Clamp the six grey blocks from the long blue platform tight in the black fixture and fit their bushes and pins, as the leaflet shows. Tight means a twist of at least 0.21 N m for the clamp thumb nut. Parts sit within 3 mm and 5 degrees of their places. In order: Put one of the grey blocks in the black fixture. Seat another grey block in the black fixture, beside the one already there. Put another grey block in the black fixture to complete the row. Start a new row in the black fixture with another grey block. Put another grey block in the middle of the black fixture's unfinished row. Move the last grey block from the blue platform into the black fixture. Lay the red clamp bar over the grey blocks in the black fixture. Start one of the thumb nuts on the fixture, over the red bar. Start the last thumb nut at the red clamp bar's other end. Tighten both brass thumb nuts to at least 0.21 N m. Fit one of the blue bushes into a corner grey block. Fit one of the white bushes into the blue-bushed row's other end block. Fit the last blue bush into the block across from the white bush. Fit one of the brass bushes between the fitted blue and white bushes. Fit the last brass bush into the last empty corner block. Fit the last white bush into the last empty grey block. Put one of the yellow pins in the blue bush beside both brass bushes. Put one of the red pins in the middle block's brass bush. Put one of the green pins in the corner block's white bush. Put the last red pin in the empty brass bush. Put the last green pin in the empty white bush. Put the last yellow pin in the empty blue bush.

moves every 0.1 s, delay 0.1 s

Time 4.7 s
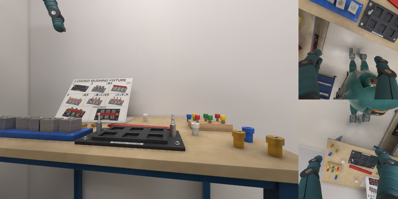C499 R532442289501600500402501481126t500425646i512574647m488574647e594415263 L433464300500600499598500519126t500575645i512426647m488426647e384426249 E489500

hold
R500497499e499493492 L500497500e499502503
R500490498501500500500e497480479 L500489499501500500500e497504508
R500481498e496469473 L500480498e497500510
R501474497501500500500e497468481 L500473497501500500500e500494509
R501469497501500500500e498472490 L501469498501500500500e502489507
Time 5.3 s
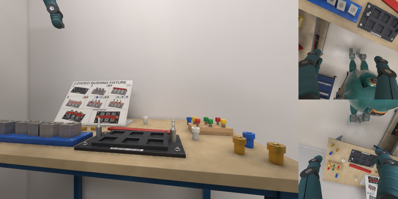C500 R535437289501600501402501480126t500425646i512574647m488574647e596407255 L436459300500600501598500519126t500575645i512426647m488426647e386428252 E489500

R501472499501500500500e499476495 L501472499e504486504
R501478499e500478497 L500477500e504485501
R500481499e501480499 L500480499e504485499
R500480500e501482502 L500480500e505485498
R500481501e501486507 L500482501e506486498
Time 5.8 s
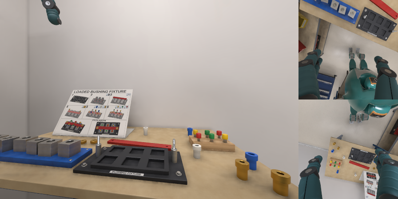C500 R534440288501600502402501481126t500425646i512574647m488574647e594412254 L436461300500600501598500519126t500575645i512426647m488426647e387437254 E489500

R499486502e501495517 L500488503e507489497
R500493503499500500500e502506523 L499497504499500500500e506494498
R500500504e501509518 L499504505498500500500e504501501
R500503503 L499506503
hold
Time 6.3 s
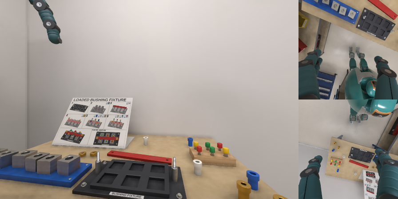C500 R535451288500600501402501480126t500425646i512574647m488574647e596427260 L436475299500600499598500520126t500575645i512426647m488426647e391449250 E489500

hold
L501497498
E500506
E500527
E500558
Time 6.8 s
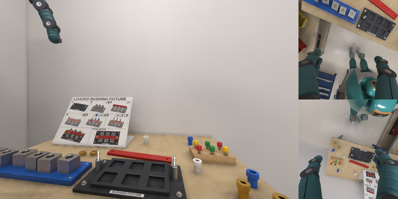C500 R535451288500600501402501480126t500425646i512574647m488574647e596427261 L436474299500600499598500520126t500575645i512426647m488426647e391449250 E489502

E500586
E500597
E500586
E500556
hold
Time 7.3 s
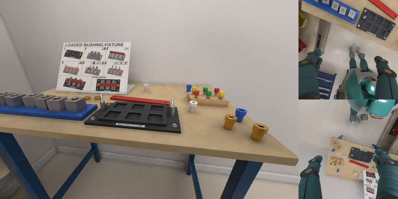C522 R536438288500600501402501481126t500425646i512574647m488574647e597415260 L438462299500600499598500519126t500575645i512426647m488426647e392437251 E489525

hold
hold
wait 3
B501500500
B508500498
B520499496
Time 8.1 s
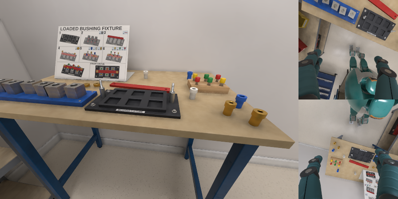C528 R536436288500600501402501481126t500425646i512574647m488574647e597413261 L438459300500600499598500519126t500575645i512426647m488426647e392434252 E489529

B535498493
B547497491
B556496489
B560496488
B560496488
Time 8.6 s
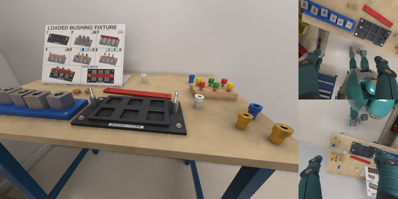C529 R537435287500600501402501480126t500425646i512574647m488574647e598412260 L438459299500600499598500519126t500575645i512426647m488426647e392434250 E489529

B556497489
B548497491
B536498493
B522499495
hold
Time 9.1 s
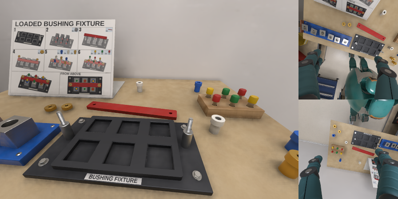C529 R535436291500600501402501480126t500425646i512574647m488574647e596412262 L437460302500600499598500519126t500575645i512426647m488426647e391434253 E489529

hold
hold
hold
hold
hold
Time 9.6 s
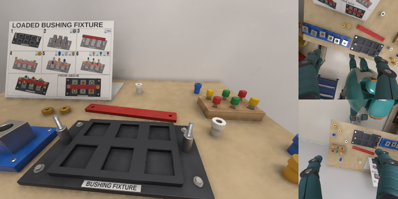C528 R537438284500600502402501481126t500425646i512574647m488574647e598415257 L438462296500600500598500519126t500575645i512426647m488426647e393437248 E489529

hold
hold
hold
hold
hold
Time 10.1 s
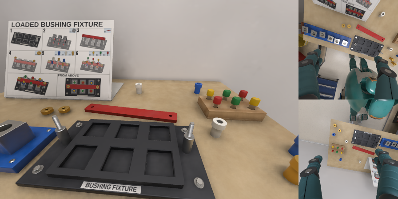C528 R537438284500600502402501481126t500425646i512574647m488574647e598415257 L438462296500600500598500519126t500575645i512426647m488426647e393437248 E489529

R501500500
R503499500501500500500
R506499501502501499500
R509499501502502499500e506498493
R512499502503502499500e509497489
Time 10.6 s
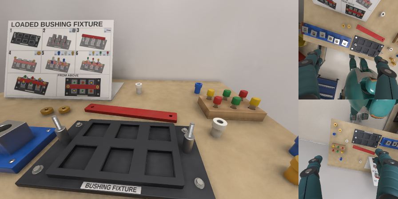C529 R534438286501600503402502482126t500425646i512574647m488574647e594415256 L433462298500600499598500518126t500575645i512426647m488426647e387437250 E489529

R515498502504502499500e510497488
R518499502504502498500e512498487
R521499503504502499500e514499486
R524500503504503499500e516500484
R527501503504503499500e517502484
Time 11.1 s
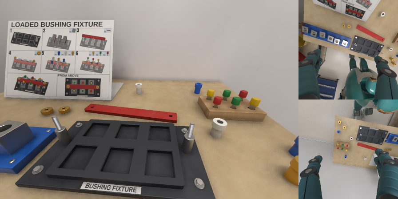C529 R542438287503600509401505486126t500425646i512574647m488574647e599414251 L433461298500600500598500518126t500575645i512426647m488426647e387437250 E489529

R529501503504503499500e519504482
R531503502504502499500e520506482
R532506502504502500500e522508482
R532508502503502500500e522511483
R532511502502501501500e522514485
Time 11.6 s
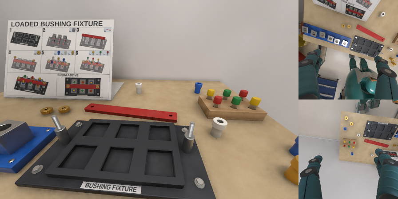C529 R563437289505598517401506490126t500425646i512574647m488574647e615414243 L438459297500600499598500519126t500575645i512426647m488426647e393435249 E489529

R531516502501500502500e523518487
R528518502501498502500e523519488
R524522502500496502500e521522492
R520524502499495503500e520525496
R515528503498494504500e518527501
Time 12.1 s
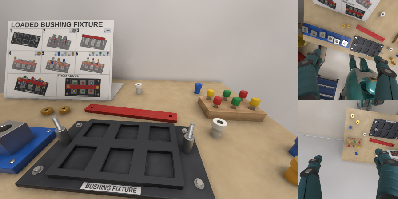C529 R575449290500598519401503488126t500425646i512574647m488574647e624430235 L433462298500600500598500518126t500575645i512426647m488426647e387437250 E489529

R509529504498492503500e516527503
R503532504498489503500e513528508
R496533504497488503500e511527512
R490532504497486503500e507525515
R484531504498484503500e504525519
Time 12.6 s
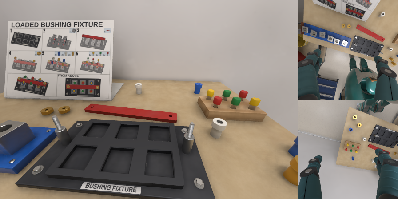C529 R577466292491599513404495471126t500425646i512574647m488574647e631444239 L433462298500600499598500518126t500575645i512426647m488426647e387437250 E489529

R479529502498483502500e501523522
R476529500497482501500e497520525
R472526500498481500500e495518527
R470523498499480500500e492514527
R470521496499480499500e491512526
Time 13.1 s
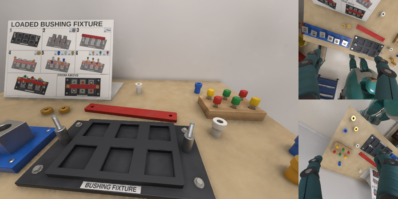C529 R569479293486599505420492440126t500425646i512574647m488574647e634452254 L438459297500600500598500519126t500575645i512426647m488426647e393435249 E489529

R470520494499480499500e489508525
R471515492501480498500e486501523
R473517491500481497500e485502524
R476514491500482497500e484500522
R478512491500483497500e485498520
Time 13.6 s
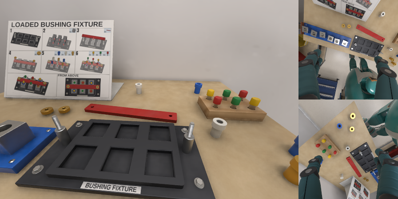C529 R549491289489599500446494416126t500425646i512574647m488574647e621457267 L433462298500600499598500518126t500575645i512426647m488426647e387437250 E489529

R481510490501484497500e484497518
R484509490501486496500e486496516
R487507491501488496500e487494513
R489507492501489497500e489495511
R492505493501491498500e490496508
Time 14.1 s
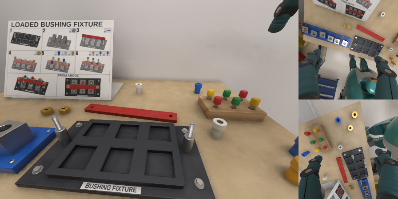C529 R541496285496600499468498405126t500425646i512574647m488574647e614455274 L433462298500600500598500518126t500575645i512426647m488426647e387437250 E489529

R494504495500493498500e492495506
R495503496500494498500e493495505
R497503497500496499500e496498503
hold
R500500500
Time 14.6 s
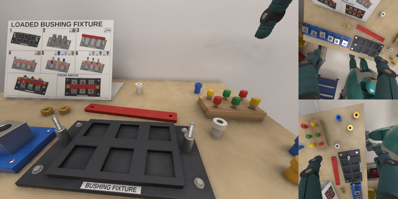C529 R537498282500600500480500402126t500425646i512574647m488574647e611453277 L433462298500600500598500518126t500575645i512426647m488426647e387437250 E489529

R500500500500500500500
hold
hold
L495496492500496500500t500493500i500507500m500507500e495494491
L491497485500490500500t500488500i500512500m500512500e489488480
L489512482500484500500t500489500i500511500m500511500e484488472
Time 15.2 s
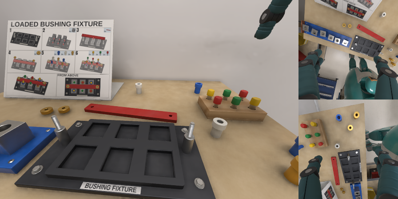C529 R537498282500600500481500402126t500425646i512574647m488574647e610453277 L431461295500600500597501525119t500569646i512433647m488433647e385434246 E489529

L489532483500480500500t500491500i500511500m500511500e481494470
L492546488500477500500t500493500i500511500m500511500e482502476
L495553493500476499500t500494500i500511500m500511500
L498554497500476499500t500494500i500511500m500511500
L498554498500476499500t500494500i500511500m500511500
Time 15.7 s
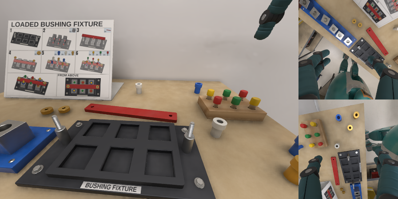C529 R537498282500600500481500402126t500425646i512574647m488574647e611453277 L428484289500600500578500562090t500557646i512449647m488449647e376437236 E489529

L499555498500476500500t500493500i500511500m500511500
L499554498500476500500t500492500i500504500m500504500
L499554499500476500500t500491500i500505500m500505500
R500500500 L499555499500476500500t500491500
L500553500501476499500t500500499
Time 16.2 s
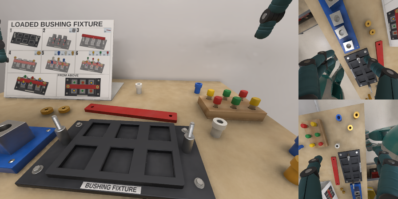C529 R537498282500600500481500402126t500425646i512574647m488574647e611453277 L427511288499600499547501588070t500546646i512459647m488459647e374445237 E489529

L500549500501478499500t500490499i500512499m500512499
L500539500500483500500t500496500i500501500m500501500
L500527500500488500500t500489499i500506499m500506499
L500517500500492500500t500501500i500495500m500495500
L500511500500495500500
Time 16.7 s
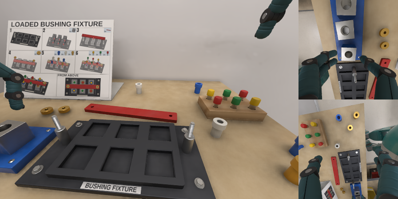C529 R537498282500600500481500402126t500425646i512574647m488574647e611453277 L427533288500600499516501599054t500536645i512466646m488466646e373455240 E489529

L500505500
hold
hold
L500500500
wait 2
L502504500501502500500t500495500i500505500m500505500
L503508501501504500500
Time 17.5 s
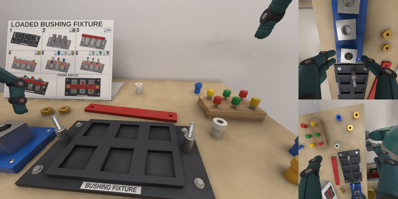C529 R537498282500600500481500402126t500425646i512574647m488574647e611453277 L427535288500600500515500599060t500539645i512462647m488462647e373456241 E489529

L502512501t500495500i500505500m500505500
L501512501t500495500i500505500m500505500
L500509500t500495500i500505500m500505500
L500505500t500495500i500505500m500505500
Lt500495500i500505500m500505500
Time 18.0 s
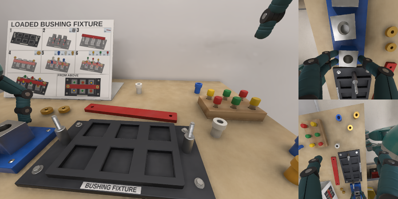C529 R537498282500600500481500402126t500425646i512574647m488574647e611453277 L428539288500600500518500598046t500532646i512469647m488469647e373459242 E489529

Lt500495500i500505500m500505500
Lt500499500i500501500m500501500
Lt500494498i500505499m500505499
Lt500488496i500509497m500509497
Lt500483495i500513497m500513497
hold
L500498500t500484495i500513497m500513497
L500494500
L501487500
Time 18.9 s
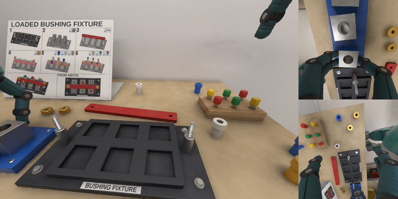C529 R537498282500600500481500402126t500425646i512574647m488574647e611453277 L428539288500600500517500598039t500528645i512472646m488472646e373459242 E489529

L505475500e502486499
L512466501500499500500e505482502
L526465502e512484512
L539471503499499500500e519488523
L548481505499498500500e526492531
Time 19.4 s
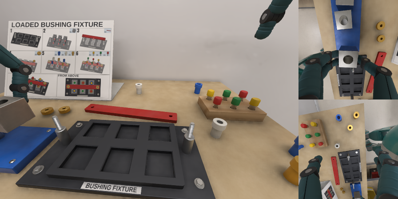C529 R537498282500600500481500402126t500425646i512574647m488574647e611453277 L438524289500600500516500599039t500528645i512472646m488472646e378452247 E489529

L552490506500498500500e532496535
L553496505500498500500e536498534
L554499505e539500533
L554499505500498499500e541500530
L554500505
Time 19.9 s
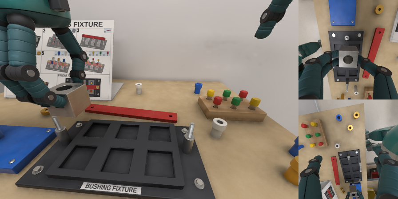C529 R537498282500600500481500402126t500425646i512574647m488574647e611453277 L464521292500600500513500599039t500528645i512472646m488472646e394450261 E489529

L553500506500498500500
L553503506
L550512505500498499500
L546520504
L534527503501499499500
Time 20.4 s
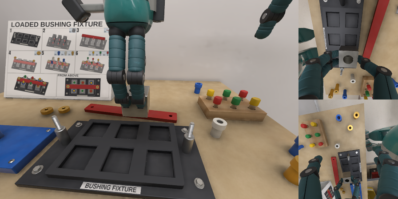C529 R537498282500600500481500402126t500425646i512574647m488574647e610453277 L494526295500600500509500600039t500528645i512472646m488472646e423455276 E489529

L521529502501499500500
L509524501
L503516500500499499500
L501508501
L500505501
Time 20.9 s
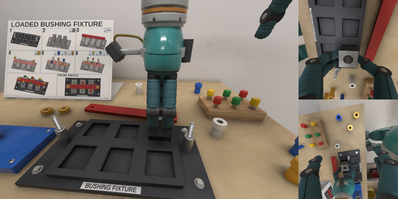C529 R537498282500600500481500402126t500425646i512574647m488574647e610453277 L500537295500600500508500600039t500528645i512472646m488472646e430461278 E489529

hold
hold
hold
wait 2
L501501500500500502500
L502502501
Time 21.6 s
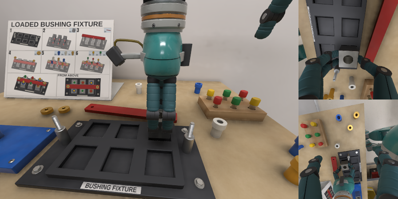C529 R537498282500600500481500402126t500425646i512574647m488574647e611453277 L500538296500600500508500600039t500528645i512472646m488472646e430462278 E489529

L502503501500500502500
L501503500
L501503500
L500504500
L500506500
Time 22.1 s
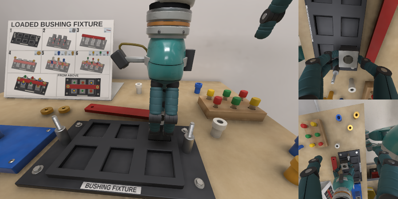C529 R537498282500600500481500402126t500425646i512574647m488574647e611453277 L501540296498600500508500600039t500528645i512472646m488472646e432462278 E489529

L500507500
L499506500
hold
hold
Lt500492498i500507498m500507498
L500499500t500499500i500500501m500501500
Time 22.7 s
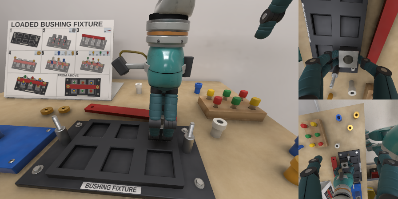C529 R537498282500600500481500402126t500425646i512574647m488574647e611453277 L501542296498600500508500600039t500528645i512472646m488472646e432464278 E489529

L500496498t500501500i500498500m500498500
L499491497t500502500i500497500m500497500
L495483497t500503500i500496500m500496500
L489476498t500508500i500492500m500493500
L473478497t500510500i500492500m500492500
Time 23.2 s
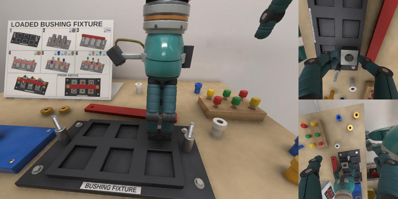C529 R537498282500600500481500402126t500425646i512574647m488574647e610453277 L498535295498600500508500600049t500533645i512467647m488467647e429460277 E489529

L457484497500499500500t500507500
L449491496500498499500e453489485
L448496496
L448499496500499500500
L448500496
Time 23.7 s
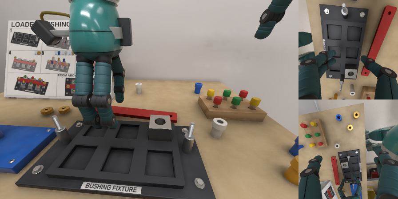C529 R537498282500600500481500402126t500425646i512574647m488574647e611453277 L476530293499600501506499600061t500540645i512462647m488462647e410455271 E489529

L448500496499498500500
L448501496
L447501496500499501500e464495469
L447500496500499501500
L448499496500498500500
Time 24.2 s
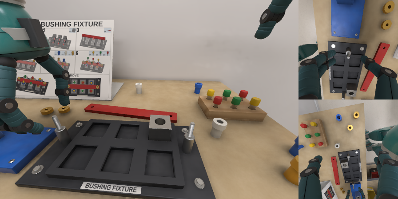C529 R537498282500600500481500402126t500425646i512574647m488574647e611453277 L447531291499600501503499600061t500540645i512462647m488462647e387454257 E489529

L448500496
L448501496500499500500
L450502496500499500500
L457503497
L466504498500499501500
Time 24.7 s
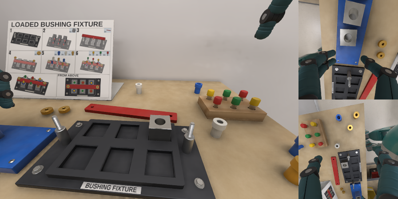C529 R537498282500600500481500402126t500425646i512574647m488574647e611453277 L420531288500600500501500600061t500540645i512462647m488462647e371453237 E489529

L478504498e495497488
L487504499
L494503500500499500500
L498504500
L499502500
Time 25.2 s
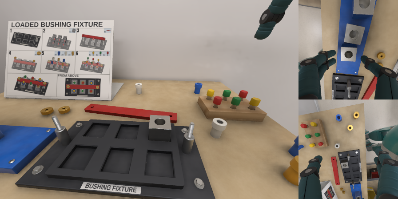C529 R537498282500600500481500402126t500425646i512574647m488574647e611453277 L411533288500600500500500600061t500540645i512462647m488462647e368453231 E489529

hold
hold
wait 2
L501505501500501500500t500495500i500505500m500505500
L501510501500502500500
L501513501t500495500i500505500m500505500
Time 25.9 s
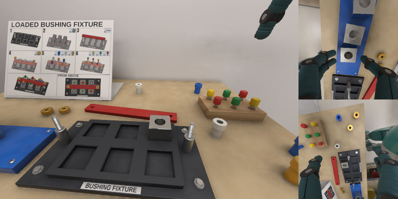C529 R537498282500600500481500402126t500425646i512574647m488574647e611453277 L411535288500600500501500600057t500538645i512463647m488463647e368454231 E489529

L500512501t500495500i500505500m500505500
L500509500t500495500i500505500m500505500
L500506500t500495500i500505500m500505500
Lt500495500i500505500m500505500
Lt500495500i500506500m500505500
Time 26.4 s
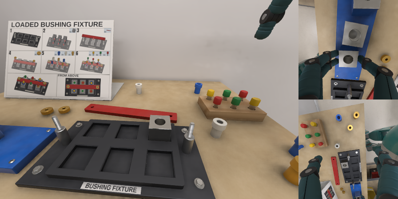C529 R537498282500600500481500402126t500425646i512574647m488574647e611453277 L411540288500600500501500600042t500530645i512471647m488471647e368456233 E489529

Lt500499500i500501500m500501500
Lt500494498i500505498m500505498
Lt500487496i500510497m500510497
L500500500t500483495i500513497m500513497
hold
L500498500i500513497m500513497
L500493500t500484495
L501486500
L505475500500501500500
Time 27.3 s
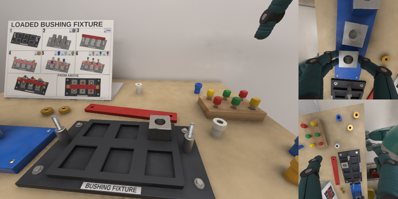C529 R537498282500600500481500402126t500425646i512574647m488574647e611453277 L411539288500600500501500600039t500528645i512472647m488472646e368456232 E489529

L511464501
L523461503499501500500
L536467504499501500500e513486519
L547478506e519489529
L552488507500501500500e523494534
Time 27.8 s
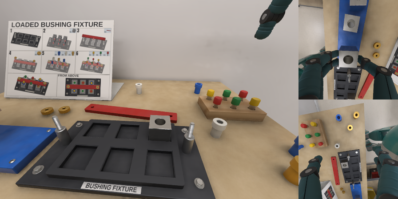C529 R537498282500600500481500402126t500425646i512574647m488574647e611453277 L421523289500600500503500600039t500528645i512472647m488472646e372450236 E489529

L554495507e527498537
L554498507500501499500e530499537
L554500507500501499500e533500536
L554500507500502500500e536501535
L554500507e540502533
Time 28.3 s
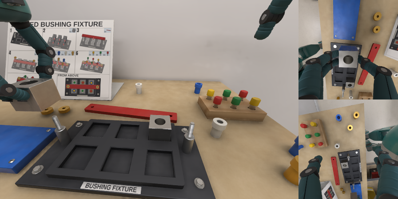C529 R537498282500600500481500402126t500425646i512574647m488574647e610453277 L449519293500600500505500600039t500528645i512472647m488472646e387448255 E489529

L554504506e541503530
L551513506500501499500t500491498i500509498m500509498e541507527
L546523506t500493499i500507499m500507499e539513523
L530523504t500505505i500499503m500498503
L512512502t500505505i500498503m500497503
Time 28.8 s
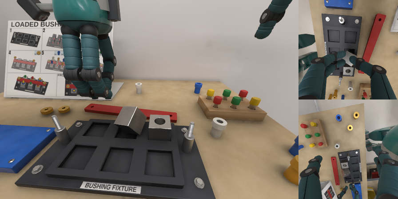C529 R542496282500600500482500402126t500425646i512574647m488574647e615451278 L482523296500600499506501600005t500510640i512488643m488488643e414449269 E489529

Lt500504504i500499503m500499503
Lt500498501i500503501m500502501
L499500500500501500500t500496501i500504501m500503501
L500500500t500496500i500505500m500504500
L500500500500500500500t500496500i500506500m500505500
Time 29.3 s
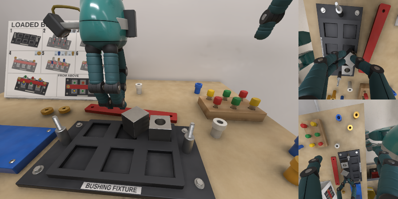C529 R537498282500600500481500402126t500425646i512574647m488574647e611453277 L480528297500600500508500600007t500512645i512488647m488487647e412453272 E489529

Lt500495500i500506500m500505500
Lt500500501i500500499m500499500
L501499500499503499500t500512500i500488500m500489500
L502498501497507497500t500521500i500478500m500481500
L503497503495512494500t500527499i500474500m500475500
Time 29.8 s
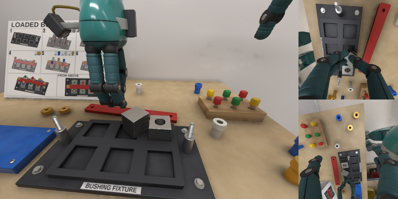C529 R537498282500600500481500402126t500425646i512574647m488574647e611453277 L480528297501600499511501599011t500515646i512487647m488486647e411454272 E489529

L506498505494517491500t500524500i500476500m500477500
L508499505493520489500t500515500
L509501505494521488500
L508503505495522488500
L506505504495522487500
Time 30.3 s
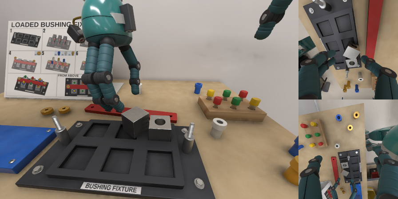C529 R537498282500600500481500402126t500425646i512574647m488574647e611453277 L484527299516597484543507590064t500541646i512460647m488460647e410462273 E489529

L505507503496519487500i500499500
L502508502497516488500
L501506501498512491500
L500504500499507495500
L500502500500504497500
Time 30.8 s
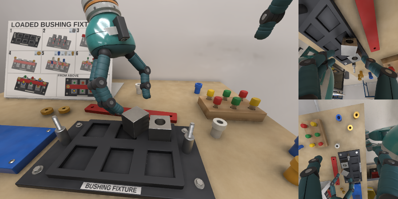C529 R537498282500600500481500402126t500425646i512574647m488574647e611453277 L486530300528592472568502573065t500542646i512460647m488460647e410470273 E489529

L500501500500502498500
hold
hold
hold
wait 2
L500510500
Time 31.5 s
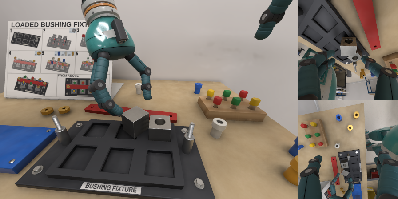C529 R537498282500600500481500402126t500425646i512574647m488574647e611453277 L486531300530591470571500571065t500542646i512459647m488460647e409472272 E489529

L500520500499499500500
L500525500
L500521500
L500513500
hold
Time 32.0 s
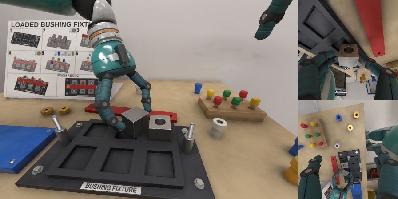C529 R537498282500600500481500402126t500425646i512574647m488574647e611453277 L486541300530590470570501571065t500542646i512459647m488460647e410477272 E489529

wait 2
Lt500495500i500505500m500505500
hold
Lt500495500i500505500m500505500
Lt500495500i500505500m500505500
Lt500495500i500505500m500505500
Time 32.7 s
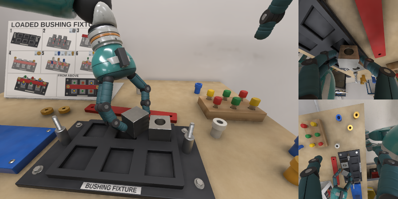C529 R537498282500600500481500402126t500425646i512574647m488574647e611453277 L486541300530590470570500571054t500536646i512465647m488465647e410477272 E489529

Lt500495500i500505500m500505500
Lt500494500i500505500m500505500
Lt500494500i500506500m500505500
Lt500494500i500506500m500505500
Lt500499500i500506500m500505500
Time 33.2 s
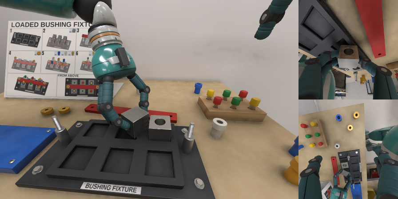C529 R537498282500600500481500402126t500425646i512574647m488574647e611453277 L486541300530590470570500571042t500530646i512471647m488471647e410477272 E489529

Lt500495498i500503499m500503499
Lt500488497i500508498m500507498
Lt500482494i500511496m500511496
Lt500482494i500513496m500512496
Lt500482494m500513496
Li500514497m500513497
Lt500483495
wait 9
L500497500
L500494500
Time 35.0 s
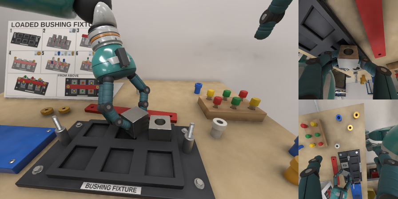C529 R537498282500600500481500402126t500425646i512574647m488574647e611453277 L486541300530590470570500571039t500528645i512472647m488472646e410477272 E489529

L500488500
L500482500
L500471500
L500459500
L500458500
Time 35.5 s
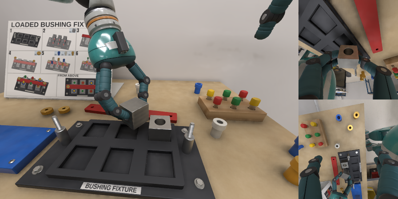C529 R537498282500600500481500402126t500425646i512574647m488574647e611453277 L486531300530591470570500571039t500528645i512472647m488472646e409470272 E489529

L500467499
L499480500
L500491500
L500498500
hold
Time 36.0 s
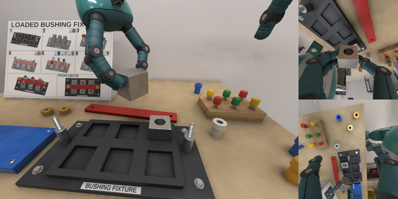C529 R537498282500600500481500402126t500425646i512574647m488574647e611453277 L486518300530590470570500572039t500528645i512472647m488472646e409465272 E489529

hold
hold
L495499499504502498500
L489499497508505497500
L484498496512507496500
L481498495514509495500
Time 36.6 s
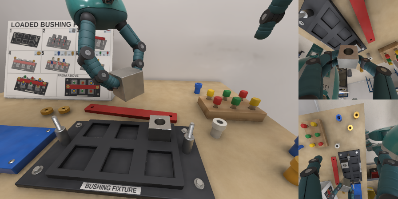C529 R537498282500600500481500402126t500425646i512574647m488574647e610453277 L483518299532592476573493568039t500528645i512472647m488472646e405465271 E489529

L480498495515510494500
L479498495515510495500e469497479
L479498495516510496500
L480498495516509496500
L480498494516509497500
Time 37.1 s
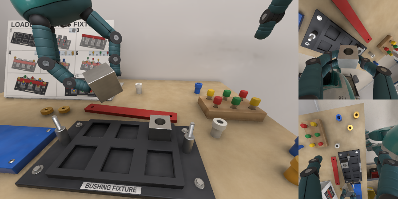C529 R537498282500600500481500402126t500425646i512574647m488574647e611453277 L473517297538593496582469548039t500528645i512472647m488472646e389464260 E489529

L479498494516510498500
L480498495516510498500
L480498495516509498500
L480498495516509499500
L479498495516509499500
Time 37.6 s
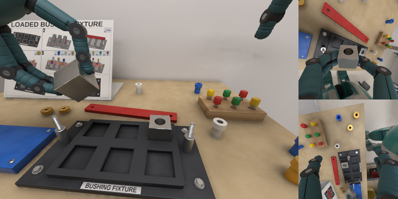C529 R537498282500600500481500402126t500425646i512574647m488574647e611453277 L462516295543589517586454521039t500528645i512472647m488472646e375465246 E489529

L480499495516509500500
L480499495517509500500
L480498495517509501500
L480498494517508501500
L480499494517508501500
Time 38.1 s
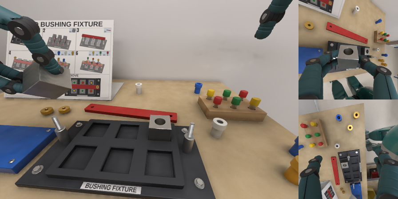C529 R537498282500600500481500402126t500425646i512574647m488574647e611453277 L450515292547580538588453488039t500528645i512472647m488472646e364463224 E489529

L480499495517507502500
L480499495517507503500
L480499495517507503500
L480499495517507503500
L480499495517506503500
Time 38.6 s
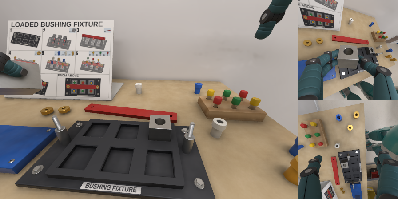C529 R537498282500600500481500402126t500425646i512574647m488574647e611453277 L440515290550568553586464465039t500528645i512472647m488472646e361459208 E489529

L480499495517506504500i500515496
L480499495517505504500
L484500497514504504500
L489500498510503503500
L490500499508502502500
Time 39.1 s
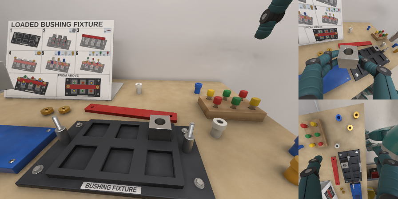C529 R537498282500600500481500402126t500425646i512574647m488574647e611453277 L430514288552554567584483448039t500528645i512472647m488472646e361451194 E489529

L490500498508502502500
L493502498506502502500
L497505498504501501500e500507495
L498506499503500501500
L496507498503500501500
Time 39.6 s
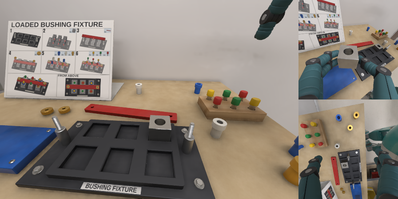C529 R537498282500600500481500402126t500425646i512574647m488574647e611453277 L427515288553549570582491444039t500528645i512472647m488472646e362451191 E489529

L496506499503500501500
L497504500504500501500
L497505499503500500500
L496504499503500500500
L496504500503501501500
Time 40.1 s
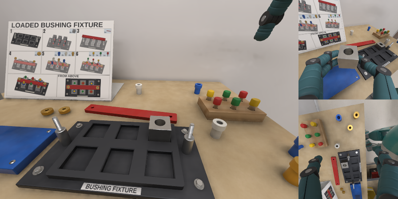C529 R537498282500600500481500402126t500425646i512574647m488574647e611453277 L425519287552545572582495444039t500528645i512472647m488472646e360459187 E489529

L497505500503501501500
L497507500503500501500
L497520499503500501500
L497533499
L499537500501500500500
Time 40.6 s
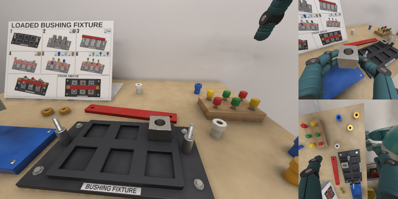C529 R537498282500600500481500402126t500425646i512574647m488574647e611453277 L423528287552543574582499443039t500528645i512472647m488472646e359470185 E489529

L500534501
L501526500
L500516500
L500508500
L500504500
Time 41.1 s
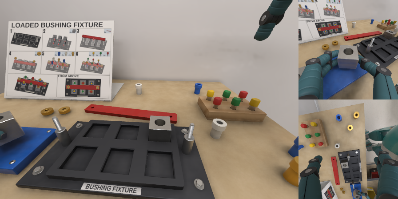C529 R537498282500600500481500402126t500425646i512574647m488574647e611453277 L424540287552542574582499443039t500528645i512472647m488472646e359481186 E489529

hold
hold
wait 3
L500502500
L500504499501500501500
L500504499
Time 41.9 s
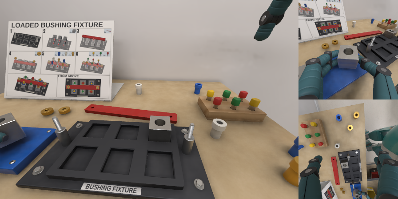C529 R537498282500600500481500402126t500425646i512574647m488574647e611453277 L424541287552542574582499443039t500528645i512472647m488472646e360482186 E489529

L499504500
hold
L500501500
hold
hold
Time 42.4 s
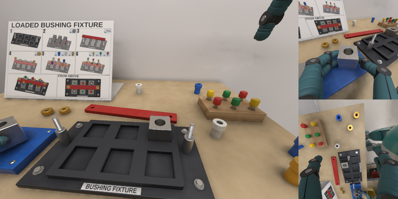C529 R537498282500600500481500402126t500425646i512574647m488574647e611453277 L424543287552542574582500443039t500528645i512472647m488472646e360484185 E489529

L500500500
L500501500
hold
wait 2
L500501500
hold
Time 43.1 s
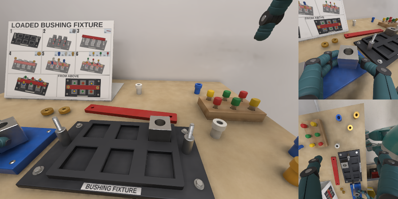C529 R537498282500600500481500402126t500425646i512574647m488574647e611453277 L424543287552542574582500443039t500528645i512472647m488472646e360485185 E489529

L500501500
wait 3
L500500500
L500501500
hold
hold
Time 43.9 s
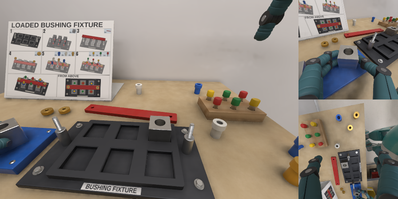C529 R537498282500600500481500402126t500425646i512574647m488574647e611453277 L424544287552542574582500443039t500528645i512472647m488472646e360485186 E489529

hold
L500501500
L500502500
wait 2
L500501500t500492498i500508498m500507499
L500500500t500501500i500501500m500501500
Lt500502500i500498500m500499500
Lt500502500i500497500m500497500
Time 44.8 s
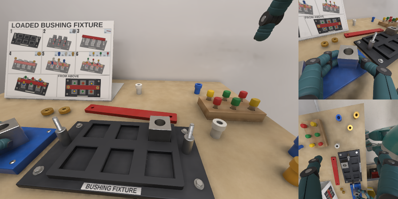C529 R537499282500600500481500402126t500425646i512574647m488574647e611453277 L423544287552542574582500443042t500530645i512470647m488471647e360486186 E489529

Lt500503500i500496500m500496500
L500500499t500508500i500493500m500492500
L497497496t500512500i500489500m500489500
L495494493
L494493491
L493491491
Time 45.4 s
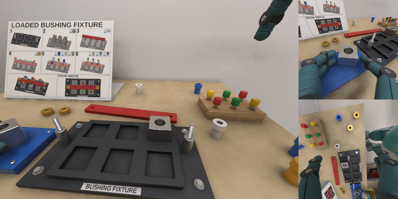C529 R537498282500600500481500402126t500425646i512574647m488574647e611453277 L422542285552542574582500443065t500541645i512460647m488460647e360482183 E489529

L493482490m500498500
L493473490t500501500m500499500
L496466494
L499464498499500500500
L501473500497500502500
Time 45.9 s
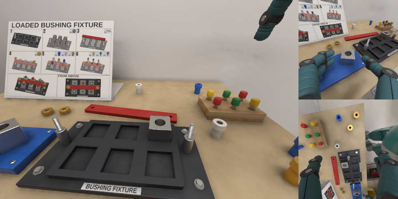C529 R537498282500600500481500402126t500425646i512574647m488574647e611453277 L419529281552543574582500443068t500543645i512458647m488458647e360466179 E489529

L501485501496500503500
L500490502496500503500
L501491503495500503500
L501495503496499503500
L502498502497499503500
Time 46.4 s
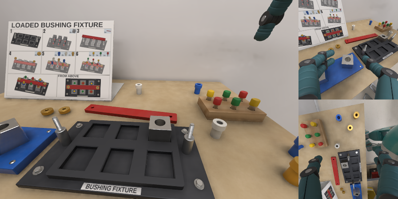C529 R537498282500600500481500402126t500425646i512574647m488574647e611453277 L419522281549550571582500443068t500543645i512458647m488458647e362453183 E489529

L502499502497500503500
L501500502496500503500e503493507
L500498502496500503500
L502500500493501504500
L504498501490502505500e501498506
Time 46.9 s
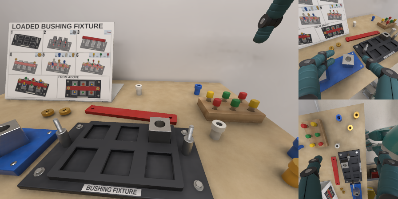C529 R537500282500600500481499402126t500425646i512574647m488574647e611454277 L420523282545558568583501444068t500543645i512458647m488458647e363449187 E489529

L505498502488502507500e502496511
L504499503488500508500e504493515
L503498504489499508500e504490518
L503498504489500507500
L503499505489500507500
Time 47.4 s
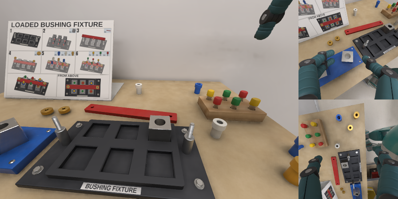C529 R537498282500600500481500402126t500425646i512574647m488574647e611453277 L421521283538574555582500443068t500543645i512458647m488458647e364445193 E489529

L503499505490500508500
L503500505490500508500
L503500504489500507500
L503499504489500507500
L503500504489500508500
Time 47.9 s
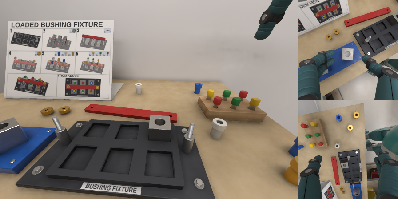C529 R537498282500600500481500402126t500425646i512574647m488574647e611453277 L422521285527588539582500443068t500543645i512458647m488458647e370437206 E489529

L503500505489500508500
L503500505489500507500
L503499505489500507500e516493525
L503500504489500508500e515495524
L503500504490500508500e517495524
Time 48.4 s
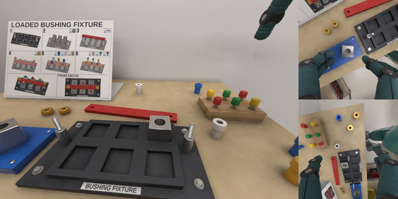C529 R537498282500600500481500402126t500425646i512574647m488574647e611453277 L424521287513598518582500443068t500543645i512458647m488458647e380430222 E489529

L504500505490500507500
L503500504490500507500e516500523
L503500503492500506500e507509518
L501501502495500504500e500512511
hold
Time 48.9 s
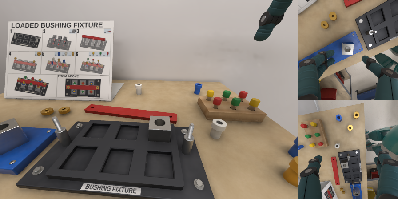C529 R537499282500600500481500402126t500425646i512574647m488574647e610453277 L425522289501600502582500443068t500543645i512458647m488458647e386431232 E489529

hold
L500499500500500500500
hold
hold
hold
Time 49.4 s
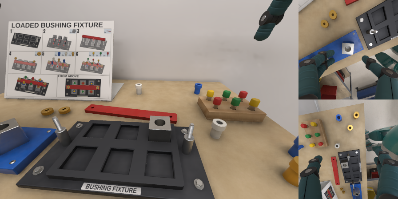C529 R537498282500600500481500402126t500425646i512574647m488574647e611453277 L425522289500600500582500443068t500543645i512458647m488458647e386433233 E489529

hold
L498499500500499500500
L495498500500498501500
L491496499501496502500
L487493499502494502500
L483490498502493503500
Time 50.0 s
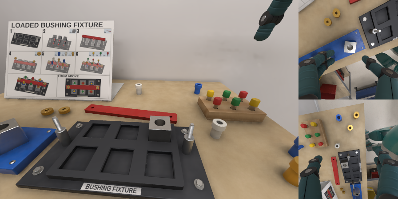C529 R537498282500600500481500402126t500425646i512574647m488574647e611453277 L421520289498600502585503447068t500543645i512458647m488458647e384432230 E489529

L479489497502491504500e497492488
L476488497502489504500e498488485
L474486496503488504500e497490484
L472484494503486504500e493492480
L470484491503485504500e491494478
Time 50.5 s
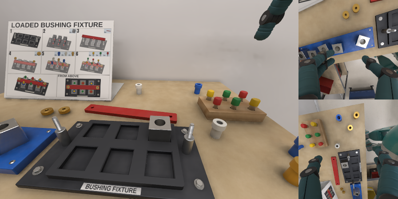C529 R537498282500600500481500402126t500425646i512574647m488574647e611453277 L408513287490599505593511466068t500543645i512458647m488458647e382427222 E489529

L469484490504484503500e491495477
Re500498499 L469484488504482503500e492495474
L469486486504481502500e493497475
L471489485504481501500e489503473
L473488484505480500500e489504471
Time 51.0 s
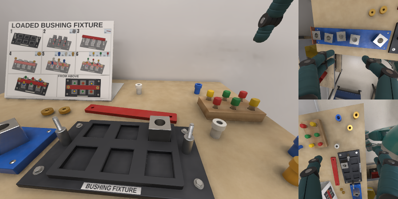C529 R537499282500600499481499402126t500425646i512574647m488574647e611453277 L393505281484598508599516496068t500543645i512458647m488458647e378426211 E489529

L475493482504480499500e489507473
L479496482504480497500e489510475
L482500483503480496500e488514477
L487503485503481496500e488517480
L492507486502482495500e488521483
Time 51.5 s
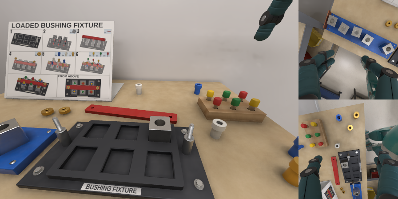C529 R537499282500600500481500402126t500425646i512574647m488574647e611453277 L381503272485598510594510534068t500543645i512458647m488458647e371431196 E489529

L496509489502482493500e488523486
L501512492502484493500e488525491
L506513494501486493500e489525495
L511515496500487492500e490526501
L516515499499489492500e490528506
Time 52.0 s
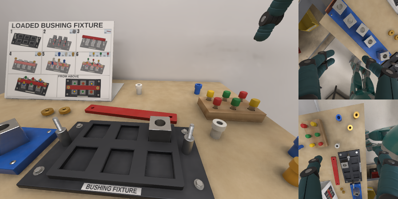C529 R537499282500600500481500402126t500425646i512574647m488574647e611453277 L383510267496599510578497562068t500543645i512458647m488458647e363448190 E489529

L520514503499491493500e491527511
L522513504498492494500e493524516
L525512506498493495500e494523519
Re500501500 L527511507498495495500e496522521
L528510507497496496500e498519524
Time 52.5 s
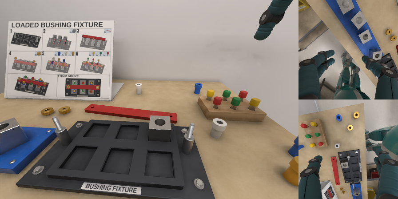C529 R537498282500600500481500402126t500425646i512574647m488574647e611453277 L394516269505600507568491572068t500543645i512458647m488458647e360458196 E489529

L528506507498497498500e500515525
L528507506497499499500e500513525
L527504506498499499500e503508526
L525503506498499500500e503507525
L523501505498500501500e504504524
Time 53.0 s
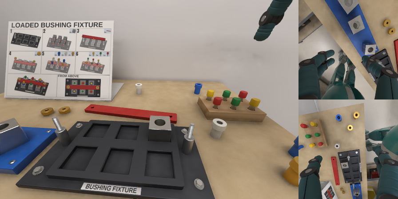C529 R537498282500600500481500402126t500425646i512574647m488574647e611453277 L410519273507600503565493576068t500543645i512458647m488458647e361467212 E489529

L522501504498501502500e505503524
L520499503499501502500e506501522
L517500502499500502500e505500519
L514500502500500502500e506499517
L512499502500501502500e505498514
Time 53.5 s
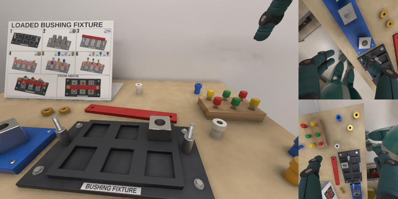C529 R537499282500600500481500402126t500425646i512574647m488574647e610453277 L420520274503600500566498575068t500543645i512458647m488458647e363467223 E489529

L510498501500501502500e505497512
L508500501500500502500e504498510
L505500501500500502500
L503500500
hold
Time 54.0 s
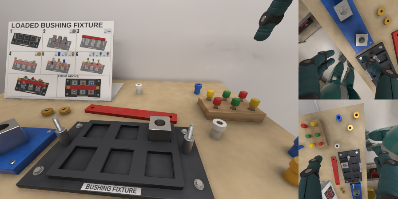C529 R537499282500600500481500402126t500425646i512574647m488574647e611453277 L424519274500600500567500575068t500543645i512458647m488458647e365467228 E489529

hold
L500495508500499500500t500498500i500502500m500502500
L501493518500497500500t500497500
L502503530500496500500t500492499i500506499m500506499
L503516536500495500500t500497500i500502500m500502500
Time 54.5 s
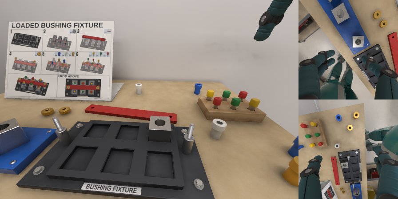C529 R537499282500600500481500402126t500425646i512574647m488574647e611453277 L424519282500600500564500577062t500540645i512461647m488460646e368468233 E489529

L502528528500495500500t500501500
L501533514500495500500
L500527504t500502500
L500517501501498500500
L500509501
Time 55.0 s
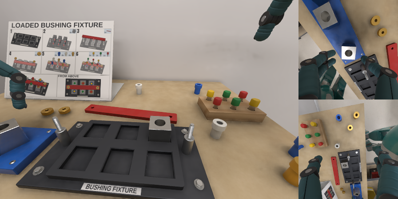C529 R537499282500600500481500402126t500425646i512574647m488574647e611453277 L425531289500600499559501581062t500540645i512461647m488461647e371475238 E489529

L501506500
L500503500
hold
hold
hold
hold
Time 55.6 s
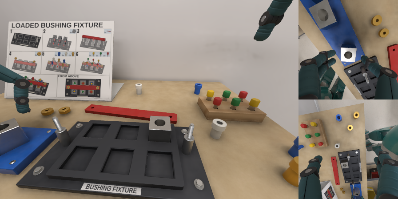C529 R537499282500600500481500402126t500425646i512574647m488574647e611453277 L425534290500600500558500581062t500540645i512461647m488461647e371477238 E489529

L501505499t500495500i500505500m500505500
L501510499
L501514499t500495500i500505500m500505500
L500514500t500495500i500505500m500505500
L500511500t500495500i500505500m500505500
L500506501t500495500i500506500m500505500
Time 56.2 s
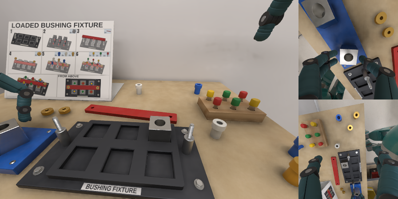C529 R537499282500600500481500402126t500425646i512574647m488574647e611453277 L425539289500600500558500581050t500534645i512467647m488467647e371480238 E489529

Lt500495500i500506500m500505500
L500501500t500495500i500506500m500505500
Lt500501500i500501500m500505500
Lt500495499i500505499m500504499
Lt500488497i500510497m500508498
Lt500482495i500513496m500511497
Lm500511497
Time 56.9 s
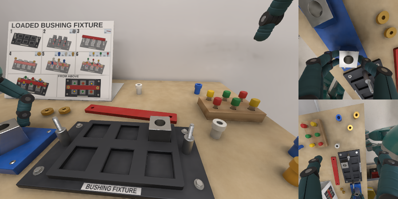C529 R537499282500600500481500402126t500425646i512574647m488574647e611453277 L425541289500600500558500581039t500529645i512473647m488473647e371480238 E489529

L500499500t500483495i500514496m500512497
L500494500500499499500
L501487500500498499500
L504474500500496500500
L510464501500493501500
L522462503500491500500
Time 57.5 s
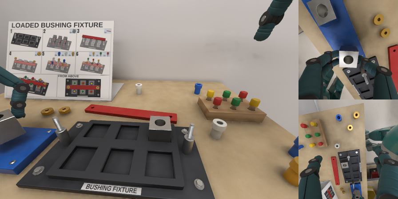C529 R537498282500600500481500402126t500425646i512574647m488574647e611453277 L427531289500600500553500585039t500529645i512473647m488473646e372476240 E489529

L535467505499490500500e518487528
L545477507499490500500
L550487508500490500500
L552494507500490500500
L553498507500489499500
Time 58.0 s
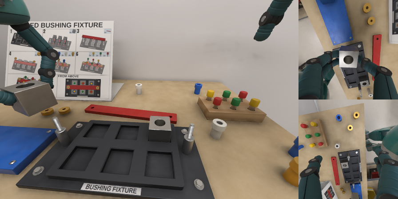C529 R537499282500600500481500402126t500425646i512574647m488574647e611453277 L447520293500600500538500593039t500529645i512473647m488473646e382473253 E489529

L553501508500489499500
L553505508500490500500
L550513507500490500500
L545522506500490499500
L532529504500491499500
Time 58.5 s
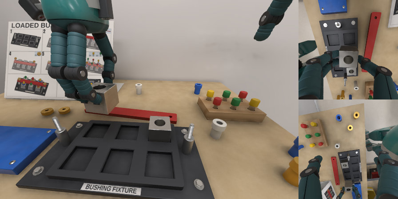C529 R537499282500600500481500402126t500425646i512574647m488574647e610453277 L475524296500600499519501598039t500529645i512473647m488473646e404475269 E489529

L519530503500492499500
L508524501500494500500
L503516500501497500500
L501509500
L500505500500499499500
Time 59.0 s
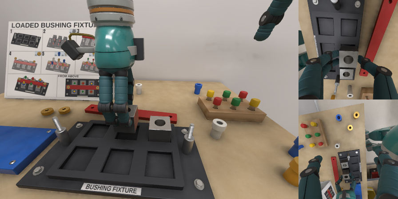C529 R537499282500600500481500402126t500425646i512574647m488574647e611453277 L483537297500600500508500600039t500529645i512473647m488473646e413483272 E489529

hold
hold
hold
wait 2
L500501499501500501500
L501502497501501502500
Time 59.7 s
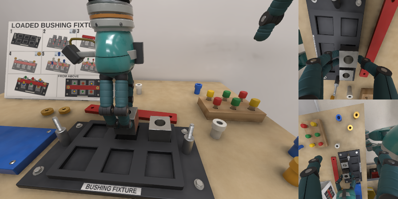C529 R537499282500600500481500402126t500425646i512574647m488574647e611453277 L483538297500600500507500600039t500529645i512473647m488473646e413484272 E489529

L501504498501501502500
L501506499
L500506499
L500505500
L500506500
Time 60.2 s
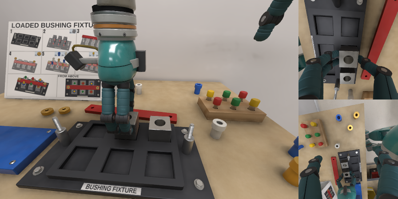C529 R537499282500600500481500402126t500425646i512574647m488574647e611453277 L483540297498600501508499600039t500529645i512473647m488473646e413485272 E489529

L500507500
hold
L500501500
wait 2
Lt500491498i500507499m500506499
L500499500t500499500i500501500m500501500
L499495498t500502500i500499500m500498500
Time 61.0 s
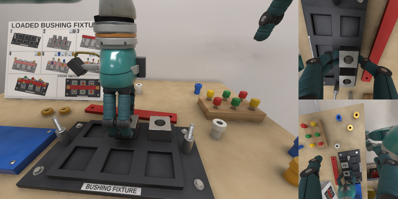C529 R537499282500600500481500402126t500425646i512574647m488574647e611453277 L483542297499600501508499600039t500529645i512473647m488473646e413486272 E489529

L498490497t500503500i500497500m500497500
L495479498t500503500i500496500m500496500
L488471498t500507500i500491500m500492500
L471473498499501500500t500508500i500491500m500491500
L455481497
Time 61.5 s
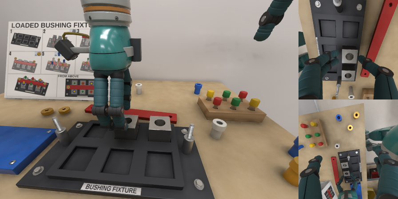C529 R537499282500600500481500402126t500425646i512574647m488574647e611453277 L479533296499600501508499600052t500535646i512466647m488466647e407480270 E489529

L445490496500501500500
L443495496500501500500t500501500
L444499496
L444500496500501500500
L444500496500501500500
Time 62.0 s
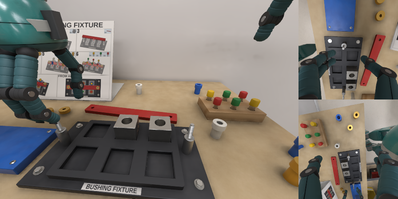C529 R537499282500600500481500402126t500425646i512574647m488574647e611453277 L450529294499600501510499599062t500540646i512462647m488461647e384477255 E489529

L444500496
L444500497499501500500
L444500497
L444501496500501501500
L445502496
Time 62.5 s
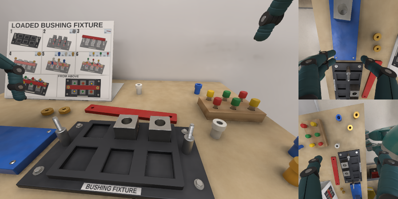C529 R537499282500600500481500402126t500425646i512574647m488574647e611453277 L422529292500600500512500599062t500540646i512462647m488461647e371473239 E489529

L451505497500501500500
L459507498
L473509498
L485508499
L494507500
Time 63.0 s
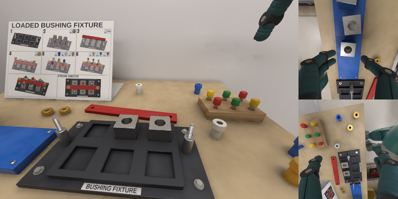C529 R537499282500600500481500402126t500425646i512574647m488574647e611453277 L398532290500600500513500599062t500540646i512462647m488461647e364471224 E489529

L498504500
L500502500
L500501500500501500500
hold
L501500500500500500500
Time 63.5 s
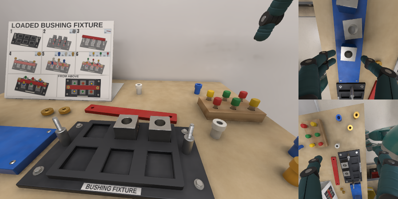C529 R537499282500600500481500402126t500425646i512574647m488574647e611453277 L397534290500600500514500599062t500540646i512462647m488461647e364471224 E489529

hold
L500500500
hold
hold
L499505500500502500500t500495500i500505500m500505500
L499510500500504500500
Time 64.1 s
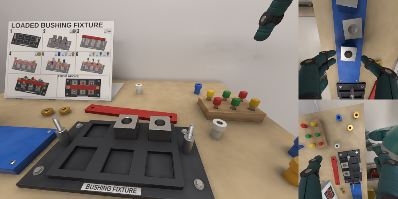C529 R537499282500600500481500402126t500425646i512574647m488574647e611453277 L397534290500600500515500599060t500539646i512462647m488462647e364471224 E489529

L500514500t500495500i500505500m500505500
L500514501500501500500t500495500i500505500m500505500
L500511501t500495500i500506500m500505500
L500506500t500495500i500506500m500505500
Lt500495500i500506500m500505500
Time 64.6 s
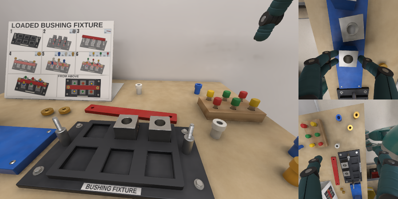C529 R537499282500600500481500402126t500425646i512574647m488574647e611453277 L397540291500600500517500598044t500531646i512470647m488469647e364474224 E489529

Lt500495500i500506500m500505500
Lt500499500i500501500m500505500
Lt500496499i500504499m500503499
Lt500489497i500509497m500507498
Lt500483495i500513496m500511497
Lt500482494i500514496m500512496
L500499500m500513497
L500494500t500483495
L501486500
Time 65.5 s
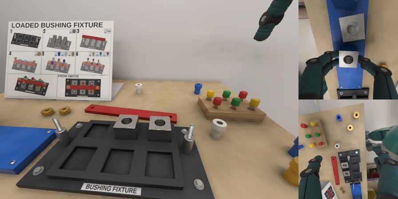C529 R537499282500600500481500402126t500425646i512574647m488574647e611453277 L397541290500600500517500598039t500528645i512473647m488473646e364474224 E489529

L504473501e500486502
L511463501500499500500
L525462503500498500500
L537466505500498500500
L547478505499498500500
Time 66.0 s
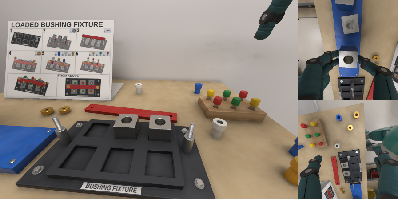C529 R537498282500600500481500402126t500425646i512574647m488574647e611453277 L402526291500600501516500599039t500528645i512473647m488473647e365468227 E489529

L552488506499498500500
L554496507500498500500
L554499507500498500500
L555500506500498499500
L555499506500498499500
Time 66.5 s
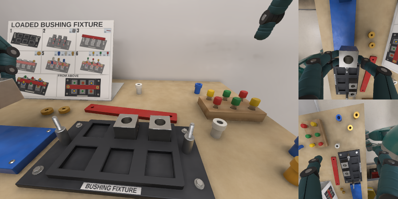C529 R537498282500600500481500402126t500425646i512574647m488574647e611453277 L433520295499600500512500599039t500528645i512473647m488473647e378471249 E489529

L554501506
L553504507500498500500
L549512506
L542520505500498499500
L525529503
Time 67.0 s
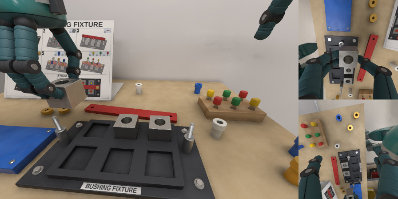C529 R537498282500600500481500402126t500425646i512574647m488574647e610453277 L461523298499600500509500600039t500528645i512473647m488473647e397476265 E489529

L509533501
L500527500
L499516500
L500508500
L500504500
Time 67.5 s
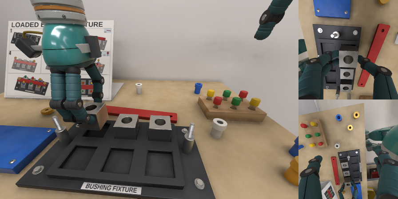C529 R537498282500600500481500402126t500425646i512574647m488574647e611453277 L465536298500600500508500600039t500528645i512473647m488473647e398482265 E489529

hold
hold
L500500500
hold
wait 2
L501501499500500502500
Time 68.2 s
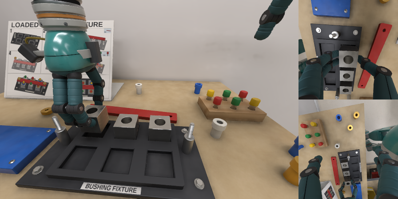C529 R537498282500600500481500402126t500425646i512574647m488574647e611453277 L465537299500600500508500600039t500528645i512473647m488473647e398483265 E489529

L501502498500500503500
L501504499
L501506500
L500506500
L500505500
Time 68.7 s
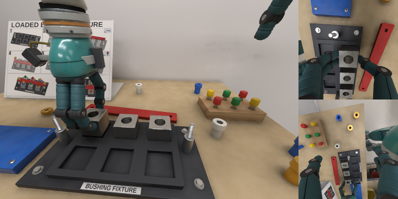C529 R537498282500600500481500402126t500425646i512574647m488574647e611453277 L465540298498600500508500600039t500528645i512473647m488473647e399484266 E489529

L500506500
L499507500
L499505500
hold
hold
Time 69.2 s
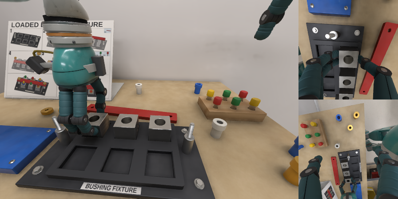C529 R537498282500600500481500402126t500425646i512574647m488574647e611453277 L465542298498600500508500600039t500528645i512473647m488473647e399485266 E489529

L500500500t500491498i500507498m500507498
L500499500t500499500i500500501m500500501
L500496498t500501500i500499500m500498500
L500492497t500503500i500497500m500497500
L500482498t500503499i500496499m500496499
L497473499t500507500i500492500m500492500
L482471499t500509500i500491500m500491500
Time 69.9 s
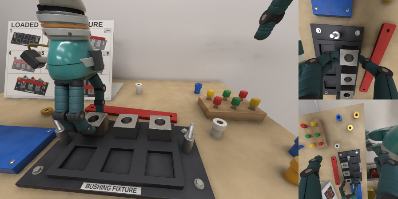C529 R537498282500600500481500402126t500425646i512574647m488574647e611453277 L465537297498600500508500600047t500533645i512469647m488469647e398481266 E489529

L466475498500499500500t500507500
L454483498500498500500e467484476
L449491498500498500500t500501500
L448497498500498500500
L448500497
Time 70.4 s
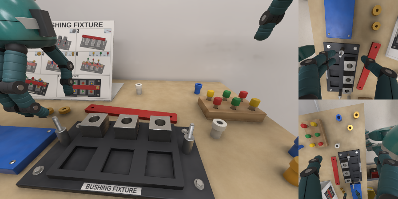C529 R537498282500600500481500402126t500425646i512574647m488574647e611453277 L444527297498600500505500600062t500540645i512461647m488461647e382474253 E489529

L448500498500499500500
L448500498500498499500
L448500498
L447500498500498500500
L448500498
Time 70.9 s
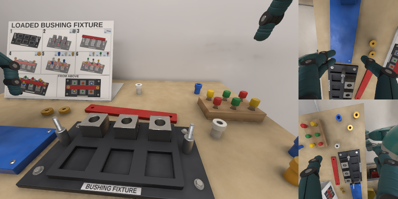C529 R537498282500600500481500402126t500425646i512574647m488574647e611453277 L419527295499600500503500600062t500540645i512461647m488461647e371472239 E489529

L448500498500498500500
L448502498500498500500
L450505498
L458509498500499500500
L468512499
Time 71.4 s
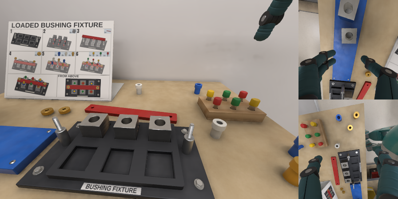C529 R537498282500600500481500402126t500425646i512574647m488574647e611453277 L388529294500600500500500600062t500540645i512461647m488461647e364469223 E489529

L481512499500499501500
L491510500
L497507500
L500504500500499500500
L500502500
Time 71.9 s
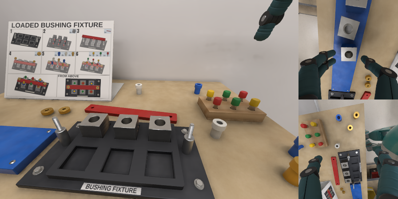C529 R537498282500600500481500402126t500425646i512574647m488574647e611453277 L381534294499600500499500600062t500540645i512461647m488461647e363470222 E489529

hold
hold
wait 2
L501504501t500495500i500505500m500505500
L501509502500499499500
L500513501t500495500i500505500m500505500
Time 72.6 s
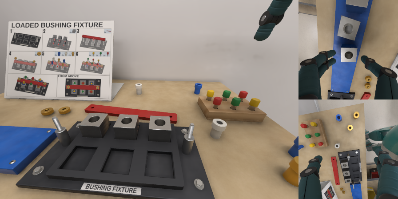C529 R537498282500600500481500402126t500425646i512574647m488574647e611453277 L381535294500600500498500600058t500538645i512463647m488463647e363471222 E489529

L500513500t500495500i500505500m500505500
L500510500t500495500i500505500m500505500
L500505500t500495500i500506500m500505500
L500502500t500495500i500506500m500505500
Lt500495500i500506500m500505500
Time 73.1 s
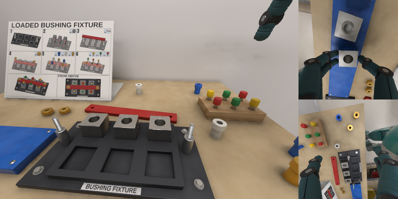C529 R537498282500600500481500402126t500425646i512574647m488574647e611453277 L381540294500600500497500600044t500531645i512470647m488470647e363473223 E489529

Lt500498500i500501500m500505500
Lt500497499i500504499m500503499
Lt500490497i500508497m500507498
Lt500484495i500513496m500511496
Lt500483495i500513497m500512497
L500499500i500513497m500512497
L500493500
L501486500
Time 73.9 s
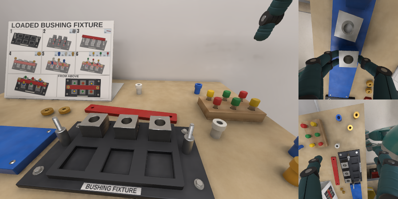C529 R537498282500600500481500402126t500425646i512574647m488574647e611453277 L381540294500600500497500600039t500529645i512473647m488473646e363473223 E489529

L505474499e500485499
L511464498500501500500
L523461497
L537467495500501500500
L547478494500501500500
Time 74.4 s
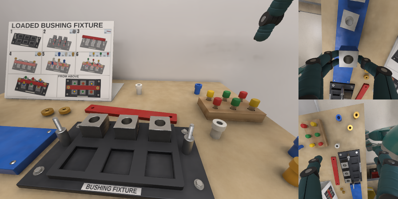C529 R537499282500600500481500402126t500425646i512574647m488574647e611453277 L388525293500600500498500600039t500528645i512473646m488473646e364466223 E489529

L552488493500502500500
L554495493
L554498493
L554500493499501499500
L554500493499502499500
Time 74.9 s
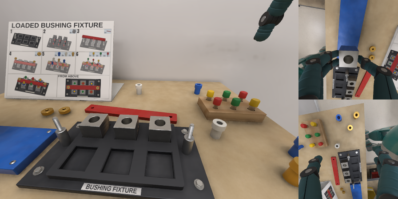C529 R537499282500600500481500402126t500425646i512574647m488574647e611453277 L419520289500600500500500600039t500528645i512473647m488473646e369468235 E489529

L554499493
L554499493500501500500
L554500493500501500500
L554500493500502499500
L554500493
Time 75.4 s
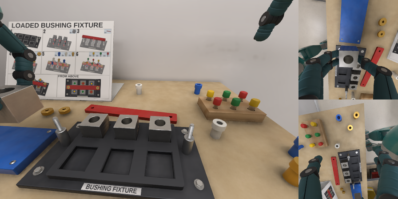C529 R537499282500600500481500402126t500425646i512574647m488574647e611453277 L449520286500600500503500600039t500528645i512473646m488473646e382472253 E489529

L554500493500501500500e538500535
L555499493500501500500
L555499493499502499500
L554501492
L553504492500501500500
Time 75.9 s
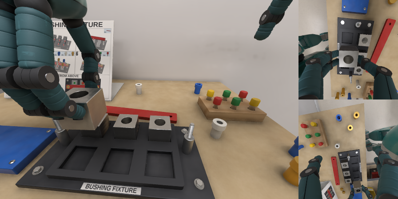C529 R537498282500600500481500402126t500425646i512574647m488574647e610453277 L475520282500600500505500600039t500528645i512473646m488473646e400472267 E489529

L551512494
L546521494500501499500
L534529495500502499500
L521532497
L509526499
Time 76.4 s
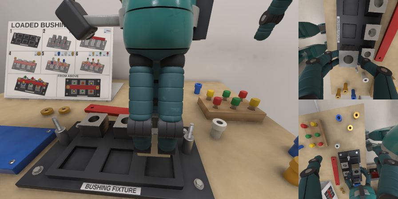C529 R537498282500600500481500402126t500425646i512574647m488574647e610453277 L498530279500600500508500600039t500528645i512473647m488473646e423476276 E489529

L503516500
L501509500
L500505500
hold
hold
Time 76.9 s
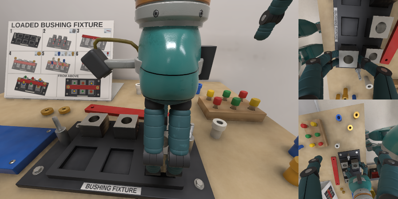C529 R537498282500600500481500402126t500425646i512574647m488574647e611453277 L500538279500600500508500600039t500528645i512473647m488473646e425482276 E489529

hold
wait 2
L500501500500501501500
L500503500499502502500
L500504500
L500504500
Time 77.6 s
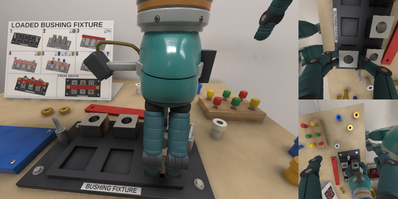C529 R537498282500600500481500402126t500425646i512574647m488574647e611453277 L500539279498600499510501600039t500528645i512473646m488473646e426482276 E489529

L500505500
L500505500
L500506499
L500507499
L500505500
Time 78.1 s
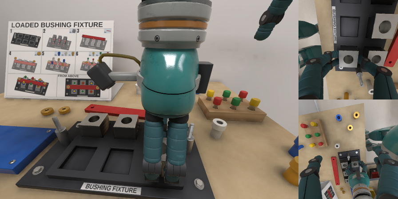C529 R537498282500600500481500402126t500425646i512574647m488574647e611453277 L500542279498600499510501600039t500529645i512473647m488473646e426484276 E489529

hold
hold
R499494508t500508500i500492500m500492500 Lt500492498i500507499m500506499
R497489518t500512500i500488500m500488500 Lt500499500i500501500m500501500
R492489532t500511500i500489500m500489500 Lt500502500i500499500m500499500
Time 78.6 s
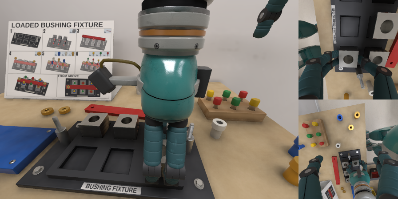C529 R537496286500600500481500402117t500432646i512566647m488566647e609453278 L500542279498600500510501600040t500529645i512472647m488472647e426484276 E489529

R488492545t500509499i500490499m500490499 Lt500503500i500497500m500497500
R482495551t500507500i500489500m500489500 Lt500503500i500496500m500496500
R476498549t500506500i500489500m500489500e469498520 Lt500508500i500492500m500492500
R467500543t500506500i500488500m500488500e463492520 Lt500508500i500491500m500491500
R459501536502500500500t500507500i500489500m500489500e457494521 L500498499t500507500
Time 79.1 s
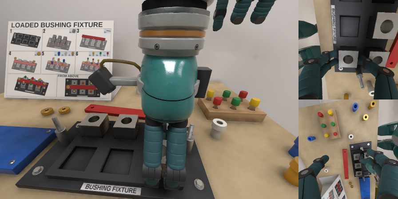C529 R526493310500600498481498402089t500444646i512550647m488550647e595453288 L500542278498600499510501600054t500536645i512465647m488465647e426484275 E489529

R454509526t500507500i500489500m500489500 L500496498t500506500
R452516519t500508500i500488500m500488500 L499491499t500505501
R456527512502500500500t500509500i500489500m500489500 L497481499t500504501
R463538507t500509500i500495500m500495500 L492472500t500503500
R475543503t500509500i500496500m500496500 L476471502500501501500t500500499
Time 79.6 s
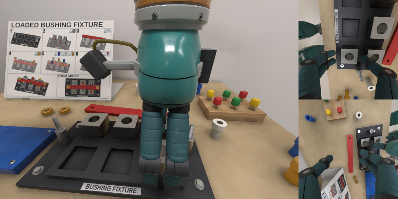C529 R503505319500600499481500402061t500456646i512534647m488534647e573458297 L498535278498600500509501600064t500542646i512461647m488461647e424480276 E489529

R485542502t500510500 L461475504t500498500
R493532501t500503499i500495499m500495499 L451484505500501500500t500498500
R497520500t500513497i500488497m500488497 L448493505
R499511499t500502500i500498500m500498500 L447498506500501500500
R500507499t500511498i500495499m500495499 L446499506500502500500
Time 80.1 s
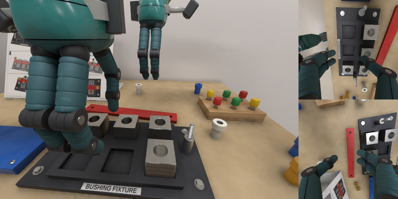C529 R499519320500600500480500402042t500468644i512527645m488527645e570465298 L476527280499600500511500599062t500540646i512461647m488461647e406475270 E489529

Rt500498501i500506501m500506501 L446500506
Ri500505501m500505501 L446500506
L447500506500501500500
L447500506
L446500506500501500500
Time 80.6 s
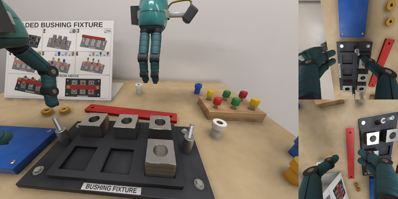C529 R499520320500600500480500402047t500467645i512532647m488532647e570466298 L444527284500600500514500599062t500540645i512461647m488461647e378472249 E489529

L446500506500501501500
L447500506500501501500
L447500506500501500500
L446500506500501500500
L446500506500501500500
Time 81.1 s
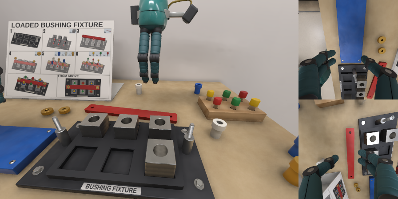C529 R499520320500600500481500402047t500467645i512532647m488532647e570466298 L415527287500600500516500599062t500540645i512461647m488461647e367468231 E489529

L446500505500502500500e490489474
L446500506e493489478
L446499506501501501500
L447500506
L447503505500501500500
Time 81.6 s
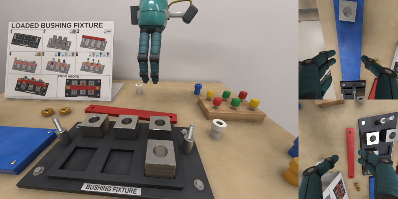C529 R499521320500600500481500402047t500467645i512532647m488532647e570466298 L389527290500600500518500598062t500540645i512461647m488461647e363465221 E489529

L448505506
L455509505500501501500
L465512504
L479512502
L490510501
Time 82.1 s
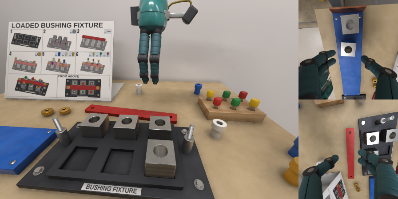C529 R499521320500600500481500402047t500467645i512532647m488532647e570466298 L365531293500600499519501598062t500540645i512461647m488461647e362466219 E489529

L497507501501501500500
L500505501
L501502500500500500500
hold
L500500500
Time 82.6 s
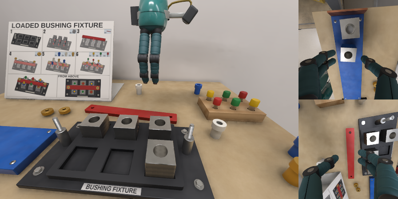C529 R499521320500600500480500402047t500467645i512532647m488532647e570466298 L364534293500600500520500598062t500540645i512461647m488461647e362467219 E489529

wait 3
L501504500500501500500t500495500i500505500m500505500
L501509500
L500513500500501500500t500495500i500505500m500505500
L500513500t500495500i500505500m500505500
L500510500t500495500i500505500m500505500
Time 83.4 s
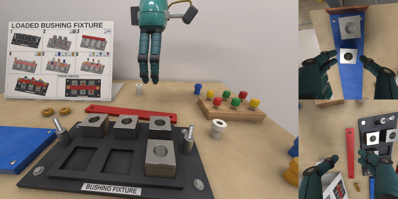C529 R499521320500600500481500402047t500467645i512532647m488532647e570466298 L364538293500600500521500598053t500536646i512466647m488466647e362469219 E489529

L500506500t500495500i500506500m500505500
Lt500495500i500506500m500505500
Lt500495500i500506500m500505500
Lt500498500i500501500m500505500
Lt500494499i500505499m500504499
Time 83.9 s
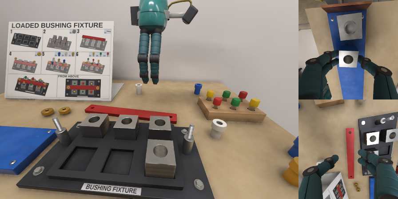C529 R499521320500600500481500402047t500467645i512532647m488532647e570466298 L364541293500600500521500598039t500529645i512472647m488472646e362470219 E489529

Lt500488496i500510497m500508497
Lt500482494i500514496m500512496
Lt500483495m500512497
L500499500i500514496m500513497
L500494500
L501486500
L504474500
L510464499500499500500
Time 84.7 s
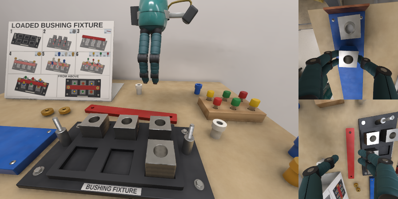C529 R499521320500600500481500402047t500467645i512532647m488532647e570466298 L365537293500600500521500598039t500528645i512473647m488472646e362469219 E489529

L523461497500498500500
L536467495
L546477495500499500500
L551487495500498500500
L554495495
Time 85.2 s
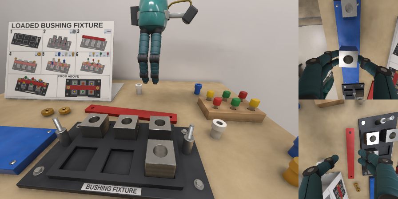C529 R499521320500600500481500402047t500467645i512532647m488532647e570466298 L384520291499600501518500598039t500528645i512473647m488472646e363463219 E489529

L554499494499499499500e504500515
L554500494499498499500
L554500494
L554498495500499499500
L554499495500499499500
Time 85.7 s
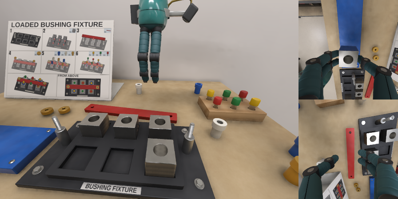C529 R499520320500600500480500402047t500467645i512532647m488532647e570466299 L411519288499600500516500599039t500528645i512473647m488472646e365463227 E489529

L554500494500498500500
L554500494500498500500
L554500495
L554500494499499499500
L554500494499498499500e530503536
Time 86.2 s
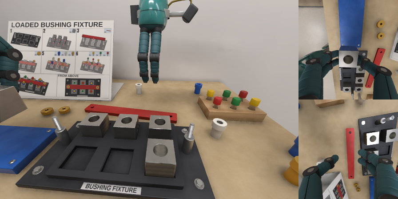C529 R499520320500600500480500402047t500467645i512532647m488532647e570466299 L443520284500600500513500599039t500528645i512473647m488472646e378468249 E489529

L553500494
L553501494500499500500
L553504494500498499500
L551512495500498499500
L546521496
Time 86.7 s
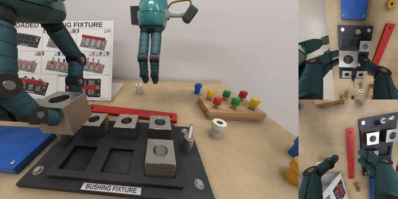C529 R499520320500600500480500402047t500467645i512532647m488532647e570466298 L471522281500600500510500600039t500528645i512473647m488472646e399471267 E489529

L533529497500499500500
L520532498
R500500500 L509526499500499499500
L503516500
L501508500
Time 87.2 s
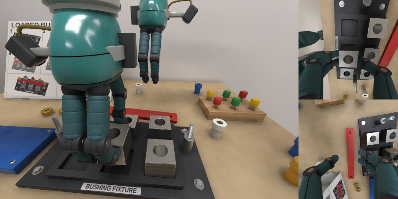C529 R499520320500600500481500402047t500467645i512532647m488532647e570466298 L481536280500600500508500600039t500528645i512473647m488472646e408480271 E489529

L500505499
hold
hold
hold
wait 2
L500501500501499501500
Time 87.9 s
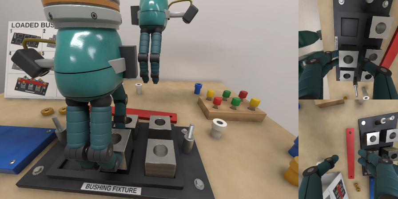C529 R499521320500600500480500402047t500467645i512532647m488532647e570466298 L482538280500600500508500600039t500528645i512473647m488472646e408481270 E489529

L500502500502499501500
L501503500
L501504500
L500505500
L500505500
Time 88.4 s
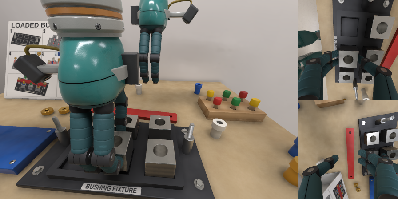C529 R499521320500600500480500402047t500467645i512532647m488532647e570466298 L482539280499600502507499600039t500528645i512473647m488472646e408481271 E489529

L500506500
L500507500
L500505500
L500502500
hold
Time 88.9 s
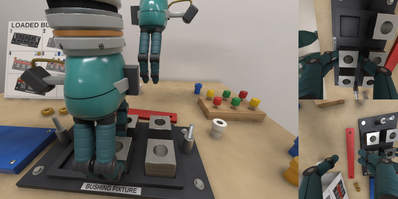C529 R499520320500600500481500402047t500467645i512532647m488532647e570466298 L482542280499600501507499600039t500528645i512473647m488472646e408483270 E489529

hold
Lt500491498i500507499m500506499
L500499500t500499500i500500501m500500501
L500496498t500501500i500498500m500498500
L499491497t500503500i500497500m500497500
L497481498t500504499i500497499m500497499
L492472500t500508500i500492500m500493500
L477471503500499500500t500509500i500491500m500492500
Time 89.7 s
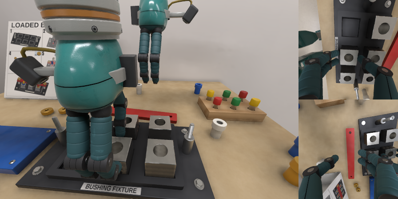C529 R499521320500600500481500402047t500467645i512532647m488532647e570466298 L481538279499600502507498600045t500532645i512470647m488469646e407481270 E489529

L462475505t500506500i500493500
L451484506500499500500m500496500
L448492506500499500500
L447497506
L447499507499498501500
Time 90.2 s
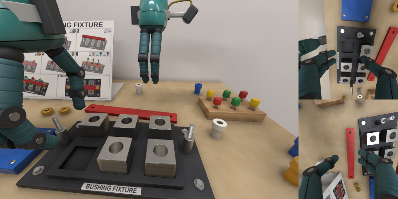C529 R499521320500600500481500402047t500467645i512532647m488532647e570466298 L461527282500600502506498600061t500540645i512461647m488462646e390473260 E489529

L447500507e467490464
L447500507500499500500e470489463
L447500507500499500500
L447501506
L447499507500499501500
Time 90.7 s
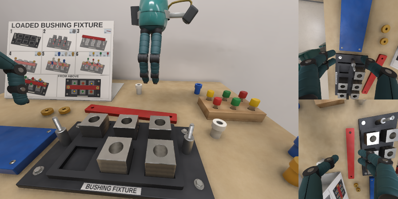C529 R499521320500600500481500402047t500467645i512532647m488532647e570466298 L432527286500600501503499600062t500540645i512461647m488461646e372469241 E489529

L447500507500498500500
L447500507
L447500506500499501500
L447500506500499501500
L447500507
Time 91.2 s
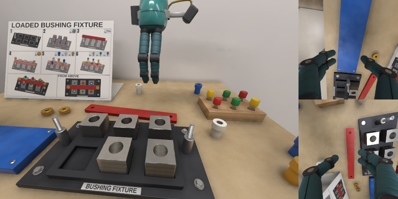C529 R499520320500600500481500402047t500467645i512532647m488532647e570466298 L404527289500600500501500600062t500540645i512461647m488461646e365465226 E489529

L447500507500498500500
L447500507
L447500507
L447500507501499501500
L447502506501498501500e500500501
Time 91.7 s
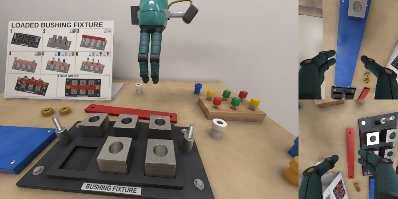C529 R499521320500600500480500402047t500467645i512532647m488532647e570466298 L375527293501600500499500600062t500540645i512461647m488461646e363464219 E489529

L449505506e501503506
L457509506500499501500e502505509
L466512505
L480512503
L491510501500499500500
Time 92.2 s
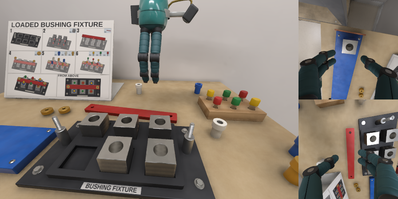C529 R499520320500600500481500402047t500467645i512532647m488532647e570466299 L350530296500600500497500600062t500540645i512461647m488461646e363466223 E489529

L497507500
L499504500
L500502500
L500501500
hold
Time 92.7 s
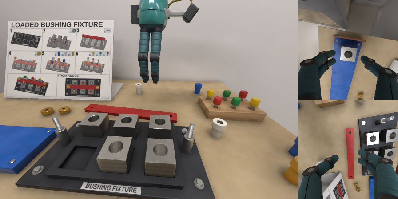C529 R499520320500600500480500402047t500467645i512532647m488532647e570466299 L348533296500600500496500600062t500540645i512461647m488461646e364468224 E489529

hold
hold
L500505500500505500500t500495500i500505500m500505500
L499510501500509501500
L499514501t500495500i500505500m500505500
L500514500500502500500t500495500i500505500m500505500
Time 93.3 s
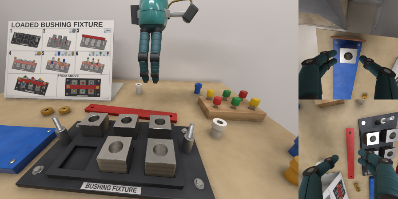C529 R499520320500600500481500402047t500467645i512532647m488532647e570466299 L347537296499600500504500600053t500535645i512465647m488466647e364469224 E489529

L500510500t500495500i500505500m500505500
L500505500t500495500i500505500m500505500
L500502500t500495500i500505500m500505500
Lt500495500i500505500m500505500
Lt500501500i500506500m500501500
Lt500495499i500505499m500504499
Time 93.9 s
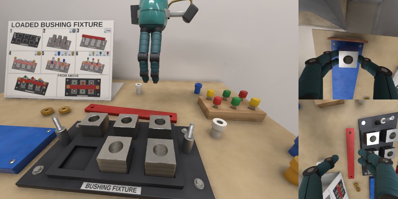C529 R499520320500600500481500402047t500467645i512532647m488532647e570466299 L348540296500600500504500600040t500529645i512472647m488472646e364471224 E489529

Lt500488497i500509498m500509498
Lt500482495i500512497m500512497
Lm500512497
L500499500t500482495i500513496m500513497
L500494500t500483495
L501486500
L505473499
L511463498
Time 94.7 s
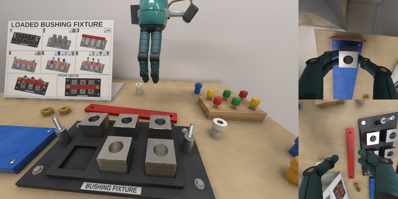C529 R499520320500600500481500402047t500467645i512532647m488532647e570466299 L348536296500600500504500600039t500528645i512473647m488472646e364469224 E489529

L524461497500501500500
L537467495
L547478494
L552488494
L554495493
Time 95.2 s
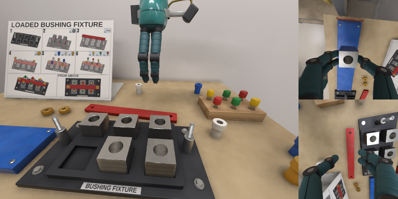C529 R499520320500600500480500402047t500467645i512532647m488532647e570466299 L368520294499600500505500600039t500528645i512473647m488472646e363461219 E489529

L555498493
L555500493500501499500
L555500494
L554500494e505501515
L554500493e507501519
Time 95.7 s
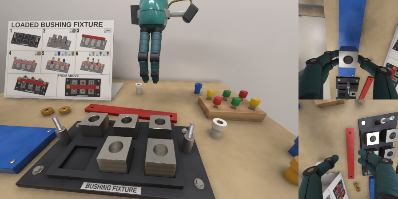C529 R499520320500600500481500402047t500467645i512532647m488532647e570466299 L398520290499600501506499600039t500528645i512473647m488472646e364462223 E489529

L554500493499501500500
L555500493
L555499493
L554500493500500499500
L554500493
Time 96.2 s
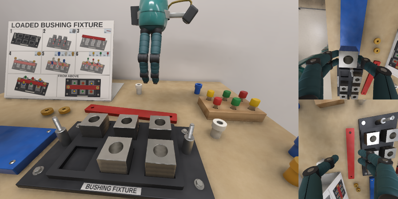C529 R499521320500600500481500402047t500467645i512532647m488532647e570466298 L427520286499600500507500600039t500528645i512473647m488472646e371465238 E489529

L554500493
L554501493
L554504493499501499500e531504536
L551512494
L545520495
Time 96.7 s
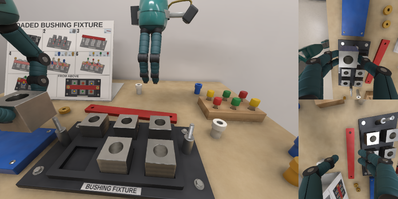C529 R499521320500600500481500402047t500467645i512532647m488532647e570466298 L453522283500600500508500600039t500528645i512473647m488472646e382468254 E489529

L528529497
L511533499
L502526499
L500516499
L500508500
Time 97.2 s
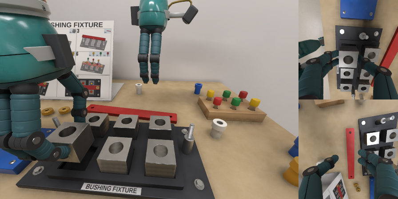C529 R499521320500600500481500402047t500467645i512532647m488532647e570466298 L464536281500600500508500600039t500528645i512473647m488472646e392478262 E489529

L500504500
L500501501
hold
hold
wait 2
L499501499501500500500
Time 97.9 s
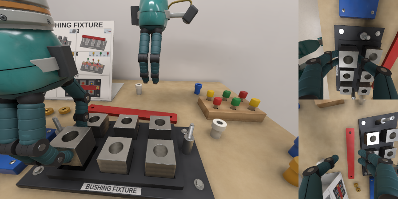C529 R499521320500600500480500402047t500467645i512532647m488532647e570466298 L464538282500600500508500600039t500528645i512473647m488472646e392478261 E489529

L499503499
L500504499501500501500
L501505500
L500505500
L499505500
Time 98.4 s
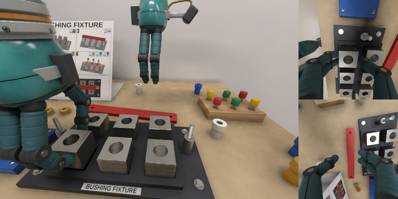C529 R499521320500600500480500402047t500467645i512532647m488532647e570466298 L464540281499600501508499600039t500528645i512473647m488472646e392479261 E489529

L500506500
L500508500
hold
L499502500
hold
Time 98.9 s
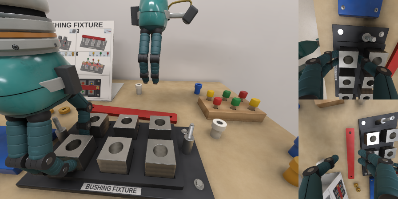C529 R499521320500600500481500402047t500467645i512532647m488532647e570466298 L463543281499600501508499600039t500528645i512473646m488472646e392481261 E489529

hold
R492495501 L500500500t500491498i500507499m500507499
R482492502 L500499500t500499500i500500501m500501500
R470499502 L500496498t500502500i500499500m500499500
R462511502 L499491497i500499500m500499500
R468529502 L497480500500502500500
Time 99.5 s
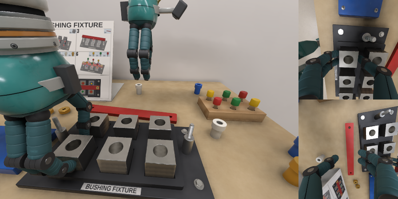C529 R492519321500600500481500402047t500467645i512532647m488532647e563466299 L463542281499600501508499600042t500530646i512471647m488471647e392481261 E489529

R480543501 L493471506500504500500
R491547501 L482471517500506500500
R496541501 L470476527500507500500
R498530500 L461485533500508500500
R499519499 L459492536500508500500
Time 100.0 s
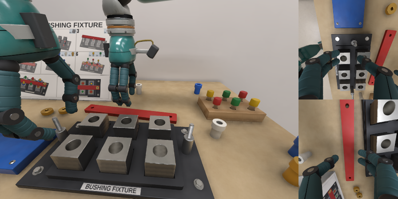C529 R481539322500600500480500402047t500467645i512532647m488532647e552476299 L456529287499600501516499599042t500531645i512471647m488471647e387473258 E489529

R500510500 L459497536500508500500
R500506500 L459500537500508500500
L458502537500508501500
L459505536500508501500
L462514534501508501500
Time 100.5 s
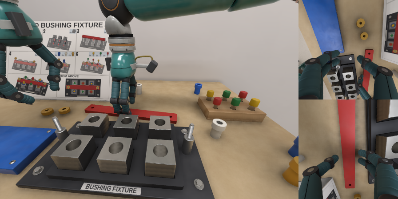C529 R481545321500600500480500402047t500467645i512532647m488532647e552479299 L431528309500600500532500595042t500531645i512471647m488471647e382471253 E489529

L466524530501508500500
L475531522500507500500
L484534514501506501500
L493528507501505501500
L498518502501503500500
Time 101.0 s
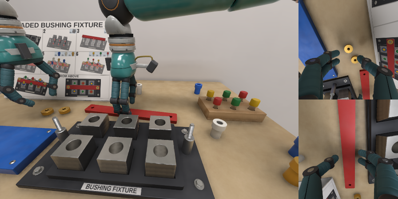C529 R481545321500600500480500402047t500467645i512532647m488532647e552479299 L417542321500600500543500590042t500531645i512471647m488471647e384478255 E489529

L500510500
L501506500500501500500
hold
hold
hold
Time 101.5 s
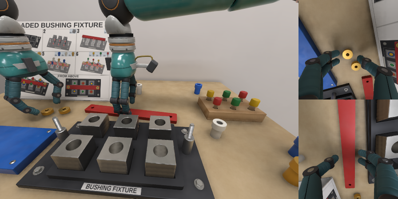C529 R481545322500600500480500402047t500467645i512532647m488532647e552479299 L417546321500600500546500589042t500531645i512471647m488471647e384480255 E489529

R501505499
R501510499500501500500
R501513499
R500511500
R500507500
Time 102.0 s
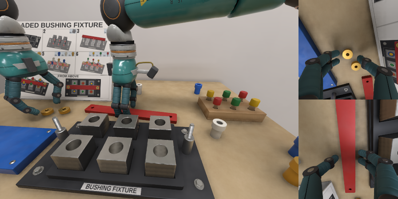C529 R482549321500600500479500402047t500467645i512532647m488532647e552481298 L417546321500600500546500589042t500531645i512471647m488471647e384480255 E489529

hold
hold
hold
R500502500t500504500i500496500m500496500
R500501500t500505500i500495500m500495500
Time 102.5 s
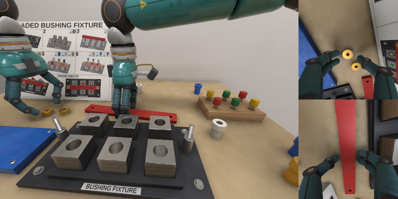C529 R481550321500600499480499402046t500468645i512531646m488531646e552482298 L417546321500600500546500589042t500531645i512471647m488471647e384480255 E489529

hold
R500501501t500505500i500495500m500495500
Rt500505500i500495500m500495500
hold
Rt500499500i500496500m500495500
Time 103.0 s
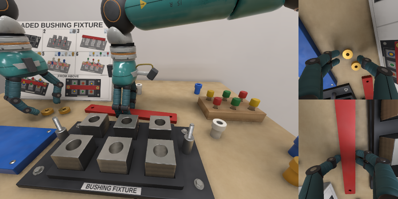C529 R481549321500600500479500402034t500474646i512525646m488525647e552482298 L417546321500600500546500589042t500531645i512471647m488471647e384480255 E489529

Rt500501500i500499500m500499500
Rt500507498i500496499m500496499
R500500501t500514496i500492498m500492498
R500495501t500517494i500488496m500488496
R500486500500499500500
R500471498500498500500t500516495i500487497m500487497
R501459493500497500500
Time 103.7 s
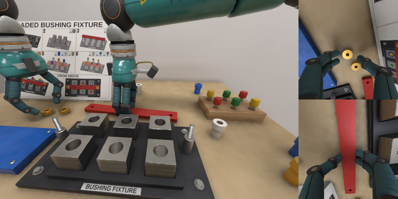C529 R481545321500600500480500402031t500476645i512524646m488524646e552478299 L417546321500600500546500589042t500531645i512471647m488471647e384479255 E489529

R502453483500496500500
R502456472500496500500m500487496
R504470459500496500500
R505485451499496499500
R505496454499496499500
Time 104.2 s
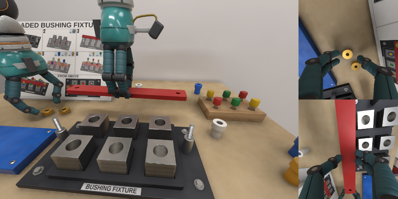C529 R483526306500600501488501401030t500476645i512524647m488524647e557469299 L417546321500600500546500589042t500531645i512471647m488471647e384480255 E489529

R503500463499497500500
R502503473499498500500
R502504482
R501504490
R500504494499499500500
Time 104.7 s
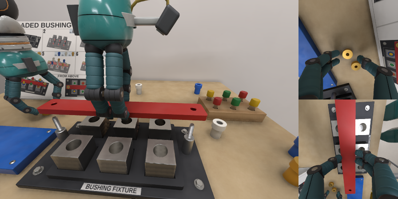C529 R484526291500600500492500400030t500476645i512524647m488524647e558470299 L417546321500600500546500589042t500531645i512471647m488471647e384480255 E489529

R500503497
R500502499
hold
R500500500
hold
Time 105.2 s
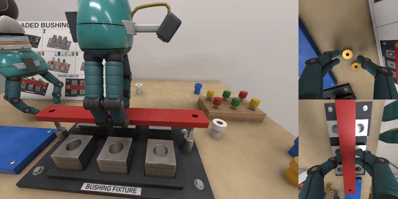C529 R484528290500600500492500400030t500476645i512524647m488524647e558471299 L417546321500600500546500589042t500531645i512471647m488471647e384480255 E489529

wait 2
R499499499
R498500498500501501500
R498501498
R500502500
R500503500
R500504500
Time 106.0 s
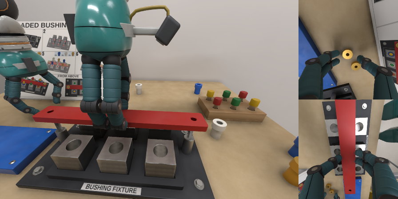C529 R484529289499600500492500400030t500476645i512524647m488524647e558472299 L417546321500600500546500589042t500531645i512471647m488471647e384480255 E489529

R500504500
R501504500
hold
hold
hold
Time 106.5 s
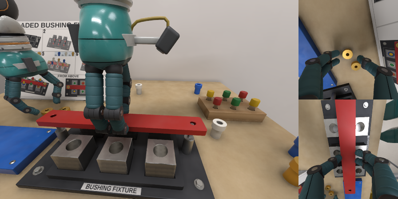C529 R484531289499600500492500400030t500476645i512524647m488524647e558473299 L417546321500600500546500589042t500531645i512471647m488471647e384480255 E489529

R500504500
R500508500
R500510500
R500509500
R500507499 L500500500
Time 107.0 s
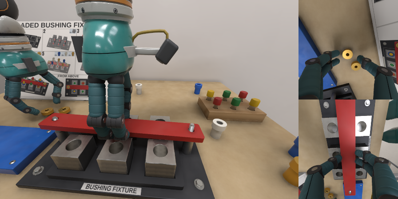C529 R484535289499600500492500400030t500476645i512524647m488524647e558475299 L417546321500600500546500589042t500531645i512471647m488471647e384480255 E489529

R500504499
R500501500
hold
hold
Rt500508498i500493498m500494498 L500504500t500495500i500506500m500505500
R500498500t500501500i500499500m500499500 L499508500
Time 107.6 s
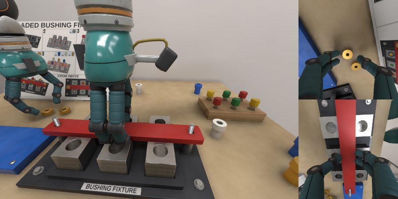C529 R484536289499600500491500400031t500476645i512524647m488524647e558476299 L417547321500600500546500589041t500530645i512472647m488472647e384480255 E489529

R500495500t500499500i500502500m500501500 L499511500t500495500i500506500m500505500
R500491500500498500500t500498500i500503500m500503500 L499510501t500495500i500506500m500505500
R501485501500490500500t500496500i500504500m500504500 L500507501t500495500i500506500m500505500
R502480502500480500500t500495500i500504500m500505500 L500504500t500495500i500506500m500505500
R505476504501471500500 Lt500495500i500506500m500505500
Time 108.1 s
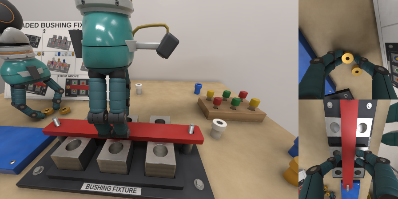C529 R484530290499600500507500400039t500472646i512528647m488528647e558472299 L417551322500600500546500589025t500522645i512480647m488480647e385482255 E489529

R509475507500466500500 Lt500499500i500501500m500505500
R514477512500464500500 Li500502499m500501499
R518481516500463500500 Lt500494498i500505498m500504498
R521486517500463500500 Lt500488496i500509497m500507497
R522490519500463500500 Lt500486495i500511497m500510497
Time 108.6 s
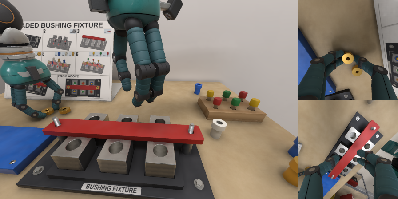C529 R492519296499600500567500425043t500470646i512529647m488530647e567466299 L417551321500600500546500589022t500520645i512482646m488482646e385482255 E489529

R523494519500463500500
R523497520501463500500
R523499520501463500500 L500495500
R524499520500463500500 L501487500
R524499520500463500500 L503472499501502500500
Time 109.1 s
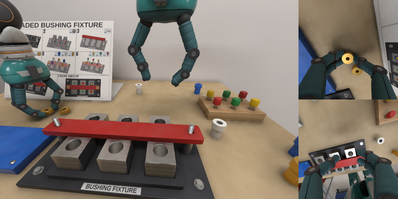C529 R505517307499600500599501484043t500470646i512529647m488530647e579466296 L417549321500600500546500589021t500520645i512482647m488482646e385481255 E489529

R524500520501463500500 L507461497500503500500
R524501519501463500500 L517457493500504500500
R524500519500463500500 L527459490500504500500
R524500520500462499500 L538468486499504500500
R524500520501462499500 L547479483499504500500e511488511
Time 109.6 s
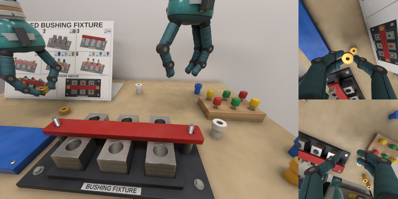C529 R518517317500600500586500551043t500470646i512529647m488530647e588467293 L428528317500600501552500586020t500520645i512482647m488482646e385472256 E489529

R524501520501463500500e515497494 L551491482499504500500
R524501520500463500500 L552497482500504500500
R524501520500463500500 L552500481500504500500
R523502519500464500500 L552500481500504499500
R520504517501467500500 L552500481499504499500
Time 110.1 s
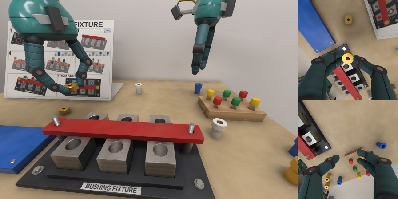C529 R531517327500600500535500594043t500470646i512529647m488530647e595466290 L456525307500600501558499582020t500520645i512482647m488482646e395470265 E489529

R517504514501472500500 L552500481499504500500
R512504510500481500500 L553500481500504500500
R507504505500488500500 L553500481500505500500
R502504502500493500500 L552500481499505499500
R500502501 L552500481499504499500
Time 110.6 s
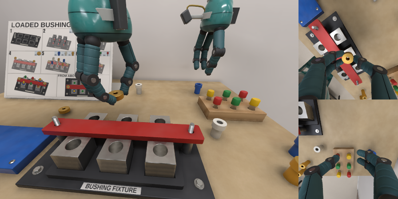C529 R537519332499600500503500600043t500470646i512529647m488530647e597467289 L485526297500600500564500576020t500520645i512482647m488482646e414471274 E489529

R500501500500499500500 L551501481500504500500
L550501482500504500500
L543502485500503499500
L533503488500502499500
L522503492500502500500
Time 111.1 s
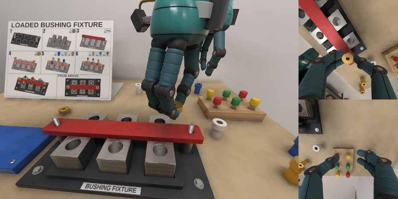C529 R537520332499600500502500600043t500470646i512529647m488530647e597467289 L508527288500600500569500572020t500520645i512482647m488482646e435472278 E489529

L515503495
L509504497
L506504498
L503503499500501499500
L501502499
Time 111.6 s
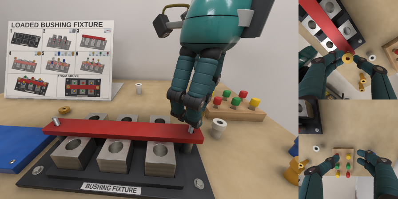C529 R537520332500600500502500600043t500470646i512529647m488530647e597467289 L514528286500600500570500572020t500520645i512482647m488482646e440472278 E489529

L500501500
hold
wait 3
L500501500500500502500
L499503500500500503500
L500504500
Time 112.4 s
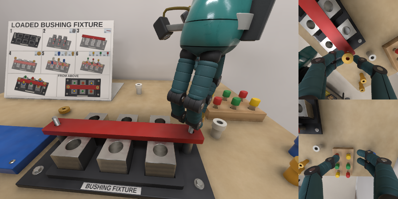C529 R537520332500600500502500600043t500470646i512529647m488530647e597467289 L514529286498600500570501571020t500520645i512482647m488482646e441473278 E489529

L500504500
L500504500
L500504500
L500505500
L500506500
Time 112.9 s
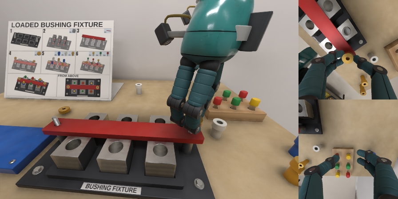C529 R537520332499600500502500600043t500470646i512529647m488530647e597467289 L513531286498600500570502571020t500520645i512482647m488482646e441474278 E489529

L500506500
L500505500
hold
hold
hold
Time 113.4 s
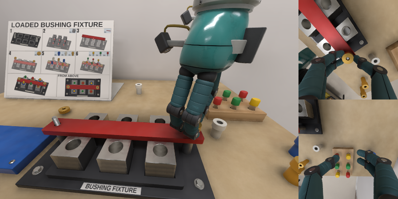C529 R537520332499600500502500600043t500470646i512529647m488530647e597467289 L514534286498600500570502571020t500520645i512483647m488482646e441475278 E489529

L500500500500508499500t500479491i500516493m500515494
L500500500500519498500t500470484i500524489m500523490
L500500500500534498500t500469484i500525489
L501499499501547499500t500469483m500523490
L501499499501554500500
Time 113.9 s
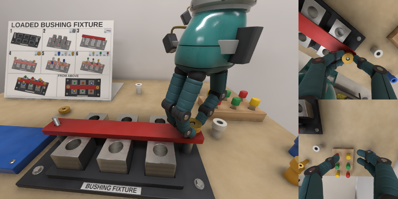C529 R537520332499600500502500600043t500470646i512529647m488530647e597467289 L514534286500600500591500541019t500519645i512483646m488483646e440475278 E489529

L501499499500555500500i500525489
L500499499500555500500
L500499498500555500500
L500499498500555500500
L499500498500555500500
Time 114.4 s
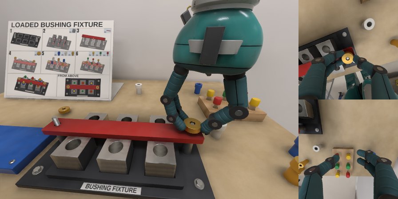C529 R537520332499600500502500600043t500470646i512529647m488530647e597467289 L514534286499600500583501444019t500519645i512483646m488483646e440473278 E489529

L499499498500555500500
L499499499500555500500
L499499499500555500500
L499499499500555500500
L499500499500555500500
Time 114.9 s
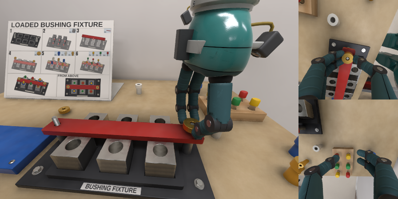C529 R537520332499600500502500600043t500470646i512529647m488530647e597467289 L513534286500600501486501401019t500519645i512483646m488483646e439471278 E489529

L499499499500552501500
L499499499500533501500
hold
hold
L499499499499500500500
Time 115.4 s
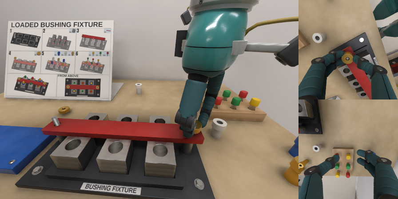C529 R537520332499600500502500600043t500470646i512529647m488530647e597467289 L513534286500600501440501420019t500518645i512483646m488483646e439471278 E489529

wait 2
Lt500477489i500520492m500518493
L499498499t500492497i500507498m500507498
L499495499t500501500i500499500m500499500
L498490500500498500500t500502500i500498500m500498500
L490484504500494500500t500503500i500498499m500498499
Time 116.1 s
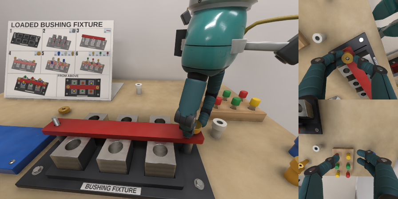C529 R537520332499600500502500600043t500470646i512529647m488530647e597467289 L513533286500600500440500420021t500519645i512481647m488481647e439471278 E489529

L478481509500489500500t500504500i500497499m500497499
L464485515500484500500t500509500i500490500m500491500
L454492520500481500500
L449497522499480500500
L449499523499479500500t500503501
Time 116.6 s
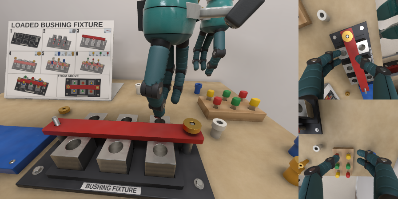C529 R537520332499600500502500600043t500470646i512529647m488530647e597467289 L499526292500600501459501409037t500528645i512473647m488474646e426466277 E489529

L449499522500479500500i500499500m500498500
L449500522500480501500
L449500522500480501500
L448500523500479500500
L448499523500479500500
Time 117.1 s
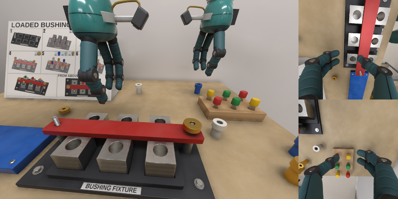C529 R537520332499600500502500600043t500470646i512529647m488530647e597467289 L471526304500600500496500400043t500531646i512471647m488471646e405466270 E489529

L449500522500480500500
L450502522500480500500
L450505522501479501500
L453515521501479501500
L458525519500480500500
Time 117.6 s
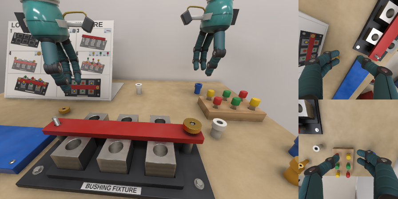C529 R537520332499600500502500600043t500470646i512529647m488530647e597467289 L441527317500600500538500408043t500531646i512471647m488470646e391467261 E489529

L468534513500482500500
L481536508501484500500
L492529504501488500500
L497518502500493500500
L500510501500496500500
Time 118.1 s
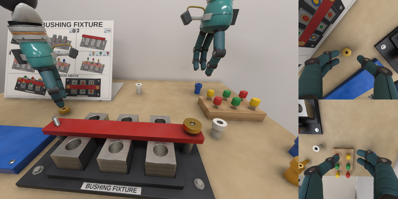C529 R537520332499600500502500600043t500470646i512529647m488530647e597467289 L429543322500600500563500422043t500531646i512471647m488470646e389475260 E489529

L500506500
hold
hold
hold
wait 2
L500504501t500495500i500505500m500504500
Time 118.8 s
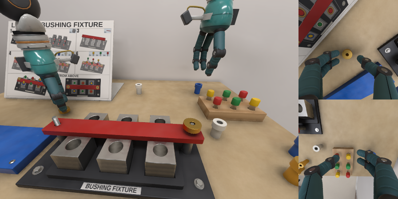C529 R537520332499600500502500600043t500470646i512529647m488530647e597467289 L429545322500600500565500424043t500531646i512471647m488470646e389476260 E489529

L500508501
L500512500t500494500i500505500m500504500
L500512500t500494500i500505500m500504500
L500509500t500495500i500505500m500504500
L500504500t500494500i500505500m500504500
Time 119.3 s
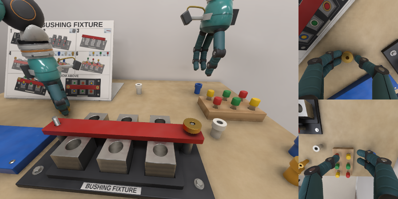C529 R537520332499600500502500600043t500470646i512529647m488530647e597467289 L429550322500600500565500424030t500523646i512477647m488475646e390478260 E489529

Lt500495500i500505500m500504500
Lt500494500i500505500m500504501
L499501500500499501500t500499500i500500499m500504501
Lt500496499i500503499m500501500
L499502501500500500500t500491497i500507498m500504498
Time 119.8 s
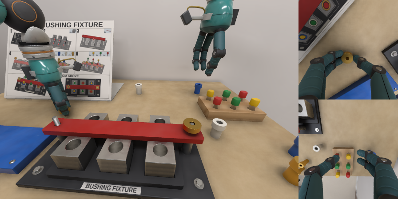C529 R537520332499600500502500600043t500470646i512529647m488530647e597467289 L429550322499600500565500424023t500520646i512480647m488479647e390479260 E489529

Lt500486495i500511497m500508497
Lt500485494m500509497
L499500500i500511497m500509497
L499495500
L500488500
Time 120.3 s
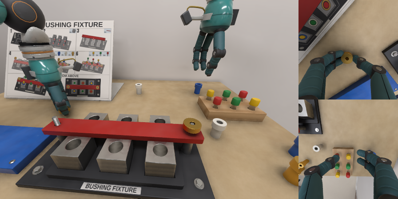C529 R537520332499600500502500600043t500470646i512529647m488530647e597467289 L429550322500600500565500424021t500518645i512481647m488480646e390478260 E489529

L502474498i500512496m500510497
L504463495
L509457488
L514457480
L521467470
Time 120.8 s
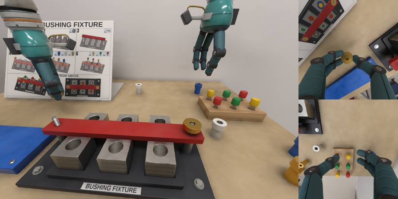C529 R537520332499600500502500600043t500470646i512529647m488530647e597467289 L433531317500600501565501424020t500518645i512481647m488480646e387469258 E489529

L527479462
L529491458
L529498459
L524502466
L519503474499500500500e502498501
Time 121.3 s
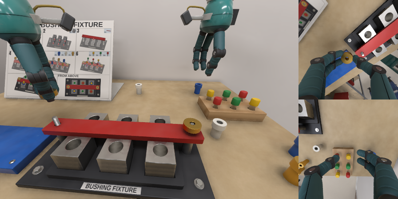C529 R537520332499600500502500600043t500470646i512529647m488530647e597467289 L446526299499600501565501424020t500518645i512481647m488480646e385466256 E489529

L513504483
L509504489
L505505493
L503503496
L501502498
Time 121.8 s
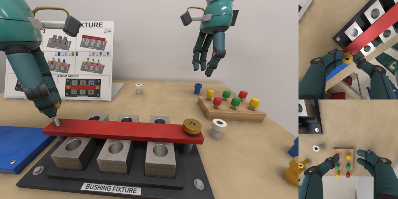C529 R537520332499600500502500600043t500470646i512529647m488530647e597467289 L451528291499600500565501424020t500518645i512481647m488480646e385466257 E489529

L500502499
L500502499
hold
hold
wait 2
L500501500501500498500
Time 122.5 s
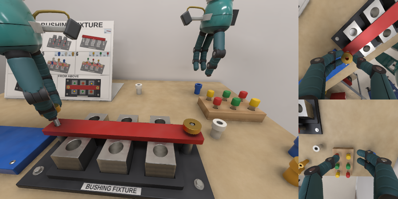C529 R537520332499600500502500600043t500470646i512529647m488530647e597467289 L451529291499600500565500424020t500518645i512481647m488480646e385467257 E489529

L500502499503500497500
L500503499
L500504500
L500505500
L500505500
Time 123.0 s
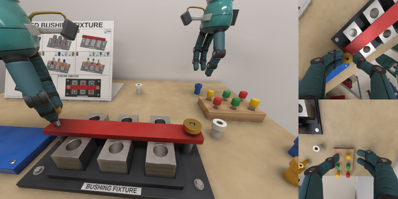C529 R537520332499600500502500600043t500470646i512529647m488530647e597467289 L452531291502600503565501424020t500518645i512481647m488480646e384468255 E489529

L500505500
L500505500
L500505500
L500505500
hold
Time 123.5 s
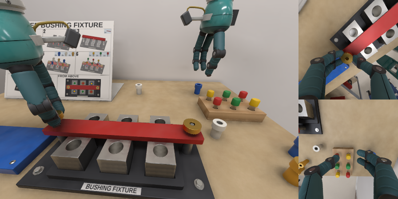C529 R537520332499600500502500600043t500470646i512529647m488530647e597467289 L451533290502600502565500424020t500518645i512481647m488480646e384470255 E489529

L500501500
hold
hold
R497494495500497500500
R494489487500493500500
R488488474501489500500
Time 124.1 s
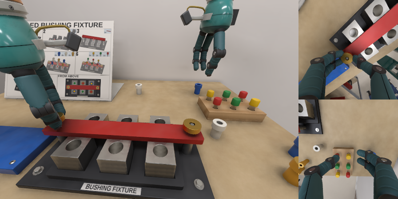C529 R536519331499600500500500600043t500470646i512529647m488530647e597467289 L452534290502600503565501424020t500518645i512481647m488480646e384470255 E489529

R483491463500486500500
R480495456499484500500 Lt500487496m500510496
R478498454499483500500
R478500453500482500500
R478502453500482500500
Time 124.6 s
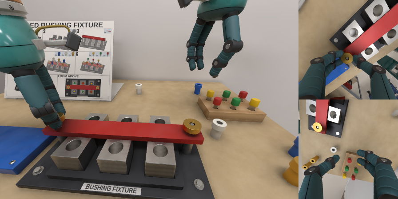C529 R526515309500600501471499596043t500470646i512529647m488530647e597465289 L451534291502600503565501424020t500518646i512481647m488480646e384470255 E489529

R479507454499483500500
R480512457499483500500e484505508
R485518467499485500500e486508507
R490521479499488500500
R495519489499492500500
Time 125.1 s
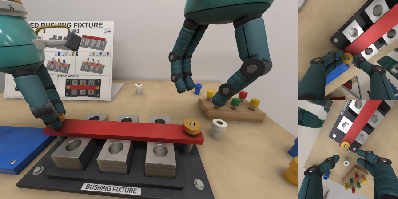C529 R516521289500600501444499583043t500470646i512529647m488530647e589470293 L451534290502600503565501424020t500518646i512481647m488480646e384470255 E489529

R498512495500496500500
R500507498500498500500
R500504500
hold
hold
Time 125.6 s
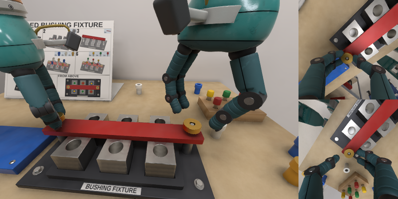C529 R515526286500600500439500579043t500470646i512529647m488530647e589472293 L451534290502600503565501424020t500518646i512481647m488480646e384470255 E489529

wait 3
R499505500t500505500i500494500m500495500 Lt500479490i500518493m500516494
R499509500 Lt500469483i500526489m500524490
R500512499499499501500t500505500i500494500m500495500 Li500526488m500524489
R500512500t500505500i500494500m500495500 Li500526488m500525489
R500509500500500500500t500505500i500494500m500495500
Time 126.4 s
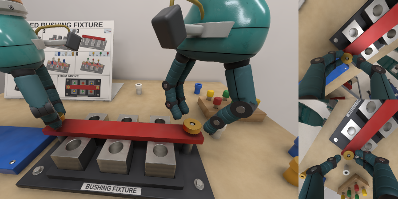C529 R515530286499600499438500579032t500475646i512523647m488525647e589475293 L452534290502600503565501424019t500517645i512481647m488481646e384470255 E489529

R500505500t500505500i500494500m500495500
Rt500505500i500494500m500495500
R500501500500502500500t500500499i500499500m500495500 L500499500500501500500
R500500500500508500500t500507498i500494498m500495499 L499499501499508501500
R500500500500518500500t500519492i500485494m500486495 L499499501497516502500
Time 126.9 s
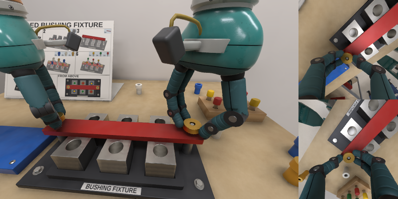C529 R514532287499600500439500579024t500479646i512519647m488520647e589475293 L452534290502600503565501424019t500517645i512481646m488481646e384470255 E489529

R500500499500533500500t500529486i500478490m500479491 L499499500498518502500
R500500500500546499500t500527487m500479491 L499499500500517501500
R499500500499552499500t500528485i500477489m500477489 L499499500500517501500
R499500500499554499500t500529484i500476489m500476489 L499499500500517500500
R500500500500554500500t500527486i500478490m500478490e500499500 L499499500500517500500
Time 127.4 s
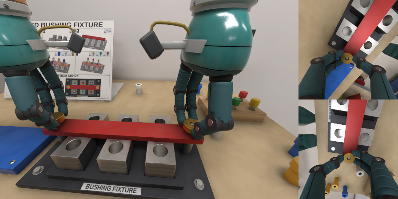C529 R514532286500600500499500600019t500482645i512517646m488519646e588477293 L451534290500600500539500408019t500517645i512482646m488481646e385470256 E489529

R500499500500553500500t500522490i500482493m500482493 L499499500500517500500
R500499500500553500500t500525488i500480492m500479491 L499499500500517501500
R499500500499554499500t500528486i500478490m500477490 L499499500500516500500
R499500499499554499500t500529484i500476489m500476489 L499499500501516500500
R499499499500554500500t500529485 L499499501501517500500
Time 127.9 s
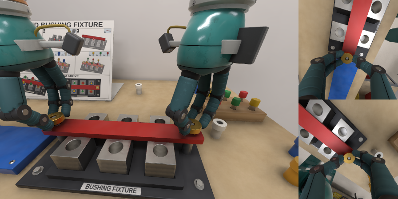C529 R514532287500600500583500555019t500482644i512517646m488519646e588478293 L451534290500600499509499400019t500517645i512482646m488481646e385470256 E489529

R500499499500553500500 L499499501500517500500
R499500499499553500500 L499499501500517500500e501496500
R499500499499553500500 L499499500500517500500
R499499499500553500500 L499499500501516500500
R499499499500553500500 L499499501501516500500
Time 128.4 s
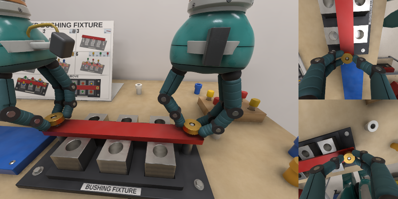C529 R514533287500600500592500460019t500482644i512517646m488519646e588480292 L451534290500600499478499402019t500517645i512482646m488481646e385469256 E489529

R499499499500554500500 L499499501500517500500
R499499499500554500500e500500501 L499499501500517501500
R498499499500553500500 L500499501500516500500
R498499499500553500500 L500499501501516500500
R498499499500553500500 L499499501501517500500
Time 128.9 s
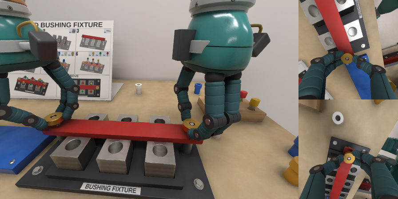C529 R515533287500600500507500400019t500482644i512517646m488519646e588481292 L451534290500600499448499415019t500517645i512482646m488481646e384469256 E489529

R498499500500554501500 L499499501500517500500
R498499500500554501500 L500499501500516500500
R498499500500553500500 L500499501501516500500
R498499500500550500500 L500499500501516500500
R498499500500532500500 L500499500500510500500
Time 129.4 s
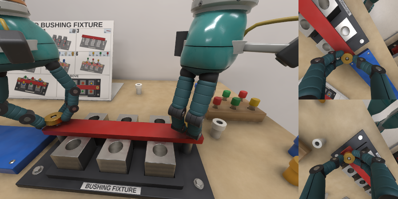C529 R515533287500600500421500438019t500482644i512517646m488519646e588484292 L450534291500600500424500435019t500517645i512482646m488481646e384469256 E489529

R498499501
R498499501500502501500
hold
hold
Rt500522490i500482493m500481493 Lt500476488i500520492m500518493
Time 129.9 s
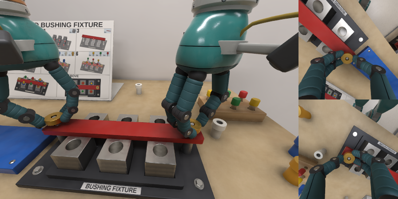C529 R515533287500600499411500455020t500481645i512517646m488519646e589484292 L451534291500600500421500439020t500518645i512481647m488481646e385469256 E489529

Rt500508497i500494498m500493498 Lt500491497i500507498m500506498
Rt500499500i500501500m500501500 Lt500501500i500499500m500499500
Rt500498500i500502500m500502500 Lt500502500i500498500m500498500
Rt500498500i500503500m500503500 L500500500t500503500i500497500m500497500
Rt500497500i500504500m500504500 Lt500503500i500496500m500496500
Rt500495500i500507500m500505500 Lt500508499i500494500m500494500
Rt500494500 Lt500506500i500496500m500496501
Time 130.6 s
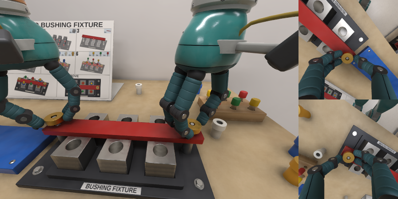C529 R515532287500600500411499455030t500476645i512522647m488524647e589484292 L451534291500600500421500439030t500523646i512476647m488476646e385469256 E489529

Rt500497500i500504500 Lm500499501
Lt500501500
R500500500
R500502500 L500502500
R500504500 L500505500
R500505500 L500506500
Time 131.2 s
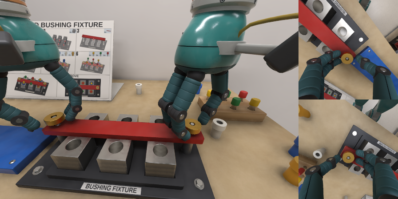C529 R515533287499600500411499455036t500473645i512526647m488526647e589484292 L451534291500600500421500439036t500527646i512474647m488474647e385470256 E489529

R500504500 L500505501
R500503500 Lm500499499
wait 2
Rm500501501 Li500498501
R501501500t500502500i500498500m500499501 L499502500t500498500i500500501m500502500
R501497500500498499500t500504499i500496499m500498500 L499497500500499501500t500495499i500502500m500503500
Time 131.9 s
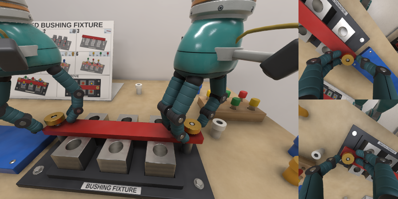C528 R520534286499600500411499454036t500473645i512526647m488525646e594485291 L456536289501600500421501439036t500527646i512475646m488474646e390471254 E489529

R501493501500496499500t500511497i500491498m500492499 L499492500500496501500t500489497i500506499m500507499
R500494501500491500500t500517494i500486496m500487496 L499492500500491501500t500484495i500512497m500512497
R500497500500485500500t500513496i500490497m500490497e500493500 L500496499500484500500t500503501i500499501m500499501
R499499500500473500500t500495502i500505501m500505501 L501499499500468500500t500507502
R499499500501463500500t500493503i500506502m500507503 L501499499499453500500t500508502i500496501m500495501e501496501
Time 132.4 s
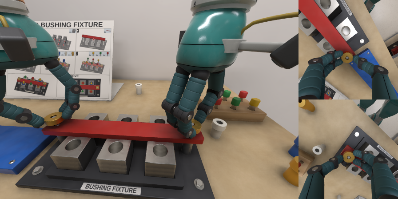C529 R515532287500600500425499434023t500479644i512520645m488519645e589482292 L451533291500600500441500420028t500523645i512478646m488478646e385469256 E489529

R499500500500459500500t500493503i500506502m500508503 L501501499499446499500t500504501m500498500
R500500500500458500500t500497501i500502501m500503501 L501500500500444499500t500501500i500499500
R499500500500458501500t500500499 L501499501500444500500t500499500
R499500500500458501500t500501499i500499499m500499499 L501500501499444500500
R500500500501458500500 L501501500499444500500
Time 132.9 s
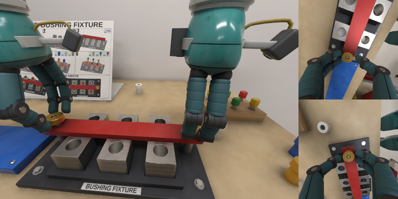C529 R514532287499600499485499401034t500474646i512525647m488525647e588482292 L451533291500600500528500404033t500526646i512476647m488476647e385469256 E489529

R500500500501457500500t500501500 L500500500500444500500
R499500500500457500500 L500500501500444500500e500498500
R499500500500458500500 L500500501500444499500
R500500500500458501500 L500500501500444499500
R500501499500458501500 L500501500499444500500
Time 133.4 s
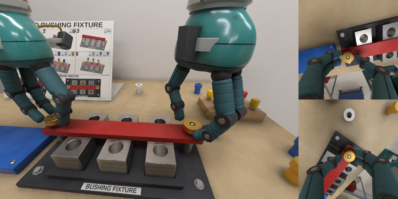C529 R514532287500600500566500425032t500475645i512524646m488524646e588480293 L451533291500600500599500485033t500525646i512476647m488476647e385469256 E489529

R500500499500458500500 L501500501499444500500
R499500500501458500500e499494501 L500500501500444500500
R499500500500458500500 L499500501500444500500
R500500499500457501500 L499500501500444499500
R500500499500457501500 L500500501500444499500e500498500
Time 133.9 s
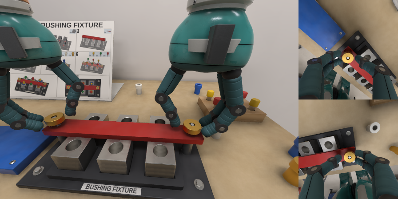C529 R514532287500600500599500485032t500475645i512524646m488524646e588479293 L451533291500600500571500571033t500525646i512476647m488476647e385470257 E489529

R501500499500458500500 L500500500499444500500
R500500499500458500500 L499500500499444500500
R500500499500458500500 L499500500499444500500
R500500499500458501500 L499500500500444500500
R501500500500458501500 L499500499500444500500
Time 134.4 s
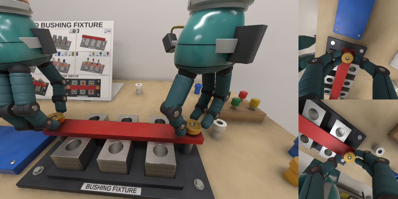C529 R514532287500600500580500559032t500475645i512524646m488524646e588478293 L451533292500600500475500597033t500525646i512476647m488476647e385470257 E489529

R501501500500458501500 L499501499500444499500
R501502500501457500500 L499502499500444499500e499499499
R501502500501457500500 L500502499499444500500
R500500500500461500500 L500500500499448500500
R500500500500476500500 L500500500500467500500
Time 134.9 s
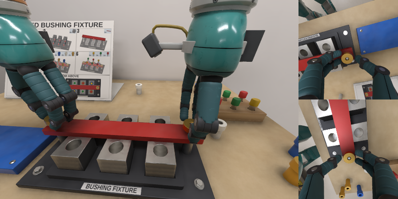C529 R514533287500600500508500600032t500475645i512524646m488524646e588477293 L451534291500600500402500520033t500525646i512476647m488476647e385471256 E489529

R500500500500491500500 L500500500500487500500
hold
L500500500
Rt500504500i500497500m500496500 L500500500500501500500t500495500i500504500m500504500
R500500500500502500500t500505500i500496500m500495500 L500500500500502500500i500505500m500505500
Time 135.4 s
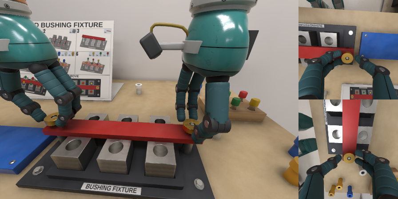C529 R514533286500600500500500600031t500476645i512524646m488524646e588477293 L450534291500600500400500509031t500524646i512476647m488476647e385471256 E489529

R500500500500504500500t500505500i500496500 L500500500500504500500t500494500
R500500500500509500500t500505500i500496500m500495500 L500500500500509500500t500494500i500505500m500505500
R500500500500515500500t500501500i500496500m500501500 L500500500500517500500t500499500i500501500m500501500
R499500500500526500500t500499500i500496501m500501500e500498500 L500500500500532500500t500487495i500510497m500510497
R499500500500537500500t500512496i500493498m500490497 L500501501500547500500t500476488i500518492m500519492
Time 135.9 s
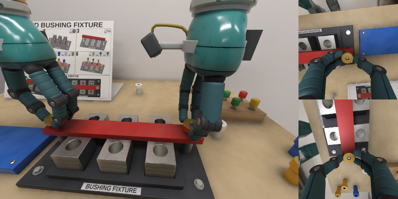C529 R514533287500600500518500598023t500479646i512519647m488521647e588477293 L450534291500600500404500528023t500520646i512480647m488480647e385471256 E489529

R500500500500542500500t500522490i500487494m500481493 L500500501501554500500t500469482i500525489m500525489
R500501500499542500500t500521491 L501500500501556500500t500471483
R500500500499542499500t500522489i500486494m500480492 L501499500501556501500t500470484i500524490m500525489
R500500499500543499500t500524488i500484494m500477491 L501499500500556501500e501496502
R500500499500543500500t500527486i500482493m500475490 L501499499500556501500
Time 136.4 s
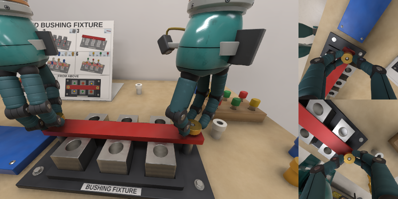C529 R514533287500600500582500558019t500482645i512517645m488521647e588478293 L451534292500600500472500596019t500517645i512482646m488481646e385471256 E489529

R501500499500542500500t500529484i500480491m500472488 L501499499501556500500
R500499499499542500500 L501499499501556500500
R500499498499542500500 L500499498501556500500
R500500498500543500500e500499500 L500499498501556501500
R500500498500543499500 L500499498501556500500
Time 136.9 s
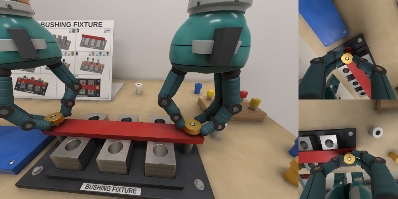C529 R514533287499600500599500483019t500483644i512517645m488520647e588480292 L451534291500600500568500573019t500517645i512482646m488481646e385470257 E489529

R499499498500542500500 L500499498500556500500e500496500
R499499498500542500500 L499500498500556500500
R499499498500542500500 L499499498501556500500
R499499498499542500500 L499499498501556500500
R498499498499542500500 L499500499501556500500
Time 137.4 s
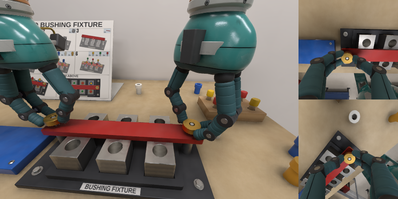C529 R514533288500600500551500414018t500483644i512517645m488520647e588480292 L451534291500600500595500469019t500517645i512482646m488481646e385470257 E489529

R498499498500543500500 L498499499500556500500
R498499498500543500500 L498499499500556500500e499496499
R498499498500542501500 L498500499501556500500
R497499499500542501500 L498500500501556500500
R497499499500542500500 L498499500500556500500
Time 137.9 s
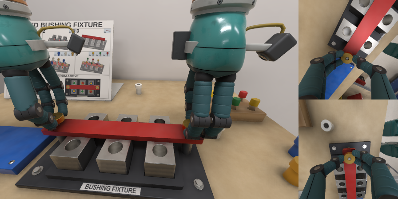C529 R515533287500600500482500402018t500483644i512516645m488520647e589482292 L451534290500600500531500405019t500517645i512482646m488481646e385469256 E489529

R497499499500542500500 L498499500500556500500
R497499499500542500500 L498500501500556500500
R497499500500543500500 L499500501501556500500e500496500
R497499500500540500500 L499499501501552500500
R497499501500525501500 L499499501500533500500
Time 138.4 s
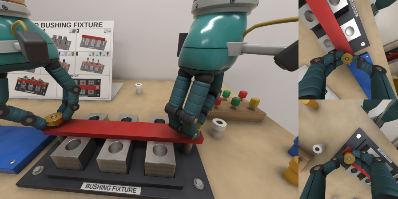C529 R515533287500600499414500449018t500483644i512516645m488520646e588484292 L450534291500600500428500430019t500517645i512482646m488481646e384468256 E489529

R497499501500509501500
hold
hold
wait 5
R496498502501498500500t500515494i500490496m500485495 L500498501500499500500t500484494i500513496m500513496
R496497503501496501500t500501500i500499500m500499500 L500497501500496500500t500499500i500501500m500501500
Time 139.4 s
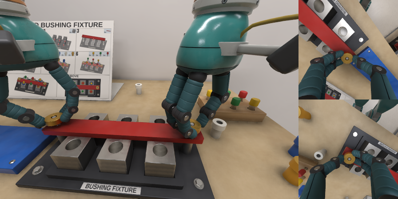C529 R515533287500600499410500456018t500483644i512516645m488520646e589485292 L450534291500600500422500438019t500517645i512482646m488481646e384468256 E489529

R496498503500491501500t500499500i500501500m500502500 L500497501500491500500t500501500i500499500m500499500
R497498503500484501500t500498500i500503500m500503500 L499498500500484500500t500502500i500497500m500498500
R497499503501472501500t500499499m500503500e499494501 L500499500500468500500t500502499m500497499
R498499502501462501500m500502500 L500500500500453500500
R499499501500458500500 L501501499499446500500i500499499m500499499
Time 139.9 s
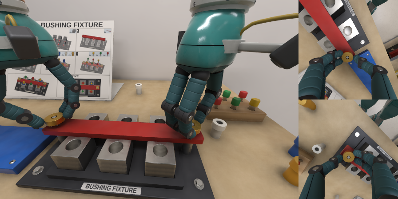C529 R514532288499600500429500430027t500478645i512521646m488523647e588483292 L451533291500600500450500413026t500522645i512478647m488478646e385468256 E489529

R500500500500458500500i500499499 L501501499499445499500
R500500500500458500500 L501500500500444499500t500501500m500500501
R500500500501458500500 L501500500500444500500e501498500
R499500500500457500500i500498499 L501500500499444500500
R499500500500457501500 L501500501499445500500i500500501
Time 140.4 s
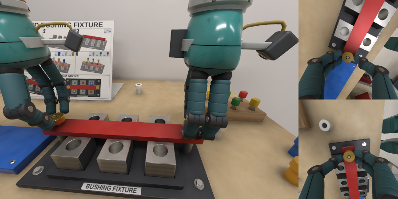C529 R514532288500600500491500400027t500478644i512522646m488524647e588482292 L451533291500600500539500408028t500522645i512477646m488477646e385469256 E489529

R499500501500458501500i500497499 L500501501500445500500t500501501
R500500501501458500500i500497499 L500500501500444500500i500500501
R499499500501458500500i500496499 L500499501500444499500
R499500500500457500500 L500500501500444499500t500501500e500498501
R499500500500457501500 L500500501500444500500m500499500
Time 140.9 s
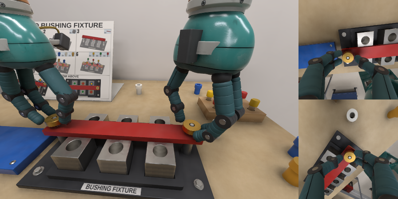C529 R514533288500600500565500424027t500478644i512522645m488524647e588481292 L451533291500600500599500486029t500524646i512477647m488477647e385470257 E489529

R500500500500458501500i500495499 L500500501499445500500
R499499500501458501500 L500499501499445500500
R499500499500458500500 L499500500500444500500
R499500499500457500500i500496500e499494501 L499500500500444500500
R499500499500457500500 L499500500500444499500
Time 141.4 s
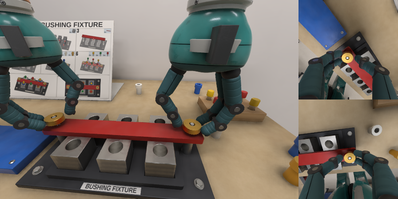C529 R514532287500600500600500500026t500478644i512520645m488524647e588479293 L451533292500600500555500584031t500524646i512477647m488476647e385470257 E489529

R500500499500458500500 L499500500500444499500
R500500499500458501500i500496499 L499500500499445500500e500498499
R500499499500457501500 L499500500499445500500
R501500499500457500500i500497499 L499500500500444500500
R501502499500458500500i500498499 L499502499500444500500
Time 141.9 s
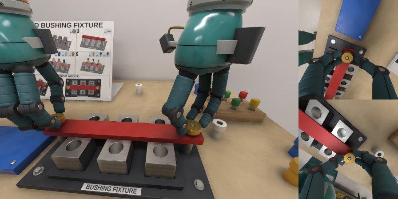C529 R514532287499600500576500565025t500478644i512518646m488524647e588478293 L451533292500600500466500594031t500524646i512477647m488476647e385470256 E489529

R500502499500458501500i500499499 L499501500500445499500
R501501499500458501500 L500501499500445499500
R501501500500460500500 L500500499499448500500e499499500
R501500500501475500500i500501500 L500500499499467500500
R500500500500491500500 L500500500500487500500
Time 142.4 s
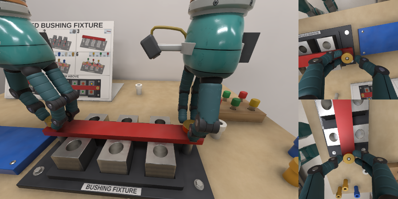C529 R514533287500600499504501600026t500478645i512518645m488524647e588478293 L450534291500600500401500515031t500524646i512477647m488476647e385471256 E489529

L500500500
Ri500501501
hold
Rt500501500
hold
L500501500
hold
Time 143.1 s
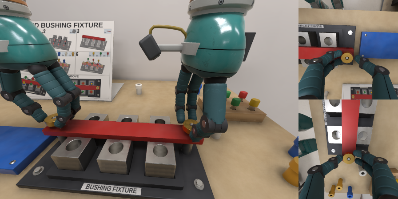C529 R514533287500600499501501600027t500478645i512520646m488524647e588477293 L450534291500600500401500510031t500524646i512477647m488476647e385471256 E489529

hold
hold
R500500500500502500500t500498501i500497501m500495500 L500500500500502500500t500495500i500506500m500505500
R500500500500504500500 L500500500500504500500
R500500500500509500500i500496501m500495500 L500500500500509500500t500495500i500502500m500505500
R500500500500515500500i500495500m500499500 L500500500500516500500i500500499m500500499
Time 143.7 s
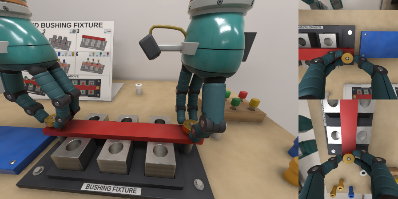C529 R514533287499600500508500600025t500477646i512518647m488521647e588477293 L450534291500600500401500517024t500521646i512479647m488479647e385471256 E489529

R500500500500526500500t500501499i500499499m500498499 L500500500500532500500t500488496i500511496m500509497
R500500499500537499500t500509497i500494497m500492497 L500500500500547500500t500479491i500519493m500517494
R500500499500542499500t500520492i500486494m500484494 L501500501501554500500t500478489i500520492m500519493
R499500500500542500500t500529486i500478490m500476490 L501499501501556500500i500519493
R499500500500542500500t500529485i500476489m500474489e500499500 L501499500501556501500t500477489i500520493m500519493e501495501
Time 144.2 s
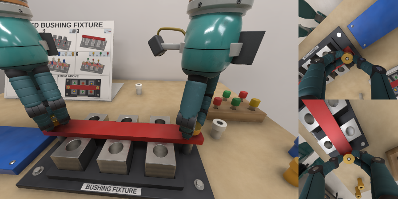C529 R514533287500600500566500575019t500481644i512515646m488520646e588479293 L451534291501600500445501584019t500518645i512482646m488481646e385471256 E489529

R500499499500542500500t500528486 L501499500501556501500t500474487i500522491m500522491
R500499499499543500500m500473488 L501499500500556500500t500475488i500522492m500521492
R499499498499543500500 L501499499500555500500t500479490i500519493m500518493
R499499498500542500500 L501499499501555500500t500476488i500521492m500520492
R499499498500542500500 L500499499501556500500i500520492
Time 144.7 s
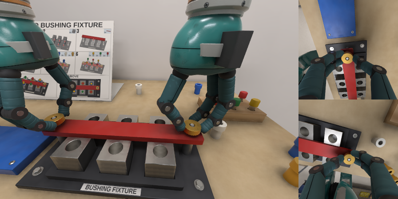C529 R514533288500600500600500506018t500482644i512514645m488520646e588479292 L451534291500600499543501590019t500518645i512482646m488481646e385470256 E489529

R498499498499542500500 L500499499501556500500t500477489m500519493
R498499498499542500500 L500499499501556500500t500474487i500522491m500521492e500496501
R497499498500543501500 L500499498501556500500t500475488
R497499498500543501500 L500499498501556500500t500479490i500518493m500518493
R497499498500542501500 L499499499501555500500t500477489i500520493m500519493
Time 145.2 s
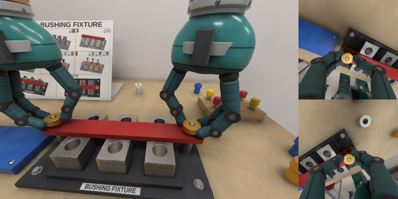C529 R514533288500600500579500439018t500482644i512514645m488520646e588481292 L451534291500600500598500519019t500518645i512482646m488482646e385469257 E489529

R496499499500542500500e498500500 L499500499500555500500t500474487i500522491m500521492
R496499499500543500500e498499501 L499500499500556500500t500475487
R495499499500543501500 L499499499500556500500t500479490i500518493m500518494
R495499500500542501500 L498499499500556500500t500476488i500521492m500520492
R495499500500542501500 L498500499500556500500t500473486i500523491m500522491e499496499
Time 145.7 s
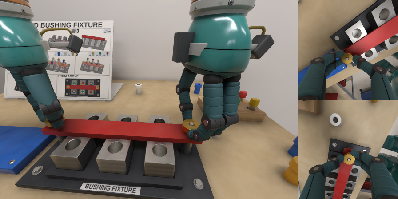C529 R515533288501600500513500401018t500482644i512514646m488520646e588482292 L451534291499600500567500426019t500518645i512482647m488481646e385469257 E489529

R495499501500543501500 L498500500500556500500t500476488i500521492m500520492
R495499501500543501500 L498499500500555500500t500473486i500523490m500523491
R495499502501543500500 L498500500500555500500m500522491
R495499502501542500500 L498500500500556500500t500477488i500520492m500520492
R495499502501542501500 L498499501500556500500t500479490i500518493m500518493
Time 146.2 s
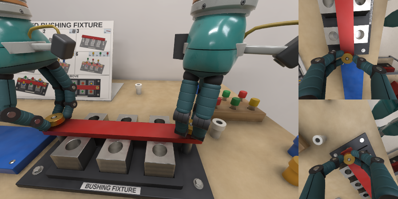C529 R515533287501600499433500426018t500482644i512514646m488520646e588484292 L451534291500600500461500408019t500518645i512482647m488481646e385469256 E489529

R496499503501540501500 L499500501500552500500t500476488i500521492m500520492
R496499504500526501500 L499500501500533500500t500477489i500520492m500519492
Lt500478490i500519493m500518493
Li500518493
hold
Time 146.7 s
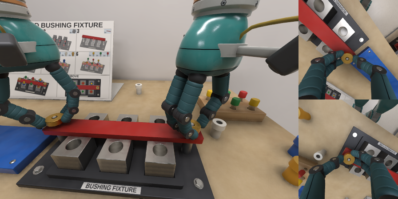C528 R520533285500600499410500455018t500482644i512514646m488520646e594485291 L456534289500600500422500437019t500518645i512482647m488481646e390469254 E489529

Rt500521491i500484493m500479492 Lt500483493i500514495m500513495
R498498504501499501500t500507498i500494498m500493498 L499498500500499500500t500494498i500505499m500505499
R499497503501496501500t500499500i500501500m500501500 L500498500500496500500t500501500i500499500m500499500
R499498503501491500500t500498500i500502500m500502500 L500498500500491500500t500502500i500498500m500498500
R499498503501484500500t500498500i500502500m500503500 L500498500499484500500t500503500i500497500m500497500e501495500
R499499503501473501500i500501499 L500499500499468500500t500503500
R499499502500463501500t500499499m500501500 L500500500500453500500i500498499m500498499
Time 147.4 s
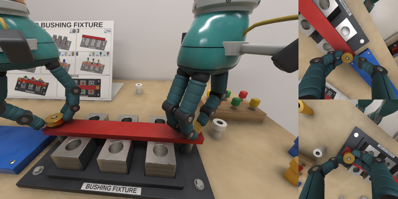C529 R515533287500600500417500445024t500478645i512518647m488522647e589485291 L451534291500600500431500427025t500521645i512479647m488478647e385468256 E489529

R500500501500459500500 L500502500500447500500m500500499
R500500501501458500500i500497499 L501500500500445500500
R500500501501457500500 L501500500500444499500t500501500i500499500
R499500501500457500500t500502500i500497499 L501500500500444499500e500499501
R499499500500458500500e500494502 L501500500499445499500m500499500
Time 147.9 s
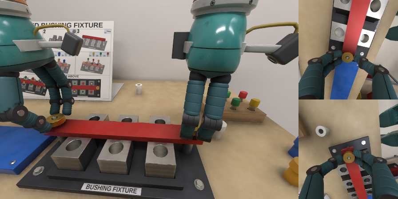C529 R515533287500600500476500403026t500478644i512519646m488523647e589483292 L451534291500600500519500402029t500523646i512477646m488477646e385469256 E489529

R499500500500458501500i500496499 L501500501499445500500
R499499500500458501500 L501499501500445500500
R500500500500458500500i500496499 L501500501500445500500
R499500500501458500500t500501500 L500500501500444500500
R499500499500458501500i500496499 L500500501500444499500
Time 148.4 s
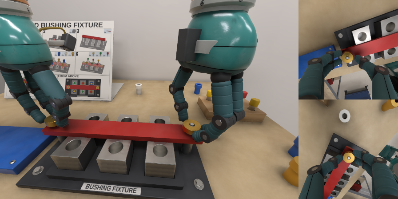C529 R515533287500600500558500418025t500479644i512518646m488523647e588481292 L451534291500600500597500475030t500524646i512477646m488477646e385469257 E489529

R499500499500458501500 L500500501500445499500e500499500
R499500500500457500500 L499500501499445500500
R499500499501457500500t500502500 L499500501499444500500
R500500499500458501500 L500500500500444499500
R500500499500458501500i500495499 L499500500500445500500
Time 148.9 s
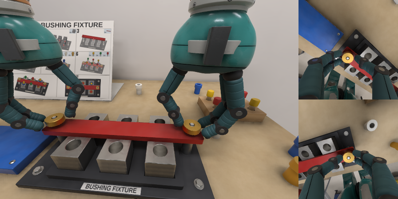C529 R514533287500600500599500483025t500479644i512518646m488523647e589480292 L451534292500600500571500570030t500524646i512477646m488476646e385470257 E489529

R500500499500458500500 L499500500499445500500
R500500499500458500500t500503499 L499500501499445500500e500498500
R500500499500458500500 L499500500500445500500
R500500499500457501500 L499499500500444500500
R501501499500457501500e501495500 L499500499500444499500
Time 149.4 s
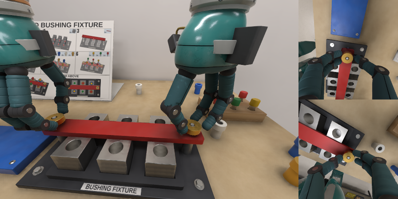C529 R514532287500600500586500551025t500479644i512518646m488523647e588479292 L451534292500600500487500599030t500524646i512477646m488476646e385469257 E489529

R501501499500458500500t500503499 L499501499500445499500
R501502499501458500500i500494498 L499502499499445500500
R501502499500458501500 L500501499499445500500
R502501499500461500500 L500500499500448500500e500498500
R501501499500475500500 L500500500500467500500
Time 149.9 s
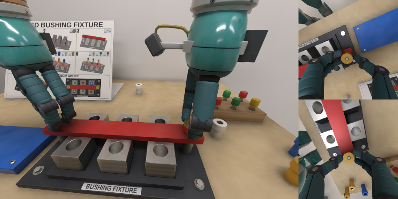C529 R515533287499600500518500598024t500479644i512518646m488523647e589477293 L451534291500600500405500531030t500524646i512477646m488476646e385470256 E489529

L500499500
Ri500493498 L500500500500498500500
Rt500502499
L500500500
Rt500498501i500498500m500496500 Lt500496500i500504500m500503500
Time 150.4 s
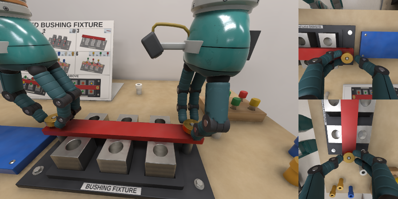C529 R514533287499600500503500600024t500480644i512519646m488523647e589477292 L450534291500600500401500512030t500524646i512477646m488476646e385470256 E489529

R501501500500502500500t500497502i500501501m500495500 L500500500500502500500t500495500m500504500
R501501500500504500500m500495500 L500500500500504500500t500495500i500505500
R501501499500509499500t500498501m500495500 L500500500500509500500t500495500i500499500m500501500
R500500500500516499500t500505499i500495499m500496499 L500500500500517500500t500494498i500505499m500504499
R499500500500527500500t500518493i500486495m500487495 L500500500500532500500t500482492i500514495m500513496
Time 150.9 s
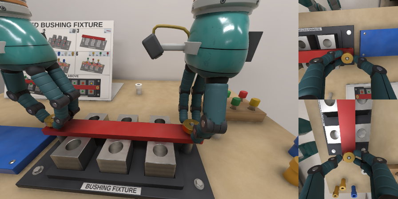C529 R515533287500600500516500599025t500477646i512520647m488519647e589477293 L450534291500600500403500526023t500519646i512479647m488479646e385470256 E489529

R500500500499537500500t500528486i500477490m500478490 L501500500500547500500t500472485i500524490m500522491
R500500500500541500500t500529485i500476489m500476489 L501499500500554500500t500471484i500525489m500524490
R500499500500542500500t500529485i500475489m500475489 L501499500501555500500t500470484m500524490
R500499500500542500500m500476490 L501499500501555500500i500524490e501496501
R500499500500543500500 L501499499501556501500
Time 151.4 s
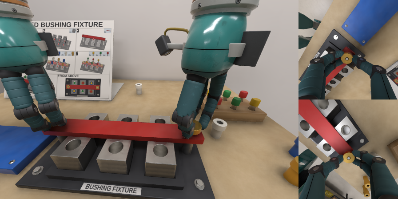C529 R514533287499600500578501563019t500481644i512517646m488517646e589479292 L451534292500600500465500594019t500517645i512481646m488481646e385470256 E489529

R499499500500543499500i500476490e499499500 L501499499501556501500
R499499501499542499500 L501499499500556501500
R500499501500542500500 L501499499500556500500
R500499501500542500500 L501499498500555500500
R500499501500542500500 L500499498501555500500
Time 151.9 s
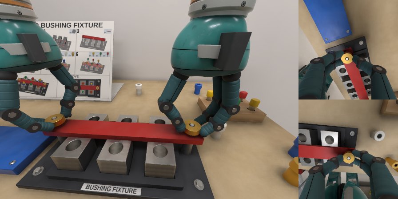C529 R514534287500600500600500497019t500481644i512517646m488517646e588480292 L451535292500600500554500584019t500517645i512482646m488481646e386470257 E489529

R500499501500543500500 L500499498501556500500
R500499501500543500500 L500499498500556500500
R501499501500542500500 L499499498500556501500e500496500
R501499501500542500500 L499499499501555500500
R501499501500542499500 L499499499501555500500
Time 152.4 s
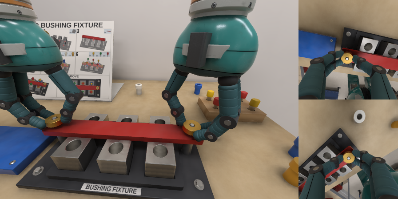C529 R514534287499600500563500422019t500481644i512517646m488517646e589482292 L452535291500600500599500487019t500517645i512482646m488481646e386469257 E489529

R501499501500542499500 L498499499501556500500
R501499501500543500500e502499500 L498499499500556501500
R501499501500543500500 L498499499500555501500
R501499501500542500500 L498499500500555500500
R501499500500542500500 L498499500501555500500e498496499
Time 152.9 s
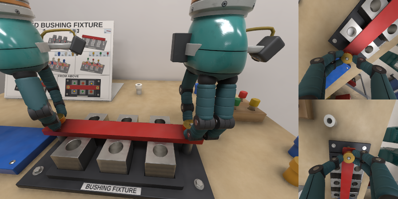C529 R514533287499600500489500401019t500481644i512517646m488517646e589483292 L451535290500600499540500409019t500517645i512481646m488481646e385469257 E489529

R502499500500542500500 L498499500501555500500
R502499500500542499500 L498499501500556500500
R501499500500542499500 L498499501500556501500
R501499500500543499500 L499499501501556501500
R501499499500540500500 L499499501501552500500
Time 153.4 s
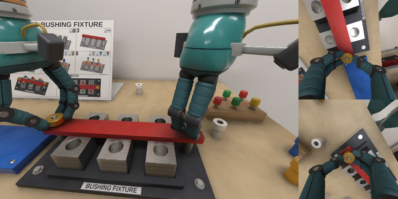C529 R515533287500600500427500431019t500481644i512517646m488517646e589485292 L451534290500600500451500413019t500517645i512481646m488481646e385468256 E489529

R501500500500525500500 L499499501500532500500
L500499501500512500500
R501499500
hold
Rt500521490i500481492m500481492 Lt500477489i500518493m500518493e501495500
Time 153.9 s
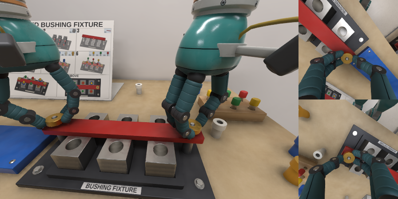C529 R515533287499600500410500456019t500481644i512517646m488517646e589486291 L451534291500600500421500438019t500517645i512481646m488481646e385469256 E489529

R501498500500498500500t500508498i500493498m500493498 L500498500500498500500t500492497i500506498m500506498
R501498500500496500500t500499500i500501500m500501500 L500497500500496500500t500501500i500499500m500499500
R501498500500491500500t500498500i500502500m500502500 L500497500500491500500t500502500i500498500m500498500
R501498500500484500500t500497500i500502500m500502500 L500498500500483500500t500503500i500497500m500497500
R500499500500473500500 L501499500500468500500m500498500
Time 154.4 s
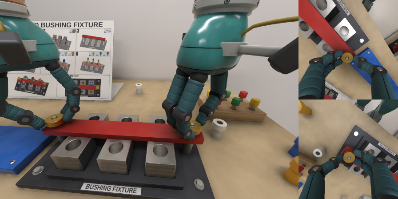C529 R515533287499600500417499445025t500479644i512521647m488521647e589485291 L451534291500600500431500428025t500521645i512478647m488478646e385467256 E489529

R500500500500463500500i500500499 L501500500500454500500
R499500500500459500500t500501499i500500499m500500499 L501501500499447500500m500501500
R499500500500458500500t500501500 L501501499499445499500i500501500
R499500500500458500500t500501500 L501500499500444500500
R500500500500458500500e500494501 L501499500500444500500t500501500e501498501
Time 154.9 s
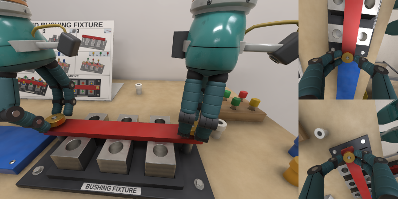C529 R515533287500600500468500405026t500478644i512521646m488521646e589484292 L451534291500600500508500400027t500522645i512478646m488478646e385468256 E489529

R500500500500458501500 L501500500500445500500t500502500i500499500
R499500500501458501500 L501500501500445500500i500499500m500499500
R499500500501458500500 L501500501500445499500
R499499500500458500500 L500499501500445499500
R500500499500458500500 L500500500499445499500e500498500
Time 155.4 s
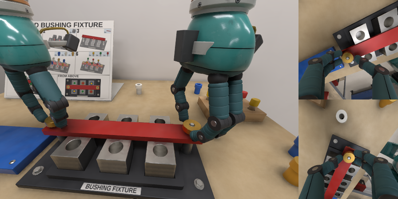C529 R514533287500600500544500410026t500478645i512521646m488521646e588482292 L451534291500600500589500455029t500524645i512477647m488478646e385469257 E489529

R500500499500458501500 L500500501499445500500t500501500
R500500500500458501500 L500500501500445500500
R500500500500458500500 L500500501500445500500
R500500499501458500500t500501499 L500500500500444500500
R500499499501458500500 L500499501499444500500
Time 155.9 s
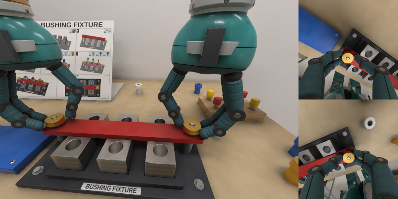C529 R514533287500600500597500474026t500478645i512521646m488521646e588481292 L451534291500600500579500561030t500525645i512477647m488477646e385469257 E489529

R500499499500458500500t500502499 L500499501499445499500
R500500499500458501500 L499500500500445499500e499498499
R500500499500458501500 L498501500500445500500
R501500499500458500500e501494500 L499500500500445500500
R501500500500458500500 L500499500499445500500
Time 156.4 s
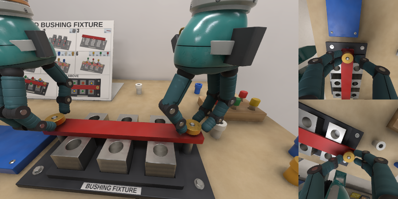C529 R514533287500600500587500550025t500479644i512521646m488521646e589479293 L451534292500600500489500599030t500525645i512477647m488477646e385469257 E489529

R501500500500458500500 L500500499499445500500
R501501500500458501500 L499502499499445500500
R501501500500458501500 L499501500500445500500
R500501500501458500500 L499501500500444500500
R500501500501461500500 L500501499500448500500
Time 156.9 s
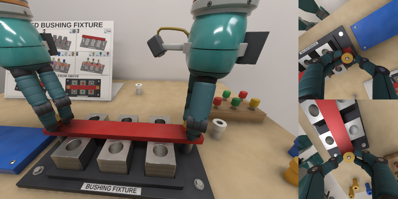C529 R515533286500600499534501594025t500479644i512522646m488521646e589478292 L450534291500600500414500552030t500525645i512477647m488477646e385470256 E489529

R500500500500475500500 L500500499500468500500e499498500
R501500500t500501500 L500499500500488500500
hold
L500500500
Rt500497501i500497500m500497500 Lt500496500i500504500m500503500
R500500500500502500500i500496500m500496500 L500500500500502500500i500505500m500504500
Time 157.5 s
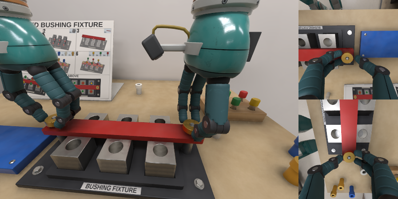C529 R515533286500600500505500600025t500479644i512522646m488521646e589478293 L450534291500600500401500514030t500525645i512477647m488477646e385470256 E489529

R500500500500504500500t500497501i500499500 L500500500500505500500t500496500
R500500500500509500500m500501500 L500500500500509500500t500496500i500499500m500499500
R499500499500515500500t500511497i500491497m500492497 L500500500500516500500t500499500i500502500m500501500
R499500499500526500500t500523490i500482493m500483493 L500500501500532500500t500488495i500511496m500509497
R500500500500536500500t500530485i500476490m500476490 L500500501500547500500t500477489i500520492m500520493
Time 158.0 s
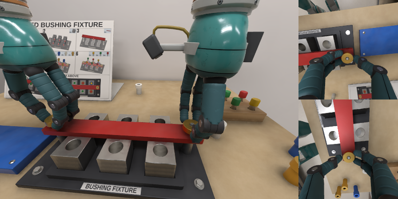C529 R515533287500600500518500598024t500478645i512520646m488519646e589478293 L450534291500600500404500528025t500520646i512479647m488478647e385470256 E489529

R499500500500541500500t500527486e500499500 L500500500501553500500t500470484i500526489m500525490
R499499500500542500500t500527486i500476490m500477490 L501499500501555500500t500472485
R499499501500542500500 L501499500500556501500t500471485
R499500501499542500500t500525488i500478491m500480492 L501499500500555501500e501496501
R499499501499542500500t500521491i500482493m500483494 L501499500501555500500
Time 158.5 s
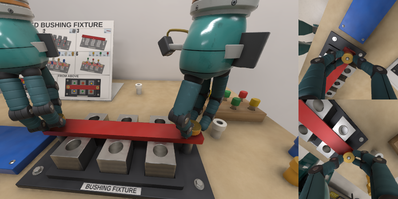C529 R514533287500600500583500555019t500481644i512518646m488517645e589479292 L451535291500600500477500597019t500518644i512482646m488482646e385470257 E489529

R500499501500542500500t500522490m500483493 L501500500501556500500
R500500501500542499500t500525489i500479492m500480492 L500500499500556500500
R500500501500543499500t500528486i500477490m500478490 L500499499500555500500
R500500502500543500500 L500500499501555500500
R500499502500542500500 L500500499501555500500e500496500
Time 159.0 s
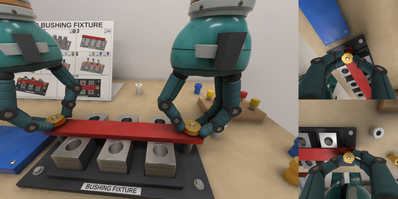C529 R514534287500600500599500488019t500481644i512518646m488517646e588481292 L451535291500600499563500577019t500518644i512482646m488482646e386470257 E489529

R501499502500542500500 L500499499501555501500
R501500502500542500500 L500499499500555501500
R501500501500542499500 L500500499500556500500
R502500501500542499500 L499500499500556500500
R502500501500542500500 L499499499501555500500
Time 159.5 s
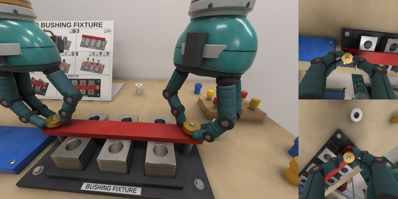C529 R514534287500600500562500422019t500481644i512518646m488517646e588483292 L452535291500600500599500486019t500518644i512482646m488482646e386469257 E489529

R502499501500542500500e502499499 L499499499501555500500
R502499501500542499500 L499500499500555500500
R502500501500542499500 L499500499500555500500e499496499
R502500500500542500500 L499499500500555501500
R502499500500542500500 L499499500501556501500
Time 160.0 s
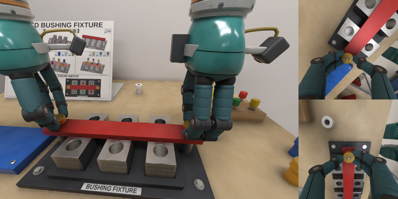C529 R514534287499600500482500402019t500481644i512518646m488517646e589484292 L451535291500600500531500405019t500518644i512482646m488482646e385468257 E489529

R502499500499542499500 L498500500500556500500
R502500499499542499500 L498500500500555500500
R502500499500542500500 L499499500500555500500
R502499499500539500500 L499499501500552500500
R502499499499525499500 L499500501500533500500
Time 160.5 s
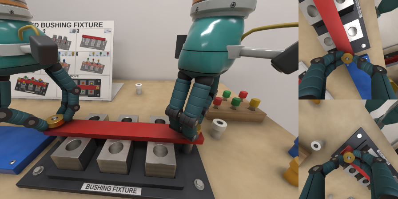C529 R515534287499600500422500437019t500481644i512518646m488517646e589486291 L451535291500600500442500418019t500518644i512482646m488482646e385468256 E489529

hold
R501500499500501500500 L500499500
R501500499500500500500
hold
hold
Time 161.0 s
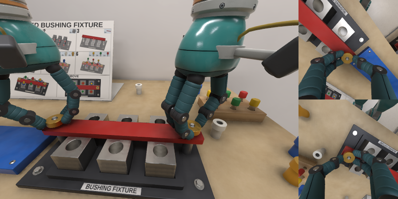C529 R515534287499600500410499456019t500481644i512518646m488517646e589487291 L451535291500600500421500438019t500518644i512482646m488482646e385469256 E489529

hold
R501498499500498500500t500514495i500487496m500488496 L500498500500499500500t500485494i500513496m500512496
R501498499500495500500t500499500i500499500m500499500 L500498500500496500500t500499500i500501500m500501500
R501498499500490500500t500499500i500501500m500501500 L500498500500491500500t500501500i500499500m500499500e500495500
R501498499500484500500t500498500i500502500m500502500 L500498500500484500500t500502500i500498500m500498500
R501499500500473500500i500502499m500501499 L500499500500468500500t500502499i500498499m500498499
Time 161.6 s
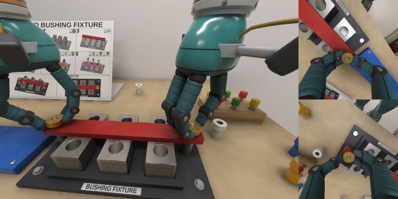C529 R515533287499600500415499447023t500479644i512520647m488519647e589486291 L451534291500600500428500431023t500520645i512480647m488480647e385467256 E489529

R500500501500464500500 L501500499500454500500
R500500501500459500500m500500499 L501500499500447500500
R500500500501458500500 L501500500499445500500
R500500500501459500500 L501500500499445500500
R499500500500459500500m500499500e500493501 L501500500500446500500e500498500
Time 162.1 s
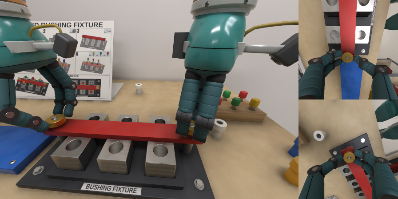C529 R515533287500600500468500405026t500478644i512522646m488521646e589484292 L451534291500600499507499400026t500522644i512478646m488478646e385468257 E489529

R499500500500458500500 L501500500500446500500t500501501i500499501m500499501
R499500500500458501500 L501500500500445499500
R500500500500459501500m500498500 L501500501500445499500i500499500
R500499500500459500500m500499500 L500499501500446500500t500501500
R499499500501458500500 L500500501499446500500t500501500
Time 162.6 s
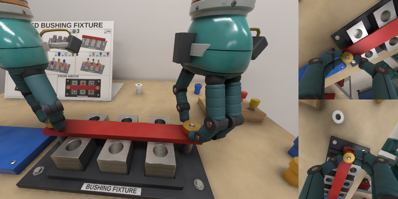C529 R515533287499600500536500407026t500478644i512522646m488521646e589483292 L451534291500600500583500444029t500523645i512477647m488477647e385469257 E489529

R499500499500458501500t500501499 L500501501499445500500i500499500e500498501
R500500499500458501500 L500500501500445500500
R500500499500459500500t500501500 L500499501500445500500
R500500499501459500500t500501500 L500499501500446499500
R500500499501458500500 L499500500500446499500t500501500
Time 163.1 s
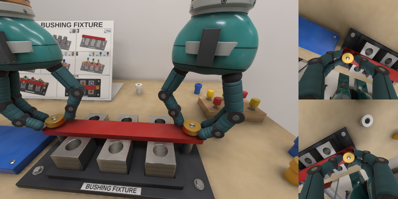C529 R514533287499600500591500458025t500478644i512522646m488520646e588481292 L451534291500600500591500541030t500524645i512477646m488477647e386468257 E489529

R500500500500458500500 L499500500500445500500
R500500500500459500500 L500500500499445500500e501498501
R500500499500459501500 L500500501499446500500
R501500499500458501500 L499500501500446500500
R501500500500458500500 L499500500500445500500
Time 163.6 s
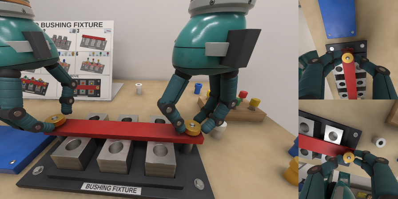C529 R514533287500600500594500533025t500478644i512522646m488520646e588480292 L451534292500600500514500599031t500525645i512477646m488477647e385469257 E489529

R500500500500459500500t500502500 L499500499500445499500
R500501499500459500500e501495500 L499501499500446499500
R501502499500458501500t500502499 L500502499499446500500
R501501500501458501500t500501499 L500501500499445500500
R501501500500461500500 L500501500500449499500e499499500
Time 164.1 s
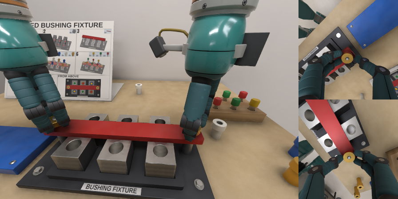C529 R515534286499600500537501593024t500480644i512522646m488520646e589479292 L451535291500600500418500557031t500525645i512477646m488477647e385470256 E489529

R500500501500476500500 L499500500500468500500
R500500501500491500500 L500500499500488500500
R500499500 L500499500
Rm500500499
hold
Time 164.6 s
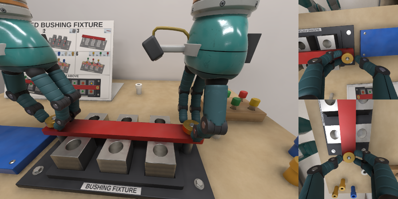C529 R515533286500600500508500600025t500479644i512522646m488520646e589478292 L450535291500600500402500521031t500525645i512477646m488477647e385469256 E489529

hold
R500500500500502500500t500496502i500497501m500502501 L500500500500502500500t500496500i500504500m500505500
R500500500500505500500m500503501 L500500500500504500500
R500500500500509500500i500497501 L500500500500509500500i500504500m500505500
R500500500500515500500t500505499i500497499m500496500 L500500500500516500500t500496500i500499500m500500499
R499500500500525500500t500518493i500488495m500486496 L500500500500531500500i500499500m500499500
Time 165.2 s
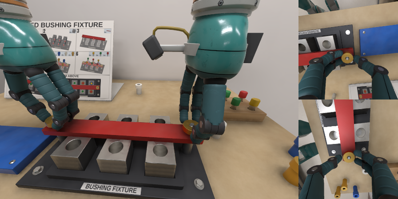C529 R515533287500600500515500599029t500476645i512521647m488523646e589478292 L450535291500600500404500528024t500521645i512479647m488480647e385469256 E489529

R499500500500534500500t500529487i500479491m500478492 L500500500500546500500t500501501i500501500m500502500
R499500500500538500500i500479491m500481492 L501500501500553501500t500490496i500510497m500512497
R500499501500539500500t500520492i500483494m500485495 L501500501501554501500t500478490i500520493m500522492
R500499501499539500500t500519492 L501500500501554500500t500470483i500525489m500527488
R500500501499539499500t500521491i500482493m500485494 L500500500500554500500t500471484i500523490e500496500
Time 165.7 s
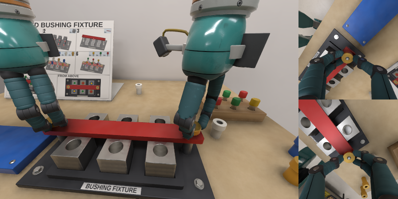C529 R514533287499600500574501568019t500481644i512518646m488517645e589480292 L451535292500600500462500592020t500519645i512482646m488482647e385470257 E489529

R500500501500539499500t500524489i500480492m500482493 L501500500500554501500t500475488i500519493m500521491
R500500501500540500500t500520492i500484495m500486495e500499500 L501500500501554501500t500478490i500517494m500519492
R500500501500540500500t500523490i500482493m500484494 L500500500501554500500i500516494m500519493
R500500501500539499500t500525487i500479491m500481492 L500500499500554500500t500479491i500516494m500518493
R500500501500539499500t500528485i500477490m500479491 L500500499500554500500
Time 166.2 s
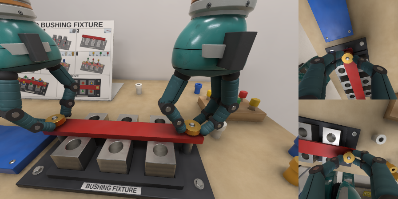C529 R514533287499600500600501508019t500481644i512518646m488517645e589480292 L451535292500600500548500588019t500518645i512482646m488482646e385469257 E489529

R501500501500539500500 L500500499501555500500t500476488i500518493m500521492
R501499501500539500500 L500500499501555500500t500473486i500521492m500523490e500497499
R501499501500539500500 L500500499500554501500t500470484i500523491m500525489
R501500501500539500500 L500500499500554501500
R501500501500539500500 L500500499501554500500
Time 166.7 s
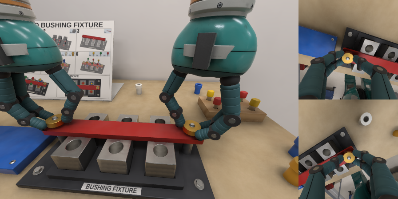C529 R514534287499600500580500440019t500482644i512518646m488517645e588482292 L451535291500600500600500506019t500519645i512483646m488483646e386469257 E489529

R502499501500539499500 L499500499501554500500i500522490
R502499501499539499500 L499500499500554500500t500475488i500518493m500521492
R502499501500539500500 L499500499500554500500t500477489i500517493m500519492
R502499500500539500500 L499500499500554500500t500474487i500519492m500521491e499496499
R502499500500539499500 L499500499500554500500t500471485i500522491m500524490
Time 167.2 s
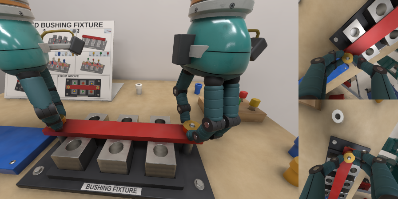C529 R515534287499600500514500401019t500482644i512518646m488517646e589484292 L451535291500600500551500414019t500519645i512482646m488482646e385468256 E489529

R502499500500537499500 L499500500500551501500t500470484i500523490m500525489
R501499500500523500500 L499499500500532500500
R501499500500509500500 L499499500500512500500
hold
hold
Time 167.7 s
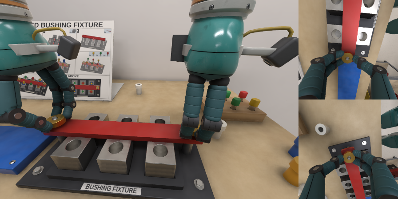C529 R515534287500600500470500404019t500482644i512518646m488518646e588485291 L451535291500600500494500400019t500518645i512482646m488483646e385468256 E489529

R501499500500507500500 L500499500500508500500
R501499500500517500500 L499500500500517500500
R501499499500526500500e501498500 L499500500500526500500
R501499499500530500500 L499499500500530500500
R501499499500520500500 L499499500500521500500
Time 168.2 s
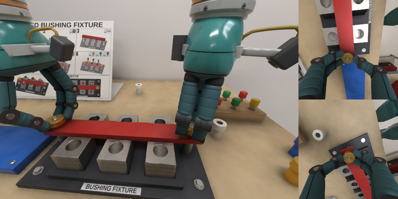C529 R515534287499600500450500414019t500482644i512518646m488518646e589485291 L451535291500600500472500404019t500518644i512482646m488483646e385468256 E489529

R501499499500508500500
Rt500527487m500478490
hold
R501499500500501499500 L500499500500502501500
R501499499500507499500 L500499500500509501500
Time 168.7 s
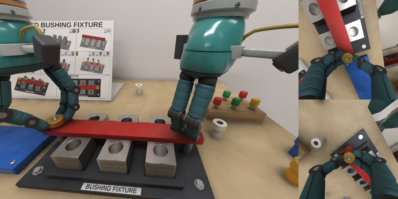C529 R515534287499600500434499425019t500482644i512518646m488518646e589486291 L451535291500600500455500411019t500518644i512482646m488483646e385468256 E489529

R501499499500516500500 L500499500500517500500
R501499499500526500500 L499499500500526500500
R501499499500530500500 L499500500501531500500
R501499499500520500500 L500500500500522500500
R501499499500508500500 L500499499500509500500
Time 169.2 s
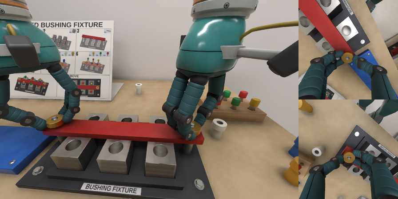C529 R515534287499600500413500451019t500482644i512518646m488518646e589486291 L450535291500600500427500431019t500518644i512481646m488483646e385468256 E489529

Li500526489m500522490
hold
Rt500521491i500482493m500483493
R500498500500498500500t500507497i500494498m500494498
R501497500500496500500t500499500i500501500m500501500
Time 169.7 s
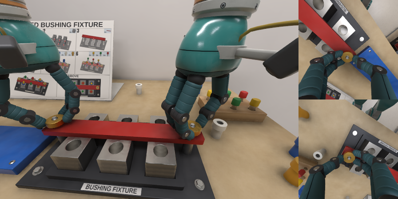C529 R515534287499600500410500457019t500482644i512518646m488518646e589487291 L450535291500600500422500437018t500518644i512480647m488485646e385468256 E489529

R501498499500491500500t500498500i500502500m500502500
R500498499500484500500t500497500i500502500m500502500
R500499500500470500500
R500500500500456500500
R500500500500449500500 Li500527488
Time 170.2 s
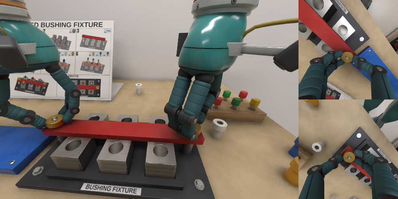C529 R515533287500600500430500428026t500478644i512522647m488521646e589486291 L450535291500600500422500437018t500518644i512480647m488485646e385468256 E489529

R499500500500448501500t500501500
R499500500501448501500
R500500499501447501500m500500499
R500499499500447500500
R499500499500448500500
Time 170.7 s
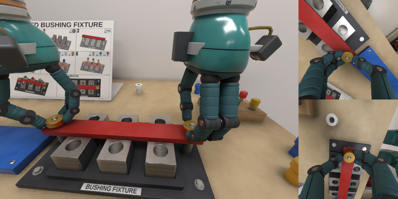C529 R515533287499600500520500402026t500479644i512522646m488522646e589484291 L450535291500600500422500437018t500518644i512480647m488485646e385468256 E489529

R499501499501448500500
R500501499501448501500e500494501
R500500499500448501500 Le501496501
R500500499500451500500
R500500499500469500500
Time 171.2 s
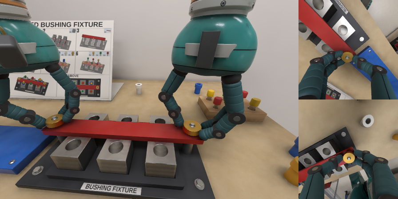C529 R514533287500600500595500468026t500478644i512522646m488522645e588481292 L450535291500600500422500437018t500518644i512480647m488485646e385467256 E489529

R500500499500488500500
hold
hold
R500500499500502500500t500498501i500496500m500499501
R500500499500505500500i500495500m500498501
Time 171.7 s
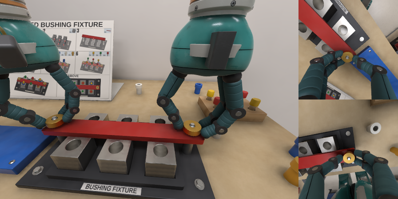C529 R514533287500600500598500478026t500478644i512522646m488522645e588481292 L450535291500600500422500437018t500518644i512480647m488485646e385467256 E489529

R501500499500509500500t500498501
R500499500500515500500i500501500m500496501
R500499500500524500500i500501500m500496500
R500500500500531500500t500501500i500499500m500499500
R500500500500535500500t500513496i500489497m500491497
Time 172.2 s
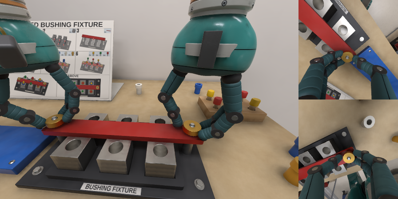C529 R514533287500600500587500451026t500477645i512520647m488520647e588482292 L450535291500600500422500437018t500518644i512480647m488485646e385467256 E489529

R500500500500533500500t500524490i500480493m500482493
R500500500500521500500t500530485i500475489m500475489
Rt500528485
Rt500529485i500475489m500474489
hold
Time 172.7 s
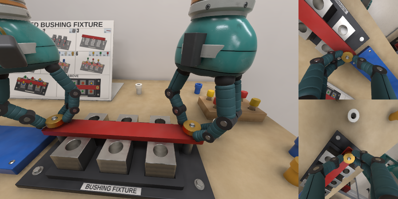C529 R515534287500600499562500422019t500481644i512516646m488519646e589483292 L450535291500600500422500437018t500518644i512480647m488485646e385467256 E489529

R500499499500502500500
R500499499500509500500
R500499500500519500500 Lt500471485i500528487m500521491
R500499500500534500500
R500499500501544500500
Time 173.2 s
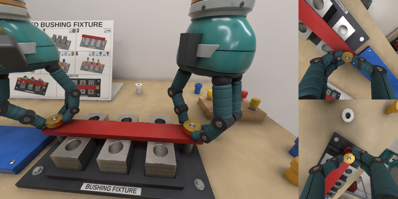C529 R515534287500600499538499408019t500481644i512516646m488519647e589483292 L450535291500600500422500437018t500518644i512480647m488484646e385467256 E489529

R500499500501531500500
R498499500500512500500
R498499500500503500500i500479490m500473487
L502500498
hold
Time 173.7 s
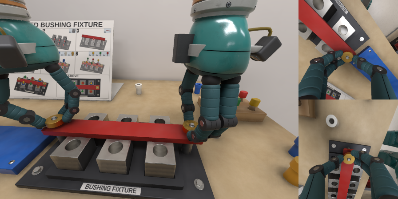C529 R515534287500600499511499401018t500481644i512514646m488519647e589484291 L450535291500600500422500437019t500518644i512480646m488485646e385467256 E489529

Rt500522490i500484493m500479492 Lt500478489i500522491m500516493
Rt500508497i500494498m500493498 L501499498t500492497i500508498m500505498
R497497500500499501500t500499500i500501500m500501500 L501498498499499500500t500501500i500499500m500499500
R497497500500498501500t500498500i500502500m500502500 L501498498499498500500t500502500i500498500m500498500
R498498500501496500500t500497500i500503500m500503500 L501498498500496500500t500503500i500497500m500497500
R498500500501492500500t500496500i500503500m500503500 L501499498500491500500t500503500i500496500m500497500
R498501500500487500500t500494500i500508499m500504499 L501500499500484500500t500506500i500495500m500492499
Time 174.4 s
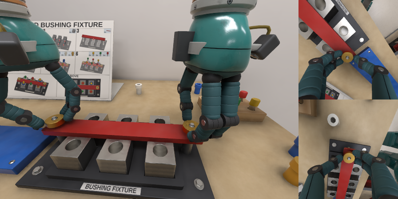C529 R515533287500600500518500402027t500477645i512519647m488523647e588484292 L450534291500600500427500432027t500522645i512476647m488479647e385467256 E489529

R499502500500483500500t500496501i500509500m500503500 L501501500500470500500t500504500i500497499m500492499
R500501500500481500500i500508500m500502500 L501500500500456500500i500499500
R500500500500481500500i500503500 L501501500500449499500t500501500m500498500
R500499500500482500500i500499500 L501501500500448499500m500501500
R500500500500482500500 L500501500500448500500t500501501e500499500
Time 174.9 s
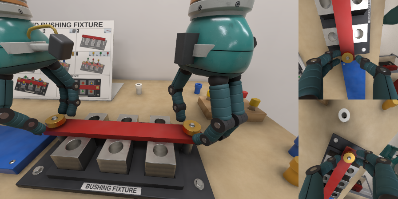C529 R514533287500600500546500411036t500473645i512528647m488526647e588484292 L451535291500600500485500401036t500526645i512474647m488472646e385468256 E489529

R500500500500483500500 L500500500499452500500
R500500500500490501500 L501500500500470500500
Rt500499500 L501500500500489500500
R500500500500499500500
hold
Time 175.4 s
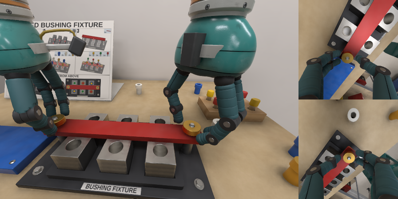C529 R514534287499600499562500422036t500473645i512526647m488526647e589483292 L451535291500600500540500408036t500527646i512474647m488474646e385468257 E489529

hold
R500500500500501500500t500504500i500496500m500495500 Lt500495500i500505500m500503501
R500500500500502500500t500505500i500495500 L500500500500501500500t500494500i500506500m500504501
R500500500500502500500t500505500i500495500m500495500 L500500500500502500500t500494500i500506500m500504501
R500500500500503500500t500505500i500495500m500494500 L500500500500503500500t500494500i500506500m500506500
R500499500500508500500t500505500i500495500m500495500 L499500500500508500500t500494500i500506500m500506500
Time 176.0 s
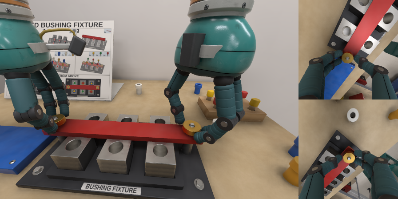C529 R514534287500600499561500421027t500477645i512522647m488522647e588483292 L451535291500600500538500408027t500522646i512479647m488477647e385468257 E489529

R500499500500515500500t500505500i500495500m500499500 L499500500500515500500t500499500i500501500m500506500
R500500500500523500500t500506498i500496499m500495498 L499500500500523500500t500497499i500503499m500502499
R501500500500529500500t500517492i500487495m500485494e501498500 L499500500500529500500t500485494i500512495m500509496
R501500500500531499500t500523489i500483493m500480492 L500500500500532500500t500474488i500521492m500517493
R501500500500532499500t500523489i500483493m500480492 L500500500501532500500i500521492
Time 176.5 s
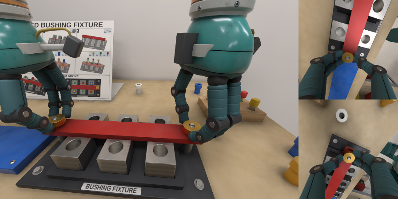C529 R515534287499600500526500404020t500481645i512518646m488519647e589483292 L451535291500600499501499400021t500519646i512480647m488483646e385468257 E489529

R501499500500533500500t500525487i500481492m500478491 L501499500501532500500t500474487i500524490m500517493
R501499500500531500500t500528485i500478490m500476489 L502499500500531500500t500471484i500527488m500518492e501496500
R500499500500519500500t500529484i500477490m500475489 L502499500500520500500t500468482i500529487m500520491
R500499500500507500500 L504499498t500469483i500530486m500517492
L504499498500502499500i500531486m500515493
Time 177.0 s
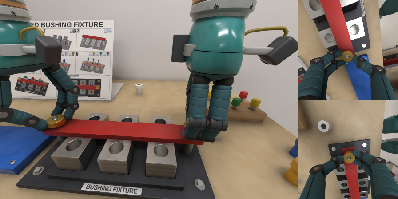C529 R515534287500600500482500402019t500482645i512518646m488519646e589484291 L450535291499600500457500410017t500517645i512479647m488487645e385467256 E489529

hold
hold
R501499500500510500500 L505499498
R501499500500519500500
R501499499501527500500
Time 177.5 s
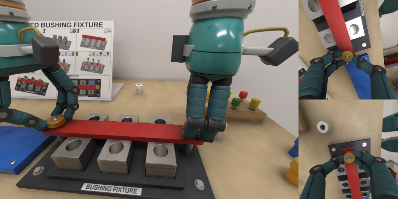C529 R515534287500600499472499404019t500482644i512518646m488519646e589485291 L450535291500600500456500410016t500517645i512479647m488488645e385468256 E489529

R501499499501531500500
R500499499500522500500
R499499500
Ri500480491m500473488
hold
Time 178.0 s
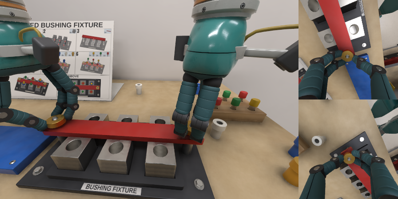C529 R515534287500600500442500418018t500482644i512515646m488519646e589486291 L450535291500600500456500410016t500517645i512479647m488488645e385468256 E489529

R499499501500502501500 Li500532485m500514494
R499499501500509500500
R499499501500517500500
R498499501500526500500
R498499501501531500500
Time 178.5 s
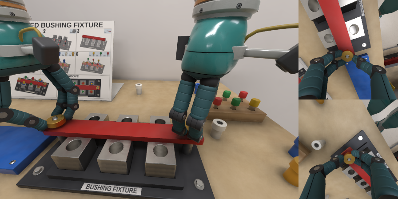C529 R516534287500600499425500434018t500482644i512515646m488520646e589486291 L450535291500600500456500410017t500517645i512479647m488487645e385468256 E489529

R498499502501522500500
hold
R498499503500503501500
R498499503
Rt500522490i500487494m500478492
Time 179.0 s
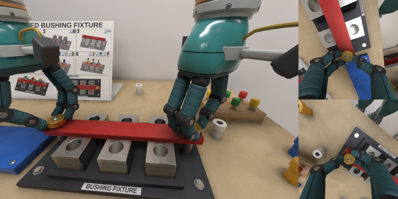C529 R516534287500600499414500449018t500482644i512514645m488520646e589487291 L450535291500600500456500410017t500517645i512479647m488487645e385468256 E489529

R498498503t500508497i500495498m500492498
R498497503501500500500t500499500i500501500m500501500
R498497503501499500500t500498500i500502500m500502500
R498498503501497501500t500497500i500503500m500503500
R500499502500492501500t500497500i500502500m500504500
R501500501500484500500t500495500i500507500m500504500
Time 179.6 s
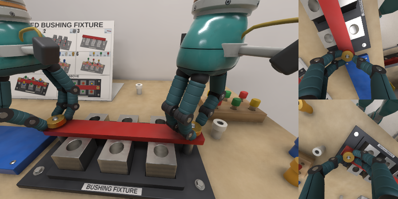C529 R515533287499600500417500444027t500477645i512519647m488524647e589486291 L450535291500600500456500410017t500517645i512479647m488487645e385468256 E489529

R501500500500471500500i500508500
R500500500500460500500i500508500
R501500500500454500500i500503500 Lt500470484i500532484m500513495
R500500500500453500500
R500501500500453501500i500499500
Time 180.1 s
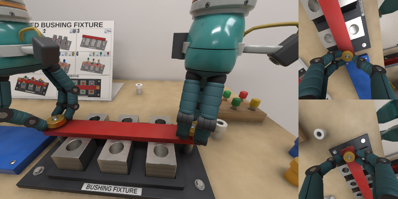C529 R515533287500600500466500406036t500473645i512527647m488526647e589485291 L450535291500600500456500410017t500517645i512479647m488487645e385468256 E489529

R500502499500453501500
R500501499501453501500i500499500
R500500499501456501500
R501500500500472500500
hold
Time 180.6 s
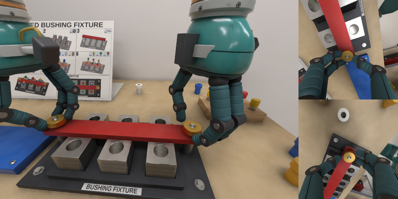C529 R515534287500600500548500412036t500473645i512526647m488526647e589484292 L450535291500600500456500410017t500517645i512479647m488487645e385468256 E489529

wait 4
R501500499
hold
hold
hold
Rt500504501i500495500m500494500
R501499500500501500500 Li500533483
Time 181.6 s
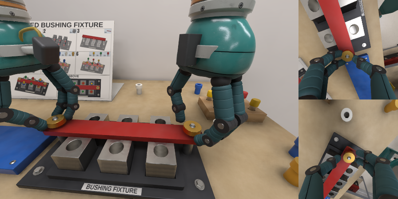C529 R515534287500600500548500412035t500473645i512526647m488526647e589484292 L450535291500600500456500410017t500517645i512479647m488487645e385468256 E489529

R501499500500502500500t500504500i500495500m500494500
R501500500500503500500t500505500i500495500m500494500
R501500500500508500500t500506500i500495500m500494500
R501500500500515500500i500495500m500499499
R501500500500523500500t500506498i500496499m500493498
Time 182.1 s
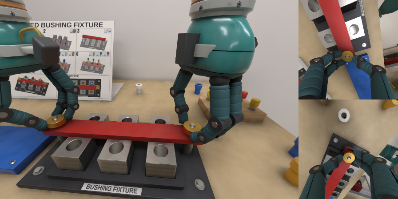C529 R515534287500600499540500408023t500479646i512520647m488520648e589484292 L450535291500600500456500410017t500517645i512479647m488487645e385468256 E489529

R501500500500529500500t500518492i500487495m500483493e501499500
R501500499500531500500t500527486i500480491m500475490
R501500499500532500500t500530483i500476489m500472487
R500499499500533500500i500478490
R500499499500531500500
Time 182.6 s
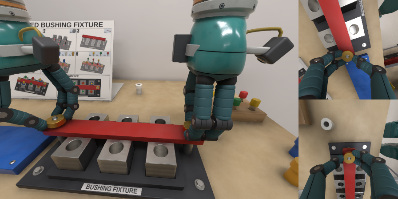C529 R516534287500600499481499402018t500482645i512515645m488520647e589484291 L450535291500600500456500410017t500517645i512479647m488487645e385467256 E489529

R498499500500520501500i500481492m500471487
Ri500484493
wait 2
R497498501t500515494i500492497m500484495 Lt500484494i500518494m500506498
R497497501t500499500i500499500m500499500 L505497498t500499500i500501500m500501500
R497494501t500499500i500501500m500501500 L505494498t500501500i500499500m500499500
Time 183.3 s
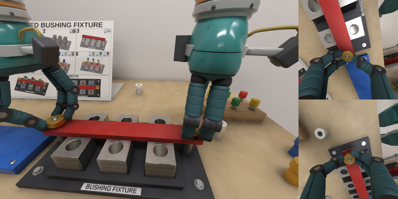C529 R516534287500600499465499406018t500482645i512514645m488521647e590485291 L450535291500600500456500410018t500518645i512479647m488487646e385467256 E489529

R498490501501499500500t500498500i500503500m500502500 L504490498500500499500t500502500i500498500m500498500
R504485501501491500500t500498499i500503499m500503499 L500481497500495500500t500503499i500497499m500498499
R513484500500481500500t500492500i500509500m500507500 L493473495499490500500t500507500i500493500m500490500
R524487500500472501500t500492501i500511501m500506500 L480470490499485500500t500516500i500485499m500481500
R532491499500466501500t500493501m500504500 L466473485500481500500t500517501i500485500m500479501
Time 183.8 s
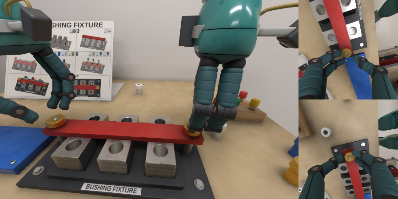C529 R519527287500600500483500401030t500476645i512521645m488526647e595480289 L448526289500600500464500407030t500524645i512474647m488479646e382461252 E489529

R536495499500464500500i500505501 L456482481500478500500t500513500i500490500
R536497499500463500500i500503500 L452491479500478500500t500507500
R537499499500463500500i500502500 L451498479499479500500
R537500500501463500500 L453501479499479500500e479489452
R537500500500463500500 L459503482499481500500e485489457
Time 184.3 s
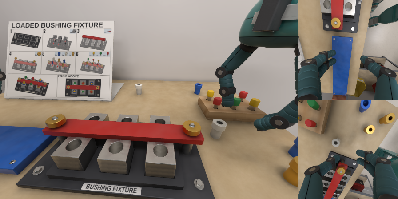C529 R539525287499600500548500412040t500471645i512528646m488529647e614474276 L424519279500600500503500400061t500540646i512462647m488462647e367455228 E489529

R537500499500463500500 L467504485500485500500
R537501500501463500500 L478504490500490501500
R536505499500462500500 L487506495499494501500
R535509500500462501500 L494504499
R533512500500463501500 L498503500500499500500
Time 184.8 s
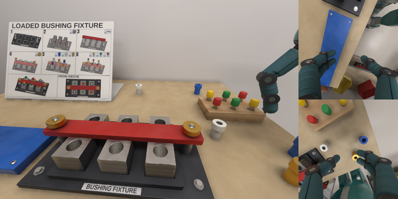C529 R556527286500600500590500457041t500471645i512528646m488529647e626466260 L411521273500600500524500403061t500540646i512462647m488461647e364454217 E489529

R527517500501467500500
R519519500501471500500
R510517500500479500500
R504511500500487500500
R501507500501493500500
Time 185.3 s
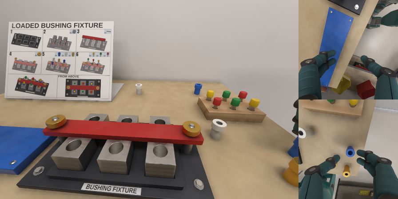C529 R569536286500600499599500513041t500471645i512528646m488529647e631460249 L411522273500600500524500403061t500540646i512462647m488461647e363454217 E489529

R500503499501496500500
R500501499
hold
hold
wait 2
R501504500t500505500i500496500m500494499
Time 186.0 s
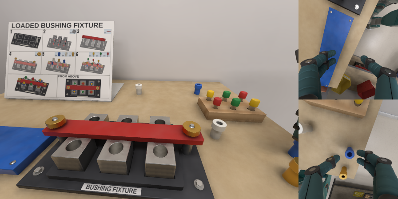C529 R569537286500600500598500518041t500471645i512528646m488529647e632460249 L411522273500600500524500403061t500540646i512462647m488461647e363454217 E489529

R503508500
R502511500t500505500i500496500m500494500e500502501
R500511500t500505500i500496500m500495500e499502503
R500508500t500505500i500496500m500496500e498504503
R500504500t500505500i500496500m500495500
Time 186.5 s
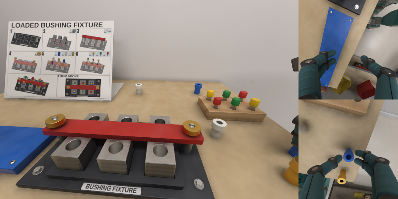C529 R570542286500600500598500518026t500478645i512523646m488521646e631462249 L411522273500600500524500403061t500540646i512462647m488461647e363454217 E489529

R500501500500500500500t500505500i500496500m500495500
Rt500502500i500496500m500500501
Rt500499500i500496500m500501500
Ri500499500
Rt500506498i500498499m500494498
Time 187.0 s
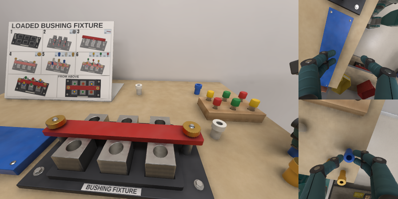C529 R570542286500600500598500518022t500480646i512519647m488520647e631462249 L411522273500600500524500403061t500540646i512462647m488461647e363454217 E489529

Rt500511496i500496498m500491497
Rt500508498i500497499m500494499
R500499500t500507498i500496499m500494499
R500494500t500508498i500494499m500492498
R499487500t500509497i500494498
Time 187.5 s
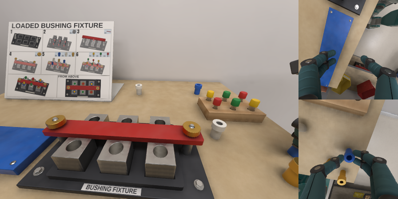C529 R570542286500600500598500518019t500482645i512519646m488519647e632462249 L411522273500600500524500403061t500540646i512462647m488461647e363454217 E489529

R497475500i500493498m500491497
R493465501t500510497
R483460503
R473461505t500511496i500493498m500490497
R461469507t500512495i500491497m500489496
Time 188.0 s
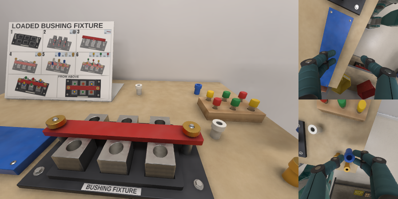C529 R565526287500600500598500518019t500483646i512519646m488519647e631458250 L411522273500600500524500403061t500540646i512462647m488461647e363454217 E489529

R453480507499501499500t500513495m500488496
R449491507
R447497508t500512495
R447499507e451516547
R447500507e449511540
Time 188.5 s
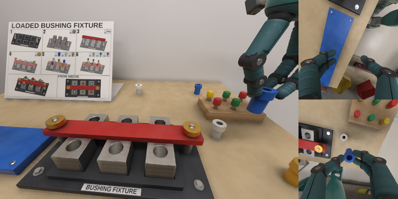C529 R539518291500600499598500517018t500483645i512519646m488518647e614471276 L411522273500600500524500403061t500540646i512462647m488461647e363454217 E489529

R447501507e449502534
R447500508501500500500e450493527
R448503507e450497523
R451504507
R463510505
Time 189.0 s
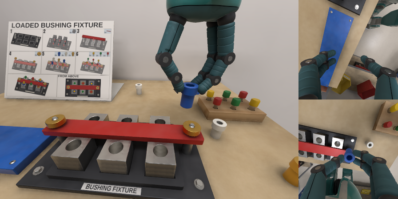C529 R510518295501600499599499517018t500483645i512519646m488518647e586472294 L411522273500600500524500403061t500540646i512462647m488461647e363454217 E489529

R476513504501501501500
R489514501
R497512500
R500510500
R500507500
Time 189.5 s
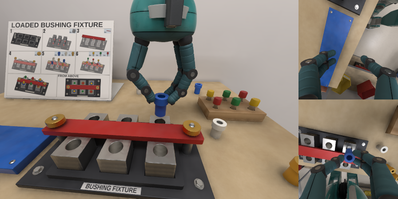C529 R501525296500600500599500516018t500483645i512519646m488518647e575476297 L411522273500600500524500403061t500540646i512462647m488461647e363453217 E489529

R500504500
R500503500
hold
hold
hold
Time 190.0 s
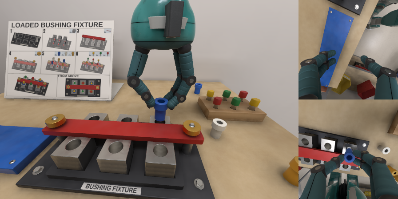C529 R501527296500600500599500516018t500483645i512519646m488518647e575477297 L411522273500600500524500403061t500540646i512462647m488461647e363453217 E489529

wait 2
R500501500499500499500
R500503500498500498500
R499504500498500498500
R499505500
R500505500
R501505500
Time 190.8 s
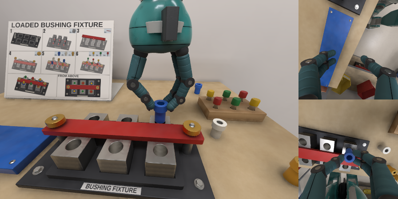C529 R501528296502600498599498516018t500483645i512519646m488518647e574478297 L411522273500600500524500403061t500540646i512462647m488461647e363453217 E489529

R501505500
R500505500
hold
R500501500
hold
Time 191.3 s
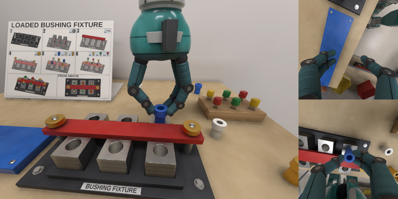C529 R501530296502600498599498516018t500483645i512519646m488518647e574479297 L411522273500600500524500403061t500540646i512462647m488461647e363454217 E489529

hold
R500505500
R500509500
R500511500
R500510500
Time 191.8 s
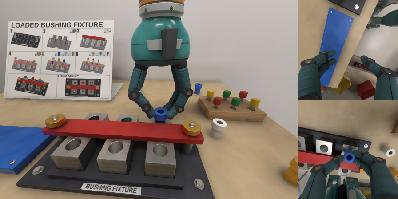C529 R501534296502600498599498516018t500483645i512519646m488518647e574481297 L411522273500600500524500403061t500540646i512462647m488461647e363454217 E489529

R500508500
R500505500
hold
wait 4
R499500500
hold
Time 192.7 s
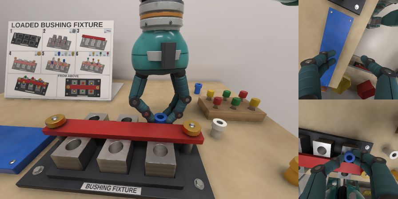C529 R501536296502600498599498516018t500483645i512519646m488518647e574482297 L411522273500600500524500403061t500540646i512462647m488461647e363454217 E489529

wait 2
Rt500506498i500495499m500493498
R500499500t500499500i500499500m500499500
R500496501t500498500i500502500m500502500
R501492501t500498500i500503500m500503500
R509485502500501500500t500497500i500504500m500504500
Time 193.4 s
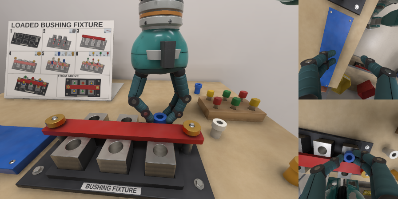C529 R501535297502600498599498516022t500481646i512520647m488520647e574481297 L411522273500600500524500403061t500540646i512462647m488461647e363454217 E489529

R520481502500502500500t500492500i500508500m500507500
R536485503501503501500t500491500m500507500
R548493504501504501500
R553500504501504501500
R552505504500504501500
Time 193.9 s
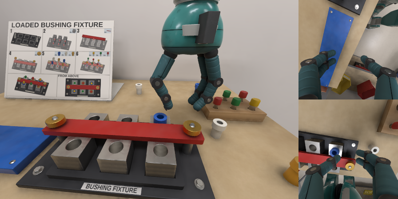C529 R518528298501600499599499511040t500471646i512528647m488528647e594477290 L411522273500600500524500403061t500540646i512462647m488461647e363454217 E489529

R543512503500504500500
R531517503500503500500
R517516502500502500500m500500499 L499500500
R508513501
R502508500
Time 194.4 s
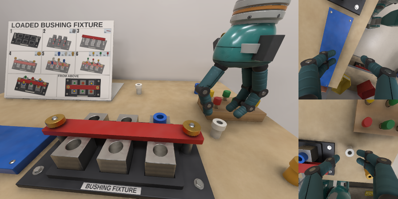C529 R535535299500600500600500506041t500470646i512528647m488528647e608477281 L411522273500600500524500403061t500540646i512462647m488461647e363453216 E489529

R500505500
hold
hold
hold
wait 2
R500503499501500500500t500506500i500495500m500496500
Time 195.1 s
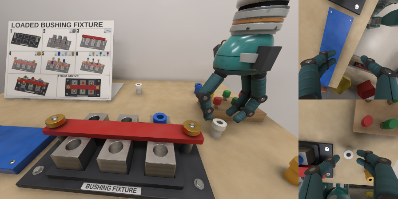C529 R536537299500600500600500506041t500470646i512528647m488528646e608478281 L411522273500600500524500403061t500540646i512462647m488461647e363453216 E489529

R500507499
R500510499t500506500i500495500m500496500
R500511500t500506500i500495500m500496500
R500508500t500506500i500495500m500496500
R500504500t500506500i500495500m500496500
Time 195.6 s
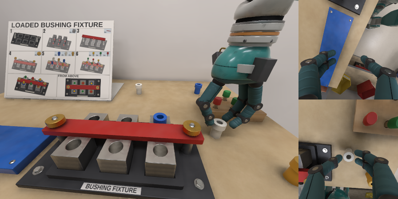C529 R536541299500600500600500506026t500479646i512521647m488523646e608480281 L411522273500600500524500403061t500540646i512462647m488461647e363453216 E489529

R500502500t500506500i500495500m500496500
Rt500501500i500498500m500496500
Rt500503499m500499500
Rt500508497i500494498m500495499
Rt500513494i500491496m500492497
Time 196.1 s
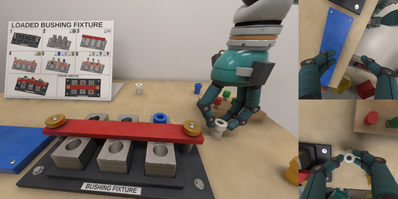C529 R536542299500600500600500506021t500482646i512519647m488521647e608481281 L411522273500600500524500403061t500540646i512462647m488461647e363453216 E489529

Rt500514494i500490496m500491497
Ri500490497m500490497
R500499500
R500494500
R499486500
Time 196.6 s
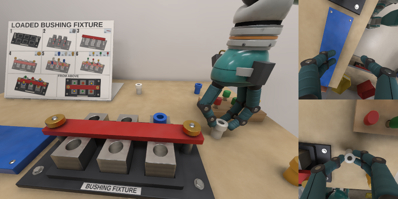C529 R536542299500600500600500506018t500484645i512518646m488520646e608481281 L411522273500600500524500403061t500540646i512462647m488461647e363453216 E489529

R494473500
R488464500500499500500
R474463500500498500500
R462469500500498500500e464489524
R452479500500498500500e454494526
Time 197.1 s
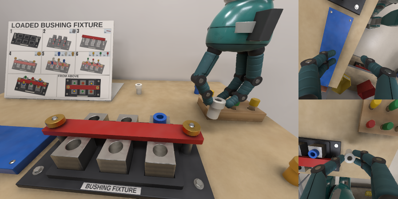C529 R528526299500600501600500507018t500484645i512518646m488520646e603475285 L411522273500600500524500403061t500540646i512462647m488461647e363453217 E489529

R447489500500497500500e448499524
R445496500
R445499500500498500500
R444500499500498500500
R444500499500498500500
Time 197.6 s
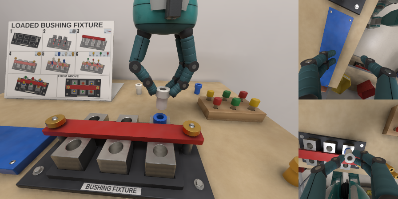C529 R499522299500600500599500512018t500484645i512518646m488520646e575474297 L411522273500600500524500403061t500540646i512462647m488461647e363454216 E489529

R445502500501498500500
R447503500501498501500
R456504499501498501500
R466505500
R477506500500499501500
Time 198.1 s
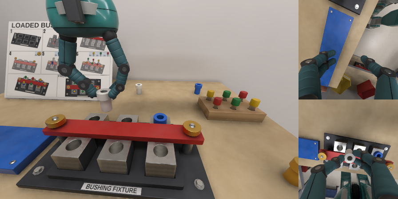C529 R472523299501600500599499515018t500484645i512518646m488520646e547474299 L411522273500600500524500403061t500540646i512462647m488461647e363454216 E489529

R485506500
R492506500
R495505500
R498504500t500512496m500489496
R499503500
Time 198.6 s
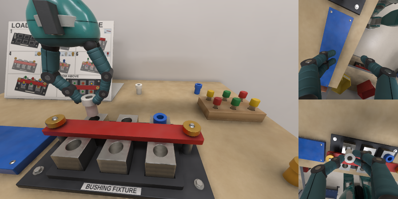C529 R466526299500600500599500516018t500484645i512518646m488520646e540475297 L411522273500600500524500403061t500540646i512462647m488461647e363454216 E489529

R500502500
hold
Rt500508497i500493498m500493498
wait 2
R499501501500499498500
R498503502499499497500
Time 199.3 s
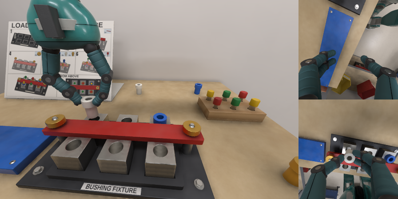C529 R466527299501600500599499516019t500483645i512518646m488520646e539475297 L411522273500600500524500403061t500540646i512462647m488461647e363454216 E489529

R498505501499500498500
R500506501
R501506500
R500505500
R500504500
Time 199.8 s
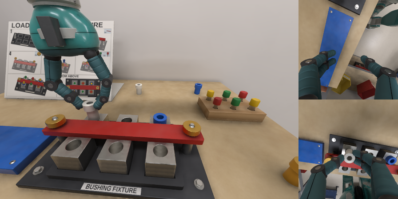C529 R465530300502600499599498516019t500483645i512518646m488520646e538477297 L411522273500600500524500403061t500540646i512462647m488461647e363454216 E489529

R500504500
R500503500
hold
hold
hold
R500504500
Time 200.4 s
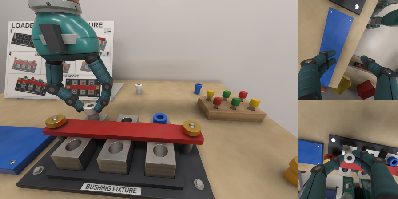C529 R465531300502600499599498516019t500483645i512518646m488520646e538477297 L411522273500600500524500403061t500540646i512462647m488461647e363454216 E489529

R500509500
R500512500
R500511500
R500507500
R500504500
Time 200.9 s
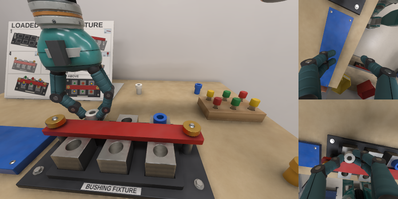C529 R465536300503600499599498516019t500483645i512518646m488520646e538479297 L411522273500600500524500403061t500540646i512462647m488461647e363454216 E489529

hold
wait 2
Rt500504499i500496499m500496499
R500499500t500499500i500499500m500499500
R500495501t500498500i500502500m500502500
R502491503t500498500i500503500m500503500
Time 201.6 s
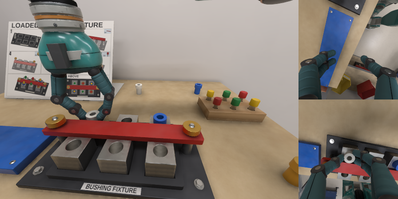C529 R465536300502600499599498516020t500482646i512518647m488520646e538480297 L411522273500600500524500403061t500540646i512462647m488461647e363454216 E489529

R510485508500502500500t500497500i500504500m500504500
R520482515500504500500t500491500i500508500m500508500
R532486524500506500500t500489499i500508500
R541493530500507500500t500493499m500504500
R545498533500508500500t500497500
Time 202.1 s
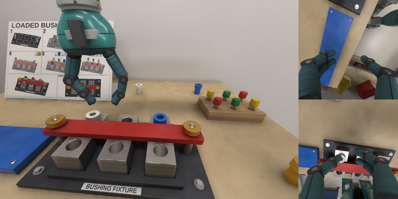C529 R476529308502600499600498509039t500471646i512527647m488528646e550476299 L411522273500600500524500403061t500540646i512462647m488461647e363454216 E489529

R545499534500508500500
R545500534500508500500
R545500534501507500500
R545500534501507500500
R545500534500508500500
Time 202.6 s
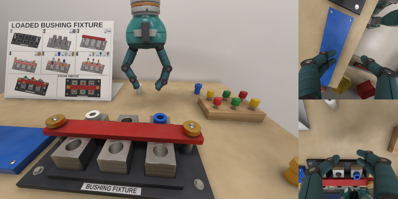C529 R498528324502600500600498496041t500470646i512528647m488529646e567475299 L411522273500600500524500403061t500540646i512462647m488461647e363454216 E489529

R545500534500508500500
R545500534501508500500
R545500534501507500500
R545500534501507500500
R545502533500508500500
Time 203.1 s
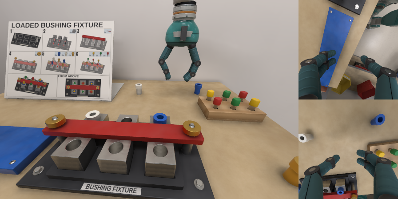C529 R525528343501600500598499481041t500470646i512529647m488529646e582473295 L411522273500600500524500403061t500540646i512462647m488461647e363454216 E489529

R544505532500508500500
R538511529501507500500
R530515523501506500500
R518516514501504500500
R508513506501502500500
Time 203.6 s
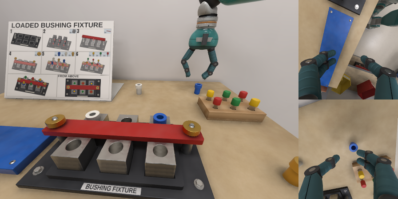C529 R544533357500600499595500469041t500470646i512529647m488529646e584475295 L411522273500600500524500403061t500540646i512462647m488461647e363454216 E489529

R503509502
R501505501
hold
R499500500500501500500
hold
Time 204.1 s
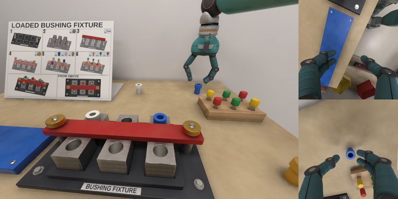C529 R546537359500600500595500467041t500470646i512529647m488529646e584477294 L411522273500600500524500403061t500540646i512462647m488461647e363454216 E489529

hold
R500500500
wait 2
R502504497t500505500i500495500m500495500
R504508496
R504511497t500506500i500495500m500495500
R501511499t500506500i500495500m500495500
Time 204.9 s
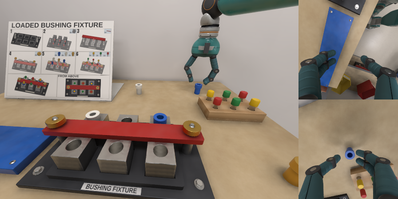C529 R547539358500600500594500467034t500474646i512525647m488525646e586478294 L411522273500600500524500403061t500540646i512462647m488461647e363454216 E489529

R499508500t500506500i500495500m500495500
R499504500t500506500i500495500m500495500
R500502500t500506500i500495500m500495500
Rt500503500i500495500m500495500
Rt500503498i500498499m500498499
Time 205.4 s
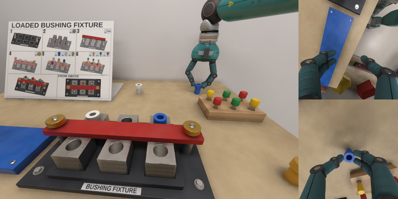C529 R547542358500600500594500467021t500481646i512519647m488520647e585479294 L411522273500600500524500403061t500540646i512462647m488461647e363454216 E489529

Rt500508497i500495498m500495498
Rt500513495i500492497m500492497
Rt500514495i500491497m500491497
Ri500490497m500490497
R501499500
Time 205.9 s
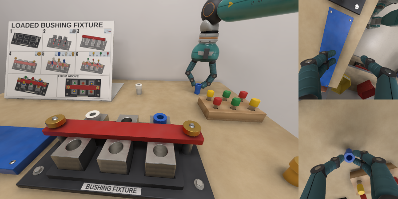C529 R547542358500600500594500467019t500483645i512518646m488519646e585479294 L411522273500600500524500403061t500540646i512462647m488461647e363454216 E489529

R501494500
R499487499
R496475497
R492466493
R483463484
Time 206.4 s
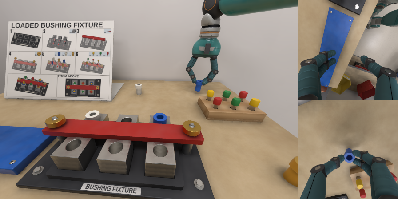C529 R546534357500600500594500467018t500483645i512518647m488519646e586474294 L411522273500600500524500403061t500540646i512462647m488461647e363454216 E489529

R473468475
R466479468499499500500
R463489465
R461496463
R460498463
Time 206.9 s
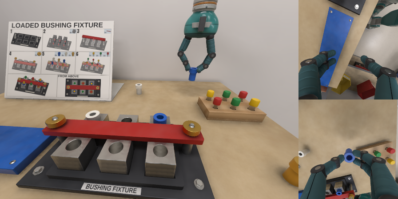C529 R532522344500600501595500468018t500483645i512518647m488519646e587471294 L411522273500600500524500403061t500540646i512462647m488461647e363454216 E489529

R460500463
R460500463
R461500463
R461500463
R461501463
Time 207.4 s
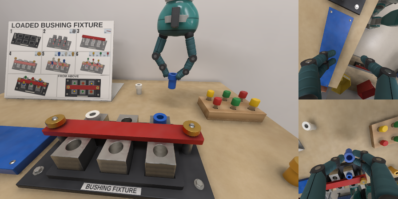C529 R508522322501600501595500468018t500483645i512518647m488519646e576472297 L411522273500600500524500403061t500540646i512462647m488461647e363454216 E489529

R461500463
R461500464
R461500464
R461500463
R461500463500499501500
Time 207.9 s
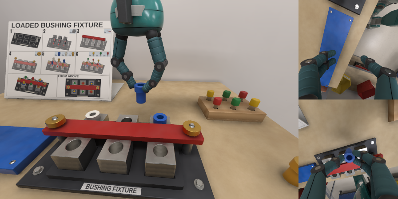C529 R487522303500600500595500468018t500483645i512518647m488519646e558473299 L411522273500600500524500403061t500540646i512462647m488461647e363454216 E489529

R461501464
R463502466
R470504472
R477505479
R485506486
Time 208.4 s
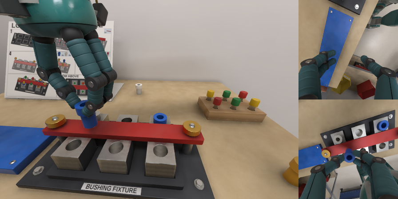C529 R468523285500600501595500468018t500483645i512518647m488519646e540474298 L411522273500600500524500403061t500540646i512462647m488461647e363454216 E489529

R491507492
R496507496
R499506499
R500504500
R500503500
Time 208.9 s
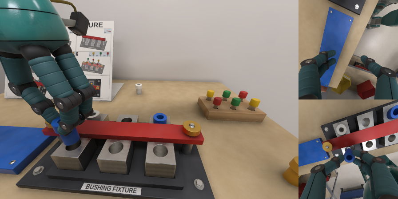C529 R464527282500600500595500468018t500483645i512518647m488519646e537475297 L411522273500600500524500403061t500540646i512462647m488461647e363454216 E489529

hold
hold
hold
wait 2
R499501501499500498500
R498502502499500497500
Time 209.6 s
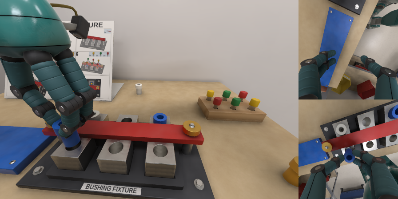C529 R464527283501600500595499468018t500483645i512518647m488519646e537476297 L411522273500600500524500403061t500540646i512462647m488461647e363454216 E489529

R498503501
R500503500
R500504500
R500504501
R500505501
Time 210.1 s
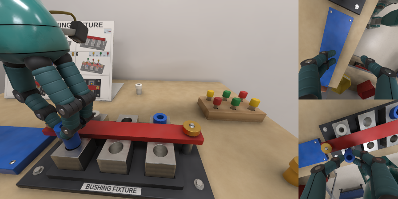C529 R464529283502600499595498468018t500483645i512518647m488519646e536476296 L411522273500600500524500403061t500540646i512462647m488461647e363454216 E489529

R500504500
R500503500
hold
hold
hold
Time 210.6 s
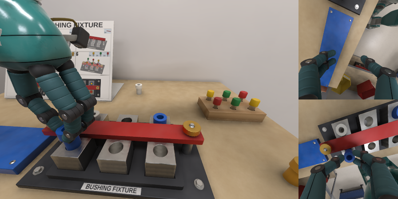C529 R464530283502600499595498468018t500483645i512518647m488519646e536477296 L411522273500600500524500403061t500540646i512462647m488461647e363454216 E489529

R500504500
R501509500
R501512500
R500511500
R500508500
R500504500
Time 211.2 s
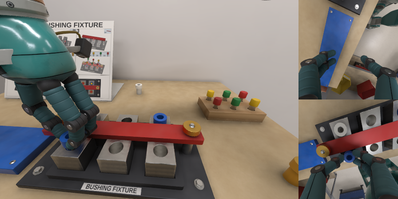C529 R464535283502600499595498468018t500483645i512518647m488519646e536480296 L411522273500600500524500403061t500540646i512462647m488461647e363454216 E489529

hold
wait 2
Rt500506498i500495498m500495498
R500499500t500499500i500499500m500499500
R500497500t500498500i500502500m500502500
R500493499t500498500i500503500m500503500
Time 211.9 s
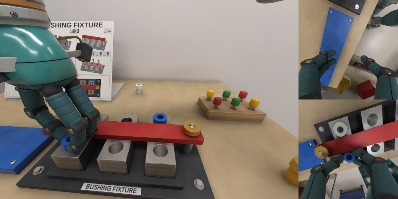C529 R464535283502600499595498468021t500481646i512519647m488519646e536480296 L411522273500600500524500403061t500540646i512462647m488461647e363454216 E489529

R500485499t500497500i500504500m500504500
R500479500t500492500i500508500m500508500
R500479501t500491500i500508500
R500483501
R500491501
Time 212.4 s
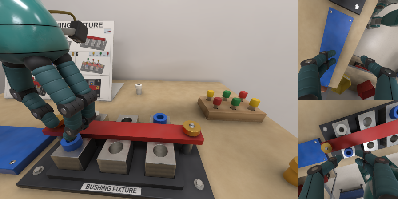C529 R464527283502600500595498468037t500472646i512527647m488527647e536474296 L411522273500600500524500403061t500540646i512462647m488461647e363454216 E489529

Ri500501500
R500500500
hold
B500500499
B500501492
B500504478
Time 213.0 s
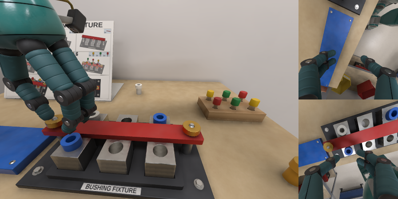C529 R464525283502600499595498468041t500471646i512529647m488528647e535474296 L411522273500600500524500403061t500540646i512462647m488461647e363454216 E489529

B500506461
B501508447
B501510437
B501511431
B501511429
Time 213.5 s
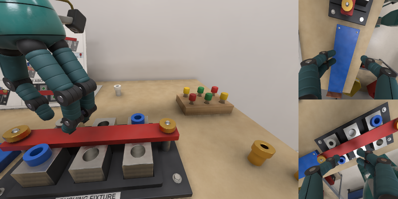C529 R471523284502600499594498465041t500471646i512529647m488528647e541472296 L417519276500600500521500402061t500540646i512462647m488461647e368451217 E489529

B501511432
B501510439
B501508449
B501505462
B500503477
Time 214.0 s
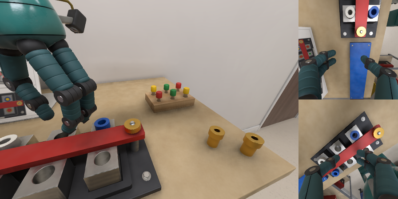C528 R470523285502600499595498468041t500471646i512529647m488528647e540472299 L416520276500600499524499403061t500540646i512462647m488461647e369452218 E489529

hold
hold
hold
hold
hold
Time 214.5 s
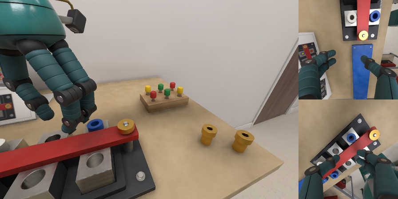C528 R467524283502600499595498469041t500471646i512529647m488528647e539473297 L414520273500600500525500403061t500540646i512462647m488461647e368452216 E489529

E505501
E526504
E558508
E592512
E615516
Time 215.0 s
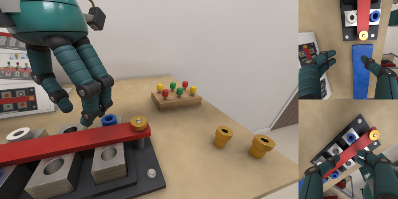C529 R474523287502600499592498461041t500471646i512529647m488528647e546472295 L420520282500600500516500401061t500540646i512462647m488461647e368451230 E500530

E622517
E611515
E584511
hold
hold
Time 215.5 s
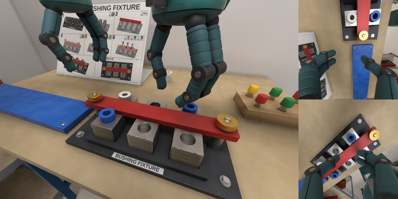C534 R511519293501600498555498416041t500471646i512529647m488528647e576467259 L463515318500600500459500409061t500540646i512462647m488461647e391447303 E530534

hold
hold
hold
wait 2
R506494496500496500500 L504494502500494500500t500493500i500505500m500505500
R514488491500492500500 L510489505500486500500t500490500
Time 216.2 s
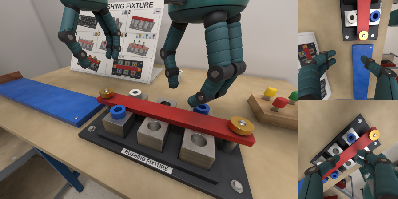C534 R516521291501600498549498413041t500471646i512529647m488528647e579469253 L470517321500600500453500412061t500540646i512462647m488461647e398449311 E532534

R527488483500488501500 L521489511500477500500t500495500i500505500m500505500
R538492476500484501500 L531492515500470500500t500495500i500505500m500505500
R544495473500481501500 L537494518500466500500i500506500m500506500
R545497472499480501500 L538496519500465500500t500496499i500503499m500503499
R545500471499481500500 L537499520500465500500t500489497i500508498m500508498e538503514
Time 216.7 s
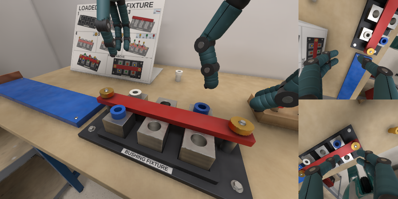C534 R534516281500600499571499430041t500471646i512529647m488528647e598468239 L485512328500600500502500400044t500530646i512470647m488469647e413452319 E532534

R546500471500481500500 L537500520500464500500t500499500i500501500m500502500e538502512
R546501471500480500500 L537499519500464499500t500502501e538502510
R545505471500480501500 L537501519500465500500i500498501m500498501
R543510473500481501500 L538499520501465500500
R540519475500481500500 L538500519501464500500
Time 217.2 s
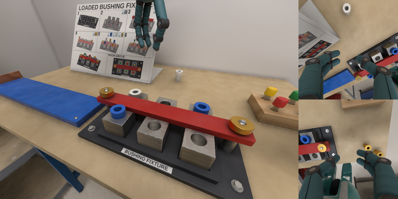C534 R557516267500600500590500457041t500471646i512529647m488528647e613468219 L503512338500600499558500418040t500528645i512472647m488472647e430453324 E532534

R530527481500482500500 L537503519500464499500
R519530488500485500500 L536504519500466499500
R509525494500490500500 L531507517501470500500
R504517498500494500500 L525508513501475500500
R501509500500497500500 L515508508500483499500
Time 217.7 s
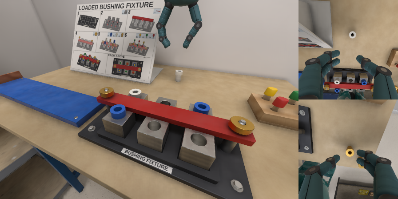C534 R571530258500600500599500485041t500471646i512529647m488528647e620474201 L523514349499600500596501473040t500529646i512472647m488472647e454456324 E532534

R500505500500498500500 L507507504500490499500
R499502500 L502506502501494500500
L501504501
hold
L500500500500500500500
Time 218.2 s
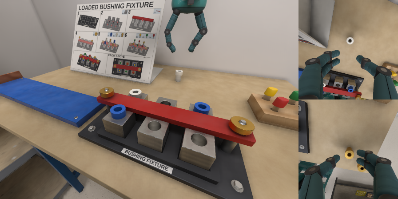C534 R571532258500600500599500488041t500471646i512529647m488528647e620475201 L526517350500600500599500487040t500529646i512472647m488472647e457457324 E532534

L500500500
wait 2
R501504499t500505500i500495500m500495500
R501508498500500499500
R501511498t500505500i500495500m500495500
R500512499t500505500i500495500m500495500
R500509500t500505500i500495500m500495500
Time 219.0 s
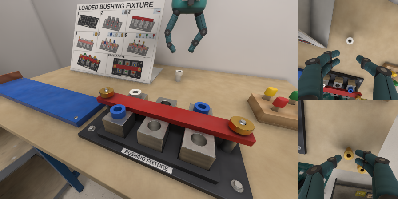C534 R571535257501600500599499488032t500475646i512524647m488524646e620476201 L526517350500600500599500487040t500529646i512472647m488472647e457457324 E532534

R500505500t500505500i500495500m500495500
Rt500505500i500495500m500495500
Rt500501500i500495500m500495500
Rt500501500i500499500m500499500
Rt500506497i500496498m500496498
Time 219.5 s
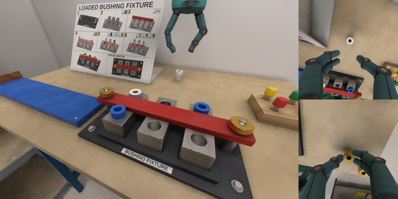C534 R571537257501600500599499488021t500480646i512518647m488518647e619477201 L526517350500600500599500487040t500529646i512472647m488472647e457457324 E532534

Rt500512495i500493497m500493497
Rt500515494i500490496m500490496
hold
R500499500t500512496
R500494500
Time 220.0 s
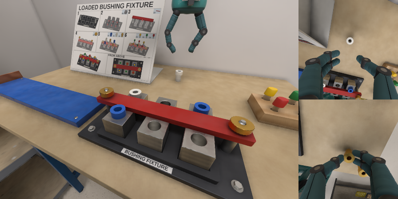C534 R571538257501600500599499488018t500482645i512518646m488518646e619477200 L526517350500600500599500487040t500529646i512472647m488472647e457457324 E532534

R500486501
R497473503
R493462505
R485457511
R475459518
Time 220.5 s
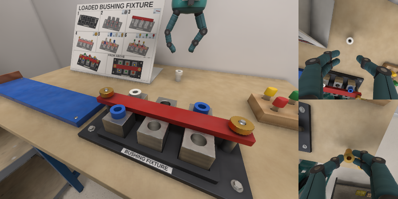C534 R570527258501600500599499488019t500482645i512517646m488518646e619472203 L526517350500600500599500487040t500529646i512472647m488472647e457457324 E532534

R466470525
R460482530499501500500
R457492532
R455497532
R455500532501500500500
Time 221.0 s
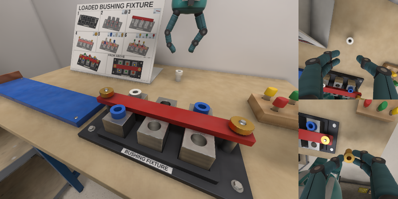C534 R549513273500600499599500487019t500482645i512517646m488518646e605467232 L526517351500600500599500487040t500529646i512472647m488472647e457457324 E532534

R455500532
R456500532
R456500532
R456503532501501500500
R457506530
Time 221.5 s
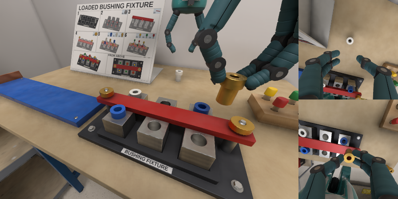C534 R527513289500600499599500487019t500482645i512517646m488518646e588467248 L526517350500600500599500487040t500529646i512472647m488472647e457457324 E532534

R465510525
R475512519
R485513512501500500500
R492511506
R496509502
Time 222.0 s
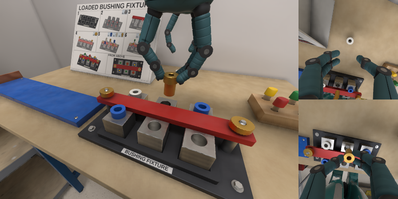C534 R510519301501600499599499486019t500482645i512517646m488518646e569468258 L526517350500600500599500487040t500529646i512472647m488472647e457457324 E532534

R499506501
R500504501
R500503500
hold
hold
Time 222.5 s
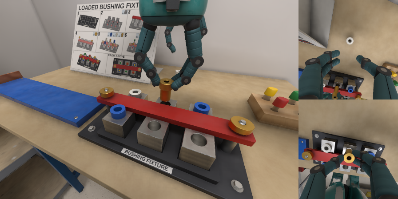C534 R509522301500600500599500486019t500482645i512517646m488518646e569469258 L526517350500600500599500487040t500529646i512472647m488472647e457457324 E532534

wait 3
R501501499499500500500
R501503499498500500500
R501504499
R500504499
R500504500
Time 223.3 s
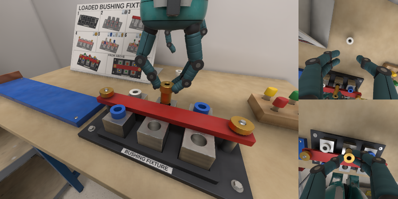C534 R510523301500600498599499486019t500482645i512517646m488518646e569470258 L526517351500600500599500487040t500529646i512472647m488472647e457457324 E532534

R500504500
R500504500
R500504500
hold
hold
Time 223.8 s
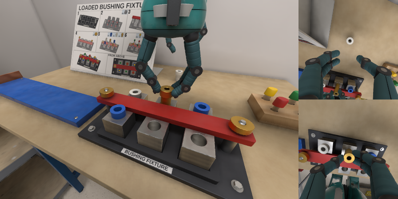C534 R510526301500600498599499486019t500482645i512517646m488518646e569472257 L526517350500600500599500487040t500529646i512472647m488472647e457457324 E532534

hold
R500505500
R500509500
R500511500
R500510500
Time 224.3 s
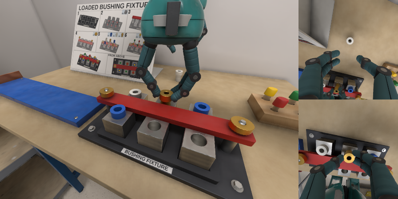C534 R510529301500600498599499486019t500482645i512517646m488518646e569473257 L526517351500600500599500487040t500529646i512472647m488472647e457457324 E532534

R500507500
R500504500
hold
hold
hold
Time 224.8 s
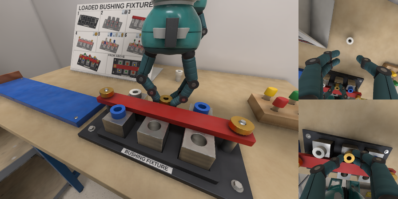C534 R510532301500600498599499486018t500482645i512517646m488518646e569475257 L526517350500600500599500487040t500529646i512472647m488472647e457457324 E532534

Rt500506498i500495498m500495498
R500498500t500501500i500499500m500499500
R500495501t500498500i500502500m500501500
R501491500t500497500i500503500m500503500
R506482496500502500500t500497500i500504500m500504500
R512475491500504500500t500492500i500508500m500508500
R524477480500506500500t500492500i500508500m500507500
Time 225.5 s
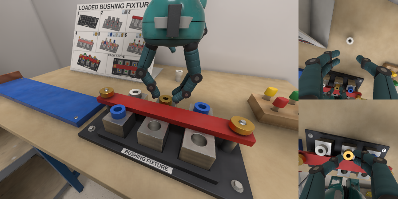C534 R512526300500600498599499484026t500478646i512521646m488522646e572471256 L526517350500600500599500487040t500529646i512472647m488472647e457457324 E532534

R535484471500507500500m500506500
R541492465499508500500m500503500
R541496465499508500500
R541499465499508500500
R542500464500508500500
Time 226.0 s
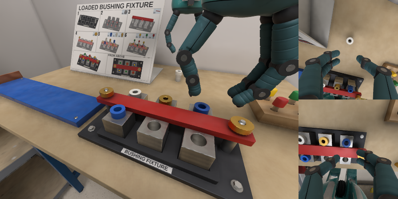C534 R528519286500600499596500472040t500471646i512528646m488528647e590469246 L526518350500600500599500487040t500529646i512472647m488472647e457457324 E532534

R542500464500508500500
R542500465499508500500
R541500465499508500500
R541500465499508500500
R541501466500508500500
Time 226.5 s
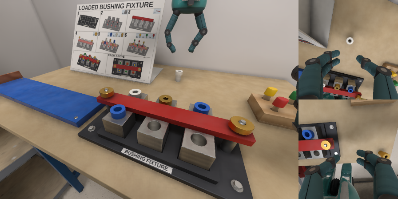C534 R551519267500600500591500458040t500471646i512528646m488528647e611469223 L526517350500600500599500487040t500529646i512472647m488472647e457457324 E532534

R541502466500508500500
R541506466499508500500
R539512467499507500500
R531520474500506500500
R521525482500506500500
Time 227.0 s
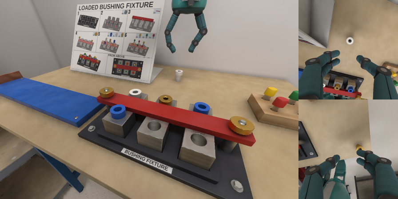C534 R573522248500600500584500445040t500471646i512528646m488528647e622467192 L526517350500600500599500487040t500529646i512472647m488472647e457457324 E532534

R511522490500504500500 L500500500
R504515496500502500500
R501509500
R500505500500501500500
R500502500
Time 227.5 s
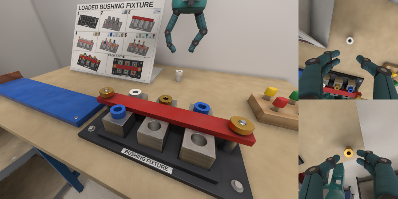C534 R579532243499600500580500440040t500471646i512528646m488528647e623469182 L526517350500600500599500487040t500529646i512472647m488472647e457457324 E532534

hold
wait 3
R501504501500500499500t500505500i500495500m500495500
R501508502
R500510501t500505500m500495500
R500510500t500505500i500495500m500495500
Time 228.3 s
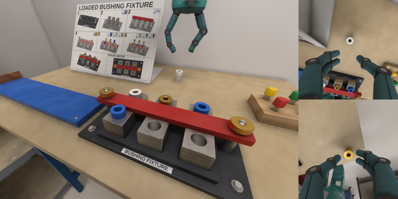C534 R580535243500600500580500440032t500475646i512525646m488525647e622471183 L526517350500600500599500487040t500529646i512472647m488472647e457457324 E532534

R500508500t500505500i500495500m500495500
R500505500t500505500i500495500m500495500
Rt500505500i500495500m500495500
Rt500501500i500495500m500495500
Rt500499500i500495500m500501500
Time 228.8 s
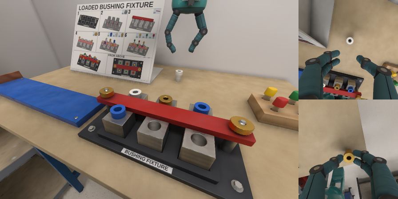C534 R580537243500600500580500440022t500480646i512519647m488519647e622472183 L526517350500600500599500487040t500529646i512472647m488472647e457457324 E532534

Rt500504498i500498499m500497499
Rt500511497i500496498m500494498
Rt500512496i500495498m500492498
Rt500510497i500494498
R500499500i500493498m500492497
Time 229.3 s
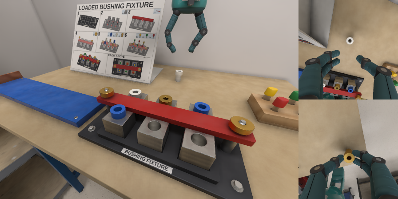C534 R580537243500600500580500440019t500482645i512518647m488519647e622472183 L526517350500600500599500487040t500529646i512472647m488472647e457457324 E532534

R500494500
R499487501
R495476503
R489466506e500484513
R477465514t500511496i500492497m500491497e498488529
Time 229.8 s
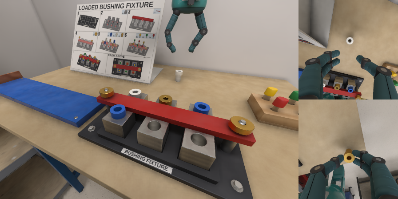C534 R578530244500600500580500439019t500482645i512517647m488518647e622468186 L526517350500600500599500487040t500529646i512472647m488472647e457457324 E532534

R466471520t500512496i500491497m500490497e494496546
R459482525t500513495m500489496e489503557
R456492527500499500500e484506560
R454497527e478507560
R453499527e473506557
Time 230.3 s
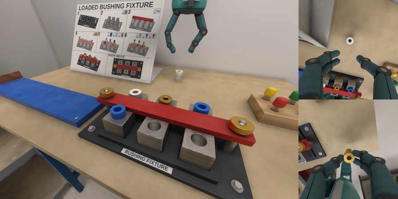C534 R558519256500600500580500440018t500482645i512517646m488518646e615469214 L526518350500600500599500487040t500529646i512472647m488472647e457457324 E532534

R453500527500500500500
R454500527
R455501527
R457501526
R463501521501499500500
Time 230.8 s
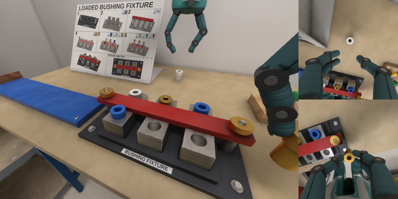C534 R536520269500600500580499440018t500482645i512517646m488518646e601471236 L526518350500600500599500487040t500529646i512472647m488472647e457457323 E532534

R472503516
R481503511
R488503508
R493503505
R495503503
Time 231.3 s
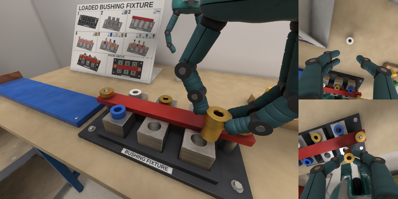C534 R521521278500600500581500441018t500482645i512517646m488518646e588471247 L526518350500600500599500487040t500529646i512472647m488472647e457457323 E532534

R497502501
R499502500
hold
hold
hold
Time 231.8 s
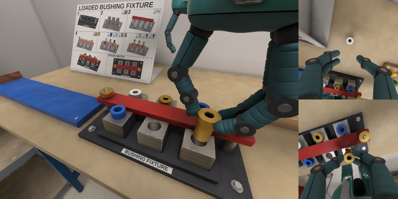C534 R520522278500600500581500441018t500482645i512517646m488518646e587472248 L526518350500600500599500487040t500529646i512472647m488472647e457457323 E532534

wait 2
R500501500500500499500
R499503500499500499500
R499504501
R500504500
R500504500
R500504500
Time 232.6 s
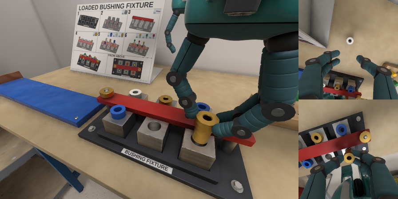C534 R520524278501600499581499441018t500482645i512517646m488518646e587473248 L526518350500600500599500487040t500529646i512472647m488472647e457457323 E532534

R500505500
R500504500
R500502500
Ri500490496
hold
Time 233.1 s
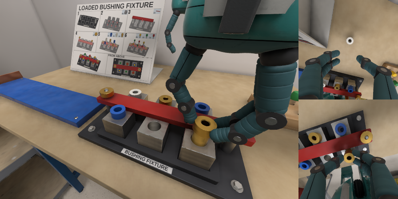C534 R520526279501600499581499441018t500482645i512517646m488518646e587474248 L526518350500600500599500487040t500529646i512472647m488472647e457457323 E532534

hold
R500505500
R500509500
R500511500
R500510500
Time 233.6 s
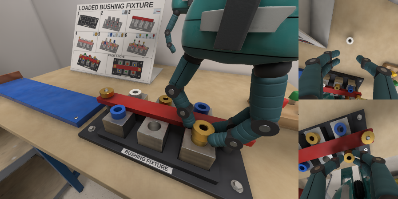C534 R520529279501600499581499441018t500482645i512517646m488518646e587475248 L526518350500600500599500487040t500529646i512472647m488472647e457457323 E532534

R500507500
R500504500
hold
hold
hold
Rt500506498i500495499m500495499 L504498506
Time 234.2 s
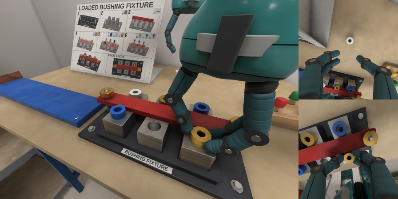C534 R520532279501600499581499441018t500482645i512517646m488518646e587477248 L526518350500600500599500487040t500529646i512472647m488472647e457457323 E532534

R500499500t500501500i500499500m500499500 L507499513
R500496499t500498500i500501500m500501500 L508514514
R500491499t500497500i500503500m500503500 L507531512
R503481500500501500500t500497499i500504499m500504499 L504536507
R509473502500502499500t500496500i500505500m500504500 L502531503
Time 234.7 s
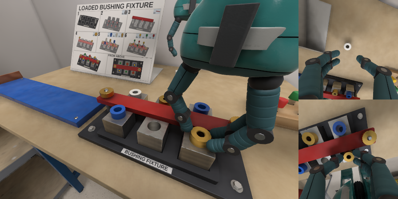C534 R520530278501600499581499441022t500480646i512519647m488520647e587476248 L529524356499600500599501487040t500529646i512472647m488472647e463461322 E532534

R525476505500504500500t500496500 L501521501
R542485509500506500500 L500513500
R552492510500508500500m500501500 L501507500
R554497511500508500500 L501505500
R553499511500508500500
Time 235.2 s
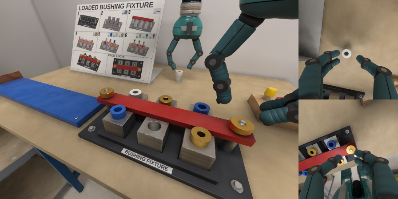C534 R536520282501600500575499434031t500475646i512523646m488523647e597470241 L530534356500600500599500487040t500529646i512472647m488472647e464467322 E532534

R553500511500507500500
R553500511500507500500
R553500511500508500500
R553500511501508500500
R553500511501507500500
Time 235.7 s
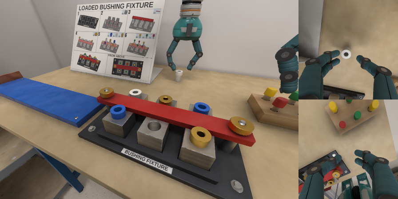C534 R565519287500600499565499424031t500475646i512523646m488524647e608469228 L530535357500600500599500487040t500529646i512472647m488472647e465467322 E532534

R553503511500507499500
R551505511500507499500
R544511509500507500500
R534514507501506500500
R520515504501504499500
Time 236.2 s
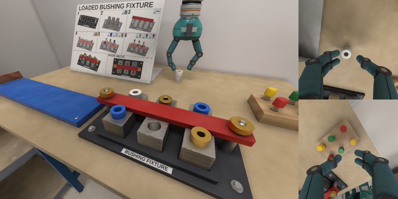C534 R594523293499600499553500415031t500475646i512523646m488524647e612470221 L530534357500600500599500487040t500529646i512472647m488472647e464467322 E532534

R509511502
R503507501500501499500
R501504501
hold
R499501500
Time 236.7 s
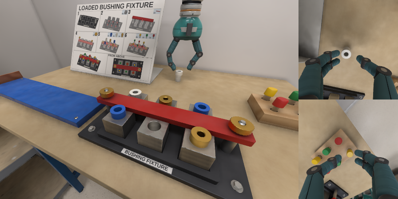C534 R598527294501600500551499414031t500475646i512523646m488524647e612471221 L530534357500600500599500487040t500529646i512472647m488472647e465467322 E532534

hold
hold
L498504501t500495500i500505500m500505500
L496508502
L497511502t500495500i500505500m500505500
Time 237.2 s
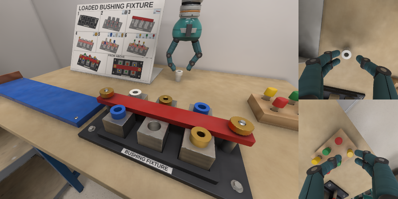C534 R598527294501600500551499414031t500475646i512523646m488524647e612471221 L529536357500600500599500487036t500527646i512474647m488474647e464467322 E532534

L499510501t500495500i500505500m500505500
L501508500t500495500i500505500m500505500
L500505500t500495500i500505500m500505500
Lt500495500i500505500m500505500
Lt500495500i500505500m500505500
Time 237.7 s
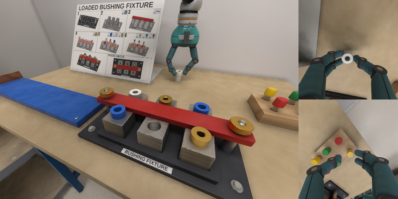C534 R598527294501600500551499414031t500475646i512523646m488524647e612471221 L529540357500600500599500487022t500520646i512481647m488481647e464470322 E532534

L500500500t500497499i500502499m500502499
Lt500493497i500505498m500505498
Lt500488495i500509497m500509497
Lt500486494i500510496m500510496
Li500511496m500511496
L500499500t500487495
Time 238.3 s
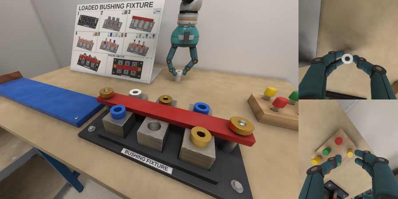C534 R598527294501600500551499414031t500475646i512523646m488524647e612471221 L529540357500600500599500487018t500518645i512482646m488482646e464470322 E532534

L500494500
L500486499
L498473496
L496463491
L492459480
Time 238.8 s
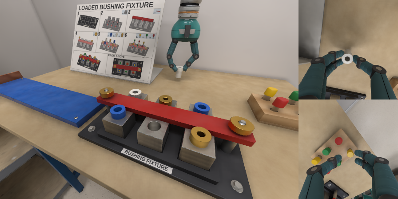C534 R598527294501600500551499414031t500475646i512523646m488524647e612471221 L529534356500600500599500487018t500518645i512482646m488482646e463466322 E532534

L488463467
L484474458
L482485452499500500500e470485502
L481494448e473489501
L481499447e477493501
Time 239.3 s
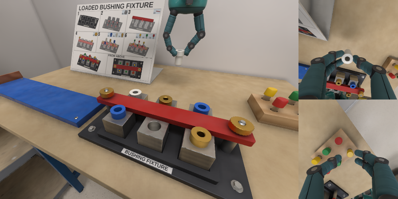C534 R598528294501600500551499414031t500475646i512523646m488524647e612471221 L522517339500600501599500487018t500518645i512482646m488482646e449456324 E532534

L481502447499501500500e481496500
L481501448e485496500
L481499448e489495499
L480502447e493497500
L481501448e497496499
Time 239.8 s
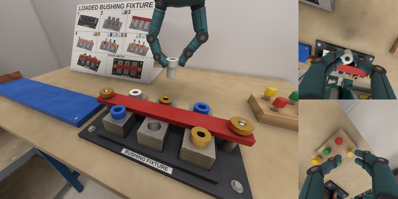C534 R598528294501600499551499414031t500475646i512523646m488524647e612471221 L512517310501600501599499486018t500518645i512482646m488482646e439452324 E532534

L482503450
L485505457
L488508468
L493511482
L497512492
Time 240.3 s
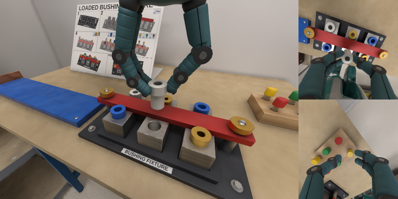C534 R598527294501600500551499414031t500475646i512523646m488524647e612471221 L503519285501600501599499486018t500518645i512482646m488482646e440453325 E532534

L500510498499501501500
L500507499
L500505500
L500503500
hold
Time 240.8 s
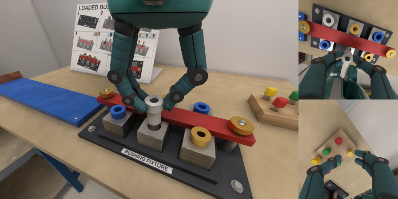C534 R598527294501600500551499414031t500475646i512523646m488524647e612471221 L503524284500600500599500486018t500518645i512482646m488482646e441455325 E532534

hold
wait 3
L501502501501499501500
L501503501
L501505501501500501500
L500506500
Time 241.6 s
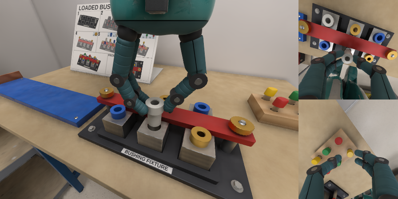C534 R598527294501600500551499414031t500475646i512523646m488524647e612471221 L503525285499600501599501486018t500518645i512482646m488482646e442455325 E532534

L500506500
L500505500
L500505500
L500505500
hold
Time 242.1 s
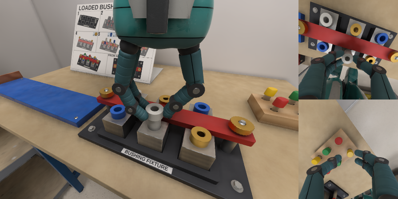C534 R598527294501600500551499414031t500475646i512523646m488524647e612471221 L503528285498600501599502486018t500518645i512482646m488482646e443458325 E532534

hold
hold
L500505500
L500509500
L500511500
L500510500
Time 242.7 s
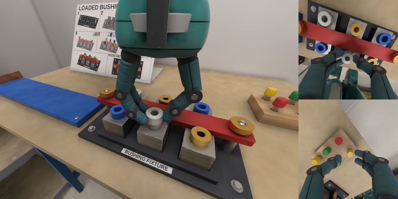C534 R598527294501600500551499414031t500475646i512523646m488524647e612471221 L503530285498600501599502486018t500518645i512482646m488482646e443459325 E532534

L500508500
L500504500
hold
hold
R501505498500500501500t500504500i500496500m500496500 Lt500491497i500508498m500508498
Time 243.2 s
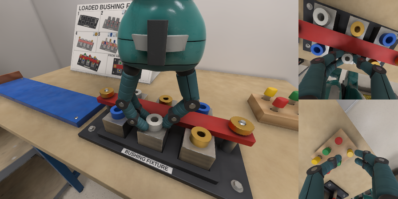C534 R598527294501600500551499414031t500475646i512523646m488524647e612471221 L503533285499600501599502486018t500518645i512482646m488482646e443461325 E532534

R501509497t500505500i500495500m500495500 L500500500t500497499i500503499m500503499
R501512497501500501500t500505500m500495500 L500497500t500501500i500499500m500499500
R500512499t500505500i500495500m500495500 L499492499t500502500i500498500m500498500
R500509500t500505500i500495500m500495500 L497480500t500503500i500497500m500497500e496483499
R500505500t500505500i500495500m500495500 L494470504t500504500i500496500m500496500e489476498
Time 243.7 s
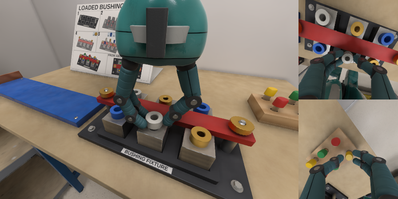C534 R598533293499600501551501414018t500482645i512517647m488517647e612474220 L502529284499600501599502486023t500521645i512480647m488480647e442458325 E532534

R500502500t500505500i500495500m500495500 L485465512t500512500i500488500m500488500
Rt500505500i500495500m500495500 L474467520t500518500i500482500m500482500
Rt500501500i500499500m500499500 L465476527
Rt500505498i500497499m500496499 L461486531
R500501500t500509496i500494497m500493497 L459495533t500504500
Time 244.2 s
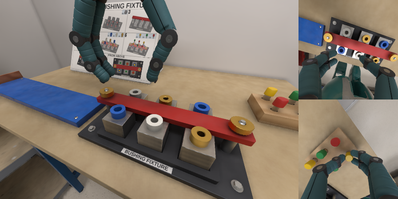C534 R598533293499600501551501414012t500485646i512514647m488515647e612474220 L490515294499600501599501486057t500538646i512463647m488464647e426449322 E532534

Rt500511495i500492497m500491496 L458499534500500500500
L458500534500500499500
R500499500t500511496i500492497m500491497 L458500534
R500493500 L458501533
R500485500 L459502532
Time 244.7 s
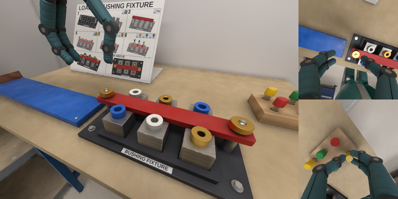C534 R598532293499600501551501414010t500486645i512513646m488514647e613474220 L465514314500600500599500486062t500540646i512461647m488461647e392445305 E532534

R499478500 L464503528
R496474500 L471504523
R486469501 L480504516
R474467501499500500500 L489505509
R461474501 L495504504
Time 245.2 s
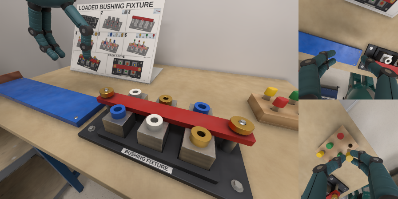C534 R592518293499600501551501414009t500487645i512513646m488514647e612467222 L452516324500600500599500486062t500540646i512461647m488461647e383443297 E532534

R452484501 L498503502500500500500
R448493501
R448497501
R448500501
R448500501
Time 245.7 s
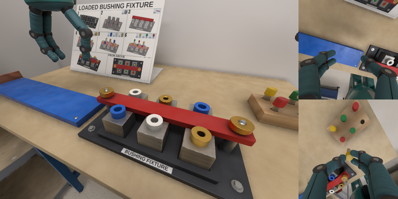C534 R568513294500600500551500414009t500486645i512513646m488513647e607465229 L451517325500600500599500486062t500540646i512461647m488461647e383443297 E532534

R448500501
R448500501
R449501501
R453502501
R462502501
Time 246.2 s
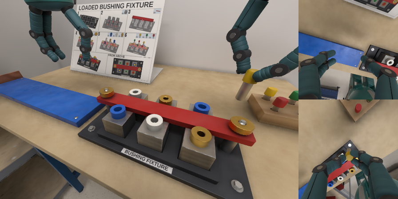C534 R538514294500600500551500414009t500486645i512513646m488513647e592466245 L451517325500600500599500486062t500540646i512461647m488461647e383443297 E532534

R472503500
R481504500
R487504500
R492503500
R495502500
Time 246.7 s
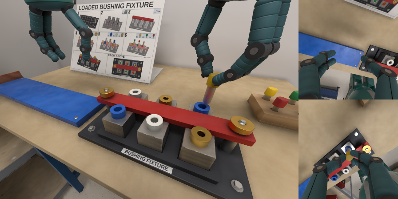C534 R527515295500600500551500414009t500486645i512513646m488513647e586467249 L451517325500600500599500486062t500540646i512461647m488461647e383443297 E532534

R498502500
R499502500
hold
R500501500
hold
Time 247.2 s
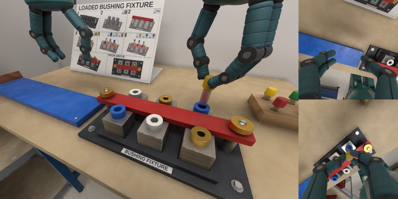C534 R527516295499600500551500414009t500486645i512513646m488513647e585467250 L451517325500600500599500486062t500540646i512461647m488461647e383443297 E532534

R500500500
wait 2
R500500500499500500500
R500500500498500500500
R500501500
R500502500
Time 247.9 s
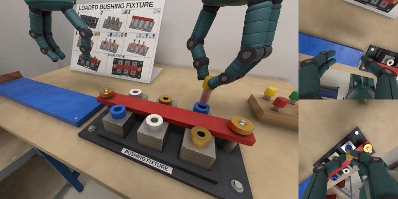C534 R527517295499600498551499414009t500486645i512513646m488513647e585467250 L451517325500600500599500486062t500540646i512461647m488461647e383443297 E532534

R500504500
R500505500
R501505500
R500504500
R500502500
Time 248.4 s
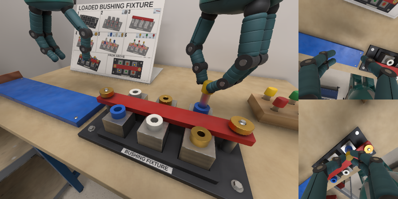C534 R527519295499600498551499414009t500486645i512513646m488513647e585469250 L451517325500600500599500486062t500540646i512461647m488461647e383443297 E532534

R500501500
hold
hold
R500506500
R500513500
R500516500
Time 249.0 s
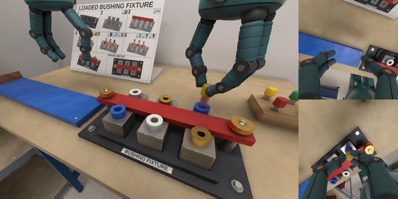C534 R527521295499600498551499414009t500486645i512513646m488513647e585469250 L451517325500600500599500486062t500540646i512461647m488461647e383443297 E532534

R500514500
R500510500
R500506500
hold
hold
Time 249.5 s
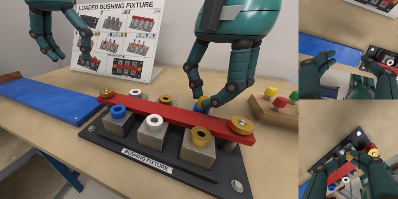C534 R527527295499600498551499414009t500486645i512513646m488513647e585473249 L451517325500600500599500486062t500540646i512461647m488461647e383443297 E532534

Rt500508497i500494498m500493497
R500499500t500503499i500498499m500497499
R500496500t500499500i500501500m500501500
R501492500t500498500i500502500m500502500
R507485501t500497500i500503500m500503500
R516481502t500496500i500504500m500504500
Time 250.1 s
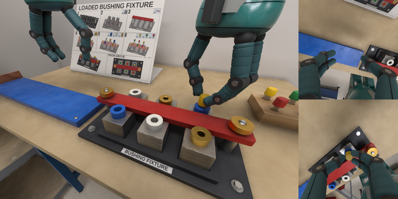C534 R528523295499600498551499414014t500484646i512515646m488515647e586471249 L451517325500600500599500486062t500540646i512461647m488461647e383443297 E532534

R531483504t500491500i500509500m500509500
R544490506
R550495507
R551498507m500502500
R552499507501500500500
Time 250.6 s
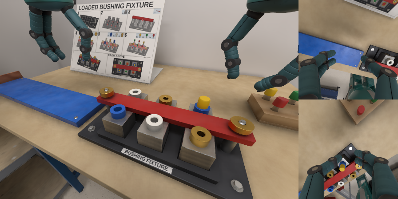C534 R550518298499600498551499414031t500475646i512523647m488524647e597467241 L451517325500600500599500486062t500540646i512461647m488461647e383443297 E532534

R552500507
R552500507
R551500507
R551501507501500499500
R551502507
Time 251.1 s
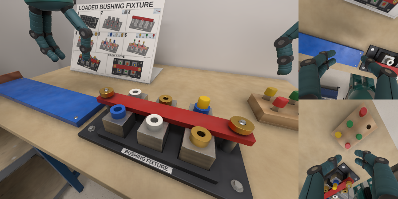C534 R575518301499600499551500414031t500475646i512523647m488524647e603467234 L451517325500600500599500486062t500540646i512461647m488461647e383443297 E532534

R551504507
R549508506
R540514505
R528517504501500499500
R515515502
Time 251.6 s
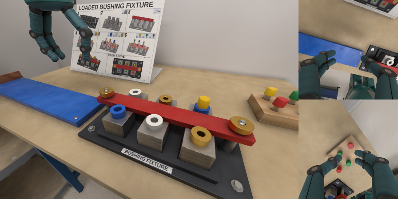C534 R601524304499600500551500414031t500475646i512523647m488524647e606468230 L451517325500600500599500486062t500540646i512461647m488461647e383443297 E532534

R506511501
R502507501
R500504500
R500502500
R500501500
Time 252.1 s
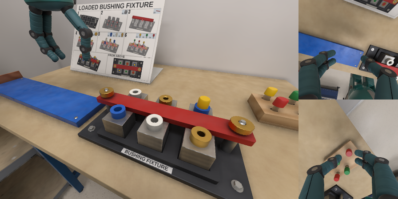C534 R603527304500600500551500414031t500475646i512523647m488524647e606470230 L451517325500600500599500486062t500540646i512461647m488461647e383443297 E532534

hold
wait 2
R500504500t500506500i500495500m500494500
R500509501
R500513501t500506500i500495500m500494500
R500513500500500499500t500506500i500495500m500494500
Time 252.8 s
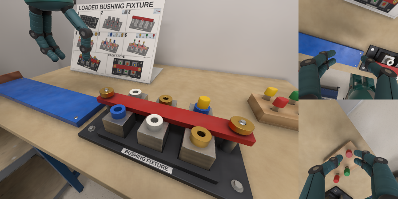C534 R603530305500600500551500414022t500480646i512520647m488519647e606472230 L451517325500600500599500486062t500540646i512461647m488461647e383443297 E532534

R500510499t500506500i500495500m500494500
R500505500500500500500t500506500i500495500m500494500
R500502500t500506500i500495500m500494500
Rt500503499i500498500m500497499
R500501500t500507497i500496498m500495497
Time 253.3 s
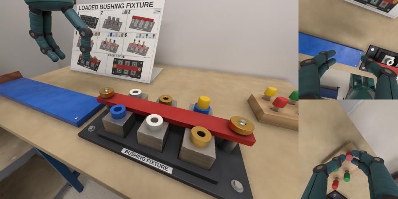C534 R603533305500600500551500414011t500486647i512515647m488514648e606473230 L451517325500600500599500486062t500540646i512461647m488461647e383443297 E532534

Rt500510495i500493497m500492496
Rt500511494i500492496m500491496
Rt500511495i500491497m500490497
hold
R500499500
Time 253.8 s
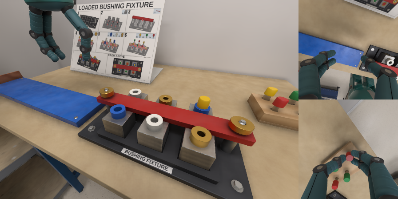C534 R603533305500600500551500414010t500487645i512514646m488513647e606473230 L451517325500600500599500486062t500540646i512461647m488461647e383443297 E532534

R500492500i500492497
R500483500
R498475500
R494471500
R482468500
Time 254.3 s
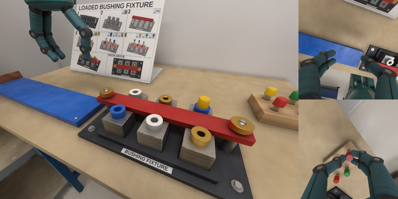C534 R602527305500600500551500414010t500487645i512514646m488513647e606470230 L451517325500600500599500486062t500540646i512461647m488461647e383443297 E532534

R467468499
R454477498
R447487498
R445495498
R444498498
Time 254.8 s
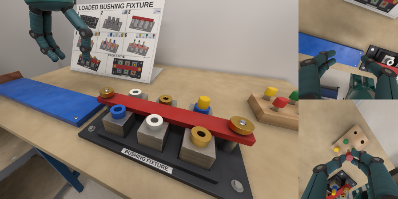C534 R584514304501600500551500414010t500487645i512514646m488513647e604464233 L451517325500600500599500486062t500540646i512461647m488461647e383443297 E532534

R444500498
R444500498
R444501498
R444501497
R445500498
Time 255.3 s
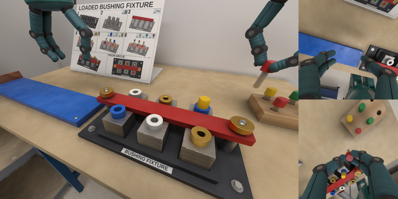C534 R553513303501600500551500414010t500487645i512514646m488513647e595464242 L451517325500600500599500486062t500540646i512461647m488461647e383443297 E532534

R445500498
R445501498
R446501498
R454502498
R464503499
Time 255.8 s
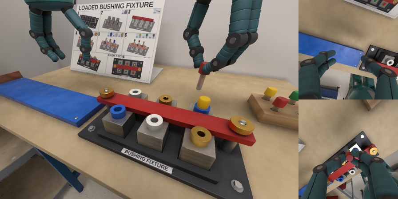C534 R524514302501600500551500414010t500487645i512514646m488513647e579464253 L451517325500600500599500486062t500540646i512461647m488461647e383443297 E532534

R476503499
R484503499
R490503500
R494503500
R497503500
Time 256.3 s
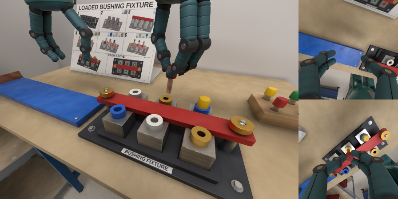C534 R511516301501600500551500414010t500487645i512514646m488513647e570465258 L451517325500600500599500486062t500540646i512461647m488461647e383443297 E532534

R499503500
hold
R500500500
hold
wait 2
R499501500498500498500
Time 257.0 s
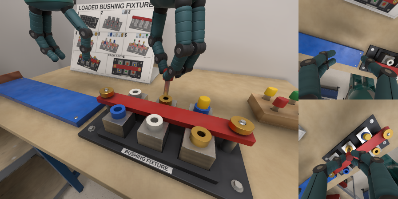C534 R510516301500600500551500414010t500487645i512514646m488513647e570465258 L451517325500600500599500486062t500540646i512461647m488461647e383443297 E532534

R498502500496500496500
R498503500497500497500
R500504500
R501505500
R501505500
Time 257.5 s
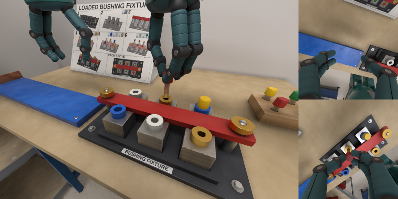C534 R510518301504600496550495414010t500487645i512514646m488513647e567465259 L451517324500600500599500486062t500540646i512461647m488461647e383443297 E532534

R500505500
R500504500t500510497m500490496
hold
hold
R500500500
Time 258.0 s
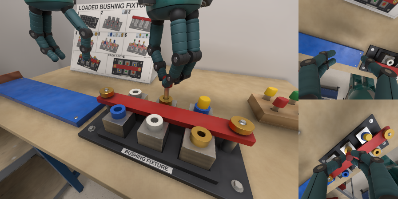C534 R510520301504600496550495414010t500487646i512514646m488513647e567466259 L451517325500600500599500486062t500540646i512461647m488461647e383443297 E532534

hold
R500501500
R500506500
R500512499
R500515499
R500515500
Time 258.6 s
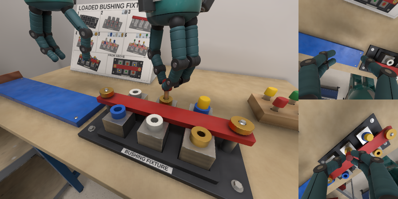C534 R510523301504600496550495414010t500487646i512514646m488513647e567468259 L451517325500600500599500486062t500540646i512461647m488461647e383443297 E532534

R500511500
R500506500
hold
R500501500
hold
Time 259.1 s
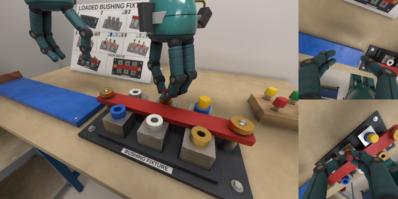C534 R510527301504600496550495414010t500487646i512514646m488513647e567470258 L451517325500600500599500486062t500540646i512461647m488461647e383443297 E532534

hold
R500500500t500505498i500496499m500495498
R500499500t500499500i500499500m500499500
R500496500t500498500i500502500m500502500
R501491500t500497500i500503500m500503500
R508484501t500497500i500504500m500504500
R518480502t500492500i500508500m500508500
R535484504t500491500m500508500
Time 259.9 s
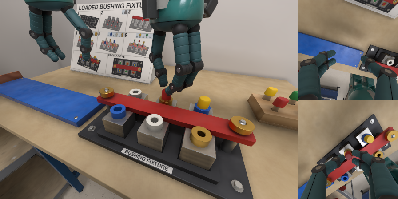C534 R513521302504600497550495414020t500481646i512519647m488518647e569467258 L451517325500600500599500486062t500540646i512461647m488461647e383443297 E532534

R548491505500500501500
R554496505
R554498505501500501500
R553499505
R553500505
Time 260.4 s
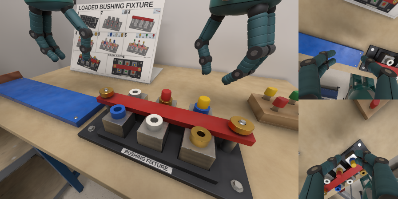C534 R541518304502600498550497414032t500474646i512524647m488524647e587465249 L451517325500600500599500486062t500540646i512461647m488461647e383443297 E532534

R554500506501500500500
R555501506501500501500
R555500506
R554500505
R553503505501500500500
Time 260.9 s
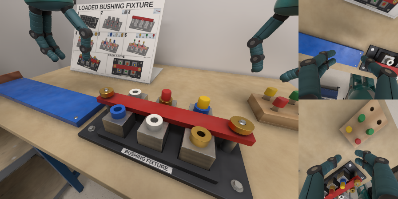C534 R570518307501600498550498414032t500474646i512524647m488524647e598465240 L451517325500600500599500486062t500540646i512461647m488461647e383443297 E532534

R551507505
R544512505501500500500
R533516504
R519516502
R508512501501500500500
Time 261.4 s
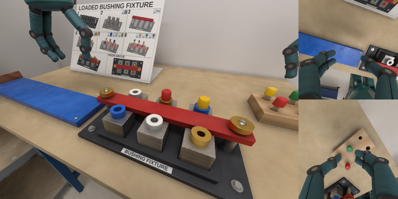C534 R590525309500600499550499414032t500474646i512524647m488524647e601468236 L451517325500600500599500486062t500540646i512461647m488461647e383443297 E532534

R502508500
R501505500
hold
hold
hold
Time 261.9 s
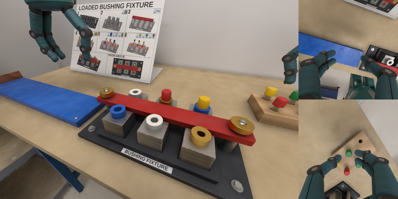C534 R591527309500600500550500414032t500474646i512524647m488524647e602469236 L451517325500600500599500486062t500540646i512461647m488461647e383443297 E532534

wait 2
R499505500t500506500i500495500m500494500
R498510500
R498513500t500507500i500495500m500493500
R500512500t500506500i500495500m500493500
R501510500t500506500i500495500m500493500
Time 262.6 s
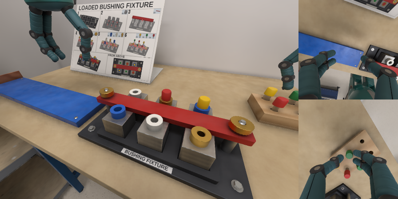C534 R591532309500600500550500414019t500482646i512518647m488517647e601472236 L451517325500600500599500486062t500540646i512461647m488461647e383443297 E532534

R500506500t500506500i500495500m500493500
Rt500506499i500494500m500493499
Rt500503498i500498499m500497498
Rt500507497i500495498m500494497
Rt500511495i500493497m500492496
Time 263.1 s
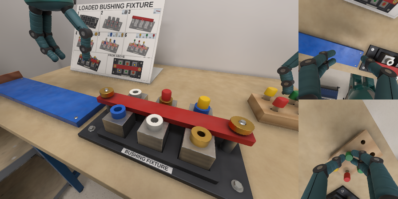C534 R591534309500600500550500414011t500485646i512515647m488513647e601472236 L451517325500600500599500486062t500540646i512461647m488461647e383443297 E532534

Rt500512495i500492497m500491497
hold
Rm500491497
R500498500
R501492500i500492497
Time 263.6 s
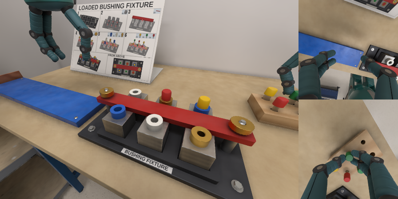C534 R591534309500600500550500414010t500486645i512515647m488512647e601472236 L451517325500600500599500486062t500540646i512461647m488461647e383443297 E532534

R500484500
R499477500
R496472500
R486466500
R473463500499500501500
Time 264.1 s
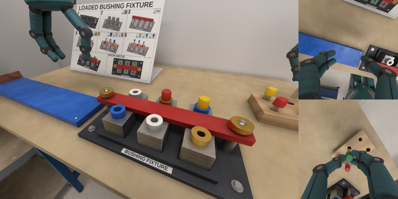C534 R589523309500600500550500414010t500486645i512515647m488512647e602468236 L451517325500600500599500486062t500540646i512461647m488461647e383443297 E532534

R460470500
R451482500
R447492499
R446497499e483502515
R445500499e480504517
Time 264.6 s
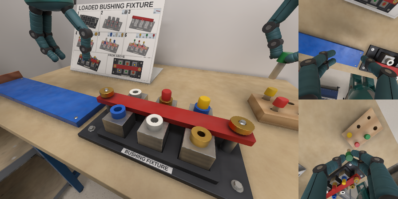C534 R566511309500600500550500414010t500486645i512515647m488512647e597461241 L451517325500600500599500486062t500540646i512461647m488461647e383443297 E532534

R445500499
R445500499
R446500499
R446500499
R446500499
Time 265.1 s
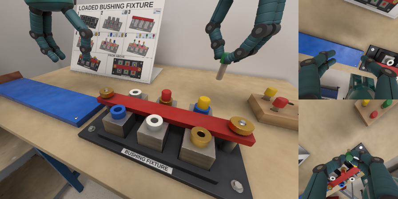C534 R533511309500600500550500414010t500486645i512515647m488512647e581462252 L451517325500600500599500486062t500540646i512461647m488461647e383443297 E532534

R445500499
R445500500
R446501499
R449502499
R457503500
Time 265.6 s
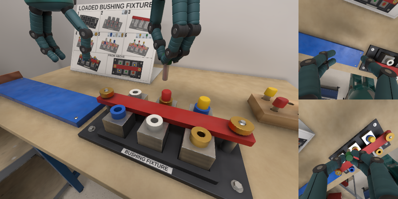C534 R507512308500600499550499414010t500486645i512515647m488512647e565461259 L451517325500600500599500486062t500540646i512461647m488461647e383443297 E532534

R467504500501500500500
R479506500
R487507500
R494507500
R498506500
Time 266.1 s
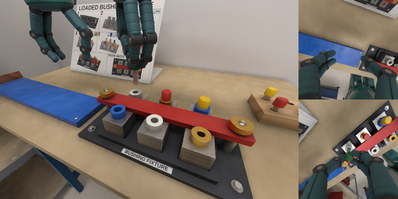C534 R493515308500600500550500414010t500486645i512515647m488512647e551462262 L451517325500600500599500486062t500540646i512461647m488461647e383443297 E532534

R501504500
R501503500
hold
Ri500491496
hold
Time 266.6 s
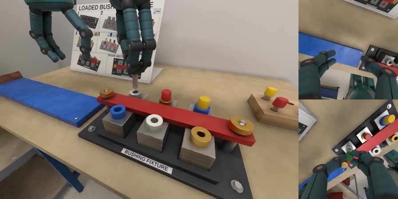C534 R493516308500600500550500414010t500486645i512515647m488512647e552463262 L451517325500600500599500486062t500540646i512461647m488461647e383443297 E532534

hold
hold
R499501499499500498500
R498503498499500497500
R498504498
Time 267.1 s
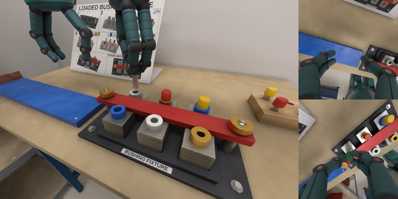C534 R493517308502600499550498414009t500486645i512514646m488512647e550463262 L451517325500600500599500486062t500540646i512461647m488461647e383443297 E532534

R499505500
R500505500
R500505500
R500505500
R500505500
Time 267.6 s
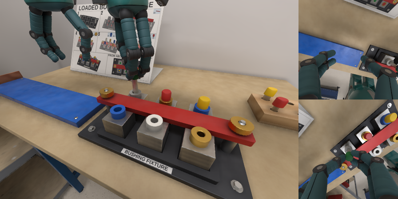C534 R493520308502600499550498414009t500486645i512514646m488512647e550464262 L451517325500600500599500486062t500540646i512461647m488461647e383443297 E532534

hold
hold
hold
R500506500
R500513500
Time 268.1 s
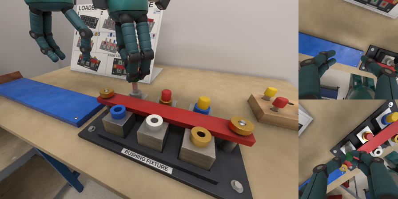C534 R493521308502600499550498414009t500486645i512514646m488512647e550465262 L451517325500600500599500486062t500540646i512461647m488461647e383443297 E532534

R500516500
R500514500
R500510500
R500506500
hold
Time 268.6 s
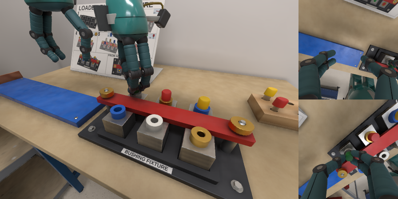C534 R493528308502600499550498414009t500486645i512514646m488512647e550468262 L451517325500600500599500486062t500540646i512461647m488461647e383443297 E532534

hold
hold
Rt500505498i500496498m500495498
R500499500t500501500i500499500m500499500
R500495500t500498500i500501500m500502500
R502491500t500497500i500503500m500503500
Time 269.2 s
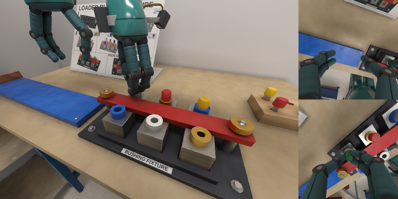C534 R493527308502600499550498414012t500485646i512516647m488513647e550468262 L451517325500600500599500486062t500540646i512461647m488461647e383443297 E532534

R509485499500502500500t500497500i500504500m500504500
R519481498500503500500t500492500i500508500m500510500
R534484498500505500500t500492500
R547490497500506500500e540500491
R553496497499507501500i500502500
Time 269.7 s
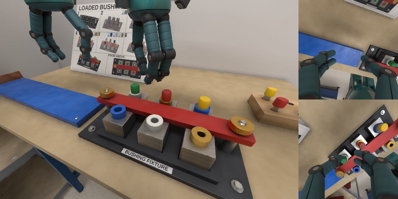C534 R507519307502600499544499410030t500476646i512523646m488523647e563465260 L451517325500600500599500486062t500540646i512461647m488461647e383443297 E532534

R554499497500507501500
R554500497500507500500
R554500496500507500500
R554500497500507500500
R554500497500507500500
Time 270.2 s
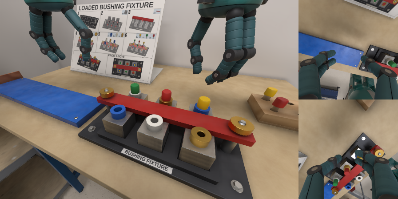C534 R536519305501600500532500405031t500475646i512524646m488524647e585466250 L451517325500600500599500486062t500540646i512461647m488461647e383443297 E532534

R554500497500507500500
R554501497499507500500
R553503497500507500500
R551506497500507500500
R544511498500506500500
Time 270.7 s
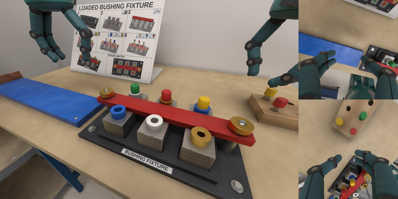C534 R564521303500600500519500402031t500475646i512524646m488524647e599467238 L451517325500600500599500486062t500540646i512461647m488461647e383443297 E532534

R534516498500505500500
R520516499500503500500
R509512500500502500500
R502507500
R500505500
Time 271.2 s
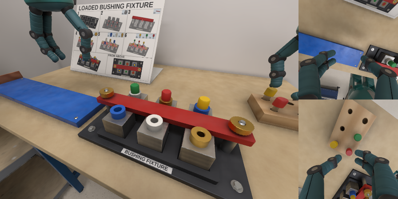C534 R575527303500600499514499401031t500475646i512524646m488524647e603469234 L451517325500600500599500486062t500540646i512461647m488461647e383443297 E532534

hold
hold
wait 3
R501504500t500506500i500495500m500494499
R501509500501500500500
R501512500t500506500i500495500m500494500
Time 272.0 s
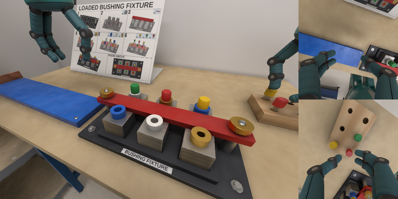C534 R575528303500600500514500401030t500476646i512523646m488523647e603470234 L451517325500600500599500486062t500540646i512461647m488461647e383443297 E532534

R501512500t500506500i500495500m500495500
R500509500t500506500i500495500m500495500
R499505500t500506500i500495500m500495500
R499502500t500506500i500495500m500495500
Rt500502499i500499499m500498499
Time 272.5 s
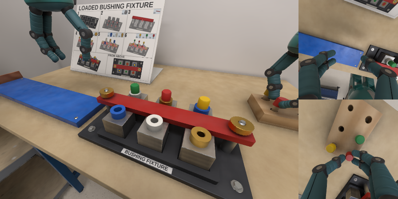C534 R575533303500600500514500401012t500486646i512516647m488515647e603473234 L451517325500600500599500486062t500540646i512461647m488461647e383443297 E532534

Rt500506497i500496498m500496498
Rt500510495i500493497m500493497
Rt500511495i500492497m500492497
Rm500491497
hold
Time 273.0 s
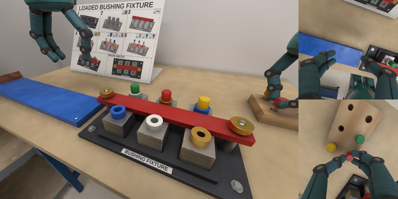C534 R575534303500600500514500401010t500487645i512515646m488514646e603473234 L451517325500600500599500486062t500540646i512461647m488461647e383444297 E532534

R501499500
R501492500
R500484500
R499477500
R497473499500499500500
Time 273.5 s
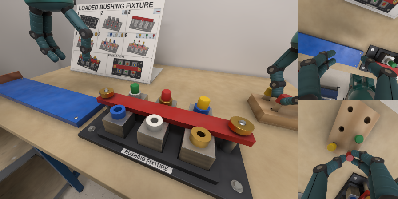C534 R575530303500600500514500401010t500487645i512515646m488514646e603471234 L451517325500600500599500486062t500540646i512461647m488461647e383443297 E532534

R488466495500498500500
R478463490499497500500
R466470485499496500500
R457481481500496500500
R452491479500496500500
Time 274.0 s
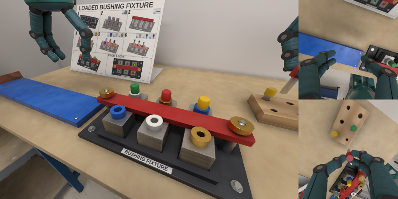C534 R566514299500600500518500402010t500487645i512515646m488514646e602463235 L451517325500600500599500486062t500540646i512461647m488461647e383443297 E532534

R451496478500496500500
R451500478499496501500
R451500478499497501500
R452501478499497500500
R454502479500496500500
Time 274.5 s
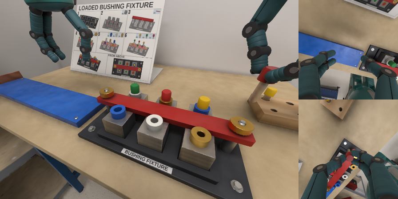C534 R537511286500600500526500403010t500487645i512515646m488514646e595462242 L451517325500600500599500486062t500540646i512461647m488461647e383444297 E532534

R462504483500497501500
R472505488499498501500
R482506492499498500500
R490507495
R495507498
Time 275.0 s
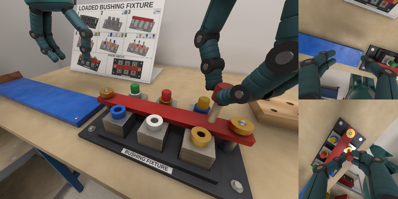C534 R521514279501600500530500405010t500487645i512515646m488514646e588463248 L451517325500600500599500486062t500540646i512461647m488461647e383444297 E532534

R499506499500500501500
R500504500
R500503500
hold
hold
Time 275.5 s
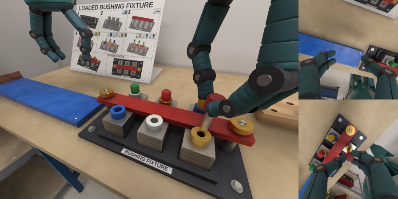C534 R520516279500600500530500405010t500487645i512515646m488514646e588465248 L451517325500600500599500486062t500540646i512461647m488461647e383443297 E532534

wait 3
R500501501499500500500
R500503502498500499500
R500504501
R500504500
R500505500
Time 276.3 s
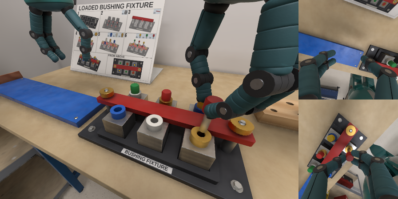C534 R520518279501600498530498405010t500487645i512515646m488514646e587466249 L451517325500600500599500486062t500540646i512461647m488461647e383443297 E532534

R500505500
R500505500
R500505500
hold
hold
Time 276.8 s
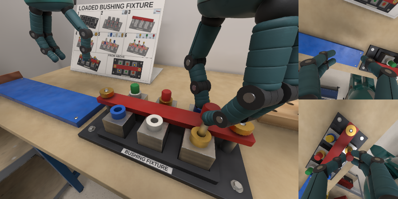C534 R520520279501600498530498405010t500487645i512515646m488514646e587467248 L451517325500600500599500486062t500540646i512461647m488461647e383444297 E532534

hold
R500506500
R500513500
R500516500
R500514500
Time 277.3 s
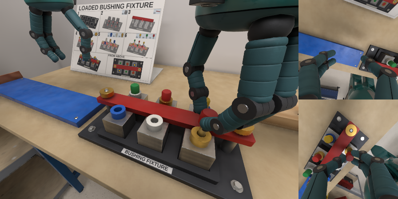C534 R520524279501600498530498405010t500487645i512515646m488514646e587470248 L451517325500600500599500486062t500540646i512461647m488461647e383444297 E532534

R500510500
R500506500
hold
hold
hold
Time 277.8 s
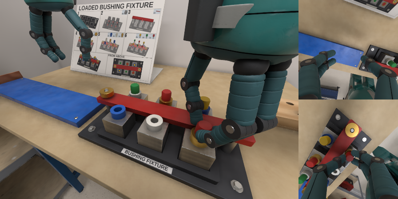C534 R520528279501600498530498405010t500487645i512515646m488514646e587471248 L451517325500600500599500486062t500540646i512461647m488461647e383443297 E532534

Rt500505498i500496499m500495498
R500498500t500501500i500499500m500499500
R500495500t500498500i500502500m500502500
R502492500t500497500i500503500m500503500
R508486502500498500500t500496500i500504500m500504500
R517480506500497500500t500491500i500508500m500508500
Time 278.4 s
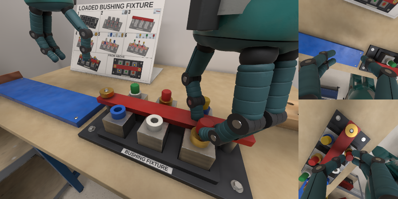C534 R521524279501600498531498405016t500484645i512518646m488517647e588469248 L451517325500600500599500486062t500540646i512461647m488461647e383444297 E532534

R532483510500495500500t500491500i500506500m500508500
R544490513500493501500m500505500
R550496514500493501500
R552499515501493500500
R552500515501493499500
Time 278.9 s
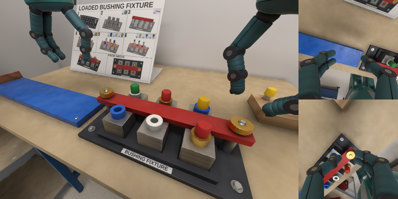C534 R544519286500600499542499409031t500475645i512523646m488524647e600466238 L451517325500600500599500486062t500540646i512461647m488461647e383444297 E532534

R551500515501493500500
R551500515500492500500
R551500515500492500500
R551503515501493499500
R549507515501493499500
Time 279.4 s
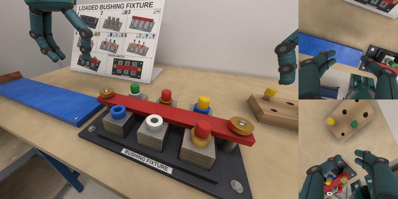C534 R572519294500600499554500416032t500475645i512523646m488524647e607466229 L451517325500600500599500486062t500540646i512461647m488461647e383443297 E532534

R541513512501493499500
R531516509501495500500
R518515505501497500500
R508511502500498499500
R502507501500498499500
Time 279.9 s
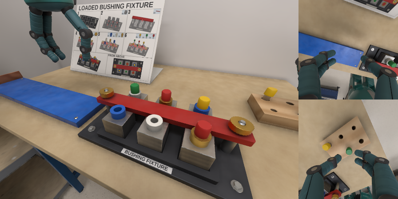C534 R586526298500600500561500421032t500475645i512523646m488524647e608469227 L451517324500600500599500486062t500540646i512461647m488461647e383443297 E532534

R500505501
hold
hold
hold
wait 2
R499505499t500505500i500496500m500495500
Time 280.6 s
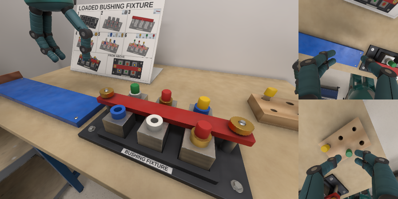C534 R586528298500600500562500421032t500475645i512523646m488524647e608469227 L451517325500600500599500486062t500540646i512461647m488461647e383443297 E532534

R499509499500500501500
R499512499t500505500i500496500m500495500
R500512500t500505500i500496500m500495500
R500510500t500505500i500496500m500495500
R500506500t500505500i500496500m500495500
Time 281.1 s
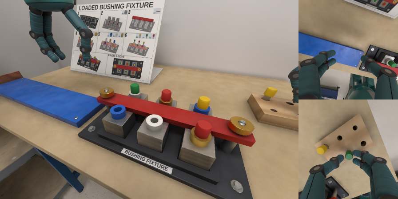C534 R586533298500600500562500421018t500482645i512518646m488517647e608472227 L451517325500600500599500486062t500540646i512461647m488461647e383444297 E532534

Rt500505500i500496500m500494500
Rt500505500i500496500m500494500
Rt500501500i500500501m500499500
Rt500504498i500497499m500497498
Rt500508496i500494497m500494497
Rt500511495i500491496m500491496
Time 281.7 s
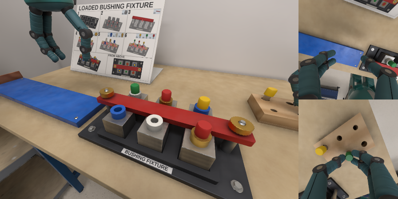C534 R586534298500600500562500421012t500485646i512516647m488513647e608473227 L451517325500600500599500486062t500540646i512461647m488461647e383444297 E532534

Ri500492497
R500498500t500510496
R500492500
R500484501
R499477500
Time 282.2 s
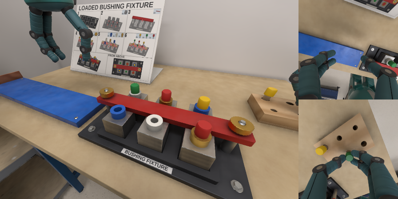C534 R586531298500600500562500421010t500487645i512515646m488512646e608471227 L451517325500600500599500486062t500540646i512461647m488461647e383443297 E532534

R497472500
R489464498
R477460497
R464466495
R454478493
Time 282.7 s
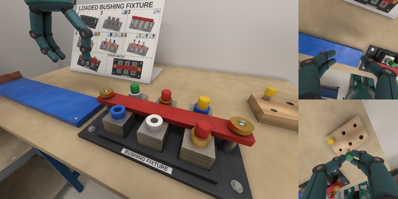C534 R581516297500600500562500421010t500487645i512515646m488512646e608464228 L451517325500600500599500486062t500540646i512461647m488461647e383443297 E532534

R449489492
R447495492
R446499492
R446500492
R446500492
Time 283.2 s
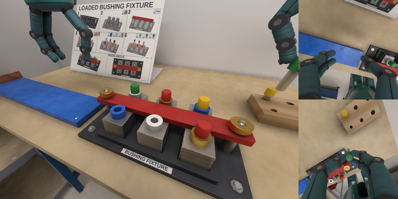C534 R551509293500600500562500421009t500487645i512515646m488512646e599461238 L451517325500600500599500486062t500540646i512461647m488461647e383444297 E532534

R446500491
R446500492
R446501492
R447502492
R449504492
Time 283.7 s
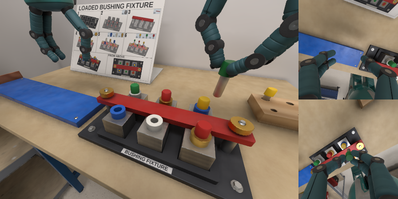C534 R522510288500600500562500421009t500487645i512515646m488512646e583460251 L451517325500600500599500486062t500540646i512461647m488461647e383444297 E532534

R458507494
R469509495
R481510497
R489509498
R494508499
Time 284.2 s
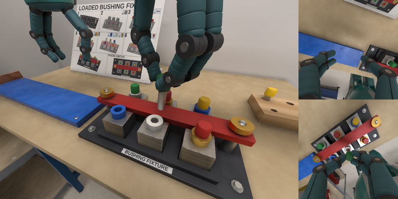C534 R505513286500600500562500421009t500487645i512515646m488512646e573461256 L451517325500600500599500486062t500540646i512461647m488461647e383444297 E532534

R497506500
R499504500
R500503500
hold
hold
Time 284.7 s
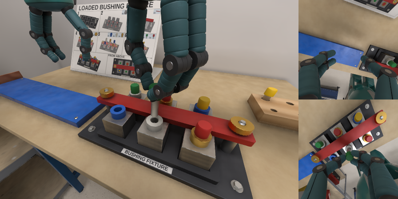C534 R503516285500600500562500421009t500487645i512515646m488512646e572463257 L451517325500600500599500486062t500540646i512461647m488461647e383444297 E532534

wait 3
R500501500499500498500
R499503500498500497500
R499503500i500491497m500493498
R499503500
R500504499
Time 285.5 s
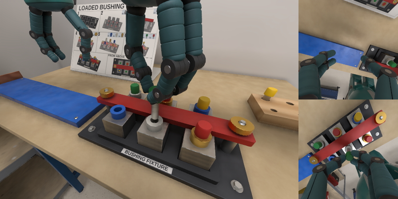C534 R503517285502600498562497421009t500487645i512515646m488512646e570463257 L451517325500600500599500486062t500540646i512461647m488461647e383443297 E532534

R500505499
R500505500
R500505500
hold
hold
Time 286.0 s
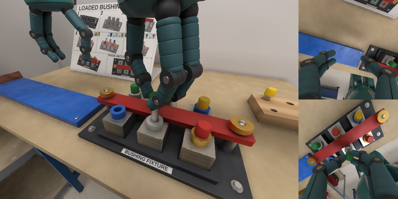C534 R503520285502600498562497421009t500487645i512515646m488512647e570465257 L451517325500600500599500486062t500540646i512461647m488461647e383444297 E532534

hold
R500506500
R500512500
R500515500
R500514501
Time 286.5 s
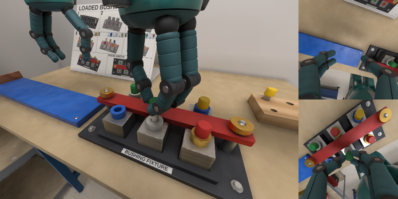C534 R503523285502600498562497421009t500487645i512515646m488512647e570467257 L451517325500600500599500486062t500540646i512461647m488461647e383444297 E532534

R500511500
R500506500
hold
hold
hold
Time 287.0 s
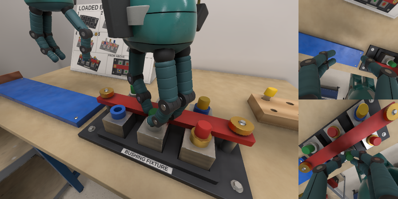C534 R503527285502600498562497421009t500487645i512515646m488512647e570469257 L451517325500600500599500486062t500540646i512461647m488461647e383443297 E532534

Rt500505499i500496499m500496499
R501499500t500501500i500499500m500499500
R501496500t500499500i500501500m500502500
R501491500t500497500i500503500m500503500
R508485503t500496499i500504499m500504499
R517480507t500492500i500508500m500510500
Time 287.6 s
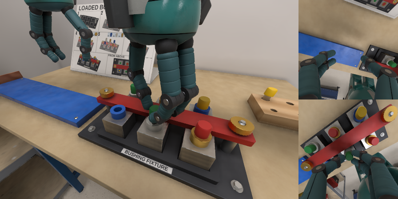C534 R504524286502600498562497421016t500483645i512517646m488515647e571466257 L451517325500600500599500486062t500540646i512461647m488461647e383443297 E532534

R532484512t500492500
R544491517
R550496519i500502500
R551498519
R551499519501501500500
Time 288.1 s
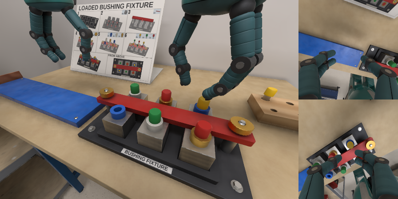C534 R527519294502600498562497421031t500475646i512524647m488524647e585464250 L451517325500600500599500486062t500540646i512461647m488461647e383444297 E532534

R551500520
R551500520501500500500
R551500519
R551500519
R550501519501500500500
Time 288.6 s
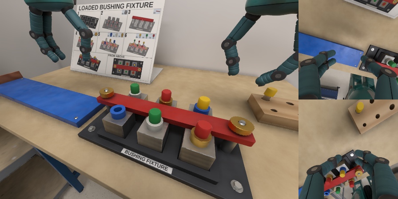C534 R554519305501600499561499421031t500475646i512524646m488524647e594464243 L451517325500600500599500486062t500540646i512461647m488461647e383443297 E532534

R550503519
R549506519
R541512516
R531517512501500500500
R518516507
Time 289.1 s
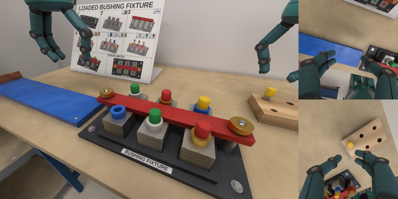C534 R576523313500600500561499421031t500475646i512524646m488524647e596465241 L451517325500600500599500486062t500540646i512461647m488461647e383443297 E532534

R508512503
R502507501
R500505500
hold
hold
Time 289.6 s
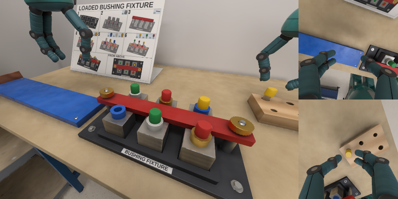C534 R580528314500600500561500421031t500475646i512524646m488524647e596468241 L451517325500600500599500486062t500540646i512461647m488461647e383443297 E532534

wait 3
R499504501t500505500i500495500m500494500
R498509501
R498513500t500505500i500495500m500494500
R500513500t500505500i500495500m500494500
R500509500t500505500i500495500m500494500
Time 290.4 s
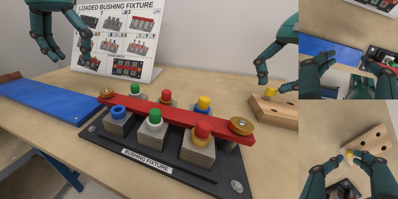C534 R579532314500600500561500421021t500480645i512519646m488518647e595470242 L451517325500600500599500486062t500540646i512461647m488461647e383444297 E532534

R500505500t500505500i500495500m500494500
Rt500505500i500495500m500494500
Rt500501500i500495500m500499499
Rt500504498i500498499m500496498
Rt500508497i500495498m500494497
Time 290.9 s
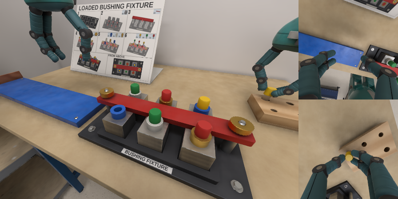C534 R579533314501600500561500421012t500484646i512514647m488513647e595471242 L451517325500600500599500486062t500540646i512461647m488461647e383444297 E532534

Rt500510496i500494497m500492497
Rt500507497i500495498m500494498
hold
R500499500
R500492500
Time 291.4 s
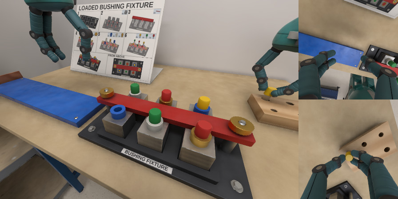C534 R579534314501600500561500421010t500486645i512514647m488512647e595471242 L451517325500600500599500486062t500540646i512461647m488461647e383443297 E532534

R500484500
R500476500
R497471500
R488464498
R477460495499500501500
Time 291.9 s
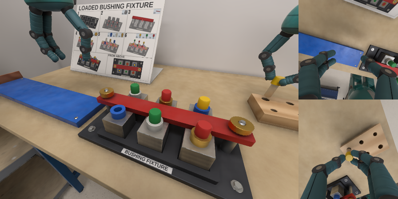C534 R578522314501600501561500421010t500486645i512514647m488512647e596464242 L451517325500600500599500486062t500540646i512461647m488461647e383443297 E532534

R465467492
R455478489
R450489488
R448495487
R447499487
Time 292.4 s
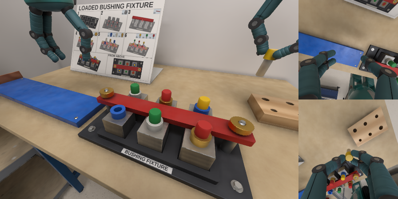C534 R559510310500600500561500421010t500486645i512514647m488512647e593459244 L451517325500600500599500486062t500540646i512461647m488461647e383444297 E532534

R447500488
R447500488
R447500487
R447500487
R447501487
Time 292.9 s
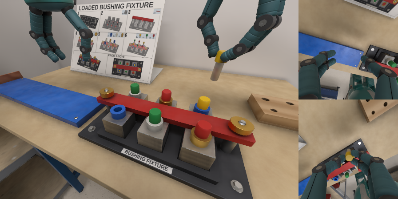C534 R531509303500600500561500421010t500486645i512514647m488512647e583458251 L451517325500600500599500486062t500540646i512461647m488461647e383443297 E532534

R447500488
R448501488
R448502488
R450504488
R459507490
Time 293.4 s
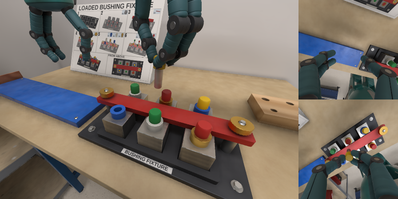C534 R499510296500600500561500421010t500486645i512514647m488512647e562457260 L451517325500600500599500486062t500540646i512461647m488461647e383444297 E532534

R470509493
R481509496
R489509497
R494508498
R497506500
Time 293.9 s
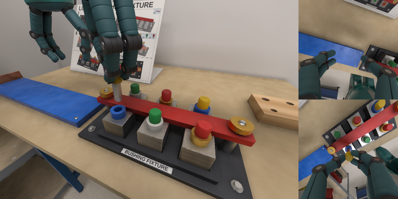C534 R487514293500600500561500421010t500486645i512514647m488512647e555459261 L451517325500600500599500486062t500540646i512461647m488461647e383444297 E532534

R499504500
R500503500
hold
hold
hold
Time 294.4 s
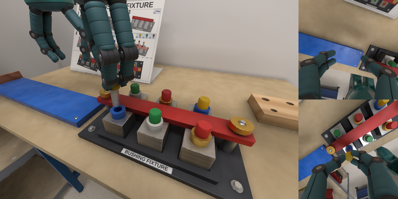C534 R486516293500600500561500421010t500486645i512514647m488512647e554460262 L451517325500600500599500486062t500540646i512461647m488461647e383443297 E532534

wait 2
R500501499501500498500
R499503498501500496500i500494498
R499504498
R500504500
R501504500
R500504500
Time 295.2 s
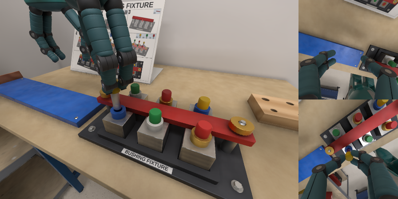C534 R486518292503600501561499421010t500486645i512514647m488512647e553460262 L451517325500600500599500486062t500540646i512461647m488461647e383443297 E532534

R500504500
R500504500
R500503500
hold
hold
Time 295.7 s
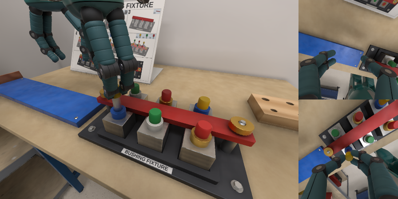C534 R486520292503600501561498421010t500486645i512514647m488512647e552461262 L451517325500600500599500486062t500540646i512461647m488461647e383444297 E532534

hold
R500506500
R500513500
R500515500
R500514500
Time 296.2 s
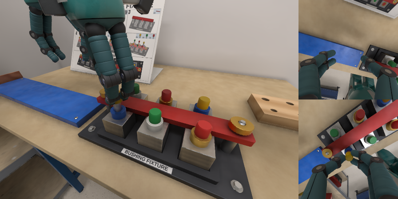C534 R486524292503600501561498421010t500486645i512514647m488512647e552464262 L451517325500600500599500486062t500540646i512461647m488461647e383444297 E532534

R500510500
R500506500
hold
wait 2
Rt500503499i500497499m500498500
R500499500t500501500i500499500m500499500
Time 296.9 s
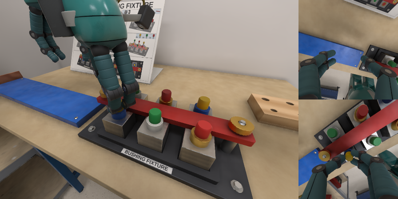C534 R486527292503600501561499421010t500486645i512514647m488512647e552465262 L451517325500600500599500486062t500540646i512461647m488461647e383443297 E532534

R500496500t500498500i500502500m500501500
R500491500t500497500i500503500m500503500
R501481500t500496500i500504500m500504500
R502471499t500492500i500508500m500510500
R507461496t500485500i500515500m500517500
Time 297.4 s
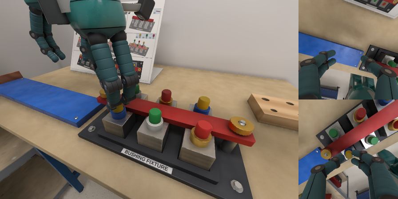C534 R486523292503600501561499421017t500482645i512517647m488515647e553463262 L451517325500600500599500486062t500540646i512461647m488461647e383443297 E532534

R514456493t500481500i500519500m500521500
R525460489e526483493
R534468484499500501500
R542480480
R546489479 L500500500
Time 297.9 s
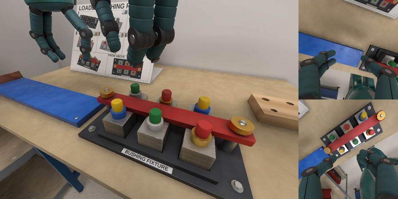C534 R499502286502600501561500421058t500462646i512537647m488537647e569452257 L451517325500600500599500486062t500540646i512461647m488461647e383443297 E532534

R547497478499500501500
R547499478
R547500477
R547501478499500500500
R545502479
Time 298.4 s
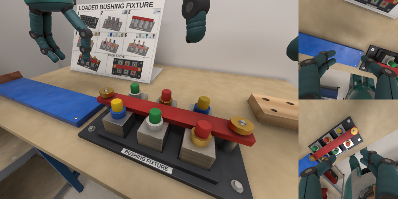C534 R522500276501600501561500421059t500461645i512538647m488538647e589454246 L451517325500600500599500486062t500540646i512461647m488461647e383443297 E532534

R542504480499500501500
R531506485
R520508491
R509505496
hold
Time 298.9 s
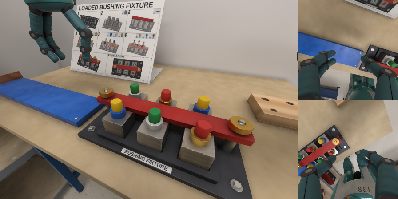C534 R541502267500600501561501421059t500461645i512538647m488538647e605457231 L451517325500600500599500486062t500540646i512461647m488461647e383443297 E532534

hold
hold
hold
hold
hold
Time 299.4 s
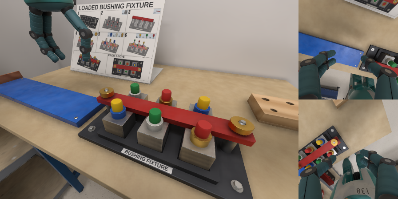C534 R542503266500600500561500421059t500461645i512538647m488538647e606458231 L451517325500600500599500486062t500540646i512461647m488461647e383443297 E532534

hold
hold
hold
hold
hold
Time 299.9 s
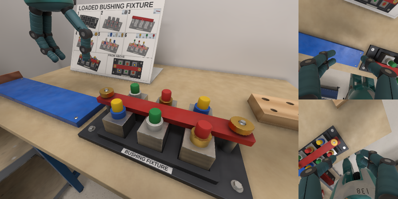C534 R542503266500600500561500421059t500461645i512538647m488538647e605458231 L451517325500600500599500486062t500540646i512461647m488461647e383443297 E532534

done
